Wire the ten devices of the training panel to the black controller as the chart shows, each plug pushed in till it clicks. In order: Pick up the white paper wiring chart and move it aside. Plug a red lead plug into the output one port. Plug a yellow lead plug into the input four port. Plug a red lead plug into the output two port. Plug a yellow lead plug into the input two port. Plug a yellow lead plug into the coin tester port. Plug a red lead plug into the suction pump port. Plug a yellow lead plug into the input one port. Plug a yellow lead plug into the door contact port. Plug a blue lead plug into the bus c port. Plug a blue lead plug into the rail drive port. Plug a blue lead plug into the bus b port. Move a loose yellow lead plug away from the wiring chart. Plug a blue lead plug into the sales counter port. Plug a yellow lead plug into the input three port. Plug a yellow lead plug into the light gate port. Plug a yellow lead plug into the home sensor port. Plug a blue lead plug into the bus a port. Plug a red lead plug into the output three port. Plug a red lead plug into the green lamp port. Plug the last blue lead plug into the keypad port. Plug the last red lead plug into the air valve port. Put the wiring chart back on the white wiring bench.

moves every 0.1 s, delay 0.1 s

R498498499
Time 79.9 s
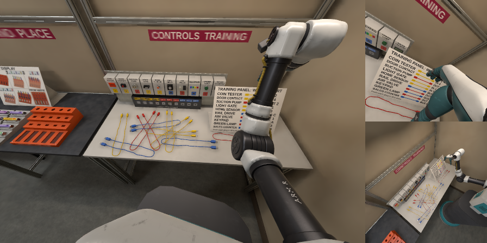C550 R579570357500600500528500596096t515488623i521606624m504606625r487607622l472604602e549584294 E516549

B502497503
B506489511
B511479522
B517469533
B522460542
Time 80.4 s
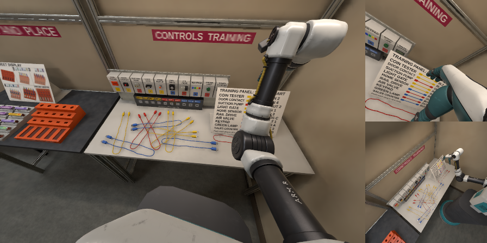C550 R580570358500600500528500596096t515488623i521606624m504606625r487607622l472604602e550584294 E516549

B527453550
B530448556
B533444560
B534442563
B534443563
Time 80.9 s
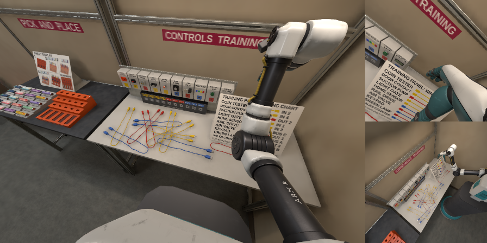C550 R579570358500600500528500596096t515488623i521606624m504606625r487607622l472604602e547584293 E516549

B532445560
B529450554
B526456548
B520464538
B515472530
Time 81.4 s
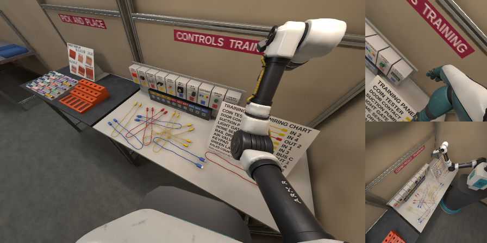C550 R578571357499600500528500596096t515488623i521606624m504606625r487607622l472604602e545584293 E516549

B509483518
hold
hold
R497498498t500501500i500499500m500499500r500499500l500499500 B500500500
R504504499502501505500t500512501i500488501m500488500r500488500l500491505
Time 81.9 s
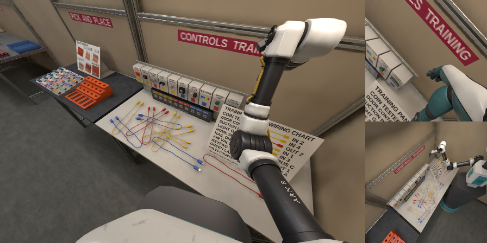C550 R578570357500600500528500596096t515488623i521606624m504606625r487607622l472604602e547584294 E516549

R514513499503502511500t500512501i500486501l500492504
R520520497504503516500t500514501i500487500m500488500r500489500
R519523493504504520500t500513500i500488500m500488500r500488500l501489503
R517526486502505524500t500512500i500489500m500488500r500488500l500489502
R517527481499505526500t500505500i500495500m500494500r500490500l500495501
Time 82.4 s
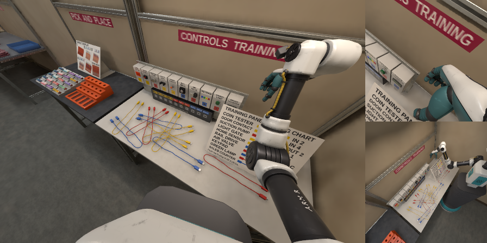C550 R585579356475597505532503595064t515508625i521585625m504588625r488588622l473588610e561591288 E516549

R517526477496506526500t500504500i500497500m500495500r500495500
R517524477495507526500t500506500i500496500m500498500l500499499
R514520479494507523500t500502500i500499500m500497500
R512515482494506520500t500507499i500496499m500497499
R508509487496504515500t500498500i500501500m500499500
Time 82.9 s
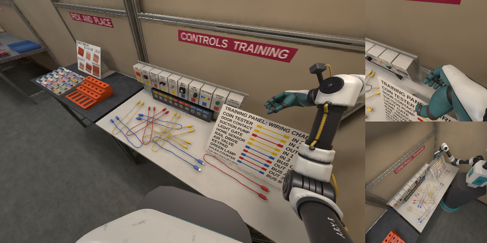C550 R592592344434575503536528589049t515516624i521579625m504580625r488581622l473583609e589600264 E516549

R505505491497503511500
R502502495498502506500
hold
hold
R498498499
E498500
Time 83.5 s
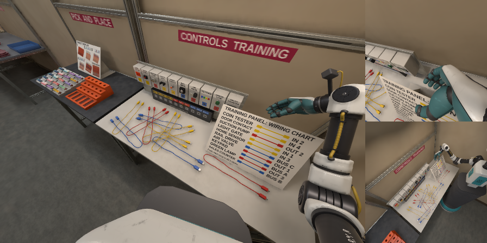C550 R594594342427568503536534587052t515513624i521580625m504580625r488581622l473583609e593600259 E516549

E484499
E457498
E423496
E391494
E367492
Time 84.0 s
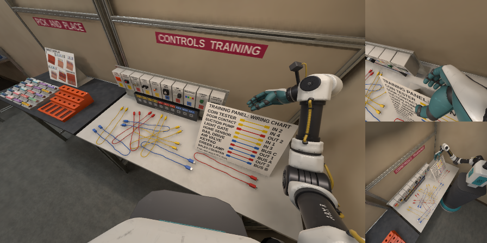C549 R561594363429568484512534593052t515513624i521580625m504580625r488581622l473583609e582600283 E501548

E356492
E358492
E373493
E401495
E436497
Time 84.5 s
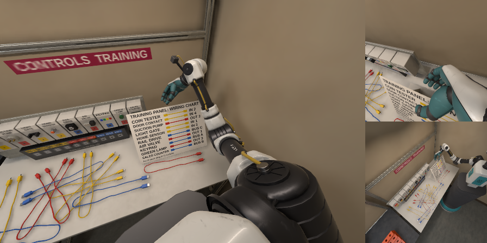C547 R465595374453568444453534581052t515513624i521580625m504580625r488581622l473583609e530601323 E464546

hold
hold
hold
hold
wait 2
R500503499t500504500i500496500m500496500r500496500l500496500
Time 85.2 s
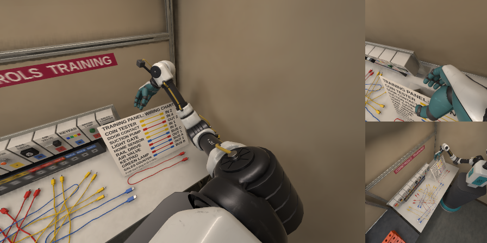C547 R441595367463568437440534572052t515513624i521580625m504580625r488581622l473583609e514601327 E454546

R501508500t500510500i500495500m500490500r500490500l500494500
R502512498499499500500t500506500i500495500m500495500r500495500l500494500
R503514495t500504500i500495500m500495500r500495500l500495500
R504516492500500500500t500503500i500495500m500497500r500497500l500495500
R505518490t500504499i500498499m500498499
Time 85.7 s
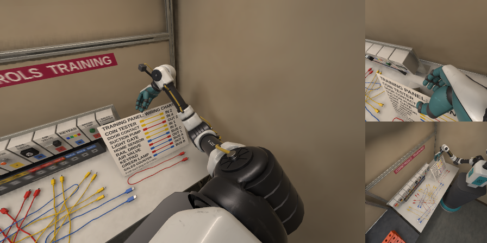C547 R442601366464568436439535571037t515521625i521573625m504572625r488573622l473575609e518604325 E454546

R505516490t501515497i500493499m500495499
R504513491t500503500i500498500m500499500
R503510493t501508498i500495499m500497499
R502507495t499493502i500502501m500502501
R501503497t499494501
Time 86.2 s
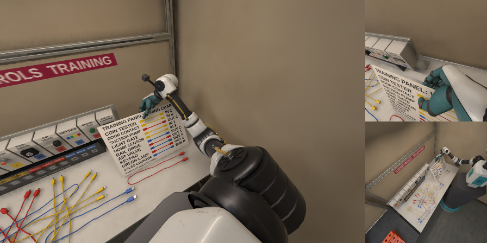C547 R444609363463568436440535572023t516530623i521567625m504568625r488571622l473572609e522608322 E454546

Rm500502501
Ri500501500
Rt500505500i500494500m500494500r500494500l500495500
hold
Ri500494500m500494500r500494500l500495500
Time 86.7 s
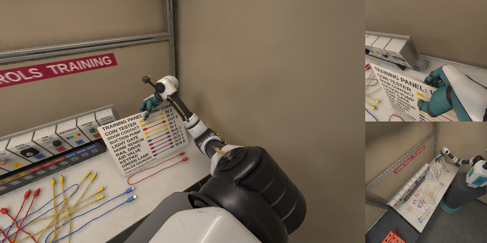C547 R444610362463568436440535572022t515528624i521565626m504565626r488566622l473569609e523609321 E454546

Rt500504500i500494500m500494500r500494500l500495500
Rt500504500i500494500m500494500r500494500l500495500
Rt500504500i500494500m500494500r500494500l500495500
Rt500504500i500495500m500494500r500494500l500495500
Rt500504500i500499499m500494499r500494500l500495500
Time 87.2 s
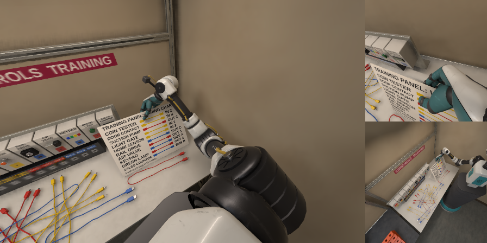C547 R444610363463568436440535572008t515534624i521558626m504556626r488557622l472561609e523609321 E454546

Rt500505500m500494499r500494500l500495500
Rt500505500l500495500
Rt500505500m500500499l500495500
Rt500505500m500501500
Rt501506498i500497499m500497499r500498500l500497500
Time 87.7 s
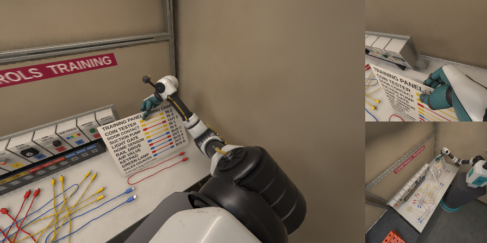C547 R444610362463568436440535572001t515539625i521558625m504554625r488551622l472554609e523609321 E454546

Rt502519491i499489496m501491496
Rt504530484i499482493m501487494
Rt504532481i499482491m501487493r501496498
Rt504531482i499482492r501495497
Rm501487493r501495497
hold
R499496497t502532482
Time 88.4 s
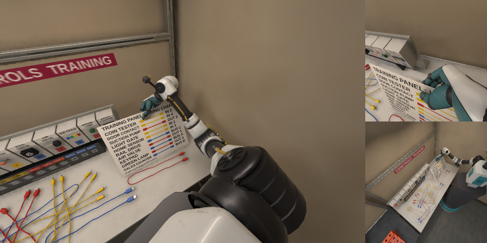C547 R444610362463568436440535572000t517542623i524556625m507552625r488549621l472551609e523609321 E454546

R499495497
hold
hold
hold
R502496496
R504494492
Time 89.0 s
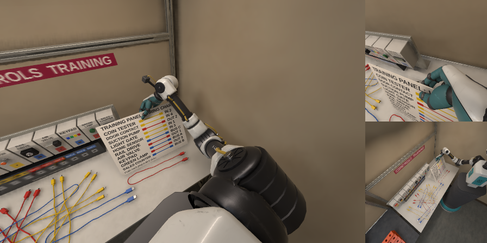C547 R444609362463568436440535572000t518542623i525555625m509552625r488549621l472551609e523609321 E454546

R506492489
R507490488m496486493
R507489487
R506487488
R504486491
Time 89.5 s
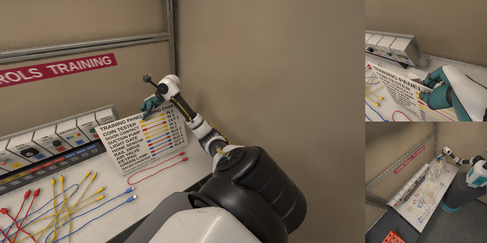C547 R447606357463568437440534572000t518541624i525555624m509552626r488549621l472551609e530608321 E454546

R502485496
R501482499
R502481501t501533482m496485491
R504483502
R505487501
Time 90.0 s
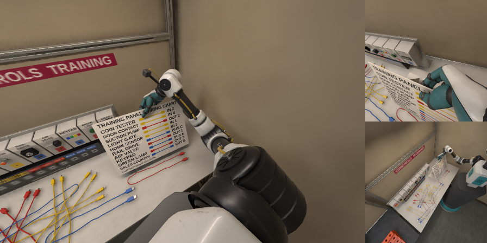C547 R448599356463568437440535572000t518541624i525555624m508552625r488549621l472551609e530605324 E454546

R503492500m498486492r501495498
hold
hold
hold
hold
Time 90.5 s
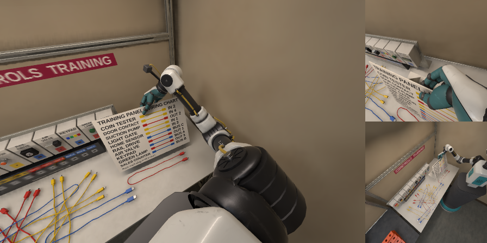C547 R450596357463568436440535572000t518541624i525554624m508552625r488549621l472551609e531603326 E454546

hold
hold
R500499498
hold
R500498498
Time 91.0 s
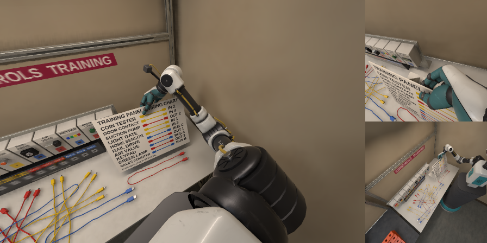C547 R450596357463568436440535572000t518541624i525554624m508552625r488549621l472551609e532603326 E454546

hold
R501497499
R504498503
R508498508500499500500i495483492r501495497
R512498513500498500500m498485491
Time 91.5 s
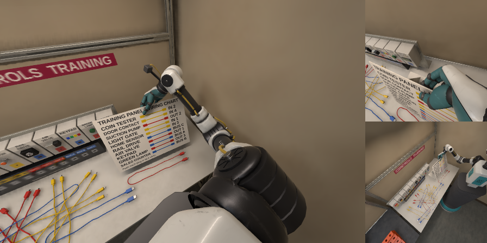C547 R451596358463568436440535572000t518541624i525554624m508552625r488549621l472551609e534602326 E454546

R515498516500497500500
R517499520500497500500t501534481m499487492
R517500523500498500500m502490495r501496498
R514501527
R511502528i493483491m501489494
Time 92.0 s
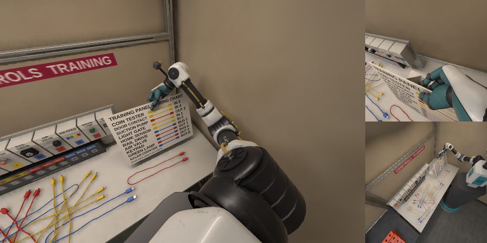C547 R458597367466568435437535569000t518540624i527553624m504551625r488549621l472551609e538597329 E454546

R509502528m499488493r500497498
R508502526
R505504522i497484492m497485491
R502507516
R501506511
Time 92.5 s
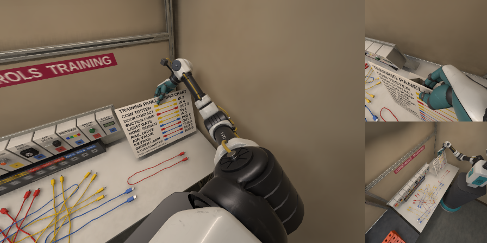C547 R463600382466568435436535569000t518541624i525553624m507551625r488548620l472551609e532593332 E454546

R501504507i492484492m501490495
R501504503
R500506500t503536480i495485493
R500506498i502489495
R500505499t505534481i503488495m503490494
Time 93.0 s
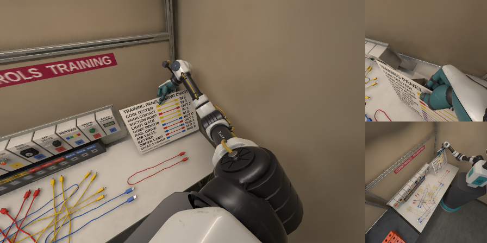C547 R463604386466568435437535569000t515541624i517554624m502550625r489547620l472551609e529593333 E454546

R498504503i503486494
R495504507
R493503508i500485493m501488493
R493503508
R494503508
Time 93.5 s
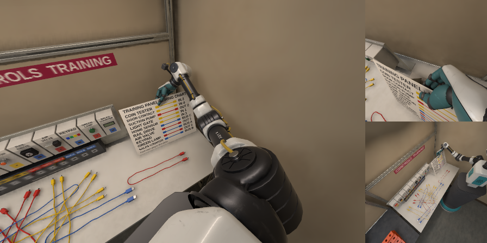C547 R461608389466568435436535569000t518541624i521554624m504551625r488548620l472551609e523592333 E454546

R496502506t501533481
R497502505
R497501503
R498500501
hold
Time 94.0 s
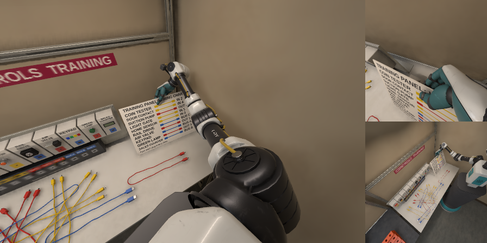C547 R459610393466568435437535569000t518542623i521555624m503551625r489547620l472551609e518590334 E454546

hold
Rt500532482r500497499
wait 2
Rt499517493i499492497m501494497r500499499
Rt501500500i500499500m500499500r501500500
Rt500498500i500502500m500502500r500503500l500502500
Rt500497500i501504500m500504500r500504500l500505500
Rt499490499i500511500m500513500r500511501l500514500
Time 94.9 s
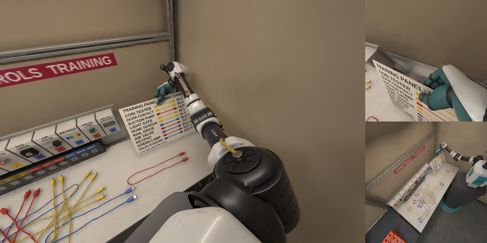C547 R459610393466568435437535569001t518539624i521557625m503552625r488549620l472552609e518590334 E454546

Rt498480500i500519500m500523500r500520501l499519501
Rt498483501i499522500m500518500
Ri500509501m500509500l501510500
Rt499497500i500499500r499508501l501506499
Ri500495500
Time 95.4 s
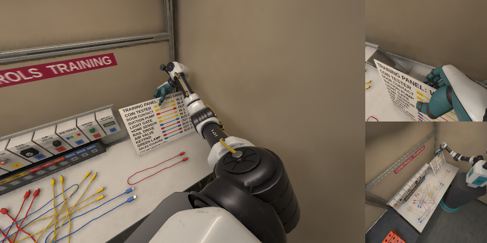C547 R459610393466568435437535569041t515520625i521578625m503574625r488569621l472574610e518590334 E454546

R500497499i500497500
R499493500
R497488502
R496484504
R495481506
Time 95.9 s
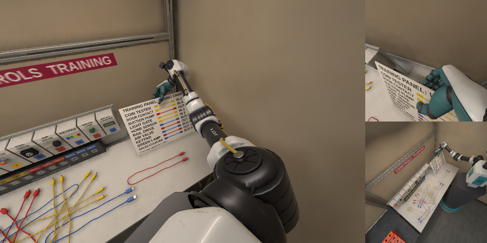C547 R457606395466568435437535569039t515520624i521574625m503574625r487574622l472576609e515587336 E454546

R495478508
R495476507
R497475503
R500476497
R504477491
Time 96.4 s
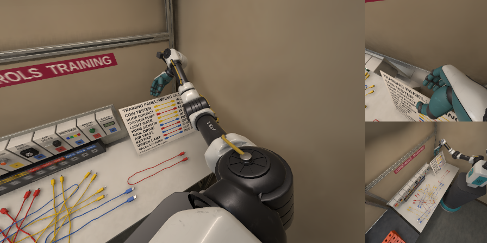C547 R456595398466568435437535569039t515520624i521574625m503574625r487574622l472576609e510578338 E454546

R509479484
R514482476
R518485470
R518488468
R517491470
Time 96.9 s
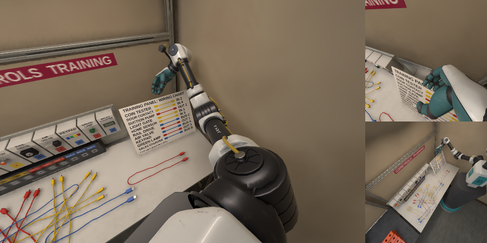C547 R463587386466568435437534570039t515520624i521574625m503574625r487574622l472576609e525586337 E454546

R514494474
R511496479
R508496483
R505497489
R502498494
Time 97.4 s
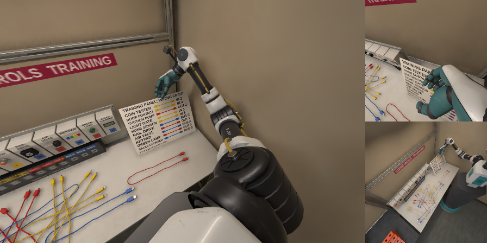C547 R468586377466568435437535569039t515520624i521574625m503574625r487574622l472576609e539587335 E454546

hold
R500498499
hold
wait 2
Rt500496501i499505501m501496498r500499499
Rt500487502i498515502m501483487r501487494l501494499
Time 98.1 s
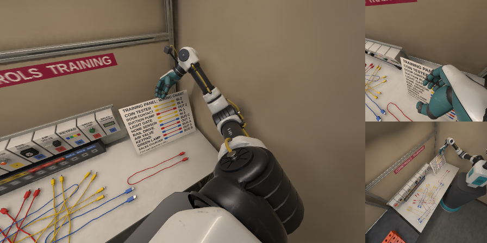C547 R468586377466568435437535569040t515519624i521575626m504573625r487574622l472576609e541587334 E454546

Rt500477500i496523500m502471468r502470476l504476491
Rt500474498i495522498m502477459r502469457l507463470
Rt500481497i496516497m502489466r503483455l505473459
Rm501497486l502489463
Rm500499494l500499484
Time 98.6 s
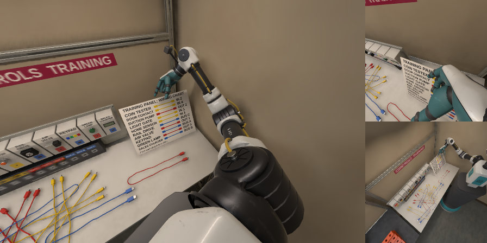C547 R468586377466568435437535569069t515489623i515604624m506543578r490540572l479538572e541587334 E454546

Rm500500497r500500497
Rm500501497l501500498
Rr500500499
hold
hold
Rl500501499
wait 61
B500501500
B501507502
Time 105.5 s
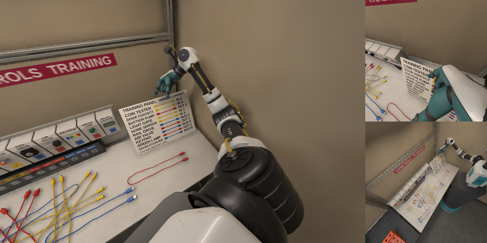C547 R468586377466568435437535569071t515488623i515604624m506544574r490540566l479539560e541587334 E454546

B503517506
B505528510
B507539514
B508549517
B509556520
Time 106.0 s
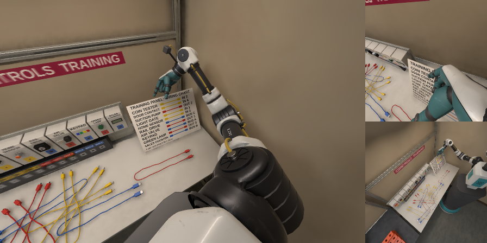C547 R467586376466568435437535569071t515488623i515604624m506544574r490540566l479539560e536587332 E454546

B510562522
B511564523
B511566524
B510565523
B510563522
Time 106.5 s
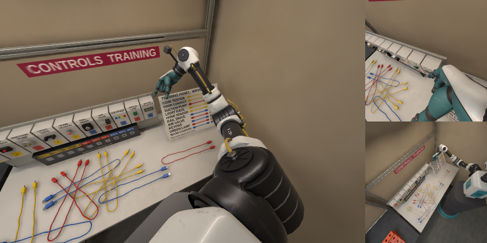C547 R468586377466568435437535569071t515488623i515604624m506544574r490540566l479539560e538587333 E454546

B509560521
B508552519
B507543516
B506533512
B504523508
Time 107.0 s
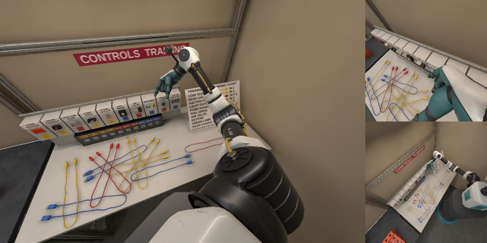C546 R469586377466568435437535569071t515488623i515604624m506544574r490540566l479539560e543586336 E454546

B502511504
B502506502
B505511505
B509522509
B513533514
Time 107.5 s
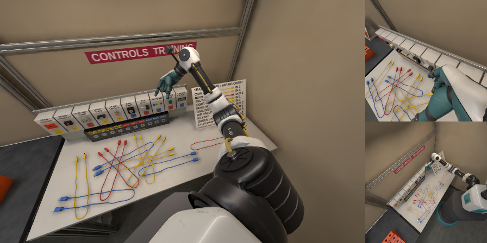C547 R468586377465567435437535569071t515488623i515604624m506544574r490540566l479539560e536586333 E454546

B517544517
B520552521
B522558523
B523561525
R503499501 B524562526
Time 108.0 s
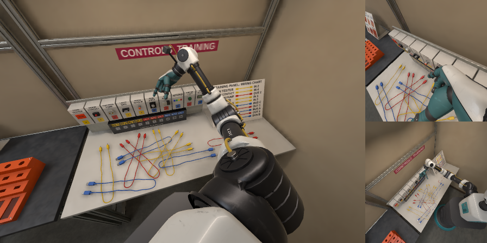C547 R467586376466568435437535569071t515488623i515604624m506544574r490540566l479539560e540587334 E454546

B524563526
B523561525
B521556523
B519550521
B517543518
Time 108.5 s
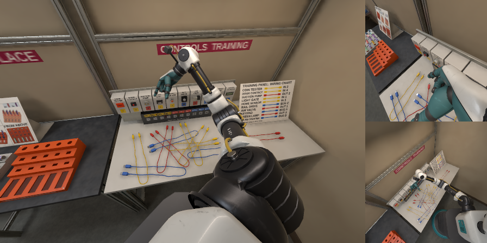C547 R468586377466568435437535569071t515488623i515604624m506544574r490540566l479539560e542587335 E454546

B513534514
B509523509
B505512505
hold
hold
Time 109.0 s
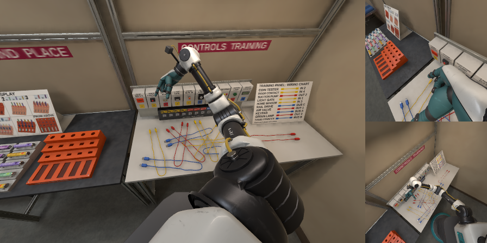C546 R469586377466568435437535569071t515488623i515604624m506544574r490540566l479539560e544586335 E454546

hold
hold
hold
hold
hold
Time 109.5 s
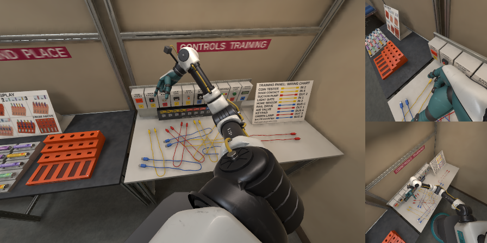C547 R468586376466568435437535569071t515488623i515604624m506544574r490540566l479539560e541587334 E454546

hold
R501498499
hold
hold
hold
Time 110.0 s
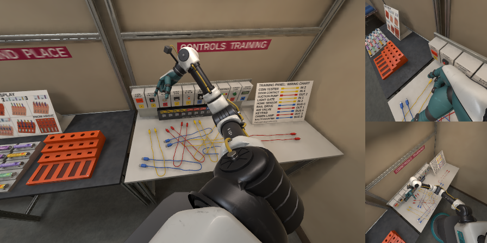C547 R468586377466568435437535569071t515488623i515604624m506544574r490540566l479539560e541587334 E454546

hold
R501504500500505497500t500517501i500488501
R503510503500510493500
R505515505501516490500t500514500i500487500
R506518507501520489500t500513500i500489500
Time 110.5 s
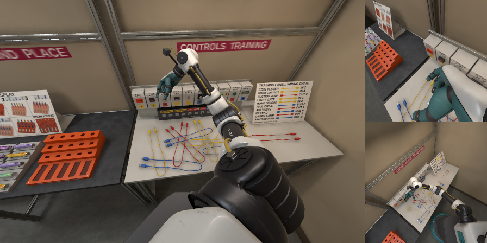C547 R469589378464570438446539575050t515503624i515592626m506544574r490540566l479539560e541588334 E454546

R507522508502524488500t500515500i500488500
R509525508503528488500t500515500i500488500
R510526507504529489500i500488500
R511527506505529491500t500502500i500495500r500500499
R511528504507530493500t501514497i502484497m500500497r500500497l500500498
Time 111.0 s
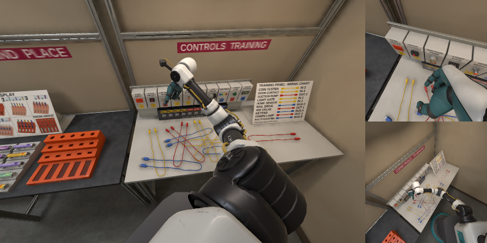C547 R473602384455580461494541591022t515521624i515574626m506544574r490540566l479539560e543595329 E454546

R512529502507530495500t500501500i500495499m499500500r500500499l500500499
R514530500507530497500t501513497i501484496m500500498r500500499l500500499
R515530499508529498500t500495501i499506501m500500502r500500502l500500501
R516530498508530499500
R516528497508530500500
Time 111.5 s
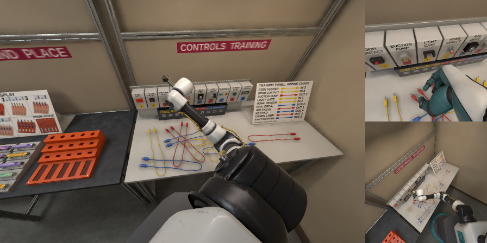C547 R481620387449586502549527583014t515526623i515568625m506543574r490540566l478539559e543612315 E454546

R518529496508530501500
R518528496508529501500
R519528496508529500500
R518527497509530500500
R517528497509530499500
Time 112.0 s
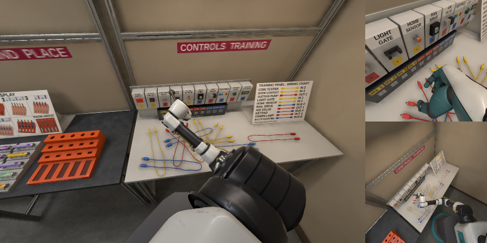C547 R490633387457583536582519554019t515523624i515571625m506544575r490540566l478539559e538622302 E454546

R516529497509530498500
R515529497509528496500
R513528497509526494500
R511526496509523493500
R508522496508519493500
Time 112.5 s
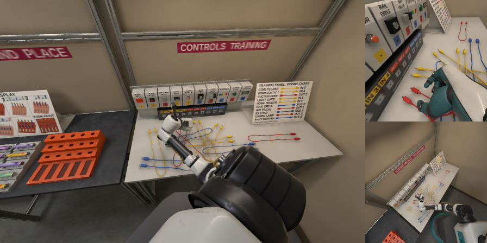C547 R500649387488576564599508509019t515523624i515571625m506544575r490540566l478539559e526629291 E454546

R505516496507514494500
R503511496506510495500
R501505497503505497500
hold
hold
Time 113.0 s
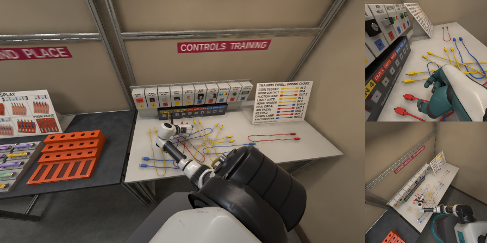C547 R503655386507569572600500490019t515523624i515571625m506544575r490540566l478539559e518629289 E454546

R501501506
R502504513
R503507520500499500500
R503508523
R502509521
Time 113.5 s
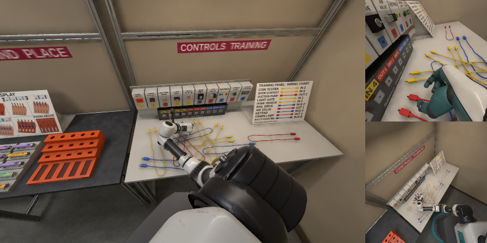C547 R504659394506570571600500491019t515523624i515571625m506544575r490540566l478539559e517627294 E454546

R501510517
R501511512
R501510507
R500510503
R500510500t500504500i500497500
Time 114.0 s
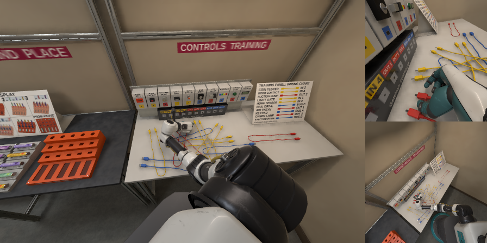C547 R505665400506570572600500491019t515523624i515571625m506544575r490540566l478539559e514625299 E454546

R499508499
R499504499i500497500
R499501499t500503500i500497500
R500501499i499497500
Rt499503500i499497500
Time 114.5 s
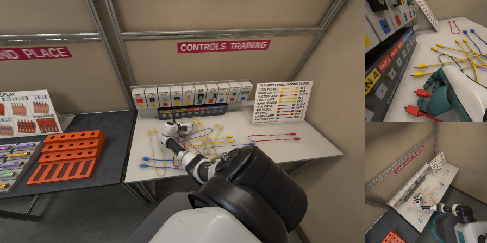C547 R504668400506569572600500491012t516528624i515567625m506543574r490540566l478539559e513624299 E454546

Rt499499500i499500500
Rt500511497i501489497m500500498r500500498l500500499
Rt502522493i504478492m500500497r500500497l501500497
R500500499t502528489i505472488m500500497r500500497
R500494499i504477490m500500497r500500497l501501497
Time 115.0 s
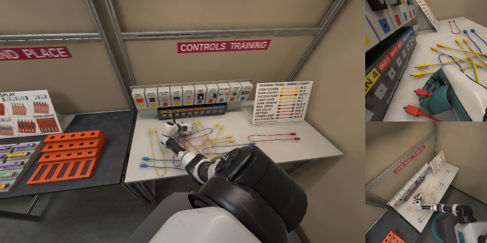C547 R504668400506570572600500491001t517536622i517559623m506544572r490540564l479539557e513624299 E454546

R500488498t501520492i503480492m500500497r500500497
R500480497t500513496i502487496m500500497r500500497l500500498
R500474495t500509498i501491498m500500497r500500497l500500498
R499468491m500500497l500500498
R499465488m500500497r500501497l500501498
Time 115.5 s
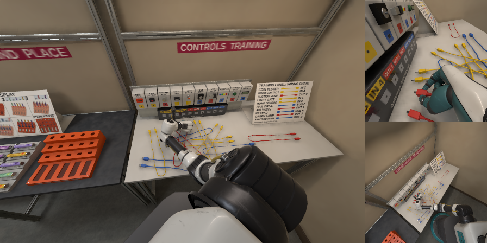C547 R504660399506570571600500492001t515535623i516560625m506544567r490540560l479540554e515625298 E454546

R499467491t501512497i501488496m500500497l500501498
R500475496t501515495i502485494m500500497
R500485499t502518493i503482493m500501498r499501499l500501499
Rt501511496i502488496l500501499
Rm500501499r500501499
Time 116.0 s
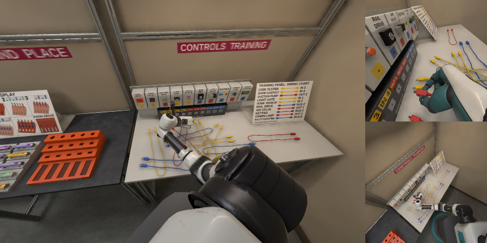C547 R504648396506570571600500492001t515536623i516559625m507545563r490541557l478542551e518626298 E454546

Rr500502499
R499498499
hold
hold
hold
hold
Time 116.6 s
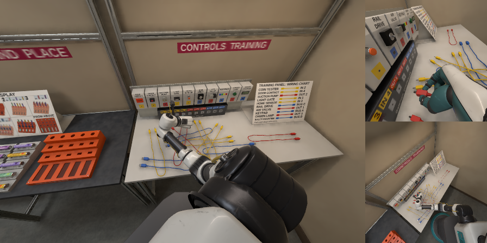C547 R504648396506570571600500491002t515535623i516559625m507545562r490543556l478542551e517626298 E454546

hold
R506498502501495500500
R512498506501490500500
R517501513501486500500
R517506520500485500500
R513513525499491500500
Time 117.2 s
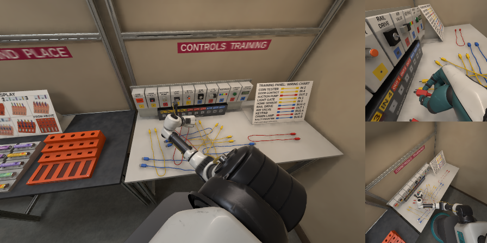C547 R509649401496569572600500506002t515535623i516559625m507545562r490543556l478542551e529625298 E454546

R507516526498499500500t502515495i503485495
R501514522499502500500t502518493i503482493
R498511516t502521492i503479491
R498506508500501500500t503523490i504477489
Rt503522491i504479491
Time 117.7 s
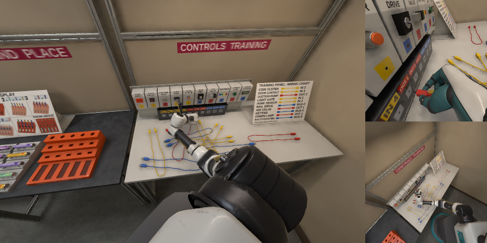C547 R511657412493570571600500509001t515536623i516559625m507545562r490543556l478542551e525622304 E454546

Rt502514495i503487495
Rt501511496i502489496
hold
R500498501500501499500
R500498503501502499500
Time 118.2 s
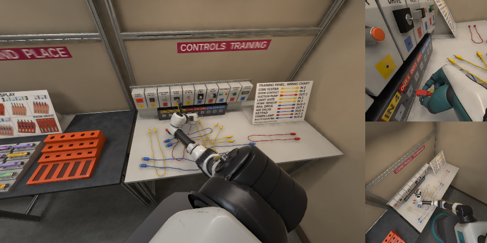C547 R511657412494570571600500509002t515535623i516559625m507545562r490543556l478542551e524622304 E454546

R500498503
hold
hold
hold
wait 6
R500498500
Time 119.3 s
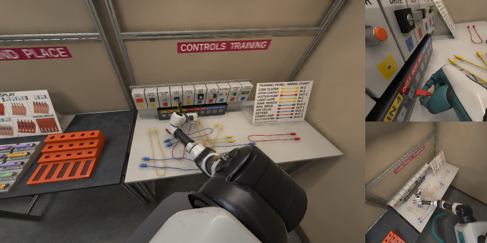C547 R511657413495570571600499507002t515535623i516559625m507545562r490543556l478542551e523621305 E454546

R499498501
R499498502499500500500
R499498501
R499497502
R499497502
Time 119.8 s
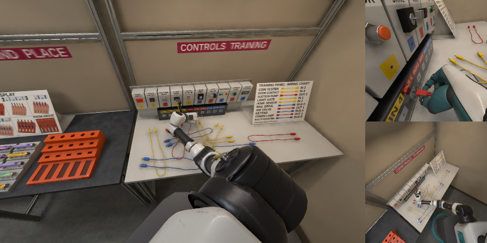C547 R511657414496571571600499507002t515535623i516559625m507545562r490543556l478542551e522621306 E454546

R499498503
R499499502
R498498503t503515496i502485495
R498498503t504517494i503482493
R498498503t504520492i504479491
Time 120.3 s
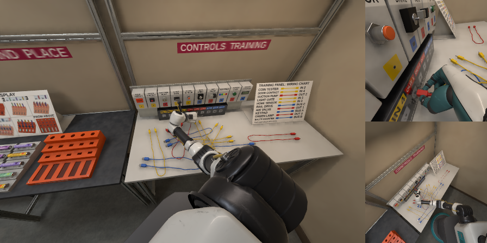C547 R511657416496571571600499507001t514536623i516559625m507545562r490543556l478542551e521620308 E454546

Rt504523491i504476490
Rt505525489i505474488
Rt505526488i503472486
hold
hold
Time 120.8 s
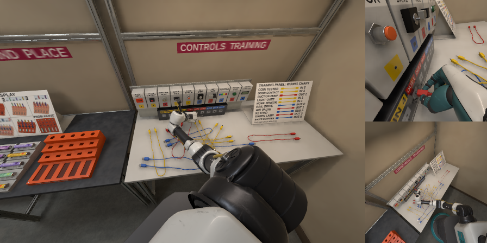C547 R511657416496571571600499507000t513537623i516560625m507545562r490543556l478542551e520620308 E454546

hold
R497499503
R496499505
R495499505
R495499506t507525489i505472487
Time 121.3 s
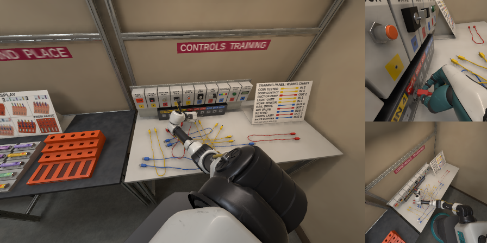C546 R510657417496571570600499506000t513538623i516560625m507545562r490543556l478542551e519619309 E454546

R496499506
R496499506
R496499507
R496499508501500501500
hold
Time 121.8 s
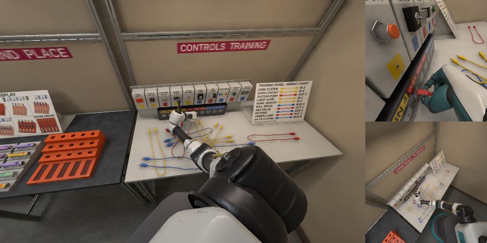C546 R510657418496571570600499506000t513538623i516560625m507545562r490543556l478542551e518619310 E454546

Rt506525489
R496499506500499500500
hold
hold
R498499501t504519492i504478491
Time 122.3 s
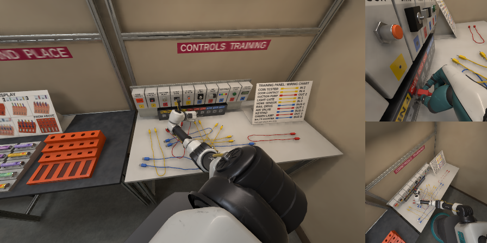C546 R510657419496571570600500506000t513538623i516560625m507545562r490543556l478542551e518618311 E454546

R500498499500500500500t501507498i501492498
R500498499t500499500i500501500
Rt500497500i500503500
Rt500496500i500505500
Rt501488501i499510500m500499505r500498504l500498504
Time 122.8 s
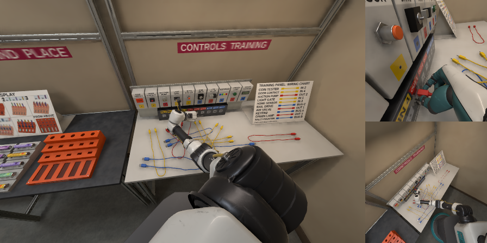C547 R510657418496571570600500506005t513534623i516564625m507545562r490543556l478542551e519619309 E454546

R500498498t502490501i500507500m500499504r500499504l500499503
R500498496i500503500m500499508r500498506l501498505
R501495492m500499507r500500504l500500503
R501492486m500500506r500500503l500500503
R503486476m500500502r500500502l500500502
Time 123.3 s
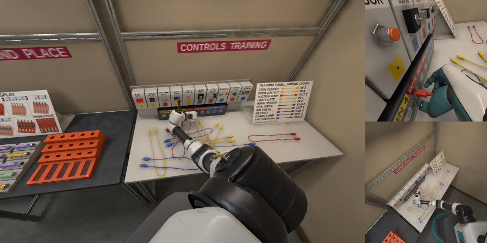C547 R510656416496571570600500506017t514524624i515570625m507543572r490541563l478540556e520619308 E454546

R504482469m500500502r500500502
R505479466r500500502
R504480469l501500501
R502487481r500499501
Rr500499501
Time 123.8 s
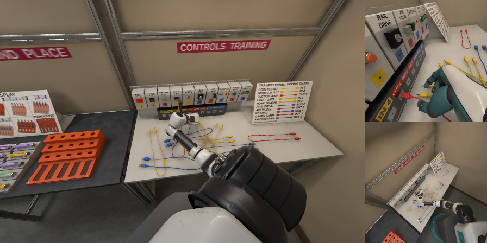C547 R512647401496571570600500506017t514524624i515570625m507543574r490541565l479540559e530625300 E454546

Rl500499501
hold
hold
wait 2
R499497499
hold
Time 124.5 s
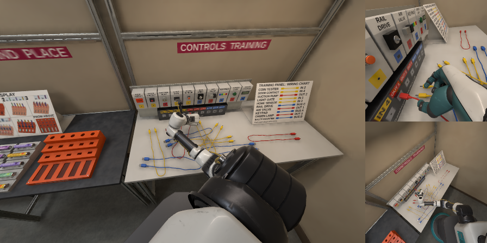C547 R512647401496571570600500506017t514524624i515570625m507543574r490540566l479539560e531625299 E454546

hold
hold
R504500496502497500500t501498500i500501500
R510502492504494500500
R519503488504493500500
R523503486504493501500
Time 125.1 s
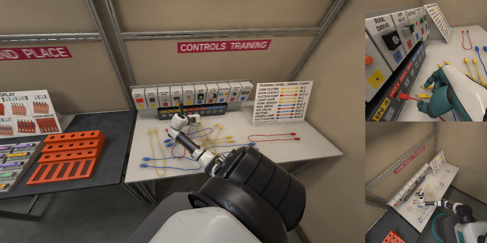C547 R515648399492569572599499511019t515523624i515571625m507543574r490540566l479539560e540625295 E454546

R520509487501494501500
R513516489499495500500
R507516492498497500500
R504513493497498500500
R501507496
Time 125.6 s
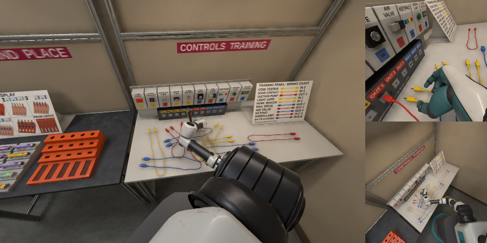C547 R522654394485568572598500520020t515522624i515571625m507543574r490540566l479539560e551624290 E454546

hold
hold
hold
R498500506t500502500i500497500
R496503514500499500500t500512498i501488498m500500498r500500498l500500498
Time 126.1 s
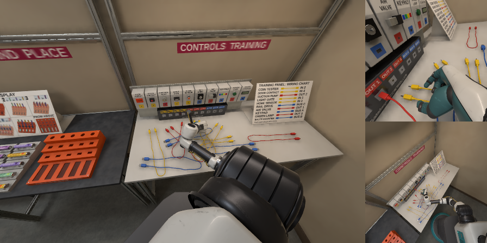C547 R523656394485569570598500520019t515523624i515571625m507543574r490540566l479539560e551624290 E454546

R494506521500498499500t500503500i500497500m500501500r500501500l501500500
R494507523500497499500t501513497i501488497m500500498r500500498l500500499
R495509522t500496501i499502501m499500501r500500501l500500501
R496510518t500505499i500494499m500500499r500500499l500500499
R496510512t499494502i499506502m500500501r500500501l500500501
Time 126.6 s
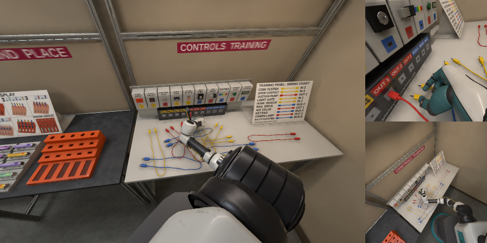C547 R520661404483570570597500523007t516531623i516562625m506543573r490540565l479539559e545624295 E454546

R497509508
R498511503
R499512500t500501500i500498500
R500508499t501507499i501493499m500500499r500500499l501500499
R500503500t500502500i500498500m500500501r500500501l501500500
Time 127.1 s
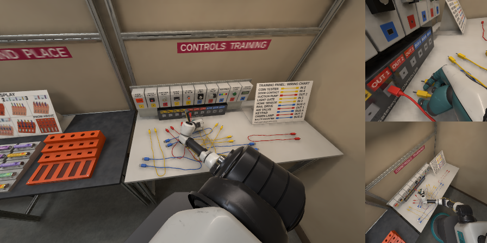C547 R520667407483570570597500523010t515528624i515564626m507543574r490540566l478539560e539624297 E454546

R500501499t500501500m500500501
R500501499r500500501
hold
Rt499498501
Rt499503500i500495500
Rt499504500
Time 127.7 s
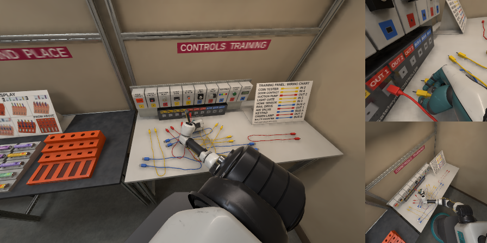C547 R520668408483569570597500523006t516532624i516562626m507543575r490540566l479539560e538624298 E454546

Rt499505500i501494500
Rt499502500i501494500
Rt500511496i502487495m500500498r500500498l500500499
Rt501522491i504477489m500500497r500500497l500500498
Rt503531485i506470483m500500497r500500497l500500497
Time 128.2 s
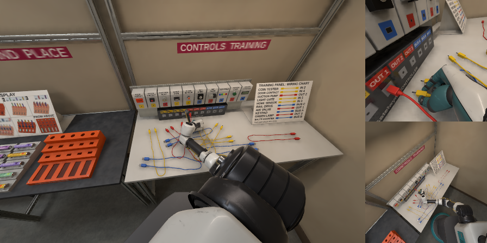C547 R520667408483569570597500523001t516534625i516557627m507543574r490540566l479539559e538624298 E454546

R499496499i506472485m500500497r500500497
R499490499t502530486i506471485m500500497r500500497l501501497
R500481498t502526489i505473487m500500497r500500497
R500474496t501518494i504481492m500500497r500500497l501501498
R501468491t500513496i502486495m500500497r500500497l500500498
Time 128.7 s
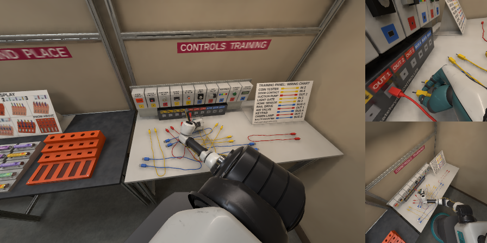C547 R520663407483569570597500523000t516535624i517557626m507544569r490540561l479540555e541624297 E454546

R502464488t501513496i500485494m500500497l500500498
R502467491t503515495i498484493m500500497r500501498l500500498
R500475496t505519493i502481492m500500497l500501498
R499486499t504517494i502483493m500501498r499501498
R499494500t503514495i502486495r499501499
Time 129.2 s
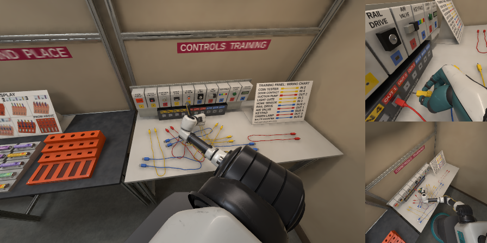C547 R520649404483569570597500523001t515535624i516557625m507544564r491541557l479541552e548621298 E454546

Rm500501499l500501499
Rr500502499
Rl500501500
hold
hold
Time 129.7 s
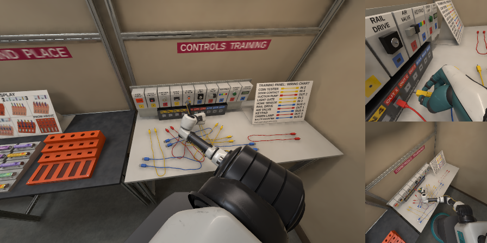C547 R520648404483570570597500523001t516535624i516557626m507545563r490543556l478542551e548621298 E454546

R497498499
R488498496501501500500
R476497494501503500500
R462499492500506500500
R454501494499507500500
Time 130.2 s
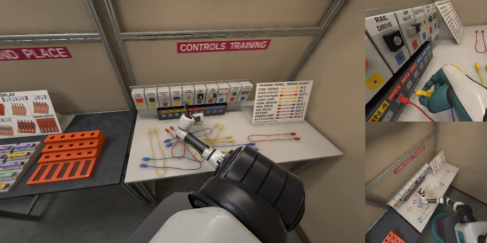C547 R514648402485569571598500521001t516535624i516557626m507545563r490543556l478542551e536625297 E454546

R461510505499507500500
R472518517499506500500
R486519520
R494515517500502500500t502517494i503482493
R499508509500501500500t503520493i504479492
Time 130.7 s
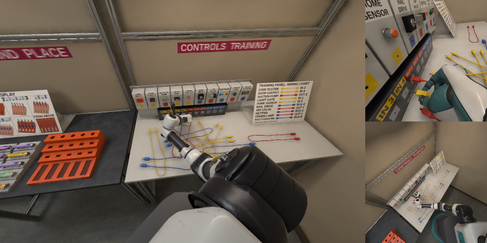C547 R500654407492570571599500511001t516535624i516557626m507545563r490543556l478542551e518624301 E454546

Rt503523491i505477490
Rt503521492i504478491
Rt502513496i503486495
hold
hold
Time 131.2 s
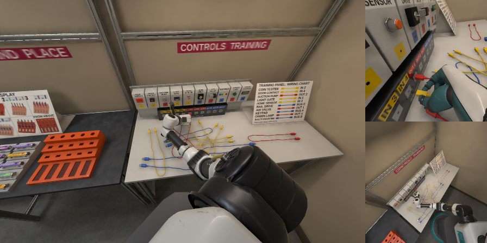C547 R499657409493570571599500510001t516535624i517557626m507545563r490543556l478542551e516623303 E454546

R500498499
hold
hold
hold
R499498501499503500500
R498497503498506500500
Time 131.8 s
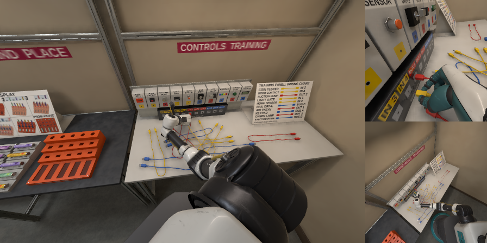C547 R499657409493570571600500510001t516535624i517557626m507545563r490543556l478542551e516623303 E454546

R498496503498505500500
hold
hold
R500498498
hold
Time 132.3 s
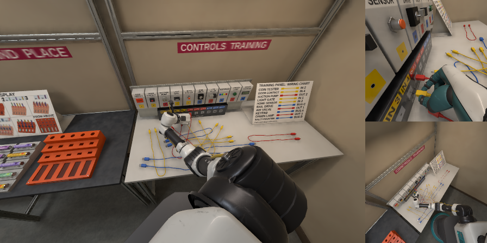C547 R499656411497572569600500504001t516535624i517557626m507545563r490543556l478542551e512621305 E454546

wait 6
R500499500
R500499501
R500498501
R500497501t503514495
R500498502
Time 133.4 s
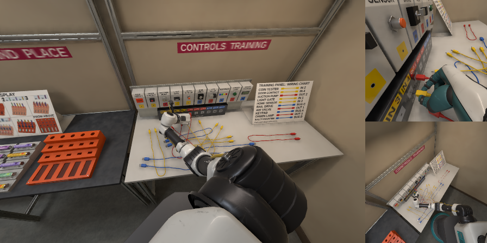C547 R499657411497572569600500504001t516535624i517557626m507545563r490543556l478542551e511620306 E454546

R499498503
R499498502
R499498502
R499498502
R499498503t503515495i502484493
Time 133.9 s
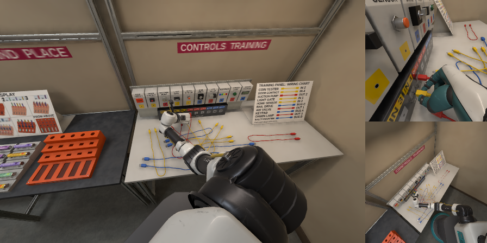C547 R499657413497572569600500504001t517535624i517557626m507545563r490543556l478542551e511619307 E454546

R499498502t503518494i502481492
Rt504521492i503478490
R499498501500500500500t504524490i504475489
Rt505527488i506473487
Rt505529487i506470485
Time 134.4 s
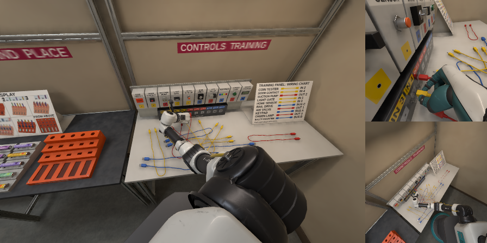C547 R499657414497572569600500504001t516535624i516557626m507545563r490543556l478542551e510619308 E454546

R499498502
R499498504
R499498506
R499498506
R499498505
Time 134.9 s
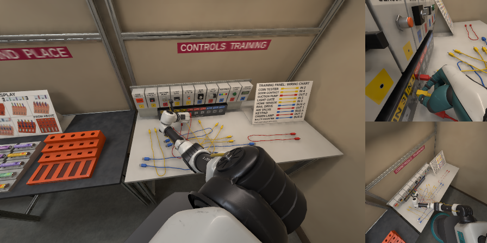C547 R498657415497572569600500504000t516536624i516557626m507545563r490543556l478542551e509618309 E454546

R498498505
R498498506
R498498506
R498498507
hold
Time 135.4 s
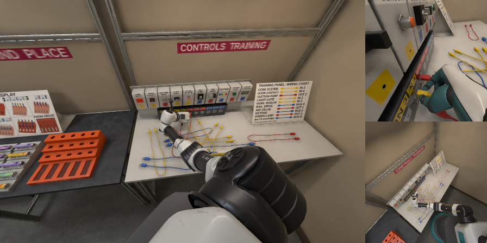C546 R498657416497572569600500504000t515536623i516558626m507545563r490543556l478542551e508617311 E454546

R497498507
R498499505
hold
hold
R499498501t505521492i504476490
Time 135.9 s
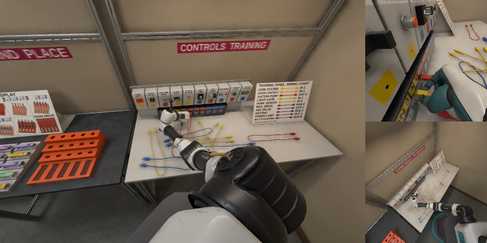C546 R498657417497572569600500504000t515537623i516558626m507545563r490543556l478542551e507616311 E454546

R499498499t502507498i502492498
R499498499t499499500i499501500
R499498500500500499500t499497500i499503500
Rt500495500i499504499
R500498498t500487500i499512498m500499505r500498504l500498504
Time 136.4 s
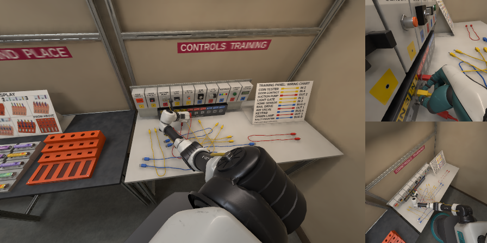C547 R498657416498572569600499504004t515534624i516561626m507545563r490543556l478542551e508617310 E454546

R500498497t500490501i499510499m500499504r500499504l500499503
R501498496i499506500m500499507r500498507l501498505
R501495492t500499500m499500506l500500503
R502492486i500499500m499500506r500499505l500500503
R502486477m500500503r500500502l500500502
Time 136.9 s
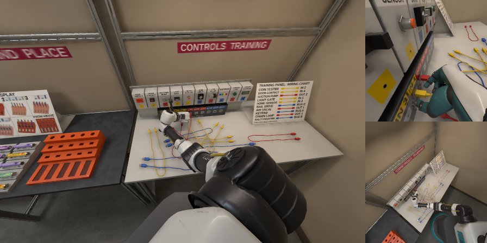C547 R498656414498572569600499504019t515524624i515571625m506543571r490540564l478540556e509618309 E454546

R504482469m500500502r500500502
R504479466
R504481469l500500501
R502487480
hold
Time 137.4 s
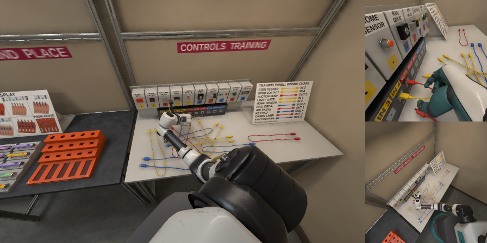C547 R500647399497572569600499504018t515524624i515571625m506543574r490540566l478540559e518625299 E454546

R500498499500500500500l501499501
hold
hold
R495498496501495500500t500499500i500501500
R491497492502490500500i500501500
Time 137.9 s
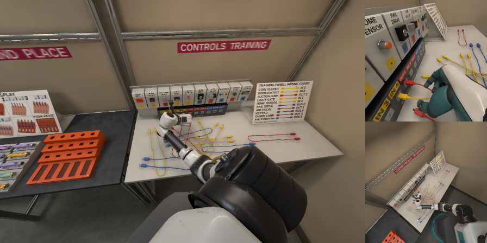C547 R500647399497572569600499505018t515524624i515571625m506543574r490540566l479539560e518625298 E454546

R488498485503484500500i500500501
R485498480503481501500i500499500
R482499474503478502500i500499500
R479500471503477502500
R477504471503478501500
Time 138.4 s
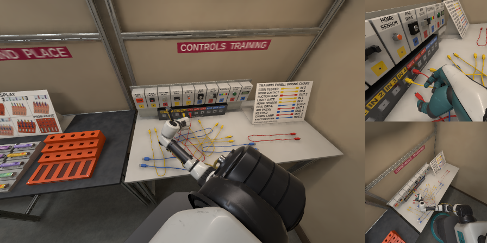C547 R492647390474569567593500536019t515523624i515571626m506543574r490540566l479539560e526630287 E454546

R476507474503479499500
R480512479501482499500
R485515483498485500500
R490515486497489500500
R494511490498492500500
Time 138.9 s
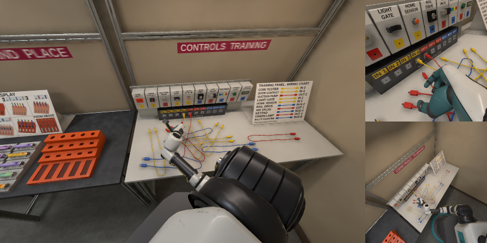C547 R481653378454569556577499564019t515523624i515571626m506543574r490540566l479539560e532633273 E454546

R496506494
hold
R499499499
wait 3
R499499500
hold
R499499500
hold
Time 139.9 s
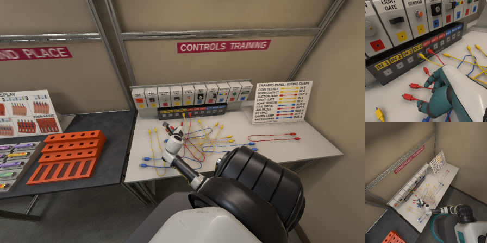C547 R480656376451569553574500568019t515523624i515571626m506543574r490540566l479539560e533633271 E454546

hold
R495501504
R489504510
R484506515500501500500
R481507517
R483509516500501500500
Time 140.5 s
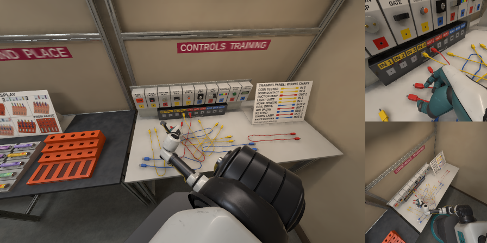C547 R475658381451569553574500567019t515523624i515571626m506543574r490540566l479539560e529633274 E454546

R487511513
R490511509
R493510505
R496510503
R499511500t500504501i500494500
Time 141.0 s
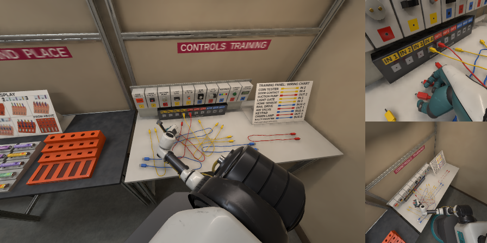C547 R470665387452569554574500567019t515523624i515571626m506543574r490540566l479539560e521632279 E454546

R500508499
R500505499t500504500i500494500
R500502499
R500502499t500509498i501492498m500500499r500500499l500500499
Rt500515496i502485495m500500497r500500497l500500497
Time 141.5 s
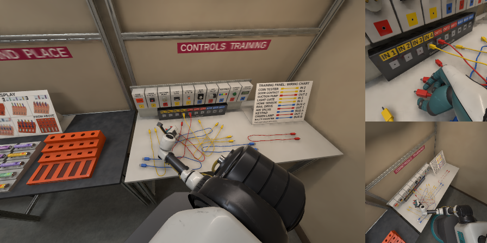C547 R470668387452569554574500567011t516528624i516565626m506543574r490540566l479539560e521632280 E454546

Rt501518495i503482494l501500497
Rt499510497i501491497m500500497r500500497
Rt500517494i502485494m500500497r500500497l501501498
Rt501524489i504477489m500500497r500500497l500500498
R500498499t501525489m500500497r500500497l500500498
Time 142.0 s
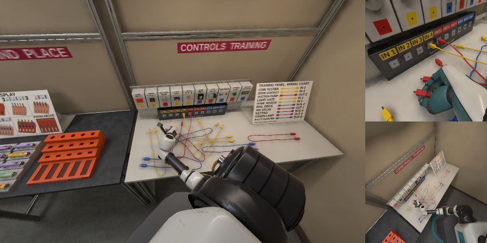C547 R470668387452569554574500567001t517535623i516558624m506544569r490540561l479540555e521632280 E454546

R500493499t502525489i505475488m500500497r500500497l500500498
R500485499t501522491i504478490m500500497l500501498
R501477498t500514496i502485495m500500497r500501497l500501498
R503471495t500509498i501490497m500500497l500501498
R506466491m500501498
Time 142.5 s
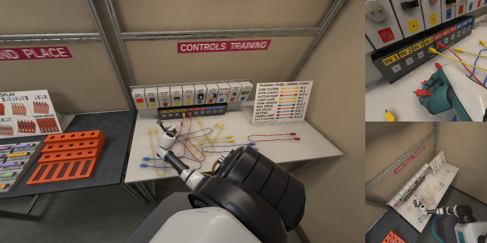C547 R470662386452569553574500567001t516535623i516558624m506544564r490540557l479540552e521632279 E454546

R507466492r499501499l500501499
R504470495t501513496i502488496
R500480499t502516495i503485495r499502499
R499490500t501512496i502488496
hold
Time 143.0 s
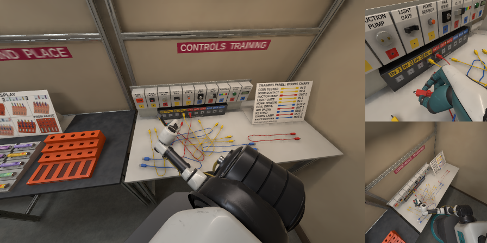C547 R472648384452569553574500567002t516535624i517559625m506545563r490542556l478542551e524632279 E454546

hold
Rt502512496
hold
hold
hold
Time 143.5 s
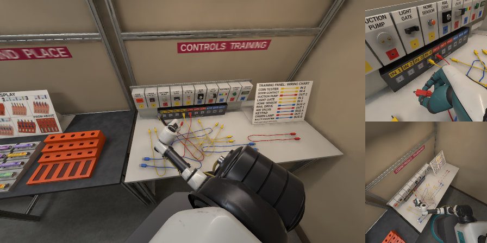C547 R472648384452569554574500567002t516535624i516558625m506545563r490543556l478542551e524632279 E454546

hold
hold
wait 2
R508497501501503500500
R518496503501506500500
R529495505501509500500
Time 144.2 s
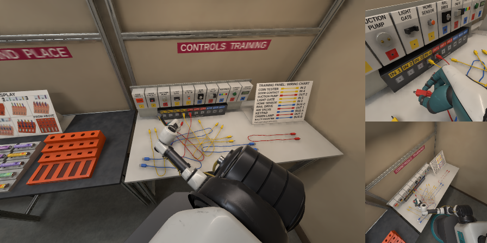C547 R475648385453569555576500565002t516535624i516558625m506545563r490543556l478542551e526632279 E454546

R537495507502511499500
R543496509502513499500
R546497510501515499500
R548498513500515499500
R547499517500515499500t501513496i502486495
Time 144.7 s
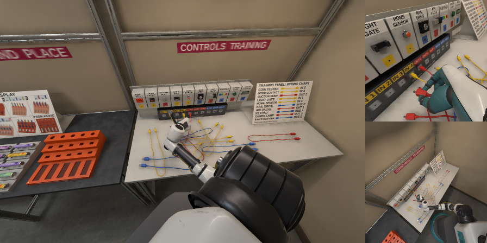C547 R494647389465568565587498549002t516535624i516558625m506545563r490543556l478542551e537630284 E454546

R546500520499516499500t501512496i502487495
R544500521499516500500t501513496i502486495
R538503523499517500500t501517494i503483493
R531508525498517501500t501515495i503485494
R519514527498513501500t501517494i503483493
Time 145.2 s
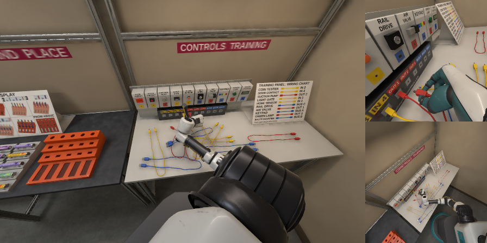C547 R518648400485569571597498523002t517534624i516558625m506545563r490543556l478542551e546623295 E454546

R510517527498508501500t501520493i503481492
R503516522498505500500t502523491i504478490
R500512517499503500500t502525489i505475488
R498506508t502528487i505473486
Rt502525490i505476489
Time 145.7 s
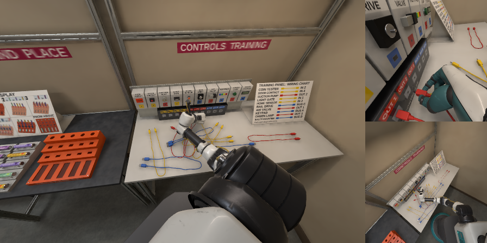C547 R524656412494571570600500508001t517535624i516558625m506545563r490543556l478542551e536621304 E454546

Rt501516494i503483493m500501499
Rt500511497i502488496
R500498499t500511496
hold
Rm500500501
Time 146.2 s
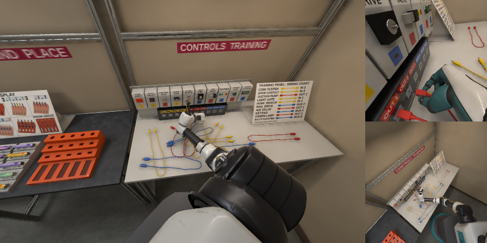C547 R524657413494571570600500508002t517534624i516558625m506546562r490543556l478542551e535621305 E454546

hold
hold
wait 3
R500499502500497500500
R500499505501494500500
R501498504501495500500
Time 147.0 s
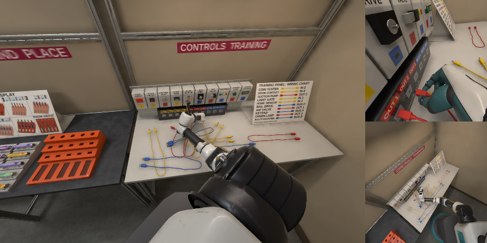C547 R524657414493571570600501509002t517534624i516558625m506545563r490543556l478542551e535621305 E454546

hold
hold
hold
hold
hold
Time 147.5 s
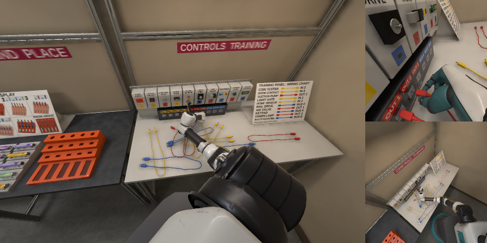C547 R524657415490570570599500513002t517534624i516558625m506545563r490543556l478542551e537620305 E454546

R499499500
R499499501
R499498502
R499498502
R500498502
R500498502500499500500
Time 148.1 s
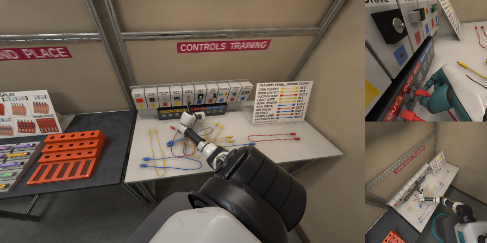C547 R524657416490570570599500513002t517534624i516558625m506545563r490543556l478542551e536620306 E454546

R499498503
R498498503
R498498503t502515495i502485494
R498498503t502518494i503482493
R498499503t503521492i504479491
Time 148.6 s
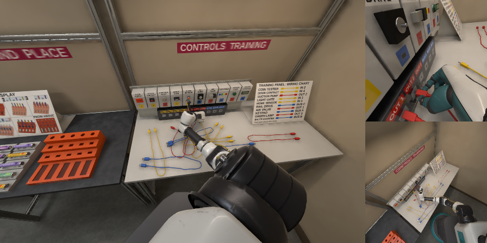C547 R523657417490571570599501514002t516534624i516558625m506545563r490543556l478542551e535620307 E454546

R498499502501500500500t503524490i504477489
Rt504526488i505474487
Rt504527488i505473486
hold
hold
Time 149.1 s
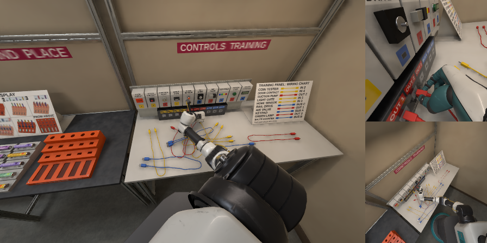C547 R523657418490570571599500514001t517535623i516557624m506546563r490543556l478542551e535620307 E454546

hold
R498498501
hold
R498498502
R497498504
R497498505
R496498506
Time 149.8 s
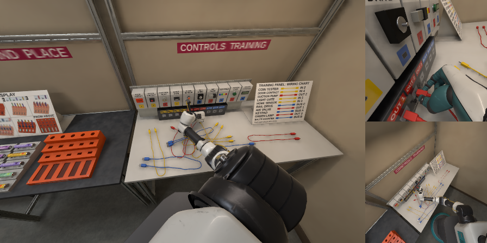C546 R523657418490570570599500514001t516535624i516558624m506546563r490543556l478542551e534620308 E454546

R496498506
R496498507
R496499507
R496499508
hold
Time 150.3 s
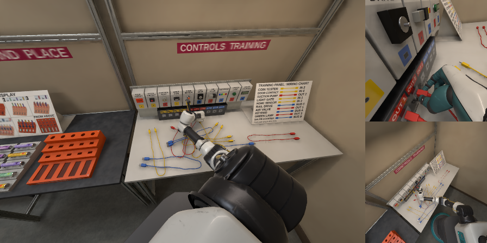C546 R523657420490570571599500514001t516535624i516558624m506546563r490543556l478542551e532619309 E454546

hold
hold
R498499502t503520493i504481492
R499499499t501506498i501494498
Rt499499500i499501500
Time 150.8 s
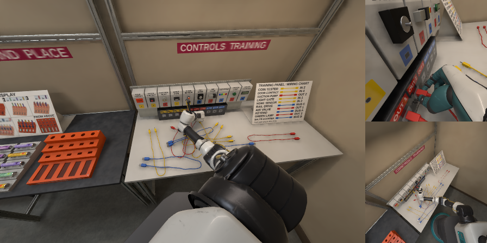C546 R523657419490570571599500514002t517534624i519558625m506546563r490543556l478542551e533619308 E454546

R499498500t499497500i497503500
Rt499494500i498505500
Rt499489500i498510500m500501503r500497503l500499501
Rt500492500m500499505r500498506l501498505
R500497497t500496500i500505500m500498508r500499505l500499504
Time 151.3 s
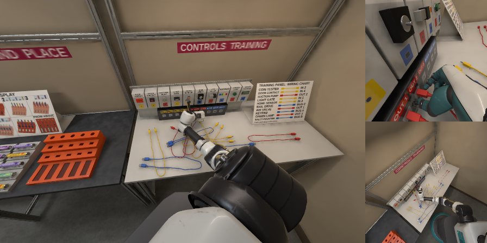C547 R523657419490570571599500514016t515526624i515567625m506546565r490541558l478541552e534619307 E454546

R500495493m500499504r500500503l500499503
R501492486m500500502r500500502l501498503
R503486477m500500502r500500502l501499503
R504481469r500500502
R504479467m500500502r500500502
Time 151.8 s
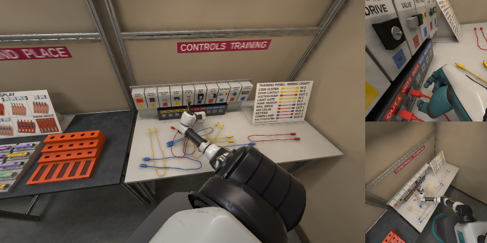C547 R524652410490570571599500514018t515524624i515570625m507544571r490540563l479539558e542621302 E454546

R504481469m500500502r500500502l500500501
R502487480r500500502l500500501
Rm500500502l500500501
hold
hold
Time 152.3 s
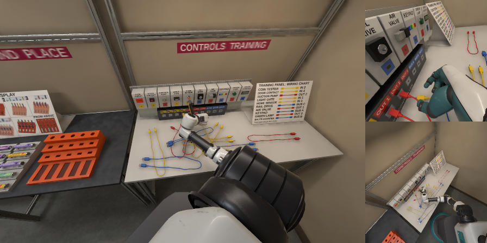C547 R525647402490570571599500514018t515524624i515570625m507544574r490540566l478539559e549621299 E454546

hold
hold
B503503505
B510512519
B520523537
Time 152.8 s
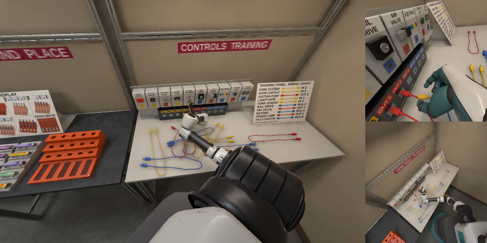C547 R524648402489570571599501514018t515524624i515570625m507544574r490540566l478539559e547621299 E454546

B527532551
B530536558
B528534553
B522526540
B511513521
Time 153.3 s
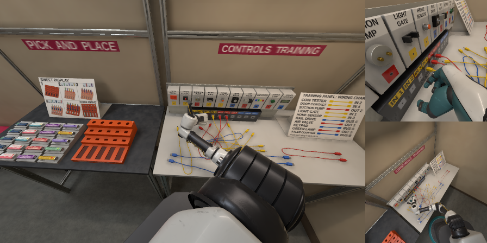C547 R526647402490570571599500514018t515524624i515570625m507544574r490540566l478539559e554621297 E454546

hold
hold
hold
hold
hold
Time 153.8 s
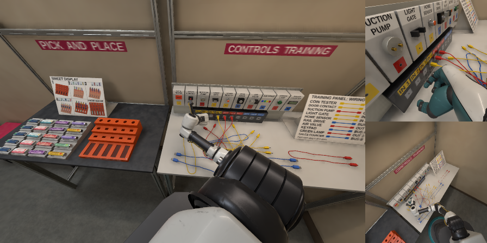C547 R525648402489570571599501514018t515524624i515570625m507544574r490540566l478539559e548620299 E454546

hold
hold
hold
hold
hold
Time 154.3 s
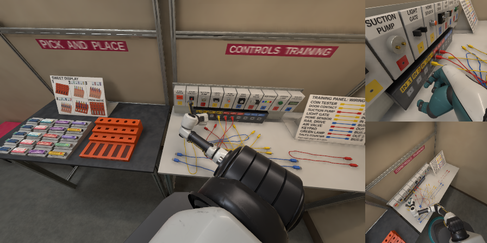C547 R525648402490570571599501514018t515524624i515570625m507544574r490540566l478539559e549621299 E454546

R492499489501500499500t500499500i500501500
R483500477502500499500
R475500464502500500500
R473500458502500500500
R475507459
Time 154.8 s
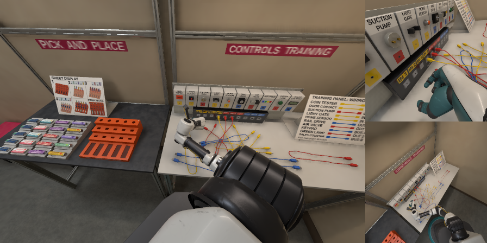C547 R518648392490568572599500514019t515523624i516571625m507544574r490540566l478539559e546625292 E454546

R478514466500501500500
R483517475499501500500
R488516483498500500500
R494509491
hold
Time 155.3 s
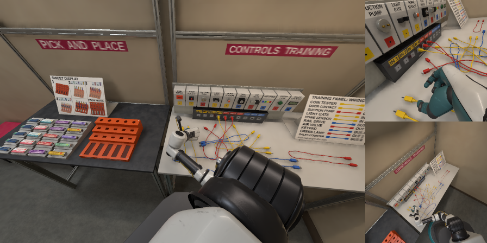C547 R510655378491569571599500513019t515523624i516571625m507544574r490540566l478539559e537631278 E454546

R499499499
hold
R499499501
R498501507
R497503514
R496506520
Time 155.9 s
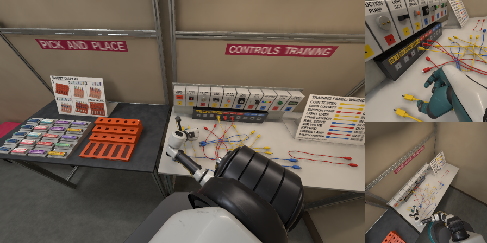C547 R509656380490569571599500513019t515523624i516571625m507544574r490540566l478539559e536631278 E454546

R496508523
R496510522
R496510518
R497510513
R498510508
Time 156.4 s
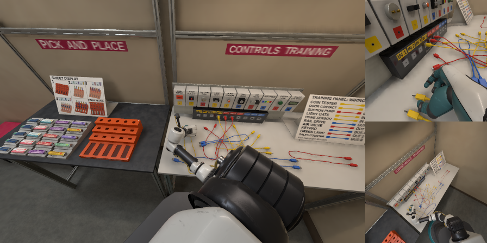C547 R507662390491570571599500513019t515523624i516571625m507544574r490540566l478539559e531630286 E454546

R499511503
R499511500t500504500i500497500
R499508499
R499504499i500497500
R500501499t500503500i500497500
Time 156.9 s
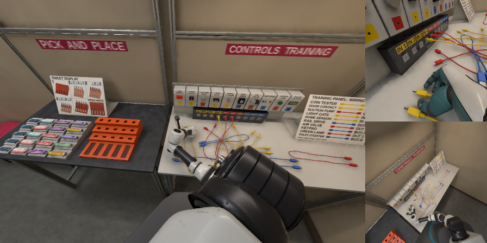C547 R507668392491569571599500513015t516526624i516568625m507544574r490540566l478539559e529630288 E454546

R500501499i499497500
R500501500t499503500i500497500
Rt499500500i500498500
Rt500510497i501489497m500500499r500500499l501501499
Rt501521493i503479492m500500497r500500497l501501498
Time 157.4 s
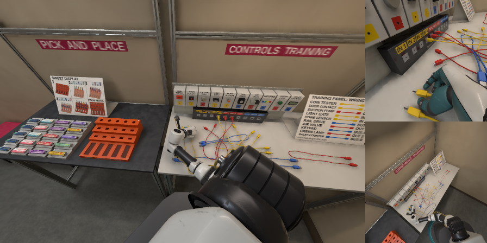C546 R507668392490569572599500514009t516530624i516564625m507544574r490540566l478539559e528630288 E454546

Rt502528489i504473488l501500497
Rt501520493i503482493m500500497r500500497l501500497
R500495499t501520492i503480492m500500497r500500497
R500489499t501523490i502478490m500500497r500500497l500500498
R500480498t501516494i496484493m500500497r500500497l500500498
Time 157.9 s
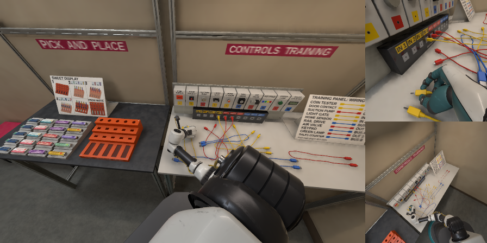C547 R507667392491570571599500513000t513538622i527555623m507544569r490540561l479539555e529630288 E454546

R500474496t503507498i491495498m500500497l500500498
R501468491i498491497m500500497r500501497l500501498
R501465488t504510498i501490497m500500497l500501498
R501468491t504512497i502488496m500500497r500501498
R500474496t504515495i503485495m500501498r500501498l500501499
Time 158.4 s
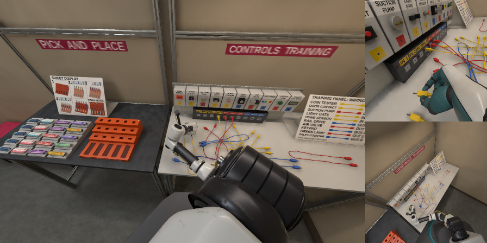C547 R507652388490570571599500514001t513535623i516558624m507544564r490541557l478540552e533630287 E454546

R499485499t503514495i502487495m500501498l500501499
Rt502511497i501490497r500501499l500501499
Rr500502499
Rt503511497
R501498500i502489496
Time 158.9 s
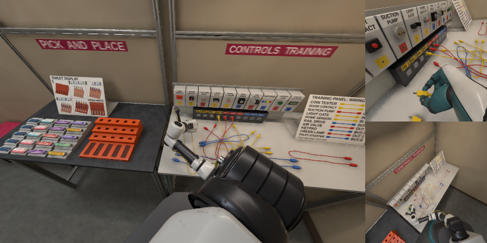C547 R507648388490570571599500514001t513536623i516559625m507545562r490543556l478542551e533629288 E454546

R511497502500502501500
R523497504500504501500
R536496505501507500500
R544496507501510499500
R548500513500512499500
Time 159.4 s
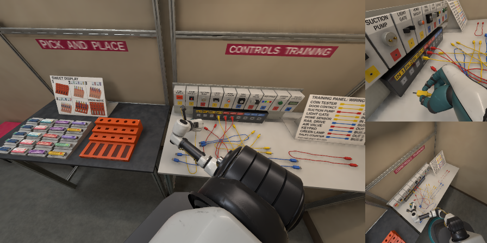C547 R522647391497569572600500504001t514535624i516558625m507545562r490543555l478542551e544625292 E454546

R545506520500512500500t502512496i501488496
R534513525502511500500t502511496i501489496
R520517526504509499500t502514495i502487495
R508518523504507499500t503517494i503483493
R502515517503504499500t504520492i504481491
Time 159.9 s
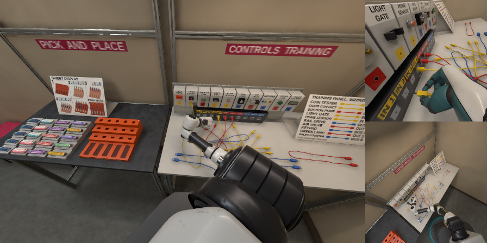C547 R537654403510566574599500486001t513536623i516558625m507545562r490543555l478542551e544621301 E454546

R499507509t504522491i504478490
R499501502t504525489i503476488
Rt504519493i500482492
Rt504511497i499489497
hold
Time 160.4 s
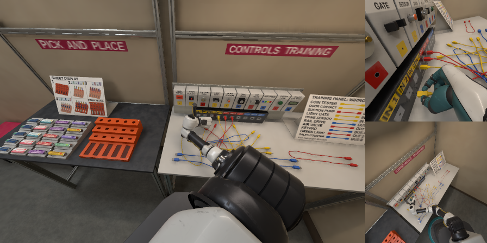C547 R538657406512565575599500485000t511536623i516558624m507545562r490543555l478542551e541621302 E454546

Ri502488496
hold
R499498501501503500500
R498498503503506500500
R498498504504507500500
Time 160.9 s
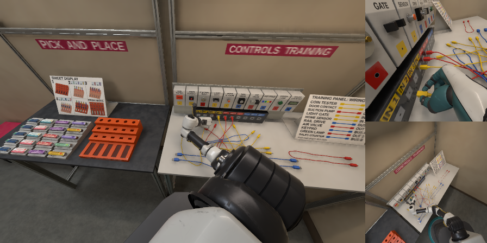C547 R537657406514564576598500481001t513535624i516558625m507545562r490543555l478542551e539621303 E454546

R499498502
hold
hold
hold
hold
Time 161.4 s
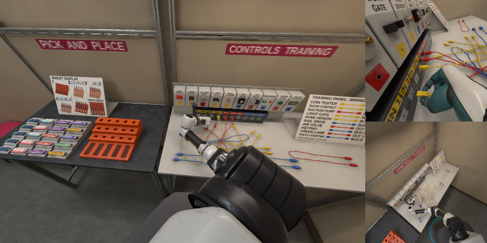C547 R538657407517562576597500478001t513535624i516558625m507545562r490543555l478542551e537621304 E454546

hold
R500497499
hold
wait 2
R499498500500499500500
R500498500499498500500
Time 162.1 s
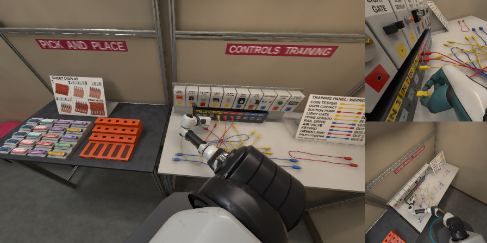C547 R538656407517562576598500478001t513535624i516558625m507545562r490543555l478542551e537621304 E454546

R500498501499498500500
R500499501499498500500
R500499502
R500498502
R500498503
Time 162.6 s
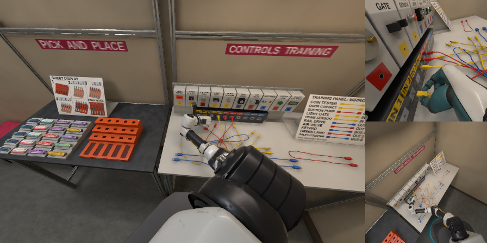C547 R538656408515563576598500481001t513535624i516558625m507545562r490543555l478542551e538621304 E454546

R499498503
R499498503
R499498503t504516494i502486494
Rt504519493i503483493
Rt505522491i504480491
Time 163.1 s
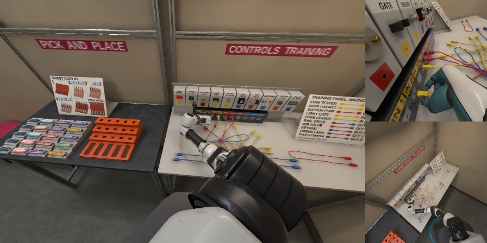C547 R538656410515563576598500481001t512536623i516558625m507545562r490543555l478542551e537620306 E454546

Rt505524490i504477489
Rt506526489i504474487
Rt506527488i501473486
hold
hold
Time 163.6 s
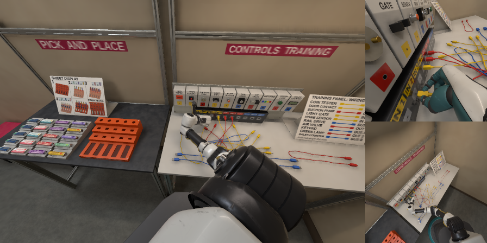C547 R538656410515563576598500481000t511536623i516557624m507545562r490543555l478542551e536620306 E454546

hold
R499499501
R499499503
R498499505
R498499506
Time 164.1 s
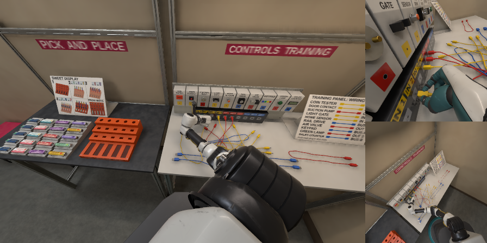C547 R538656411515563576598500480000t511536623i516557624m507545562r490543555l478542551e536620307 E454546

R498500506
R498499506
R498499506
R498499507
R498499508
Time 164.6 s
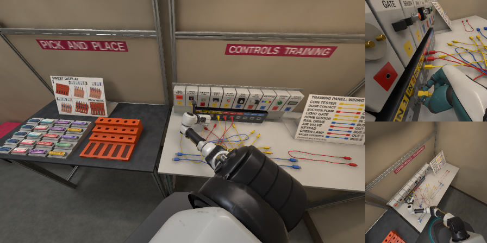C546 R538657412515563576598500480000t510537623i516557624m507545562r490543555l478542551e535620308 E454546

R498499508
R498500508
R498500506
hold
hold
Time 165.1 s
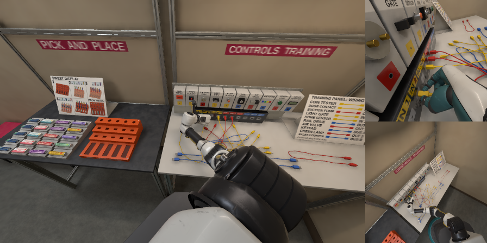C546 R538657413515563576598500480000t510537623i516557624m507545562r490543555l478542551e534619309 E454546

R498499502t504514495i502486495
R499499500500500500500t500501500i500499500
R500499499t500498500i500502500
Rt500496500i500504500
R499499499t502489500i500510500m500500502r500499502l500499501
Rt503488500i499511500m500499507r500496504l501498505
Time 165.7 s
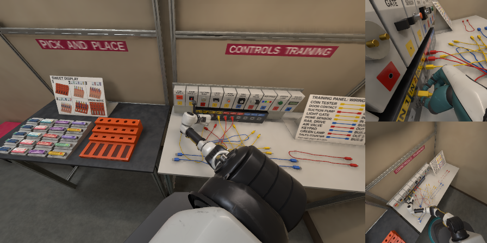C547 R538657412515564576598500480004t510534623i516560625m507545562r490543555l478542551e535619307 E454546

Rt503492501i499506501m500499506r500499505l500499504
R499497497t503498501m499500506r500499503l501498504
R499495492m499500505r499501504l501499504
R499492486m500499504l501499504
R498486477t501500500m500500503r500501503
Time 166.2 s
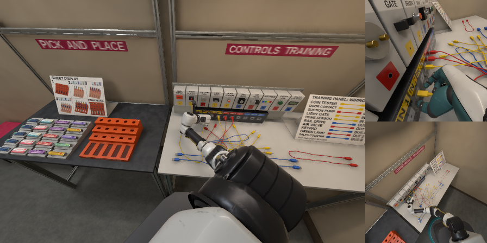C547 R538656411515564576598500480018t514524624i515570626m506544571r490541561l479539557e535620307 E454546

R497482469m500500502r500500502
R497480467
R497480469r500499501
R498487481r500499501
hold
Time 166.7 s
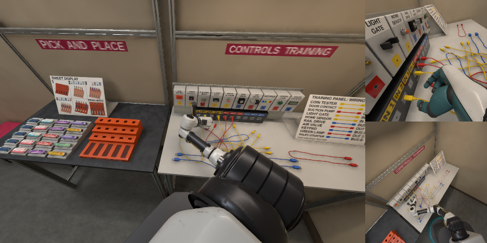C547 R536647396515563576598500480018t515524624i515570626m506543574r490541565l479539559e547622298 E454546

hold
Rr500500501
hold
hold
hold
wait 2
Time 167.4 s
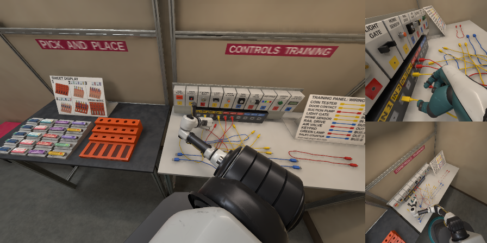C547 R536647395515564576598500480018t515524624i515570626m506543574r490540566l479539559e547622298 E454546

R490499495500498500500t500499500i500501500
R481500491500496499500
R472501486500494500500
R466501482499492500500
R460501479499491500500
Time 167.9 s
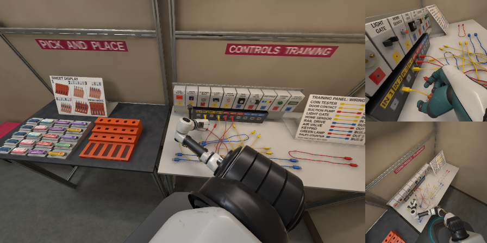C547 R526648390509564576599500488019t515523624i515571626m506543574r490540566l479539559e541626292 E454546

R456500477499491501500
R455501479499491500500
R456505480498490499500
R465510484498491499500
R473514487497493500500
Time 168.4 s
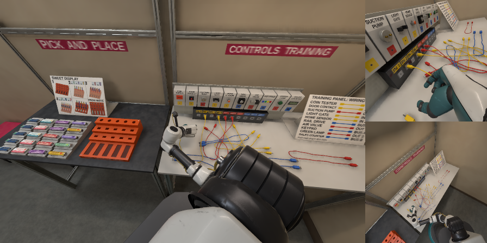C547 R506650381498566575600499503019t515523624i515571626m506543574r490540566l479539559e529631283 E454546

R480514490497495501500
R486510492497496501500
R493505495
hold
R499499499
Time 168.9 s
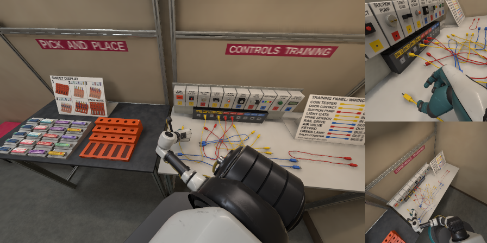C547 R498656377493569572599500510019t515523624i515571626m506543574r490540566l479539559e523633277 E454546

hold
R499499500500501500500
R497501506500505500500
R495503513500509500500
R492505520500513500500
R492507524500515500500
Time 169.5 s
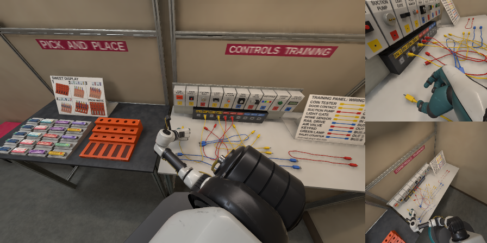C547 R497657381499569572600500501019t515523624i515571626m506543574r490540566l479539559e519632281 E454546

R493508523500514500500
R496509519500510500500
R499510514500505500500
R501511509
R501511504500500500500
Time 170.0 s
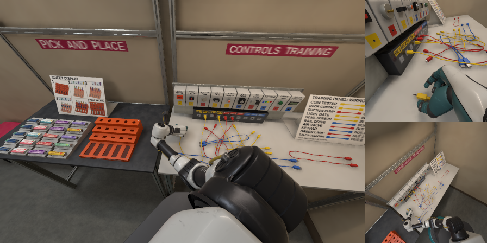C547 R495664391512569571599500483019t515523624i515571626m506543574r490540566l479539559e506625295 E454546

R501511501t500505500i500493500
R500508499
R500504498t500505500i500494499
R499501499t500502500i500497499
R500502499t500507498i501491497m500500499r500500499
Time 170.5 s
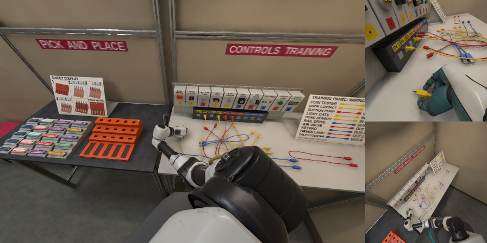C547 R495668392512569571599500483011t516528624i515564625m506543574r490540566l479539559e505625296 E454546

Rt500514496i502485496m500500497r500500497l500501498
Rt500518494i503482494l501500497
Rt499512496i502489496m500500497r500500497l501500497
Rt500519493i503482492m500500497r500500497l501500498
Rt501523490i504478489m500500497r500500497l500500498
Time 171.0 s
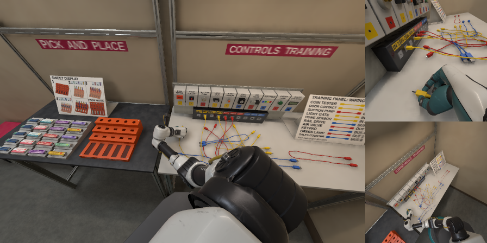C547 R495668392512569571599500484001t517533623i516556624m506544570r490540562l479539556e505625296 E454546

R500497499t501525490i505476489m500500497r500500497l500500498
R500492499t501525490m500500497r500500497l500500498
R500485498t501522491i504479490m500500497l500501498
R500477496t501514495i503486494m500500497r500501497l500501498
R499470493t500509497i501491496m500500497
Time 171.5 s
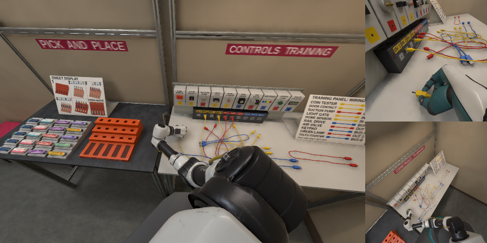C547 R495665391512569571599500484001t516534623i516556624m506544566r490540559l479540553e506625295 E454546

R498465489m500501498l500501499
R498466489i501490496m500501498r500501499l500501499
R499471493t501513496i502487495l500501499
R500480498t502516495i503484494r499502499
R500490499t501510498i502490497l500501500
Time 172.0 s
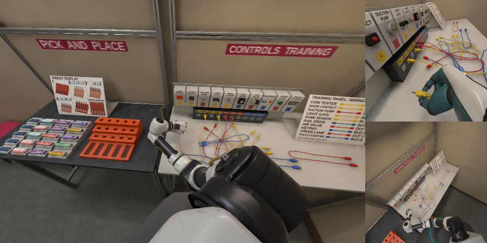C547 R495649388512569571599500484002t516533623i516556624m507545562r490542556l478541551e508626293 E454546

R500496499
R500498499t501510497i501490496
Rt501512497i501488496
hold
hold
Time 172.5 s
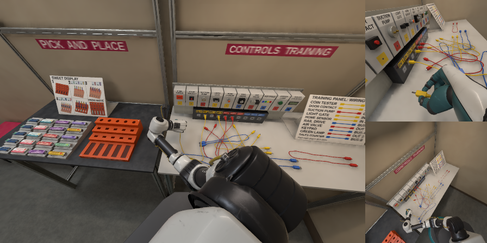C547 R495648388512569571599500484002t516533624i516556625m507545562r490543556l478542551e508626293 E454546

R497489503
R495478507500499500500
R492466511500498500500
R491460514500497499500
R490455519500496500500
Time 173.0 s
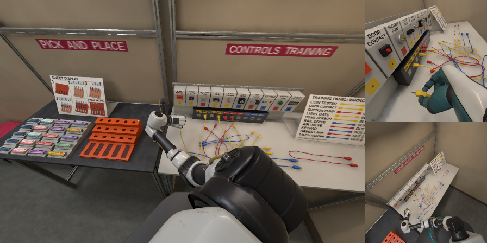C547 R493639392511569571599500485002t516533624i516556625m507545562r490543556l478542551e506624297 E454546

R492458524500496500500
R496477528500497500500
R499498530t502512496i502487495
R501509525t503513495i503486494
R502510517t503517494i503483493
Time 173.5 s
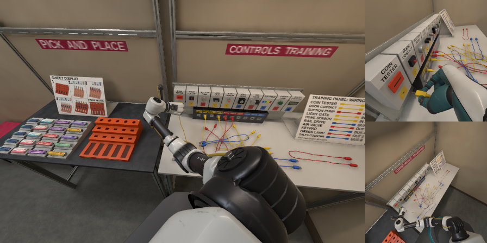C547 R490629407508570571599499490002t517533624i516556625m507545562r490543556l478542551e501615309 E454546

R501506507t503520493i504480491
Rt502518494i503482492
Rt501512496i502488495
hold
hold
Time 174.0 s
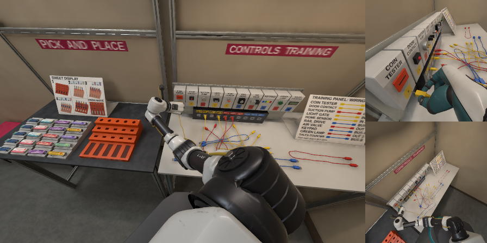C547 R490631409507570571600500490002t517533624i516556625m507545562r490543556l478542551e500614310 E454546

hold
R501498501500499500500
R501498503499498500500
R501498503
hold
hold
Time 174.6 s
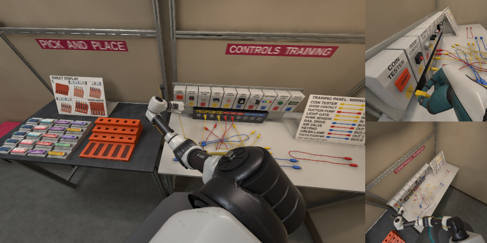C547 R490631411506570571600499492002t517533624i516556625m507545562r490543556l478542551e501614311 E454546

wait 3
R501498497
hold
hold
R500498499
hold
hold
R500498500
R499498501500499501500
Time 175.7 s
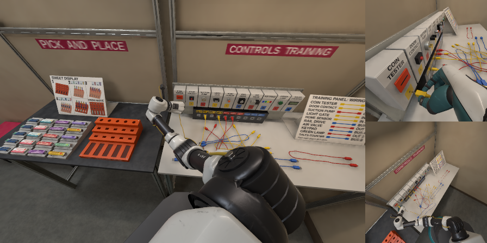C547 R491631410506570571600499492002t517533624i516556625m507545562r490543556l478542551e501614311 E454546

R499498501
R500497501
R501497502
R501498503
R500499502
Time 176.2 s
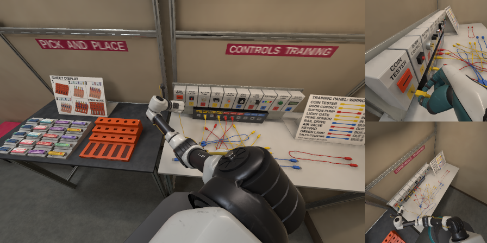C547 R491631412505570571600500493002t517533624i516556625m507545562r490543556l478542551e501613312 E454546

R499498502
R499498502t502513496i503486494
R499498503t502516495i503483493
Rt503519493i504480491
Rt503522492i504478490
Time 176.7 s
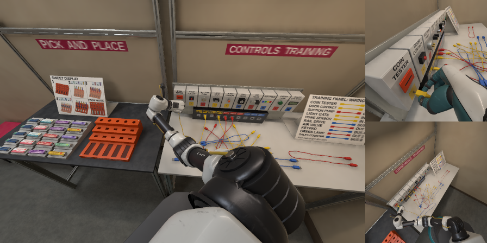C547 R490631414505571571600500493002t517533624i516556624m507545562r490543556l478542551e500612313 E454546

Rt503525490i505475488
Rt504528488i506473486
hold
R500498502
R500498503
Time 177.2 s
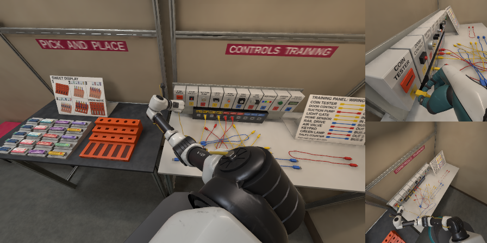C547 R490631414505571571600500493001t517534624i516555624m507545562r490543556l478542551e500612313 E454546

R501498505
R501499506
R500499506
R500499506
R500499507
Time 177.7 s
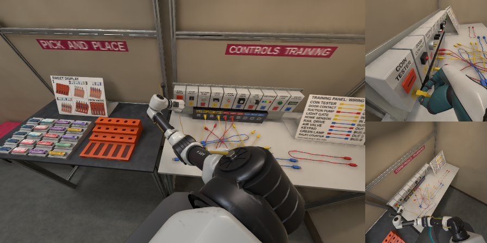C546 R491631416505571571600500493001t516534624i516556625m507545562r490543556l478542551e500611315 E454546

R500499507
R499499508
R499499506
hold
hold
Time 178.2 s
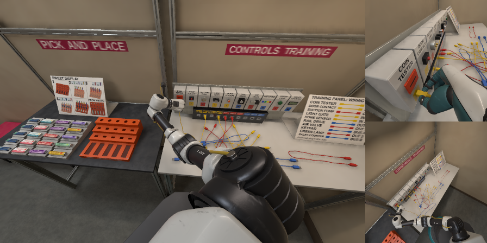C546 R491631417505571571600500492001t516534623i516556625m507545562r490543556l478542551e499610316 E454546

R500499502500500500500t503514496i503485494
R500498499t501500500i500499500
Rt500498500i500502500
Rt500497500i499504500
Rt500491500i499511500m500500502r500499502l500499501
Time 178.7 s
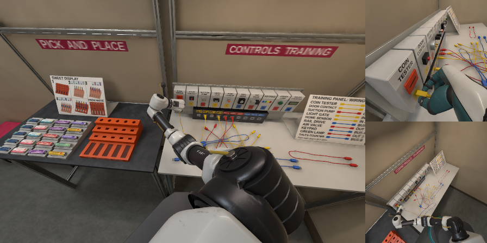C547 R491631416505571570600500492005t516531624i516558625m507545562r490543556l478542551e500610314 E454546

Rt499490500i499513500m500499507r501497503l501498505
R500497496t499494500i499508500m500499505r500499505l500499503
R500497496m500499507r500499503l501499505
R499495492t500501500m500500505r500500502l501499504
R499492486m500500505r500500502
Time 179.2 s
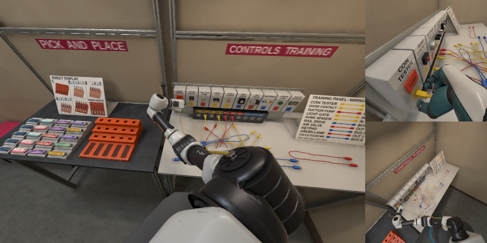C547 R491630415505571571600500493018t515523624i515570625m507543571r490541561l478540557e500611314 E454546

R498487476r500500502l500499502
R498482469r500500502
R497479465r500500502l500500501
R498480468r500500502
R498487480r500500502
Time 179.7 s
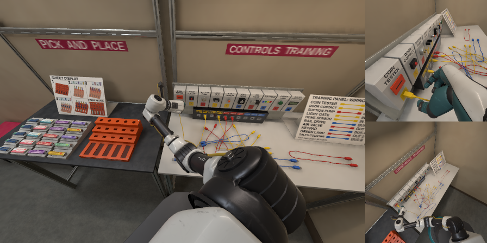C547 R490623402505571571600500493018t515524624i515570625m507543574r490541564l478539559e502616308 E454546

hold
R500498499
hold
B500500499
B497497489
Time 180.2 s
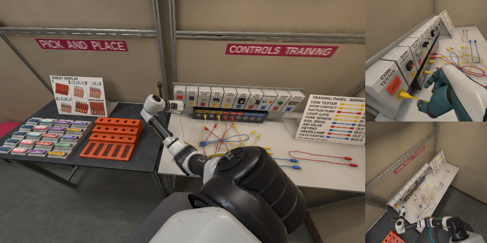C547 R489621399505571570600500493018t515524624i515570625m507543574r490541566l478539559e502618306 E454546

B491491472
B485486455
B481484446
B481484445
B484486454
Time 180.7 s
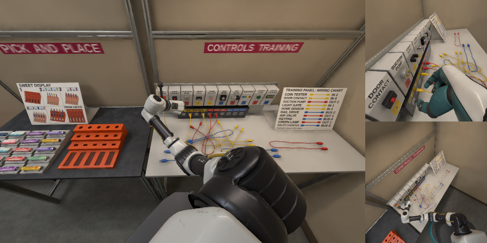C547 R490621399505571570600500492018t515524624i515570625m507543574r490541566l478539559e500618305 E454546

R495498498500500500500 B490491471
hold
hold
hold
hold
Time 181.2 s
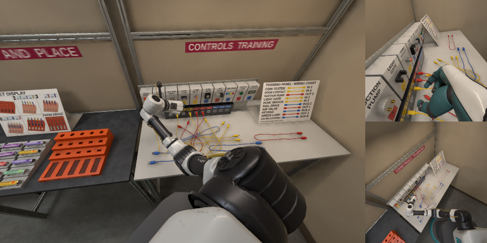C547 R489621399505571570600500493018t515524624i515570625m507543574r490541566l478539559e502618306 E454546

hold
hold
hold
hold
R498498498
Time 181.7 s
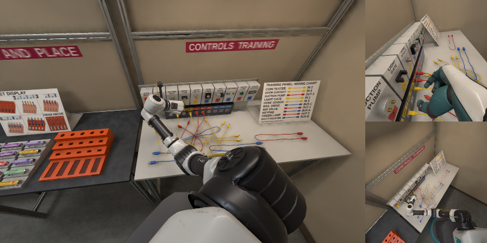C547 R489621399505571570600501492018t515524624i515570625m507543574r490541566l478539559e501618306 E454546

hold
R501498499t500499500i500501500
R506501499503496500500
R513503498506492500500
R519506493509487499500
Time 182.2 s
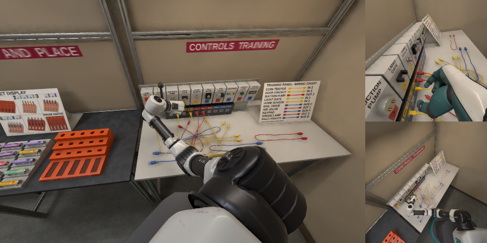C547 R492622399501568573600501498019t515523624i515571625m507543574r490541566l478539559e507620304 E454546

R522507488511483498500
R524510481511478496500
R524512478508476494500
R521517483505474493500
R517519493503472493500
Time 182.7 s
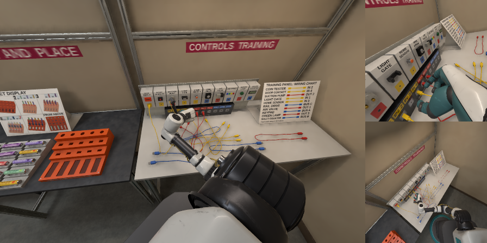C547 R501627392479558579595492531019t515523624i515571625m507543574r490541566l478539559e533628291 E454546

R511524503499472494500
R506529509495473495500
R502533507493475497500
R501535501491477499500
R501533495491482500500
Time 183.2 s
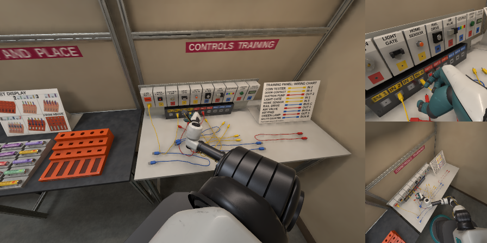C547 R504645393448565555566490575019t515523624i515571625m507543574r490541566l478539559e568615290 E454546

R502527492492486501500
R502520492493490501500
R501514493495492501500
R500508495
R500502498499499500500
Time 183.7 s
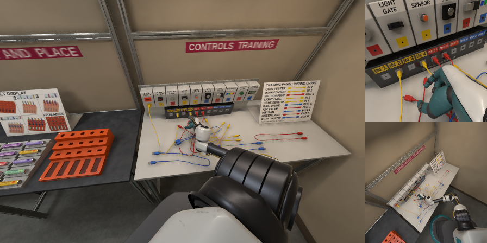C547 R505655389438569538552499585019t515523624i515571625m507543574r490541566l478539559e574610290 E454546

hold
hold
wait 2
R499499501
hold
R498499501
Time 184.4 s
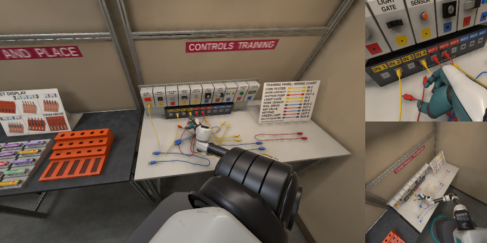C547 R505655389438569538552500585019t515523624i515571625m507543574r490541566l478539559e574610290 E454546

R498499500
hold
hold
R493501503t500502500i500499500
R487504507t501511498i502489498m500500499r500500499l501500499
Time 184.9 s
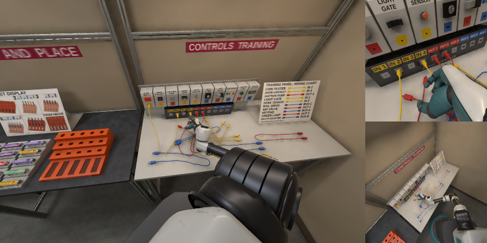C547 R505656389439569538552500585019t515523624i515571625m507543574r490541566l478539559e574610290 E454546

R480507510t500504500i501497500m499500500r500500501l501500500
R477508512t501513497i502487497m500500498r500500498l500500498
R479510511t499500500i499500500m500500501r500500501l500500501
R483512509t501509498i501491498m500500499r500500498l500500499
R488512506t499492502i498507502m500500502r500500501l500500501
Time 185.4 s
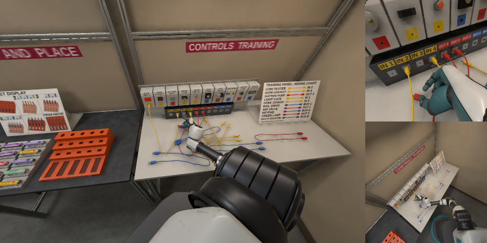C547 R495661395438569537552500586004t516533622i516561623m506543573r490540565l479539559e560620290 E454546

R491510504r500500501
R495510502
R498511500t500499501i500501501
R499509499t501508499i501494499m500500499
R499505499t500504500i500497500m499500500
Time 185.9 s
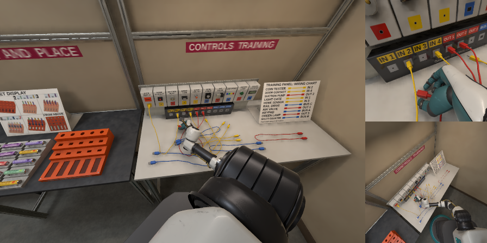C547 R492667396438569537552500585010t515529624i516564625m507543574r490540566l478539559e551624289 E454546

R500501499t500509498i501492498m500500499r500500499l501500499
R500501499t500515495i502486495m500500497r500500497l501500497
Rt500510497i501491497
R500501500t499503499i500497499m500500497r500500497l501500497
Rt499506498i501494498m500500497r500500497
Rt500516495i502485495m500500497l500500498
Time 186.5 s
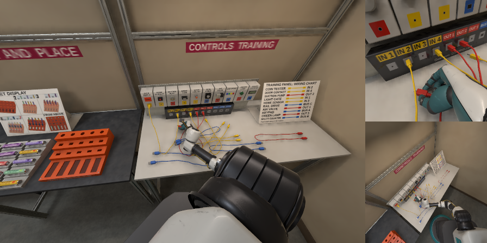C547 R492668396438569538552500586002t517535623i516559624m506544570r490540562l479539556e551624289 E454546

Rt501526489i504476489m500500497r500500497l500500498
R501499499m500500497l500501498
R503498497t501526488i504475488m500500497r500501497l500501498
R506497496m500500497l500501498
R508496494t501518493i501481492m500500497
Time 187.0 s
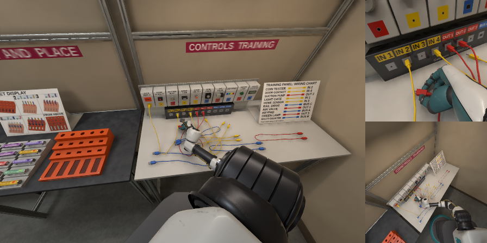C547 R494668395439569537552500585000t516537623i518559624m506544565r490541558l479540552e553624289 E454546

R508496493t501510497i500489496m500501498r499501498l500501499
R508494494l500501499
R506485496m500501499r500501499
R504476496r500502499
R504467491
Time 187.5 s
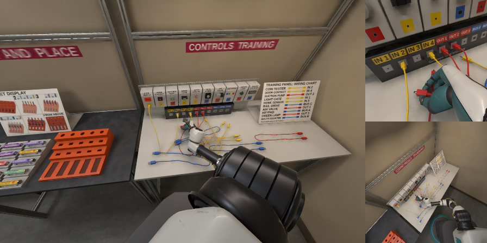C547 R498662393438569538552500585002t515535623i516559624m507545563r490542556l478541551e560620289 E454546

R505464484
R505462480
R505462480t502515495i502486495
R504463481t502518494i502483494
R504464483t502522491i503479491
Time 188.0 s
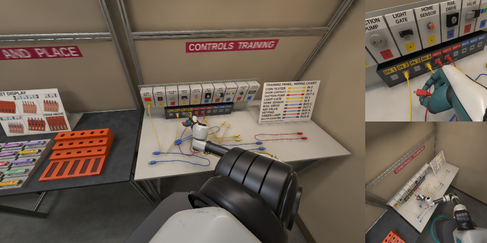C547 R501644384439569538552500585001t515536623i516560625m507545562r490543556l478541551e578604294 E454546

R502473489t503524490i505476489
R499480496t503526488i505473487
R498485500t503524490i505475489e505441539
R495489499t504524489i505474488e498444537
Rt504526488i505473487e496468522
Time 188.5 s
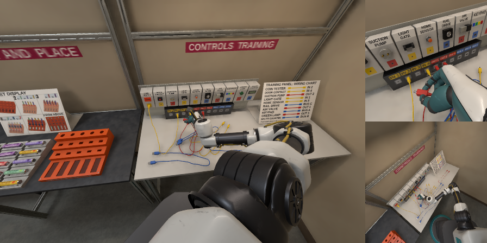C547 R501634381438569538552500585001t515536623i516559625m507545562r490543556l478541551e585574311 E454546

hold
R498499500t503519493i504480492
Rt502510497i502487496l500501499
Ri499488496l500501500
hold
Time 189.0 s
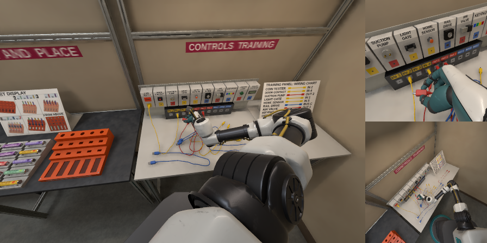C547 R501634381438569537552500586001t514535624i517559625m507545562r490543555l478542550e585571313 E454546

Rt503511496
hold
hold
hold
hold
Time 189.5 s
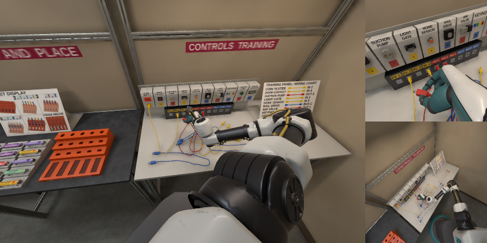C547 R501634381438569537552500586002t515535623i516559625m507545562r490543555l478542551e585571313 E454546

hold
hold
hold
hold
hold
hold
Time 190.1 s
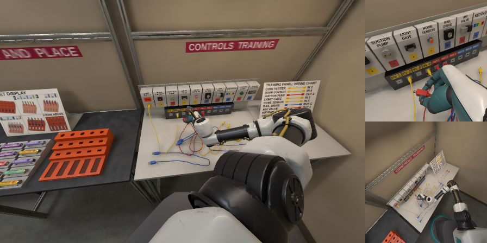C547 R501634381438569537552500586002t515535623i516559625m507545562r490543555l478542551e585571313 E454546

hold
hold
hold
hold
hold
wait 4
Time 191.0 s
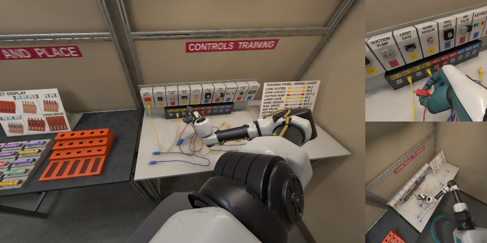C547 R501634381438569537552500586002t515535623i516559625m507545562r490543555l478542551e585571313 E454546

hold
hold
Rt500511497
hold
hold
hold
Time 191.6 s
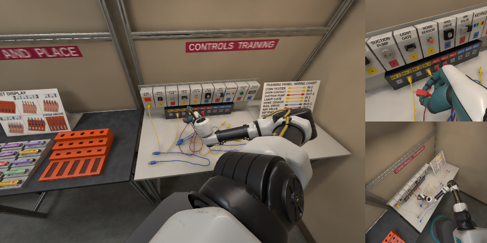C547 R501634381438569537552500586002t514535624i516559625m507545562r490543555l478542551e585571313 E454546

hold
hold
hold
hold
hold
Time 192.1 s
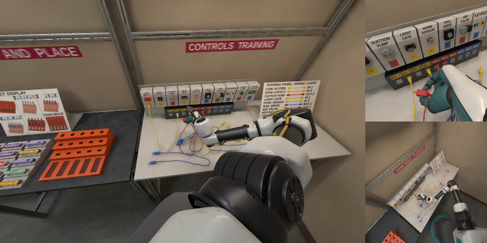C547 R501634381438569537552500586002t514535624i516559625m507545562r490543555l478542551e585571313 E454546

hold
hold
hold
hold
Rt503512496
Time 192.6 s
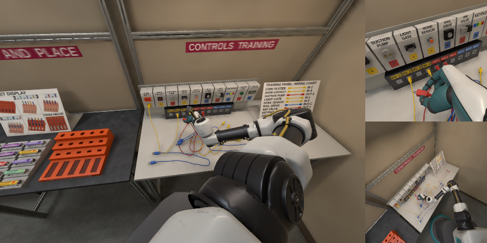C547 R501634381438569537552500586002t514535624i516559625m507545562r490543555l478542551e585571313 E454546

hold
hold
hold
hold
hold
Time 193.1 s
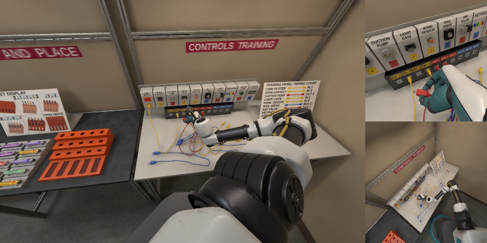C547 R501634381438569537552500586002t515535624i516559625m507545562r490543555l478542551e585571313 E454546

hold
hold
hold
hold
hold
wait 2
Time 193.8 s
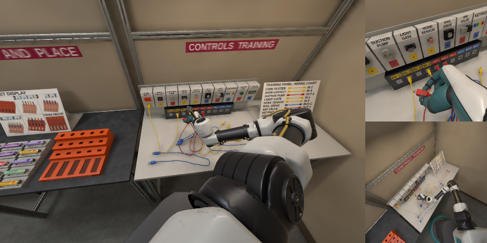C547 R501634381438569537552500586002t515535624i516559625m507545562r490543555l478542551e585571313 E454546

hold
hold
hold
hold
Rt501511496
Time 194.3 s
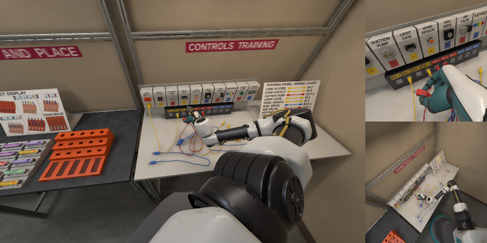C547 R501634381438569537552500586002t515535624i516559625m507545562r490543555l478542551e585571313 E454546

hold
hold
hold
hold
hold
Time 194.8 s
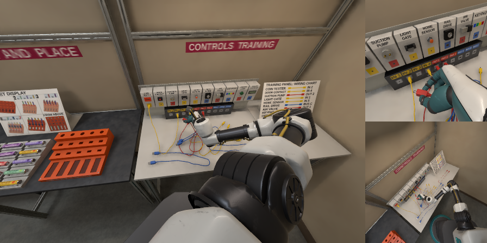C547 R501634381438569537552500586002t515535623i516559625m507545562r490543555l478542551e585571313 E454546

hold
hold
hold
hold
hold
hold
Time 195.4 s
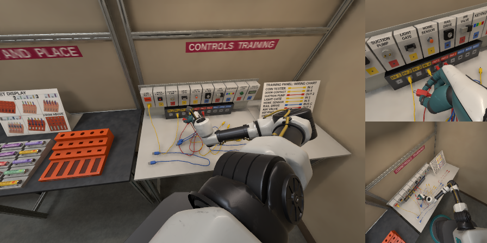C547 R501634381438569537552500586002t515535623i516559625m507545562r490543555l478542551e585571313 E454546

hold
hold
hold
hold
hold
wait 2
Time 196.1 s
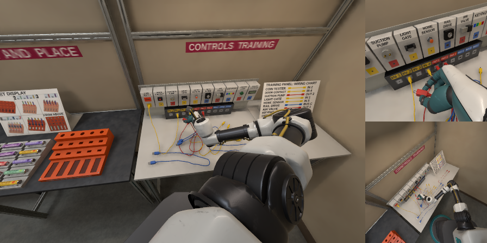C547 R501634381438569537552500586002t515535623i516559625m507545562r490543555l478542551e585571313 E454546

hold
hold
hold
hold
hold
hold
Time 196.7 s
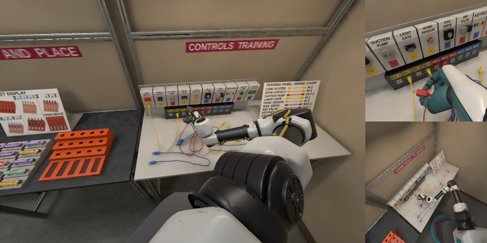C547 R501634381438569537552500586002t515535623i516559625m507545562r490543555l478542551e585571313 E454546

hold
hold
hold
hold
hold
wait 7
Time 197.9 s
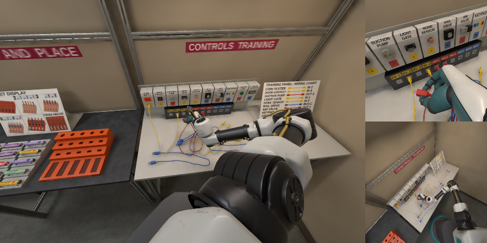C547 R501634381438569537552500586002t515535623i516559625m507545562r490543555l478542551e585571313 E454546

hold
hold
hold
hold
hold
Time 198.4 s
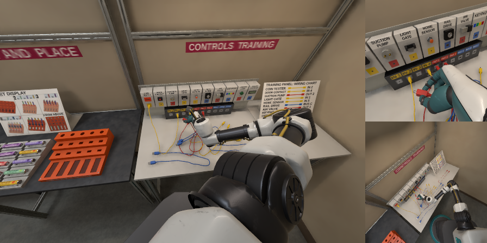C547 R501634381438569537552500586002t515535623i516559625m507545562r490543555l478542551e585571313 E454546

hold
hold
hold
hold
hold
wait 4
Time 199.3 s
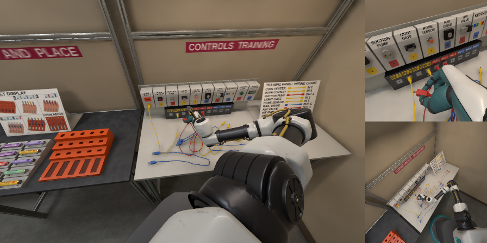C547 R501634381438569537552500586002t515535623i516559625m507545562r490543555l478542551e585571313 E454546

hold
hold
hold
hold
hold
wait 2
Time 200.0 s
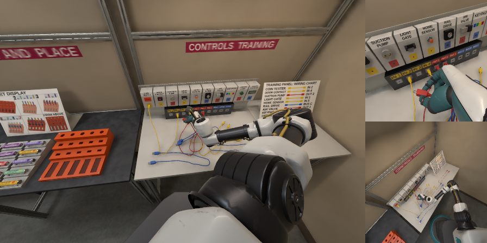C547 R501634381438569537552500586002t515535623i516559625m507545562r490543555l478542551e585571313 E454546

hold
hold
hold
hold
hold
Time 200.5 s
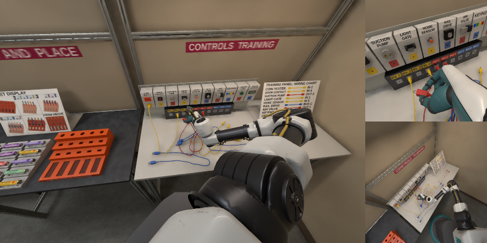C547 R501634381438569537552500586002t515535623i516559625m507545562r490543555l478542551e585571313 E454546

hold
hold
hold
hold
hold
hold
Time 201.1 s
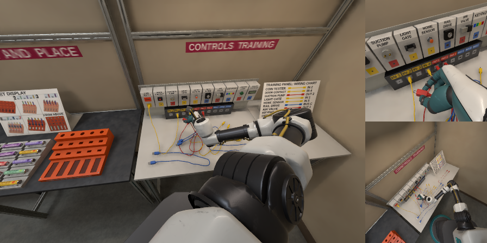C547 R501634381438569537552500586002t515535623i516559625m507545562r490543555l478542551e585571313 E454546

hold
hold
hold
hold
hold
hold
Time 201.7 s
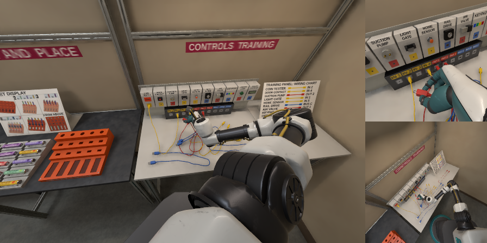C547 R501634381438569537552500586002t515535623i516559625m507545562r490543555l478542551e585571313 E454546

hold
Rt501510497i502487495
hold
hold
hold
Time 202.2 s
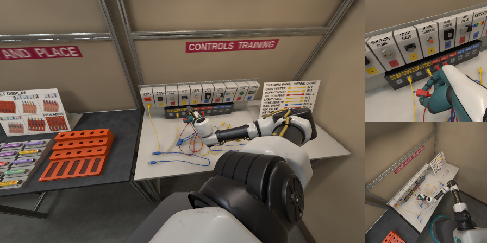C547 R501634381438569537552500586002t514535624i516559625m507545562r490543555l478542551e585571313 E454546

hold
hold
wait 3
R499497502500502500500e503533480
R496497502500503500500e499563464
R493496502500505500500t502513496i502487495e488570463
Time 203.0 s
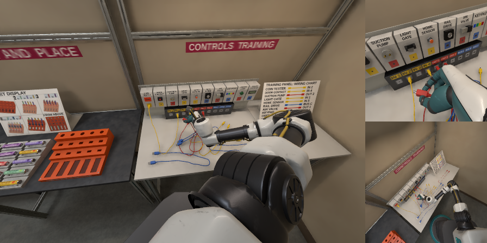C547 R501633381439569538553500585002t514535624i516558625m507545562r490543555l478542551e585583306 E454546

R490495503500506500500t502511497i502489496
R487494506499508500500
R485494508499510500500
R483493510499513499500
R482492511499516499500
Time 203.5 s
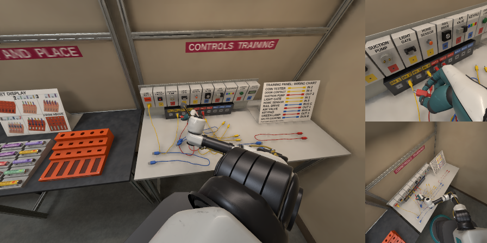C547 R497631384444570544563501578002t515535624i516558625m507545562r490543555l478542551e572609296 E454546

R480492513499518499500t502513496i502487495
R480492515498520499500t503516494i503484493
R480493517498522500500t503519493i503481492
R481495518499523500500t503522491i503479490
R483497518499523499500t504525490i505477489
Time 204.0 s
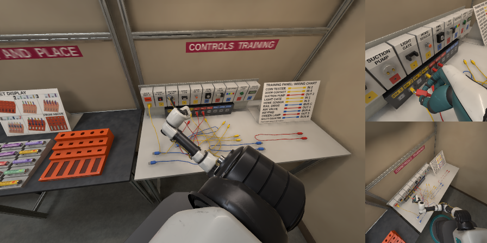C547 R487628393463572559587503550001t515535624i516558624m507545562r490543555l478542551e525627296 E454546

R485497517498523499500t504527488i502474486
R487499517498522500500t506519493i498481491
R488501517499521500500t508517494i502484493
R491502516499519499500t507511497i499490496
R493502514499516499500i497489496
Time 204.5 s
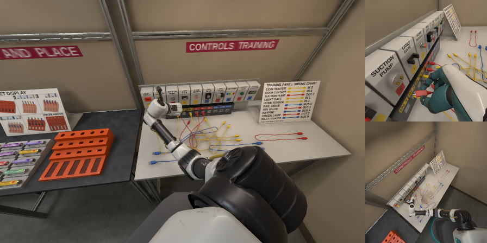C547 R481628403489574566599503512001t513535624i518558624m507545562r490543555l478542551e500618306 E454546

R496503511499509500500i500489496
R497503509i501489496
R499502507
R499501505
R500500502
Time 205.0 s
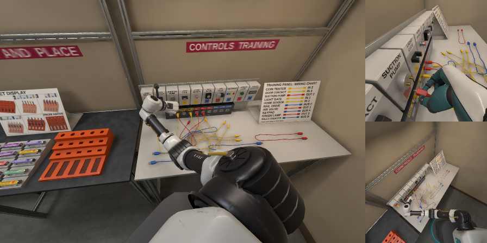C547 R480631408497575566600503501002t516535624i516559624m507545562r490543555l478542551e496613310 E454546

hold
R500498499
Rt502511496
hold
hold
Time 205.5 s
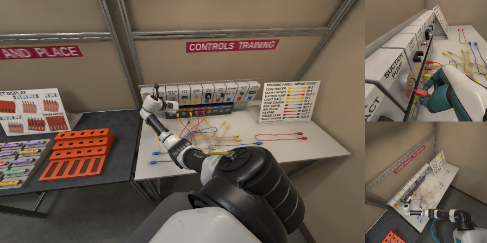C547 R480631409497575566600503501002t516535624i516559624m507545562r490543555l478542551e496612310 E454546

R500498498
hold
R501498497
hold
hold
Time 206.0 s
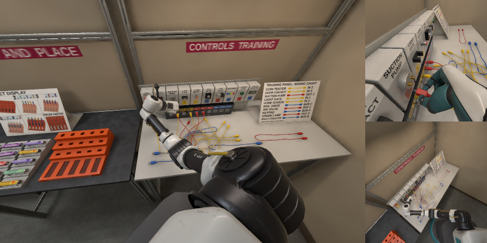C547 R480631409497575566600503502002t516535624i516559624m507545562r490543555l478542551e496612310 E454546

R500497499t501511497
hold
hold
hold
hold
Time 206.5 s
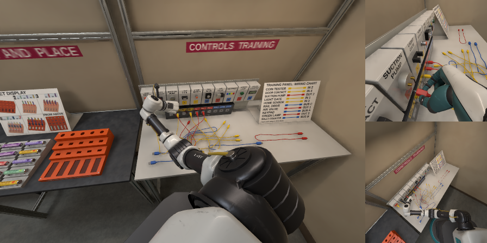C547 R480631409497575566600503501002t515535624i516559624m507545562r490543555l478542551e496612310 E454546

hold
R500497501496498500500
R500496503492496499500
R500495504490495499500t501513495i502487495
R500496503491495499500t502511496i502489496
R500497502494497499500
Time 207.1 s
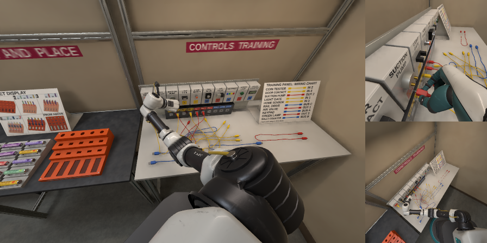C547 R480631410494582557600503507002t515535624i516559624m507545562r490543555l478542551e495609313 E454546

hold
hold
hold
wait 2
R500498499
R499498500500501500500
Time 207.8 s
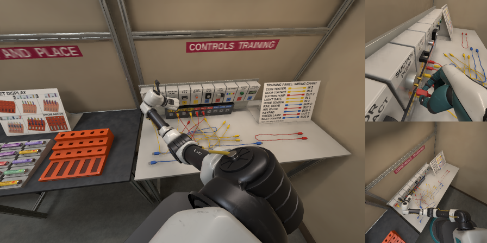C547 R480631411494584554600502508002t515535624i516559624m507545562r490543555l478542551e495608314 E454546

R499498501501502500500
R499498501501502500500
R499498501
R499498502
R500498502502500501500
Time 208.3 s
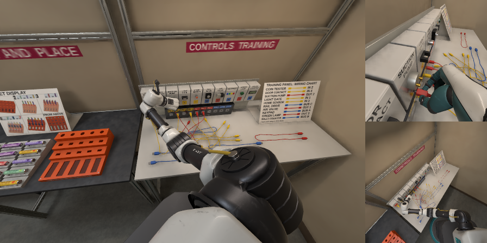C547 R480631412495584555600502506002t515535624i516559624m507545562r490543555l478542551e494607315 E454546

R500497502504500501500
R499498502505500500500t502514495i502485494
R498498502505500500500t503517494i503482493
Rt504519493i504479491
Rt505522491i504477489
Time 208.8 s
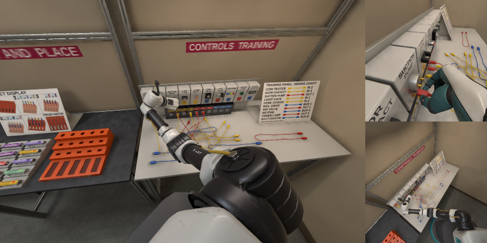C547 R479631414495580559600502506001t514536623i516559624m507545562r490543555l478542551e494608315 E454546

Rt506524490i505474488
Rt505525489i503472486
Rt506525489
Ri505473487
hold
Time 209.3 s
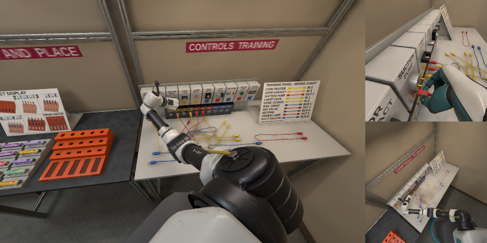C547 R479631414495580560600502506000t514537623i516559624m507545562r490543555l478542551e494608315 E454546

R498497502
R497497503
R496497504
R496498505
R496498506
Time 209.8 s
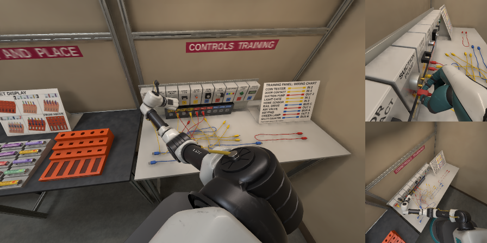C546 R479631414495580560600502506000t514537623i517559625m507545562r490543555l478542551e493607315 E454546

R496498506
R496498506
R496498507
R496498507
Rt508524490
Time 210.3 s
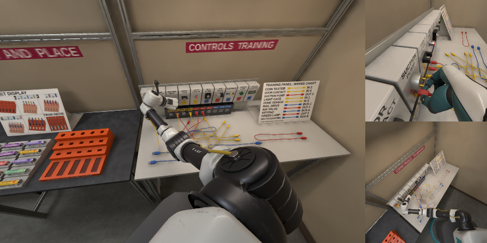C546 R478630416495580560600502505000t513537623i516560625m507545562r490543555l478542551e492606317 E454546

hold
hold
R498498501t507521491i504476489
R500498499501500500500t503509497i501490496
R500498498t499500500i500501500
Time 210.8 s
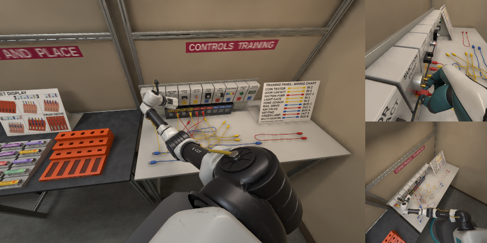C546 R479630416495580560600502506000t514537623i516560625m507545562r490543555l478542551e492606316 E454546

R499498498500500500500t500498500i501503500
Rt500496500i500504500
Rt501488500i500508500m500499504r500498504l501498502
Rt501489501i499509501m500499506l500499502
R501498497t501493501i499504501m500500507r500498507l500499504
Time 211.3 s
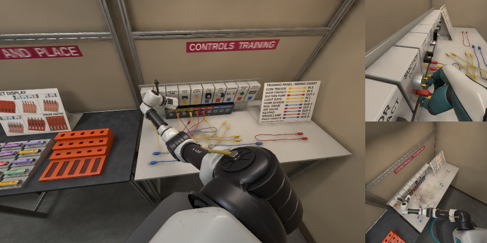C547 R479630415495580560600502505009t513531623i516566625m507545563r490543556l478542551e493606315 E454546

R502496492m500500506r500500504l500499503
R502492486m500500505r500500504l501498505
R503486476m500500502
R503481468m500500502r500500502l501499503
R504479465r500500502
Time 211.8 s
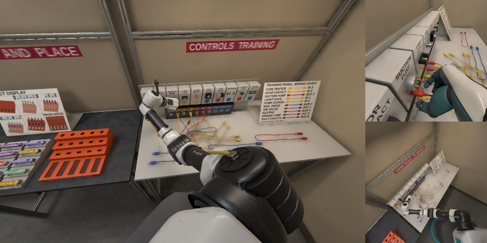C547 R480627408495580560600502506018t514524624i515570626m507544572r490541564l479539558e496612310 E454546

R504480468r500499501l500500501
R502487480r500499501
hold
hold
hold
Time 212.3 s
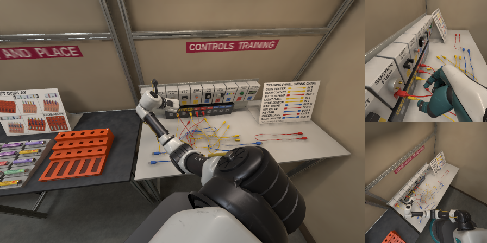C547 R481621398495580560600502506018t514524624i515570626m507544574r490540566l478539559e497616307 E454546

hold
hold
B503503499
B511512498
B520523497
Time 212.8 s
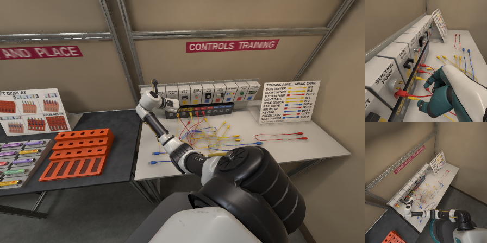C547 R481621398495580560600502506018t514524624i515570626m507544574r490540566l478539559e496616307 E454546

B523527496
B520523497
B510512499
hold
hold
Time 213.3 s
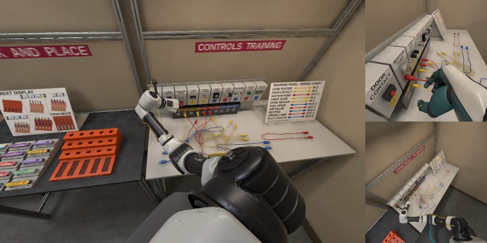C547 R483621398496580560600501505018t514524624i515570626m507544574r490540566l478539559e502616307 E454546

hold
hold
hold
hold
hold
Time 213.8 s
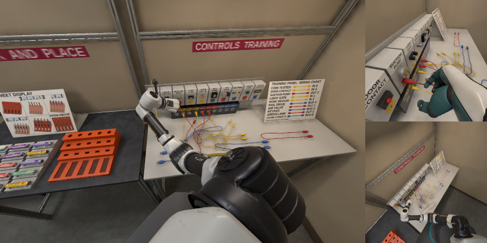C547 R480621398495580560600502506018t514524624i515570626m507544574r490540566l478539559e496615306 E454546

hold
hold
hold
R509499500501502499500t501498500i500501499
R520501502503505499500
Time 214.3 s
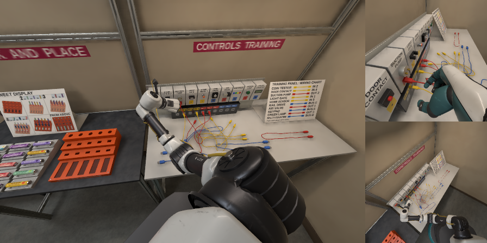C547 R481621398495580560600502505018t514524624i515570626m507544574r490540566l478539559e498616307 E454546

R534502504504508498500i500501500
R544503504505510497500
R552502504505511496500
R556502503505511495500
R559500503504511494500
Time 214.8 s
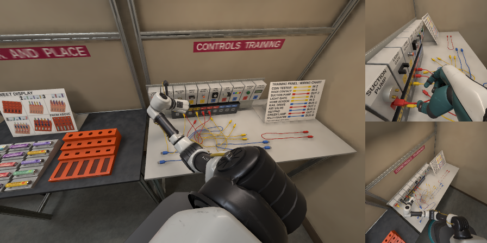C547 R500623401507576565600498491020t515522624i515571625m507544574r490540566l478539559e510618309 E454546

R560500502503510493500
R560498503502510492500
R560498503501510493500
R559498505501511494500
R558500506500511495500
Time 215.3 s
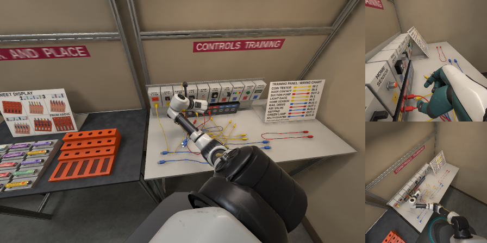C547 R532623403528570566595487473020t515522624i515571625m507544574r490540566l478539559e533616313 E454546

R559503508500512497500
R557508508500513500500
R554517508500513503500
R549527506500511506500
R542536502500510508500
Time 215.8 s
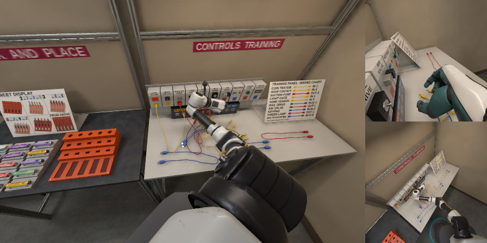C547 R562628407543569558587485453020t515522624i515571625m507544574r490540566l478539559e547607317 E454546

R533541497499508509500
R523541494498506510500
R516536493498504509500
R511527493499503507500
R508520494499502505500
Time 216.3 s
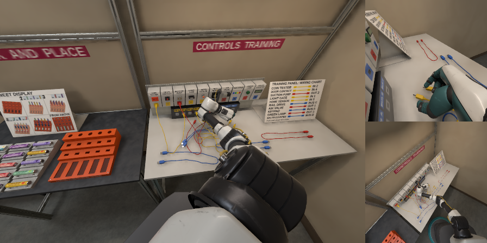C547 R579649407539577551581497442020t515522624i515571625m507544574r490540566l478539559e550605318 E454546

R504510496
hold
hold
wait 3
R498497499
hold
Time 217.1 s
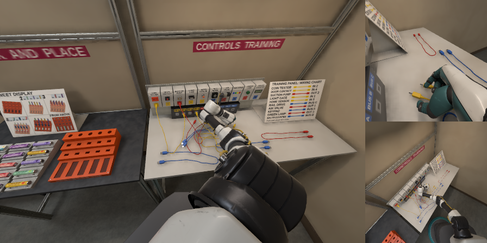C547 R581655405537579549580500441020t515522624i515571625m507544574r490540566l478539559e550606318 E454546

hold
hold
B498498500
B493493500
B487486501
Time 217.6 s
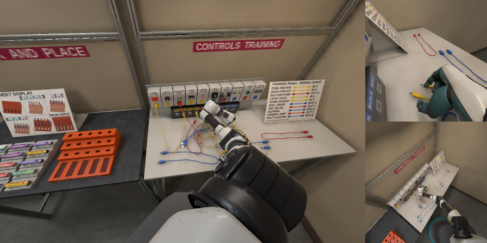C547 R581655406537579549580500441020t515522624i515571625m507544574r490540566l478539559e550606318 E454546

B482481501
B481479501
B483482501
B489489501
hold
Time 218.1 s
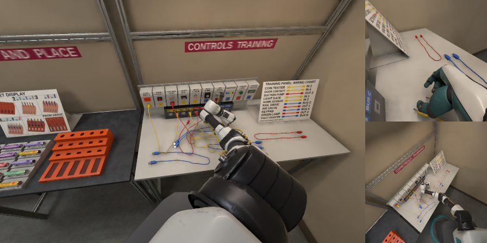C547 R580655406536579549580500441020t515522624i515571625m507544574r490540566l478539559e546606318 E454546

hold
hold
hold
hold
hold
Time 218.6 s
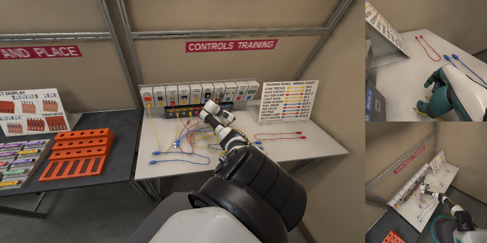C547 R581655406537579549580500441020t515522624i515571625m507544574r490540566l478539559e550606318 E454546

hold
hold
hold
hold
R492494493500501498500
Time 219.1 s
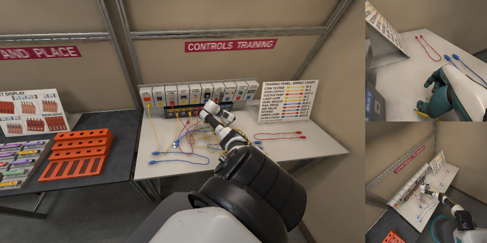C547 R580655406537579549580500441020t515522624i515571625m507544574r490540566l478539559e550606318 E454546

R483492489501502496500
R475494491502503496500
R471498498502504499500
R474501505500503502500
R481503508498501504500
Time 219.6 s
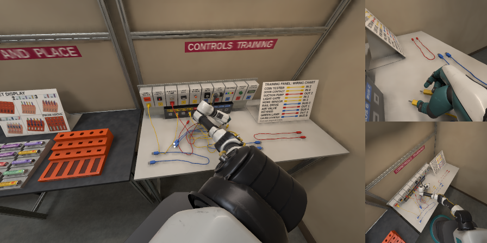C547 R569653404541577549577499437020t515522624i515571625m507544574r490540566l478539559e541609318 E454546

R490502505
hold
hold
hold
hold
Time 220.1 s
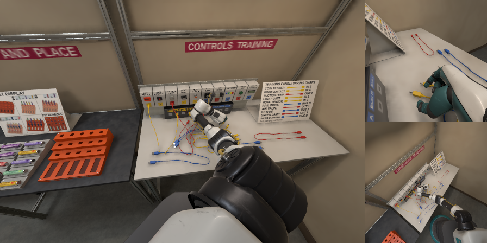C547 R567654405539579547577500437020t515522624i515571625m507544574r490540566l478539559e538608320 E454546

hold
R501498499
hold
hold
hold
R506503501
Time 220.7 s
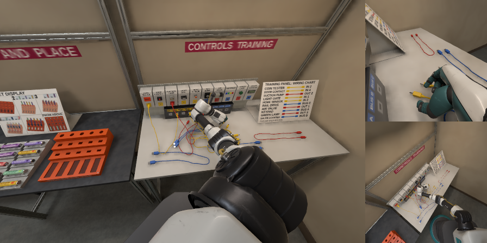C547 R567655405539579547577500437020t515522624i515571625m507544574r490540566l478539559e538608320 E454546

R513508503
R517512505501500501500
R515514505
R509514502
R502514499
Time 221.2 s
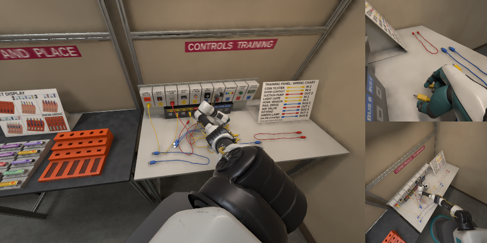C547 R574662408539579548577501437020t515522624i515571625m507544574r490540566l478539559e534605323 E454546

R500513498
R500511498t500505500i500495500
R499507497
R498503497t500505500i500494500
R499501497t500504500i500495500
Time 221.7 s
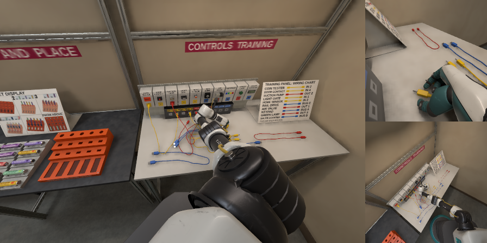C547 R574667409539579548577500437014t515526624i515568626m507544574r490540566l478539559e527602327 E454546

R499502497t500501500i500497500e486486512
Rt500511497i501487496m500500499r500500499l501500499e489489509
Rt501522493i503476492m500500497r500500497l501500498
Rt502528489i505470487l501500497
R500499497i504477489m500500497r500500497
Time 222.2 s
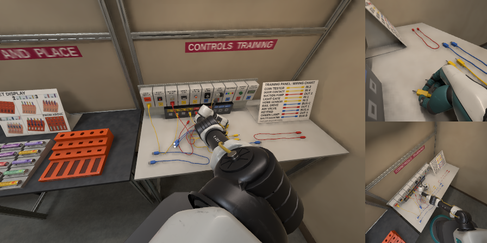C547 R574668409539579548577500437001t517535623i516558624m507544572r490540564l479539558e523598331 E454546

R501495498t502524490i505477489m500500497r500500497l501500497e511511493
R501489497i504476489m500500497r500500497e522520486
R500480497t501520492i503479491m500500497r500500497l500500498e529520483
R500473497t501517493i503483493m500500497r500500497l500500498
R502471499t502520492i503480491m500500497l500501498
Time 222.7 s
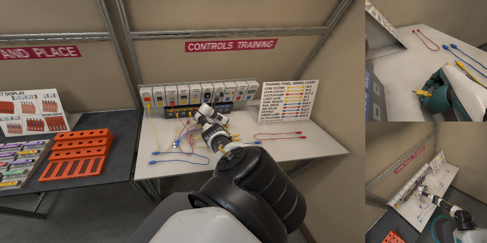C547 R574662408539579548577501437000t516536623i518558624m507544566r490540559l479539554e534605323 E454546

R504471502t503523490i503477489m500500497r500501498
R505472504t503521491i504479490l500501499
R505472505t501513495i502487495m500501498r500501498l500501499
R503474503t501508497i501492497
R501477500r499501499l500501499
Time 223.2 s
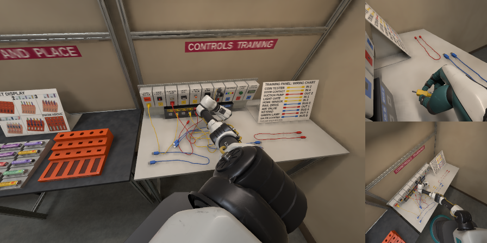C547 R576648411539579548577501437001t516535623i516558624m507545563r491541557l479541551e540602324 E454546

R500485498r499502499
Rt501511497i502490497
hold
hold
hold
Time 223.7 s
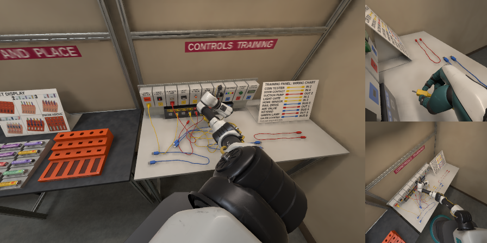C547 R576645411539579548577501437001t516535623i517558625m507545563r490543556l478541551e542602324 E454546

hold
hold
Ri501488496
hold
hold
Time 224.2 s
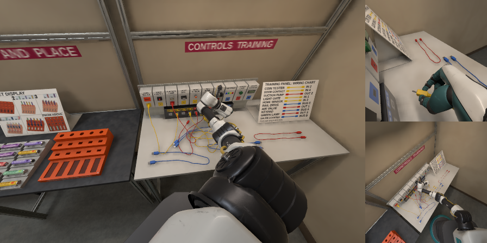C547 R576645411539579548577501437001t516535623i516558625m507545563r490543556l478541551e542602324 E454546

hold
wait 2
R493492496500498496500
R484487493501496491500
R475481489502494487500
R469477486503492485500t502514496i502486495
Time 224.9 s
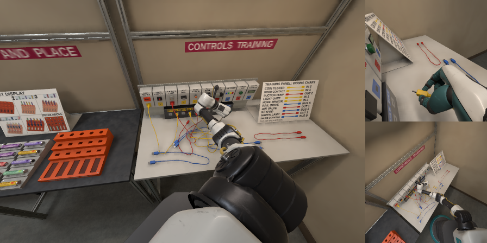C547 R571641409544574551580493441001t516535623i516558625m507545563r490543556l478541551e542606321 E454546

R462475482503490485500t502517494i503483493
R457474479503488486500t503520492i504480491
R454477478501485489500t503522491i504478490
R450481479499483492500t503525489i503475488
R447488481498483496500t503526488i501473486
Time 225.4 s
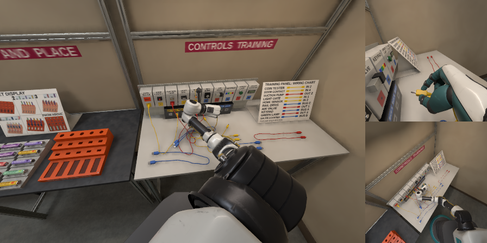C547 R551630401546563563588477458000t516536623i519558625m507545563r490543556l478541551e542614312 E454546

R445493483497484500500t504526488
R444498485496486503500
R443501486496487505500t504523491i503476489
R443504488495487507500t505524490i504475488
R444505489495487509500t504523491i503476489l500501500
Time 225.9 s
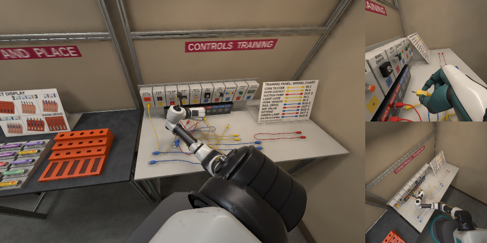C547 R519629393524569568597480486000t517536623i516558625m507545563r490543556l478541551e527624301 E454546

R446504489494488510500t503515495i503484494
R449503489494489510500t501511496i502488495
R454502489495489509500t501510497i501489496
R462501490495490508500
R472500492496492506500t501511496
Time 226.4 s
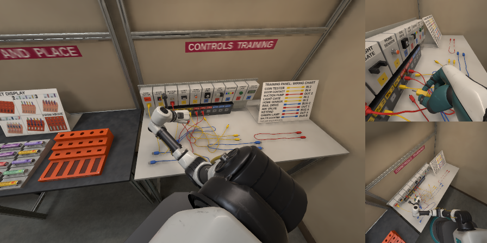C547 R493632387499578563600495507001t517535624i517558625m507545563r490543556l478542551e511626295 E454546

R479498495498495504500
R489499497499497502500
R496498498
R500498498
hold
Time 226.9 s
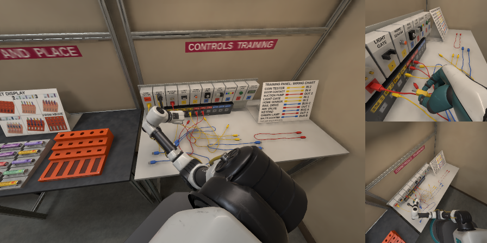C547 R487632386493579561599500512001t518535623i517558625m507545563r490543556l478542551e508626294 E454546

hold
B504504500
B512513501
B521523501
B524526501
B519521501
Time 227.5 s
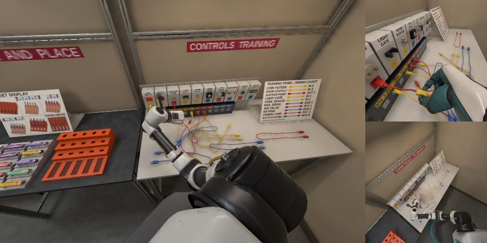C547 R486632386492579561599500512001t517535623i517558625m507545563r490543556l478542551e503626293 E454546

B510511501
hold
hold
hold
hold
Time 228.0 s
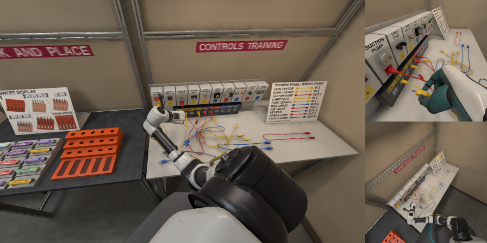C547 R488632386493579561599500512001t517535623i517558625m507545563r490543556l478542551e508626294 E454546

R493498499500500500500
R494498498
hold
hold
hold
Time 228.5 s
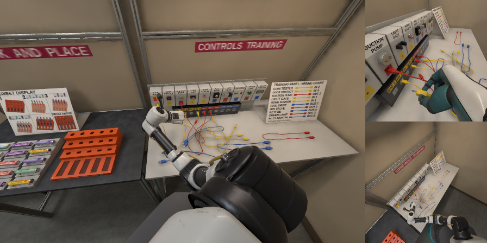C547 R487632386493579561599500512001t517535623i517558625m507545563r490543556l478542551e508626294 E454546

hold
R500505505
R500512512500501500500
R501520520
R502526525500501500500
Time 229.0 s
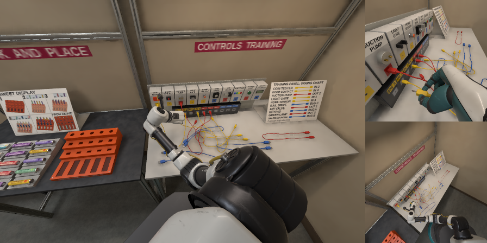C547 R488635389493579561599500512001t517535623i517558625m507545563r490543556l478542551e508625295 E454546

R503530528500501500500t501512496i502487495
R503531529t501515495i502484493
R503528527500501500500t502518494i503481492
R502523522t502521492i504479491
R501517517500501501500t502524490i504476489
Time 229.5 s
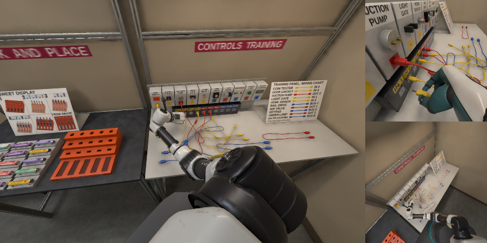C547 R489652405494579561600500509001t517535624i517558625m507545563r490543556l478542551e506620305 E454546

R501512512t503526488i506474487
R501506506
Rt500521492i504479491
Rt499512496i502487495m500500499r500501499
Ri502487496
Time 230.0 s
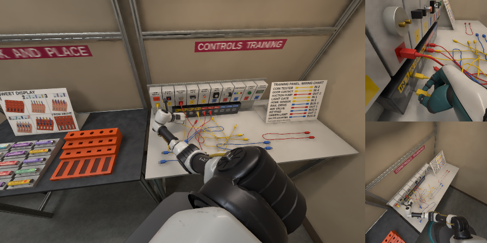C547 R489657409494579561600501509000t517536623i516558625m507545563r490543556l478542551e504618307 E454546

hold
R500498501501499500500m500500501
R499497503501497500500
R499497504501496500500
hold
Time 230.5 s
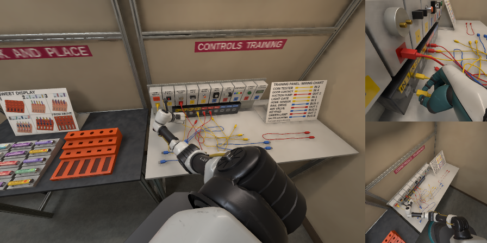C547 R489657410493579561599500511001t516535624i516558625m507545562r490544555l478542551e505618307 E454546

hold
hold
R499498498501504500500
R498498499501507500500
hold
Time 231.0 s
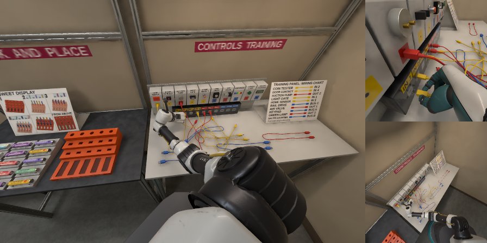C547 R489657411493578562599500511001t516535624i516558625m507545563r490544555l478542551e504617308 E454546

R500497499500502500500
hold
hold
R500498500
R500498500500501500500
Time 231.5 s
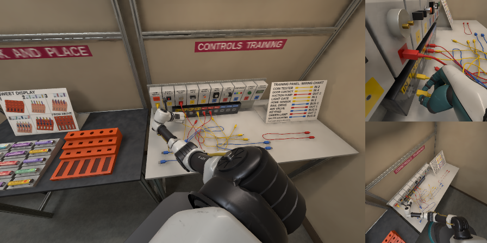C547 R489656411496578562600500506001t516535624i516558625m507545563r490544555l478542551e502616309 E454546

R500497501
R500497501
R500498502
R500498502
R499498502
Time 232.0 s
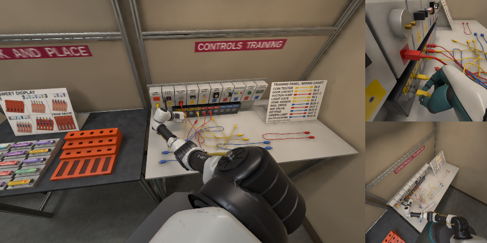C547 R489657412496578562600500505001t516535624i516558625m507545563r490544555l478542551e501614310 E454546

R499498501501501500500
R499498502
R498498502501500500500t502514495i503485494r500500501
R499498502t502517494i503482493
Rt503520493i504479491
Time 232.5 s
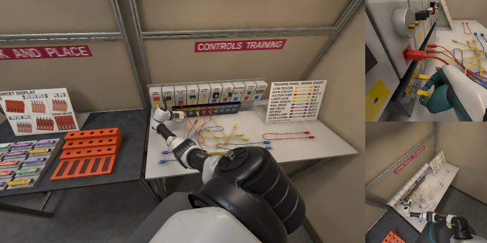C547 R489656414497578563600500504001t515536623i516558625m507545563r490543555l478542551e500613311 E454546

Rt503523491i505476489
Rt504525489i505473487
Rt504528487i505471485
R499498501
R498498503
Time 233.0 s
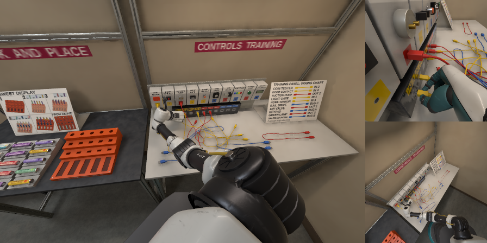C547 R489656414497578563600500504000t514537623i516558625m507545563r490543556l478542551e500613311 E454546

R497498505i506470485
R497498506
R497498505
R497498505
R498499505
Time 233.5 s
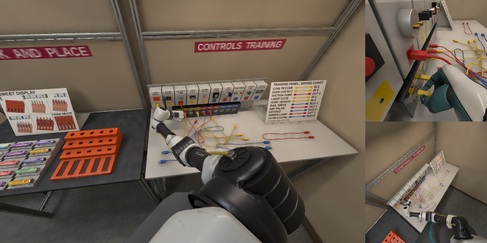C546 R488656416497578563600500504000t514537623i516558625m507545563r490543556l478542551e498612313 E454546

R497499506
R497498507
R497498507
hold
R497499506
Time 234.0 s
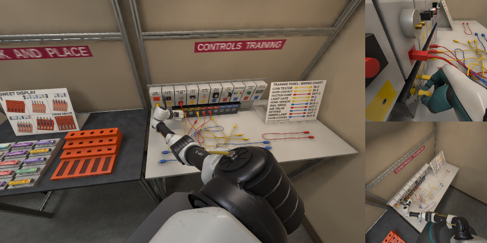C546 R488656417498578562600500504000t512538623i516559625m507545563r490543556l478542551e497610315 E454546

hold
hold
hold
Rt509527488
R496498506
hold
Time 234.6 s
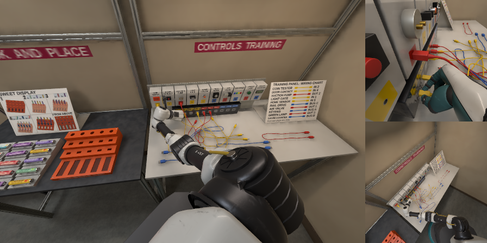C546 R488656417498578563600500504000t511538623i516559625m507545563r490543556l478542551e497610315 E454546

R496499507
hold
Rt507527488
hold
hold
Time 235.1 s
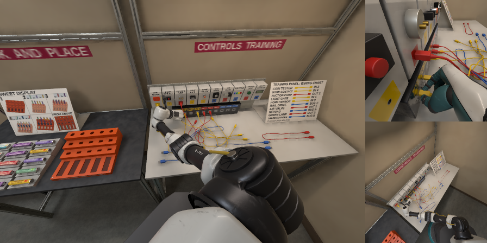C546 R488656418498578563600500504000t511538623i516559626m507545563r490543556l478542551e497609315 E454546

R499498501t504514495i503484494
R500498499500500500500t501500500i500499500
Rt500498500i500502500
Rt500497500i499504500
R500498499t501490500i499510499m500500502r500499502l500499501
Rt503488501i500510499m500500504r500498506l501498505
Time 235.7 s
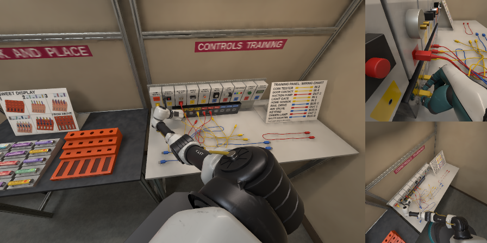C547 R488656417498578562600500504004t511534623i515563626m507545563r490543556l478542551e497610314 E454546

Rt503491501i500506500m499499504r500499504l500499503
R500497496i500501500m499498508r500497504l501498505
R501495492m500499507r500499504l500500503
R501492486i500499500m500500505r500499504l500500502
R503486476t501500500l500500502
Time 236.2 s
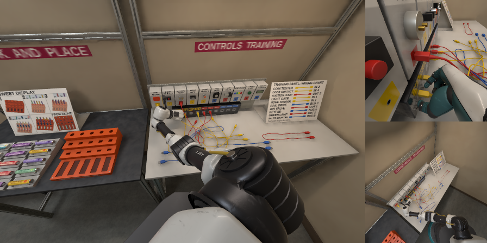C547 R488655415498578562600500504018t514524624i515570625m506543572r490540564l478540557e500613312 E454546

R503481468m500500501r500500502
R502475466m500500501
R499470468
R497468469l501499501
R496468469
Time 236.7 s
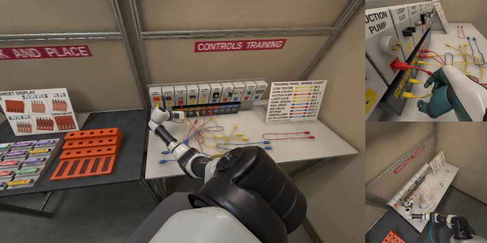C547 R489646401497578563600500504018t515524624i515570625m506543574r490540566l478540559e505621303 E454546

R497468469
R497470471
R498480482
R499492493
hold
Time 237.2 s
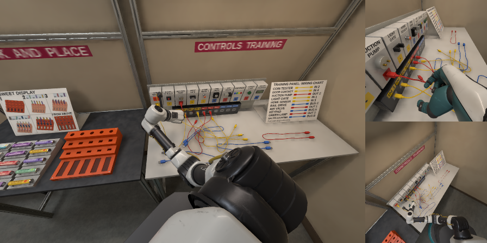C547 R487631388497578563600500504018t515524624i515570625m506543574r490540566l479539560e505624296 E454546

hold
hold
hold
R498498498
hold
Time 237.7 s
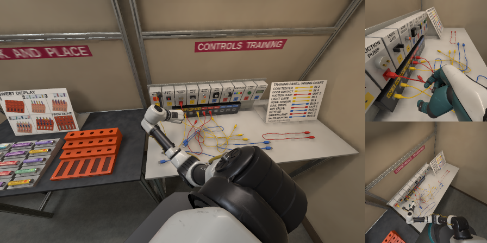C547 R487632388497578562600500504018t515524624i515570625m506543574r490540566l479539560e505624296 E454546

hold
hold
B501502495
B505508481
B511514463
R497498498 B515519449
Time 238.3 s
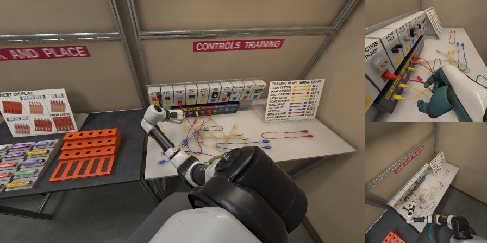C547 R486632387497578562600500504018t515524624i515570625m506543574r490540566l479539560e503624295 E454546

B516522444
B514520450
B511515462
B505507480
hold
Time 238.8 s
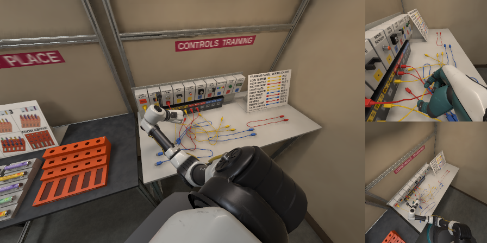C546 R488631388498578563600500504018t515524624i515570625m506543574r490540566l479539560e507624297 E454546

hold
hold
hold
hold
hold
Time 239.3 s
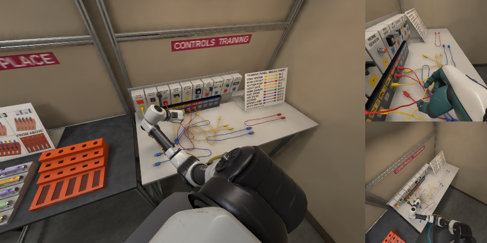C547 R487632388497578562600500504018t515524624i515570625m506543574r490540566l479539560e504624296 E454546

hold
hold
R511500502501500499500t500499500i500501500
R521503504502500497500
R533505507503499495500
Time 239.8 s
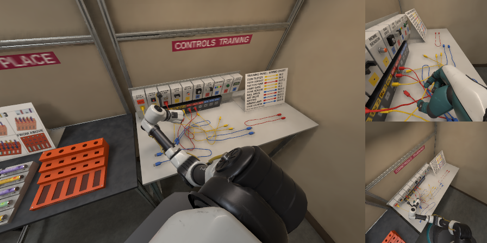C547 R489632388498578563600499504018t515523624i515570625m506543574r490540566l479539560e506624296 E454546

R541505509504498493500
R549505510504498491500
R553505510504497489500
R555505509505496487500
R554505508505494487500
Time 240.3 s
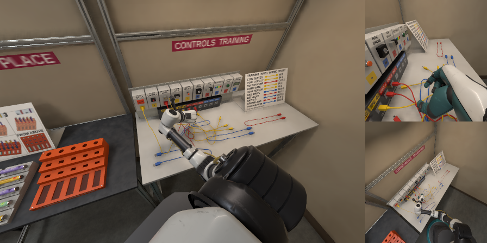C547 R514636394507573568598483508019t515523624i515571625m506543574r490540566l479539560e534625297 E454546

R553505509504492488500
R551505514504490491500
R539507524502487500500
R524510532500485508500
R508516533497484514500
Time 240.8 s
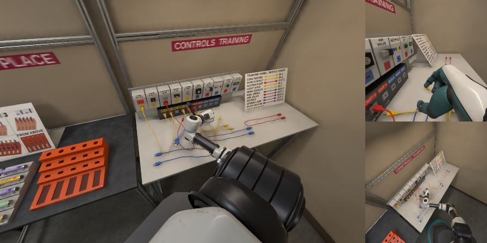C547 R537640404502567574593471524019t515523624i515571625m506543574r490540566l479539560e563613300 E454546

R498523529495484516500
R494526522494486514500
R496525514495488511500
R497520508496490508500
R499516505497493506500
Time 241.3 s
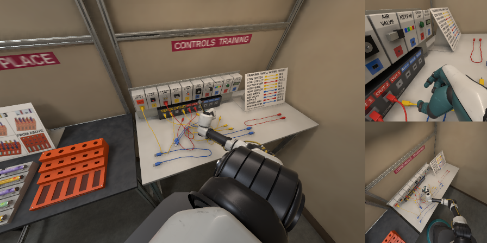C547 R537652416469569565588495548019t515523624i515571625m506543574r490540566l479539560e567608303 E454546

R499508502499496503500
hold
R499499499
hold
R499500500t500504500i500496500
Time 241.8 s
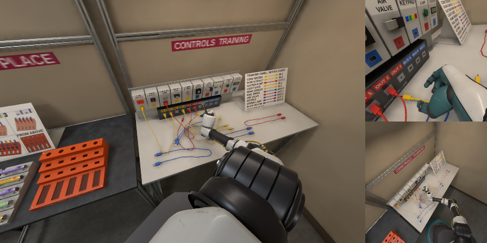C547 R536655417463569562585500552019t515523624i515571625m506543574r490540566l479539560e567608303 E454546

R498504501499499500500t501507499i501493499m500500499r500500499l500500499
R498508502499498500500t500503500i500497500m500501500r500500499l500501500
R497513503500497500500t501508499i501492498m500500499l500500499
R497515505500496500500t499497500i499501500m500500501r500500501l500500501
R494515509t500506499i500493499m500500499r500500499l500500499
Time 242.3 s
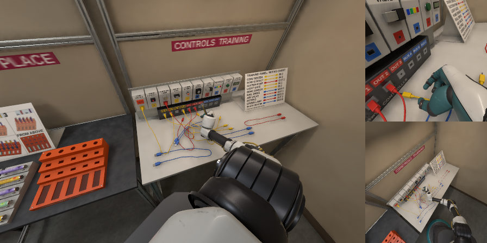C547 R535661419460570559583500556008t516530623i516563624m506543573r490540566l479539559e563611303 E454546

R491511512t499496501i499504501m500500501r500500501l500500501
R489507513
R489504513t500496501r500500501
R491501511
R493501509
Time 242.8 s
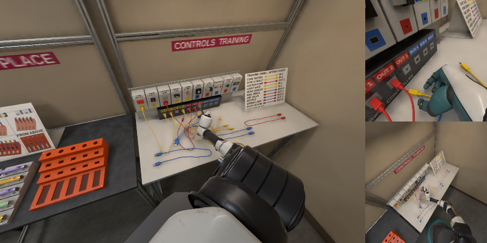C547 R531666425459570559583500556013t515527624i515567625m507543574r490540567l478539560e553615306 E454546

R494501508
R493502508t500504500i500496500
R495502504t501508498i501493498m500500499r500500499l500500499
R498502501t500503500i500497500m499500500
R500501499t500508498i501493498m500500499r500500499
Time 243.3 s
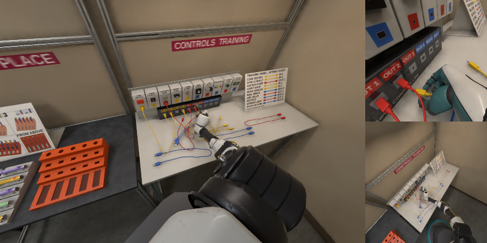C547 R529668429459570559583500556006t516531624i516562624m507543574r490540566l478539559e545615310 E454546

R500501498t500516495i502485495m500500497r500500497l501500497
Rt501520493i503482493
Rt499510497i501491497m500500497r500500497
Rt499508498i501493498m500500497r500500497l501501498
Rt500516494i502485494m500500497l501501498
Rt501525490i504477490m500500497r500500497l500501498
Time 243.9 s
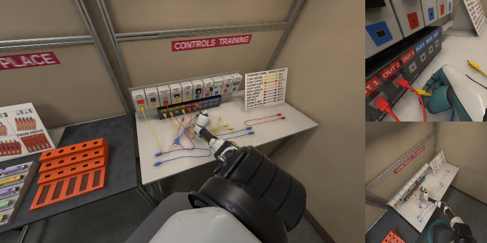C547 R529668429459570559583500556000t517536623i516558624m506544569r490540561l479540555e544615310 E454546

R501500497t502526489i505476489m500500497r500500497l500500498
R503498495m500500497l500500498
R505497492t501526488i504475488m500500497r500501498l500501498
R507497490
R507497489t501523490i504477490m500501498r500501499l500501499
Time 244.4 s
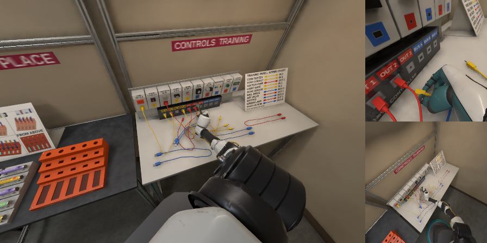C547 R530668427460570559583500556000t517537623i516558624m507544565r490540558l479541552e547615308 E454546

R506496489t500515495i502485495m500501498r499501498l500501499
R505496489t500510497i501489497
R506496490t500511497r500501499
R505491491t501512496i501488496r500502499
R504480492i501487496
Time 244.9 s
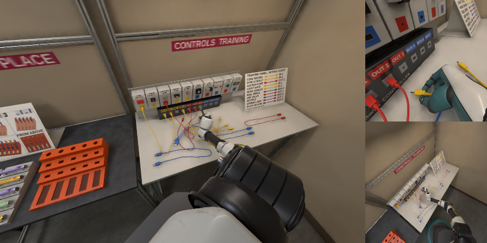C547 R533667422460570559583500556001t515536624i517559625m507545562r490542556l478542551e554615305 E454546

R505469491
R506463487t501514496i502486495
R507459483t501514495
R508458481t501517494i503483493
R505462485t502520492i504480491
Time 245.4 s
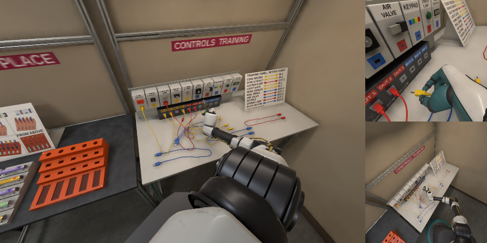C547 R537650415460570559583500556001t515536624i516559625m507545562r490543555l478542551e571603304 E454546

R501471492t503523491i504477490
R499480498t503526488i504475488
Rt504524489i502477489
Rt503516494i500485494
Rt504512496i502488496
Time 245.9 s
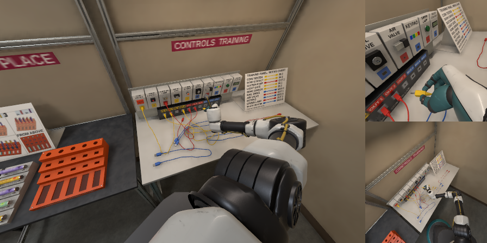C547 R538640413460570559583500556000t514536623i516558625m507545562r490543555l478542551e583579311 E454546

R499498499
hold
hold
hold
R498490502504502499500
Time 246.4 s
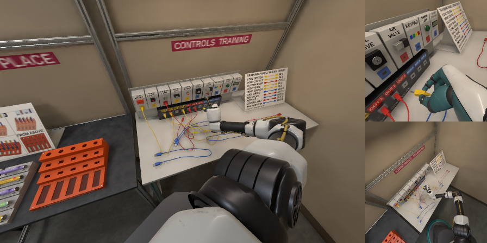C547 R537640413459570559583500556001t516536624i516559625m507545562r490543555l478542551e583579311 E454546

R496481504508505497500
R490472502511508495500
R482469497513510494500t501514495i502486495
R466475488511510495500t502517494i503483493
R450484479507508496500t502520492i503480491
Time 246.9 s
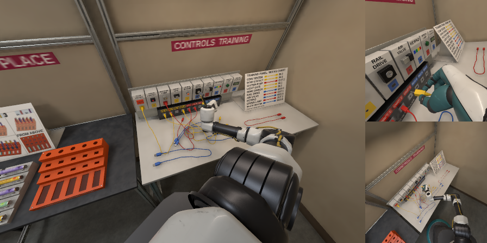C547 R533629413472561574588486545001t516536624i516559625m507545562r490543555l478542551e578591308 E454546

R438490477503505498500t503523491i504478490
R435492481500503499500t503526489i505476489
R434492487498503501500t504529487i506473487
R434491490497503503500t503525489i505476489
R435491491496503504500t502517493i503483493
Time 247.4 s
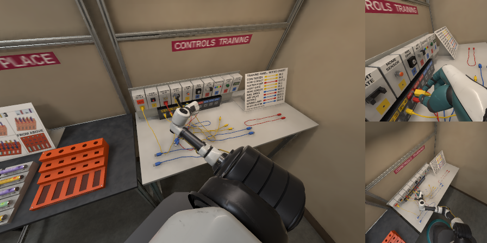C547 R503624404479561577591484537000t516537624i516558625m507545562r490543555l478542551e542623299 E454546

R436491491495504505500t501512496i502488496
R438493489495503505500
R437495487494503505500
R439498485494502505500t502514495i503486495
R444500488494501504500t502513496i502488496
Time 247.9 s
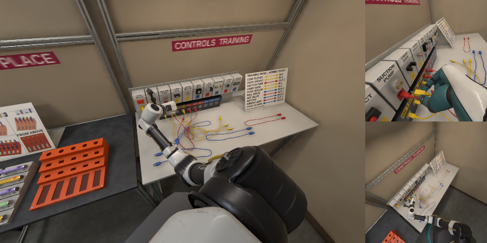C547 R470622399479566572594495532001t516536624i516559625m507545562r490543555l478542551e502623297 E454546

R455509498496502503500
R467516509497505502500
R481519514499505501500t502514495i502486495
R490514513500504501500t502517494i503483493
R497507507t503520492i504480491
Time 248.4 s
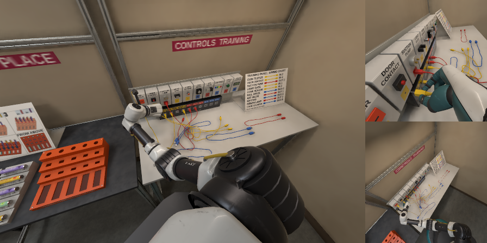C547 R452630402481570569597500526000t516536624i516559625m507545562r490543555l478542551e484613300 E454546

Rt503523490i504477490
R500498497500500500500t502516494i501485494
Rt502512496i499488496
Rt503512496
hold
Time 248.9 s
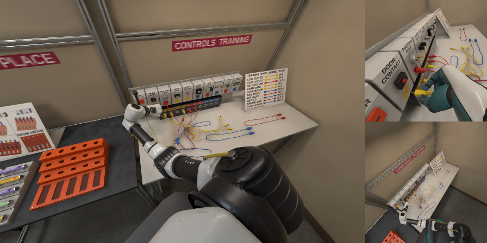C547 R451630402482570569597500525000t515537624i516559625m507545562r490543555l478542551e483612301 E454546

Ri502487495
R500498499
hold
hold
hold
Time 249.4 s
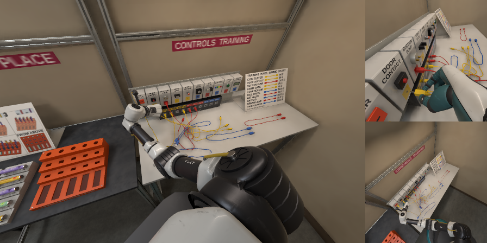C547 R451630402482570569597500525000t516537624i516559625m507545562r490543555l478542551e483612301 E454546

hold
R498498501498501499500
R497498503496502499500
hold
R499498500
hold
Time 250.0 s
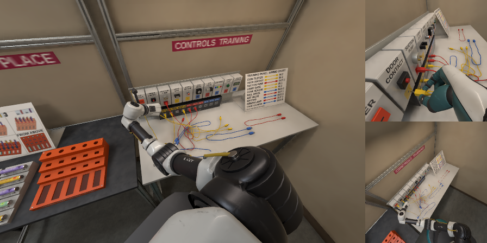C547 R450631404484572567597500523000t516537624i516559625m507545562r490543555l478542551e481609303 E454546

hold
hold
hold
R501498498
hold
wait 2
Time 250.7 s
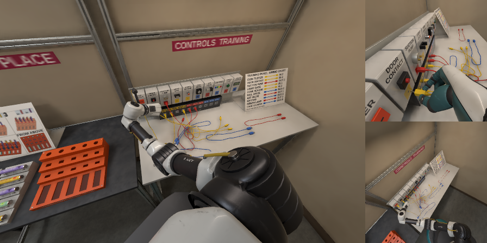C547 R451630404483572567597501523000t516537624i516559625m507545562r490543555l478542551e481609303 E454546

hold
hold
hold
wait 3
R499498499500499499500
R499498500500498499500
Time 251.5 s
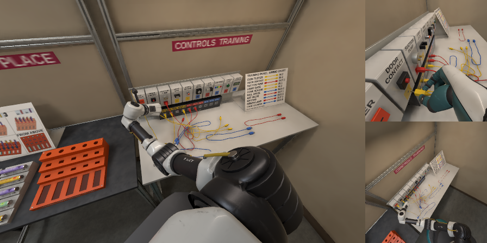C547 R451630404483572567597500524000t516537624i516559625m507545562r490543555l478542551e481609303 E454546

R499498502
R499498502
R499498502
R499498502
R499498502
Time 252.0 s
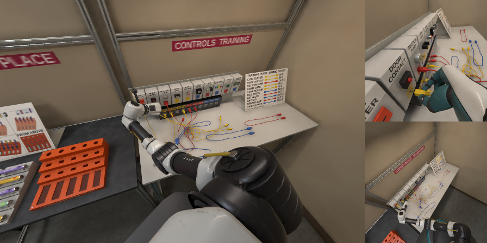C547 R450631405483572567597500525000t516537624i516559625m507545562r490543555l478542551e481608304 E454546

R498498501
R498498502
R498498502t501515494i502484494
Rt502518493i503481493
R499498501t503521491i504478491
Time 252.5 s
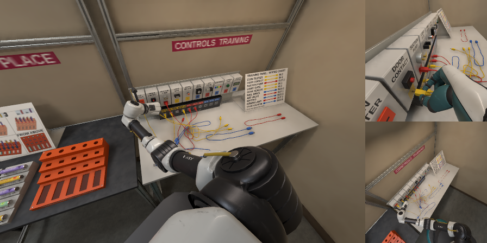C547 R449631406483573567597500525000t515537623i516559625m507545562r490543555l478542551e480607305 E454546

Rt504523490i505475489
Rt504526488i505473487
Rt504527488i506471486
hold
hold
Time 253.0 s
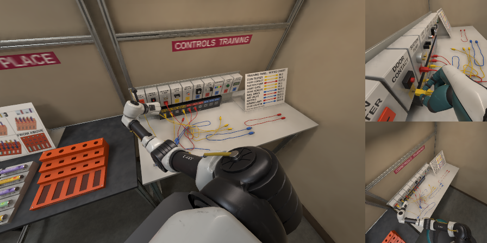C547 R449631407483573567597500525000t515538623i516559625m507545562r490543555l478542551e480607305 E454546

hold
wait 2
R498498502
R497498504
R497497505
R497498504
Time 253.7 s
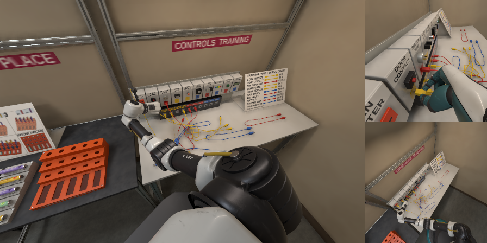C547 R449631408483573567597500525000t515538623i516560625m507545562r490543555l478542551e479606306 E454546

R497498505
R497498505
R496498506
R496499507
R496499507
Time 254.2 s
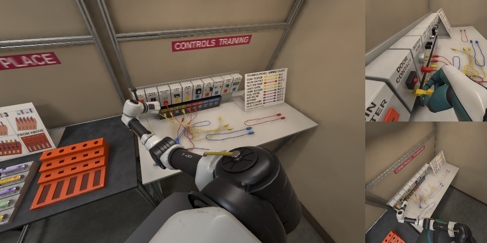C546 R448630409483573567597500525000t512538623i516560625m507545562r490543555l478542551e478604308 E454546

R496500506t508526488i506472487
R497499503
R497499503500499501500
hold
hold
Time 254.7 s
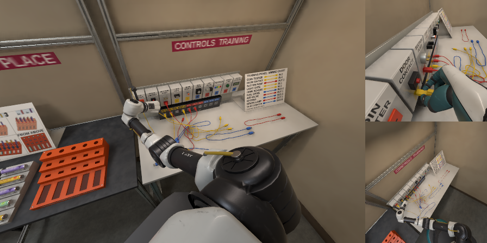C546 R448630410483573566597500525000t513539623i516560625m507545562r490543555l478542551e478603309 E454546

R498499501500500500500t506520492i504478491
R500499499t502507498i501492498
R500499499t500499500i500501500
R500499499501500499500t500497500i500503500
Rt500495500i500505500
R500499498500500500500t501487500i499510499m500499505r500498504l501498503
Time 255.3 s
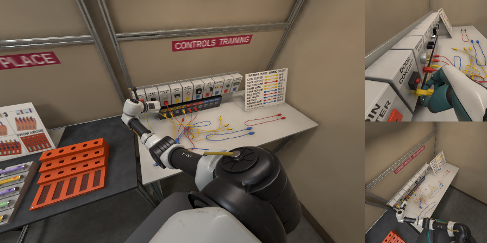C547 R448630409483573567597500525002t513536623i515562626m507545562r490543555l478542551e479604307 E454546

Rt502489501i500507500m500499504r500499503l500499502
R501497496m500499509r500498506l500498505
R502495492r500499504
R504492486i500499500m500500506
R507486477r500500502l500500502
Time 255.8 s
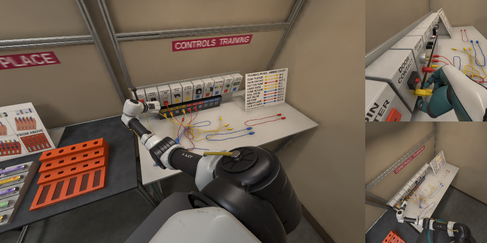C547 R449630407483573566597500525018t514524624i515571625m507543572r490540562l478539556e480606305 E454546

R510481470r500500502
R510479467r500500502l501500502
R510481470r500500502
R506487481r500500502
Rl500500501
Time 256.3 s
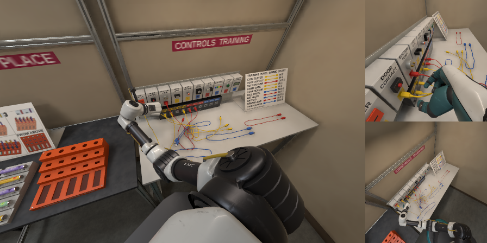C547 R453622394483573566597500525018t514524624i515570625m507543574r490540565l479539559e483614297 E454546

R500498499
hold
hold
B498495500
B493486500
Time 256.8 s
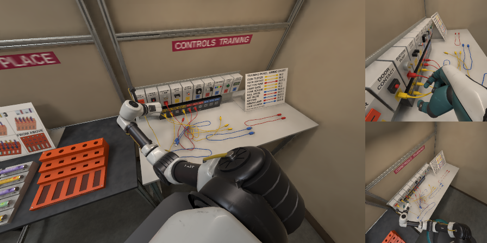C547 R454621393483573566597500525018t514524624i515570625m507543574r490540566l479539560e484615296 E454546

B488477500
B485470499
B483465499
B482464499
B483466500
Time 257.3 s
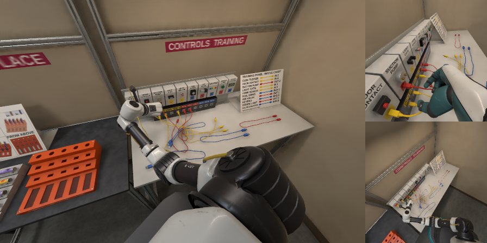C547 R454621393483573567597500525018t514524624i515570625m507543574r490540566l479539560e485615297 E454546

B485471500
B489479500
B494488499
hold
hold
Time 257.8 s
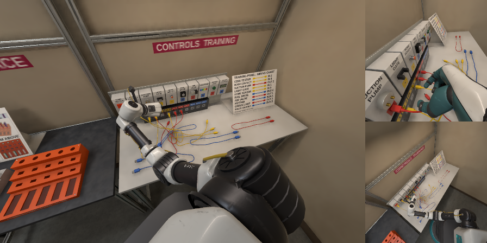C547 R452621392483573566597500525018t514524624i515570625m507543574r490540566l479539560e480614295 E454546

hold
hold
hold
hold
hold
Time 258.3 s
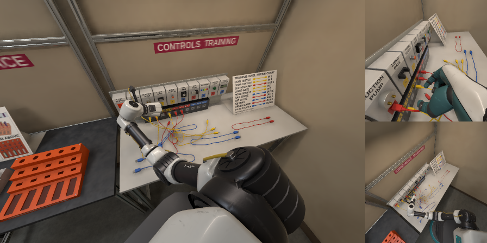C547 R454621393483573566597499525018t514524624i515570625m507543574r490540566l479539560e483615296 E454546

hold
hold
R503500499495496500500t501499500i500501500
R507502499490491501500
R509503498485485502500
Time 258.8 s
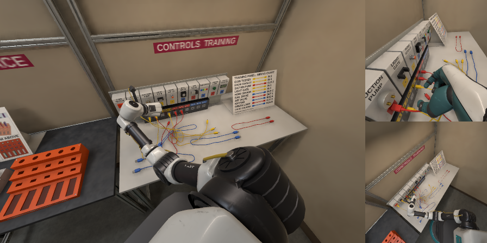C547 R454621393482574564596500527018t515524624i515570625m507543574r490540566l479539560e483615296 E454546

R507504496482480502500
R505502494482474501500
R503501491483470500500
R502501489484467499500
R501500489487466498500
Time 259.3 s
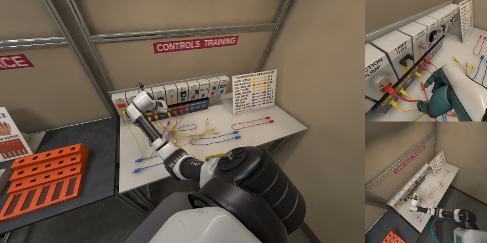C547 R456625389461589524576516563019t515523624i515571625m507543574r490540566l479539560e495617303 E454546

R501500489489465498500
R501500488491464498500
R502500489493464498500
R503502490494464498500
R505504492494463499500
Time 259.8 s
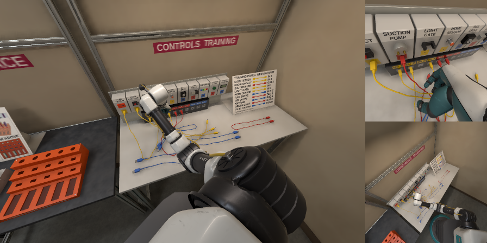C547 R457626383462591486531527591019t515523624i515571625m507543574r490540566l479539560e506617309 E454546

R506506493494463500500
R507509494495465502500
R507513494495465505500
R507517494494466508500
R508520493494469511500
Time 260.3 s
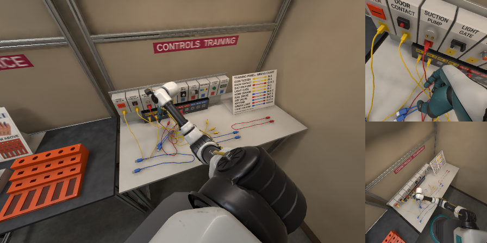C547 R460631378480588457469536588019t515523624i515571625m507543574r490540566l479539560e520613317 E454546

R508525491494471514500
R508529489494473517500
R507530488495478520500
R507531487496482523500
R506528487497487522500
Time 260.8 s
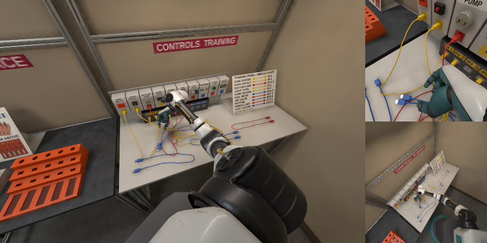C547 R464644373485579440422528556019t515523624i515571625m507543574r490540566l479539560e531609320 E454546

R505524489499492520500
R504518491500495516500
R504513493501498512500
R502506496
R501502498500500502500
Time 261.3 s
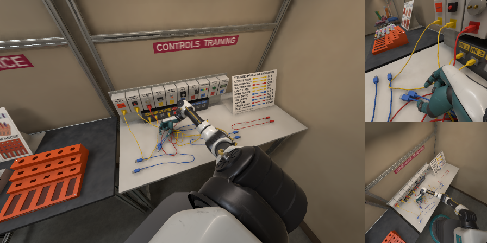C547 R466655368471570435409501542019t515523624i515571625m507543574r490540566l479539560e536610319 E454546

hold
hold
R500499497
R498500491
R497502484
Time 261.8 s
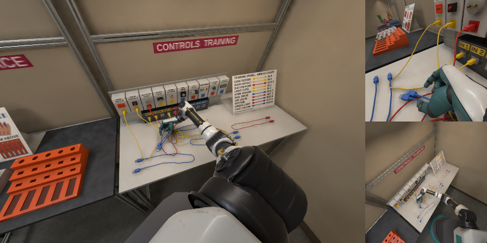C547 R466656368470570435409500542019t515523624i515571625m507543574r490540566l479539560e536610319 E454546

R495504477
R494506473500501500500
R493506471
R493506472500501500500
R494508477
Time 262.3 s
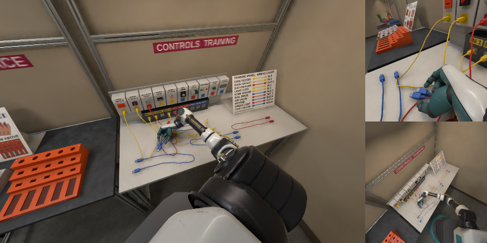C547 R463659356469570435410500543019t515523624i515571625m507543574r490540566l479539560e543616310 E454546

R495511484
R496511490
R497510493
R498508496
R499507498
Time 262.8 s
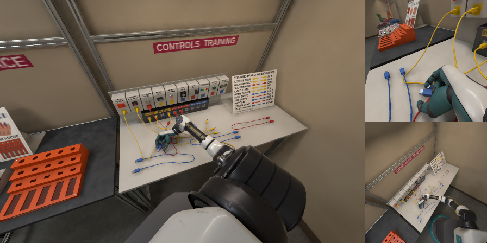C547 R461665350469570435410500543019t515523624i516571625m507543574r490540566l479539560e542619306 E454546

R501505499
R502505498499500499500
R503505498i498502500
R504505497l501499500
R505506496i497501500
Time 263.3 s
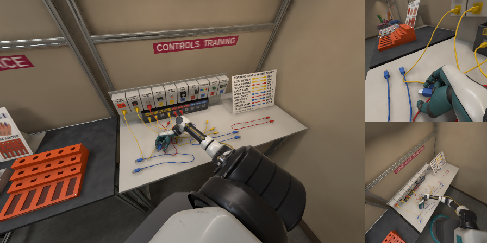C546 R461666350468570436410499543019t515523624i516571625m507543574r490540566l479539560e542619307 E454546

R506506496
R507506496
R508507495i497498500
R508506495i497496500
R505500497i499498500l500501500
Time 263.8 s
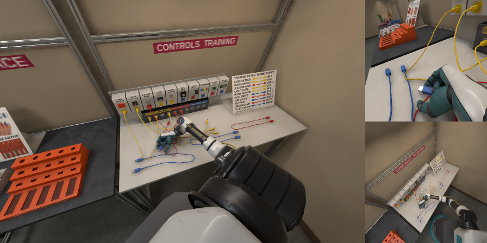C547 R464667349468570435410499543019t516523624i514572625m507543574r490540566l479538560e545618306 E454546

R505500497
R504498496t498498501
R503492497t498497501i500498500
R501485500i500499500
R501483509t499499500
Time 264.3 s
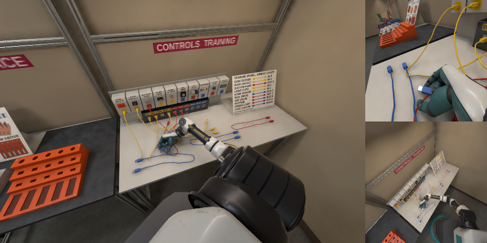C547 R466666347469569435410500543019t515523625i514571626m507543574r490540566l479539560e549617305 E454546

R504486517i501500500
R507486524t500501500
R507485527
R507485526
R506487521
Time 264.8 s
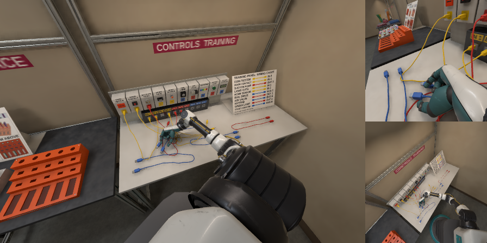C547 R469658358469569435410500544019t515523625i515571626m507543574r490540566l479539560e546612313 E454546

R505490515
R504492510
R502495505
R500497501
hold
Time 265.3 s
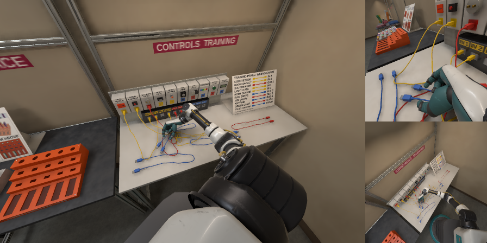C547 R471655365469569435410500543019t515523625i515571626m507543574r490540566l479539560e545609317 E454546

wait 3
R499499499
hold
R500499499
hold
hold
R497501493500498500500
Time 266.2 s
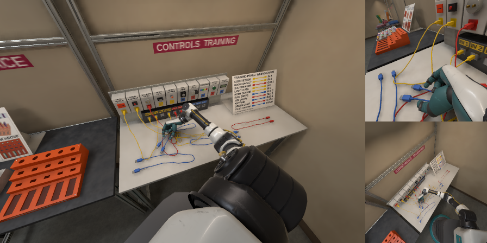C547 R471655365469569435410500543019t515523625i515571626m507543574r490540566l479539560e544609317 E454546

R494504486500497500500
R492506480501495500500
R491507478501494500500
R491510479500495500500
R493511483500497500500
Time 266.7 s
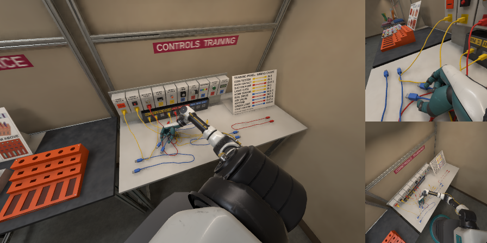C547 R468659357474570433407500537019t515523625i515571626m507543574r490540566l479539560e542613313 E454546

R495511486
R497510490
R498511494
R499511498t501507500i500494500
R499508500
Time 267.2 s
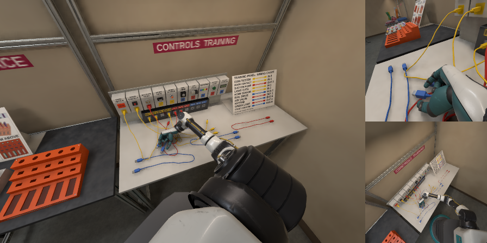C547 R466666352475570433406500535018t515523625i515570626m507543574r490540566l479539560e540616310 E454546

R499504499i500494500
R500502499t500508498i501492498r500500499l500500499
R500501499t499501499i500498499r500499500l500499500
Rr500500501
Ri499502501r500500501l500500501
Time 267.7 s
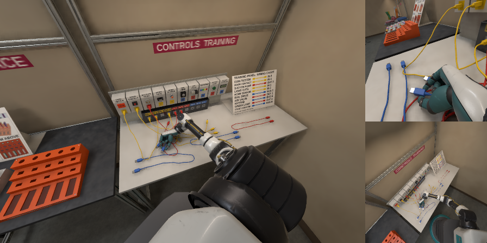C547 R466668352475570433406500535006t517531624i516562625m507543574r490540566l479539559e539617310 E454546

R500500499t499503500i500498500
Rt500513496i502489496m500500498r500500497l500501498
Rt501524491i504478491m500500497
Rt502529488i505473488m500500497r500500497l501500497
Ri504474488m500500497r500500497l501501497
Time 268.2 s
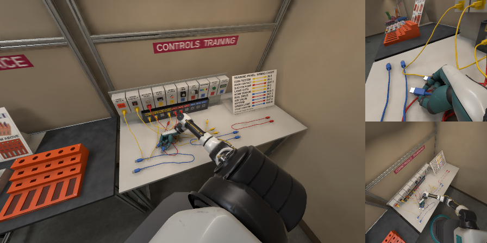C547 R466668352475570433406500535002t517534623i517560624m507543572r490540564l479540558e539617310 E454546

R499495499m500500497r500500497
R500489499t502528488i505473488m500500497r500500497l500500498
R500481500t502526489i505476489m500500497r500500497l500500498
R501474501t500518494i503483494m500500497l500500498
R502469503t500513496i502487496m500500497r500501497l500501498
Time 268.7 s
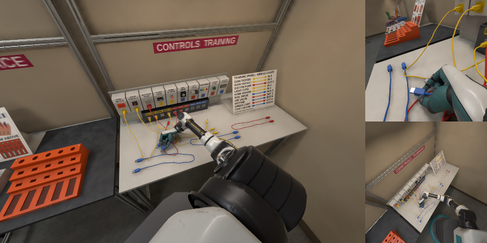C547 R466664352475570433406500535002t517535624i516559625m507544567r490540560l479540554e541616310 E454546

R502465505m500500497l500501498
R502464506m500501498
R502465505r499501499l500501499
R501469503
R500475500
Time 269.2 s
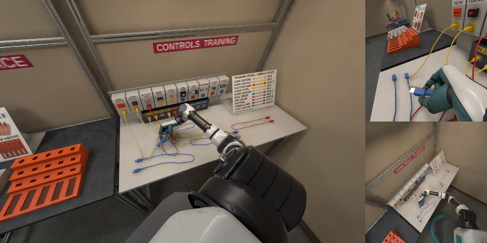C547 R467646355475570433406500535003t516534624i516560625m507545563r490541557l478542551e549609315 E454546

R499485499m499501499r500502499
hold
hold
hold
hold
hold
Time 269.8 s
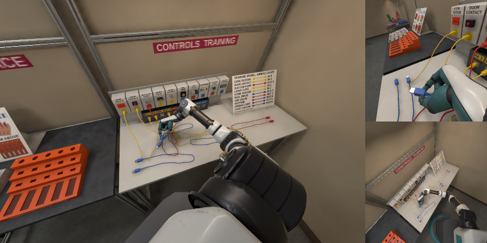C547 R467641355475570433406500535004t516534624i516560625m506546563r490543556l478542551e550607316 E454546

B503495493
B510484477
R501499501 B517472459
B521463448
B523461445
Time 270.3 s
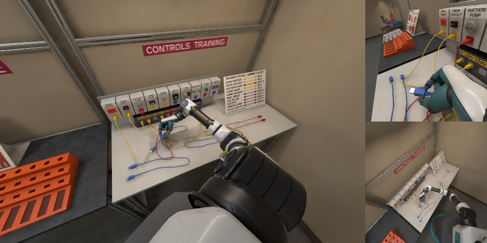C546 R468641357475570433406500535004t516534624i516560625m506546563r490543556l478542551e549607318 E454546

B521466451
B514476465
hold
hold
hold
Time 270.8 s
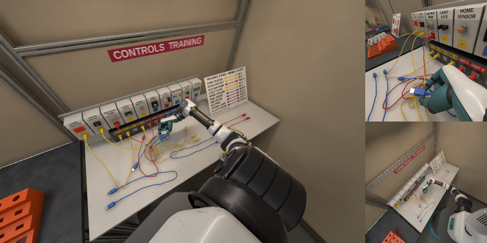C547 R467641353475569432406500535003t516534624i516560625m506546563r490543556l478542551e550607313 E454546

hold
hold
hold
hold
hold
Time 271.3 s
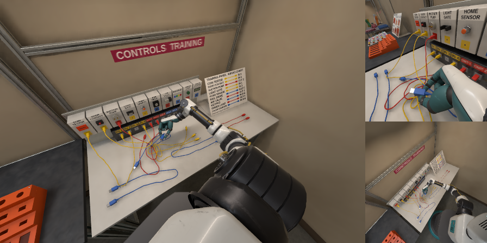C547 R468641355475569433406500535003t516534624i516560625m506546563r490543556l478542551e550607316 E454546

hold
hold
hold
hold
hold
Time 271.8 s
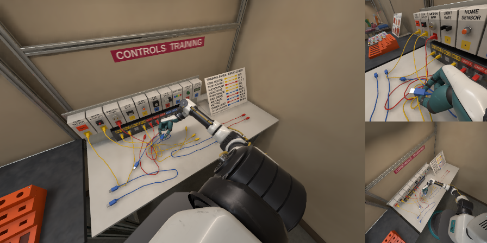C547 R467641356475570433406500535003t516534624i516560625m506546563r490543556l478542551e550607317 E454546

hold
R499498500500501499500
R499495502501504495500
R499492506501509491500
R501489511502515486500
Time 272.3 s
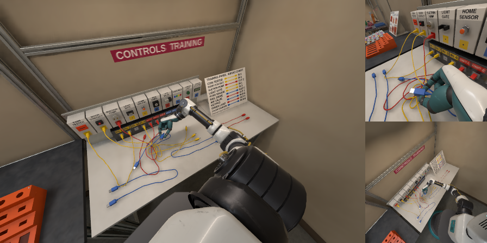C547 R467640357475572435409506541003t516534624i516560625m506546563r490543556l478542551e551607316 E454546

R502487515503519484500
R505485518505524483500
R509486520506528483500t502515495i503485494
R513489520506530486500t502518494i503482493
R516491521507532488500t503521492i504479491
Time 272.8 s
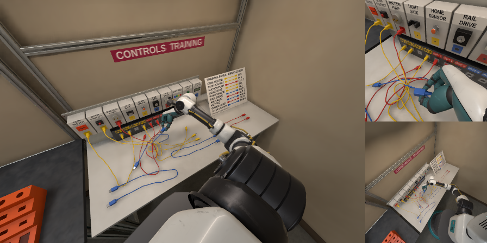C547 R471635368472583452440524576003t516534624i516560625m506546563r490543556l478542551e556605316 E454546

R519493521508532490500t503524490i504477490
R519494522508532492500t503527489i504474488
R519495523508532496500t503529487i503471486
R518496524508532499500i505472486
R517498525508532501500
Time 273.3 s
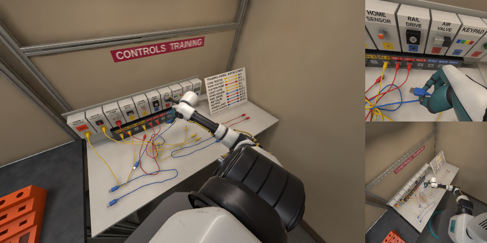C547 R480632381462591484494515599002t516535624i516559625m506545562r490543556l478542551e559607312 E454546

R517500526508532503500
R518502526508531505500
R519505525508530506500
R521509525508530507500
R521511523509530508500
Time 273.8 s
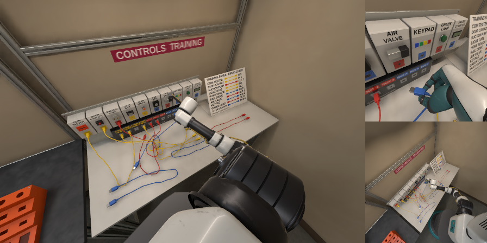C547 R489634395455588516542506590002t517535624i516559625m506545562r490543556l478542551e555612308 E454546

R521515521511529508500
R520520518512529508500
R517525517513527508500
R511529517513524508500
R503530518507517504500
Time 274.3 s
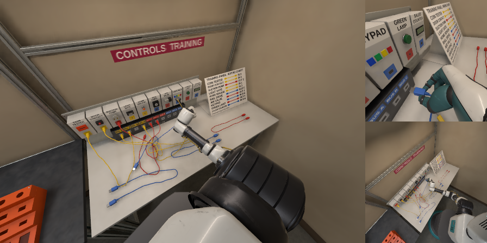C547 R500644407460574554580500559002t517535624i516559625m506545562r490543556l478542551e545621301 E454546

R497530520501510500500
R494523519498505498500
R494517514498503498500t502526489i505475488
R496508507t502529487i505472486
Rt501522491i504479491l500500499
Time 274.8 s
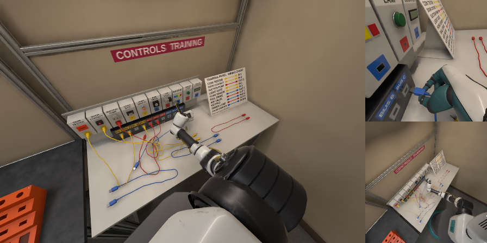C547 R498658417468573560588500547002t517535624i516559625m506545562r490543556l478542551e528622304 E454546

Rt500514495i502487495
Rt500513496i501487496
hold
hold
R500498500
R501498500
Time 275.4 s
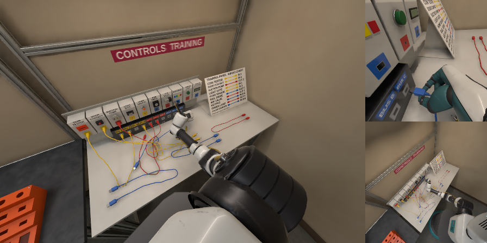C547 R498658417468573560588500547004t517534624i516560625m506545562r490543556l478542550e528622304 E454546

hold
hold
hold
R498498501500498498500
R496498503501496497500
R496498503501496497500
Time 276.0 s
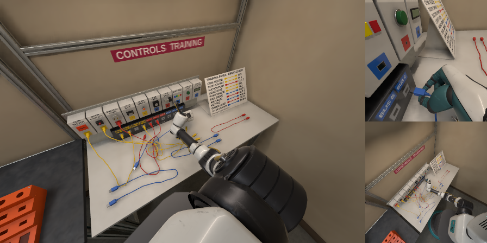C547 R498658417468574560587498549004t517534624i516560625m506545562r490543556l478542550e528622304 E454546

hold
R500498499501500500500
R500498499
hold
hold
hold
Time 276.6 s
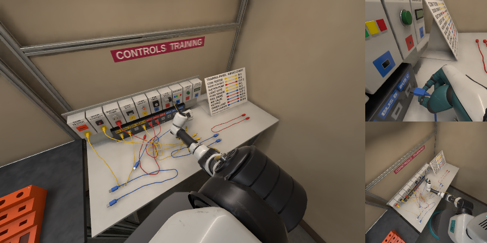C547 R498658418468574560586496551004t517534624i516560625m506545562r490543556l478542550e527622305 E454546

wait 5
R499498500
R498498501
R498498502
R498498502
R498498501
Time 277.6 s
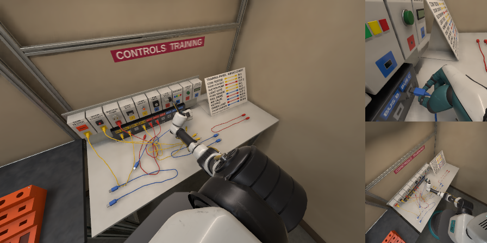C547 R497658419468574560586496551004t517534624i516560625m506545562r490543556l478542550e526621305 E454546

R498498501
R498498501
R498498501
R497498501t500517494i503484494
R497498502t500520492i503481492
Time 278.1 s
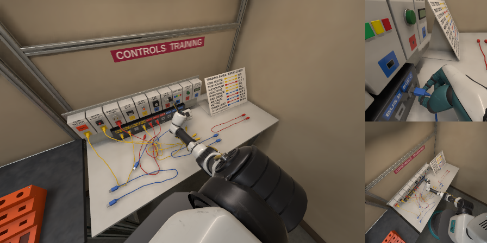C547 R496658420468574560586496550003t516534624i516560625m506545562r490543556l478542550e525621306 E454546

R496498502t501523491i504478490
Rt502525490i505475489
Rt503528488i506473487
Rt503529487i506472486
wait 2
R497497502
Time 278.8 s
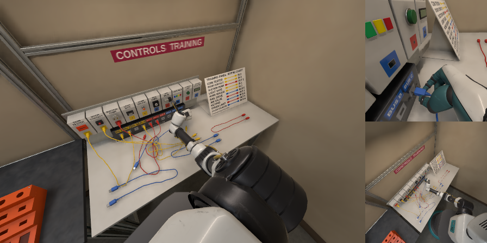C547 R496658420468574560586496550002t516535624i516559625m506545562r490543556l478542550e524621307 E454546

R496497504
R495497505
R495498504
R494497504
R494497505
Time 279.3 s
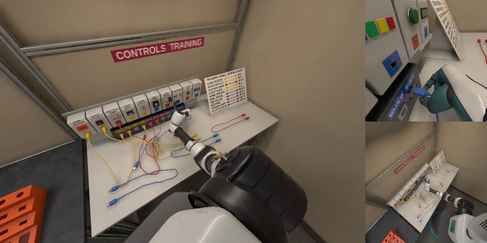C546 R495658422469574560586496550002t515535624i516560625m506545562r490543556l478542550e522620308 E454546

R493497506
R493497507
R492497507
R492497507
R492497507
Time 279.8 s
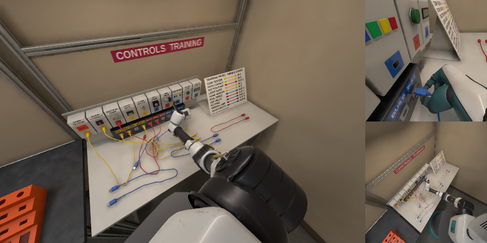C546 R494658423469574559587496550002t512536623i515561625m506545562r490543556l478542550e520620309 E454546

hold
R493498506501499500500
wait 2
R492497506
R492496507
R491496508
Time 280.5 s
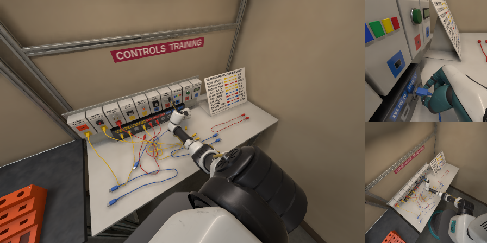C546 R494658423469574559587496550001t511537623i515561625m506545562r490543556l478542550e519620310 E454546

hold
hold
hold
R492496507
R491496507
R491496507
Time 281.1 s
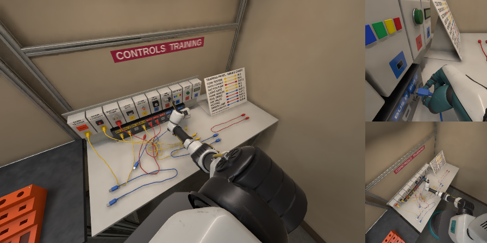C546 R493658424470575559587496550001t509537623i515561625m506545562r490543556l478542550e519619310 E454546

R490496507
hold
R491496507
hold
hold
R496497503501499500500t507520493i504476491
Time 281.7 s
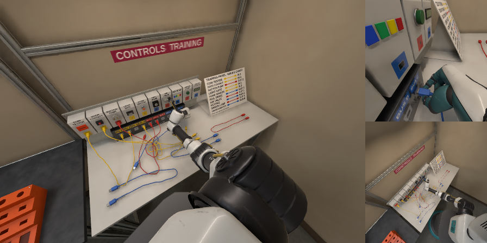C546 R493657424470575559587496550001t508538622i515562625m506545562r490543556l478542550e518619311 E454546

R499497500500500500500t502507498i501492498
R499498500t500499500i500501500
Rt500497500i500503500
R499498500t500495500i500504500
Rt504488501i500508500m500499505r500498504l501498504
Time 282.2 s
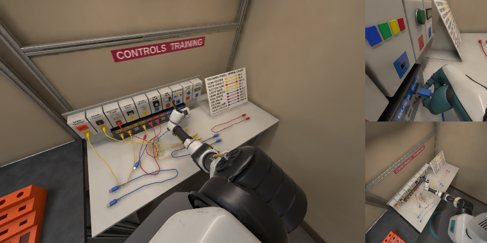C547 R494657423470575559587496549006t508534623i515565626m506545562r490543556l478542550e520619309 E454546

R501498498t506487501i500505499m500498507r500499503l500499503
Rt505492501m500499504r500498507l501498505
R502498497501499502500t503498501m500498504r500499504l500499503
R503497497503499504500m500499504r500500504
R504497497503499505500t501501500m500499504r500500502l500500502
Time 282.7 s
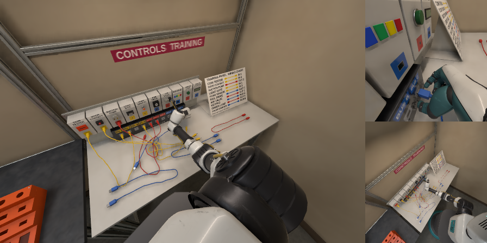C547 R495657423467573560586498550019t514523624i515571625m506542571r490541563l478539556e522620308 E454546

R503496497503499505500r500500502
R501497497502499503500m500501502r500500502l501500502
Rr500500502
Rr500499501l500500502
R500499499t500504500i500497500m500501501l500500501
hold
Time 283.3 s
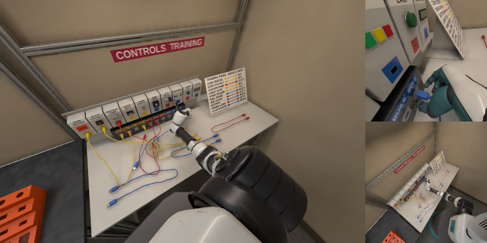C547 R495656422463570562586500551018t515524624i515571625m506543573r490540566l478539559e525621307 E454546

Rt500504500
Rt500503500i500497500
Rt500503500
Rt500503500i500497500
Rt500503500i500497500
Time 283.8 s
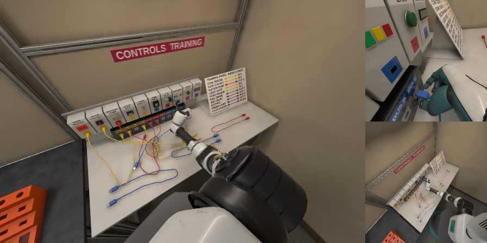C547 R495657422463570562586500551011t515529624i516567625m506544574r490540566l478539559e525621307 E454546

Rt500498500i500497500
Rt500498500i500497500
Ri500497500
Ri500497500
Ri500496500
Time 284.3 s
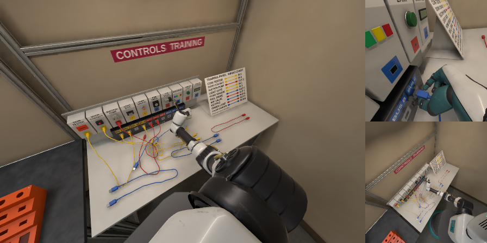C547 R495657422463570562586500551010t515528624i516563625m506544574r490540566l478539559e525621307 E454546

Ri500496500
Ri500496500
Ri500496500
Rt500503499i500498499
Rt501513497i502489496m500500498r500500498l501500499
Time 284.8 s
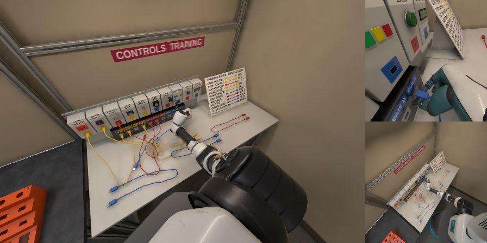C547 R495657422463570562586500551007t515528624i516558626m506544574r490540566l478539559e525620307 E454546

Rt502524492i504478490m500500497r500500497l501500497
Rt503529489i505473486m500500497r500500497
Ri505473486m500500497r500500497l500500497
Rt503528489i504472485m500500497r500500497
Rm500500497r500500497l501501498
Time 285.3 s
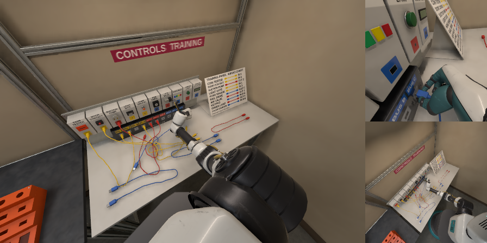C547 R495657422463570562586500551004t515532624i516556625m506544570r490540562l479539556e525621307 E454546

Rm500500497r500500497l501501498
hold
R500498500500498500500t503528488m500500497r500501498l500500498
R500498501500495500500
R500498501500494500500m500500497r500501498l500501498
R499498501500494500500
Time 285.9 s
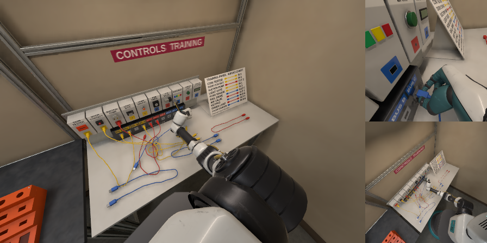C547 R495657423462570560584500554003t515532624i517557625m506544565r490541558l479540552e526620307 E454546

R498498501
Rm500501499r499501499l500501500
hold
hold
R496498502
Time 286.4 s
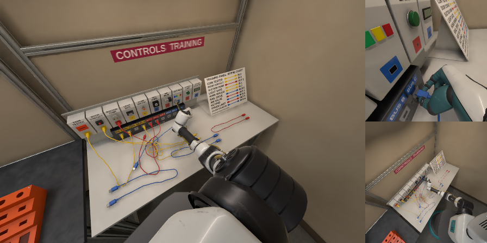C547 R495657423459570558582500558004t515532624i517557625m506545563r490542556l478542551e527620307 E454546

R495498504
R494498504
R493498505
R492499506
R492499506
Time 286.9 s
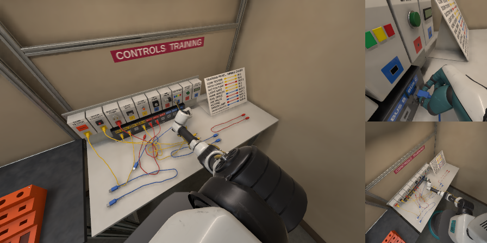C546 R494657424459570558582500558004t513532623i516557625m506545563r490542556l478542551e526620309 E454546

R491499506t507527489i505473486r500501500
R490499507
Rt505528489i505472486
hold
hold
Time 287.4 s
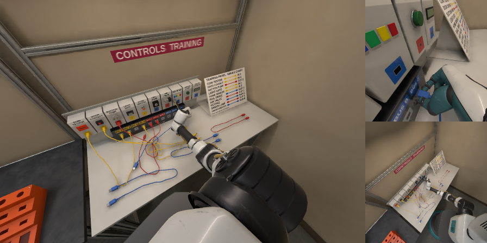C546 R494657425459570558582500557004t514532623i516557625m506545563r490543556l478542551e524619310 E454546

R496498502t504522492i504478490
R499498499500500500500t501507498i501492497
R499498499t500499500i500501500
Rt500497500i500503500
R499498499t500495500i500504500
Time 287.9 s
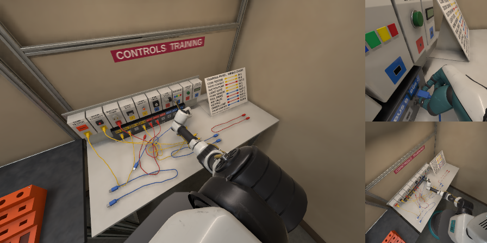C547 R494656424459571558582500557006t513531624i516559625m506545563r490543556l478542551e526620308 E454546

Rt501491500i500511500m500498503r500499502l501498502
Rt501495501i499511500m500499503r500498506l500499503
R501498498i499507500m500499507r500500505l501498505
R503496493i500501500m500500506r500499503l500499503
R507492488i500499500m500500506r500500502
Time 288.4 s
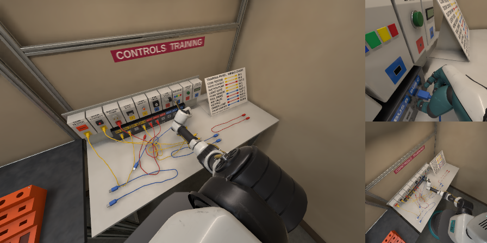C547 R495656424459570558582500557019t514523624i515571625m506544569r490541562l479540555e526620308 E454546

R512486480m500500502r500500502l500500502
R516480473m500500502r500500502
R517475471m500500502r500500502
R516470472r500500502l500500502
R515468474r500500502
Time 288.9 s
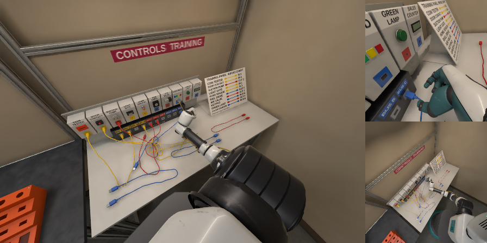C547 R502646411459570558582500557018t514524625i515570625m507543574r490541565l478540558e544621301 E454546

R514468474r500499501
R514468474500500500500l501499501
R513470475
R508480484
hold
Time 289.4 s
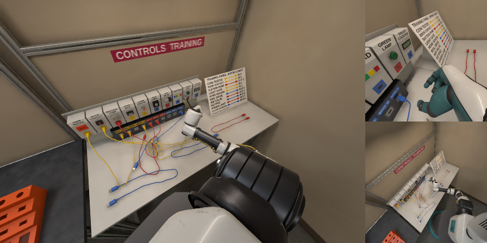C547 R509632399459570558582500557018t514524625i515570625m507543574r490540566l479539560e564611301 E454546

hold
hold
hold
hold
hold
R498499499
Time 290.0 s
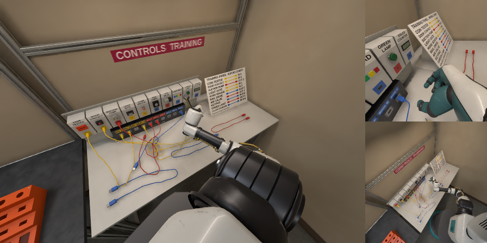C547 R509632399459570558582500557018t514524625i515570625m507543574r490540566l479539560e565611301 E454546

hold
hold
hold
R493498496497496499500t501499500i500501500
R485498491494492497500
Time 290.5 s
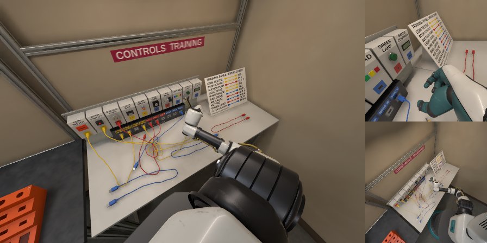C547 R508632399458571556581501559018t515524625i515570625m507543574r490540566l479539560e564611301 E454546

R477497486492488496500
R472497482490484495500
R468496479488481495500
R465496476488478495500
R464495474488477495500
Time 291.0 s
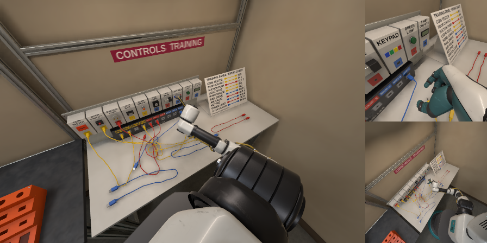C547 R495632390453582532564506577019t515523625i515571625m506543574r490540566l479539560e561613302 E454546

R465496472489477495500
R465496471490477496500
R464497470490476498500
R464498472491476499500
R464500472492476500500
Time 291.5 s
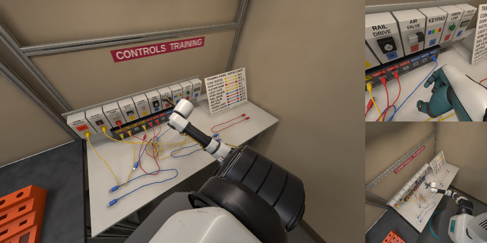C547 R478631374452588496528519594019t515523625i515571625m506543574r490540566l479539560e550618303 E454546

R464501472494475501500
R465501472495474503500
R465501473496473504500
R466502474498473505500
R467503475500472507500
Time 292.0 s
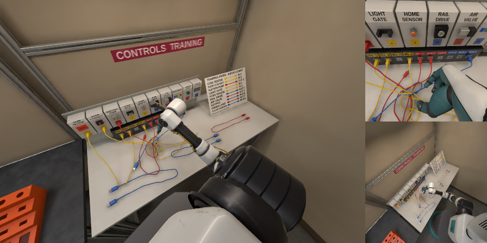C547 R460632359458585467482528594019t515523625i515571625m506543574r490540566l479539560e537623301 E454546

R468504476501473508500
R469506476501472508500
R470507477502472509500
R472511479502472511500
R473515482502473512500
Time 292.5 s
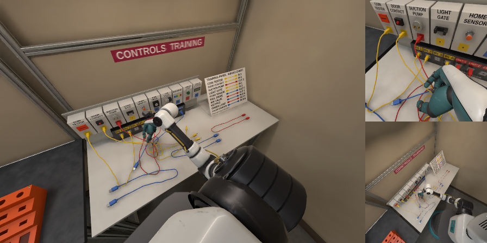C547 R444636346468580449435520573019t515523625i515571625m506543574r490540566l479539560e527625299 E454546

R477522485501474513500
R481528488500476513500
R488530493498481511500
R494530496496485508500
R498525498496490506500
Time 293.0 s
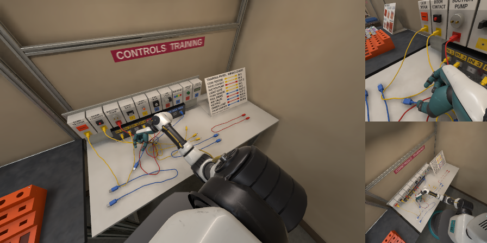C547 R435649340476573436408504540019t515523625i515571625m506543574r490540566l479539560e520625299 E454546

R500519499497493505500
R501510499
hold
hold
hold
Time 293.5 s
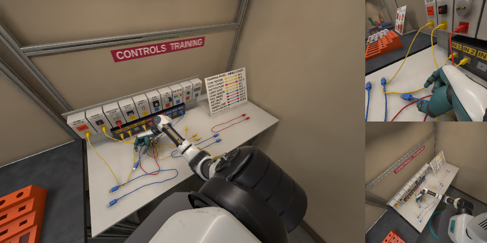C547 R435656339477569432405500531019t515523625i515571625m506543574r490540566l479539560e517623302 E454546

hold
hold
R500499498
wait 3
R499501492t500505500i500496500
R497503485500501500500
R495505477500502500500i500496500
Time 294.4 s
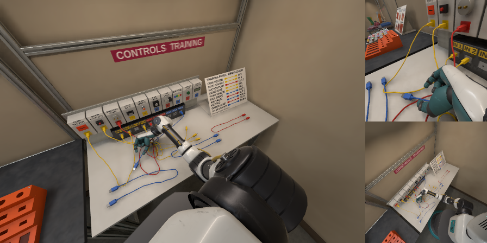C547 R434657336477569432405500532015t515526625i515568625m506543574r490540566l479539560e518625299 E454546

R493506474500503500500t500504499i500497499l500500499
R494509475t500510497i501490497m500500498r500501498l500500498
R495510481500501500500t500503499i500498499m499500500r500501500l500500499
R496511486t500506499i500495499m500500498r500500498l500501499
R496511490t501509498i501492498m500500497r500500497l501500497
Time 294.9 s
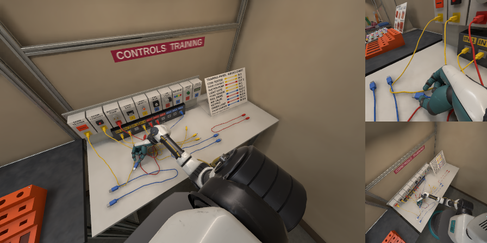C547 R431662326475570433406500535004t515533623i516562624m506543573r490541565l479539559e517629290 E454546

R498511494i501491498l501500497
R499510497t499494502i499505502m500500503r500500503l500500502
R501508498t499495502i499506502m500500503r500500503
R502507498t499491503i498510504
R502508498t500495501i498512504m500500501r500500501
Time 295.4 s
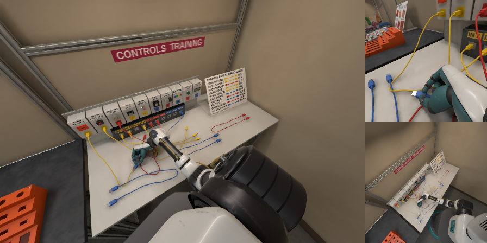C546 R430665325475569433406499534000t515535624i517554622m506543573r490540565l479539559e516629289 E454546

Ri497513505
R501509498t500499500i497515504l500499501
Rt500506500i498508504l500499500
Ri499504503
Rt500506500i499503503l500500499
Rt500505500i499502502
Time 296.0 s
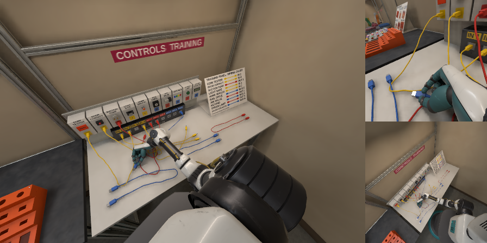C546 R430665326474569433406498535000t515535625i518552624m506543574r490540566l479539560e516629290 E454546

Rt500501500i499501502
Ri499501502
Ri499500501
Ri499499500
Ri500499500
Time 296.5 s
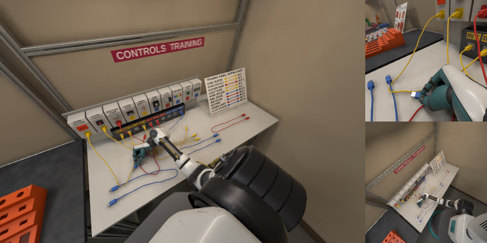C546 R430665326474569433406498535000t515535625i518548625m506543574r490540566l478539560e516629290 E454546

Rt500501499
Rt501514496i501493497m500500499r500500499l500500499
Rt502527490i503481490m500500497r500500497l501500497
R503508496t503535485i505473484
R503504497m500500497r500500497l501501497
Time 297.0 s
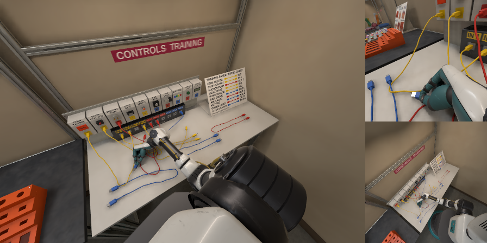C546 R430665326474569433406498535000t516538624i518547624m506543571r490540564l479539557e516629290 E454546

R503499497m500500497r500500497
R502490499t504531485m500500497r500500497l500500498
R502479501m500500497r500500497l500500498
R502470504m500500497r500500497l500500498
R502466505m500500497r500501497l500501498
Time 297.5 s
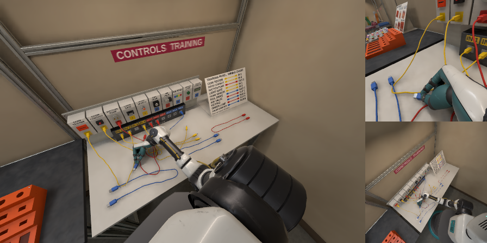C547 R431660326475570433406500535000t513540624i517547624m506543567r490540560l479540554e517629289 E454546

R502464505m500500497l500501498
R502465505m500501498r499501498l500501498
R501470503m500501498r499501499
R500476501t505527487i505476487m500501498r500501498l500501498
R500485499t504518492i503485492m500501497r500501498
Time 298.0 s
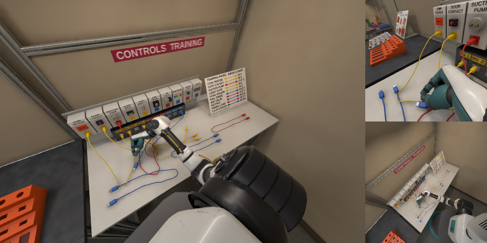C547 R432643328475570433406500535000t513540624i517547624m506544563r490541557l478541552e519627294 E454546

Rt503509496i502494497r500501498l500501498
Rt502502499i501501500m500501498
Rt501501499m500500502r500501501l500500501
R500501500m500499504r500500503l501499502
R502508506t501497500i500504501m500499505r500499503l501498502
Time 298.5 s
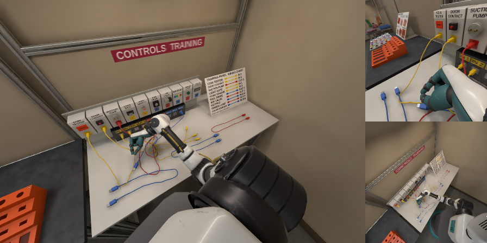C547 R432641328475569432406500535000t514539624i518550625m506545563r490543556l478542551e520627295 E454546

R504517512500501500500t500488500i499515502m500499506r500498507l500499504
R505521515t500483500i498522501m500501507r500499505l501498507
R506522515m500500506
R505522515i498509499m500500505r500500502l500499504
R505521514i499502499m500499503r500500502l500500502
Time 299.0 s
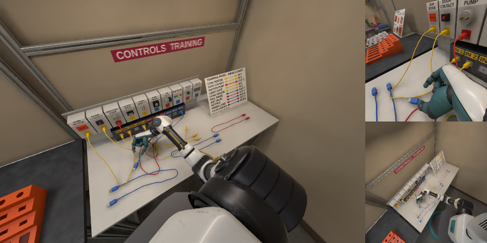C547 R435652336475569432406500535021t514522624i516572626m506544572r490541563l479539558e520625299 E454546

R503512508t501500501r500500502
Ri500499500r500500502
R500499499
hold
Rt500501500i499499500
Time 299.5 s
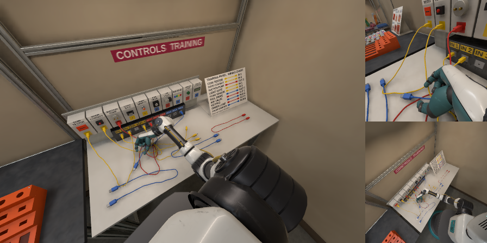C547 R436656339474569433407500536021t515522624i516572626m507544574r490541565l479539559e520624300 E454546

hold
R499499497t500504500i499496500
R497501492500499500500t501508498i501491498
R494503485500498500500t500503500i500497500
R492505479501497500500t500507498i501491498m500500499r500500499l500500499
R490507476501497500500t500497501i500502501m500500501r500500501l500499500
R491510477500498500500t500498501
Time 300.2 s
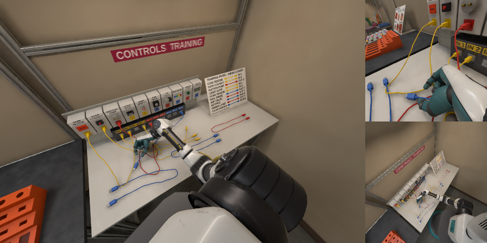C547 R434657333476570432406500533011t515528624i515565625m507544574r490541565l479539559e518626297 E454546

R493512481500498500500l500500501
R495511486
R497510490
R498510494r500499500
R500511497t500502500i500498500
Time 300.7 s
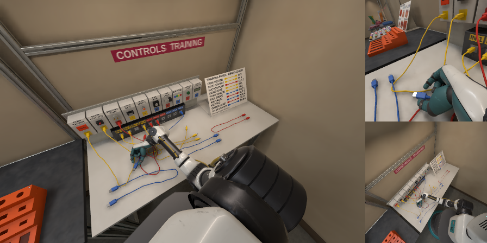C547 R430663325478570432405500531014t515526625i515567626m507544575r490541567l478539560e515629290 E454546

R501508498t500508498i500492498m500500499r500499498l500500499
R501506498t500504500i500496500r500500499
R501504498t501508498i501492498m500500499r500500498
Rt500497500i500501500r500500499
R501501498t500504499i500495499
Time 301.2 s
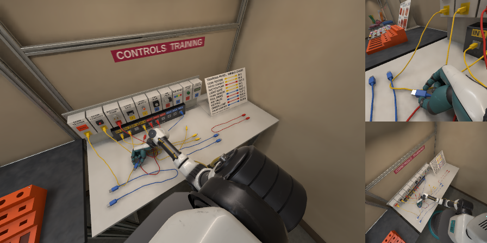C547 R430667325478570432405499530005t515532624i516561625m507544574r490541566l478539559e514629290 E454546

Rt501510498i502490497m500500497r500500497l501501498
Rt502520494i503481493
R501500498t503528488i505473487m500500497r500500497l501500497
R501496498t503528488i505473487m500500497r500500497l500500498
R502490498m500500497l500500498
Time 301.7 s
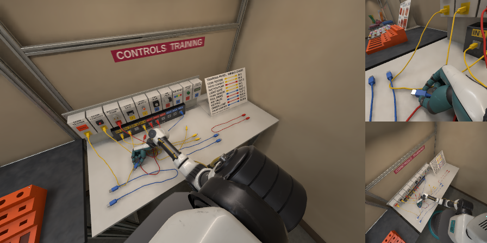C547 R430667325478570432405499530002t515534623i516559625m507544570r490541564l479540557e514629290 E454546

R502482499i505473487m500500497r500500497l500500498
R502476501t503528488i505472487m500500497r500500497l500501498
R501470504
R501466506m500500497r500501497l500501498
R502464506
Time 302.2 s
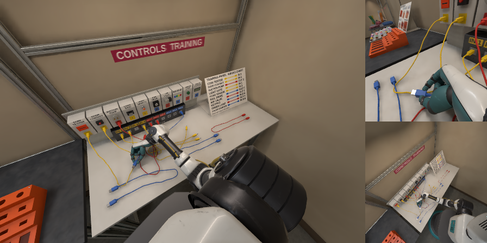C547 R431656326478570432405500531002t515534624i516559625m507544566r490541560l478541554e516628292 E454546

R502465505
R501469503t503529487i505472486m500501498r500501498l500501498
R500476501
R500485499
hold
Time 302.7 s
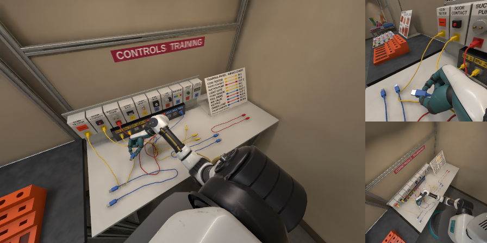C547 R432642328478570432405500531002t515534623i517559625m507545563r490543557l478542551e517626296 E454546

hold
hold
hold
R499500498
R500506496
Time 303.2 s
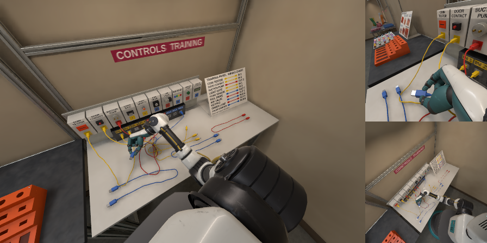C547 R432641328478570432405500531002t514534623i517559625m507545562r490543557l478542551e517626296 E454546

R501514492t506529487r500500499
R502521489
R502526487t505529488i505471486
R502528486
R502528486
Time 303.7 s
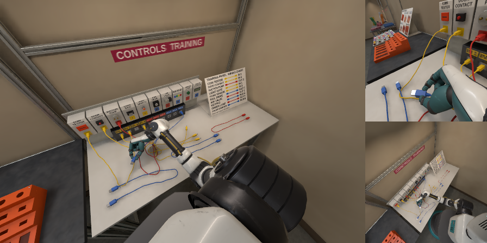C547 R432650325478570432405500530002t515534624i516559625m507545562r490543556l478542551e518628292 E454546

R502526489
R501523493
R500518497t504530487
R500514498
R500510499
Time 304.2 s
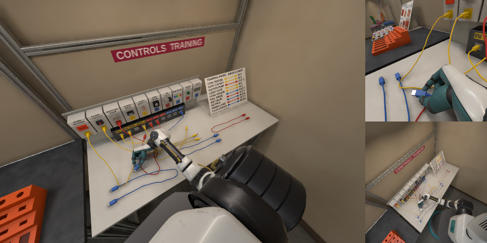C547 R433664320478570432405500530002t515534624i516559625m507545562r490543556l478542551e518630286 E454546

R500506499
R499503499t503522492i504479491m500500502r500499502l500499501
R499501499t501506498i501494498m499499507r500498506l501498505
Rt501494500i499506500m499500507l501497506
R500500499t501493500i498508500m500498508l501498507
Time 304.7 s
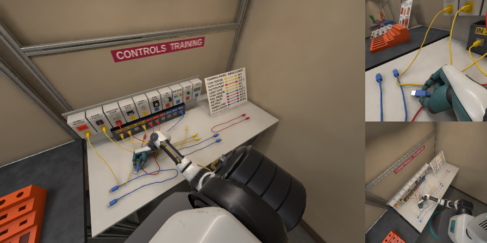C547 R433667320478570432405500530003t514534624i517559625m507544565r490541558l478541552e518630286 E454546

Rt501493501i498507500m500499505r500500502l500499505
R500500499i499503500r500500502l500500502
R500501499t500499500m500501502r500500502l500500501
R499502499t500501500r500500502l500500501
R499503499m500500501r500500502
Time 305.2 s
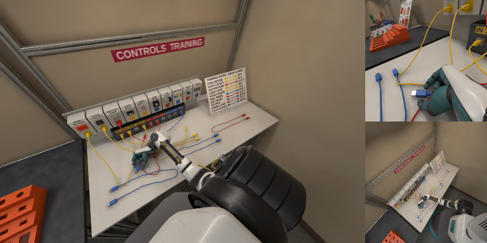C547 R433667320478570432405500531014t516526625i515567625m506543573r490541564l479539559e518630286 E454546

hold
hold
Rt498506500i500496501
hold
R500503498t498506500i500495500
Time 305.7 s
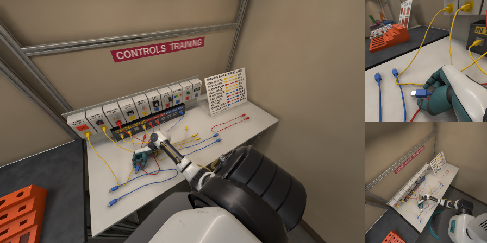C546 R432668321478570432405499531010t517529625i515565626m506543574r490541565l479539560e517630286 E454546

Rt498506499i500492499
Rt498506499
Rt498504499i500497499
Rt500513496i502486495m500500499r500500499l500501499
Rt501524491i504475490m500500497r500500497l501500497
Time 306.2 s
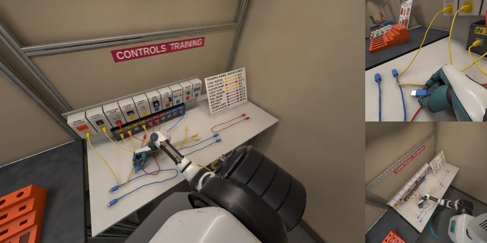C547 R432668321477570432405499531004t517533625i515561626m506543574r490541566l479539560e518630286 E454546

Rt502532486i506468485l501500497
Rm500500497r500500497l501500497
R500500498m500500497r500500497l500500497
R500495498m500500497
R500487499t502531486m500500497r500500497l500500498
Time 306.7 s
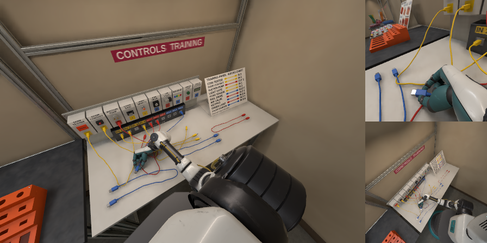C547 R433667320478570432405500530002t517534625i516559625m506544569r490540560l479539555e518630286 E454546

R500478501t502529488i505472487m500500497l500501498
R501471503t501521492i504480492m500500497r500501497l500501498
R501467504t500515495i502485495m500500497l500501498
R500464505m500500497l500501498
R500464505i499484494m500501498r499501499
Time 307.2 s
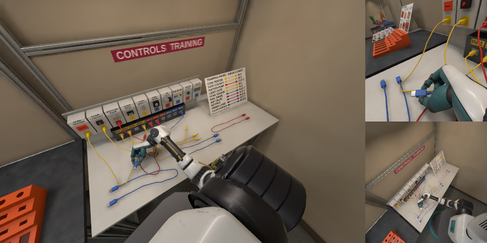C547 R433653322478570432405500531002t515534625i516560626m507544564r491541557l479541552e520629289 E454546

R500466504m500501498l500501499
R500472501t501516495m500501499r499501499
R500481499r500501499
R500490499
hold
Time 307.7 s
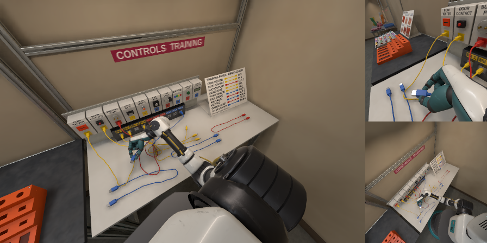C547 R434642323478570432405500531003t515534625i516560626m507545563r490542556l478542551e520628292 E454546

hold
hold
R501496505501505497500
R503492511502510494500
R505488517503516491500
R507486521503520490500
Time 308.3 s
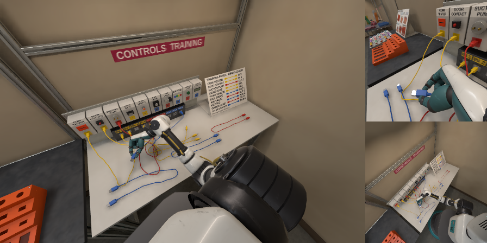C547 R434640326476571434407503537003t515534625i516560626m507545563r490543556l478542551e521628293 E454546

R509484524503524489500t502518494i503482494
R510483527503528489500t502521492i504479492
R511483527502530491500t502524491i504477491
R512484526501531493500t503527489i504474488
R514486525500532495500t504529487i503471486
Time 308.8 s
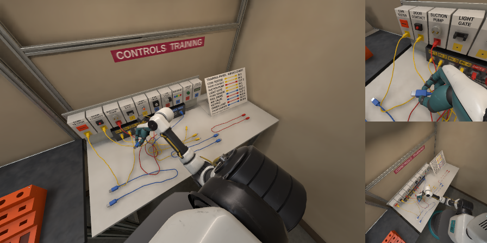C547 R439632342462580453438516577002t515535625i519559626m507545563r490543556l478542551e520628292 E454546

R514487524500533496500t505532486i503469484
R514489522500533498500
R515489522501534499500t505532485
R516491521501533501500
R516491522502533502500
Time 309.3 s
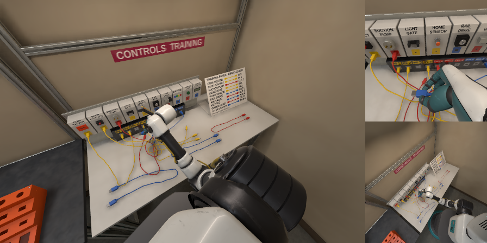C547 R446627356445581481493518598002t515535625i516559626m507545563r490543556l478542551e515630287 E454546

R516493522503533502500
R517494522504533502500
R517495523505532502500
R516496524507532502500
R516496525508532501500
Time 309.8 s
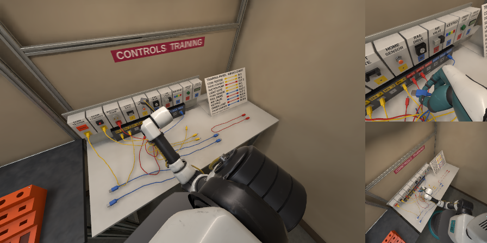C547 R454624368440579516543514589002t515535624i516559626m507545563r490543556l478542551e509630283 E454546

R514497525509531500500
R509500527511529500500
R504506528511527499500
R498511528507522499500
R494514527502516500500t503524490i504476489r500501500
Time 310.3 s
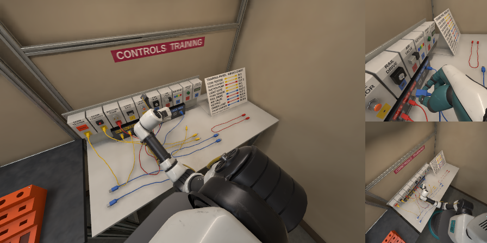C547 R461624384459572557583502556002t516535624i516559626m507545563r490543556l478542551e501627285 E454546

R492514522499510501500t502516494i503484494m500500499r500501499
R493512516499507500500t502517494i501483493
R496506507499504500500t503521493i501480492
Rt503519493i503482493
Rt502516495i502485495
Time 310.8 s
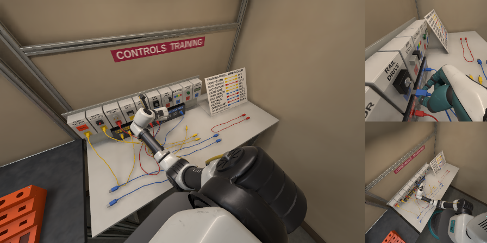C547 R459631394471571564592502539003t517534625i518560626m507545562r490543555l478542551e494622292 E454546

Ri500484494m500500501
hold
hold
hold
R497498501501498497500
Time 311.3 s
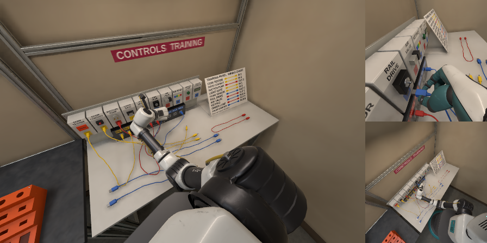C547 R459631395471571564592502539003t517534625i516560626m507545563r490543555l478542551e494622293 E454546

R495497502501496494500
R496497501501497495500
hold
hold
hold
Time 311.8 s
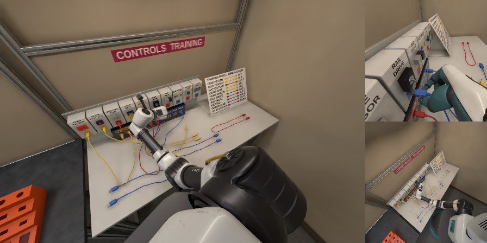C547 R458631395473572563590497543003t517534625i516560626m507545563r490543555l478542551e493622293 E454546

hold
Rt500516495
hold
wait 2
R501497498
hold
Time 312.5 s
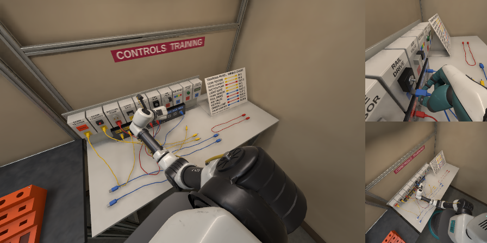C547 R458631395473572563590497543003t517534625i516560626m507545563r490543555l478542551e493622293 E454546

hold
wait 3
R499498500
R499498501499500500500
R499498501
R499498501499500500500
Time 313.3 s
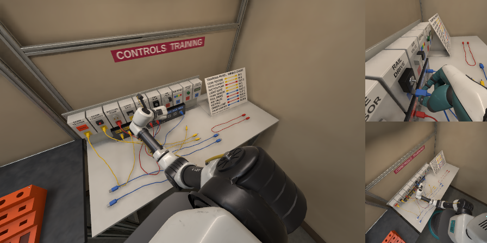C547 R457630396473573563590497543003t517534625i516560626m507545563r490543555l478542551e493621294 E454546

R498499501
R498498502
R498498501
R498498501
R497498501t501519493i503481493
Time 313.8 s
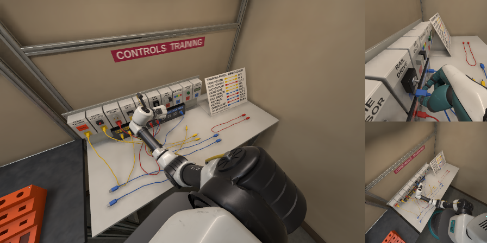C547 R457631397473573562590497543003t516534625i516560626m507545563r490543555l478542551e492620295 E454546

R497498502t501522491i504478491r500500501
R497499502t502525490i504475490
R497499501t503527489i501472487
R496498501t504529487i499469484
Rt507527488i504470486r499500499
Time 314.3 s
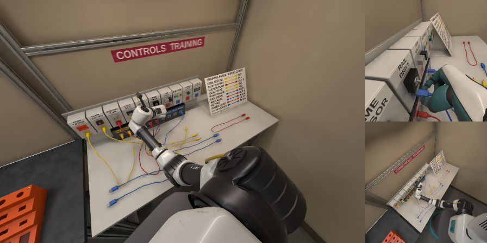C547 R456630398473573562590497543002t512536624i516560626m507545563r490543556l478542551e491620296 E454546

Rt508529487i506469485
Rt508530486i506468484
hold
Rt508530486
hold
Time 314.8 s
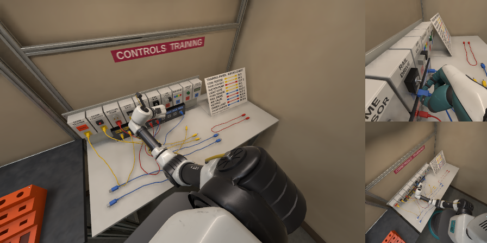C547 R455630398473573562590497543001t513536624i516560626m507545563r489543556l478542551e491619296 E454546

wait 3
R498499501
R497499503
R496499504t509530486
R496499503
R496498503
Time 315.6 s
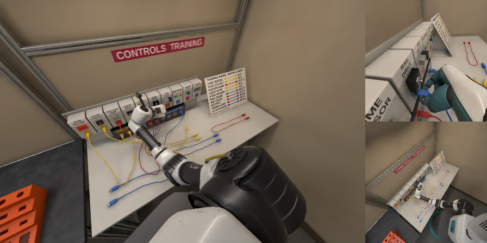C546 R455630399473573562590497542001t513536624i516560626m507545563r489543556l478542551e490619297 E454546

R495499504
R495499505
R494500505500499501500
R494500506t511530486
R493500506
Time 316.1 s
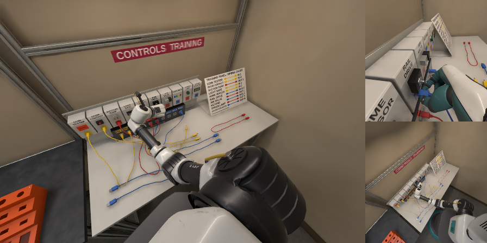C546 R454630400473573562590498543001t513536624i516560626m507545563r489543556l478542551e489618298 E454546

hold
R495500504
hold
hold
R497499501500500500500t506516495i502483494
R500498499t499500500i500499500
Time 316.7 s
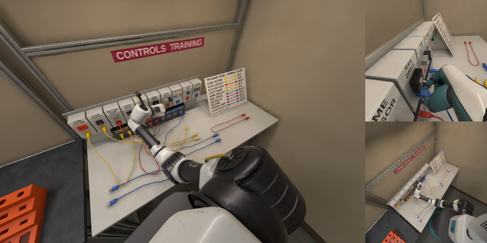C546 R454630401473573562590498543001t514536624i516560626m507545563r489543556l478542551e489618299 E454546

R500498499t500498500i500502500
R500498498t501496500i500504500
Rt502490500i500509499m500500502r500499502l500499501
Rt501489500i499510499m500497504r501496503l501497503
Rt501493500i499505499m500500506r500499505l501498505
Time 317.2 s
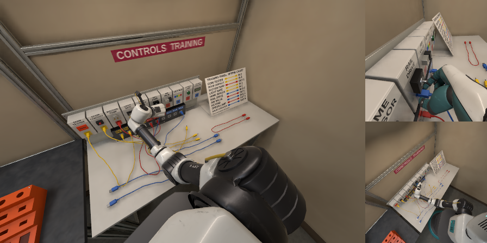C547 R454630400473574562590498543013t514528624i516568626m507545564r490542557l478541551e490618297 E454546

R501498497m500500506r500499504
R503495493i500498500m500500506r500501505
R506492488m500500505l500500502
R511486479m500500502r500500503
R516481473m499500502r500500502l500500502
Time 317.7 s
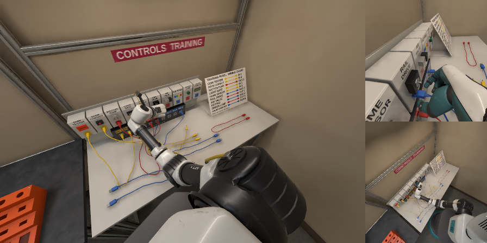C547 R456628397472574562590498543018t515524624i515570625m507543573r490541564l478539557e491619295 E454546

R517479470
R515481473m500500501r500499501l501500502
R509488483r500499501
R504494493
hold
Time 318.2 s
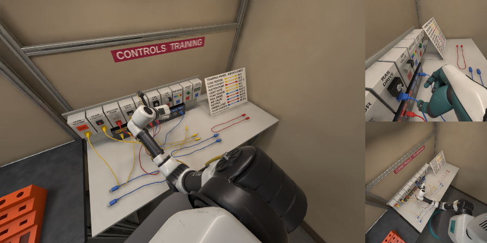C547 R463620385472573562590498543018t515524624i515570625m506543574r490540566l479539559e495624288 E454546

hold
hold
B500499499
B499495489
B498488472
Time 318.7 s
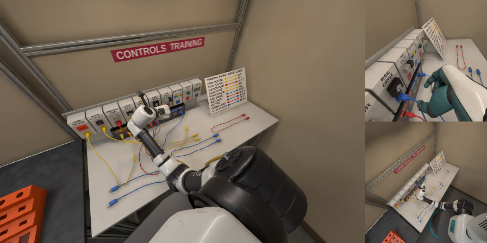C547 R463620385473574562590498543018t515524624i515570625m506543574r490540566l479539559e495624288 E454546

B497480455
B496475445
B496474443
B496478450
B497485466
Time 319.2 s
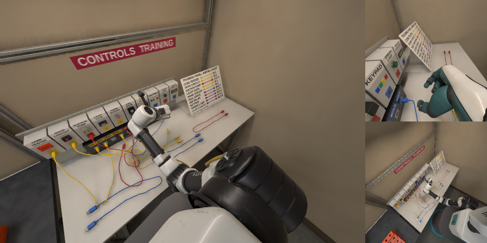C547 R463621385472574562590498543018t515524624i515570625m506543574r490540566l479539559e492624286 E454546

hold
hold
hold
hold
hold
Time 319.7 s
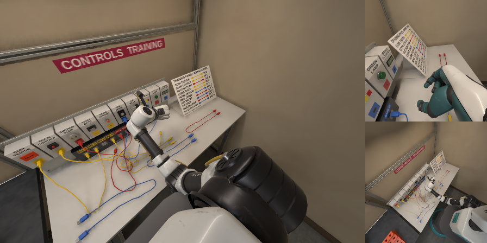C546 R463620385473573562590497543018t515524624i515570625m506543574r490540566l479539559e495624288 E454546

hold
hold
hold
hold
hold
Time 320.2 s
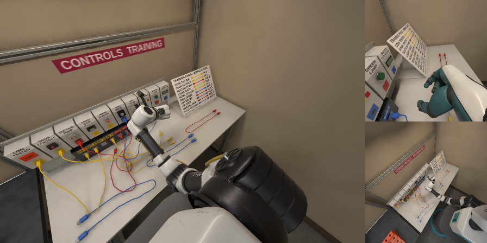C547 R463620385473574562590498543018t515524624i515570625m506543574r490540566l479539559e494624288 E454546

R501499498500499499500t500499500i500501500
R505502498499496496500
R510505496498492491500
R515507493497488486500
R518510491496484482500
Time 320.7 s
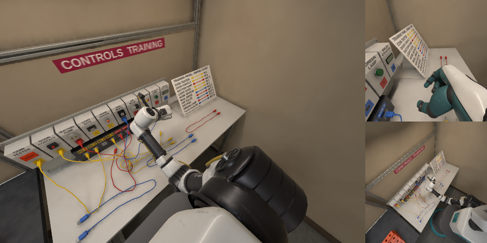C547 R467623384475578557585489552019t515523624i515571625m506543574r490540566l479539559e499626286 E454546

R521512490495481479500
R524512490496480477500
R525514489496479475500
R524514490496479475500
R524514490495478474500
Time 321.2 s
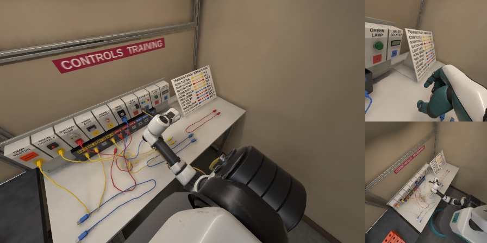C547 R478630379490589545555467577019t515523624i515571625m506543574r490540566l479539559e512631282 E454546

R523514490495479474500
R523514489496480474500
R523514488496480475500
R523514488496480474500
R523514487495480473500
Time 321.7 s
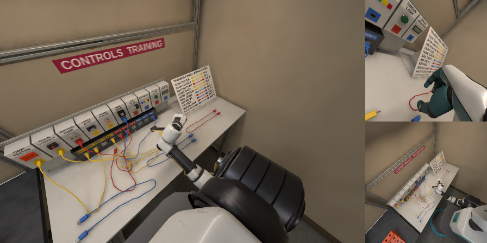C547 R492638374517591539505460592019t515523624i515571625m506543574r490540566l479539559e531632277 E454546

R522514486495480473500
R521513486495480474500
R521513486494481474500
R520512487494482474500
R516511489495485477500
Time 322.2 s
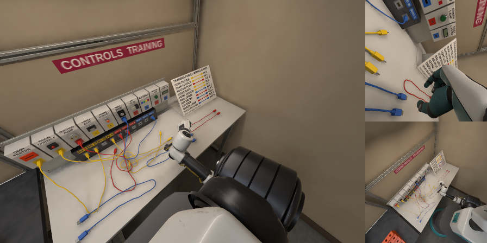C547 R504645367544579542456478587019t515523624i515571625m506543574r490540566l479539559e547630272 E454546

R514509490496487480500
R510506492497490485500
R507504494497492489500
R503502497
hold
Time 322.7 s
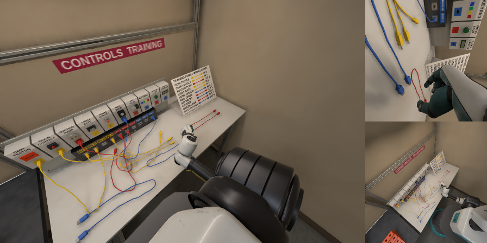C547 R511649364557567547436500577019t515523624i515571625m506543574r490540566l479539559e555627269 E454546

R499499500
hold
R499499500500500499500
hold
R499504500
R501513502
R502522503
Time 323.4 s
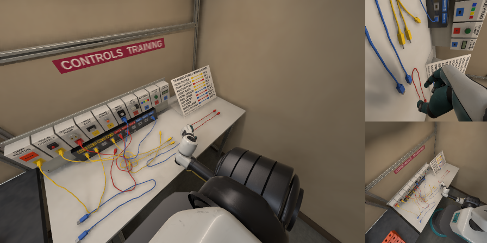C547 R511651364557567547436500577019t515523624i515571625m506543574r490540566l479539559e555627268 E454546

R503526504
R502525503
R500521501
R499517500
R499513500
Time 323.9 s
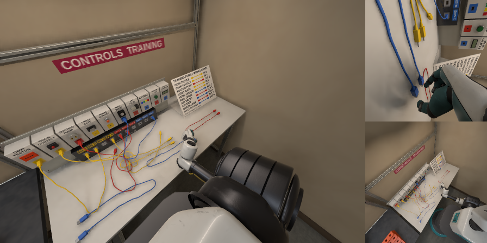C547 R513663365558567547437500577019t515523624i515571625m506543574r490540566l479539559e554628267 E454546

R499508500t501505500i500495500
R499505500
R499503500t500505500i500495500
R499501499t500504500i500495500
R499500499t500503499i500495499
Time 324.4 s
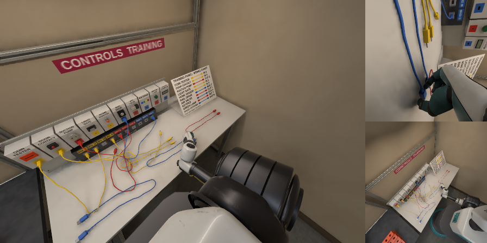C547 R513667365558567547436500577012t515527624i515567626m506543574r490540566l479539559e554628266 E454546

Rt501513497i502487496m500500497r500501498l500500498
Rt500503499i500496499m499500500r500501500l500501500
R499499500t501507498i501493498m500500498r500500498l500500499
Rt501512496i502487496m500500497r500500497l500500497
R499498500t501514496i502486495l501500497
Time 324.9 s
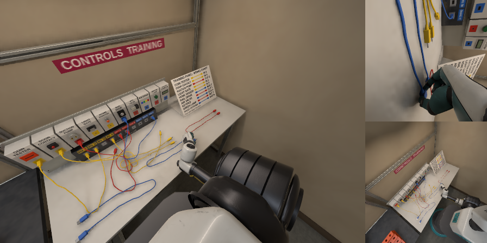C547 R513668365557567547436500577004t515533623i516560624m506543573r490541565l479539559e554628266 E454546

R499494500t501514496i502485495m500500497r500500497
R498489499t502515495m500500497r500500497l501501498
R497481498t502516495i503484494m500500497l500500498
R496474498m500500497r500500497l500500498
R495465497500501499500m500500497l500500498
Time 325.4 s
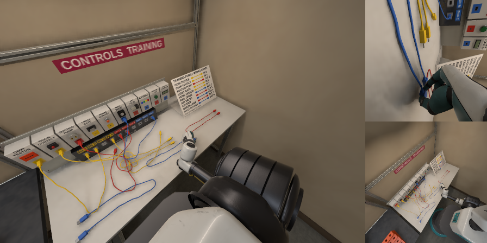C547 R512664365557567547436500577003t515533623i516559624m506544568r490541560l479540554e554628266 E454546

R494458496
R493455495m500501497r500501498l500501498
R493454496t502519493i503481492
R495463497l500501499
R498474499r499501499l500501499
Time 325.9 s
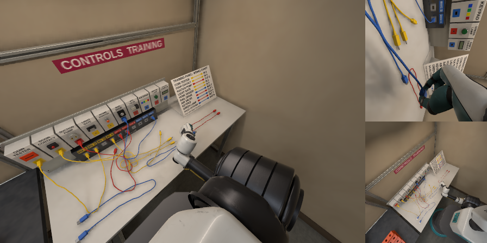C547 R510643363558567547437500578003t515534623i517559625m507545563r490541557l478541551e553628270 E454546

R499486499
R499494499
hold
hold
hold
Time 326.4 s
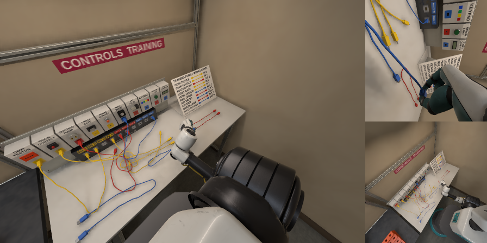C547 R510636363558567547437500578003t515534623i517559625m507545563r490542556l478542551e552628272 E454546

hold
R498499501
R497500501
Rt504519493r500501500
hold
hold
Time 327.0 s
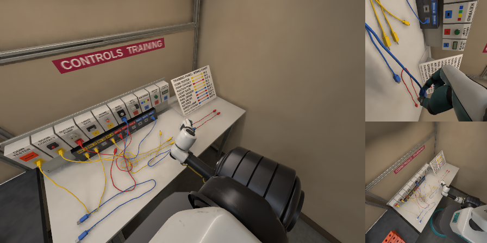C547 R509637363558567547437501578003t516534623i517559625m507545563r490542556l478542551e552628272 E454546

hold
R493497502499495500500
R485495504497489499500
R478493506496484499500
R472492506495480498500
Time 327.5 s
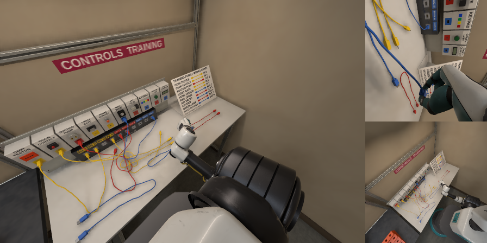C547 R504636365552568552427504568003t516534623i517559625m507545563r490543556l478542551e551628275 E454546

R468491506495476498500t503522492i502478491
R466490505496473498500t504525490i503475489
R466491504496472497500t504527488i500472486
R466493504496471497500t507526488i498472485
R465494504497470498500i503472486
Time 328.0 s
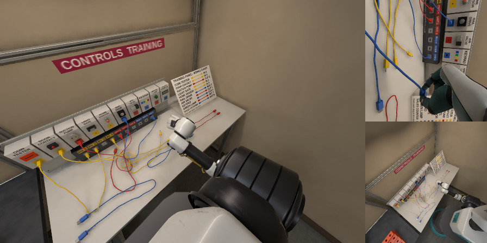C547 R486632368528570566405512527002t514534623i518559625m507545563r490543556l478542551e551626286 E454546

R465495504498471499500i504473486
R464497506499471500500
R464498508500471501500
R465499511500471502500
R466500513500471504500
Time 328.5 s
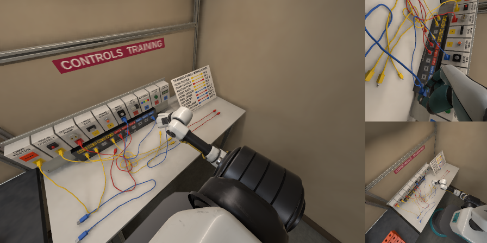C547 R467631372492570571404513476002t519534623i516558625m507545563r490543556l478542551e549621299 E454546

R469504515500471506500t501527489
R473509517500471508500
R475516521498474509500
R475523524497479509500
R471531527497488507500t500527488
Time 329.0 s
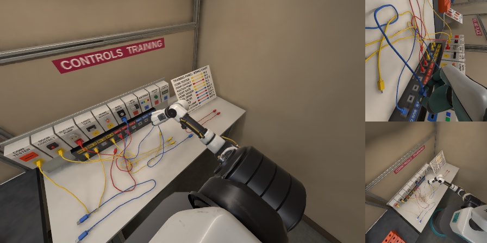C547 R451638382452568556424501435002t519534624i516558625m507545563r490543556l478542551e540615312 E454546

R469535527497496504500
R471534524497500502500
R478529520497502502500
R485522515
R490516510
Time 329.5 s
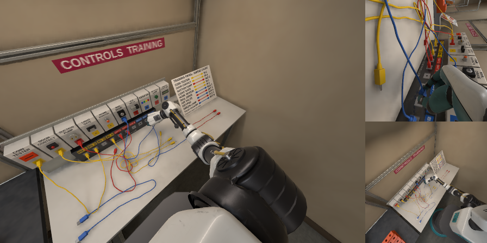C547 R439653393447567552426493433002t518534624i516558625m507545563r490543556l478542551e520613316 E454546

R495508504t499527488
hold
R500498499
hold
hold
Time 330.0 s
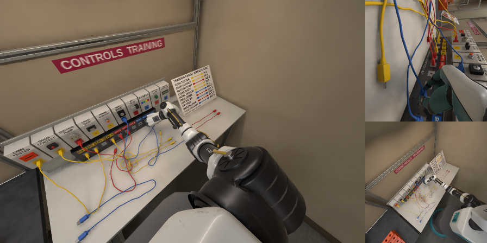C547 R437657395448567552426494433002t516534623i516559625m507545563r490543556l478542551e514611318 E454546

hold
hold
R501497498
R502497497
hold
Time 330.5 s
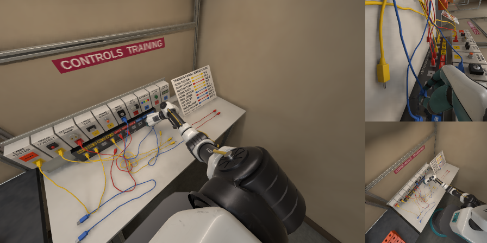C547 R437657395448567552426494433002t515534623i516559625m507545563r490543556l478542551e514611318 E454546

hold
hold
R497498502499499499500
R495499503499499498500
R495498502499499498500
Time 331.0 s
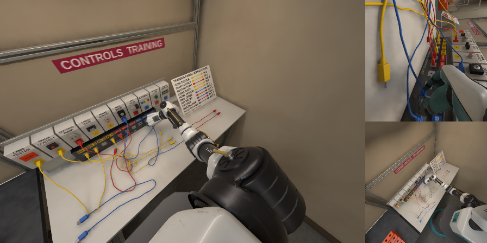C547 R436657396448569551426494433002t515534623i516559625m507545563r490543556l478542551e512609319 E454546

hold
hold
hold
R500498499501500500500
R499498500501500499500
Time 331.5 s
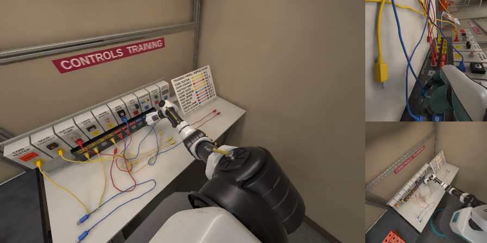C547 R436657396448569550426494432002t515534623i516559625m507545563r490543556l478542551e511609320 E454546

R498498500501500499500
R498498500501500499500
R499498500
R498498501
R498498501
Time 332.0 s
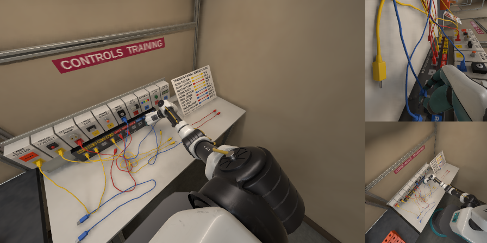C547 R435657397449569551426496432002t515534623i516559625m507545563r490543556l478542551e510608320 E454546

hold
R499498501
R498498501
R498497502
R498498502
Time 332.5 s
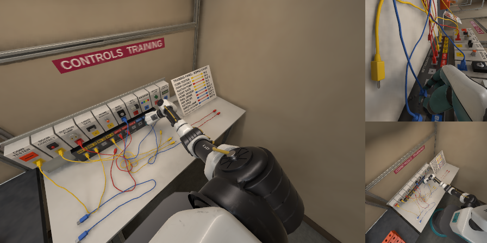C547 R434657398449570551426496432002t515534623i516558625m507545563r490543556l478542551e508607321 E454546

hold
hold
hold
R497497502
R497497503
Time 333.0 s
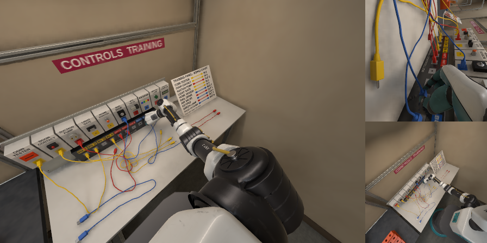C547 R434657399449569551427496432002t515534623i516559625m507545563r490543556l478542551e507606322 E454546

R497497503
R496497503501500500500
R496497504
R495497505
R495497506
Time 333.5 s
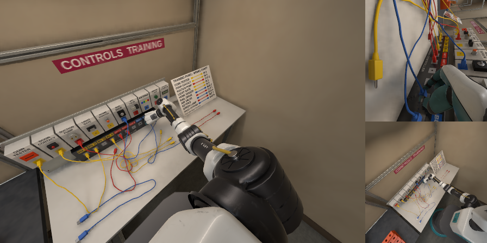C546 R433657400449570551427496432002t515534623i516559625m507545563r490543556l478542551e505604323 E454546

R494497506
R494497507
R494497506
R495497505
hold
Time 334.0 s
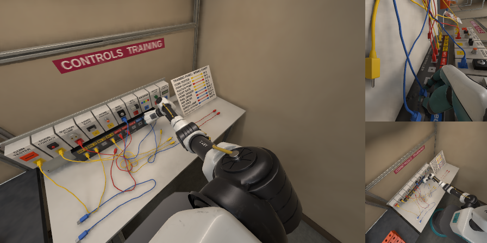C546 R432657401449570551427496432002t516535623i516559625m507545563r490543556l478542551e502601325 E454546

hold
R498498502t502521492i504479491
R500498499500500500500t500507498i501493498
R501498499t500499500i500501500
Rt500497500i499503500
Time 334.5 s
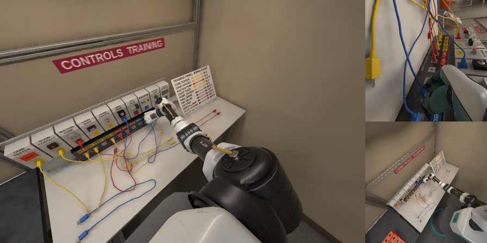C547 R433657400449570550427496432004t516533624i516560625m507545563r490543556l478542551e504603324 E454546

Rt500495500i499504500
Rt500490500i499508500m500499505r500499502l500499504
Rt499492501i499508500m500499504r500498506l500499503
R502497496i500505500m500499508r500498506l501498505
R505495493i500501500r500500502l500500503
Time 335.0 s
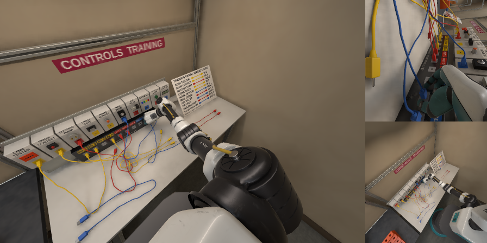C547 R433657400449570550427496432018t515524624i515570625m507544567r490541560l478541554e504603323 E454546

R509492489m500500503r500500502l500501503
R516486483m500500502r500500502l500500502
R521481477t500501500m500500502
R522475474r500500502
R521471475m500501502r500500502l501500501
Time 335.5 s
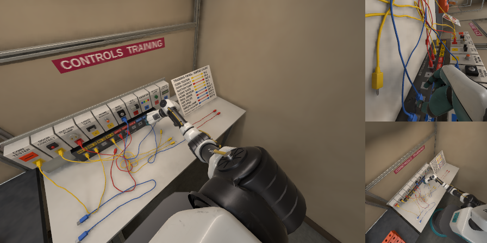C547 R441650391450570551427497432018t515524625i515570625m507543573r490541564l478540558e521613316 E454546

R520469477r500500502
R520468477
R519468478l500499501
R518471479
R511481486
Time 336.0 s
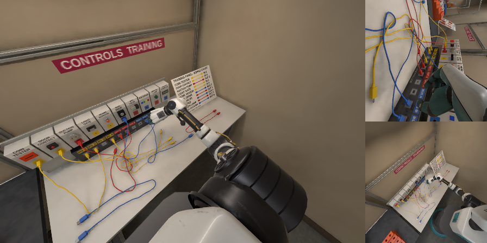C547 R451635381450570551427497432018t515524625i515570625m507544574r490540566l479539559e538613314 E454546

R504491493
R499498498
hold
hold
hold
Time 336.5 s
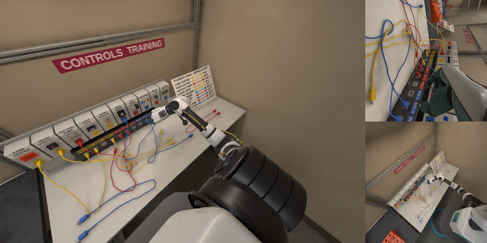C547 R453632379449570550427496432018t515524625i515570625m507544574r490540566l478539559e545611315 E454546

hold
hold
R499499499
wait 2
R500498499
B497502505
B489510518
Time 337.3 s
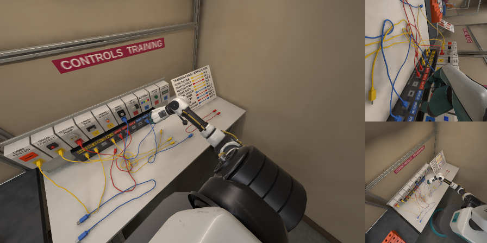C547 R453633379449570550427496432018t515524625i515570625m507544574r490540566l478539559e545611315 E454546

B479519534
B470527548
R499495493 B466530554
B468529552
B475523542
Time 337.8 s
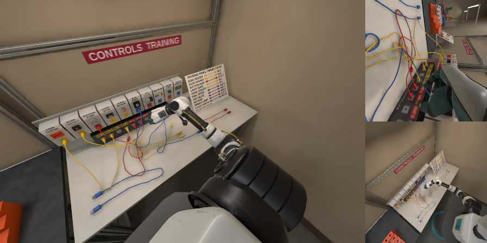C547 R452632378449570551427497432018t515524625i515570625m507544574r490540566l478539559e545611314 E454546

B485513524
hold
hold
hold
hold
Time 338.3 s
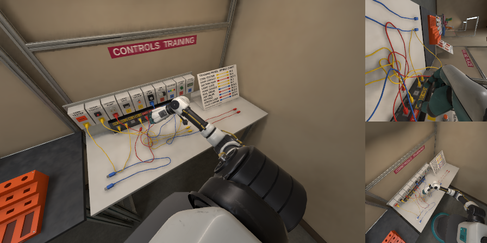C546 R453633380449570551427496432018t515524625i515570625m507544574r490540566l478539559e544611316 E454546

hold
hold
hold
hold
hold
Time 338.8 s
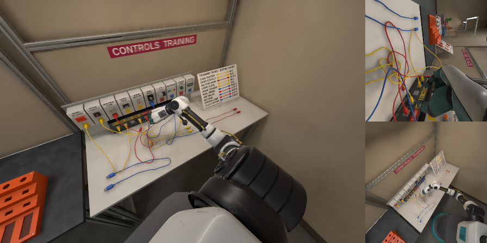C547 R452632379449570551427497432018t515524625i515570625m507544574r490540566l478539559e545611315 E454546

hold
R506499503499504499500t500499500i500501500
R514499508498508497500
R523500513497511495500
R529501517498514494500
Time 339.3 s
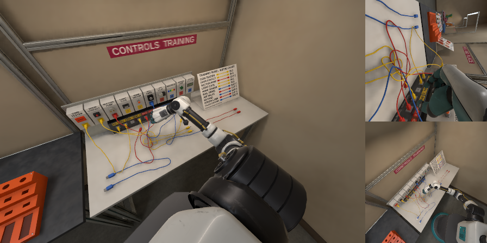C547 R456633381454572552423497436019t515523625i515571625m507544574r490540566l478539559e547610315 E454546

R535503521499516493500
R539504524501517493500
R540505525503517493500
R541505526506516492500
R539503526508515492500
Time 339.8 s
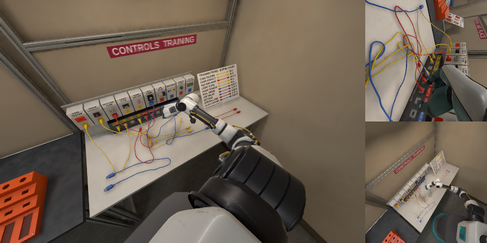C547 R477636395481576562408508462019t515523625i515571625m507544574r490540566l478539559e560602316 E454546

R536502527509516494500
R526505526508519501500
R516511524507520507500
R507519516505518510500
R501525506503514509500
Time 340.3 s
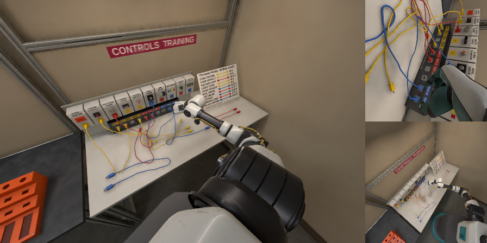C547 R492640409503568574401510494019t515523625i515571625m507544574r490540566l478539559e561605312 E454546

R498524500501509507500
R498519498501506505500
R499509498501503503500
hold
R499499498
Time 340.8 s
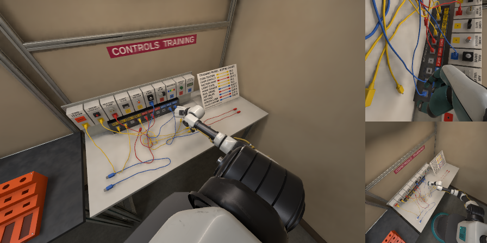C547 R492649410505567574400500507019t515523625i515571625m507544574r490540566l478539559e557612307 E454546

hold
R499500499
R499504501500501500500
R499511503
R499517504500501500500
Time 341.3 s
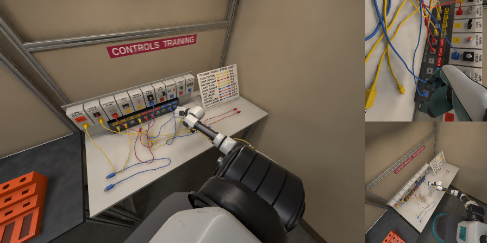C547 R492651410506567574400500507019t515523625i515571625m507544574r490540566l478539559e556612307 E454546

R499521504500502500500
R499520504
R499519502
R499515501
R499512499
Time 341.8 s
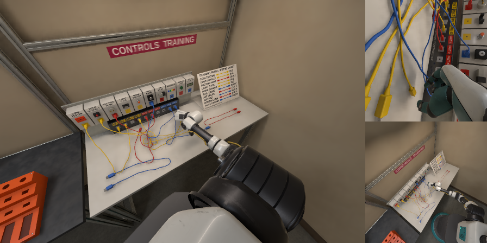C547 R492662412507567574400500510019t515523625i515571625m507544574r490540566l478539559e548617305 E454546

R499509499
R500508498t500506500i500496500
R500506499
R500503499t500505500i500496500
R499501499t500503500i500496500
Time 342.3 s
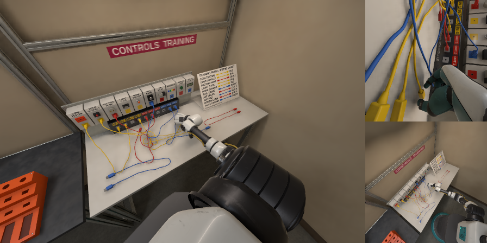C547 R492667412507567574400500510014t515527625i515568625m507544574r490540566l478539559e546618305 E454546

R499501498i500496500
Rt501507498i501494498m500500499r500500499
Rt502515496i502487496m500500497r500500497l501500497
Rt503520493i503483494
Ri502486495m500500497r500500497
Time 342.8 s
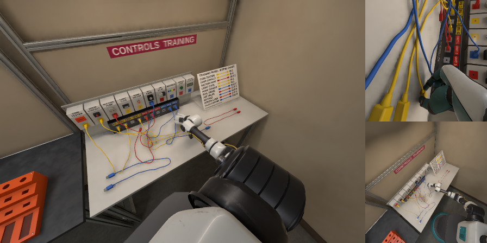C547 R492668412507567574400500510001t515536623i516560624m507544572r490540564l479539558e546618305 E454546

R500499499t502517493i503483494m500500497r500500497l501501497
R500495499t502520492i503480492m500500497
R500489499t503523490i504477490m500500497r500500497l500500498
R499480498t503522491i504478491m500500497r500501497l500500498
R500473495t502515495i502486495m500500497l500500498
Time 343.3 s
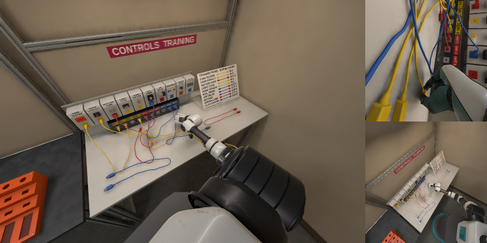C547 R492666412507567574400500510000t515537623i516559624m507544568r490540560l479540554e547618305 E454546

R503465489t502510497i500491497m500500497r500501497l500501498
R505461484m500500497
R506458481t502512496i501489496r500501498l500501499
R505459481t502515494i502486495m500501498l500501499
R502467488t503518493i503483494r499502499
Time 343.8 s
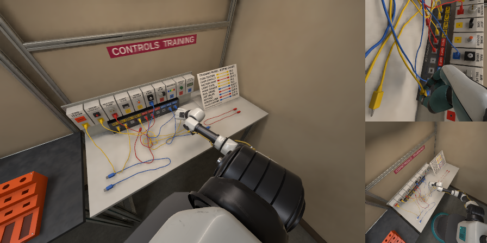C547 R494649407507567574400500510000t515536623i516559624m507544564r490542556l478541552e560611305 E454546

R500475495t503521492i504481492
R499486499t503519493i503482493
Rt502510497i500490497
Rt502509497
Ri500490496
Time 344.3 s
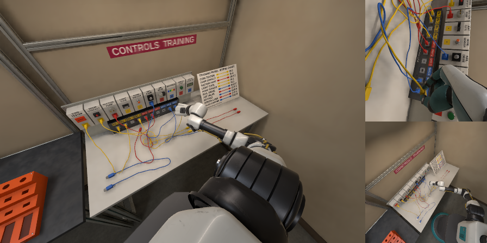C547 R495639403507567574400500510000t514537623i518559625m507545562r490543556l478542551e568603308 E454546

hold
R503499497500501500500
R508501493500503500500
R515504487500506500500
R520506483500508500500
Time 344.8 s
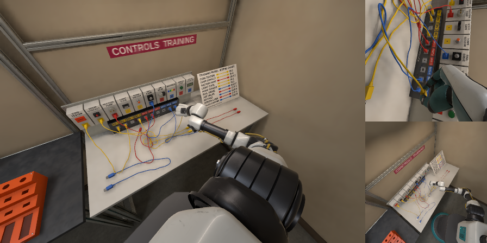C547 R496639402509567574401500512001t514537623i516560624m507545562r490543556l478542551e570602307 E454546

R524507479500509500500
R525507478501509500500t502511496i502488496
R526509476500510500500
R525509475500511500500t502514495i502485495
R523509474500511500500t503517493i503482493
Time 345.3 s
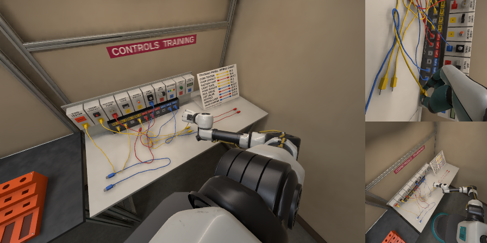C547 R509644392520567572404500527001t514537623i516560624m507545562r490543556l478542551e583589305 E454546

R519510470500511500500t503520492i504480491
R516510467500512500500t503523490i504477489
R516510465499513500500t504525489i502475488
R515511466500513500500
R514514466500514500500t508526489i503475488
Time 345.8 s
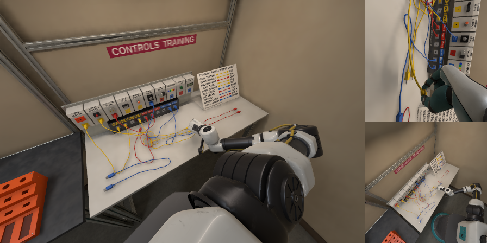C547 R520649376534567566411500546000t511538623i518558624m507545562r490543556l478542551e589580302 E454546

R511516467500515500500t508523491i504479491
R508517470500514499500t507515495i502486495
R505518474500514499500t506510497i502490497
R502517478500512500500
R499514484500509500500t502511496
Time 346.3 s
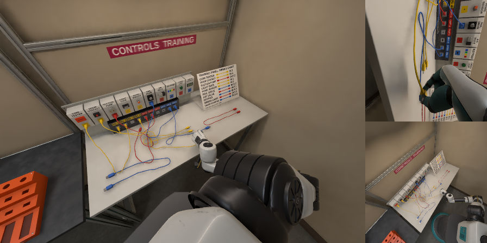C546 R527658360550567555426500567001t514537623i516559625m507545562r490543556l478542551e584606273 E454546

R496511491499505500500
R493509497
R494509499
R496510500
R498508500
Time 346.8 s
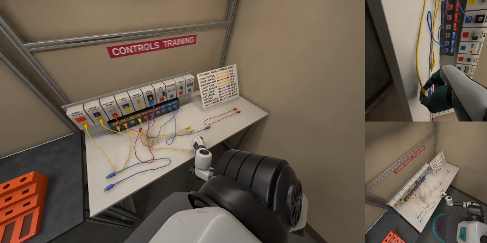C547 R526665355554567551432500573001t515537623i516560625m507545562r490543556l478542551e574616262 E454546

R498504500t500507498i501492497
R499501500t500502499i500498499
R499500500t500499500i500501500
Rt500497500i500503500
Rt500494500i500505500m500500501
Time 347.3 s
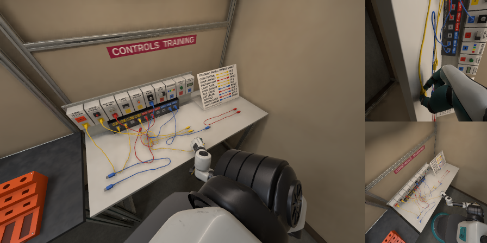C546 R526668355554567551432500573002t515536623i516561625m507545562r490543556l478542551e574617262 E454546

Rt500488500i499511500m500500502r500499502l500499501
Rt500490501i499509501m500499506r500498506l501498505
Ri499504501r500499504l500499504
Rm499500506r500499506l500499503
Ri500499500m499500506r500499505l501498503
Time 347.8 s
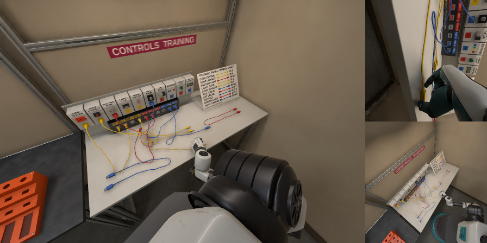C546 R526668355554567551432500573019t514523624i515571626m507544568r490542561l478540555e574617261 E454546

R499498500t501500500m500500502r500498503l501499503
Rm500500502r500500502
Rm500500502l500500501
R498497500r500500501l500500501
R498495500l500500501
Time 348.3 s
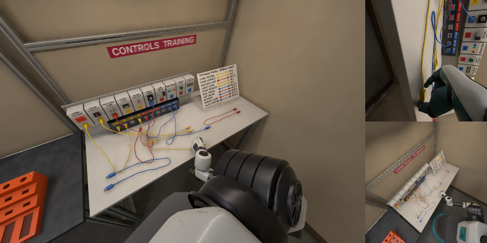C546 R526667355554567551432500573019t515523624i515571626m506544573r490540565l478539558e574617262 E454546

R499490500
R499485499
R499482500
R499478500
R499466500
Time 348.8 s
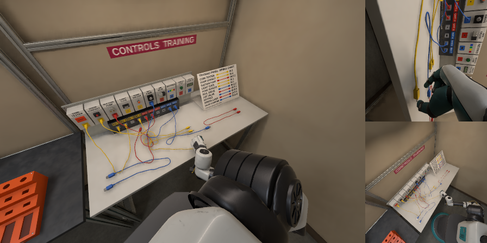C546 R526661355554567551432500573019t515523624i515571626m506544574r490540566l478539559e578613265 E454546

R498458500
R498471500
R498490500
hold
hold
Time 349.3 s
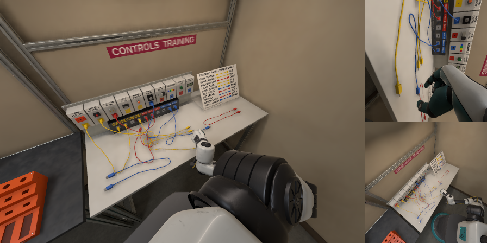C547 R526649355554567551432500573019t515523624i515571626m506544574r490540566l478539559e583607272 E454546

hold
hold
R498499500
R497499500
hold
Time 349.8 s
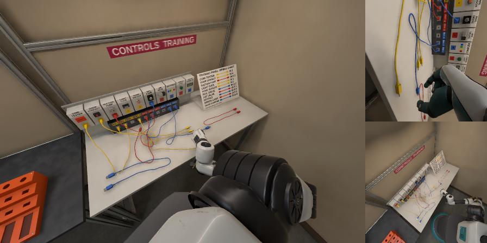C547 R526649355554567551432500573019t515523624i515571626m506544574r490540566l478539559e583607272 E454546

R498499500
hold
hold
B502496500
B506484500
B512470501
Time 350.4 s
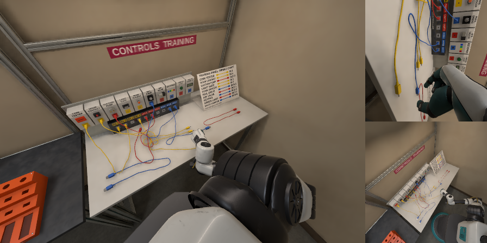C546 R526649356554567551432500573019t515523624i515571626m506544574r490540566l478539559e583608272 E454546

R500502505500500500500 B518458501
B521451501
B521450501
B519455501
B514467501
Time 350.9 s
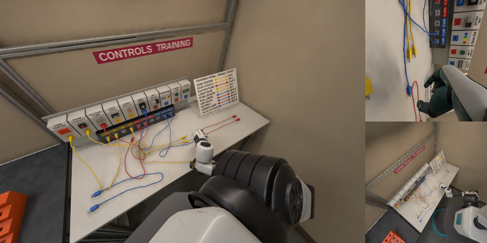C547 R525650355554567551432500573019t515523624i515571626m506544574r490540566l478539559e581608268 E454546

B507481500
R496495493
hold
hold
hold
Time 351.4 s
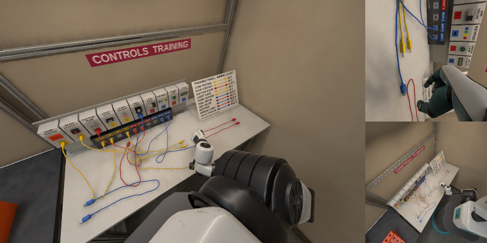C546 R525648355554567551432499573019t515523624i515571626m506544574r490540566l478539559e582609270 E454546

hold
hold
hold
hold
hold
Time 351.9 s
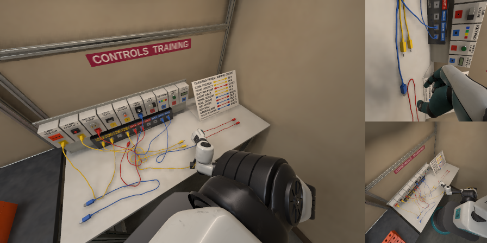C547 R526649355554567551432500573019t515523624i515571626m506544574r490540566l478539559e582608270 E454546

hold
R498500504500505500500
R498500509499510500500
R498499512499514500500
R498499512500515499500
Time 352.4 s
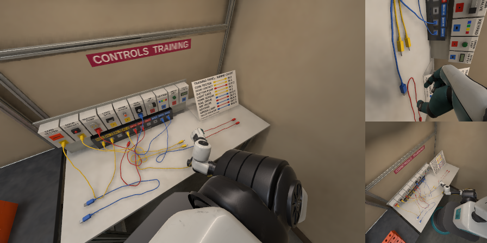C546 R526649357558567545439500579019t515523624i515571626m506544574r490540566l478539559e578612271 E454546

R498500510500514499500
R498499507500510499500
R499499504501506500500
hold
hold
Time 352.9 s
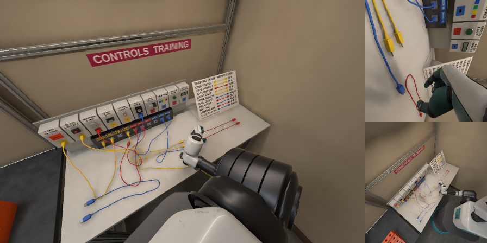C547 R526650361566567534455500589019t515523624i515571626m506544574r490540566l478539559e566622272 E454546

hold
hold
R500508501
R502518503499500499500
R504525504
R503526504
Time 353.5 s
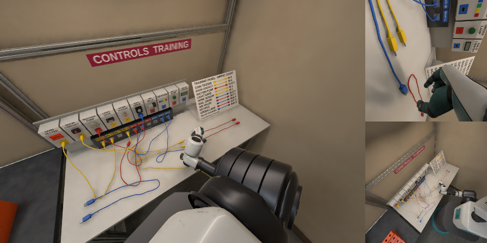C547 R527655362567567533455501589019t515523624i515571626m506544574r490540566l478539559e565622271 E454546

R502524502
R500519500
R499514499
R498511500t500505500i500494500
R498507500
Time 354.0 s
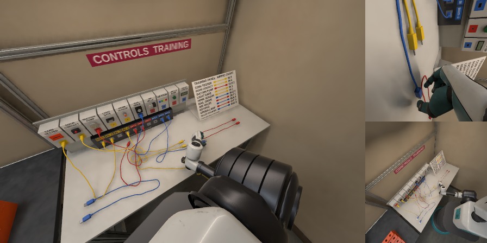C547 R528665362567567533455501589019t515523624i515571626m506544574r490540566l478539559e563624269 E454546

R499504500500501500500t500505500i500494500
Rt500501500
R499501500t500507498i501491497m500500499r500500499l501501500
Rt500502500i500499500m500500501r500500501
Rt500505499i500495499m500499500r500500499
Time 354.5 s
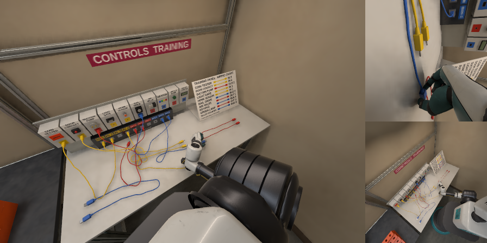C547 R528668363567567533456501590006t515531624i516560624m506544573r490540566l479539559e561625268 E454546

Rt501510497i502490497m500500497r500500497l500500498
Rt501514496i502485495m500500497
R499498500t501510497i502488496m500500497r500500497l501500497
R499494499t501510497m500500497r500500497
R499488499m500500497l501501498
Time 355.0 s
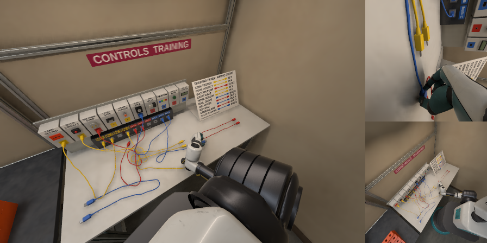C547 R528668363567567533456501590003t515533623i516559624m506544571r490540563l479539557e561625268 E454546

R498481499m500500497r500500497l500500498
R496475499m500500497l500500498
R494469498m500500497r500501497l500500498
R493465497
R492463497m500500497r500501498l500501498
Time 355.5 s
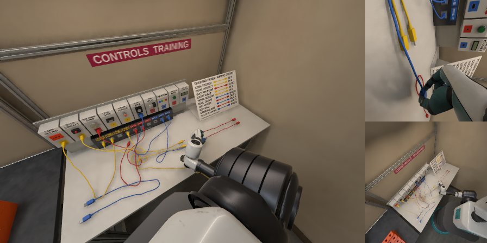C547 R527658362567567533455501590004t515533623i516559624m507544566r490540559l479540553e563623270 E454546

R492464497
R495469498
R497476499m500501499r500501499l500501499
R498485500
hold
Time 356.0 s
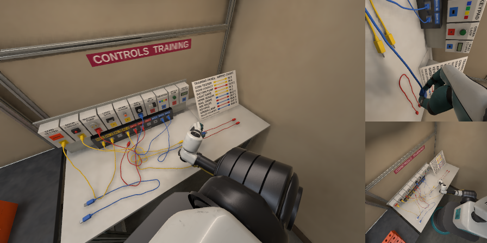C547 R525642361567567533455501589004t515533623i516559625m507544563r490541557l478541551e565622275 E454546

Rr499502499
hold
hold
R496499504499497499500
R493498511497493498500
R489497520494488497500
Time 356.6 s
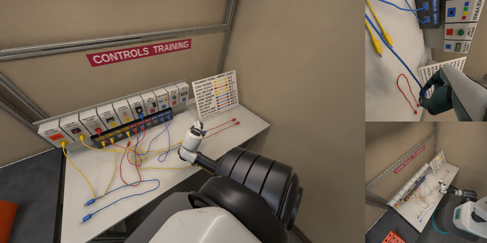C547 R524640361567567533454501589004t515533623i516559625m507545563r490543555l478542551e565621277 E454546

R485495527492484496500
R481493532490479495500t502512496i502488496
R480491534489476494500t502515495i503485495
R481489534489474493500t502518494i503482493
R481488533489474493500t502521492i503479491
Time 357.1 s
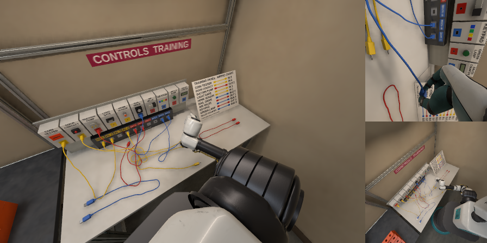C547 R517638376560567543430518569004t516533623i516559625m507545563r490543555l478542551e568613294 E454546

R483488532488473494500t503524491i504477489
R485487532488472495500t503526489i505474487
R489487531488470496500
R492488530488470499500
R495487530489469503500
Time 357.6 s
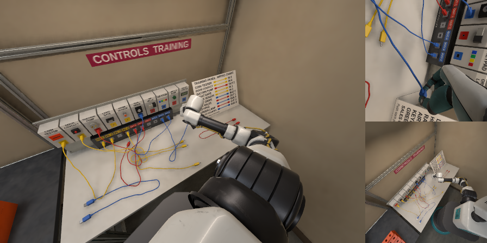C547 R509632395541572556409539516003t516534623i517558625m507545563r490543555l478542551e570592316 E454546

R498486529491470508500
R501486524495473512500
R504487518498476515500
R506489513500478517500
R506493511504481519500
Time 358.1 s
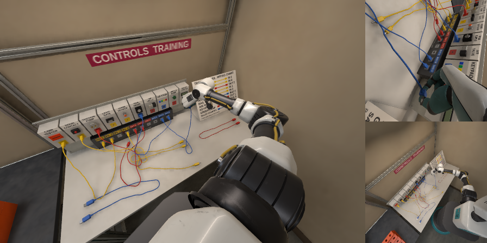C547 R507627407504581558408525471003t515534623i517558625m507545563r490543555l478542551e572576323 E454546

R505496512508483522500
R503500516509487519500t503522491i503477489
R496505521507492514500t503520492i503480491
R490511521503496507500t502511496i500488495m500500499
R487514518500498503500
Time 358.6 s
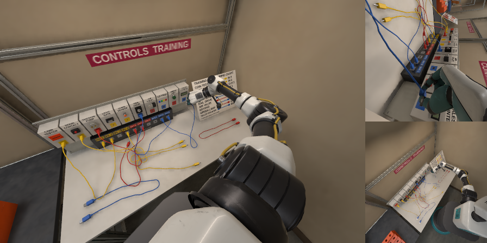C547 R507626416464569563414501449003t515534623i519558625m507545563r490543555l478542551e568578326 E454546

R490510511t503514495i500485494
R494504504t503513496i502487495
Rt502510497i502490496
Ri502490497m500500501
hold
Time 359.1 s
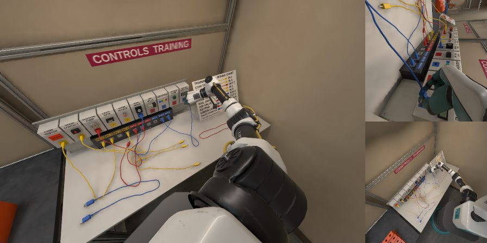C547 R504631422460568562415499447004t517533623i516559624m507545562r490543555l478542551e556587329 E454546

Rt500511497
R500498498i501488496
R501498497
R501497497
hold
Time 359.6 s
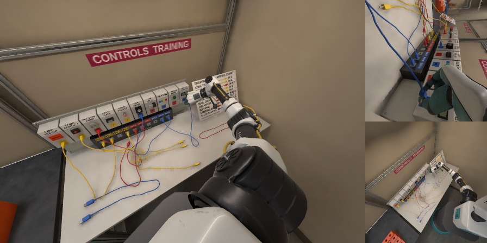C547 R504631422461568562415499447004t516533623i516559625m507545563r490543555l478542551e556586329 E454546

hold
hold
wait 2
R498499501502497500500
R496500504504495500500
hold
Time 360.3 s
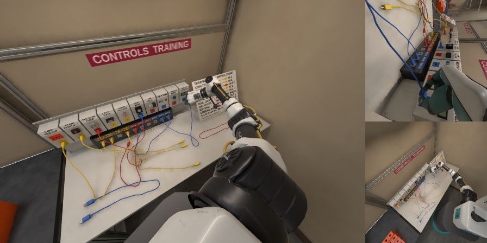C547 R504630422460567562416499446004t516533623i516559625m507545563r490543555l478542551e555586329 E454546

hold
hold
hold
hold
hold
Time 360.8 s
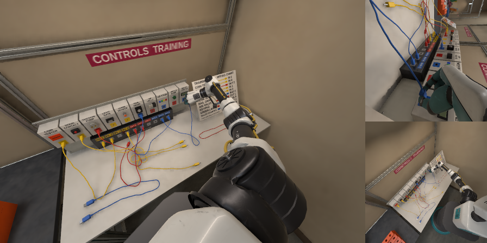C547 R503631423458566562417500444004t516533623i516559625m507545563r490543555l478542551e552587330 E454546

R498498499
R498498500500499500500
R498498500
R498498500
R498498500501500501500
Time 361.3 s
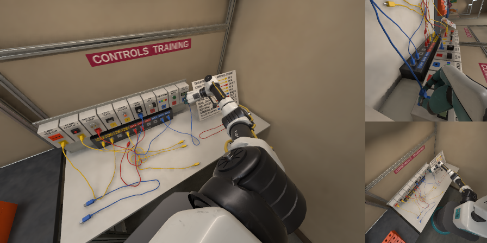C547 R503631424457566562418500443004t516533623i516559625m507545563r490543555l478542551e550587331 E454546

R498497500
R498497500503500502500
R499498500505500502500
R499498500506500503500t499513496i502487495
R499498500506500504500t500516495i503484494
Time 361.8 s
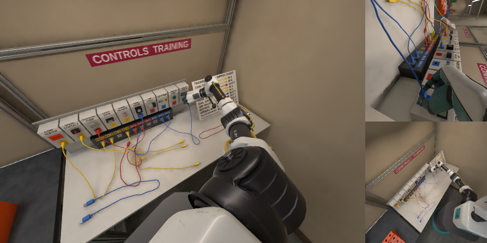C547 R502631425455562564418500443004t517533623i516559625m507545563r490543555l478542551e550587331 E454546

R498498501507500504500t500519493i503481492
R498498501507500504500t500522492i504478491
Rt501525490i505475488
Rt501527489i505473487
hold
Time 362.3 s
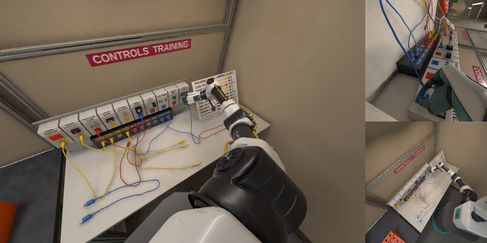C547 R502631426452553570418501443003t516533623i516558625m507545563r490543555l478542551e552588330 E454546

hold
R497497501
R496497502
R496497502
R496497503
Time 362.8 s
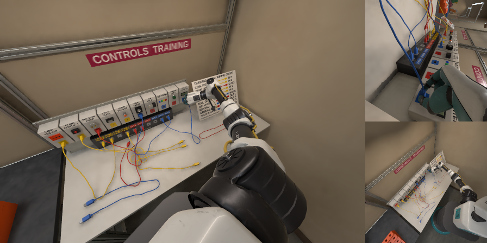C547 R501631426452553570418501443003t517534623i517558625m507545563r490543555l478542551e551588331 E454546

R495497504
R494497505
R494497505
R494497506
R494498506
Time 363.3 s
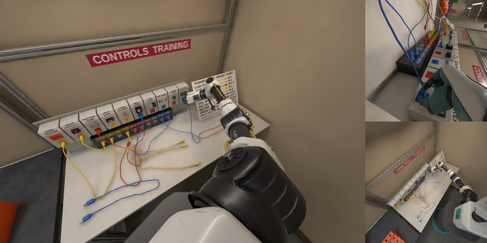C546 R501630428452553570418501442003t517534623i517558625m507545563r490543555l478542551e548587332 E454546

R495497505
Rt501526488
hold
R495498504
hold
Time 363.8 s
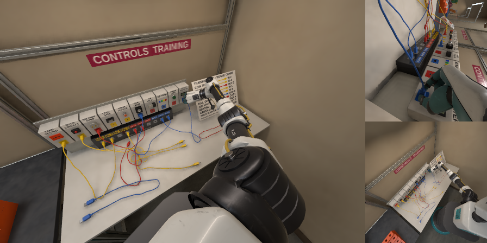C546 R500631429452553569418501442002t518535623i517559625m507545563r490543555l478542551e546587334 E454546

Rt501520493i503478491
R497498501t500507498i501492497
R499497499501500500500t500499500i501501500
R499497498t500497500i501503500
R499498498t500495500i501504500
Rt498491501i499509500m500499505r500498504l501498504
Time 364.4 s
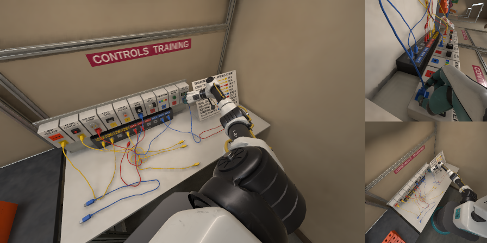C547 R501630428452553570418501442008t518531623i517562625m507545563r490543555l478542551e549587331 E454546

Rm500499506l500499503
R500497496i498505500m500500506r500498507l501498506
R501497495i499501500m499500506r500500504l500500503
R504495492t499500500m499500505r500500502l500500503
R507491488m500499503r500500502l500500502
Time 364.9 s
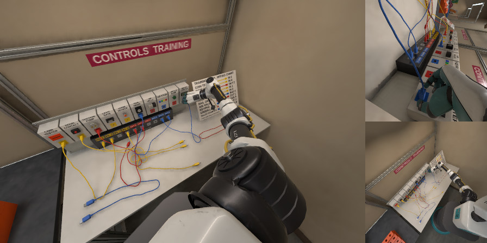C547 R501630427452553570418501442018t516524624i515570625m506544571r490541562l478540557e550587331 E454546

R513486480m500500502
R516482473r500500502
R516480471r500500502l501500501
R514480472
R509485480r500499501
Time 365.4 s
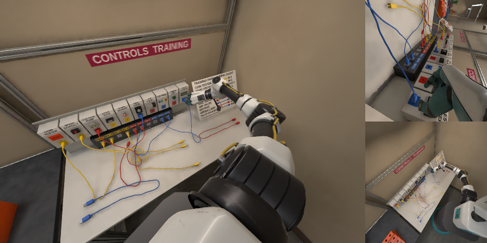C547 R508623416452553570418502443018t515524624i515570625m506544574r490541565l478539559e569577325 E454546

hold
R500497497
hold
hold
hold
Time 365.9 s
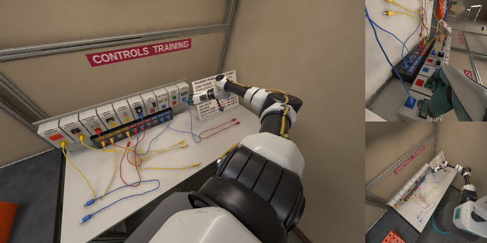C547 R510621413452553570418501442018t515524624i515570625m506544574r490540566l479539559e575565324 E454546

B499504499
B497515499
B495530498
B493542496
B491550495
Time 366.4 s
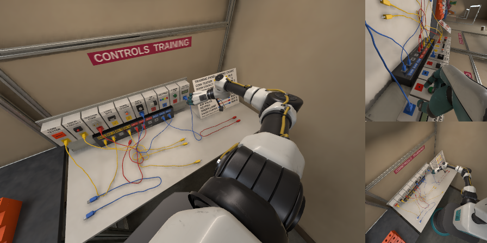C547 R508622412451553569418501442018t515524624i515570625m506544574r490540566l479539559e574564324 E454546

B491552495
R503497497 B491549496
B493540497
R503502504 B495527498
hold
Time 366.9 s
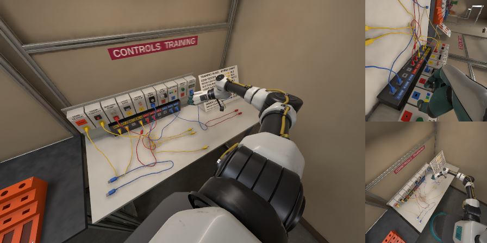C546 R511620414452552570418502442018t515524624i515570625m506544574r490540566l479539559e578565328 E454546

hold
hold
hold
hold
hold
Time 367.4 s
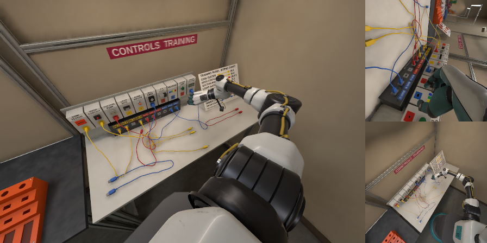C547 R509621413451553570418501442018t515524624i515570625m506544574r490540566l479539559e575565323 E454546

hold
hold
hold
hold
hold
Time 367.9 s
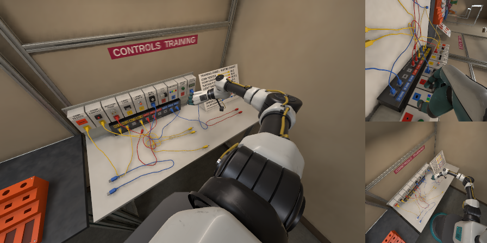C547 R510621413452553570418501442018t515524624i515570625m506544574r490540566l479539559e575565324 E454546

R497504499496503496500t500499500i500501500
R494509501493506493500
R491511503491510490500
R490510504491513489500
R490509504491515488500
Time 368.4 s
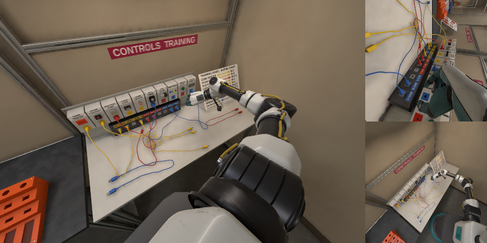C547 R508626414465565568413505450019t515523624i515571625m506544574r490540566l479539559e574570324 E454546

R491509500492517488500
R492510496493519487500
R493511493495521487500
R495512489497524488500
R496513486499527489500
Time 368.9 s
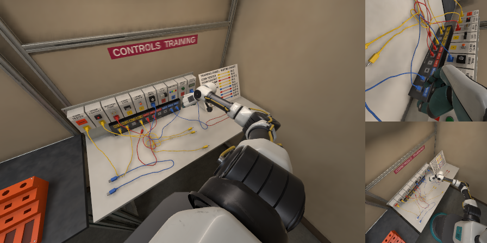C547 R505632414502577564404520479019t515523624i515571625m506544574r490540566l479539559e568585322 E454546

R497513482501530492500
R498512480504534495500
R500511477506536498500
R501510475508535500500
R503512474509535502500
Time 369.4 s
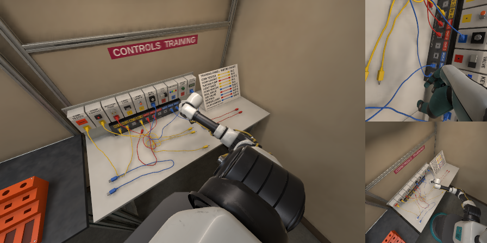C547 R506639403546572552413526541019t515523624i515571625m506544574r490540566l479539559e555610310 E454546

R505513474509534503500
R506514473510533503500
R506514473510532503500
R505513474510528502500
R503511477510523501500
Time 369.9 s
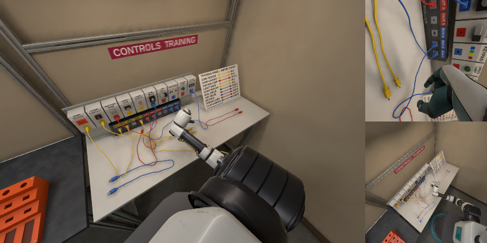C547 R510645390564569533445511583019t515523624i515571625m506544574r490540566l479539559e544623297 E454546

R502509481508518501500
R501506485506513500500
R500503490504508500500
hold
hold
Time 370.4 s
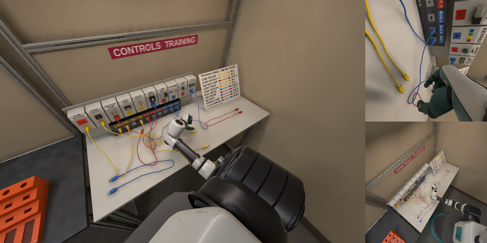C547 R511649383570567524467500594019t515523624i515571625m506544574r490540566l479539559e535629288 E454546

hold
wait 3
R499499500
hold
hold
R501504500
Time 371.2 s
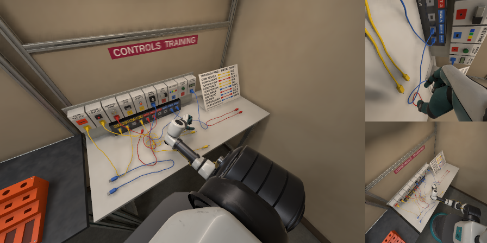C547 R511649383570567524467500594019t515523624i515571625m506544574r490540566l479539559e535629288 E454546

R502511501
R504518501
R504522502
R503522502
R502518501501500500500
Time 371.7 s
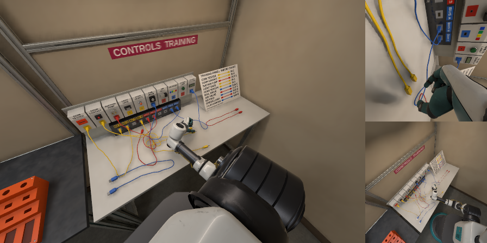C547 R512658384570567524467500594019t515523624i515571625m506544574r490540566l479539559e535629287 E454546

R501515500
R500512499
R499510499
R499509499t500504500i500496500
R499506499
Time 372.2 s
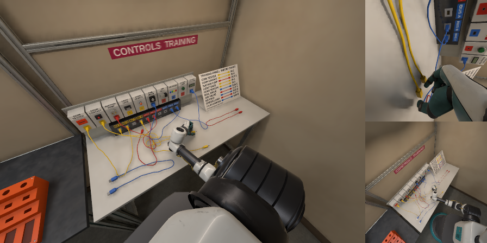C547 R513666384570567524467500595019t515523624i515571625m506544574r490540566l479539559e535630286 E454546

R499504499t500504500i500496500
R500503499t500503500i500496500
R500502500t500503500i500497500
Rt500499500i500499500
Rt500507498i501493498m500500499r500500499
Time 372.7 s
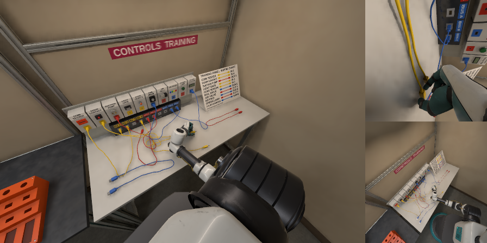C546 R513667384570567525467499594010t515529624i515563625m506544574r490540566l479539559e534630286 E454546

Rt501516495i502485495m500500497r500500497l500500497
Rt503524492i504478491
Rt502517495i503484494m500500497r500500497l501500497
Rt501507498i501493498m500500497r500500497l501501498
R499496499t501506498m500500497l501501498
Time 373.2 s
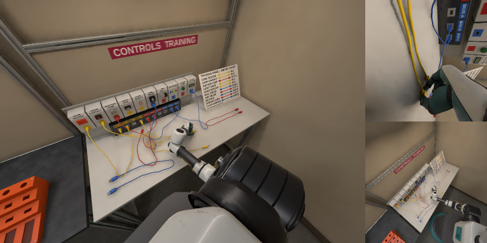C547 R513668384570567525467500594001t515535623i516558624m506544570r490540562l479540555e534630286 E454546

R499492499m500500497r500500497l500500498
R499485499t501509498i502490497m500500497l500500498
R498478499m500500497r500501497l500500498
R495471498
R493466497t501511497i501490497m500500497r500501498l500501498
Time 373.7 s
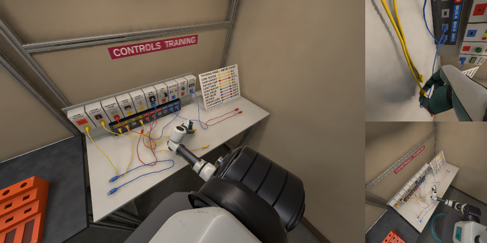C547 R512660384570567525467500594001t515534623i517558624m506544565r490541558l479540552e535629286 E454546

R493463497
R493462497
R494466498t501512497i501488496m500501499r500502499
R497471498
R499480499
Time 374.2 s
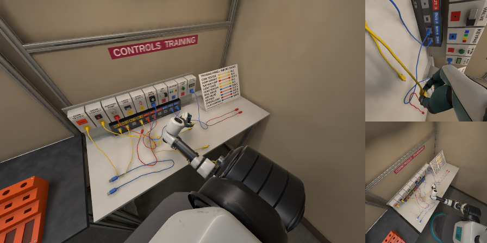C547 R509644383570567525467500594001t515535624i516558625m506545563r490542556l478541551e534629289 E454546

R500490499
hold
hold
hold
R492498498498495499500
R483497496497490499500
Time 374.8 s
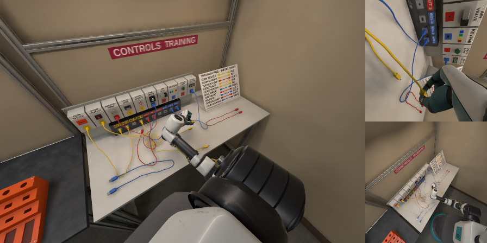C547 R509640383570567525467500594001t515535624i516558625m506545563r490543556l478541551e533628291 E454546

R475495493496484500500
R470493491495479500500
R466492490495475500500
R463492489495472501500t502515494i503485494
R463493488495471502500t502518493i503482493
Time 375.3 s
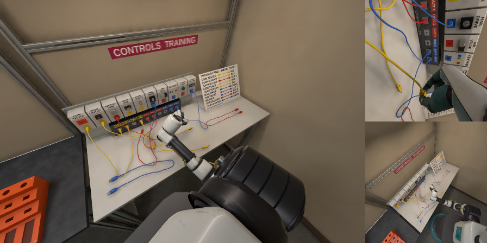C547 R496638380561568540440507580001t515535624i516558625m506545563r490543556l478541551e530630287 E454546

R463494487496471503500t503520492i504479491
R462496487496472503500t503523490i504477489
R461497487496472503500t504526488i505474487
R461498488496472503500t504527488i505473486
R460499489497472503500
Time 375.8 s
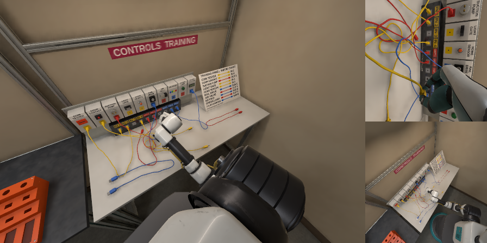C547 R476636375533574559409509540000t514536623i518558625m506545563r490543556l478541551e527631285 E454546

R458499490498472503500t505526488l500501500
R457498492499473502500
R457497493501474502500
R456496493502474503500
R456495493503474504500
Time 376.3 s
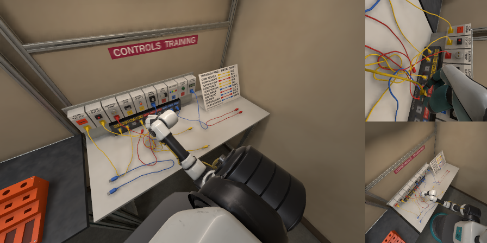C547 R453636371499576565401506492000t514536623i516558625m506545563r490543556l478542551e521630288 E454546

R456496494505475505500
R457504501506476506500
R459515509505479506500
R463527521503487503500
R468535527501495499500
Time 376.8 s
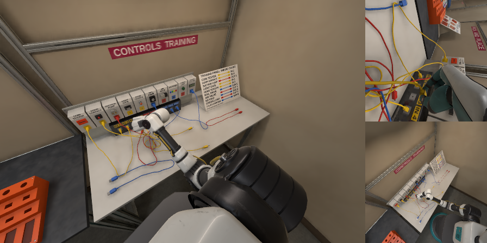C547 R427639372463568564414501449000t514536623i516558625m506545563r490543556l478542551e509625296 E454546

R474536527500500497500
R480531523
R486524518500501499500
R492517513500501499500t504528487i505472486
R497509507
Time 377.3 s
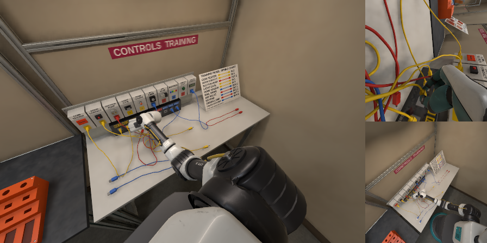C547 R416655384464569563415503448000t514536623i516558625m506545563r490543556l478542551e497618303 E454546

R499502502t504525489i504475488
Rt504517494i503482493m500500499r499501499
Rt503512497i501487496
hold
Rt503513496i501486495
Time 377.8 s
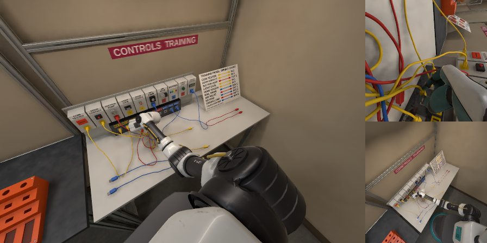C547 R415657385465569563414504448001t514536624i517558625m506545562r490543556l478542551e496617304 E454546

Rt503514496i502485495m500500501
R499498499500502500500
R497498501501505500500
R497498502501506500500
Rt503516495
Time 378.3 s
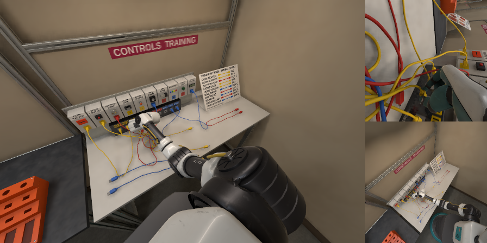C547 R415657386468569565412504452001t514535624i516557626m507545562r489543555l478542551e495617302 E454546

hold
R500498499500501500500
hold
hold
R499498499500499500500
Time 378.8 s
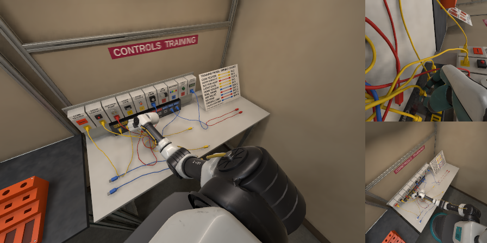C547 R415657386469569566411504455001t514535624i516557626m507545562r489543555l478542551e494617302 E454546

R499498500
R499497501500499500500
R499498501500499499500
R499498501
R498498501500499500500
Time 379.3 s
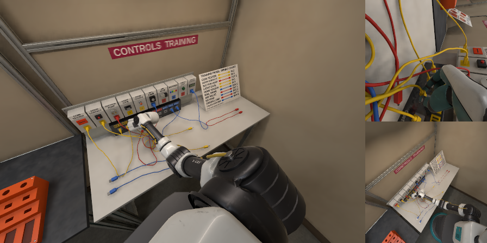C547 R414657387469569565412504453001t514535624i516557626m507545562r489543555l478542551e494616303 E454546

R498498502
R499498502
R499497502
R498498503t503519494i503482493
Rt503522492i504479491
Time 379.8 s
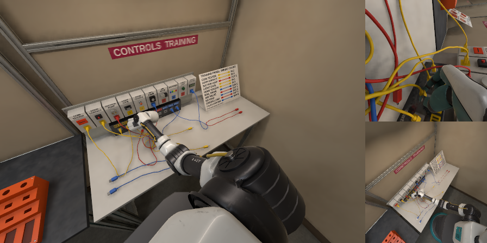C547 R413657388468569565412504452001t514535624i516557626m507545562r489543555l478542551e493615305 E454546

Rt503525490i504476489
Rt504527488i505473487
Rt504530486i505471485
Rt505531486i504470484
hold
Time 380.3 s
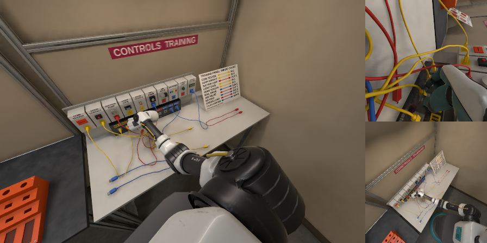C547 R413657389468569565412504452000t513536624i517557626m507545563r489543555l478542551e492614306 E454546

R499497500
R498497502
R497497504
R497497505
R496496505
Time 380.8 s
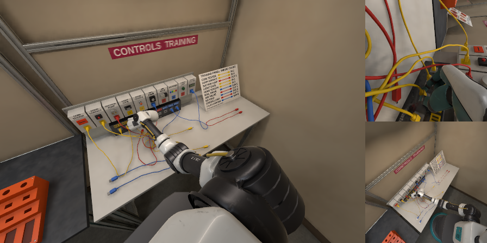C547 R413657390468570564412504452000t514536624i517557625m507545563r489543555l478542551e492613307 E454546

R496497505
R497497506
R497498506
R496497507
R496497507
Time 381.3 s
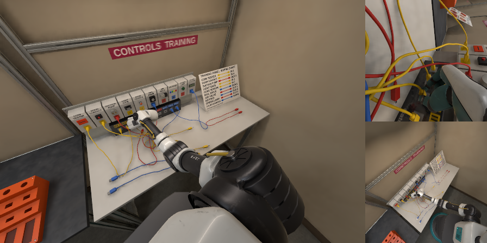C546 R412657391468570564412504452000t515536624i517557625m507545563r489543555l478542551e490612308 E454546

hold
R498498505
hold
hold
R499498502t503523491i503478490
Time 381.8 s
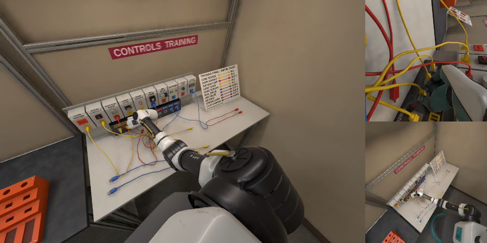C546 R412657392468570564412504452000t515536624i517557625m507545563r489543555l478542551e490611309 E454546

R500498499500500500500t501507498i501493498
Rt500499500i499501500
R500498499t500497500i499503500
Rt500495500i499505500r500500501
R500498498t500487499i499512499m500500502l500500503
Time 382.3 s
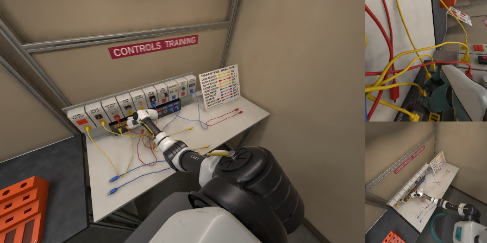C547 R412657391468570564412504452004t515534625i517560626m507545563r489543555l478542551e491612308 E454546

R500498497t500490500i498511499m500499507r500498506l500499504
R501498496t500495500i499506500m500500506r500497507l501497506
R503495493m500500506r500499504l501498503
R507492488i500499500m500500505r500501503l500500502
R512487479m500500502r500500502l500500502
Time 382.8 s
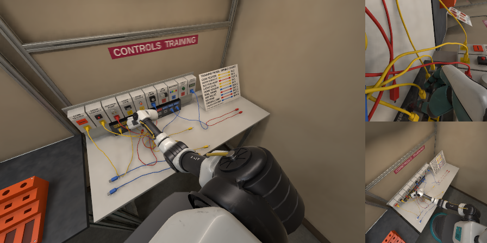C547 R413656390468570564412504452019t515523624i515571626m507544569r490541562l478540557e492613306 E454546

R516481473m500500502r500500502
R517475471
R516470473r500499501l501500501
R515469474m500500501
R515469474r500499501
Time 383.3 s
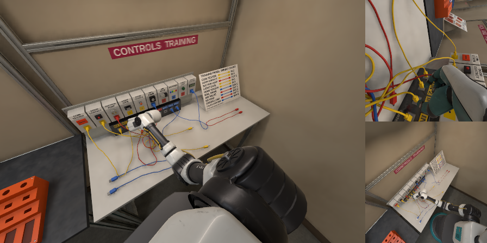C547 R421644376468570564412504452018t515524624i515570625m507544573r490541565l478540559e502624296 E454546

R516468474l500499501
R515470476r500500501
R509480485
R503492493
hold
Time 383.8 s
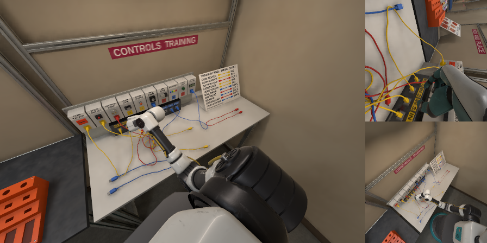C547 R427632366468570564412504452018t515524624i515570625m507544574r490540566l478539560e506627291 E454546

hold
R508499499499504500500t500499500i500501500
R519499499499508501500
R531500497498513501500
R538499496497516501500
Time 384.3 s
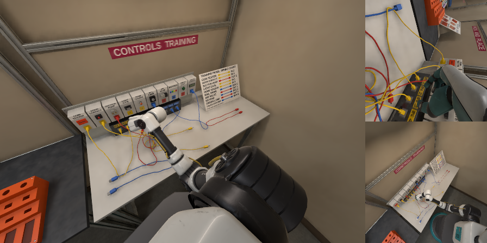C547 R431632366471570565410503457019t515523624i515571625m507544574r490540566l478539560e509628290 E454546

R544500494497519501500
R547500493497522501500
R548501493497523500500
R548502494497523500500
R547504495498523499500
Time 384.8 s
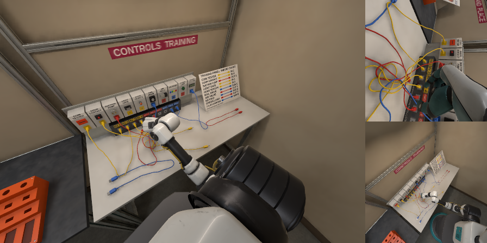C547 R454633364493574567401499490020t515523624i515571625m507544574r490540566l478539560e526631283 E454546

R546506495499524499500
R546507495499524499500
R546508494500524499500
R546509495501524498500
R545510495501524498500
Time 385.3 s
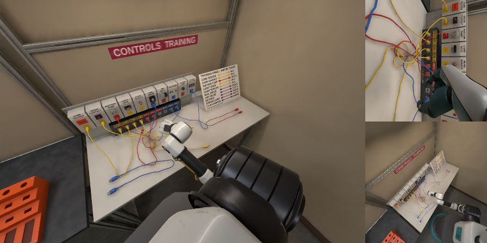C547 R483637361523576561407500536020t515523624i515571625m507544574r490540566l478539560e546630273 E454546

R545511495501525498500
R545512494502525498500
R544513494502525497500
R543514494502525497500
R542514494502525496500
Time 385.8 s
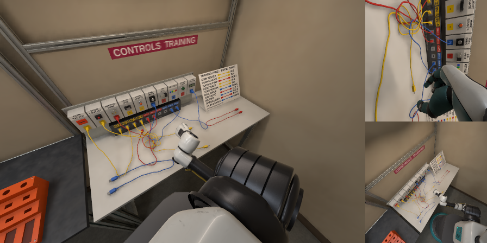C547 R507644358549574547430500572020t515523624i515571625m507544574r490540566l478539560e558626268 E454546

R539512493502524495500
R534509494502522495500
R528507494502519496500
R520504495502515496500
R514502496502511497500
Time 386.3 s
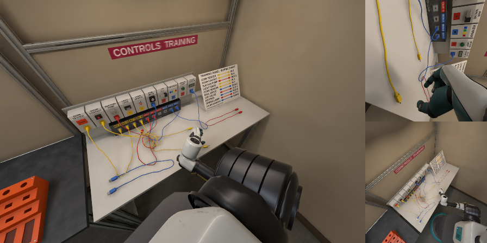C547 R526649354567569528462500593020t515523624i515571625m507544574r490540566l478539560e561624267 E454546

R507501497501507498500
R502500499
hold
hold
hold
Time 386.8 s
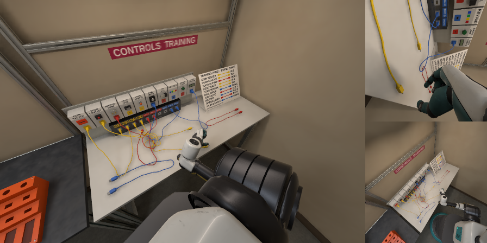C547 R529649353571567523470499595020t515523624i515571625m507544574r490540566l478539560e561625267 E454546

hold
R498499500
hold
R498499500
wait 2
R500505500
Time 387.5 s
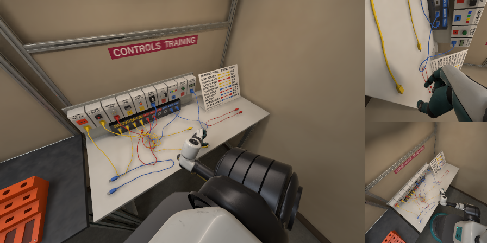C547 R529649353571567523470500595020t515523624i515571625m507544574r490540566l478539560e560625267 E454546

R501512501
R503519501500501500500
R503522502
R503522502500501500500
R501520501
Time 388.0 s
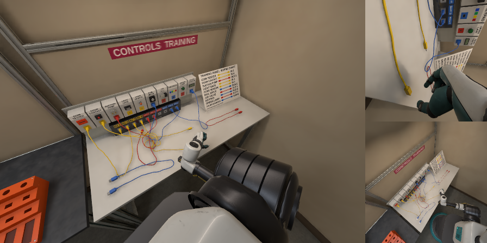C547 R531659354571567522471500596020t515523624i515571625m507544574r490540566l478539560e560625265 E454546

R500516500
R499513500
R499510500
R498509500t500505500i500496500
R499506500
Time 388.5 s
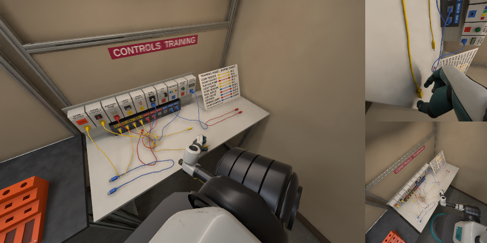C547 R531666354571567522471499596020t515523624i515571625m507544574r490540566l478539560e559626264 E454546

R499504500t500505500i500496500
R499502500t500504500i500496500
R499501499t500501500i500498500
Rt501508498i501492498r500500499l501500499
Rt502516495i502485495m500500497r500500497l501500497
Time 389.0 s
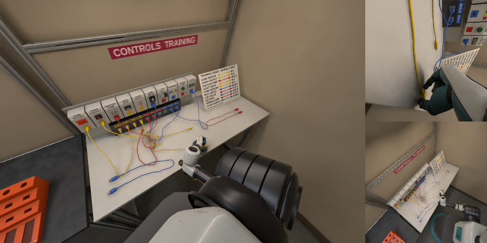C546 R531668354571567522471499596011t514529624i515566625m507544574r490540566l478539560e558626263 E454546

R499500500t502519494i502482494
Rt501511497i501490497m500500497r500500497l501501497
R499499500t501507498i501493498m500500497r500500497l501501497
R499495500t502511497i502490497m500500497
R499489500t502509497i502492497m500500497r500500497l500500498
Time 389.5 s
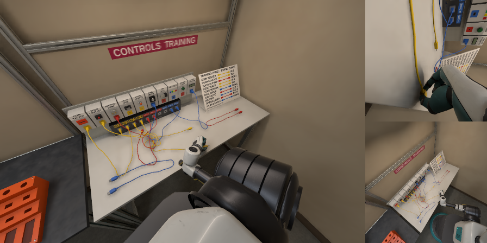C546 R531668354571567522471500596001t515536623i516559624m507544569r490540561l479540555e558626263 E454546

R497481500t501510497i501491497m500500497l500500498
R494474499m500500497r500501497l500500498
R486468499m500500497l500501498
R478464500
R473463501m500501498r500501498l500501499
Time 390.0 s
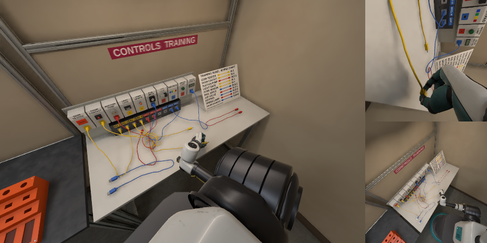C547 R528656354571567522471499596001t515536623i516559624m507544565r490541558l478540552e558626265 E454546

R474464501
R483469501
R494476500r500502499l500501499
R499486500
hold
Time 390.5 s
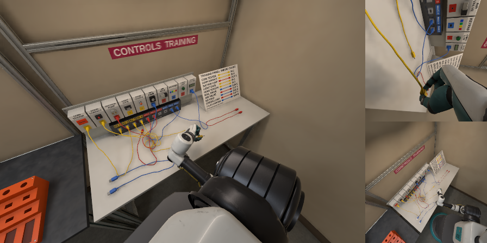C547 R520641355571567522471499596001t515536623i516559624m507545563r490543556l478542551e546631268 E454546

hold
hold
R491497502498496501500
R482496505496492502500
R473494508495487502500
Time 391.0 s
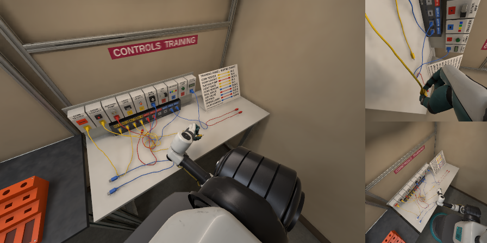C547 R518640355570568523468501595001t515536623i516559624m507545563r490543556l478542551e545631268 E454546

R467492510495483503500
R461490511495479504500
R457490511495476504500t502511497i502489497
R457490510496475504500t502514495i503486495
R457490509497475504500t502517494i503483494
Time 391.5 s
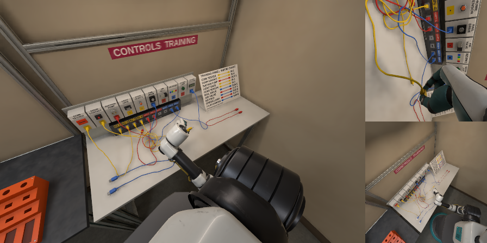C547 R499637361555574538437507577001t515536623i516559624m507545563r490543556l478542551e536632272 E454546

R456491508498475504500t502520492i503480492
R455492508499474503500t503522490i503478490
R455492508499474503500t504525488i504475488
R456491507500475503500t505525489
R455490508500475502500
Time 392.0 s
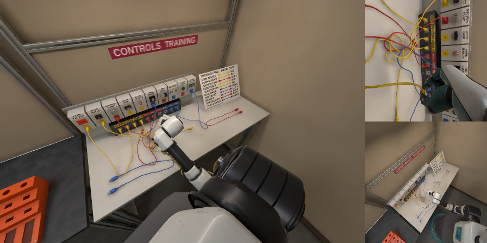C547 R475633367529578556409505541000t513537623i517559624m507545563r490543556l478542551e527632278 E454546

R455490508501476501500
R455489509502476501500
R455488509502476501500
R456488509503475500500
R457489509504475501500
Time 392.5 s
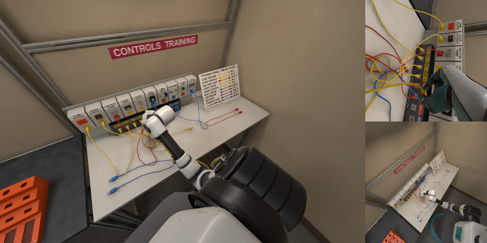C547 R448627372499576565400503495000t514537623i517558624m507545563r490543556l478542551e513628291 E454546

R457490509504475502500
R458491509504476502500
R459494510505476504500
R461499512505477505500t507525489
R468507517503484503500
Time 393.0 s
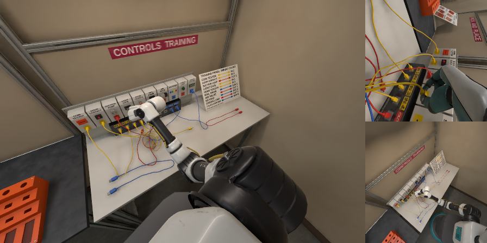C547 R427624377470570565410501457000t514537623i517558624m507545563r490543556l478542551e505622300 E454546

R474514520501492500500
R481517518500497499500
R488515513500499499500
R495508507
Rt504522490i503478490
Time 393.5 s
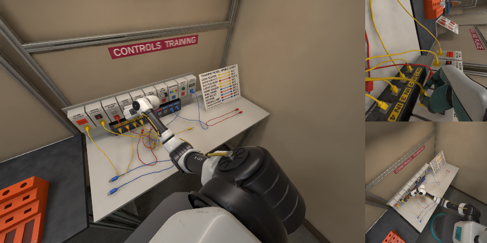C547 R416631386462569562415502447000t516537623i517558624m507545563r490543556l478542551e497615307 E454546

Rt503514495i502486495m500500499
Rt502509497i499491496
Rt503508497i498490496
Rt503509497i500490496
R501498498
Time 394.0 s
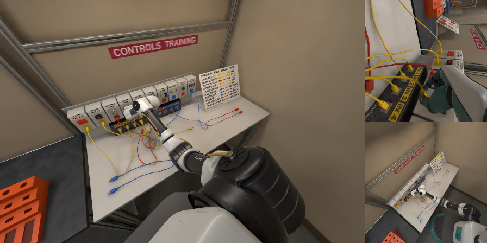C547 R416631386462569562415502447001t517536623i516559624m507545562r490543556l478542551e497615308 E454546

hold
Rt501511497
hold
hold
R499499499502498501500
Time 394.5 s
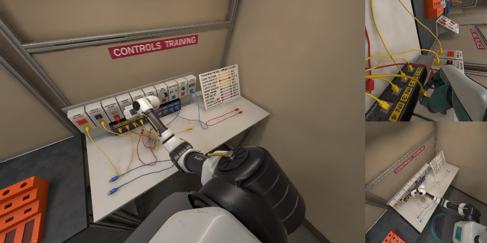C547 R417631386462569562415502447001t517536624i516559624m507545562r490543556l478542551e497615308 E454546

R498499500505496502500
R498500501506495503500
R498499501505495504500
R499499500503497502500t500511496
hold
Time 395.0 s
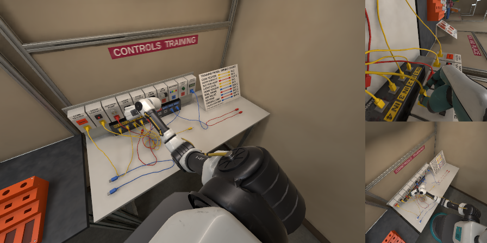C547 R415631387455562564419502441001t517536624i516559624m507545562r490543556l478542551e499615308 E454546

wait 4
R500498498
hold
hold
R499498499t500510497i502489497
R499498500501501501500
R498498500501502501500
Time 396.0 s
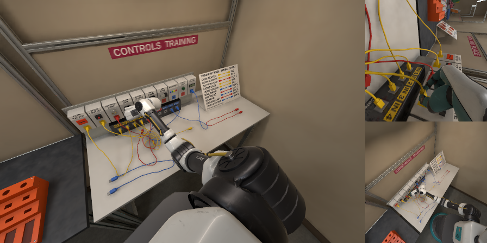C547 R415631387455562564419503441001t516536623i516559624m507545562r490543556l478542551e499615308 E454546

R498498500t500512496i501488496
R498498501500501500500
R499498501501501500500
R499498501503501501500
R499497501505500503500
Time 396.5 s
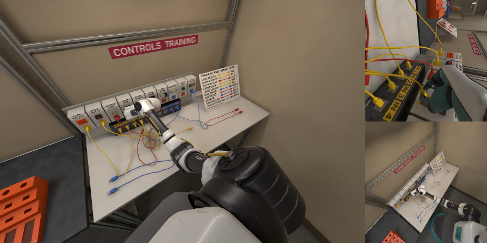C547 R414631388456561566418503443001t515536624i516559625m507545562r490543556l478542551e498615308 E454546

R498497501506500504500
R499497502506500504500t501515495i503485495
Rt501518494i503482493
R499497502502500501500t502521492i504480491
Rt502524490i504477489
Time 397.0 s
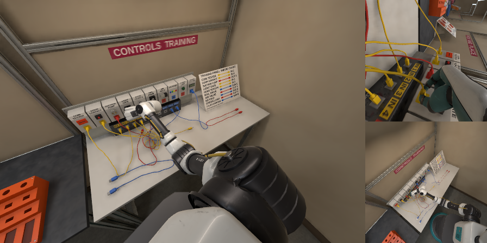C547 R414631389453553570418503443001t515536624i516558625m507545562r490543556l478542551e499617307 E454546

Rt502526488i503474487
Rt503527488i501474487
hold
R499498499
hold
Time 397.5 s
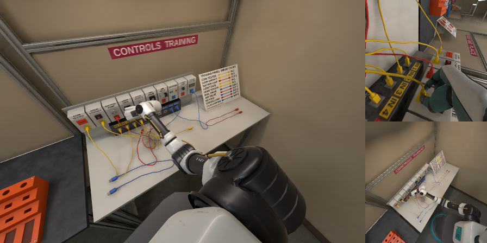C547 R414631389453553571418503443000t514536624i516558624m507545562r490543556l478542551e499617307 E454546

hold
R498497500
R497497501
R495497502
R495497504
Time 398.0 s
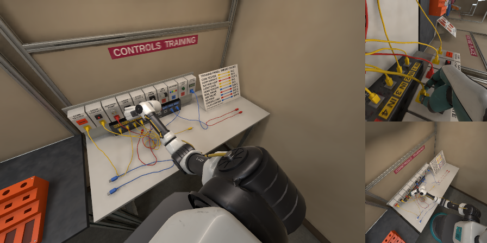C547 R413631390453553571418503443000t515536624i516558624m507545562r490543556l478542551e499616307 E454546

R495497504
R496498505
R496498505
R495498506
Rt500528487
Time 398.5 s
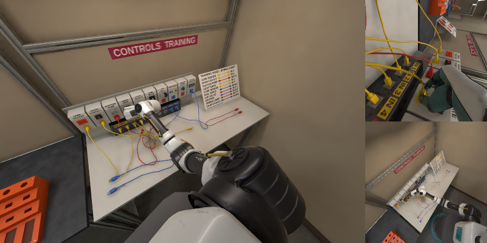C546 R412630391453553571418503443000t518536624i516558624m507545562r490543556l478542551e497615308 E454546

R495499507
hold
R495498507
hold
hold
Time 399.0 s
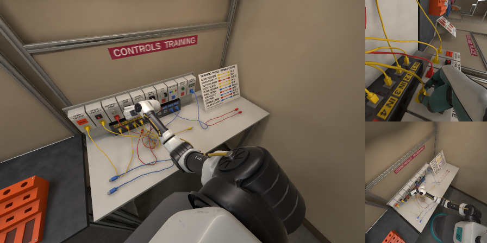C546 R412631391453553570418503443000t518537623i516558624m507545562r490543556l478542551e497615309 E454546

hold
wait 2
R495498507
R495498508
hold
hold
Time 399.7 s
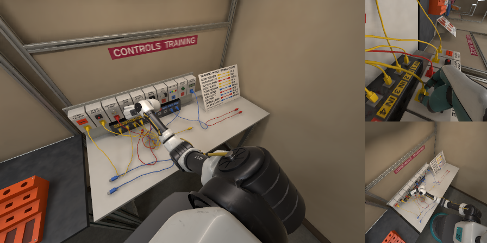C546 R412630392453553570418503443000t518537623i516558624m507545562r490543556l478542551e497614309 E454546

hold
R498498501t500514495i502486495
R499498499500500500500t501500500i500499500
R499498499t500498500i500502500
R499498499t500497500i500504500
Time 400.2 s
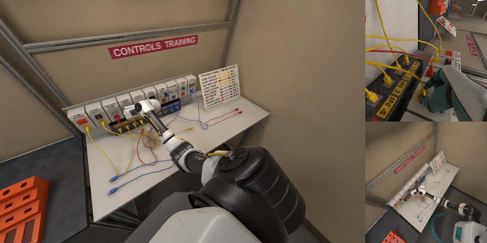C547 R412630391453554570418503443002t519535624i516559625m507545562r490543556l478542551e497615308 E454546

Rt499490500i500510500m500500502r500499502l500499501
R500498497t497488500i499511500m500499507r500496504l501497503
Rt497492500i499506500m499499506r500499505l500499504
R501498497m499500506r500499503l500499503
R504495493i500500501m500500505r499501505l501499505
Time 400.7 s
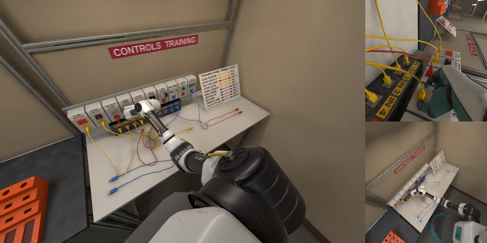C547 R412630391453553570418503443019t516523624i515570625m506544568r490541560l478540554e498615308 E454546

R507492488m500500502
R513487479t499501500m500500502l501500504
R516482473m500500502r500500502
R518480471
R516480474m500500502r500499501
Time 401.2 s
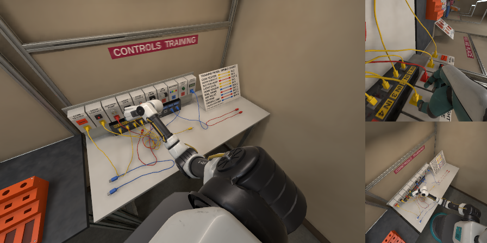C547 R418625382453553570418503443018t515524624i515570626m506544573r490541565l479539559e503620303 E454546

R510487483
hold
hold
hold
hold
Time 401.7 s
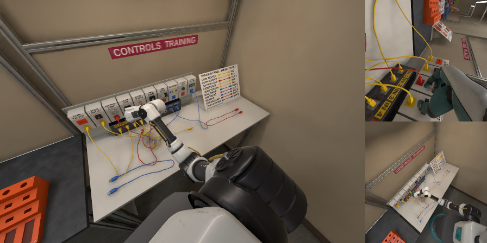C547 R421621377453553570418503443018t515524624i515570626m506544574r490540566l479539560e507623300 E454546

hold
R507501500499504499500t500499501i500501500
R516504503498509498500
R525508505496514497500t500499500
R531509507495518497500
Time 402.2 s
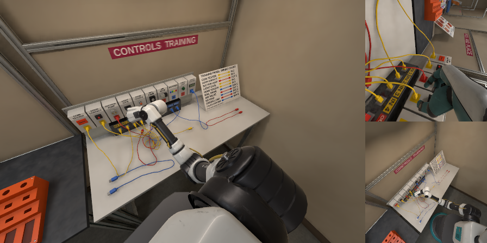C547 R426623378460556573413503450020t515523625i515571626m506544574r490540566l479539560e508623299 E454546

R538511507495521497500
R541510506495524497500
R543511505495525498500
R543511504495526498500
R543511504496526498500
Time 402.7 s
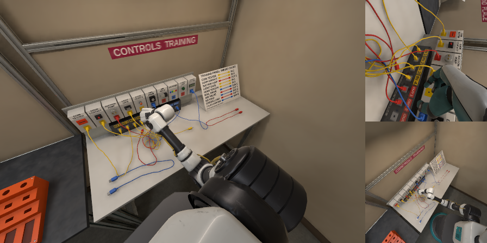C547 R448630382493565576401504487020t515523624i515571626m506544574r490540566l479539560e517627294 E454546

R543511504498527499500
R542512504499527499500
R542514505500527499500
R542515506501526499500
R542516507502526499500
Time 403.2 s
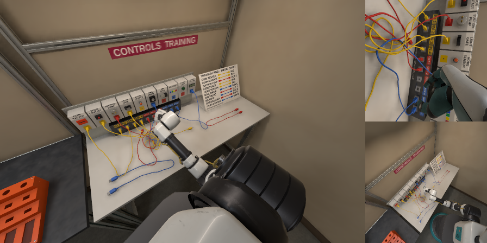C547 R474638385532567567408505539020t515523624i515571626m506544574r490540566l479539560e527630288 E454546

R541516508503527499500
R540517509503527500500
R538516509502527501500
R536515508501527501500
R532511508501525501500
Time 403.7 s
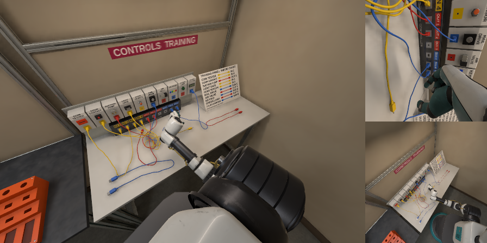C547 R496646390559566547436502577020t515523624i515571626m506544574r490540566l479539560e532629289 E454546

R525508506501521502500
R519504504501516502500
R514502502501512501500
R508500500
hold
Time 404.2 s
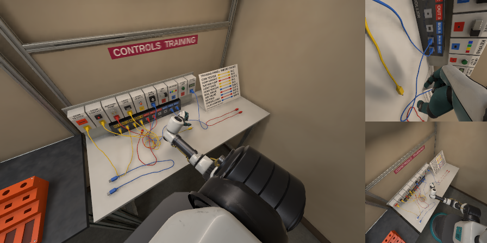C547 R506649391567567531459499591020t515523624i515571626m506544574r490540566l479539560e531628292 E454546

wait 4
R499499500
hold
hold
hold
R501508500500501500500
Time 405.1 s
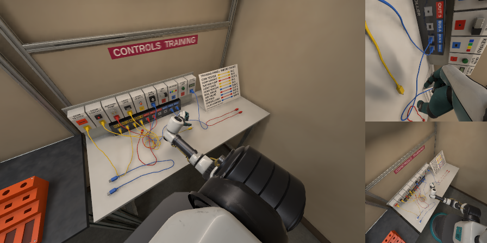C547 R506650391567567531458499591020t515523624i515571626m506544574r490540566l479539560e531628293 E454546

R503518501
R505525502500502499500
R506526503
R503523502500501500500
R501518500
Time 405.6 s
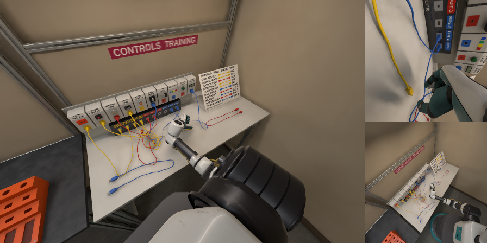C547 R508659392569567529461500592020t515523624i515571626m506544574r490540566l479539560e531628292 E454546

R499513499
R499510498t500505500i500494499
R499506499
R500503499i500494500
R500502499t500504500i500496500
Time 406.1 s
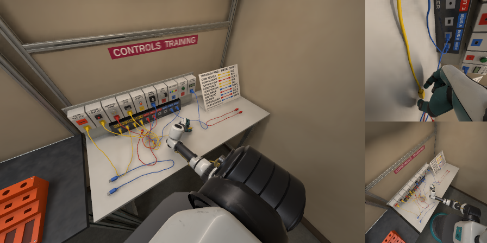C547 R508667393569567529461500592014t515526624i515567625m506544574r490540566l479539560e529628291 E454546

Ri500498500
Rt501513497i501489497m500500498r500500498l500500498
Rt502521493i503480493m500500497r500500497
Rt503527489i505474489m500500497l501500497
Rt502517494i503483493m500500497r500500497
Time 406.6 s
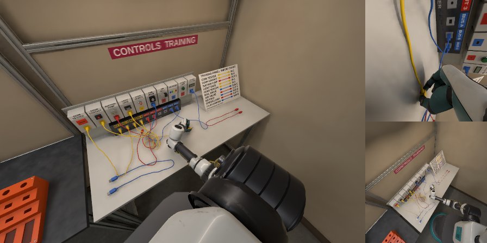C547 R508668393568567529461500592000t515536623i516559624m507544572r490540564l479539558e529628291 E454546

R500494499t501508498i501491497m500500497r500500497l501501497
R499489499m500500497
R498481499m500500497r500501497l500500498
R497474498t502511497i502490497m500500497l500500498
R495468497
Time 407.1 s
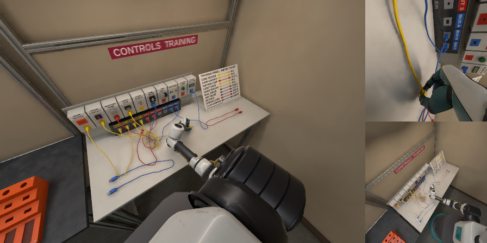C547 R508664392568567529461500592001t515535623i516558624m507544568r490541560l479540554e530628291 E454546

R494465497m500500497r500501497l500501498
R493462497
R493463497i501488496m500501497
R496468497r500501499l500501499
R498475498
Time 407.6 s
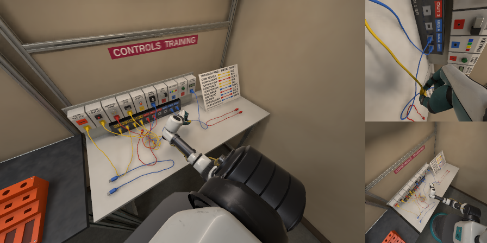C547 R505647391568567529461500592001t515536623i516559624m507545564r490542557l478541552e529627294 E454546

R499485499
hold
hold
hold
hold
R493497499499495501500
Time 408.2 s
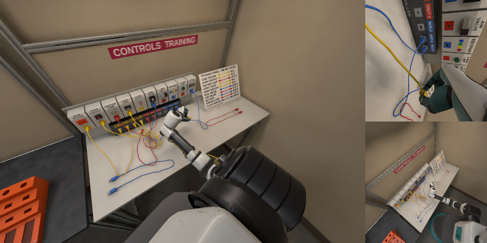C547 R504641391568567529461500592001t515535624i516558625m507545563r490543556l478542551e529627295 E454546

R486495499497489502500
R478492499496484502500
R473490498496480502500
R468489496496475503500t501513496i502487496
R467488494497472502500t502516494i503485494
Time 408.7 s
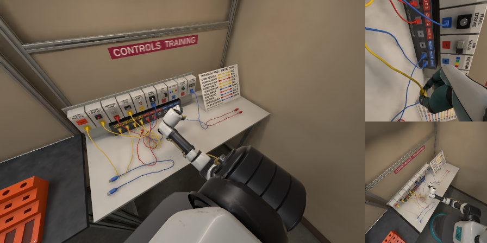C547 R494638391557571541439503579001t515535624i516558625m507545563r490543556l478542551e529627295 E454546

R467487492497471502500t502519493i503482492
R468487492498470501500t503522491i504479490
R467487493499470501500t503525489i505477489
R467488494499471500500t503527488i505475488
R465488496500471501500
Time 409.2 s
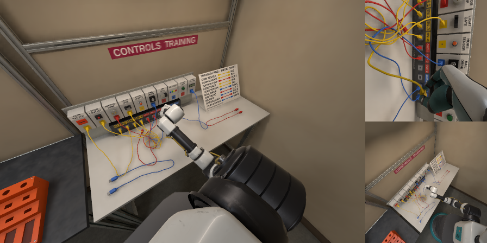C547 R474632389525573563406505532000t515536623i516558624m507545562r490543556l478542551e531625298 E454546

R464488498500471501500t504527488i505474487
R463487499501471502500
R462486500501471502500
R464488500502472502500
R464489500502472503500
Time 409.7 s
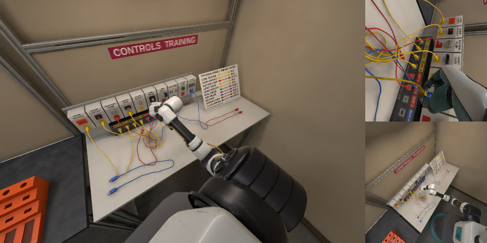C547 R456627389493572569401503487000t515536623i517558624m507545562r490543556l478542551e529622305 E454546

R466492501503472503500
R468496504504474503500
R471504511502482502500
R474511516501490500500
R480514515500495498500
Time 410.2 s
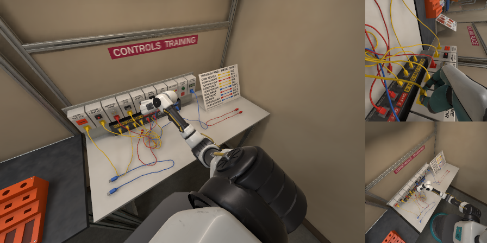C547 R437627393463568563415502448000t515536623i517558624m507545562r490543556l478542551e517614315 E454546

R487513512
R494506506500500499500
Rt505524490i504477489
Rt504516494i502485494r500501499l500500499
Rt503511496i501490496
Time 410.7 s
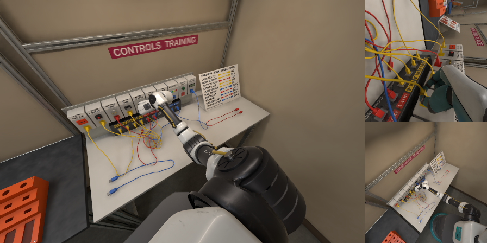C547 R433631396463569562416503446001t515536623i516558624m507545562r490543556l478542551e511612316 E454546

hold
hold
R498500501504500503500t501511497l501500501
R497502503508501505500
R498502502507501504500
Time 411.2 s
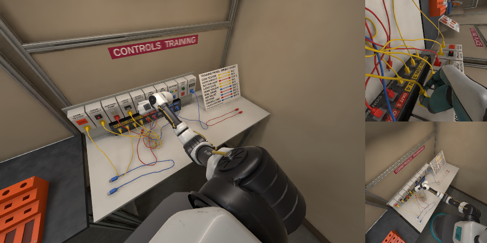C547 R433631397461564566415503447001t516535624i516558624m507545562r490543555l478542551e512614315 E454546

hold
hold
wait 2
R499498499
R499498500
R499497500
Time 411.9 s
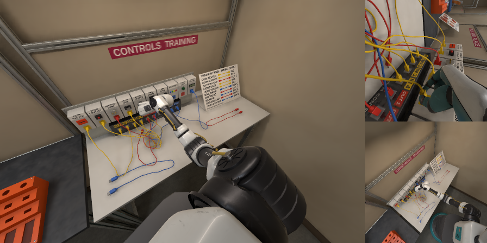C547 R432632398460562568415503447001t516535624i516558624m507545562r490543555l478542551e512614314 E454546

R499497500
R498497501
R498498501501500501500
R499498501503500502500
R500498501505500503500
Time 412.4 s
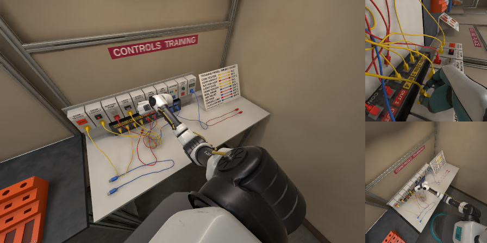C547 R431631399460561568415503447001t516535624i516558624m507545562r490543555l478542551e511613315 E454546

R499497501506500504500
R499497502506500504500t501513496i502488496
Rt501516494i503485494
R499497501t501519492i503482493
Rt501522491i503479491
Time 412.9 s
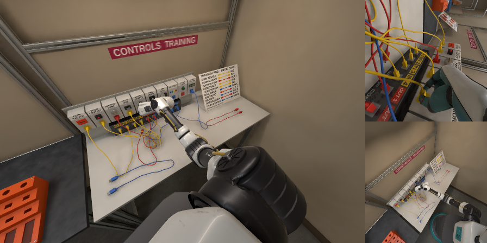C547 R431631400457554572415503447001t516536624i516558624m507545562r490543555l478542551e513615314 E454546

Rt501524489i504476489
Rt502526488i501473486
Rt506525489
R497497499501500500500t510524489
Rt511526488i504475487
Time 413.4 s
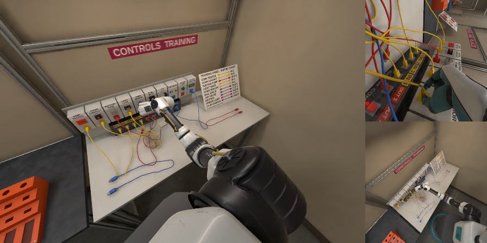C547 R431631400457554573415503447000t510537623i517557624m507545562r490543555l478542551e513615314 E454546

hold
hold
Rt506528487i504476489
hold
R499498501
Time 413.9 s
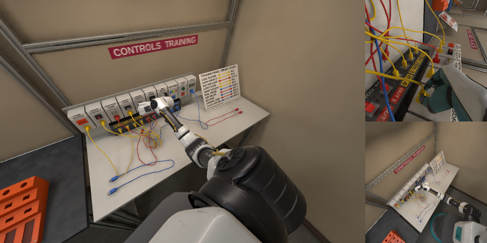C547 R431631400457553573415503447001t516535624i517557624m507545562r490543555l478542551e513615314 E454546

R498497503i503475487
R497497504
R496497505
R497497505
R497497505
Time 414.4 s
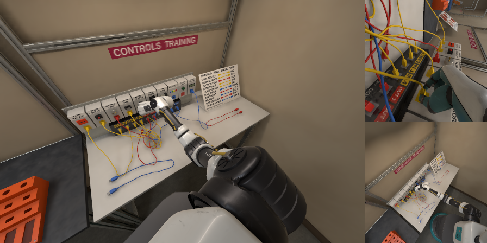C547 R430631401457553573415503447000t516536623i517557624m507545562r490543555l478542551e512614314 E454546

R497497506
R496498506
R496498507
R496499507
R496498507
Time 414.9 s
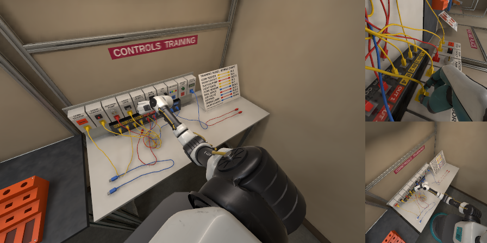C546 R429630403456553572415503447000t517536623i517557624m507545562r490543555l478542551e511613316 E454546

hold
R498498504
hold
Rt503525489i503476489
R498498502t501513496i501488496
R499498500500500500500t500499500i500501500
R500498499t500498500i500502500
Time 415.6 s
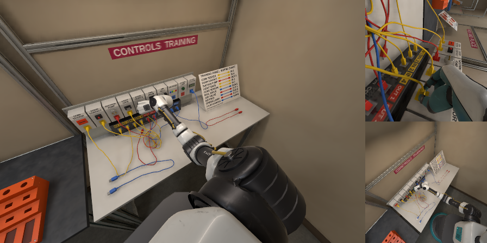C546 R429630403457553573415503447001t518536624i517558624m507545562r490543555l478542551e510613316 E454546

Rt500496500i500504500
Rt499490500i499509500m500499503r500498502l500499502
Rt499490500i499511500m500498507r500499504l500499503
R500498497t498493501i498506501m500498507r500498507l501497504
Rm500500506l501499505
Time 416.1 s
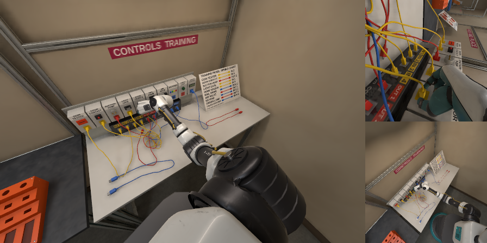C547 R429630402456553572415503447016t516525624i516569625m507543567r490542559l478541553e511613315 E454546

R502497494m499500505r500500504
R505493490m500500502r500500502l500500503
R511488483m500500502r500500502
R515483475l500500502
R518480471r500499501l500500501
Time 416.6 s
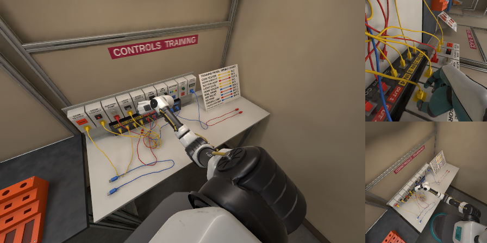C547 R432628399457553572415503447018t515523625i515570626m507543573r490541564l479539558e515615313 E454546

R517479472r500499501
R512484479
R505492489
hold
hold
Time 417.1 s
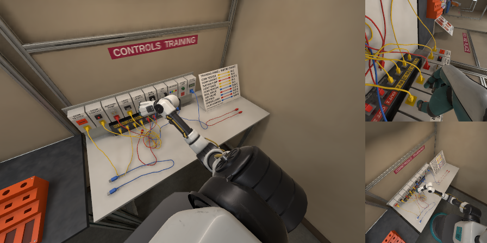C547 R438621388456553573415503447018t515523625i515570626m507543574r490540566l478539559e526619310 E454546

hold
hold
hold
R500497499
hold
R500498499
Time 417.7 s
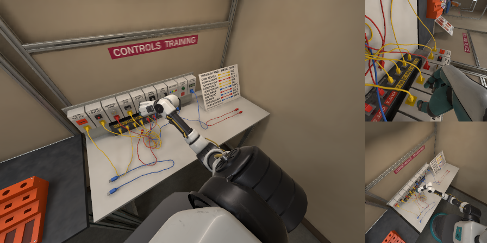C547 R438621388456553572415503447018t515523625i515570626m507543574r490540566l478539559e526619310 E454546

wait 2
B500501504
B499504516
B497508531
B496511545
B495514558
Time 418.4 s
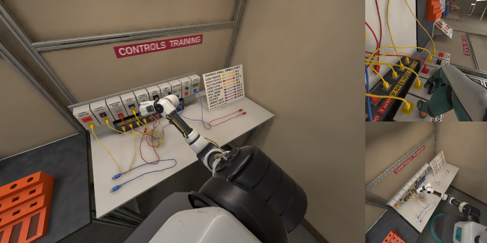C547 R438621388456554572415503447018t515523625i515570626m507543574r490540566l478539559e523619309 E454546

B494516566
B493517571
B492517573
B493516570
B494515565
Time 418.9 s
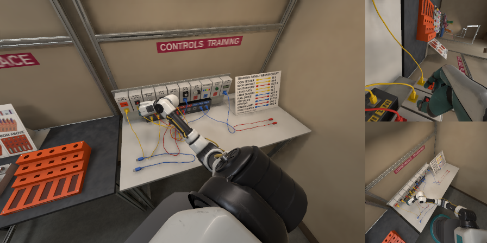C547 R439621388457554572415503447018t515523625i515570626m507543574r490540566l478539559e524619310 E454546

B495513554
B496510542
B498507528
hold
hold
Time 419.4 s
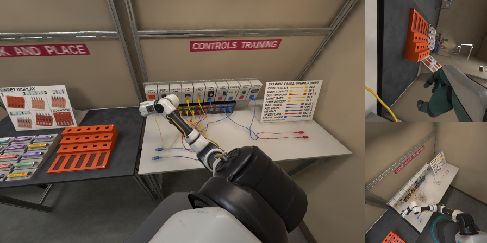C546 R439621388457553573415503447018t515523625i515570626m507543574r490540566l478539559e526619310 E454546

hold
R508500498499504500500t500505499i500496499 B500500501
R516501496498508500500t501514497i502487497m500500499r500500499l501500499
R526502494497512500500t500505499i500496499m500500501r499500500l501500500
R533503492496515500500t501513497i502488497m500500498r500500498l500500499
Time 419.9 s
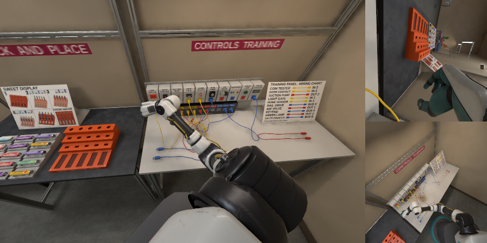C547 R443622388462555574411502454006t516532623i516562624m507543573r490540565l479539559e532620307 E454546

R540505489495517500500t499500500i500501500m500500501r500500501l500500501
R544506486495518501500t501510497i501491497m500500498r500501499l500500499
R546507486497518500500t499492502i498507502m500500502r500500501l500500501
R547508488497518500500i498507503r500500501
R548509491497517500500
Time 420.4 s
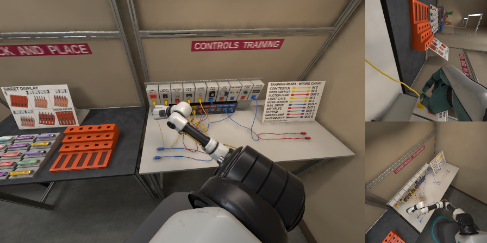C547 R466626383485561578402499483002t516535623i516560624m507543573r490540565l479539559e556616301 E454546

R549511494497517500500
R547515497497516499500
R544518500496517499500
R536521502496520499500
R527524504498521500500
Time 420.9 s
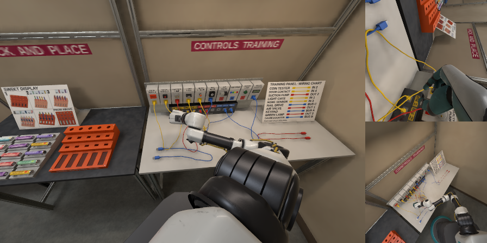C547 R490633381507565576400499509010t515529624i515565626m507543575r490540566l478539560e577600301 E454546

R517530505499515500500
R510533506
R504529506
R501523505
R499511503
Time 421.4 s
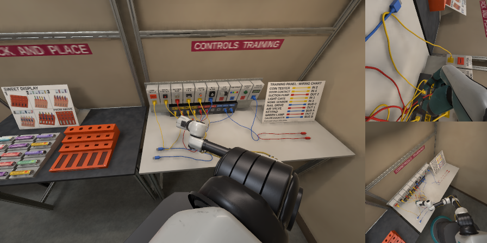C547 R500648384522567571404500529010t515529624i515565626m507543575r490540566l478539560e572611292 E454546

hold
R499499500
hold
hold
hold
R499499500
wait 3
R499508503
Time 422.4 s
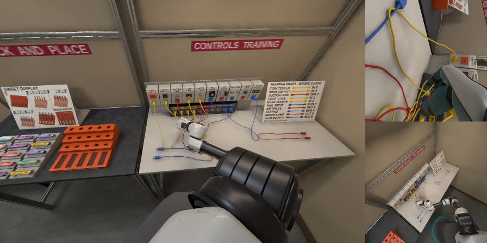C547 R500651385521567571404500529010t515529624i515565626m507543575r490540566l478539560e570613290 E454546

R499518506
R499525508
R499525508500500499500
R499522507
R500517504
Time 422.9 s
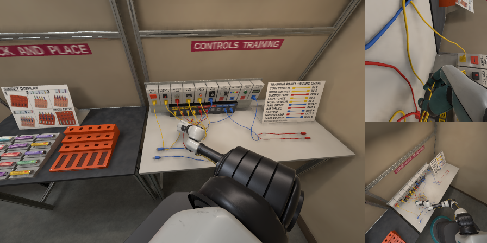C547 R500662388522567571404500529010t515529624i515565626m507543575r490540566l478539560e564619288 E454546

R500513502
R500511500
R499507499
R499504499
hold
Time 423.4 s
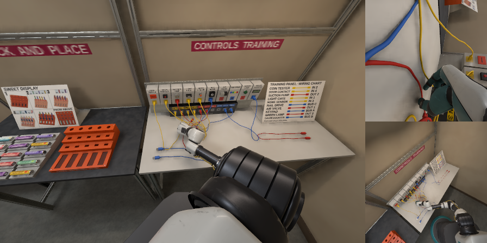C547 R500668389522566572404500529010t515528624i515564625m507543575r490540566l478539560e559622286 E454546

R500503499499500500500i500501500
hold
Rt501505500i501495500
hold
Ri501495500
Rt500504500i501493499
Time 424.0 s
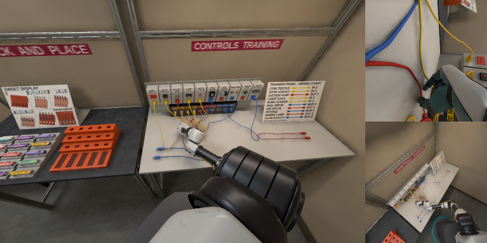C546 R500668390521566572404500529005t515532624i515562626m507543575r490540566l478539560e559622287 E454546

R501503499t500504500i501493499
Rt500504500i501492499
Rt500504500i501492499
Rt500504500i501491499
Rt500504500i501490498
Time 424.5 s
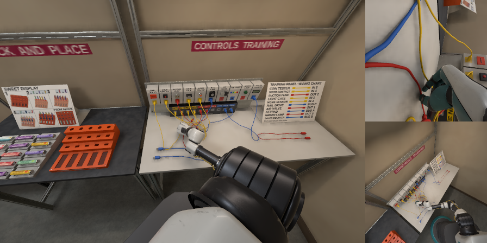C546 R500668390521566572404499529000t515538624i515559627m507543575r490540566l478539560e559622287 E454546

Rt500504500i502490498
Rt500504500i502489497
R502503495t500505500
R502503490t500505500
R501503485
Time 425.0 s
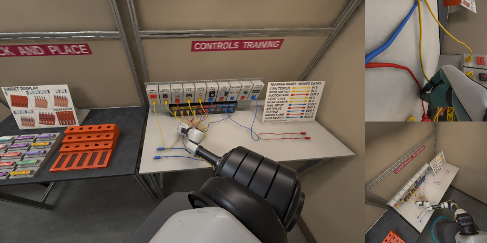C547 R500668389521566572404499529000t515542625i516554626m507543575r490540566l478539560e560622286 E454546

R501503480t501507497i502490497m500500499
R500503474t502518492i504479492m500500497r500500497l501500498
R500503471t504531486i507467483
R500503470t504532484i507466481m500500497r500500497l501500497
R501503469m500500497r500500497
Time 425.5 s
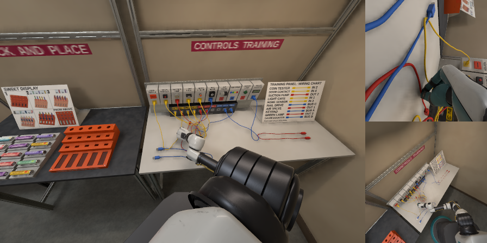C547 R499668378521566572404500529000t513544625i517552626m507543572r490540563l479539558e563622279 E454546

R502503470t506532484m500500497r500500497l501500497
R503503470m500500497r500500497
R503503470t508531485m500500497r500500497l500500498
R503503471m500500497r500501497l500500498
R503503473m500500497l500501498
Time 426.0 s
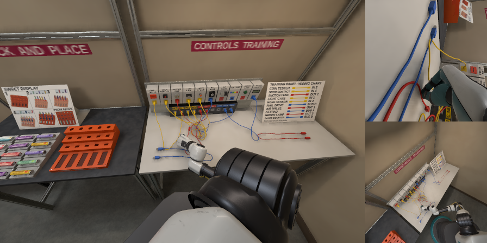C546 R500668362521566572404500529000t510545624i517551626m507544567r490540559l479539554e567621265 E454546

R503503477m500500497l500501498
R502503482m500500497r499501499
R502503486i507468482
R501502492t507519492i504479490m500500501r500500501l500500501
R501501496t505496499i500503499m500500504l500499503
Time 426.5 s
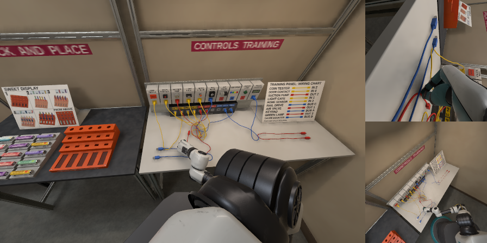C546 R501668354521566572404500529000t510545624i517551626m507544564r490541557l479540552e568621259 E454546

R500499498t505483500i499514499m500498506r500499506l500499507
R500497499t503478500i498518500m500499508
R499491499t502477500i498518500m500500505
R499485500t501482499i499508500m500501503r500500502l501500502
R499474500t500494500i500502500r500500502
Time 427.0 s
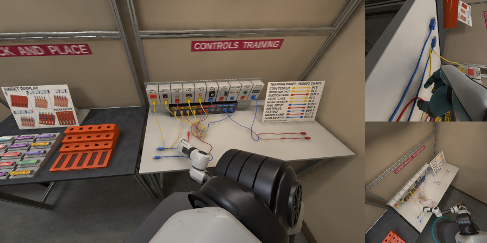C547 R502666353522567571404500529020t515522624i515571625m507543573r490540563l478539559e569620258 E454546

R499465500t500502500r500500502
R498459500t499505501r500500502
R498462500t500504501i500499500
R498475500
R498490500
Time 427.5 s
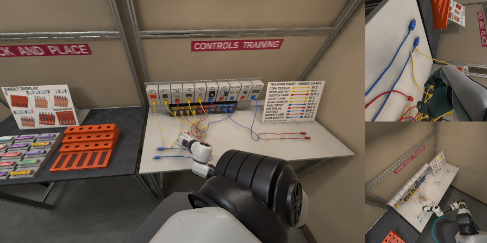C547 R502648353521567571404500529020t515522625i515571625m507543574r490540566l479539560e578613267 E454546

Rt500501500
hold
hold
hold
R498500500
hold
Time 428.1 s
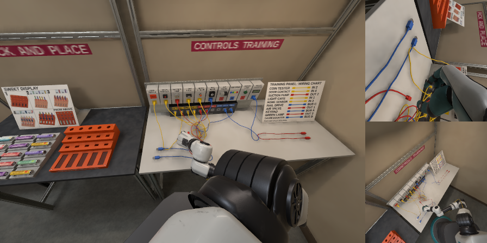C546 R501647353522567571404500529019t515523625i515571625m507543574r490540566l479539560e578613268 E454546

hold
R498499500
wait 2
R492499499498494498500
R485500497497488496500
R478499494496482494500
R474500492495478493500
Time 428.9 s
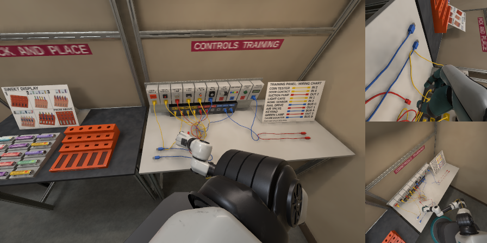C546 R499648353518568571402503521019t515523625i515571625m507543574r490540566l479539560e577613269 E454546

R469500490495473492500
R468501489495470492500
R467501488496468493500
R469503488496467493500
R470504489496466493500
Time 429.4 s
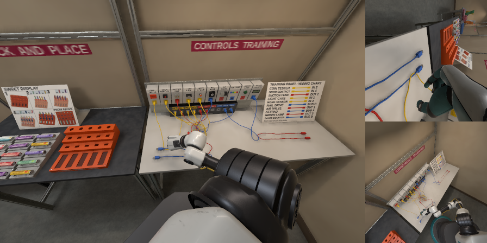C547 R483649348493572569405517473019t515523625i515571625m507543574r490540566l479539560e573615278 E454546

R472504490496466494500
R475503491496465496500
R478503492495464497500
R481501494494464499500
R483499495493463502500
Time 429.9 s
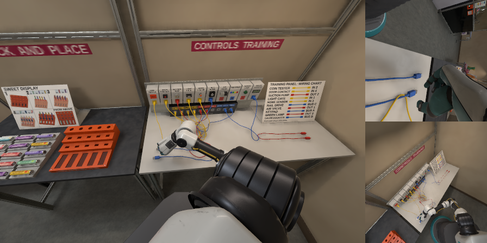C547 R469651341462578550441521422019t515523625i515571625m507543574r490540566l479539560e563617292 E454546

R487497496492464506500
R491497496491466509500
R496496497492470511500
R498497497492476511500
R500497497494483509500
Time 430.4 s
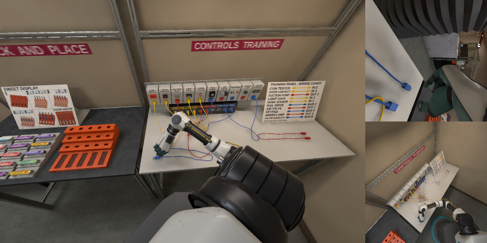C547 R462650337434575508495507400019t515523625i515571625m507543574r490540566l479539560e550617305 E454546

R500497497495488507500
R500498498497493504500
hold
hold
R500499499
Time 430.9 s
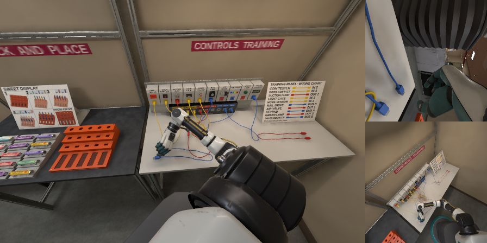C547 R462649336426567489515500401019t515523625i515571625m507543574r490540566l479539560e545616308 E454546

hold
hold
R500499498
R501499498
hold
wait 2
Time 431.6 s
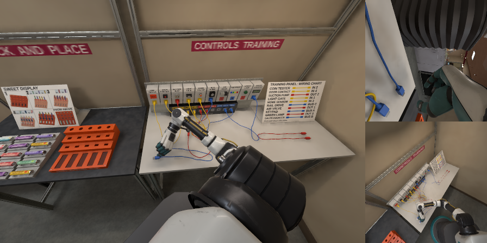C547 R462649336427567489515500401019t515523625i515571625m507543574r490540566l479539560e546616308 E454546

R498505499
R496512499
R494518499
R494520499501499500500
R495521499
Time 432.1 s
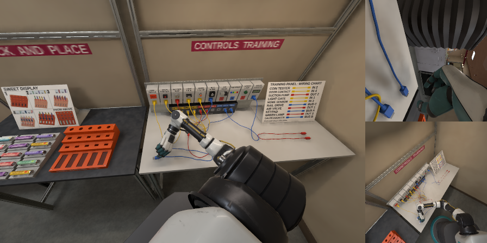C547 R461654336426567489515500401019t515523625i515571625m507543574r490540566l479539560e542618306 E454546

R497519499
R499515499
R500512499
R499510499
R499509498t500506500i500495500
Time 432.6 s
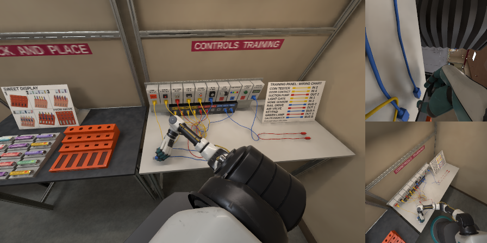C547 R460665336426567489515500401019t515523625i515571625m507543574r490540566l479539560e537622303 E454546

R500506499
R500504499t500506500i500495500
R500502499t500503499
R499501499t501512497i502488497m500500499r500500498l500500498
Rt500504499i500495499m499500500r500500499l500500499
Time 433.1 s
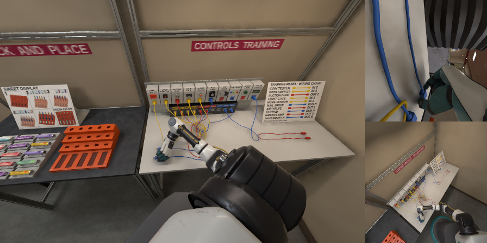C547 R460668336426567489515500401009t515530624i515565625m507543574r490540566l479539560e535622303 E454546

Rt501510497i502489497m500500498r500500498l500500498
Rt502515495i503485495m500500497r500500497l501500497
Rt503522492i504478491m500500497
R500499500t503524490i505475489m500500497r500500497l501501497
R500495500i504474488m500500497r500500497
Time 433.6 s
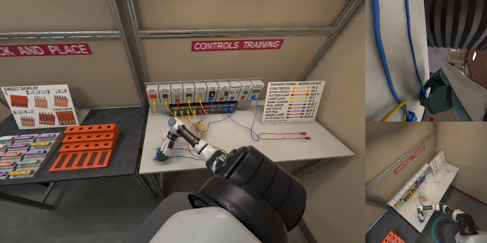C547 R460668336426567489515500401001t515536623i516561625m507543571r490540562l479539556e535622303 E454546

R500489499t503522491i505476490m500500497l500500498
R501481499t502515495i503484494m500500497r500501497l500500498
R503474499t501510497i502489497m500500497l500500498
R505468500m500500497r500501498l500501498
R506465500r499501498
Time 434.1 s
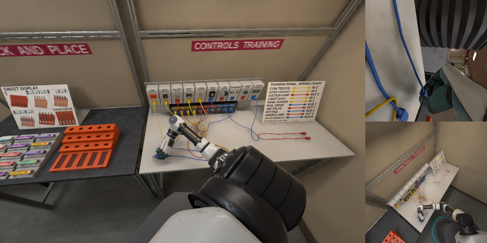C547 R461661336427567489515501401002t515535623i516561625m507544566r490541558l479540553e539621304 E454546

R506463500m500501498l500501499
R506464500t501514495i502485494r500501499l500501499
R504469499t502517494i503483493m500501499r500502499
R501476499t502520492i503480492
R499485499t502518493i503482493
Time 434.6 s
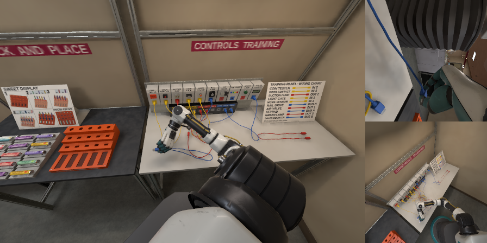C547 R464643336427567489515501401003t515535623i516560625m507545563r490543556l478542551e549612311 E454546

Rt501511497i502490497
hold
Ri502489496
hold
B500498496
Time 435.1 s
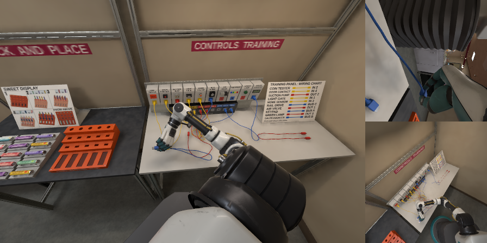C547 R464640336427567489515500401003t515534624i516560625m507545563r490543556l478542551e550612312 E454546

B500493487
B500485475
B500478462
B500471450
B500464439
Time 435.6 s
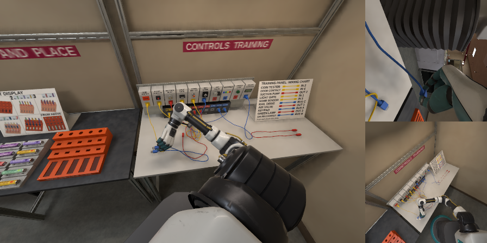C546 R464641337427567489515500401003t515534624i516560625m507545563r490543556l478542551e554611313 E454546

B500459431
B499456425
B498456423
B498455423
B499456425
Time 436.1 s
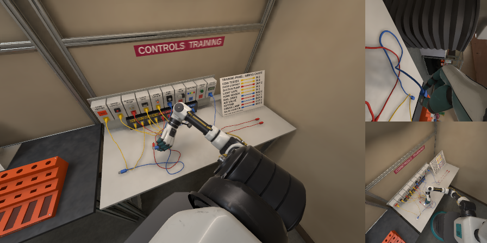C547 R464641336427567489515500401003t515534624i516560625m507545563r490543556l478542551e550611311 E454546

B499460431
B499464437
B500469446
B500476458
B500482470
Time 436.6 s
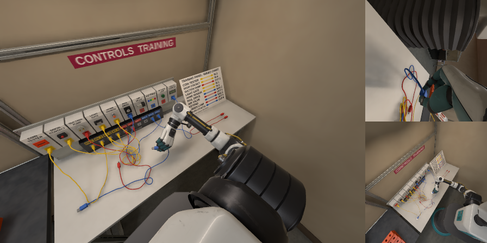C547 R463640335426567489515500401003t515534624i516560625m507545563r490543556l478542551e549612311 E454546

Rt502512496i501490497 B500490484
hold
hold
hold
hold
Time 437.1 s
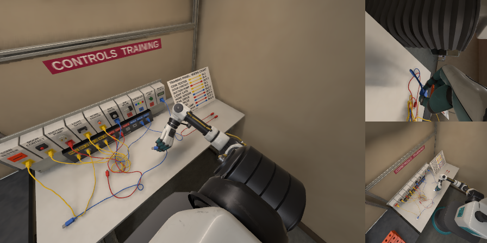C547 R463640335427567489515500401003t516535624i516561625m507545563r490543556l478542551e549612311 E454546

hold
R501499500
hold
hold
hold
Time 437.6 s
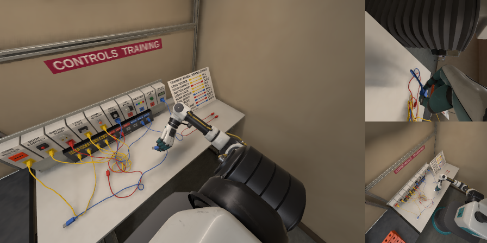C547 R464640336427567489515500401003t516535624i516561625m507545563r490543556l478542551e550612312 E454546

hold
R493497504501504499500
R486495510501509497500
R478493515501515496500
R475493519502519496500
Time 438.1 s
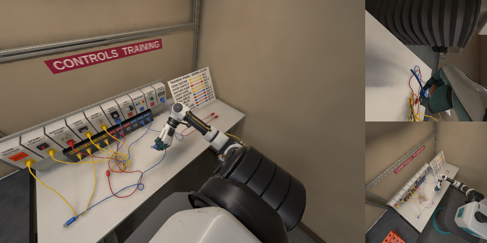C547 R461640338427568494510501400003t516535624i516561625m507545563r490543556l478542551e547612312 E454546

R472493522503524497500t501512496i502487496
R472492523503527497500t501516494i503484494
R472490523503529499500t502519493i504481493
R472489523503530501500t502521491i504479491
R473491524501529503500t502524490i503476489
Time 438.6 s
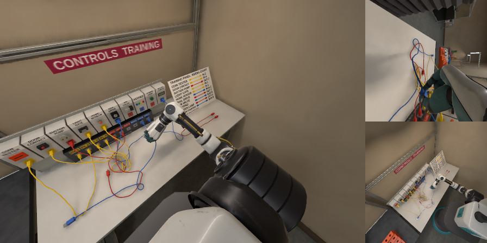C547 R448637351436572526468505406002t516535623i517561625m507545563r490543556l478542551e539617309 E454546

R473495526500528504500t503526488i503473487
R473506529500526505500
R471518532500522506500t506525489
R471529533500513504500
R471534534500504501500
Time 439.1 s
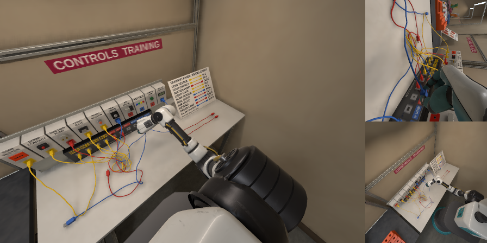C547 R432640369450568554426499432002t514536623i516560625m507545563r490543556l478542551e519624302 E454546

R475534530
R479530524500499499500
R485523516
R489515511
R495508505
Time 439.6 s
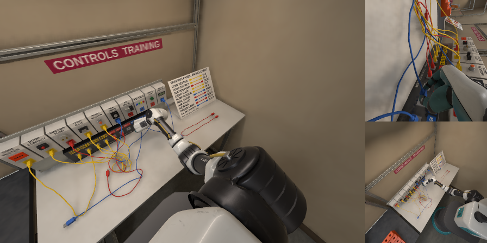C547 R422655381451569553426499433002t516535623i516560625m507545563r490543556l478542551e506618307 E454546

R498501501
Rt503523490i504477490
Rt503515494i503485494
Rt502510497i500489496
hold
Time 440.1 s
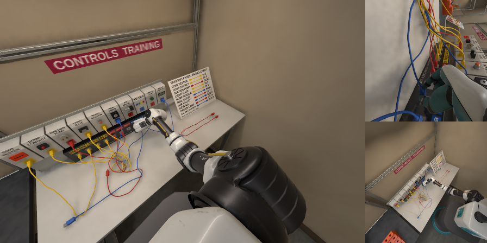C547 R420657383451569554426500433002t515535623i519560625m507545563r490543556l478542551e503616309 E454546

hold
hold
hold
R498498500500500501500
R495498502501500502500
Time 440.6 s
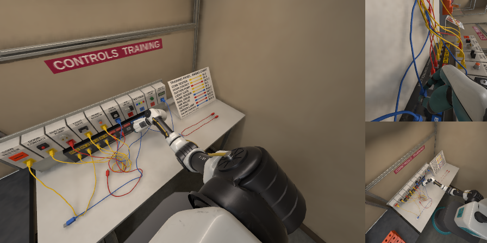C547 R420657383451569554426499433003t516534624i516560625m507545563r490543556l478542551e503616309 E454546

hold
hold
hold
hold
R500498500
R499498500501499499500
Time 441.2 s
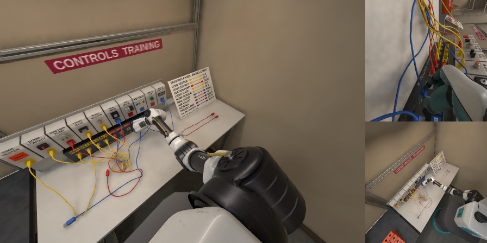C547 R419657384450567554426499433003t516534624i516560625m507545563r490543556l478542551e502615310 E454546

R498497500502499498500
R498498500
R498498501501500499500
R498498501
R498498501
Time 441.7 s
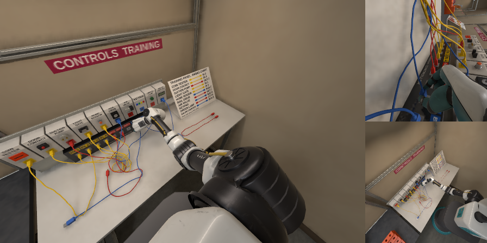C547 R418657385451567555427502432003t516534624i516560625m507545563r490543556l478542551e501614310 E454546

R499498501
R498498501
R498498502t501515495i502486495
R498498502t501518493i503483494
R498498502t501520492i503481492
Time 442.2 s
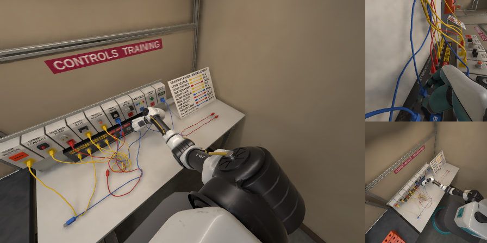C547 R417657386451568555427502432002t517535624i516560625m507545563r490543556l478542551e499613311 E454546

Rt501523490i503478490
Rt501525489i504475489
Rt502526488i505474488
hold
R499497500
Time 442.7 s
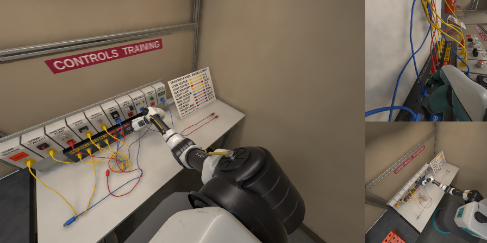C547 R417657387451567555427502432002t517536623i516560625m507545563r490543556l478542551e499613311 E454546

R499497501
R498497502
R497498503
R496497504
R496497505
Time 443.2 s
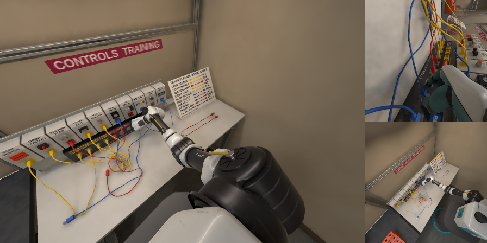C547 R417657387451568555427502432001t517536623i516561625m507545563r490543556l478542551e498612312 E454546

R496497505
R495498506
R494498507t500525489
R494497507
R494497508
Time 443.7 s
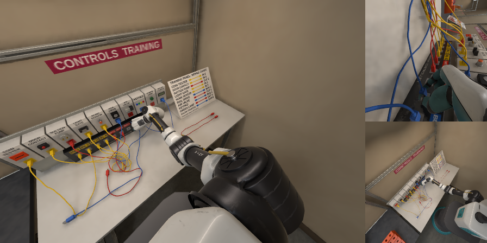C546 R416657388451568554427502432001t518537623i517561625m507545563r490543556l478542551e496610314 E454546

hold
hold
hold
R498498502t501521491i503476490
R500498499500500500500t500509497i501490497
Rt499499500i498501500
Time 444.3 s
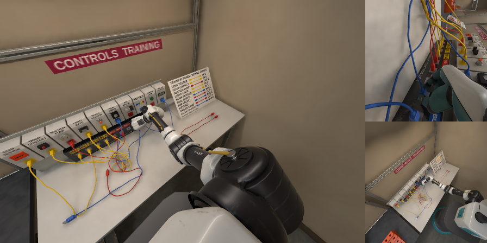C546 R416657389450568555427502432001t518536623i519561625m507545563r490543556l478542551e496610314 E454546

R501500499t499498500i496503500
Rt500496500i499504500
Rt499490501i499507500m500499504r500498504l500499503
Rt498490501i498507500m500499506r500499503
R501497496i499503500m500500506r500498507l501498506
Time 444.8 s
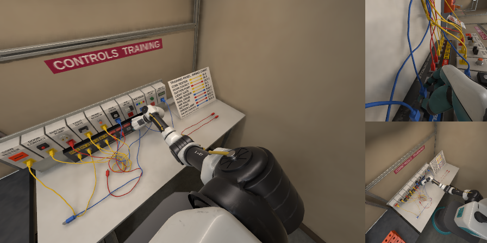C547 R416657388450568554427501432013t517528624i516568625m507544565r490542558l478541553e497610313 E454546

R504495493i499500500m500500506r500499505
R509492489t499499500m499500505r500500504l500500503
R515486482m500499503r500500502l500500502
R520481476m500500502r500500502
R521475474
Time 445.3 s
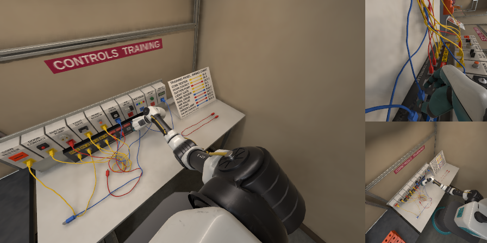C547 R421653383451568554427501432018t515524624i515570625m506543573r490541564l478539558e506618307 E454546

R520471475r500499501l500500501
R519468476
R519469477
R519469477
R517470478l501500500
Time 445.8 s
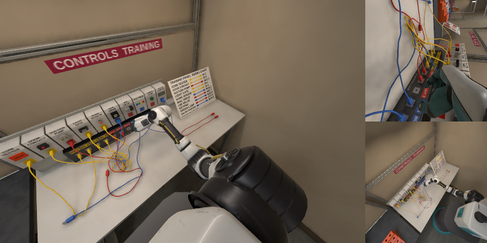C547 R431639371451568554427502432018t515524624i515570625m507544574r490540566l478539559e520623303 E454546

R511480486
hold
hold
R498499499
R500498499t500499500i500501500
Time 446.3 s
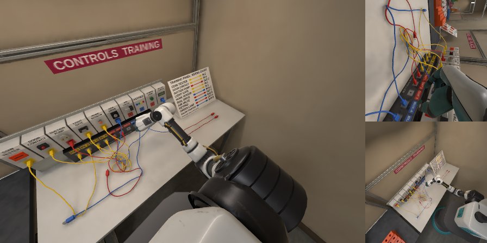C547 R435632366451568554427502432018t515524624i515570625m507544574r490540566l479539559e524623303 E454546

R507498504499503499500
R516499510498507497500
R524500516498511496500
R530500520497514495500
R537500523497517494500
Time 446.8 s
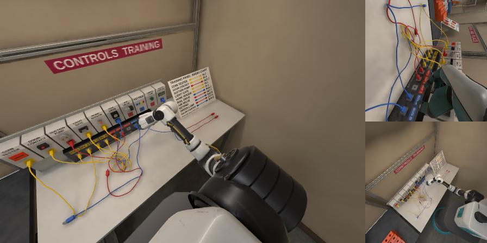C547 R441633371458571557421502438019t515523624i515571625m507544574r490540566l479539559e529622305 E454546

R540501524498518494500
R543503525499519494500
R543505524500519494500
R543506523501519495500
R544506523502520495500
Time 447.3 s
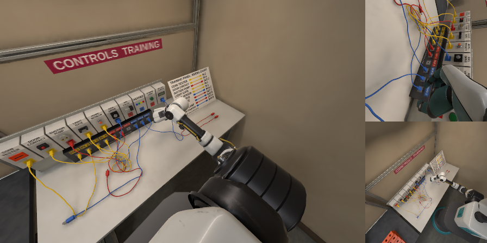C547 R463635384485576563406509466019t515523624i515571625m507544574r490540566l479539559e544616309 E454546

R544507524502520496500
R544507524503519497500
R544508525504519497500
R543509524504518498500
R544510525504518499500
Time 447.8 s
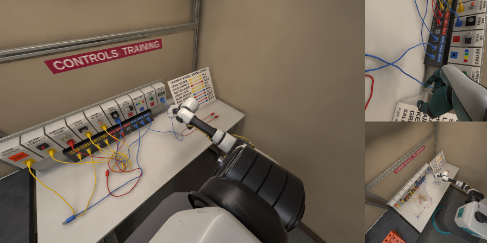C547 R490640399515573566401516504019t515523624i515571625m507544574r490540566l479539559e559609309 E454546

R544509525504519499500
R544509526504519500500
R543508526504519501500
R545509526504519501500
R545507525504519501500
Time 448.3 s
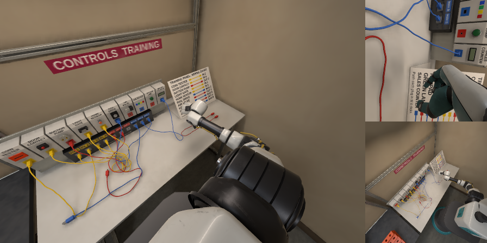C547 R512645411534570562407515534019t515523624i515571625m507544574r490540566l479539559e564605310 E454546

R545506524504518502500
R545505524505519503500
R545504522505519503500
R544503520505518502500
R539501516505516502500
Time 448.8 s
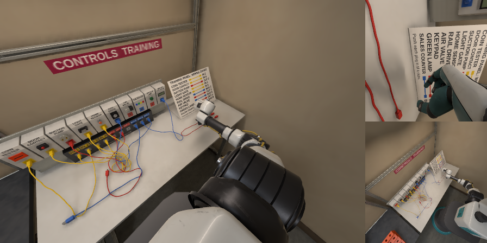C547 R536649424551568553424507564019t515523624i515571625m507544574r490540566l479539559e563603312 E454546

R533501512504513502500
R525500508503510502500
R519499505502508501500
R510498502
hold
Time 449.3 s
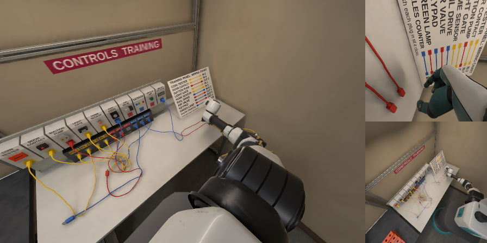C547 R553650430559568544440500580019t515523624i515571625m507544574r490540566l479539559e561603314 E454546

hold
hold
hold
R501508500501500500500
R504518502
R505525502
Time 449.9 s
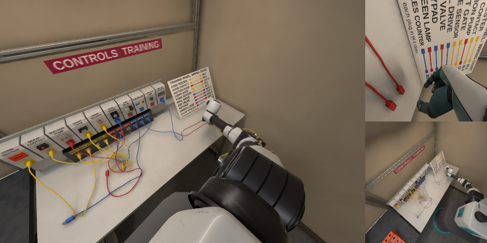C547 R554652431560567544441500580019t515523624i515571625m507544574r490540566l479539559e558605314 E454546

R504524502501501499500
R501522500
R500518499
R500513499
R500509498t500504500i500495500
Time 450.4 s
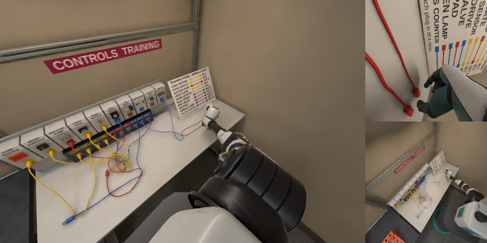C547 R556664432560566544441500581019t515523624i515571625m507544574r490540566l479539559e550608315 E454546

R499506498
R499503498t500504500i500495500
R500500499t500504500i500496500
R500500498
Rt500504500i500495499
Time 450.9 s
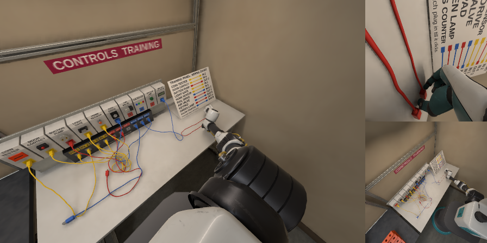C547 R556668432560566544441500581012t515527624i515565626m507544574r490540566l479539559e546609316 E454546

Rt502514496i503484495m500500498r500501498l500500498
Rt503523492i504476491m500500497r500500497
Rt503522491i504477490m500500497r500500497l501500497
Rt503524489i505475488m500500497r500500497
R500499498t503524490m500500497r500500497l501500498
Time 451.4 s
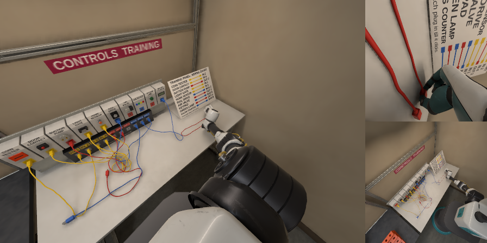C547 R556667432560566545441499581001t515535623i518558624m507544571r490540563l479539557e546609316 E454546

R499496498i503474487m500500497r500500497l500500498
R500489498i505474488m500500497r500500497l500500498
R499480498t504521491i504478490m500500497l500500498
R497473496t503514496i502486495m500500497r500501497l500501498
R495467495t502509498i501490497m500500497l500501498
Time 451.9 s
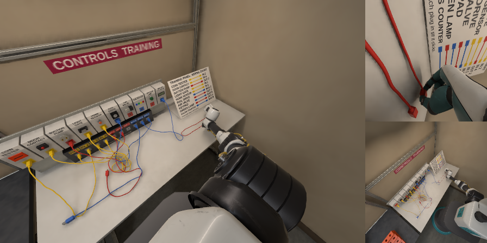C547 R556664432560566544441500581001t514535623i516558624m507544566r490540559l479540554e550608315 E454546

R495463495i502490497
R494462495t502510497m500501498r499501499l500501499
R494464495t502513496i502488496
R495469496499500500500
R498475498r500502499
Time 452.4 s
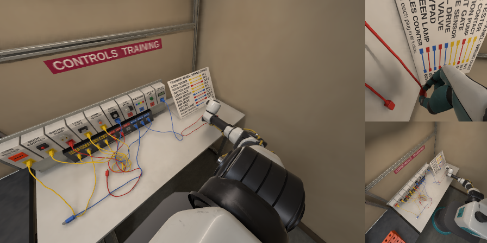C547 R553645430560566544441500581002t515534624i516558625m507545563r490541556l478541551e565600314 E454546

R499485499
Ri502487496
R499498498
hold
hold
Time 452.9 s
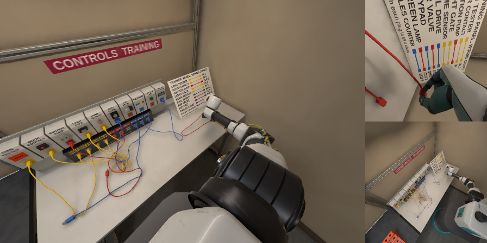C547 R553641429560567544441500581002t515534624i516558625m507545562r490543556l478541551e567597315 E454546

R490497496499497499500
R478495493498494498500
R467494488497491497500
R460493484497488497500
R453492479496485496500
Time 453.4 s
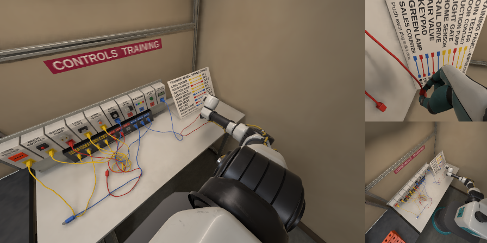C547 R545640427558566547435504576002t515534624i516558625m507545562r490543556l478541551e566598314 E454546

R450491476496484496500
R449492474496483496500t502515495i503484494
R450493472497482497500t502518494i503481492
R451494470497482498500t503521492i504479490
R452495468498482498500t503524490i505476488
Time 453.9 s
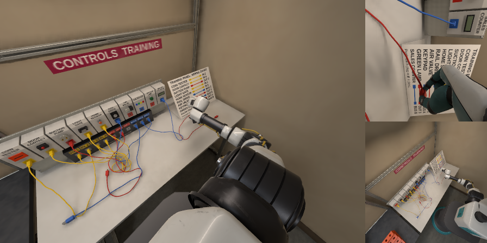C547 R520636415548566558417513554002t515534624i516557625m507545562r490543556l478541551e565603312 E454546

R453496468499482499500t503527489i505474487
R453496468499482500500t504529487i506473486
R453497468498482501500
R453497469498482502500i505473486
R453498470499481502500
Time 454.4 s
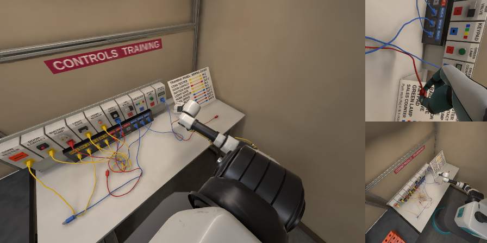C547 R492635398525567570403515520001t515535624i516557625m507545562r490543556l478541551e556614305 E454546

R454498471499481502500
R453498472498481503500
R453498473498481504500
R453498474499480504500
R453498473499480504500
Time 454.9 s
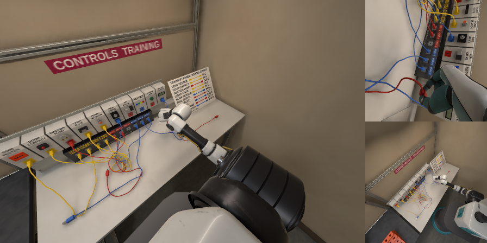C547 R469635385500569573401511490001t515535624i517557625m507545562r490543556l478541551e545621300 E454546

R454498473499480503500
R455498473499479504500
R455498473499479504500
R456500474499479504500
R456509482499480504500
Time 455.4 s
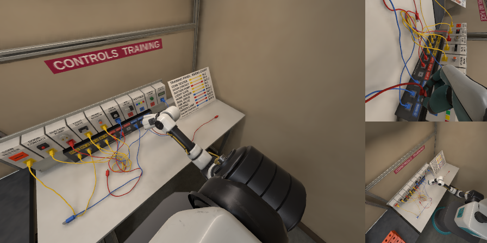C547 R442634369467569565413504451001t515535624i517557625m507545562r490543556l478541551e524627296 E454546

R454519492499482504500
R456529505498489505500
R458534514496494505500
R466533517495498504500
R473528517496499503500
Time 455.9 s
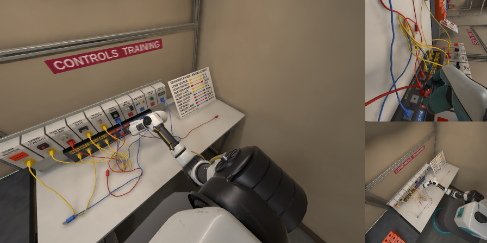C547 R421646369449567553425496433001t515535624i517557625m507545562r490543556l478541551e509624298 E454546

R480522513497500503500
R486515510498500502500
R494508505t506528488
hold
Rt505521492i503479491l500501499
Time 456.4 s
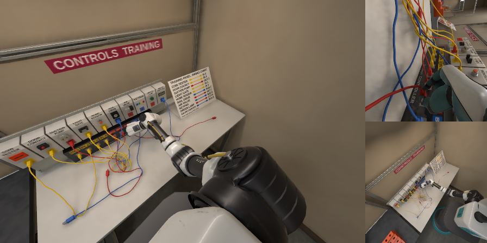C547 R410657375445568549427490433001t515535624i517557625m507545562r490543556l478541551e499617305 E454546

Rt503513496i501487495
R500498499t503512496i501488495
hold
hold
hold
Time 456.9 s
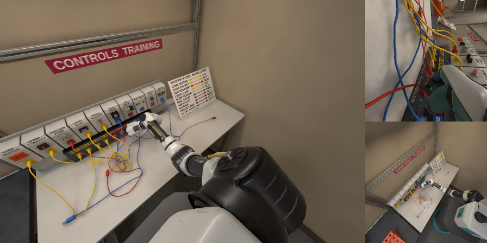C547 R410657375446568549427490433002t516534624i516557625m507545562r490543556l478542550e499617305 E454546

hold
hold
hold
hold
hold
Rt501513496i502488496
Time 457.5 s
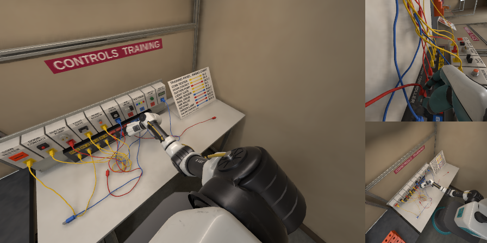C547 R411657375446568549426490433002t516534624i516557625m507545562r490543556l478542550e499617305 E454546

hold
hold
hold
hold
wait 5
Rt500513496
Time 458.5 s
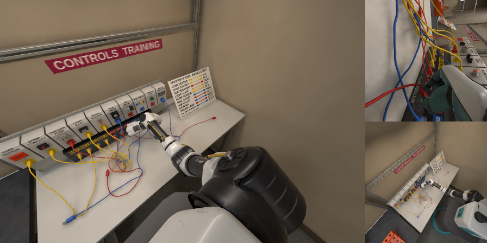C547 R411657375446568549426490433002t516534624i516557625m507545562r490543556l478542550e499617305 E454546

hold
hold
hold
hold
hold
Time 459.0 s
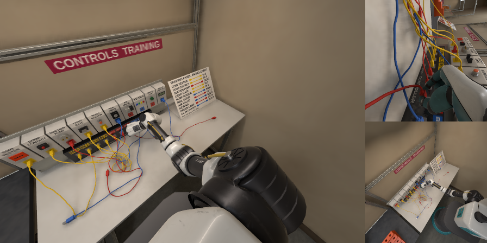C547 R411657375446568549426490433002t514534624i516557625m507545562r490543556l478542550e499617305 E454546

hold
hold
hold
hold
R497498501500503501500
R494498504499505502500
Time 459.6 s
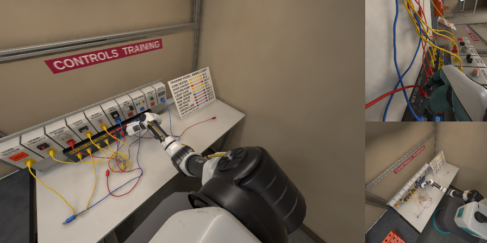C547 R411657375446568549426490433002t514534624i516557625m507545562r490543556l478542550e499617305 E454546

hold
R498498500
R500499498500500501500
hold
Rt503512496i502487495
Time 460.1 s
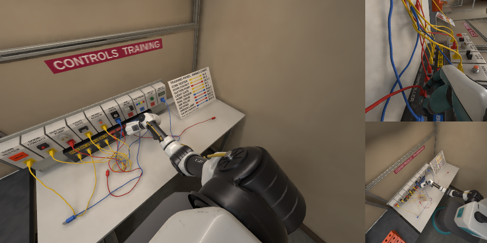C547 R409657376446567551424487436002t514534624i516557625m507545562r490543556l478542550e498617305 E454546

hold
R500498499
hold
hold
hold
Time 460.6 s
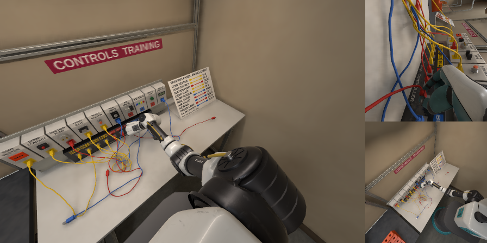C547 R409657376446567551424487436003t515533624i516557625m507545562r490543556l478542550e498617305 E454546

hold
R499498499
R498497500
R498497500
R498497500
R498498500
R498498501
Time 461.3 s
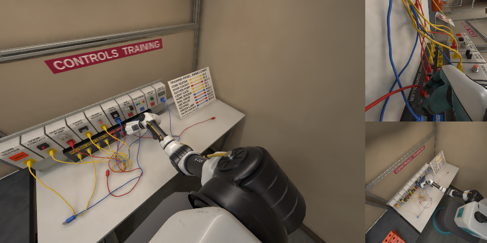C547 R408657377446567551424487436003t515533624i516557625m507545562r490543556l478542550e497616306 E454546

R498498501
R498498502
R498498502t502515496i503486495
R498498503t502518494i503484493
Rt502521493i503481492
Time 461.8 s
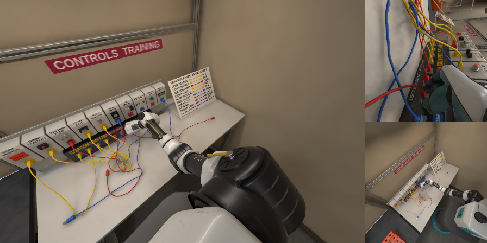C547 R407657378446567551424487436002t516533624i516557625m507545562r490543556l478542550e496615307 E454546

Rt502523491i503478490
Rt503526489i505476488
Rt503529487i505473486
R498498501i505473486
R497498503
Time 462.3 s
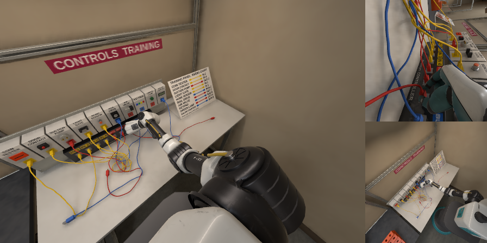C547 R407657379446567550424487436001t516534624i516557625m507545562r490543556l478542550e495615307 E454546

R496498504
R496498504
R496497504t502527488
R496497505
R496498506
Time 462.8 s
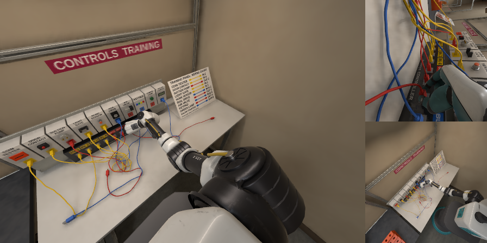C546 R406657379446568550424487436001t516534624i517557625m507545562r490543556l478542550e494614308 E454546

R495498506
R495497506
R495497506
hold
hold
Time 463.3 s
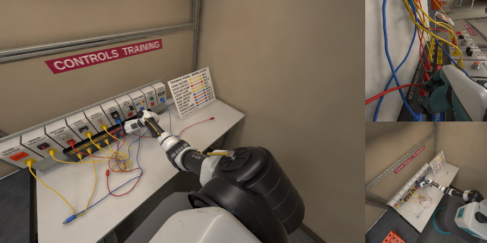C546 R406657380446568550424487436001t516534624i517557625m507545562r490543556l478542550e493612309 E454546

hold
R498498501t500515495i502485494
R500498500500500500500t500501500i500499500
R500498500t500498500i500502500
Rt500496500i500504500
R500498499t500491500i500510500m500500502r500499502l500499501
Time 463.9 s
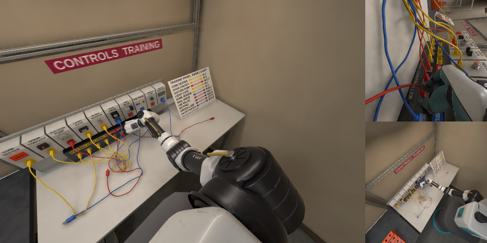C547 R406657380446568550424487436005t516532624i516559625m507545562r490543556l478542550e494613309 E454546

Rt499491500i499511500m500497504r500496504l501497503
Rt499495500i499508500m500500505r500498506l500498504
R501497497i499503500m499500506r500499504l501499506
R504495493m499500506r500500502l501499505
R508492489m500500506r500500502l501499504
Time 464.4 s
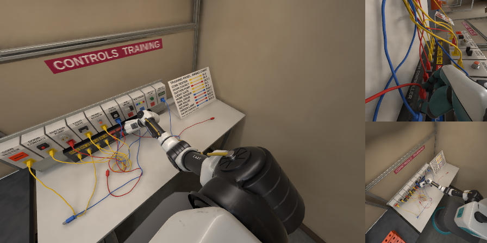C547 R406657380446568550424487436018t515524624i515570625m507544568r490540561l478540555e494613308 E454546

R515487482m500499503r500500502l500500502
R520481476m500500502r500500502
R524476476r500500502l500500501
R525472480r500500502
R526471483r500500502
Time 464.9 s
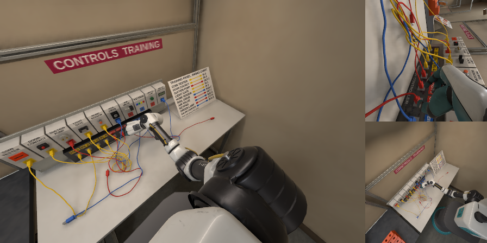C547 R416648370446567550424487436018t515524624i515570625m506543574r490540565l478539559e508623299 E454546

R525471483
R525470482
R523473483
R515482489
hold
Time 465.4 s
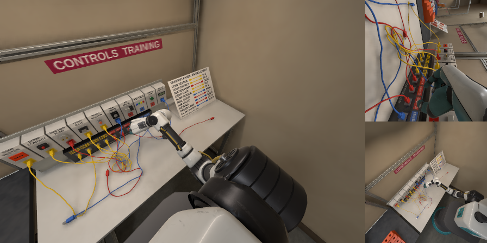C547 R428635362446567550424487436018t515524624i515570625m506543574r490540566l478539560e520626298 E454546

hold
hold
hold
hold
R508498503499503497500t500499500
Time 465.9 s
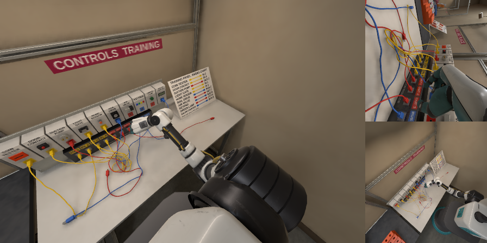C547 R429634361446568550424487436018t515524624i515570625m506543574r490540566l478539560e522626298 E454546

R517498508498507494500
R526498513497511492500
R532498517497513491500
R539498519496516490500
R543499519497519490500
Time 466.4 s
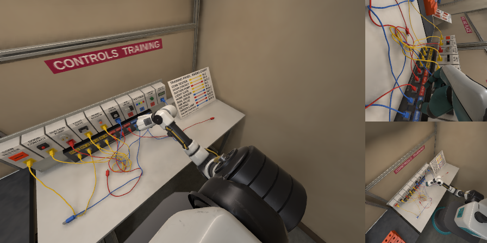C547 R439634367461575554415493448019t515523624i515571625m506543574r490540566l479539560e527624301 E454546

R545500519498521490500
R545501518499522490500
R545503518500522491500
R545504518501522492500
R545505518502522493500
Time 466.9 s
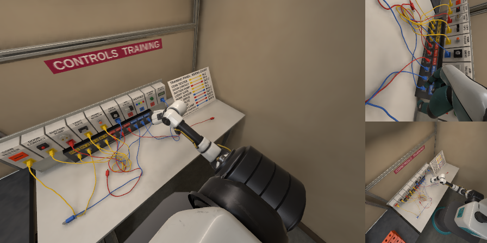C547 R464635378495581559402507482019t515523624i515571625m506543574r490540566l479539560e541620303 E454546

R544505519503523494500
R544507520504523495500
R543507521505523495500
R543508522505523495500
R543508522505523496500
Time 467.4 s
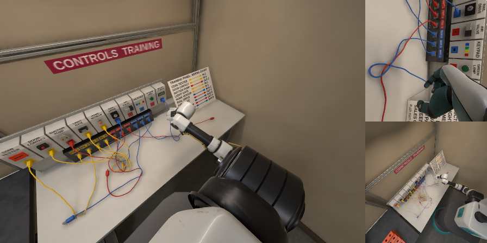C547 R491639390530576557405517527019t515523624i515571625m506543574r490540566l479539560e554616303 E454546

R544509523506523497500
R544509524506522498500
R545509524506522498500
R544508524506522499500
R546509523506522499500
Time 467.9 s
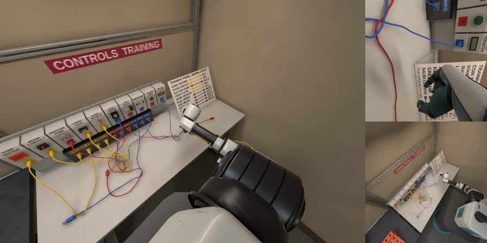C547 R513643401552570549422516560019t515523624i515571625m506543574r490540566l479539560e558613304 E454546

R546508523506521500500
R546507522507519501500
R546506521507518502500
R542504518506516502500
R536502514505513502500
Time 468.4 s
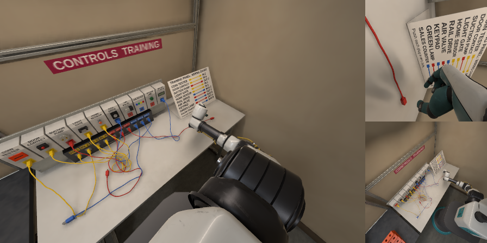C547 R538648412566567534449507585019t515523624i515571625m506543574r490540566l479539560e560609308 E454546

R528500510504510502500
R520500506503507501500
R510499503
R503498500501501500500
hold
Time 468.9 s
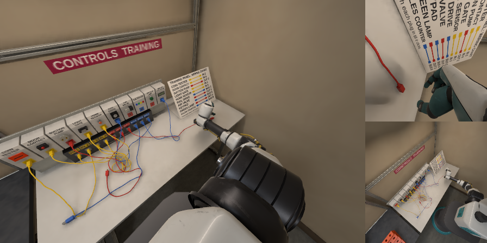C547 R551649417569567527463500593019t515523624i515571625m506543574r490540566l479539560e561607310 E454546

hold
R500505500
R501512501
R502518502500499500500
R502521502
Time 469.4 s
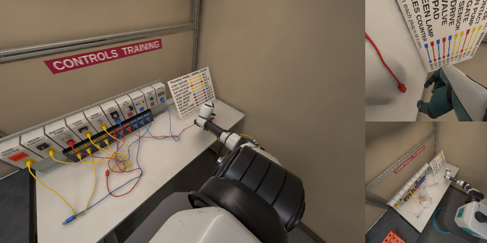C547 R552652418569567527463500593019t515523624i515571625m506543574r490540566l479539560e560608310 E454546

R502521502500499499500
R500519501
R500515500
R500512499
R500509499
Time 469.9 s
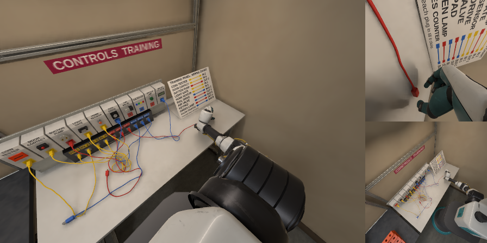C547 R553663419569567528462500593019t515523624i515571625m506543574r490540566l479539560e553612309 E454546

R499509498t500504500i500496500
R499506499
R499503499t500504500i500496500
R499501499t500503500i500496500
Rt500503500i500496500
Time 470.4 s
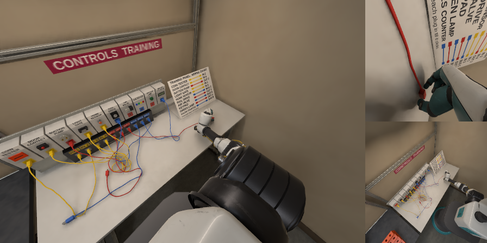C547 R553667419569566528462500593013t515527624i515567625m506543574r490540566l479539560e550614309 E454546

R500499499t500499500i499500500
R500499499t501507498i501492498m500501499r500500499l500500499
Rt501515496i502485495m500500497r500500497l501500497
Rm500500497
Rt501509498i501492498m500500497r500500497l501501497
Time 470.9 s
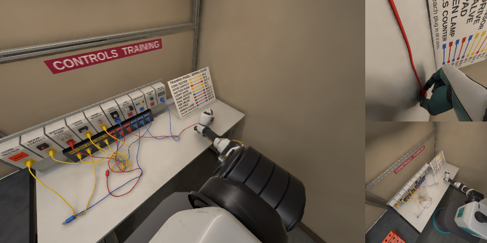C547 R553668419569566528462500593002t515534623i516559624m506543572r490540564l479539558e550614309 E454546

Ri501492498m500500497r500500497l501501497
R500494499t501509498i501491498m500500497r500500497
R500488499t501510497i502490497m500500497r500500497l500500498
R498480499t501511497m500500497r500501497l500500498
R495474497
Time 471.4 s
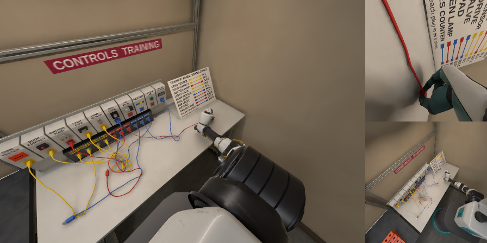C547 R552664419569567528462500593002t515534623i516559624m506544567r490540559l479540553e552613309 E454546

R485472494i501489496m500500497r500501498l500501498
R474473491
R468474490t502513496i502487495m500501498r499501498
R467474489l500501499
R469475490t502516495i503484494m500501499r500501499
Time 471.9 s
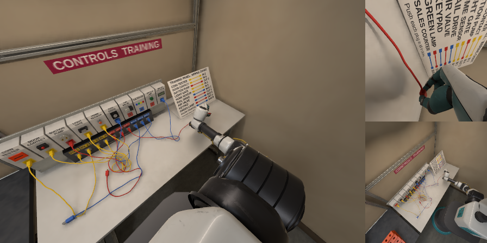C547 R540651415569566528462500593002t515535623i516558624m507545563r490542556l478541551e553613308 E454546

R470475491t501511497i502489497r500502499
R481475494i501489496
R493478497
R499485499
hold
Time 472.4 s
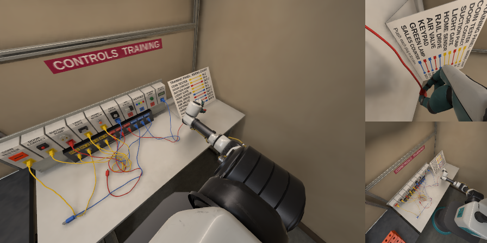C547 R532641413569566528462500593002t515535624i516558625m507545563r490543556l478542551e551613309 E454546

hold
hold
R492496498498495500500
R484493497496490499500
R476490496494485498500
R471488496493481498500
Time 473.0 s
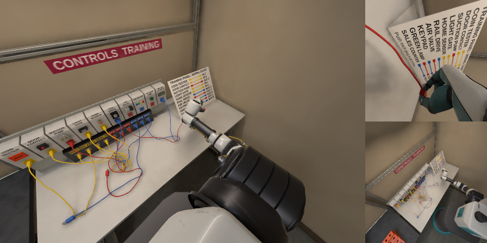C547 R528639412567567532454504589002t515535624i516558625m507545563r490543556l478542551e551613310 E454546

R465486495493476497500
R463484493494474497500t502514495i503486495
R462484491495473498500t502517493i503483493
R462484491495473499500t502520492i503480492
R463485491496472499500t503522491i504477490
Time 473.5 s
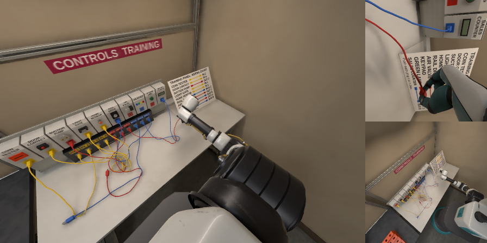C547 R509632410552568551421516559001t515535623i516558625m507545563r490543556l478542551e551611312 E454546

R462485491496471500500t503525489i505475488
R463487491496471501500t503526488i505474487
R463488492496472502500
R464488494496472503500
R464489495496471504500
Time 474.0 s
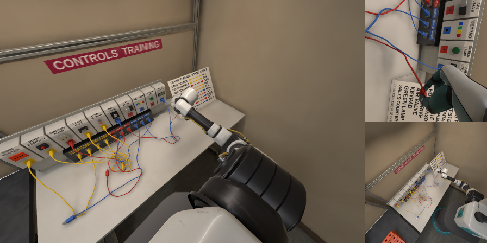C547 R491627407525572565403519517001t515536623i517558625m507545563r490543556l478542551e551608315 E454546

R464490496497471505500
R465491496498471507500
R466492494499471508500
R467494494501471509500
R468499495503472510500
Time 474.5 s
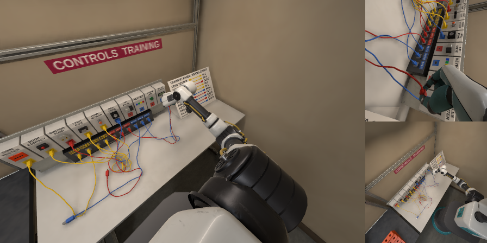C547 R471623404484574565406510466001t515536623i517558625m507545563r490543556l478542551e545604322 E454546

R470504499504474510500
R471510506503483506500
R472514512502492501500
R476516512501497498500t504522491i504476489
R484513510t504525489i504473486
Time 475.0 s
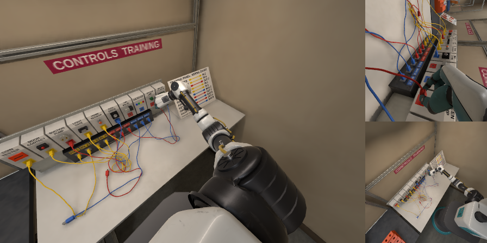C547 R454626406453568557424502435001t515536623i517558625m507545563r490543556l478542551e529603326 E454546

R493506505
R499500501
Rt503519493i503480491
Rt502510497i501488496m500500499
Ri500489496
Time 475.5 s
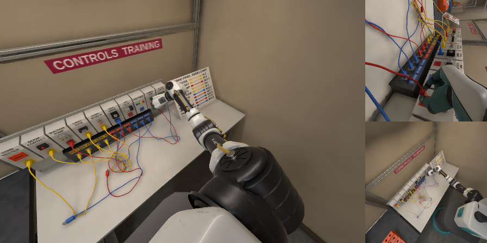C547 R450630409454568556425503434001t515535623i518558625m507545563r490543556l478542551e521601327 E454546

hold
hold
hold
R500497497
hold
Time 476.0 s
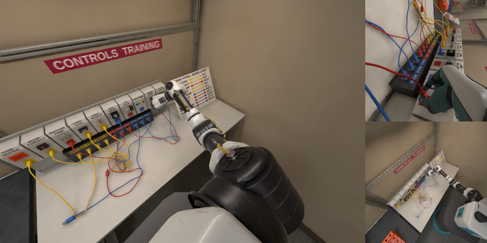C547 R450630409454568556424503435002t516534624i516558625m507545562r490543556l478542551e521601327 E454546

R500498498
hold
R499499500502499501500
R497501503506498504500
R496502503507498505500
R498501501
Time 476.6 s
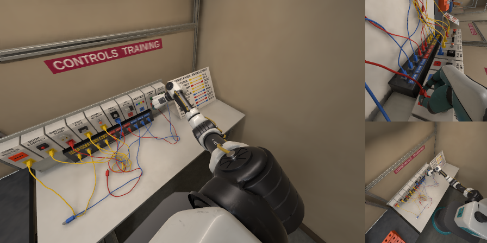C547 R449631410450564559426504433002t516534624i516558625m507545562r490543556l478542551e521602327 E454546

hold
hold
hold
R499498499
hold
R498497499500500501500
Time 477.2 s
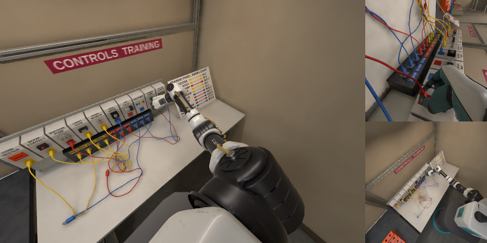C547 R449631411449562560426504433002t516534624i516558625m507545562r490543556l478542551e521602327 E454546

R498497500
R498498501
R498498501501500500500
R498498500503500502500
R498497500505500504500
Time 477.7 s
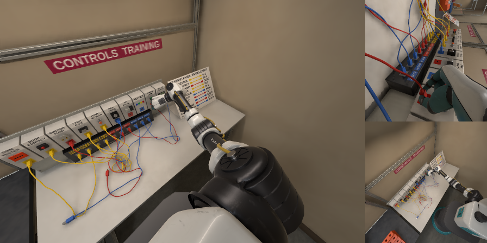C547 R448631412449561560426504433002t516534624i516558625m507545562r490543556l478542551e520601328 E454546

R499497501506500505500t500513496i502487495m500500501
R499497502505500504500t500516495i503484494
R498497501503500503500t500519493i503482492
Rt501521491i504479490
Rt501524490i504476489
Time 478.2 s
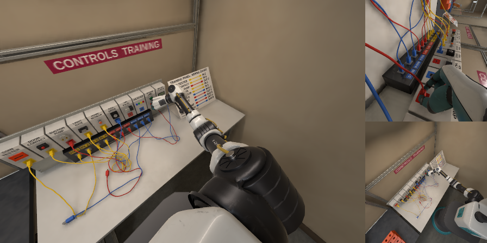C547 R447631413445553564426503433001t517535624i516558624m507545563r490543556l478542551e522602327 E454546

Rt501527488i505474487
R499497501
R498497502
R496496503
R495497504
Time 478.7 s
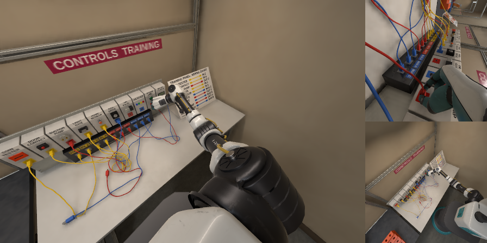C547 R447631413445553564426503433001t516535623i517558624m507545563r490543556l478542551e521602327 E454546

R496497504
R495497504
R495497505
R495497505
R494497505
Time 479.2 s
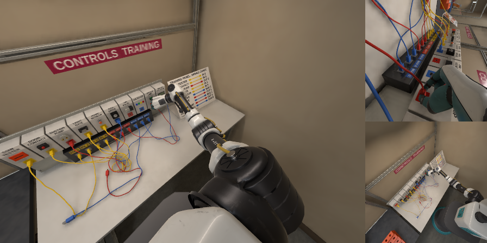C546 R446631414445554564426503433001t516536623i517558624m507545563r490543556l478542551e520601328 E454546

R494497505
hold
R497497503501501500500
R497497503
hold
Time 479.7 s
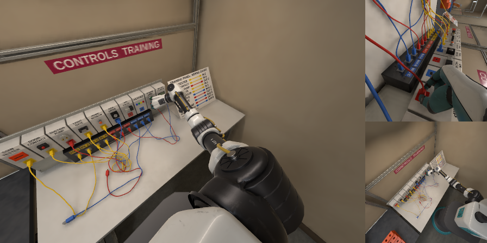C547 R446631415445553564426504433001t516536623i517558624m507545563r490543556l478542551e519601328 E454546

Rt501520492i503480491
R498498500t500507498i500493498
R499498498500499500500t499499500i499501500
R500499497t499497500i498503500
Rt500495500i499504500
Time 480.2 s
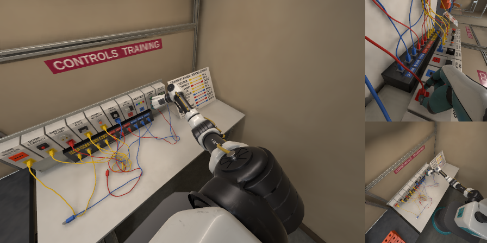C547 R446630414444553564426504433004t516533623i518561625m507545563r490543556l478542551e520601327 E454546

Rt499490500i498510500m500499505r500498504l500498504
Ri498508500m500499506l500499503
Rm500500506r500498507l501498506
R502498497t499498501m500500506r500500504
R505495494m500500505r500500504l500500503
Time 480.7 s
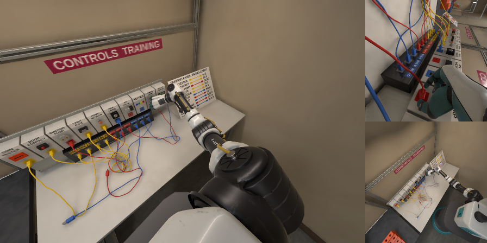C547 R446630414444553564426504433018t515524624i516570625m507544569r490541562l479539556e520601327 E454546

R509492489l500500502
R515486482r500500502l500500502
R520482476
R522479473m499500501r500499501
R520480475500500501500r500499501
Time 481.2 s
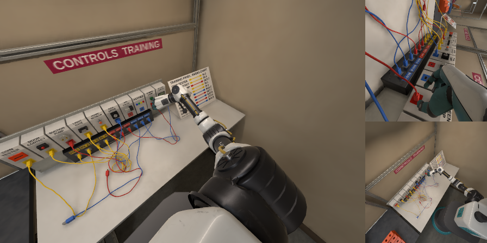C547 R454624405445553564426504433018t515523625i516570625m506544574r490541565l478539559e537604323 E454546

R511487484m500500501
R503494493
hold
hold
hold
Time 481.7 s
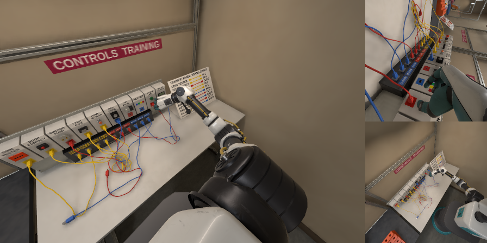C547 R457621401444553564426503433018t515523625i516570625m506544574r490540566l478539559e545603323 E454546

hold
hold
R501498499
hold
hold
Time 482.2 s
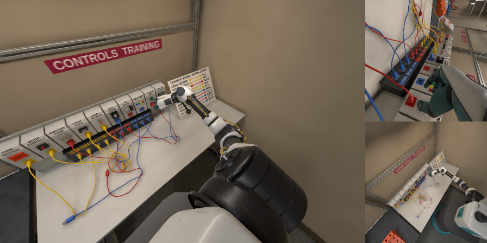C547 R457621401444553564426503433018t515523625i516570625m506544574r490540566l478539559e545603323 E454546

hold
B498501503
B494503513
B488506528
B481509542
B475512554
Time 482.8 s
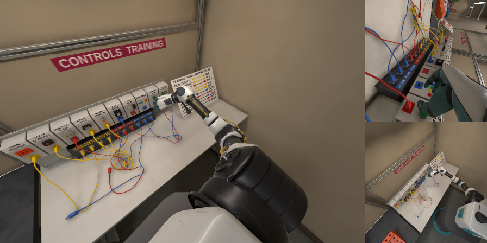C547 R457621401444553564426503433018t515523625i516570625m506544574r490540566l478539559e545603321 E454546

R500497496 B471514564
B469515570
B467515575
B467515574
B468515571
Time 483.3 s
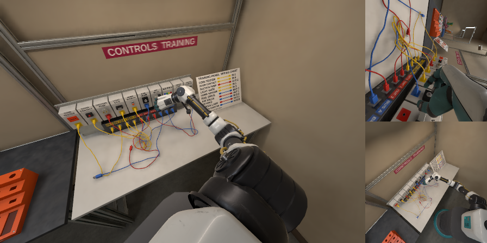C547 R458621401444553564426503433018t515523625i516570625m506544574r490540566l478539559e545603323 E454546

B471514565
B476511555
B481509543
B487506528
B494503513
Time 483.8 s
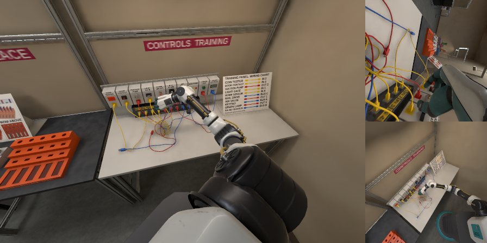C546 R457621402444553564426503433018t515523625i516570625m506544574r490540566l478539559e545603324 E454546

hold
hold
hold
hold
hold
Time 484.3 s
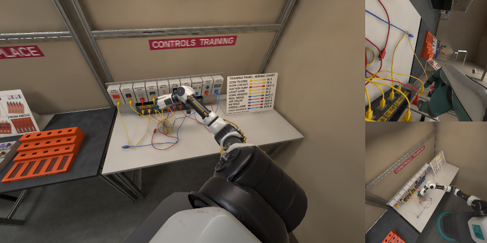C547 R457621401444553564426503433018t515523625i516570625m506544574r490540566l478539559e545603322 E454546

hold
hold
hold
R496503492499498499500t500503500i499498501
R491509483498495498500t501505499i500498500
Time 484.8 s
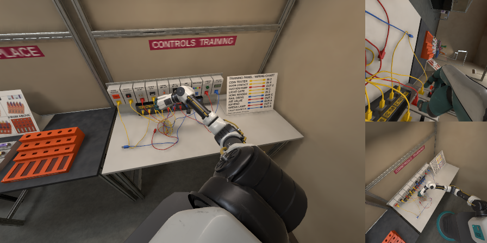C547 R457621401444553564426503433018t515523625i516570625m506544574r490540566l478539559e545603323 E454546

R486514474497493496500t501515497i501488497m500500497r500501498l501500498
R484518468496492495500t500504499i500495499m500500499r500501500l501500500
R481522462495490495500t501509498i501490498m500500498r500500498l500500498
R481524459495489495500t499493502i499505502m500500502r500500501l500500501
R480525457496488494500
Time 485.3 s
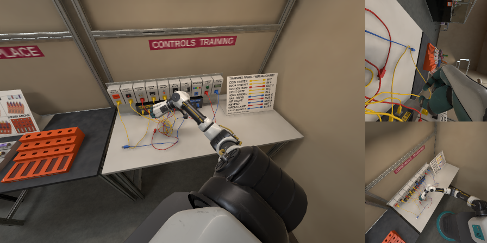C547 R449631385440561551437503422002t516535623i516559624m507544572r490540564l479539558e538611317 E454546

R481524458496487494500
R480524458496487494500t500497500r500500501
R482523461496488494500
R484521464496489495500
R487517469496491496500
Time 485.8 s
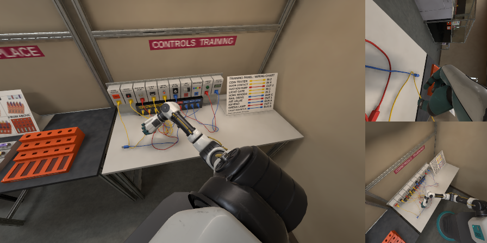C547 R440645364437571533456503410013t515527624i515566626m507544575r490540566l479539559e525620308 E454546

R490512477497494497500
R493509482497495498500
R497504490
hold
hold
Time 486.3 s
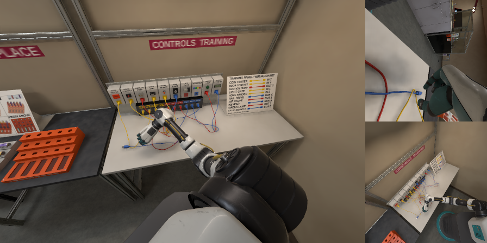C547 R436651355437574524464500407013t515527624i515566626m507544575r490540566l479539559e521622305 E454546

hold
R497507500
R494517501
R492524501
R492525502
R493522502
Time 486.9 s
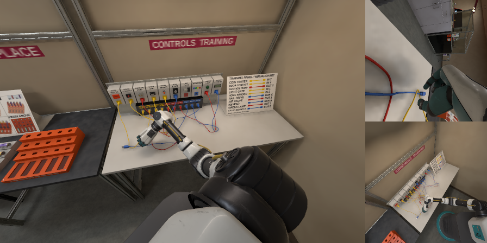C547 R434659355437574524464500407013t515527624i515566626m507544575r490540566l479539559e516622304 E454546

R495517501
R498513500500500499500
R499510498
R500506498
R500504499
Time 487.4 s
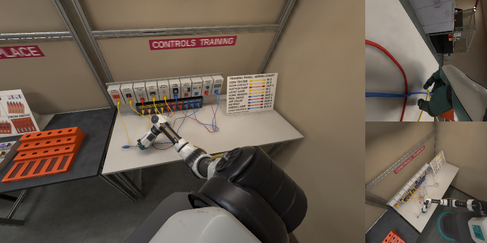C547 R432667356438575523464500407013t515527624i515566626m507544575r490540566l479539559e513622304 E454546

hold
hold
R500502499t501505500i501494500
hold
Rt501505500i501493500
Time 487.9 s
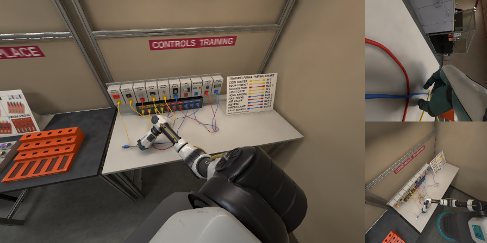C547 R432668356437574524465500407013t514527624i515566626m507544575r490540566l479539559e512622304 E454546

Rt500504500i501492499
Rt500504500i501491499
Rt500504500i501490499
Rt500504500i501490499
Rt500504500i502489498
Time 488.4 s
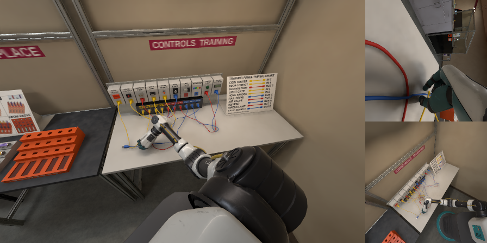C546 R432667356437574523465499406002t515535624i515561627m507544575r490540566l479539559e512622305 E454546

Rt500504500
Rt500504500i502488497
R503503500t500504500
R505503498t500504500
R508503496t500505500
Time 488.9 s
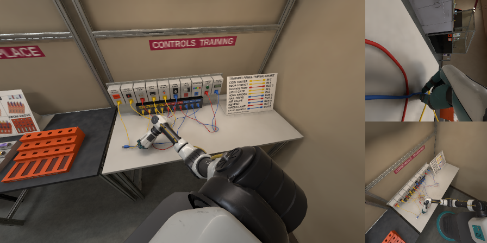C546 R432667356437574523465499406000t515540624i516555626m507544575r490540566l479539559e512622304 E454546

R512503493t500506500
R516503490i500499500
R519503488t501505498i501495499m500500499
R520503488t502512496i502488496m500500497r500500498l500500498
R520503487t503517494i503483493r500500497
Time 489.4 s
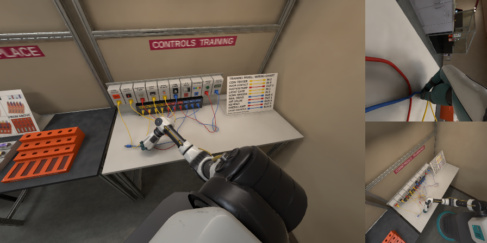C547 R438667352437574524464500407000t513542625i516553626m507544574r490540566l479539559e522624301 E454546

R520503487m500500497l501500497
R520503487i503484494m500500497r500500497
R519503488m500500497r500500497l501501498
R518503488m500500497r500500497l500500498
R516504490m500500497r500500497l500500498
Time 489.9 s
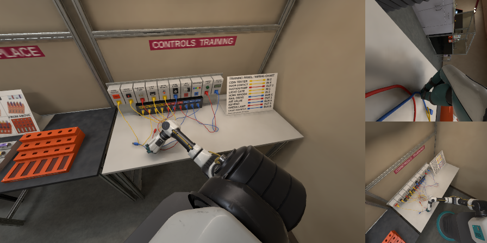C547 R446667348437574524464500407000t513543625i518551626m507544569r490540562l479540556e531625298 E454546

R513504492m500500497r500500497l500500498
R509504494m500500497l500501498
R506504496t503504499i498501500m500500497r499501498l500501498
R503504497t503501499m500500502r499501501l500500501
Rm500500506r500500504l500499504
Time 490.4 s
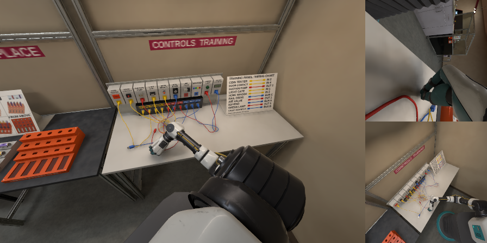C547 R451667345437574524464500407000t512542625i518550625m507544564r490541558l479541553e538625297 E454546

Rm500500507r500500506l500499505
Rt502504499m500500505r500500505l500499504
Rt502504499m500500503r500500503l500500503
Ri500502501m500500502r500500502
Rt502504499m500500502
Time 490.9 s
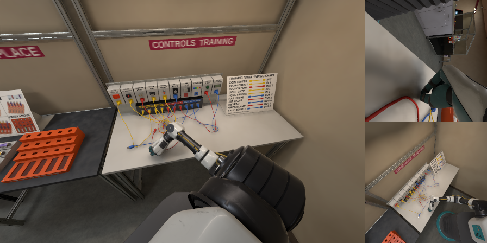C547 R451668345437574524464500407000t513539625i517549625m507544573r490541565l478539559e538625297 E454546

hold
Rt502507498i501498499m500500499r500500499l501500499
Ri501497499m500500497r500500498l501500498
Rt502507498
R500500499t502502498i500501500
R500497499t502492499i499512501m500500501r500500501l500500501
R500488499t502484500i499520501m500500503r500500502l500500502
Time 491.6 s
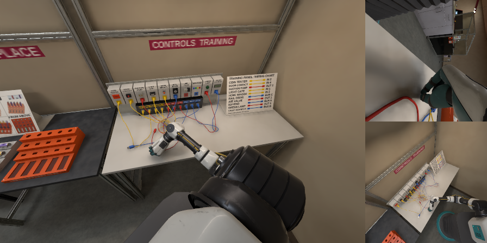C547 R451667345437574524464500407000t513540625i517551625m507544571r490541564l479539557e538625297 E454546

R500477499t501484500i499518500r500500502
R500469499
R499466499i499503500
R499466499
R499467499
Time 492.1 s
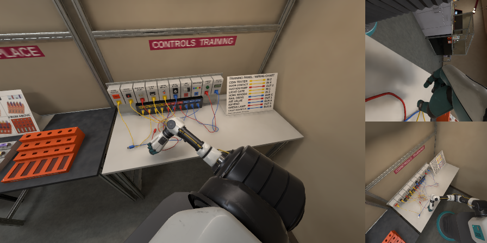C547 R451656344438575524464500407019t515523624i516571626m507544574r490541566l479539559e542623300 E454546

R499477499
R499490499t500501500
hold
hold
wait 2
R499499500
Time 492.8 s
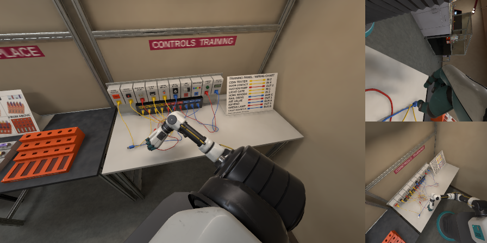C547 R451647344438575524464500407018t515524624i515571626m507544574r490541566l479539559e544620303 E454546

hold
hold
R499499499
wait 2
B504503508
B513509523
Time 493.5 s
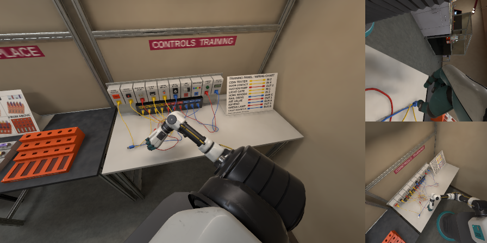C547 R451647345438574524464500407018t515524624i515571626m507544574r490541566l479539559e542620303 E454546

R497500499500500500500 B524517540
R493501501 B532523554
B537528563
B537528563
B535526560
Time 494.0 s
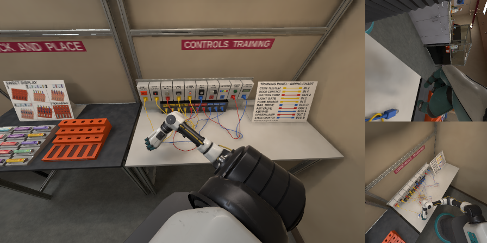C547 R450648344438575523464500407018t515524624i515571626m507544574r490541566l479539559e543621302 E454546

B527520547
B518513531
B507505513
hold
hold
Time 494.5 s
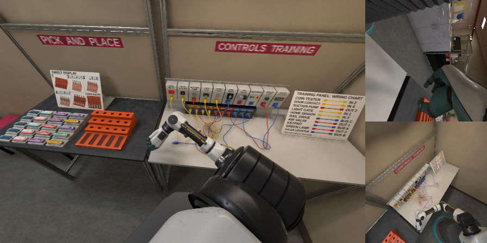C547 R453648344438575524464500407018t515524624i515571626m507544574r490541566l479539559e547620303 E454546

hold
hold
hold
hold
hold
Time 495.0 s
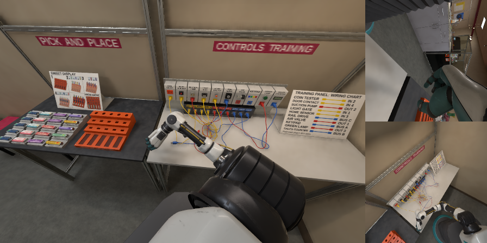C547 R451647344438574524464500407018t515524624i515571626m507544574r490541566l479539559e544620303 E454546

hold
R509500504501497499500
R519502510501493498500
R529504516501489497500
R537505520501487497500
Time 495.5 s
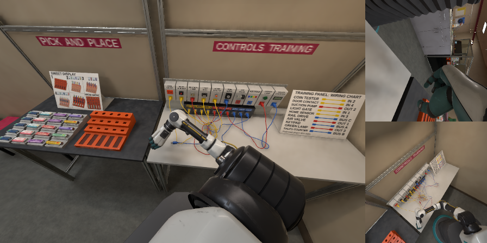C547 R458649348437576519473502404018t515524624i515571626m507544574r490541566l479539559e547616308 E454546

R544505523500485498500
R548504523499485499500
R545503522499486499500
R538502518499489500500
R529502513499492500500
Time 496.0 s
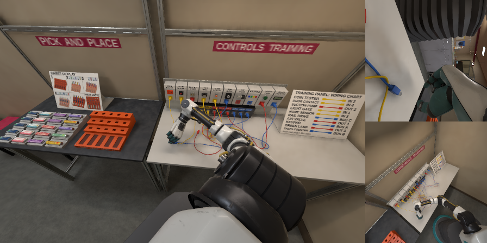C547 R479651358436577504496501400018t515524624i515571626m507544574r490541566l479539559e552606316 E454546

R522501509499495500500
R512500504
R504499501
hold
hold
R496506499500499500500t500504500i500496499
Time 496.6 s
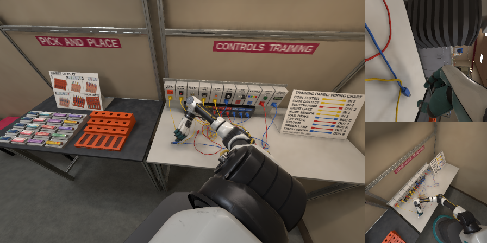C547 R487652362436576499502500400018t515524624i515571626m507544574r490541566l479539559e553603319 E454546

R493514499500498500500t501507499i501491498m500500499
R492520499500497500500t500503501i500497500m499500500
R493521498t501507498i501492498m500500499r500500499
R495519498501499499500t499498500i499502500m500500501r500500501
R498515498i499503501r500500501
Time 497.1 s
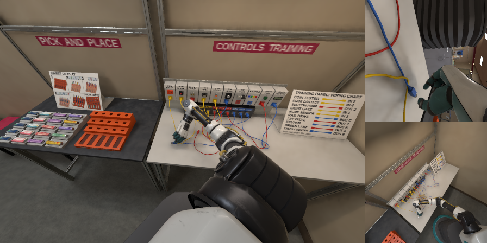C547 R484661362435576497505500400007t516531623i516562624m506544573r490541565l479539559e543609317 E454546

R500512499t499496501
R501510499500500500500t500499501
R501507499
R500503499
R500501499
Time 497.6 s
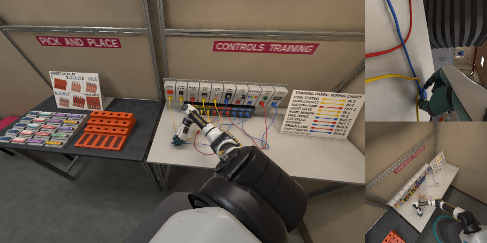C547 R484667362436577497505500400013t515527624i515567626m506544574r490541566l479539559e540610317 E454546

R500500499t500506500i500493500
hold
Ri501492500
Rt500505500i501490499
Rt500505500i501489499
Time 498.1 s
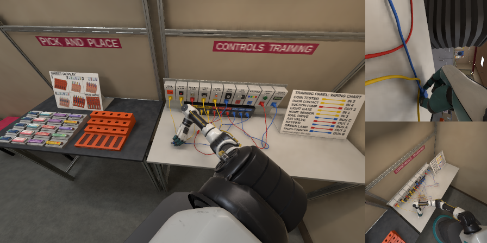C547 R484667362436576496505500400006t515533625i515564627m506544574r490541566l479539559e540610318 E454546

Rt500505500i502489499
Rt501506498i502488496r500500499
Rt502517493i504477491m500500497r500500497l500500498
Rt503528487i506468484
Rt504531485i507467483m500500497r500500497l501500497
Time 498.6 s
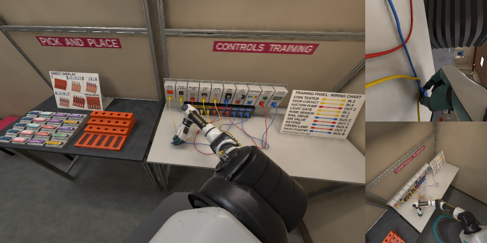C547 R484667362436576496505500400001t515535625i515559627m506544574r490541565l479539559e540610318 E454546

Ri507466483m500500497r500500497
R500497500t504530486m500500497r500500497l501501498
R500492499m500500497r500500497l500500498
R500485499t503527488i506469485m500500497r500500497l500500498
R501480499500501500500t502519493i504477491m500500497l500500498
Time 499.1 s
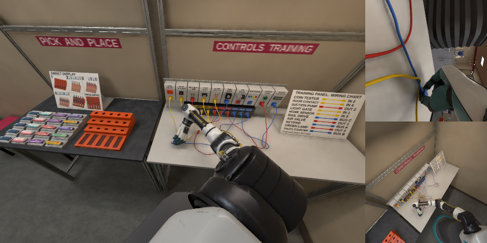C547 R484666362436577497505500400000t515536624i516559627m507544569r490540561l479540555e541610317 E454546

R503480500500509500500t502514495i503482493m500500497r500501497l500501498
R505481501500517500500t502516494i502480492m500500497l500501498
R506484501500524500500t502519493i502476490
R506487503500528501500t503523491i505474489m500501498r499501499l500501499
R507491505500530501500t503526490i505471487
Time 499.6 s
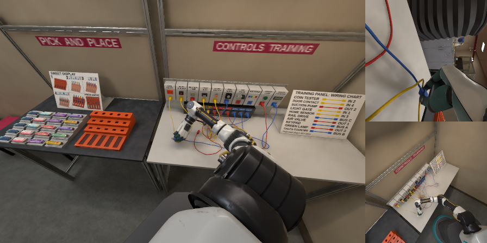C547 R486658363437577510484500401001t514535624i516558626m507544564r490541557l479541552e557604316 E454546

R507493507500531501500t504529488i505468485r500501499
R506495507500531500500t505531486i507466483r500502499
R506496507500531500500i506466482
R506497508501531500500
R505498509501530500500
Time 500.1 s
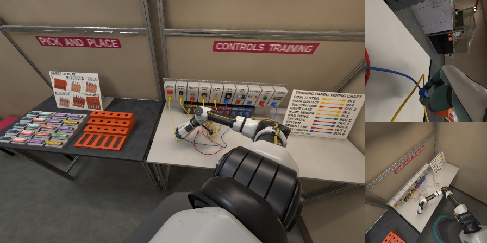C547 R490655368454577544431500427001t514535624i516557626m507545563r490543556l478542551e579581315 E454546

R503499507501525501500
R501499505501519501500
R500499504501516501500
R499499504500516500500
R500499504500517500500
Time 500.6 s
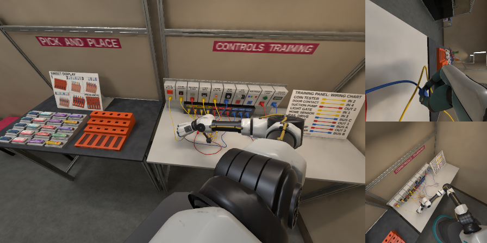C547 R493655373474577558409500459001t514535624i516557626m507545563r490543556l478542551e583583310 E454546

R500499505501518500500
R501499505501518500500
R501499505501516500500
R500499504501511500500t504529488i505470485
R500500502501506500500t503521492i503477490m500500499l500500499
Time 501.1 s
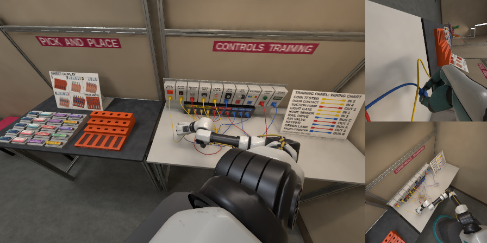C547 R494655375490577563401500485001t514535624i516557626m507545563r490543556l478542551e581595301 E454546

Rt503516495i503482494
R499499499
Rt505516495i498482493
Rt506516495m500500501
hold
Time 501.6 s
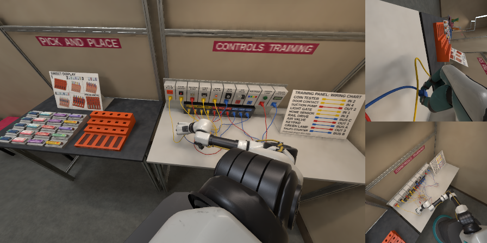C547 R494655376494576564401500490001t512535624i518557627m507545562r490544556l478542550e580598299 E454546

hold
Rt504518494i503483494l500500501
hold
R498501501
R493506502
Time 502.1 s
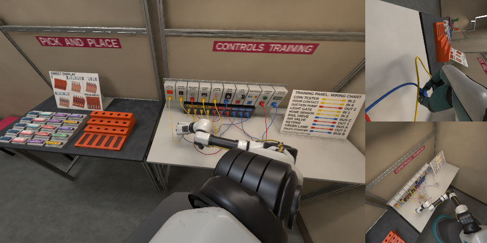C547 R494655376493576564401500490002t516534625i516557627m507545563r490544556l478542551e580599299 E454546

R489511503
R488515502t502518494l501500500
R490516501
R492514500
R495511500
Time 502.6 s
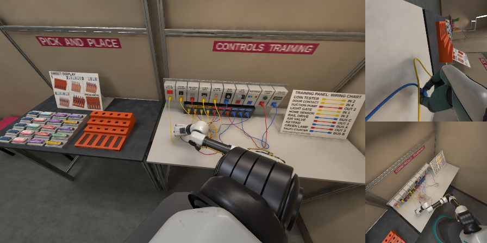C547 R490662377493576564401500490002t515534625i516557627m507545563r490544556l478542551e572610294 E454546

R498509500t501517494i503481493
R499507499
R499504499
R499502499t502516495i503483494r500499500
Rt501506498i501495497m500500502r500498503l500499501
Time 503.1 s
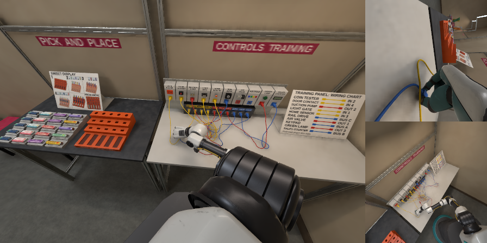C547 R489667377494576564401500490002t514534625i516557627m507545563r490544556l478542551e568614292 E454546

Rt501492499i500511499m500499507r500498507l501498506
Rt501485500i500517499
Rt501484500i499518499r500499503
Rt500491500i499510500m500500502r500500502l500500502
Ri500503500m500500505r500500502l500500502
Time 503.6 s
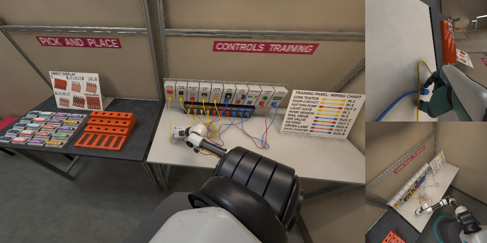C547 R489667377493576564401500490022t515521625i516573625m507544569r490541562l479540557e568614292 E454546

Rr500500502
Ri500499500r500500502l500500502
hold
Rr500499501
Rr500499501l501499500
hold
R500499500500497500500
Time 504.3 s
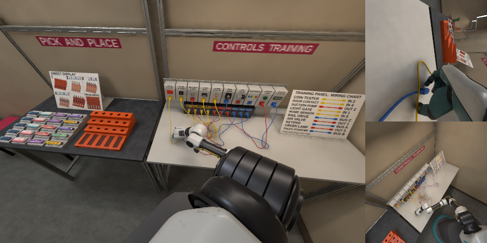C547 R489667377494576564401500490026t515518624i515575625m507544574r490540566l479539560e568614292 E454546

R501499500500491500500
R502499501500486500500
R502499501499484500500
R502499502499483500500
R501498501499483500500
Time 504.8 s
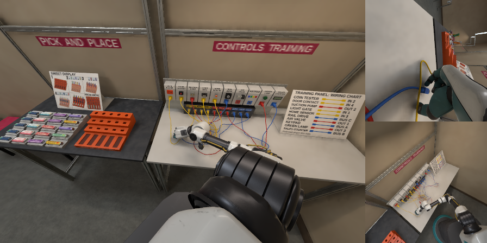C547 R490667378481577561405500470026t515518624i515575625m507544574r490540566l479539559e571608298 E454546

R501498501500483500500
R501498501500483500500
R501498501499483500500
R501498501499483500500
R501498502500486500500
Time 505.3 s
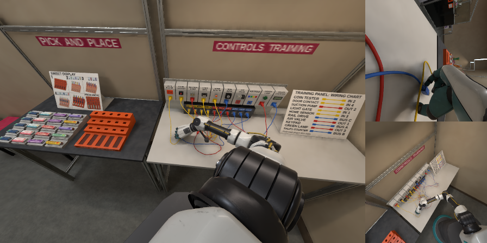C547 R490667378462577551420500441026t515518624i515575625m507544574r490540566l479539559e570601309 E454546

R502498502500492500500
R503498502
R504496502
R503495502
R503494502
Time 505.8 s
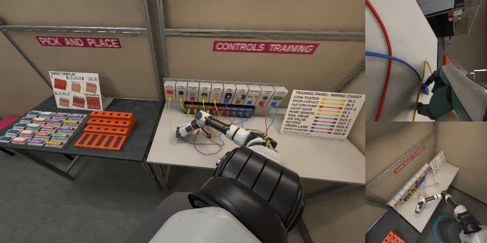C547 R492666380458577549424500435026t515518624i515575625m507544574r490540566l479539559e569599311 E454546

R503494502
R503494502
R503495502
R502494502
R502491500
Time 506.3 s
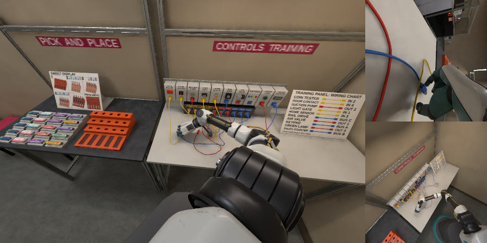C547 R494664381458577549424500435026t515518624i515575625m507544574r490540566l479539559e570597312 E454546

R502487497
R502484493
R501483491
R500485492
hold
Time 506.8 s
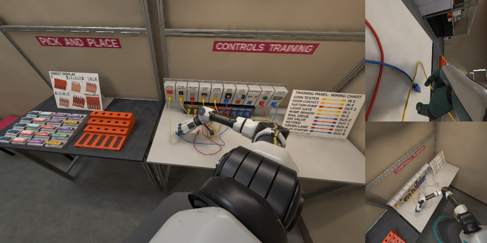C547 R495658379458577549424500435026t515518624i515575625m507544574r490540566l479539559e575589314 E454546

hold
hold
hold
R498506509500499500500
R496514517500498500500
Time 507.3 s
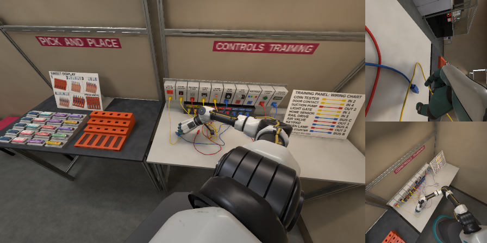C547 R495657379458577549424500435026t515518624i515575625m507544574r490540566l479539559e576586315 E454546

R495516513
R497512505
R499507500
R500504499
R500502498
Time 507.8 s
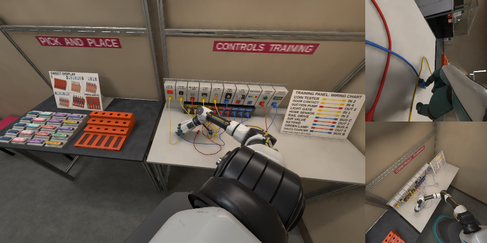C547 R494664383457577548425499434026t515518624i515575625m507544574r490540566l479539559e568598313 E454546

R500502499
R501501501
R503500502
R504500504
R504501504i502498500
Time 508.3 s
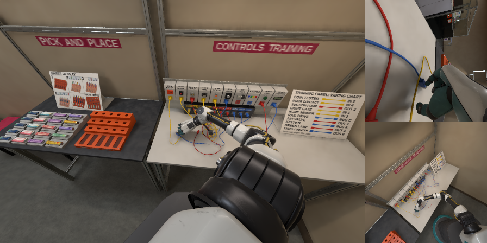C547 R495664384457577548425499434027t515518624i514577625m507544574r490540566l479539559e568598314 E454546

R504501504
R505501503i502496500
R505502504i502495500
R504503503i502495500
R502501503
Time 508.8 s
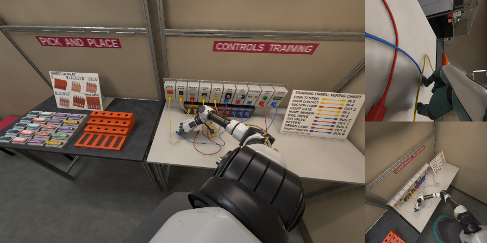C547 R497665386457577548425499434026t515518624i516574625m507544574r490540566l479539559e567598315 E454546

R502498502i500501500
R501494500i499502500
R501490498
R500488491
R501490484
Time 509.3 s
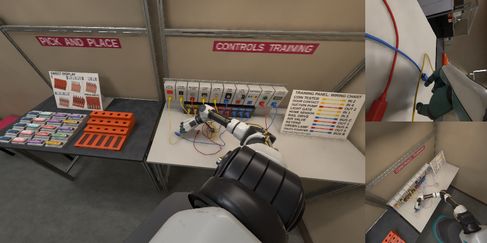C547 R498663387457577548425500434026t515518624i515574625m507544574r490540566l479539559e567597315 E454546

R501491478
R501491477
R500491477
R500492480
R499494487
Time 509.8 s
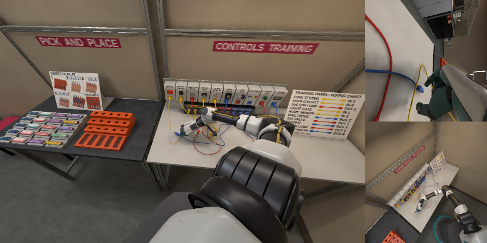C547 R498658375457577548425500434026t515518624i515575625m507544574r490540566l479539559e579581315 E454546

R499497494
hold
hold
R499498499500506500500t500506500i500494500
R498498499499512499500t500503500i500497500
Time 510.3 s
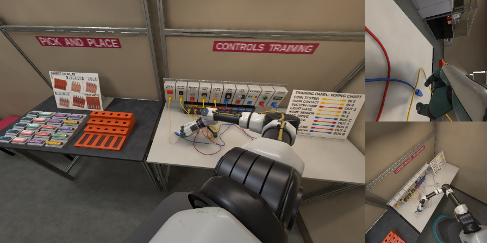C547 R498658374458577548424500434026t515518624i515574625m507544574r490540566l479539559e579579316 E454546

R497498499499514499500t501513498i501488498m500500498r500500498l500501499
R497498499499514500500t500504500i500495500m499500500r500501500l500501500
R497498499499515500500t500502500r500500501
R497498499499514500500t499501501i499500501m500500501r500500501l500500501
R496498498499512500500t500501500i500498500
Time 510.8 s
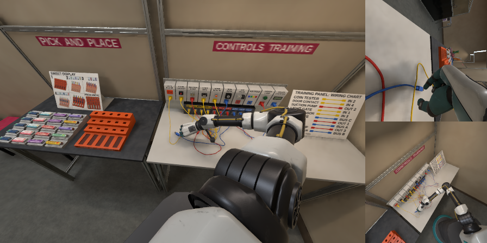C547 R498658374472578556410499456013t515526624i515566625m506544574r490540566l479540559e582573316 E454546

R496498498500511500500t501513497i502485496m500500498r500500498l500500498
R496498498500510500500t500501500i500499500m500500501r500500499l500499500
R496497498500510500500t500507499i500494499m500500499r500500499l500500499
R497497499500510500500t499495502i498507502m500500501r500500501l500500501
R497498499500512500500i499505501
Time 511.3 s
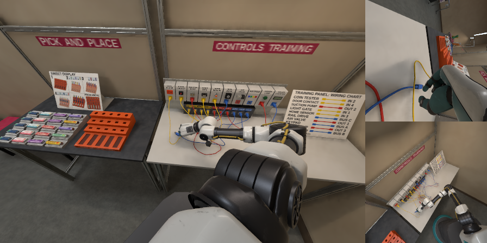C547 R497657374484579559403499475003t515533623i516559625m506544573r490540565l478539559e584585306 E454546

R497498499499516500500
R496498499499521500500t500498500
R495497500499524500500
R494497501499528500500
R494497501498531500500
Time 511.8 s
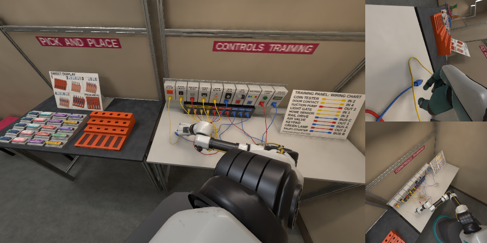C547 R497657374503580559400498508010t515529624i515564625m506544574r490540566l478539560e580600296 E454546

R494497501498531500500
R494497501498529499500
R495498502498526499500
R496498502499521499500
R497499501499516499500
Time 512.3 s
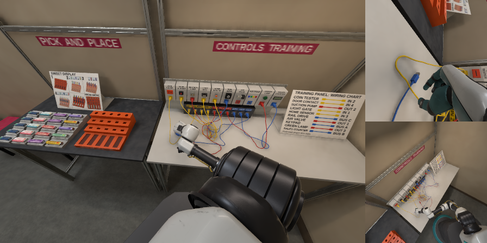C547 R496656375533583546419499559010t515529624i515564625m506544574r490540566l478539560e555625283 E454546

R498499500500511499500
R499499500500506500500
hold
hold
R500503502500498499500
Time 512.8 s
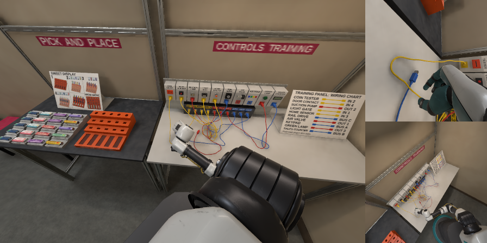C547 R496656375537583541426500567010t515529624i515564625m506544574r490540566l478539560e550627282 E454546

R501509505500496499500
R501513507500496500500
R501514507500496500500
R501512506
R501510504
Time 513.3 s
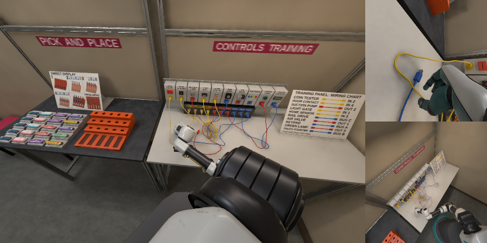C547 R497663378535583543422501563010t515529624i515564625m506544574r490540566l478539560e551626283 E454546

R500508501
R500507499
R499504499
R500502500
R499500500
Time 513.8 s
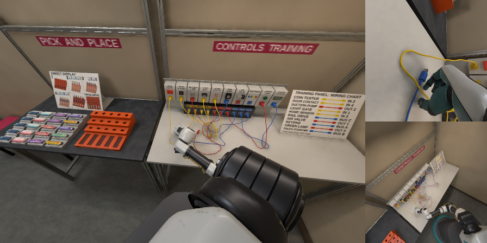C547 R497667379535583543422500563010t515529624i515564625m506544574r490540566l478539560e550627283 E454546

hold
hold
Rt500506500i501495500
hold
Rt500505500i500494500
Rt500505500i500495500
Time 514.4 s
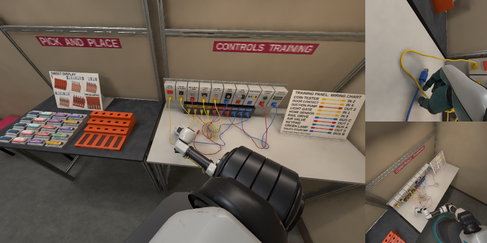C547 R497667379535583543422500562004t515533624i516561626m506544574r490540566l478539560e550627283 E454546

Rt500504500i500494500
Rt500505500i501494500
Rt500505500i501494499
Rt500505500i501493499
Rt500507499i501493498
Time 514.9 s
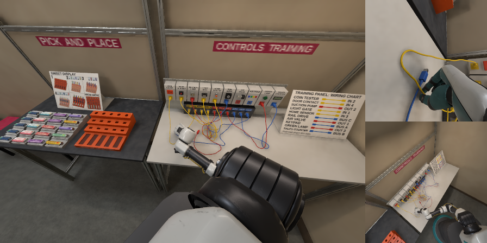C547 R497667379535583543422500563000t515538625i516554626m506544574r490540566l478539560e550627283 E454546

Rt500507499
Rt500507498i501493498
Rt501515494i503485494m500500498r500500498l501500498
Rt502522490i504477490m500500497r500500497
Rt502524490i504475489m500500497r500500497l501500497
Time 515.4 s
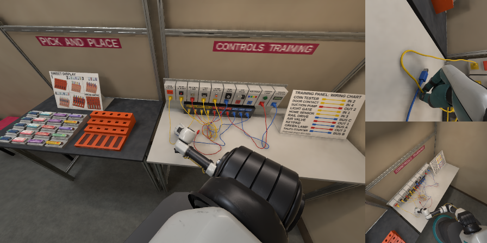C547 R497667379535583543422500563000t516541625i518552626m506544572r490540564l479539558e550627283 E454546

Rm500500497r500500497
R499495499m500500497r500500497l501500498
R499492499m500500497r500500497l500500498
R498488501m500500497r500500497l500500498
R496487503m500500497l500500498
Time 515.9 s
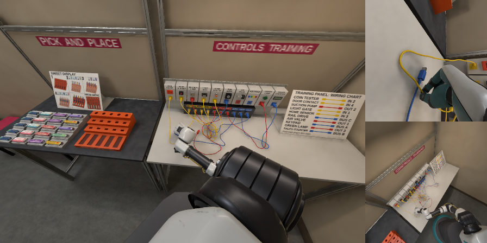C547 R497664379535583543422501562000t515540625i517550625m506544568r490540560l479539554e551626283 E454546

R490489509500504500500m500500497r500501497l500501498
R484494514500508500500m500500497l500501498
R479497518500510500500
R478498519501511499500m500501498r499501499l500501499
R480499520501512499500l500501499
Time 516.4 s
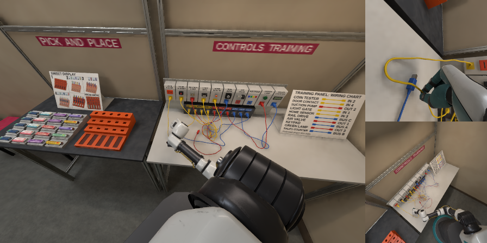C547 R490662385540583539429500571000t515540625i517550625m506544564r490541557l479540552e539629287 E454546

R482502519500513500500r500501499
R485505516500511500500r500502499l500501499
R489507511500507500500
R494509506501503500500
R498509502
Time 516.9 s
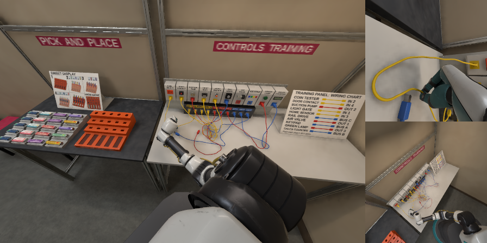C547 R483665393547583532443501582000t515540625i517550625m506545563r490543556l478542551e520628293 E454546

R500505500t502516494i502487494m500499502r500499502l500499501
Rt501500498i499506500m500499506r500499503l501498505
Rt500488500i498514500m500497509r500498508l501499505
Rt500485500i497515500m500499508r500499505l501498507
Ri498512500m500500502
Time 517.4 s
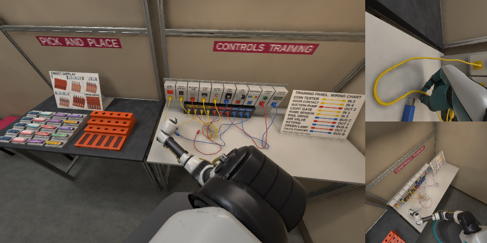C547 R483667394547583532443500582005t515532624i516562625m506542572r490541563l479540557e519628293 E454546

Rt500496500i499504500m500501502r500500502
hold
Rr500500502
R500495499
R500490499r500499501
R498484497m500500501r500499501
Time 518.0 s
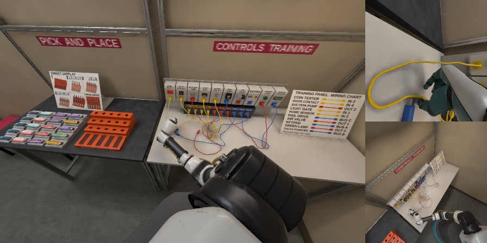C547 R483666394547583532443500582012t515528624i515566625m506543573r490541565l479539559e519628293 E454546

R497481496
R497486497
hold
hold
R500498499
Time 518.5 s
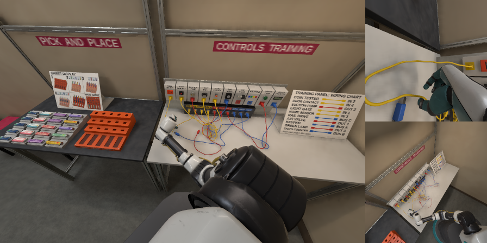C547 R482661393547583532443500582012t515528624i515566625m507543574r490540566l479539559e519628293 E454546

R500497498t500501500
R501493496500496500500t500506499i501494499m500501499r500500499
R503488493501491499500t500501500i500499500m500501500r500500501
R507483490502485498500t501507498i501493498m500500499r500500499l500500499
R508482488503479498500t500499500i500501500m500500501r500500501l500500501
R509487487504473499500t500505499i500496499m500500499r500500499l500500499
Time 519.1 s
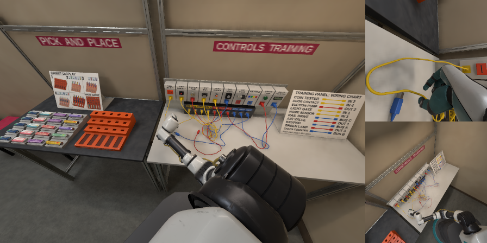C547 R484656391542581541431500572005t515533623i516561624m507544573r490540565l479539559e530628291 E454546

R509494487504469500500t501508498i501492498m500500497r500500497l501500497
R509498487505466500500t501510497i502490497l501500497
R508499488505465500500t499494502i499506502m500500502r500500502l500500502
R508499488505465501500m500500502r500500502l500500502
R508499489504466501500t499491502m500500502r500500502
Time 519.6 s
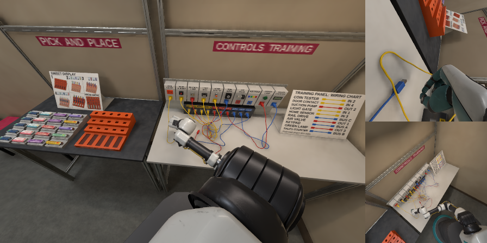C547 R487654385512576564403497523001t515535623i516559624m507543573r490540565l479539558e562618293 E454546

R507499491504471500500m499500501l500500501
R506499493503475500500
R505499494503477500500
R505499495502481500500
R504499496502484500500
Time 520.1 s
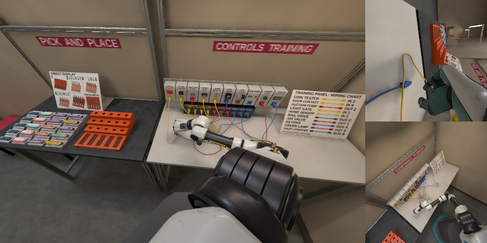C547 R489653381480571567403497474009t515530624i515564626m506544574r490540566l479539560e578596304 E454546

R504499496501486500500
R503498496502486500500
R503499496502486500500
R503499495502483500500
R502497495502481500500
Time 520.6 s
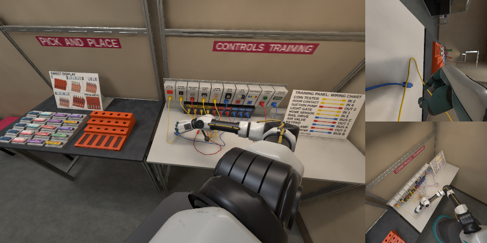C547 R491654379465569563412498453009t515530624i515564626m506544574r490540566l479539560e580583312 E454546

R501497495502482500500
R501498496501485500500
R500498496501491500500
hold
hold
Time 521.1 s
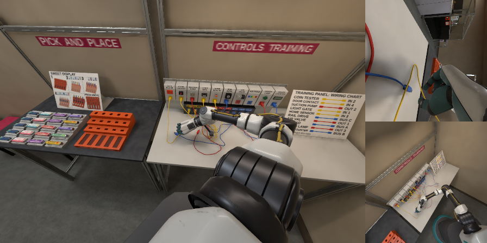C547 R492653377449567554428500431009t515530624i515564626m506544574r490540566l479539560e578581316 E454546

hold
R497505505498497499500
R495511511497494497500
R493514513496493496500
R493513512497493496500
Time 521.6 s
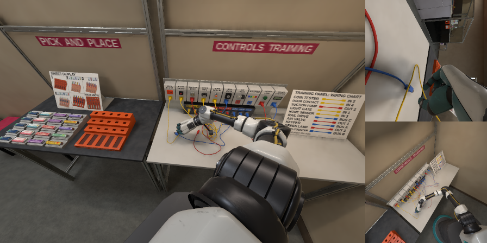C547 R491656379447569550431500428009t515530624i515564626m506544574r490540566l479539560e574589315 E454546

R494514507498496498500
R497514501
R500512498
R500508498
R500504499
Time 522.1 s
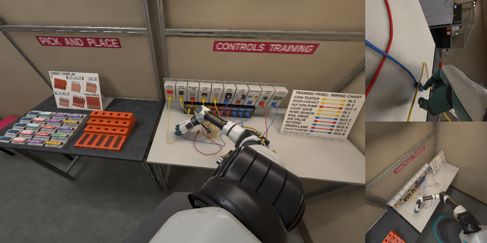C547 R489664382446572544436499423009t515530624i515564625m506544574r490540566l479539560e563601314 E454546

R500504499500500499500
R499504498
R498504497
R498504495
R497504494
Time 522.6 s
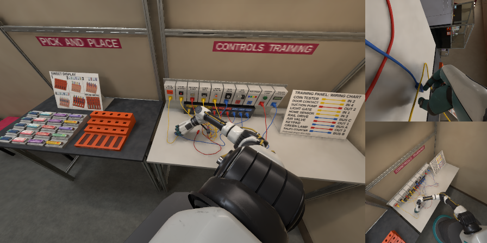C547 R488664382446571545436499423008t515530624i515561625m506544574r490540566l479539560e563602314 E454546

R497504493i499504501
R497504493i499506501
R498505494
R497502496i500501500
R497501496
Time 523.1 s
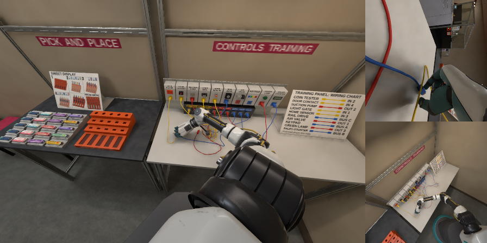C547 R487665379446572544436499423011t515530624i515567626m506544574r490540566l479539560e564603313 E454546

R497501496i500499500
Ri500498500
hold
R499498499
hold
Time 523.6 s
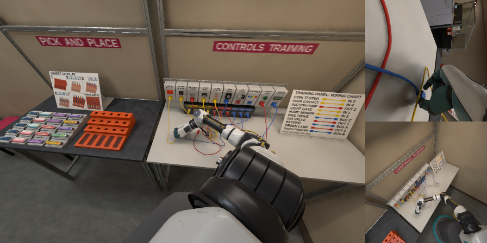C547 R487666378447572544436500424010t515529624i515565626m506544574r490540566l479539560e564603312 E454546

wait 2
R500494500502497502500
R501491500504494504500
R506490497504494504500
R511492493502497503500
R515495490
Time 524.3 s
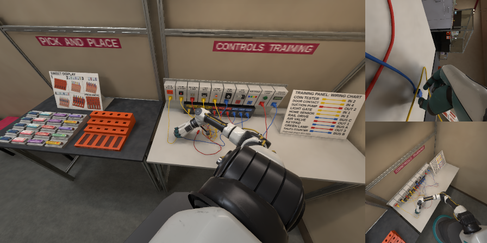C547 R488663377441568544441500419010t515529624i515565626m506544574r490540566l479539560e567599313 E454546

R516499489
R514503490500499500500
R511506492
R506508496
R501508498
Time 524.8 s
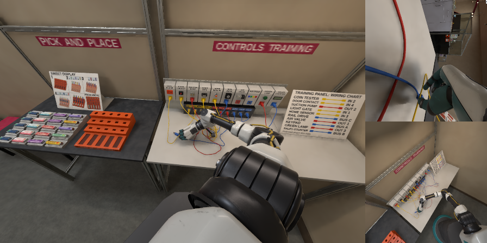C547 R495664373440567543441500419010t515529624i515565626m506544574r490540566l479539560e572595312 E454546

R497507500
R495505501
R493502503
R492500505
R493500505
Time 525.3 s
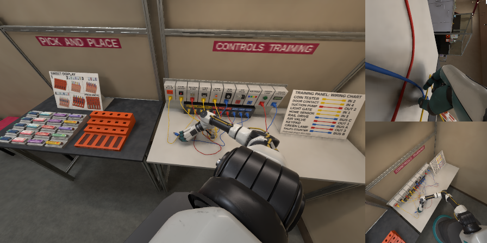C547 R494668374440567543442500419009t515529624i515565626m506544574r490540566l479539560e569599311 E454546

R494499504
R495498503i500499500
R496497502
R497496501
R496495501
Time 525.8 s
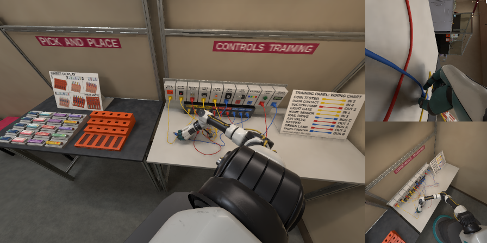C547 R491667376440567543442500419009t515529624i515564626m506544574r490540566l479539560e566601312 E454546

R496495501
R496496501
R495497502
R494498503
R493500503
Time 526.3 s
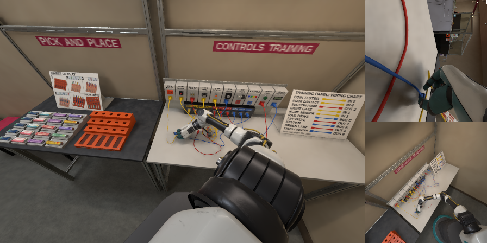C547 R490666377440567543442500419009t515529624i515564626m506544574r490540566l479539560e565601312 E454546

R494501502
R496501501
R498501500
R499501499
R499500499
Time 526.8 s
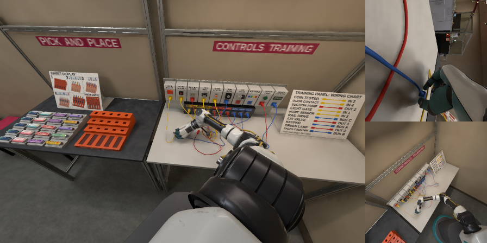C547 R488667378440567543442500419009t515529624i515564626m506544574r490540566l479539560e562604312 E454546

hold
hold
R499499501501495500500
R499499503501490500500t500504500i500494500
R498499502500492500500
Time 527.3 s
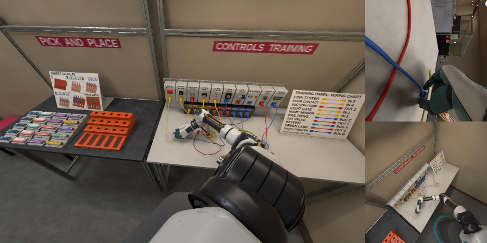C547 R487668379437567540447500415008t515530624i515563626m506544574r490540566l479539560e558605314 E454546

Rt500504500i501493499
Rt500504500i501493499
R500499499t501510497i502487496m500500499r500501499l500500499
Rt502522492i504476490m501500497r500500497l501500497
Rt504531486i507468483
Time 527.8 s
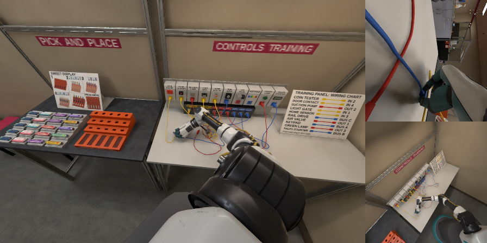C547 R487667379436567538450500414001t515534624i517558626m506544573r490540564l479539559e556605315 E454546

R502499499m500500497r500500497l501501497
R505499497500500499500m500500497r500500497l501500497
R506497496499499498500t504526489i506471486m500500497r500500497l500500498
R508496494499499497500t503518493i504479491m500500497r500500497l500500498
R512495493498499495500t502514496i503483494m500500497r500500497l500500498
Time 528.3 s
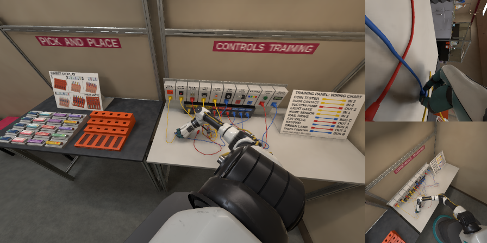C547 R489667378437568536450500413001t514535624i516557626m507544569r491540560l479539555e558604315 E454546

R517495491497498494500m500500497l500501498
R521494489496498494500m500500497r499501498l500501498
R524494488497498494500m500500497
R525492488498497496500
R524489488499496498500m500501498r500502499l500501499
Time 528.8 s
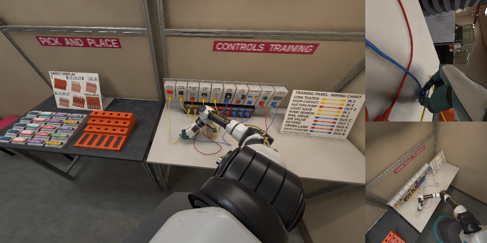C547 R500666373443576531453501412002t514533625i516557626m507544564r490541557l479540552e566598314 E454546

R516482491
R507476494
R500471497500499500500
R497470500
R496470501499499500500
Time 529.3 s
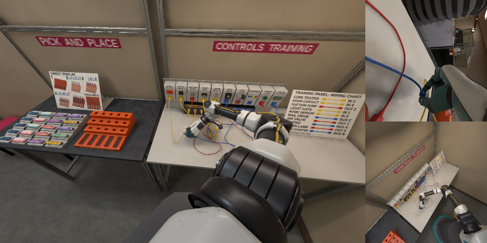C547 R505654370443577529456501410002t514533625i516557626m507545563r490542556l478541551e576579318 E454546

R496472501499499500500
R497475502500499500500
R497480501
R498487500
hold
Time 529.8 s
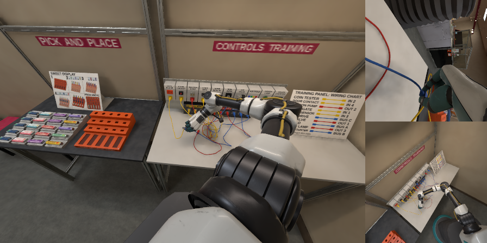C547 R504643371442577528457501410003t515533625i516557626m507545563r490542556l478541551e577569322 E454546

hold
hold
hold
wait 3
R499499499498500496500
R498499498496500492500
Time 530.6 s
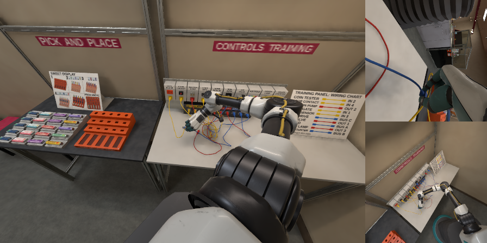C547 R504643371444578527457500410003t515533625i516557626m507545563r490542556l478541551e577569322 E454546

R497500497494501488500
R496500497492501484500
R495501498490501481500
R495502498490502479500t502517494i503482493r500501500l500501500
R495502498490502479500t503521493i504479491
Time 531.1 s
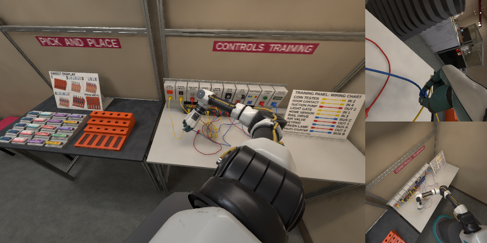C547 R503645370465592516456499410002t515533625i516557626m507545563r490542556l478541551e572582321 E454546

R495502498490502479500t503523491i504476489
R496502498491501482500t503526490i505473488
R497501498493501486500t504529488i506471486
R498500498496500491500t504527489i505472487
R499499498499500496500t503524491i504475489r499500499
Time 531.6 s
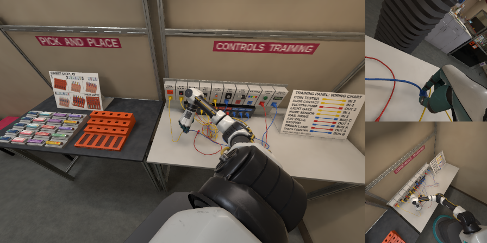C547 R503646369495600502453499412002t514534624i516556626m507545562r490543556l478542551e553599322 E454546

Rt502516495i503483494l500500499
Ri503484494
hold
Rt503516495l501500500
hold
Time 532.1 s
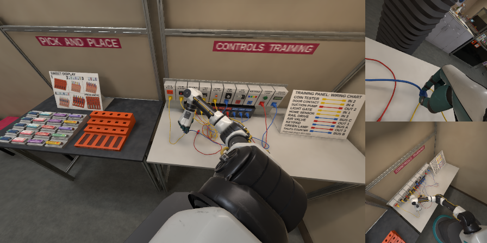C547 R503647369497600502453500411002t514533625i517557626m507545562r489543555l478542550e550600323 E454546

hold
hold
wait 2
B500500497
B501499486
B501497470
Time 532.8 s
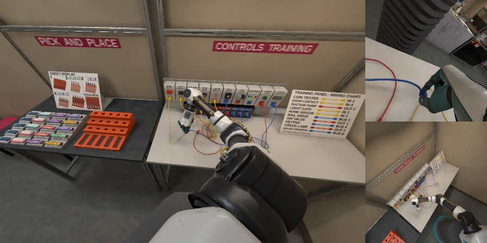C547 R503647369497600502453500411002t515533625i517557626m507545562r489543555l478542550e550600323 E454546

B501496454
B502495441
B502494433
B502493430
B502494433
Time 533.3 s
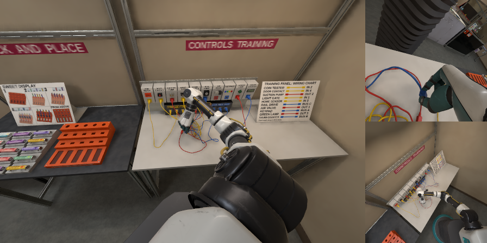C547 R503647369497600502453500411002t515533625i517557626m507545562r489543555l478542550e550600323 E454546

B502495440
B501495451
B500497466
B500498482
hold
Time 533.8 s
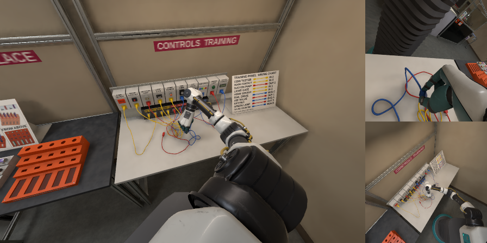C547 R503647369496600502453500411002t515533625i517557626m507545562r489543555l478542550e550600323 E454546

hold
R502493505504500498500 B500500500
R505486511508500497500
R509480518512500496500t504516495
R510477521515501494500
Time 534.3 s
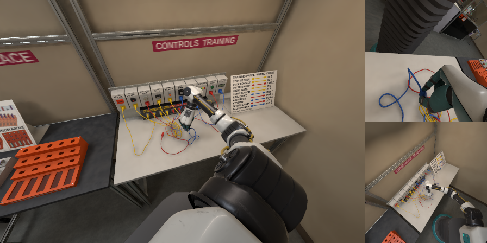C547 R505642374500599512454510412002t515533625i517557626m507545562r489543555l478542550e552598324 E454546

R513475525519501492500
R515476527522501490500
R517481527523500488500
R517487527524501487500t501517494i502482492
R517492527525501486500
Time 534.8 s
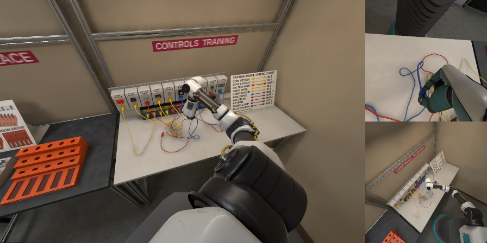C547 R514632390518586547458550424002t517533625i516556626m507545562r489543555l478542550e556595324 E454546

R516495526526500486500t502521493i504479491
R515496526527500485500t502523491i505476489
R514497527527500485500t502526490i505474488
R513497528526501485500t502529488i506471486
R514497528525501484500t503531486i507468483
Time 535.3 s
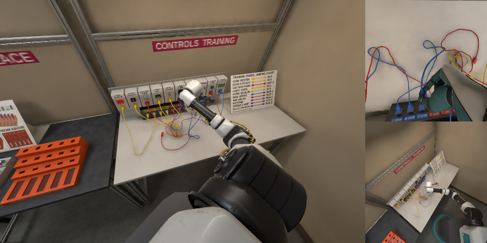C547 R523629406536550579475587457002t517534624i516556626m507545562r489543555l478542550e551604319 E454546

R514497528525502484500
R515498529525501485500t502531486
R514502532524500487500
R513506535520499491500
R510510535513500497500
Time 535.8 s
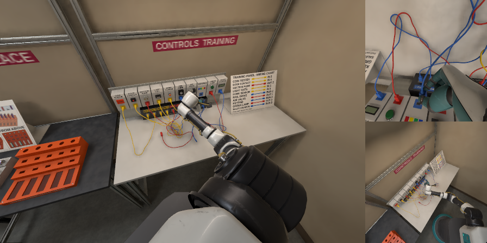C547 R531628424544505590496600496001t516534624i516557626m507545562r489543555l478542550e542612315 E454546

R508511533507500503500
R505511527503500505500
R503509519502500505500
R501505509
R500501502
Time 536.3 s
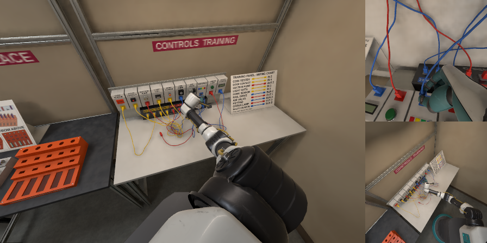C547 R533632436545501589491599504001t516534624i516557626m507545562r489543555l478542550e535609319 E454546

Rt501524491i505474488
Rt499515495i503482493r500501500
Rt499514495i503483493
hold
Rt500515495
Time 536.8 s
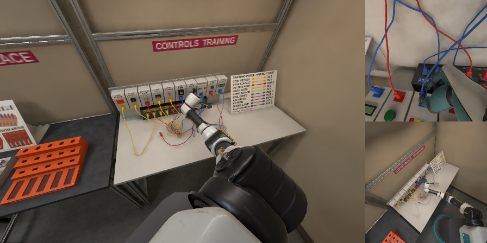C547 R533633437544501590491599503003t515533624i516556626m507545562r490543555l478542550e535609319 E454546

R501497499
hold
hold
R500498498
hold
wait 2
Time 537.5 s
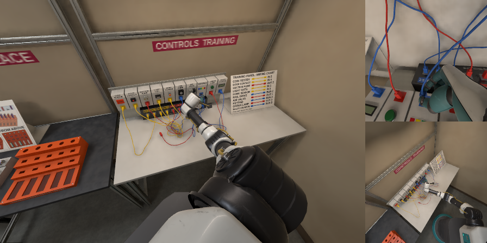C547 R534632437544501590490599503003t514533624i516556626m507545562r490544555l478542550e535609319 E454546

hold
R500498502500498499500
R500498506500497498500
hold
R499498500500499499500
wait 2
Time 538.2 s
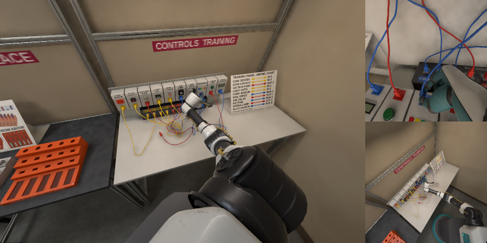C547 R533633438542500591493600503003t514533624i516556626m507545562r490544555l478542550e534609320 E454546

hold
R500498499
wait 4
R500498499
R500498500501499501500
R499497501
R500497501
R499498501
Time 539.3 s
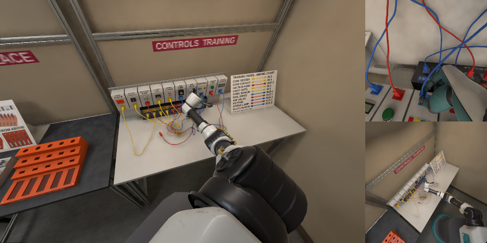C547 R533633439541500591492600504003t514533624i516556626m507545562r490544555l478542550e534608320 E454546

R499498501t502516495i503484494
R499497502
R499497502
hold
R499498502t502519494i503481492
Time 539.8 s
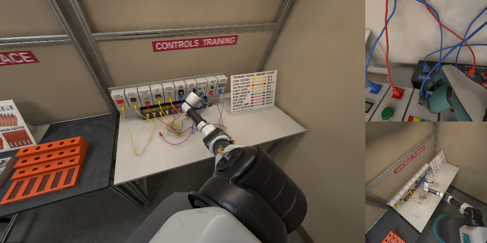C547 R533632441541500591492600504003t515533624i517556626m507545562r490544555l478542550e532608322 E454546

R499497503t502522492i503478490
Rt502525490i502475488
Rt501528489i501472486
R499498502t502530487i503470484
Rt504532486i505469483
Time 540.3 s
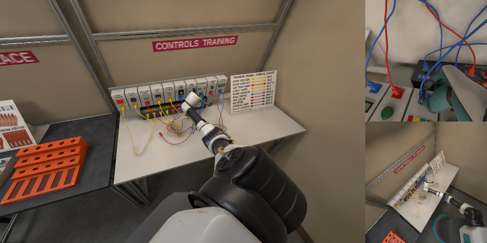C547 R533632441541500591492600504002t515534624i518556626m507545562r490544555l478542550e531607322 E454546

hold
hold
hold
hold
R499497501
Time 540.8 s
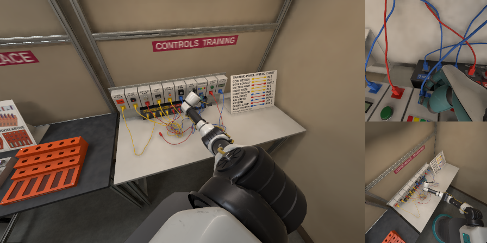C547 R533632442541500591492600504002t515534624i516556626m507545562r490544555l478542550e531607322 E454546

R498497502
R497497503
R497496504
R497496505
R496496506
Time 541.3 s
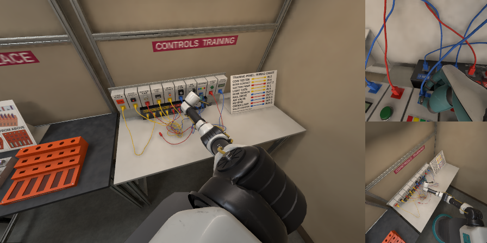C547 R532633442542500591492600503002t515534624i516556626m507545562r490544555l478542550e530607323 E454546

R496496507
R496496508
R496496508
R496496509
hold
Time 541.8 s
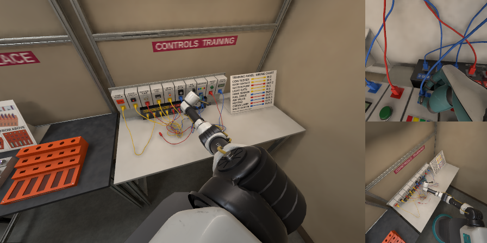C546 R532633444542500591492600503002t516533624i516556626m507545562r490544555l478542550e527605325 E454546

R497496507
hold
hold
R499497502t501517495i503484494
R500497499t501500500i500499500
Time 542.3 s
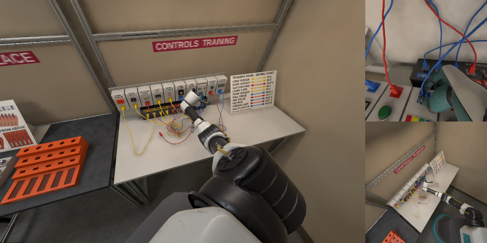C546 R532633444541500591492600503002t516533624i517556626m507545562r490544555l478542550e527605325 E454546

R500498499t500498500i499502500
R500498499500500500500t500496500i499504500
Rt500491499i499511499m500500502r500499502l500499501
Rt499489499i499513499m500497504r501497504l501498505
Rt499495500i499509500m500500505r500499505l500498504
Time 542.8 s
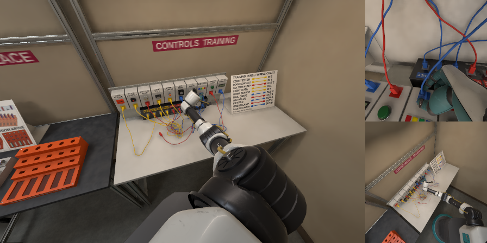C547 R532633443541500591492600503014t516526624i516564625m507545564r490543557l478541551e529606323 E454546

R500498496m500499507r500497505l501498505
R499498491t500502500m500500506r500499506l500499504
R498498485m500500505l501500504
R495497474r500500502
R494496466m499500502r500500501
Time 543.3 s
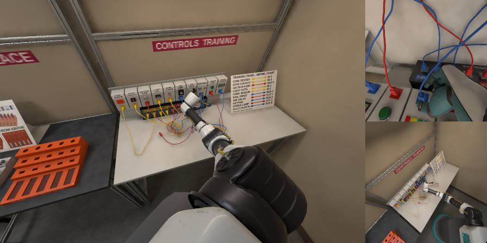C547 R531633439541500591492600503019t515523624i515571626m507543573r490540565l479539559e532608321 E454546

R497491465r500500501l500500501
R502485470m500500501
R505481474
R505483476
R503488485
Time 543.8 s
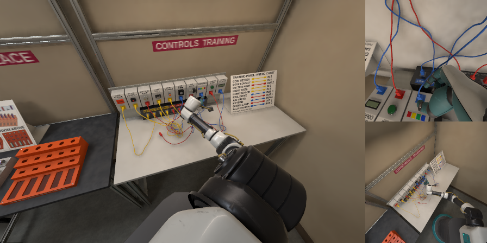C547 R531627423541500591492600503018t516523624i515571626m506543574r490540566l479539560e546612313 E454546

hold
hold
hold
hold
R492497494499499505500t499499500
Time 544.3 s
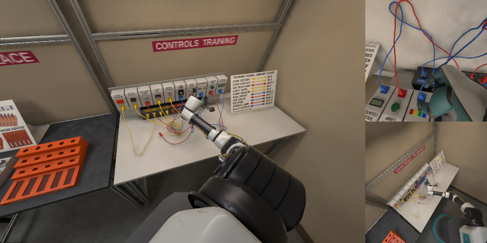C547 R532626421541500591492600503018t516523624i515571626m507543574r490540566l479539560e551611312 E454546

R483496489498499510500
R475496482496498514500
R468497477494496516500
R463498472492495518500
R460499468490494520500
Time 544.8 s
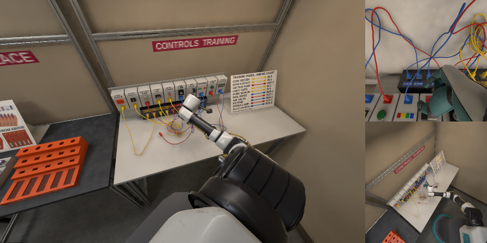C547 R518626412534518592468594494019t515523624i515571626m507543574r490540566l479539560e554610311 E454546

R458498467489493520500
R458497468488492520500
R457495471488492520500
R455492473489491520500
R454491475489490521500
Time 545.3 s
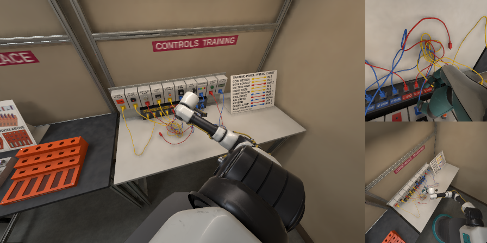C547 R495625396510544589439574471019t515523624i515571626m506543574r490540566l479539560e558607312 E454546

R455493478489490521500
R456498478488491522500
R458504477487491522500
R462511475486493522500
R467518473485495522500
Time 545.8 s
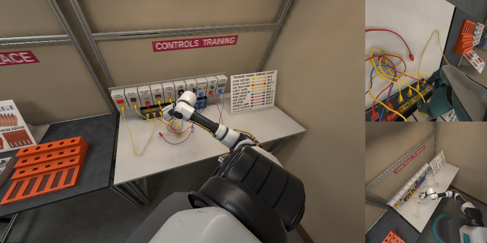C547 R475626385481559579425543450019t515523624i515571626m506543574r490540566l479539560e559606313 E454546

R473525474484497522500
R478529477484498520500
R483533486487500515500
R487533496491501510500
R491530503
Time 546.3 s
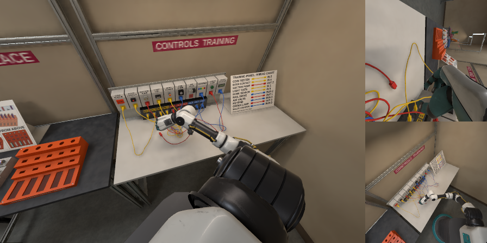C547 R462641374458567562419504442019t515523624i515571626m506543574r490540566l479539560e559611307 E454546

R494523506
R497512504
hold
hold
hold
R498508501
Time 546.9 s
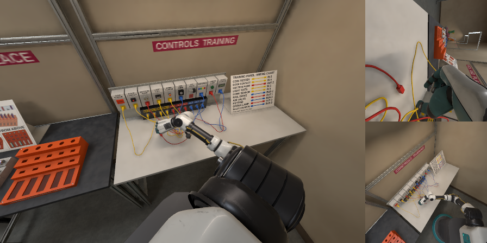C547 R460649376457567560419500442019t515523624i515571626m506543574r490540566l479539560e553616304 E454546

R496518502500499500500
R495526503
R495526503
R497523502
R499518500
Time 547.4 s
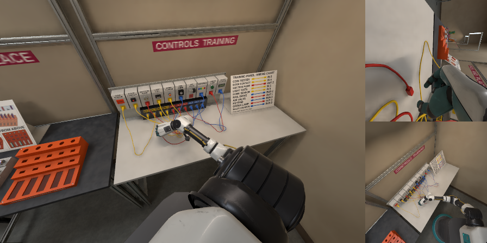C547 R458660378456567560419500441019t515523624i515571626m506543574r490540566l479539560e546620302 E454546

R500514499
R500511498t500504500i500494499
R500506499
R500503499t500504500i500495500
R499502499t500504500i500497500
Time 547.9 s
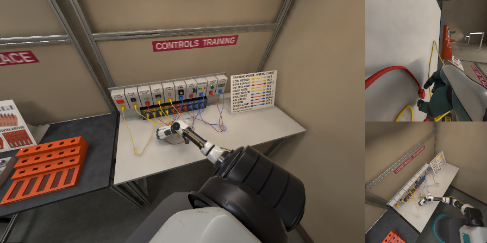C547 R459667378456567560419500441014t515525624i515566625m507543574r490540566l479539560e544621301 E454546

R499501499
Rt500499500
Rt501506498i501493498m500500499r500500499l500500499
Rt502515496i503484495m500500497r500500497l500500497
Rt501512497i502488496l501500497
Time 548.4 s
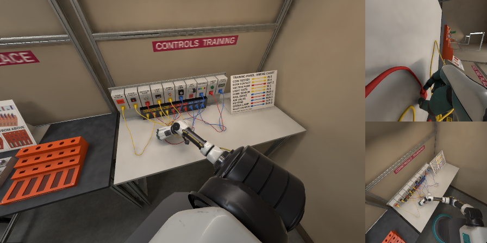C547 R459668378456567560419500441005t515531623i516560624m507543573r490540565l479539559e543621301 E454546

R499496499t501510497i501490497m500500497r500500497
R500492499t501510497i501490497m500500497r500500497l501501498
R500484498t501511497i502489497m500500497l500500498
R501477497t501513496i502487495m500500497r500500497l500500498
R502471496t501514496i502486495m500500497l500500498
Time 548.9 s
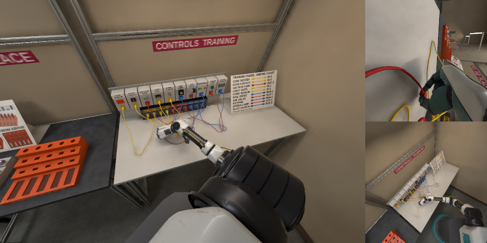C547 R459664378456567560419500441002t515533623i516557624m507543568r490540561l479540555e545621301 E454546

R503467494t501515496i502485495m500500497r500501497l500501498
R504463494t502516495i503485494m500500497l500501498
R504462493t502517494i503483493m500500497l500501498
R503465495t502518494i503482493m500501498r499501498
R501472497l500501499
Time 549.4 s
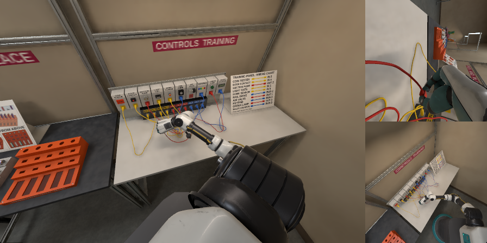C547 R461646375456567560419500441001t515534623i516557624m507544564r490541557l478541552e554615304 E454546

R499481498t502519493i503481492m500501499r500501499
R498490499t503520493r500502499
Ri504480491
Rt503521492i504479491
hold
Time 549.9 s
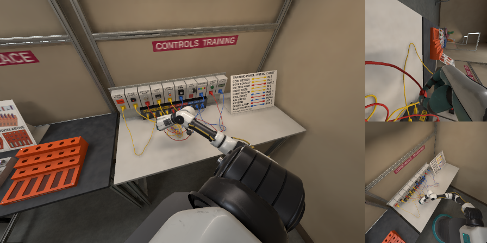C547 R461640375456567560419500441002t515534624i516557625m507545563r490543556l478542551e557612307 E454546

Rt503522491i504478490
hold
Rt503523491i503477489
hold
Rt503524490i503476488
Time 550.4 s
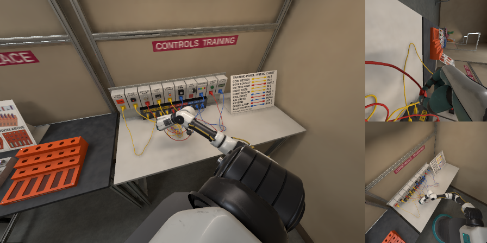C547 R461640375456567560419500441001t515534624i518557625m507545563r490543556l478542551e557612307 E454546

Rt504524490i503475488
hold
R500498500t505526489i503474487
R506496507499500500500i505474487
R514493516499500499500t505527488
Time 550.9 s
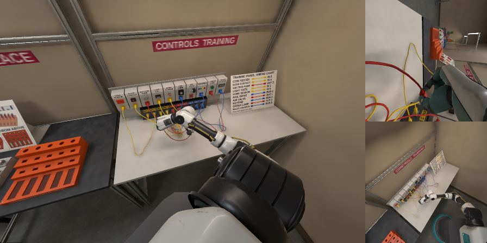C547 R461640375456567560419500441001t515534624i517557625m507545562r490543556l478542551e557612307 E454546

R523489524498501498500i505473486
R529486528497502498500
R536483532497504498500
R540482534497505498500
R543482533498507498500
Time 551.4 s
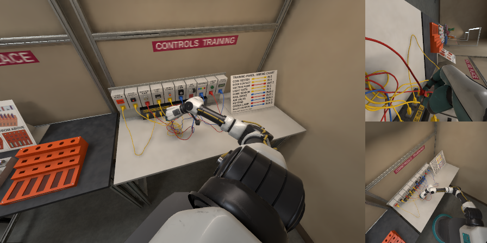C547 R478634391461571558416500445001t515535623i516557625m507545562r490543556l478542551e568591319 E454546

R544483533499508498500
R544484533500508499500
R543485533501509500500
R543486532503509500500
R542487533504510501500
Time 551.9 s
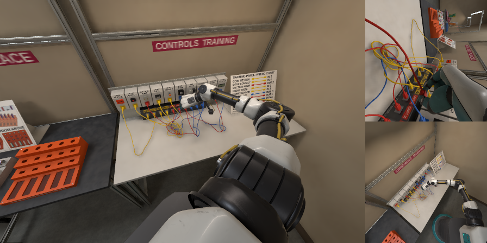C547 R501626409471571564409501458001t516535623i516557625m507545562r490543556l478542551e575569324 E454546

R538491534504511502500
R532497536504511502500
R519506534503510501500
R505513530501508500500
R496515523500506500500
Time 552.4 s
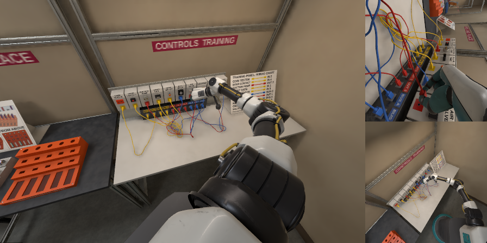C547 R515626427480567572403500474001t516535623i516557625m507545562r490543556l478542551e571575324 E454546

R493512516501504500500
R495506508
R497501501
R499498498500501499500
hold
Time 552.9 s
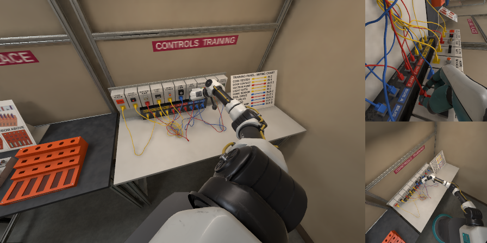C547 R514631433484567573402500479001t516535623i516557625m507545562r490543556l478542551e560586327 E454546

hold
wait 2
R500497498
R500497497
hold
R499497498
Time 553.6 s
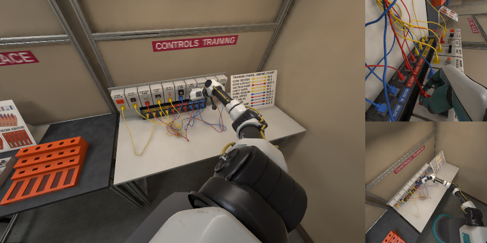C547 R514631432485567573402500479001t516535623i516557625m507545562r490543556l478542551e560586327 E454546

hold
hold
R500499499502498501500
R500500500504495501500
R500500501505494501500
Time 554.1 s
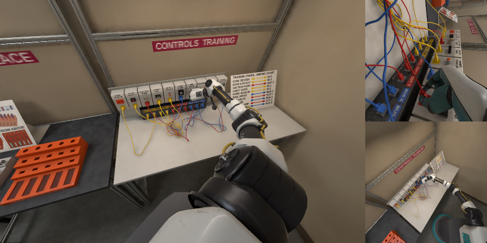C547 R514631433483566573403500477001t516535623i516557625m507545562r490543556l478542551e560586327 E454546

R500500501504495501500
R499499499503497501500
R499498498
hold
hold
hold
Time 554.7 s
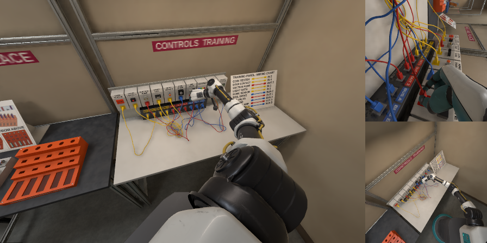C547 R514631434477561576404500471001t516535623i516557625m507545562r490543556l478542551e558586328 E454546

hold
R500498499
hold
R499498500
R499498500
R499498501
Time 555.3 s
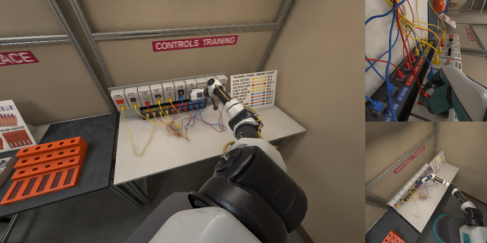C547 R514631434477561576404500471001t516535623i516557625m507545562r490543556l478542551e557586328 E454546

R499498501
R498497501502500501500t503527488
R499497501505500501500
R500497501507501502500
R500497502507501502500
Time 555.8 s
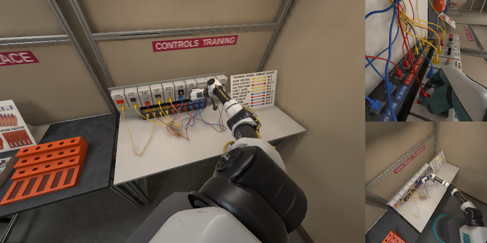C547 R513631436476557579404500471001t516535623i516557625m507545562r490543556l478542551e556587329 E454546

R500497502505500501500
hold
hold
R498495503
R498494505
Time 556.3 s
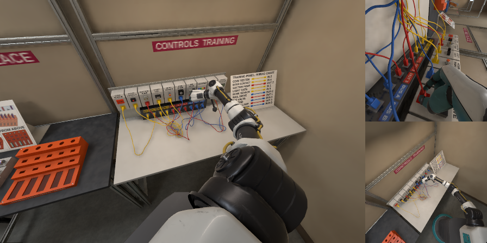C547 R514631436475554580404500471001t516535623i516557625m507545562r490543556l478542551e557587328 E454546

R498495505
R498496505t501526489i506472486
R498497506
hold
R498497506
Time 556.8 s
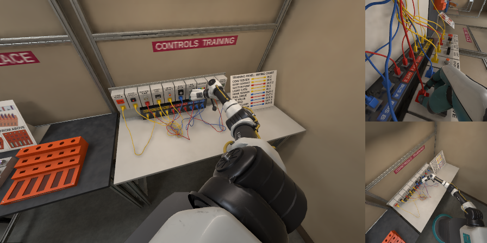C546 R513631438475554580404500471001t517535623i516557625m507545562r490543556l478542551e554587330 E454546

R498496507
R498497506
hold
hold
R499497501t499520492i504478490
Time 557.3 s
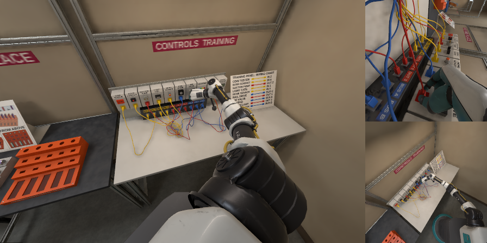C546 R513630439475554580404500471001t517535623i516557625m507545562r490543556l478542551e553587331 E454546

R499498499500500500500t499507498i501492497
R500498498t500499500i500501500
Rt500497500i499503500
Rt500495500i499504500
Rt499490500i499510500m500499505r500498504l501498503
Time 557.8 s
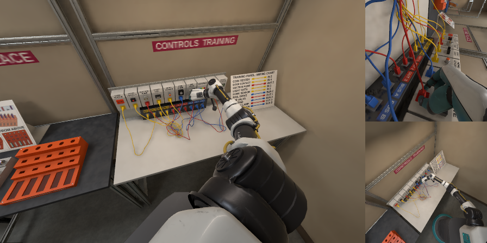C547 R513631437475554580404500470006t517532624i516560625m507545562r490543556l478542551e554587329 E454546

Rt499492500i499510500m500499504r500499504l500499503
R500497496i500506500m499499507r500498507l500498505
R502495492l500499503
R504491486t499500501m500500506r500500503l500500503
R507486478m500500504r500500502l501500502
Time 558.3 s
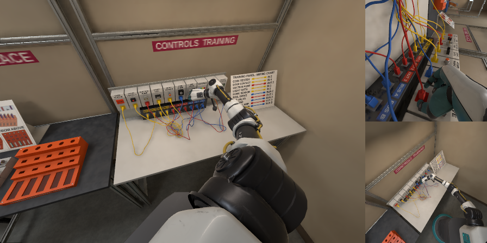C547 R514629435475554580404500471018t516523624i515570625m506543571r490541563l478540557e560586327 E454546

R508482472r500500502
R506483473l500500501
R503487480m500500501r500500501l500500501
R503490485r500500501
R503491487
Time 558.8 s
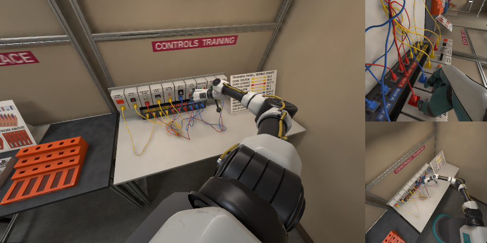C547 R517623425475554580404500471018t515524625i515570625m506543574r490541566l478540559e575566324 E454546

R503491487
R501492490
hold
hold
hold
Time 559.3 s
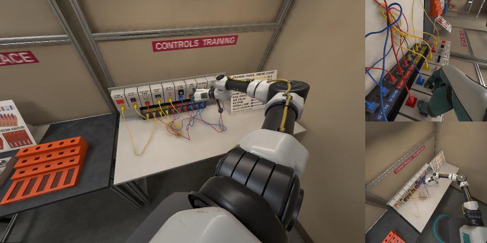C547 R517621422475554580404500471018t515524625i515570625m506543574r490541566l478540559e575554326 E454546

hold
hold
R500498496
R501498496
hold
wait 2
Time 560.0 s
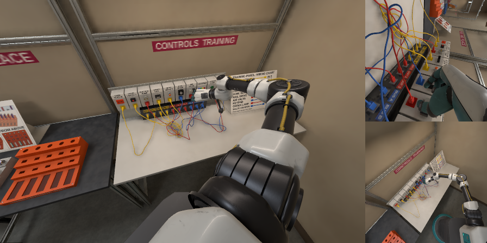C547 R518621421475554580404500471018t515524625i515570625m506543574r490541566l478540559e575554326 E454546

R496492497495501503500
R493486496490501507500
R490479495485502510500
R490477494480502511500
R488473493475504511500
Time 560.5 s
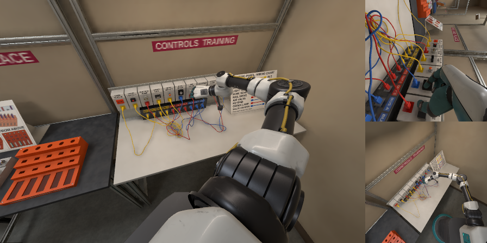C547 R515616420470564571405485474018t515524625i515570625m506543574r490541566l478540559e575554326 E454546

R488473491471505510500
R487474489470507508500
R487476487469509506500
R485477485469511503500
R483477484469512501500
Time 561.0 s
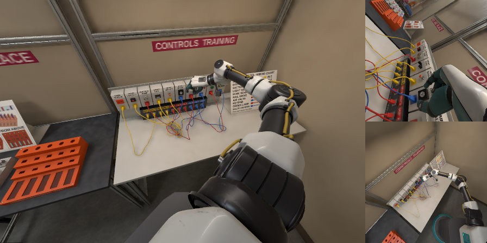C547 R508605414466587535407464499018t515524625i515570625m506543574r490541566l478540559e574559326 E454546

R481478484471512500500
R479479483472513499500
R477479483472514499500
R477480484473514499500
R475482485472515499500
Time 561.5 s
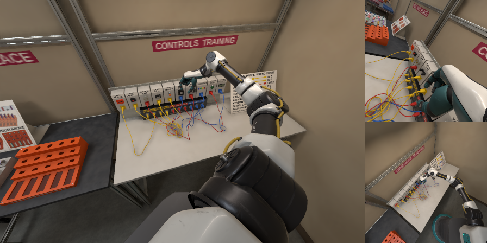C547 R497593404470595490412476541018t515524625i515570625m506543574r490541566l478540559e566570330 E454546

R475484485473515498500
R475486485473515498500
R475486485473515497500
R476487486473516496500
R476488486474515496500
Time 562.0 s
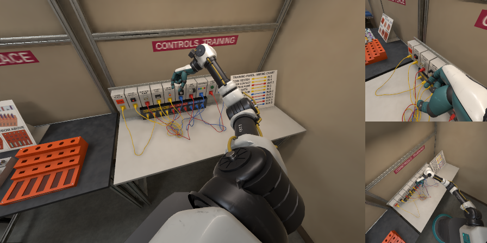C547 R486587396467584458425503566018t515524625i515570625m506543574r490541566l478540559e553578334 E454546

R479490488478513495500
R482490490482511495500
R486492491487509496500
R491494493491507497500
R495495495495504499500
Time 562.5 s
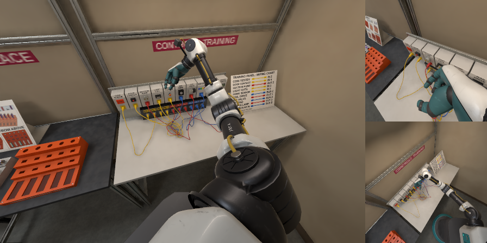C547 R476582391461569439442534574018t515524625i515570625m506543574r490541566l478540559e538581337 E454546

hold
R500498498500500500500
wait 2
Rt500496500i500505501m500500504r500499501
Rt500486502i500517503m499504521r500497512l501498506
Rt500474501i502527501m498525542r498508537l501499526
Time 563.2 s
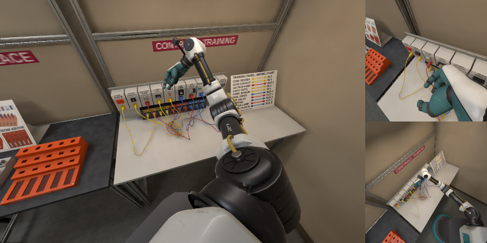C547 R475582390461568438443535575019t515523625i515571625m506543575r490540566l478540559e537581338 E454546

Rt500471498i505526498m496548543r497540553l497523546
Rt500479496i505518496m499556526r496565539l491558538
Rm500532509r498556515l492562514
Rm501518500r501528500l496536497
Rr501510498l501514494
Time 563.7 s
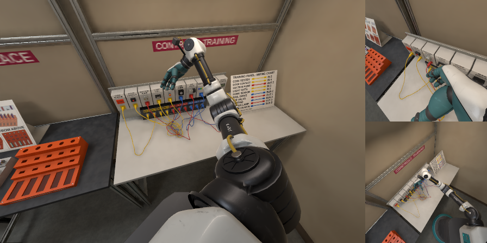C547 R475582390461568438443535574096t515489623i520603625m504599626r486597623l472590609e537581338 E454546

Rl501506497
Rm500502500
B500497499
B499493498
B499489498
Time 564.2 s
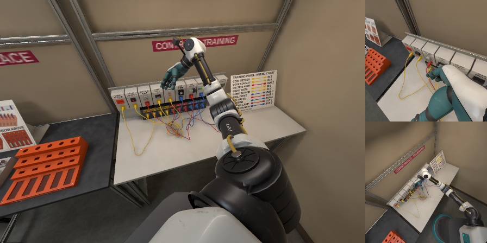C547 R476582391461568438443535575096t515488623i520604625m504606625r487607621l472603603e538581338 E454546

B498486497
B498482496
B497479495
B497475494
B496472493
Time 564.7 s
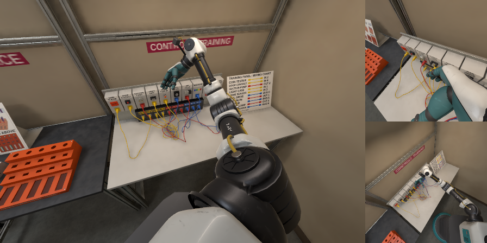C547 R476582391461568438443535575096t515488623i520604625m504606625r487607621l472603603e538581338 E454546

B496470493
B496467492
B496464491
B495462491
B495459491
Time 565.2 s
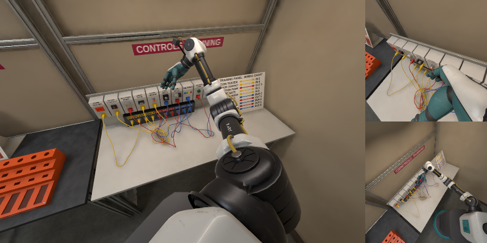C547 R476582391461568438443535575096t515488623i520604625m504606625r487607621l472603603e538581338 E454546

B494457490
B494455489
B494454489
B494453489
B494452489
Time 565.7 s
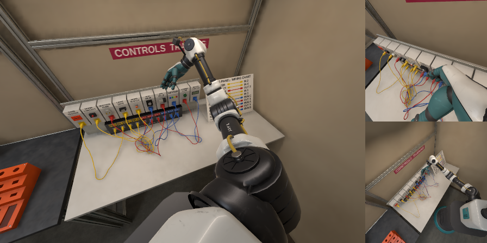C547 R476582391461568438443535575096t515488623i520604625m504606625r487607621l472603603e540581339 E454546

B494451488
B494450488
B493450488
B493450488
B494451488
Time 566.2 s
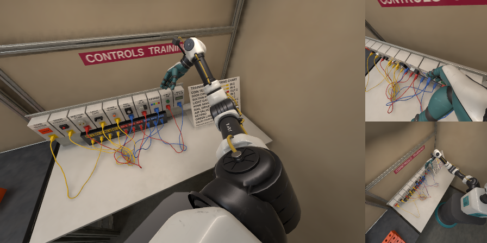C547 R476582390461568438443535575096t515488623i520604625m504606625r487607621l472603603e538581337 E454546

B494451489
B494452489
B494453489
B494454489
B494455489
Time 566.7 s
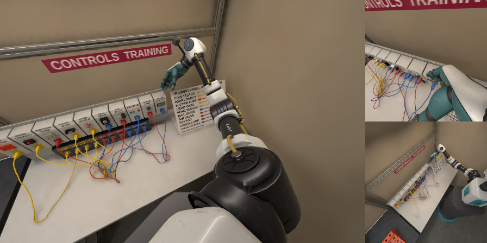C547 R475582390461568438443535575096t515488623i520604625m504606625r487607621l472603603e537581337 E454546

B494457490
B495460491
B495463491
B495465491
B496467492
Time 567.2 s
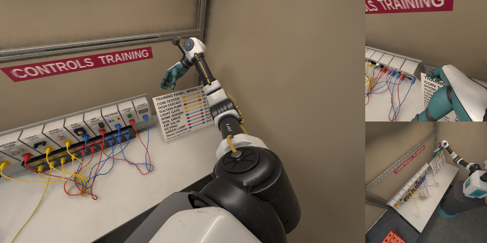C547 R475582390461568438443535575096t515488623i520605625m504606625r487607621l472603603e539581338 E454546

B497470493
B497473494
B497476494
B497480495
B498483496
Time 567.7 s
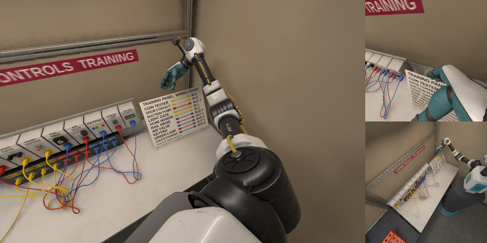C547 R475582390461568438443535575096t515488623i520605625m504606625r487607621l472603603e538581337 E454546

B498487497
B499490498
B499494499
hold
hold
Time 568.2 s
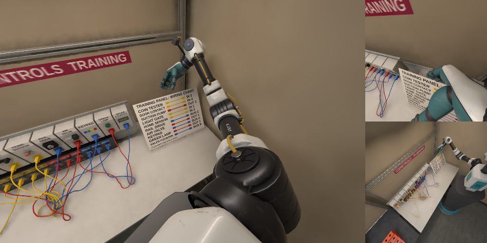C547 R475582390461568438443535575096t515488623i520605625m504606625r487607621l472603603e537581337 E454546

hold
hold
hold
hold
hold
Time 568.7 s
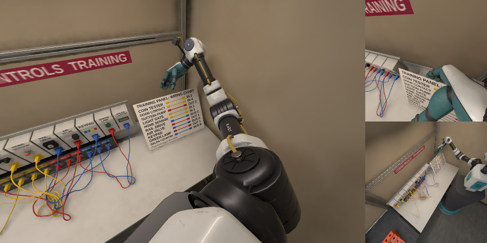C547 R476582391461568438443535575096t515488623i520605625m504606625r487607621l472603603e537581338 E454546

hold
hold
hold
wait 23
R500501500t500511502i501494501m500494500r500494500l500495503
R499504503t500518502i501488501m500488500r500488500l500490505
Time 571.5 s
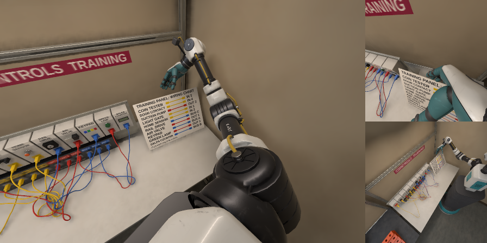C547 R476582391461568438443535575096t515488623i521604625m504606625r487607621l472603603e537581338 E454546

R498506506m500488500r500488500l500490505
R497508507t500511500i500493499m500488500r500488500l500489503
R497510508t500511500i500493499m500488500r500488500l500489502
R497511510t500512500i500490500m500488500r500488500l500486501
R497512510t500511500i500490500m500488500r500488500l500488500
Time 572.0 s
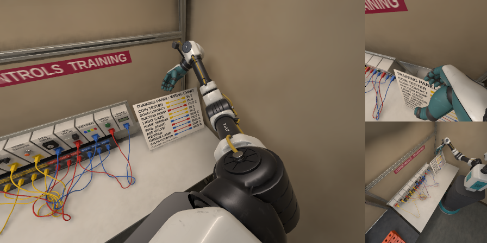C547 R474588396461568438443535574056t515513625i521585626m504584625r487584622l472582609e532581338 E454546

R497512511t500509500i500489500m500488500r500488500l500491500
R497512511t500503500i500489500m500490500r500490500
R497512510501500500500t500502500i500494500m500495500r500495500l500498500
R497512510t500500499i500499500m500499500r500497500
R498511510t501509498i500496499m500498499
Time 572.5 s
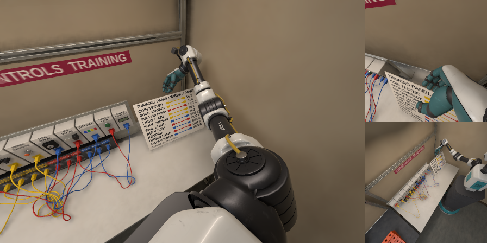C547 R473594402461568438443535574036t515521625i521573626m504571625r487571622l472573609e525580339 E454546

R498512507t500503500i500497500m500499500
R499513504t501506499i500495499m500498499
R502513498t500498501i499500500m500501500
R503514493i500501500m500500501
R505515490m500500501
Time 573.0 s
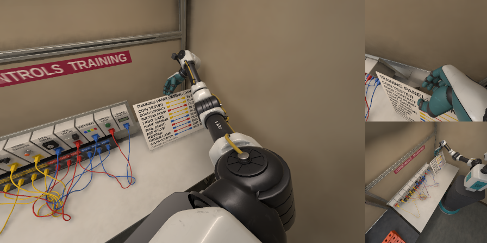C547 R473603404461568438443535574030t515525624i521570625m504571625r487570622l472573609e523580339 E454546

R505514490
R504512491
R502510493
R502507494
R501504495
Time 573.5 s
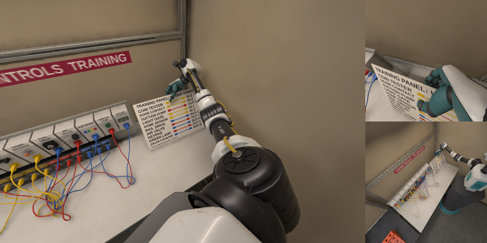C547 R474609401461568438443535575031t515524625i521570625m504570626r487570622l472573609e527586337 E454546

R501501496
hold
hold
Rt500506500i500495500m500494500r500495500l500495500
hold
Rt500506500i500495500m500494500r500495500l500495500
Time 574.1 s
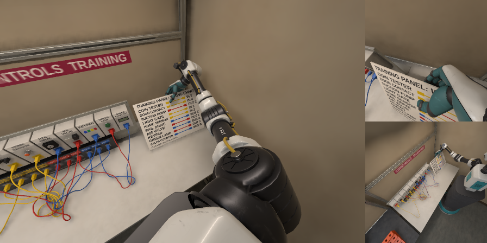C547 R475610401461568438443535575029t515525625i521569625m504569626r487569622l472571609e529587336 E454546

Rt500505500i500495500m500494500r500495500l500494500
Rt500504500i500495500m500494500r500495500l500494500
Rt500505500i500495500m500494500r500495500l500494500
Rt500505500i500495500m500494500r500495500l501494500
Rt500505500i500499500m500494500r500495500l501494500
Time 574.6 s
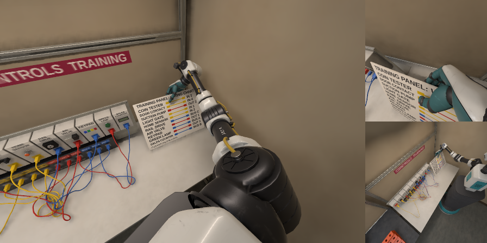C547 R475610401461568438443535575011t515534625i521561626m504558626r487560622l472562609e529587336 E454546

Rt500505500i500501500m500494500r500495500l500494500
Rt500505500m500498499r500495500l500495500
Rt500503500i500499500m500498499r500494500l500496500
Rt501512495i499491497m500495497
Rt502519491i499487496m501491496
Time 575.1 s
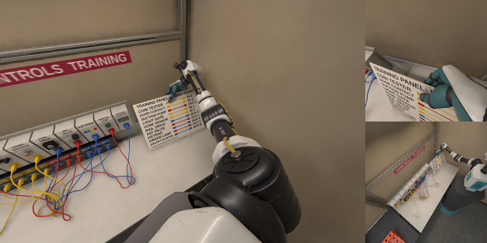C547 R475610401461568438443535575002t515540625i521560626m504554626r487552622l472553610e529587336 E454546

Rt502520490i499489496m501490495r501496498
Rt502522489i500488495m501490495
hold
Rt503525488i499487495m500490495r501496498
R501497499t502525487
R501496499
Rt503528485i500486494m502489494
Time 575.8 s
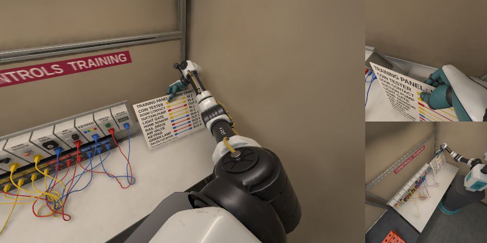C547 R475611401461568438443535575000t516542623i520556625m503553626r488550621l472552610e529587336 E454546

Rt504531482i500483492m502488493
hold
Rt503531483i499484493
R501497497
R503495494
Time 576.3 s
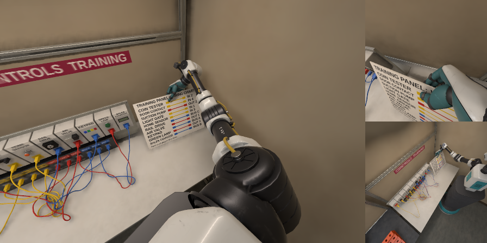C547 R475610401461568438443534575000t516543623i522556625m505552625r488549621l472552610e529587336 E454546

R505493490
R506491488
R506490486
R507488486
R506487489
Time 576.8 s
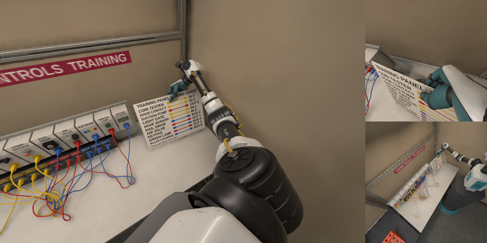C547 R477607396461568439443534575000t516543623i522556625m505553625r488550621l472552610e536588334 E454546

R503486494
R500485496
R501483496
R503483493
R505486489
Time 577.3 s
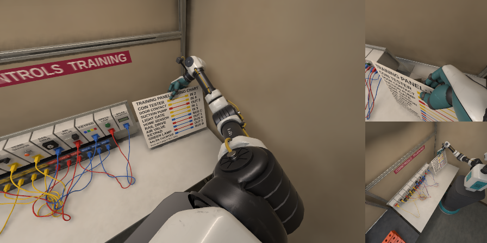C547 R479601394460568439443534575000t516542623i522556625m505553625r488549621l472552610e541587334 E454546

R506489488
R505491490
R503493493
hold
hold
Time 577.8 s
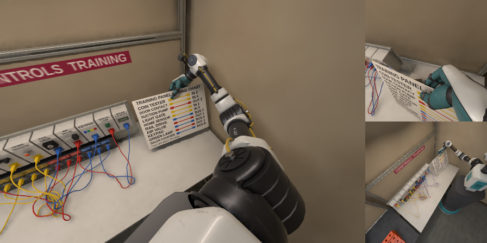C547 R481597390460568439443534575000t516542623i522556625m505553625r488549621l472552610e548584333 E454546

hold
hold
hold
R501498499
hold
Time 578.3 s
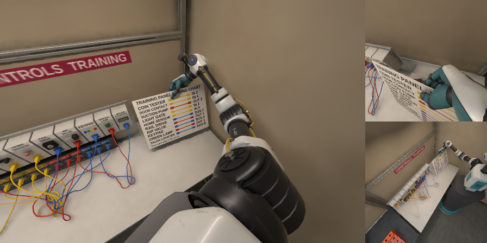C547 R481597390461568438443534575000t516542623i522556625m505553625r488549621l472552610e548584333 E454546

hold
R500498498
hold
R500498497m500488494r501495498
R497498493500499500500t502530484
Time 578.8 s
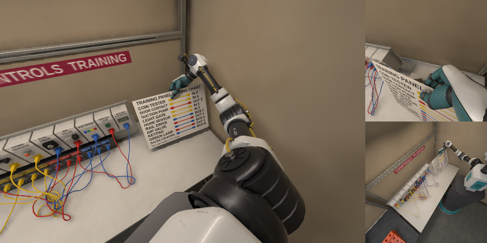C547 R481597390461568438443534575000t516542623i522556625m504553625r488549621l472552610e548584333 E454546

R494498488500497500500
R491498483500496500500
R488498479500496500500
R486500475499496500500
R485501473499497500500
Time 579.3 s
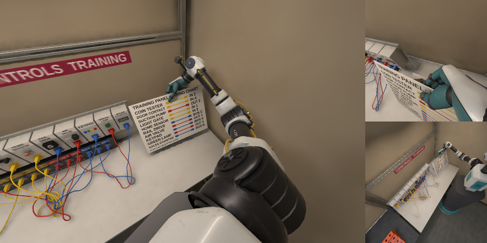C547 R477598383464568436439534571000t516542623i522556625m503552625r488549621l472552610e549586332 E454546

R484503472
R485504473
R487506477
R489506483
R490506488
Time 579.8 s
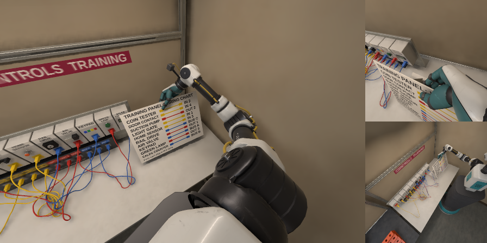C547 R469601371465568435438535570000t516542623i522556625m503552625r488549621l472552610e553589329 E454546

R493505491
R496505494
R499506498
R500507499
R500505499
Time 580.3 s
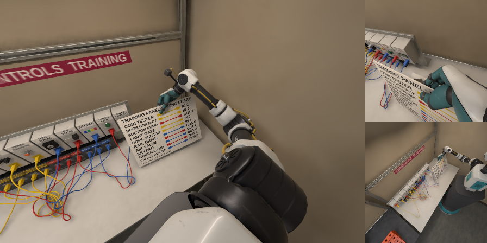C547 R467606368465568435437535570000t516542623i522556625m503552625r488549621l472552610e553593327 E454546

R498503502
R496500504
R495500506
R496501506
R496502505
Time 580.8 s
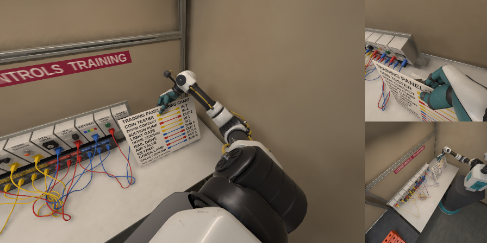C547 R466608370465568435437535570000t516542623i522556625m503552625r488549621l472552610e549595327 E454546

R496502504
R497500503
R498499502
R499499500501500499500
hold
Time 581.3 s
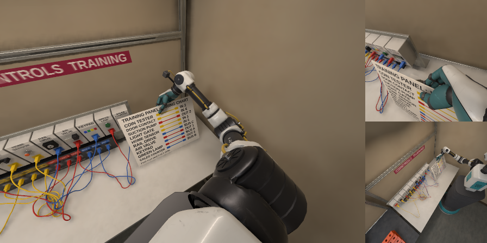C547 R464609373465568435437535570000t516542623i522556625m503552625r488549621l472552610e544597327 E454546

Rt501530483i498484492
R500498499500500500500
R500498499
Rt501523489i500488495m501491495r500497498
R500498498t500508497i501496498m501497498r500499499
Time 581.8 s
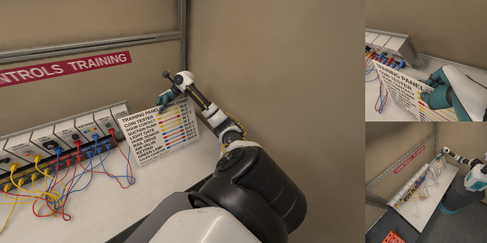C547 R464609373465568435437535570000t516542623i520556624m503552625r488549621l472552610e543597327 E454546

Rt500499500i500501500m500501500r500501500l500501500
Rt500497500i500503500m500503500r500503500l500504500
Rt500495500i500504500m500505500r500504500l500506500
Rt500482501i500517501m500516500r500524501l500518500
Rt500481500i500522500m501519499r500520501l500517500
Rt499486500i500522499r500513500l500511500
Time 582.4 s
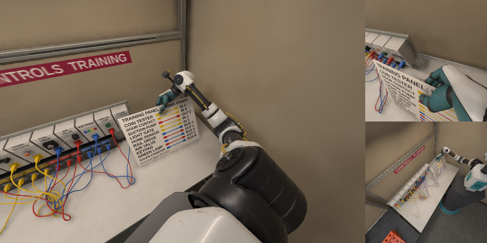C547 R464609373465568435438535570013t516534624i520564625m503560626r488558622l472561610e544597327 E454546

Ri501510499r500506499l500508499
Ri501496501
R500498499i500490501
R499495500m500500501
R498491502
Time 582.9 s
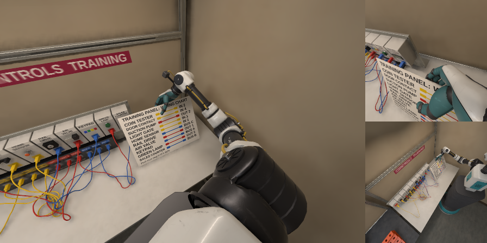C547 R464609373465568435438535570041t515520624i521578625m504575625r488574621l472576609e543597327 E454546

R496487504i500499500
R495484506
R494480508
R494478508
R496477505
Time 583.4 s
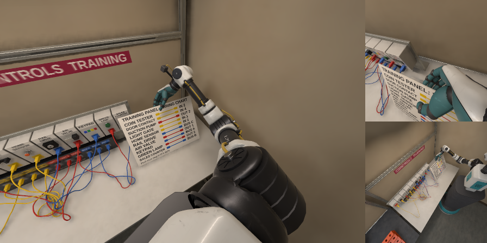C547 R462603376465568435438535570040t515520624i521574625m504575626r488575621l472576609e538596330 E454546

R498477501t500493500i500506500m500506499r500507500l500507500
R501477496t500481500i500518500m500518499r500516501l501514500
R504477492t500479500i500520500m500520500r500517501l501516498
R509478484r500514500
R512480478l500506498
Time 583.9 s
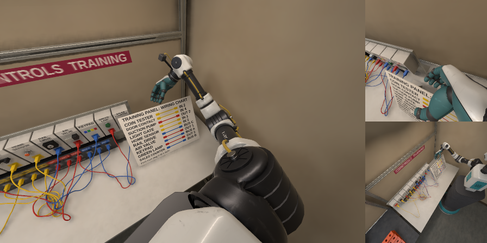C547 R462591376465568435438535570077t515501624i521593626m504593625r488591622l473592608e538591333 E454546

R513486477l499504499
R512491478
R509495482
R506496487
R503497493
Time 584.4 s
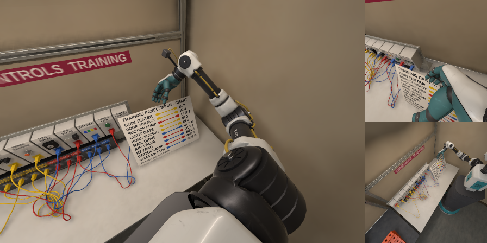C547 R468586366465568436438535570083t515497624i521595625m504596625r488596622l472596607e553584331 E454546

hold
hold
hold
hold
hold
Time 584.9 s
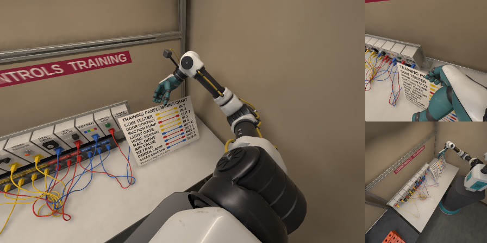C547 R469586365465568435438535570083t515497624i521595625m504596625r488596622l472596607e555583331 E454546

R498498499
hold
R499499499
hold
hold
hold
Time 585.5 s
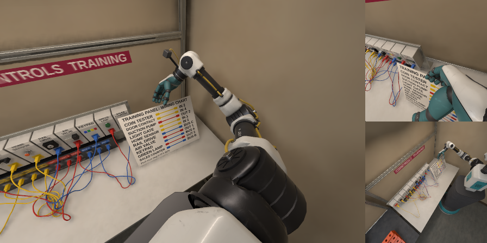C547 R468586365465568435438535570083t515497624i521595625m504596625r488596622l472596607e554583331 E454546

hold
hold
hold
hold
hold
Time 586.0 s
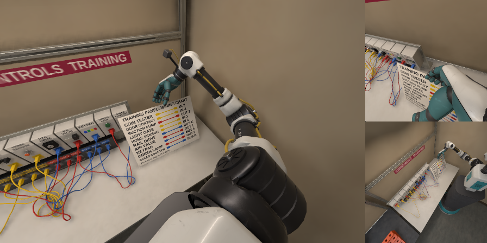C547 R468586365465568435438535570083t515497624i521595625m504596625r488596622l472596607e554583331 E454546

hold
hold
hold
hold
hold
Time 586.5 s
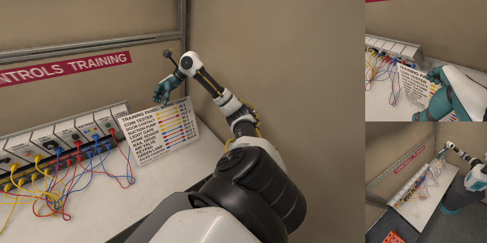C547 R468586365465568435438535570083t515497624i521595625m504596625r488596622l472596607e554583331 E454546

done
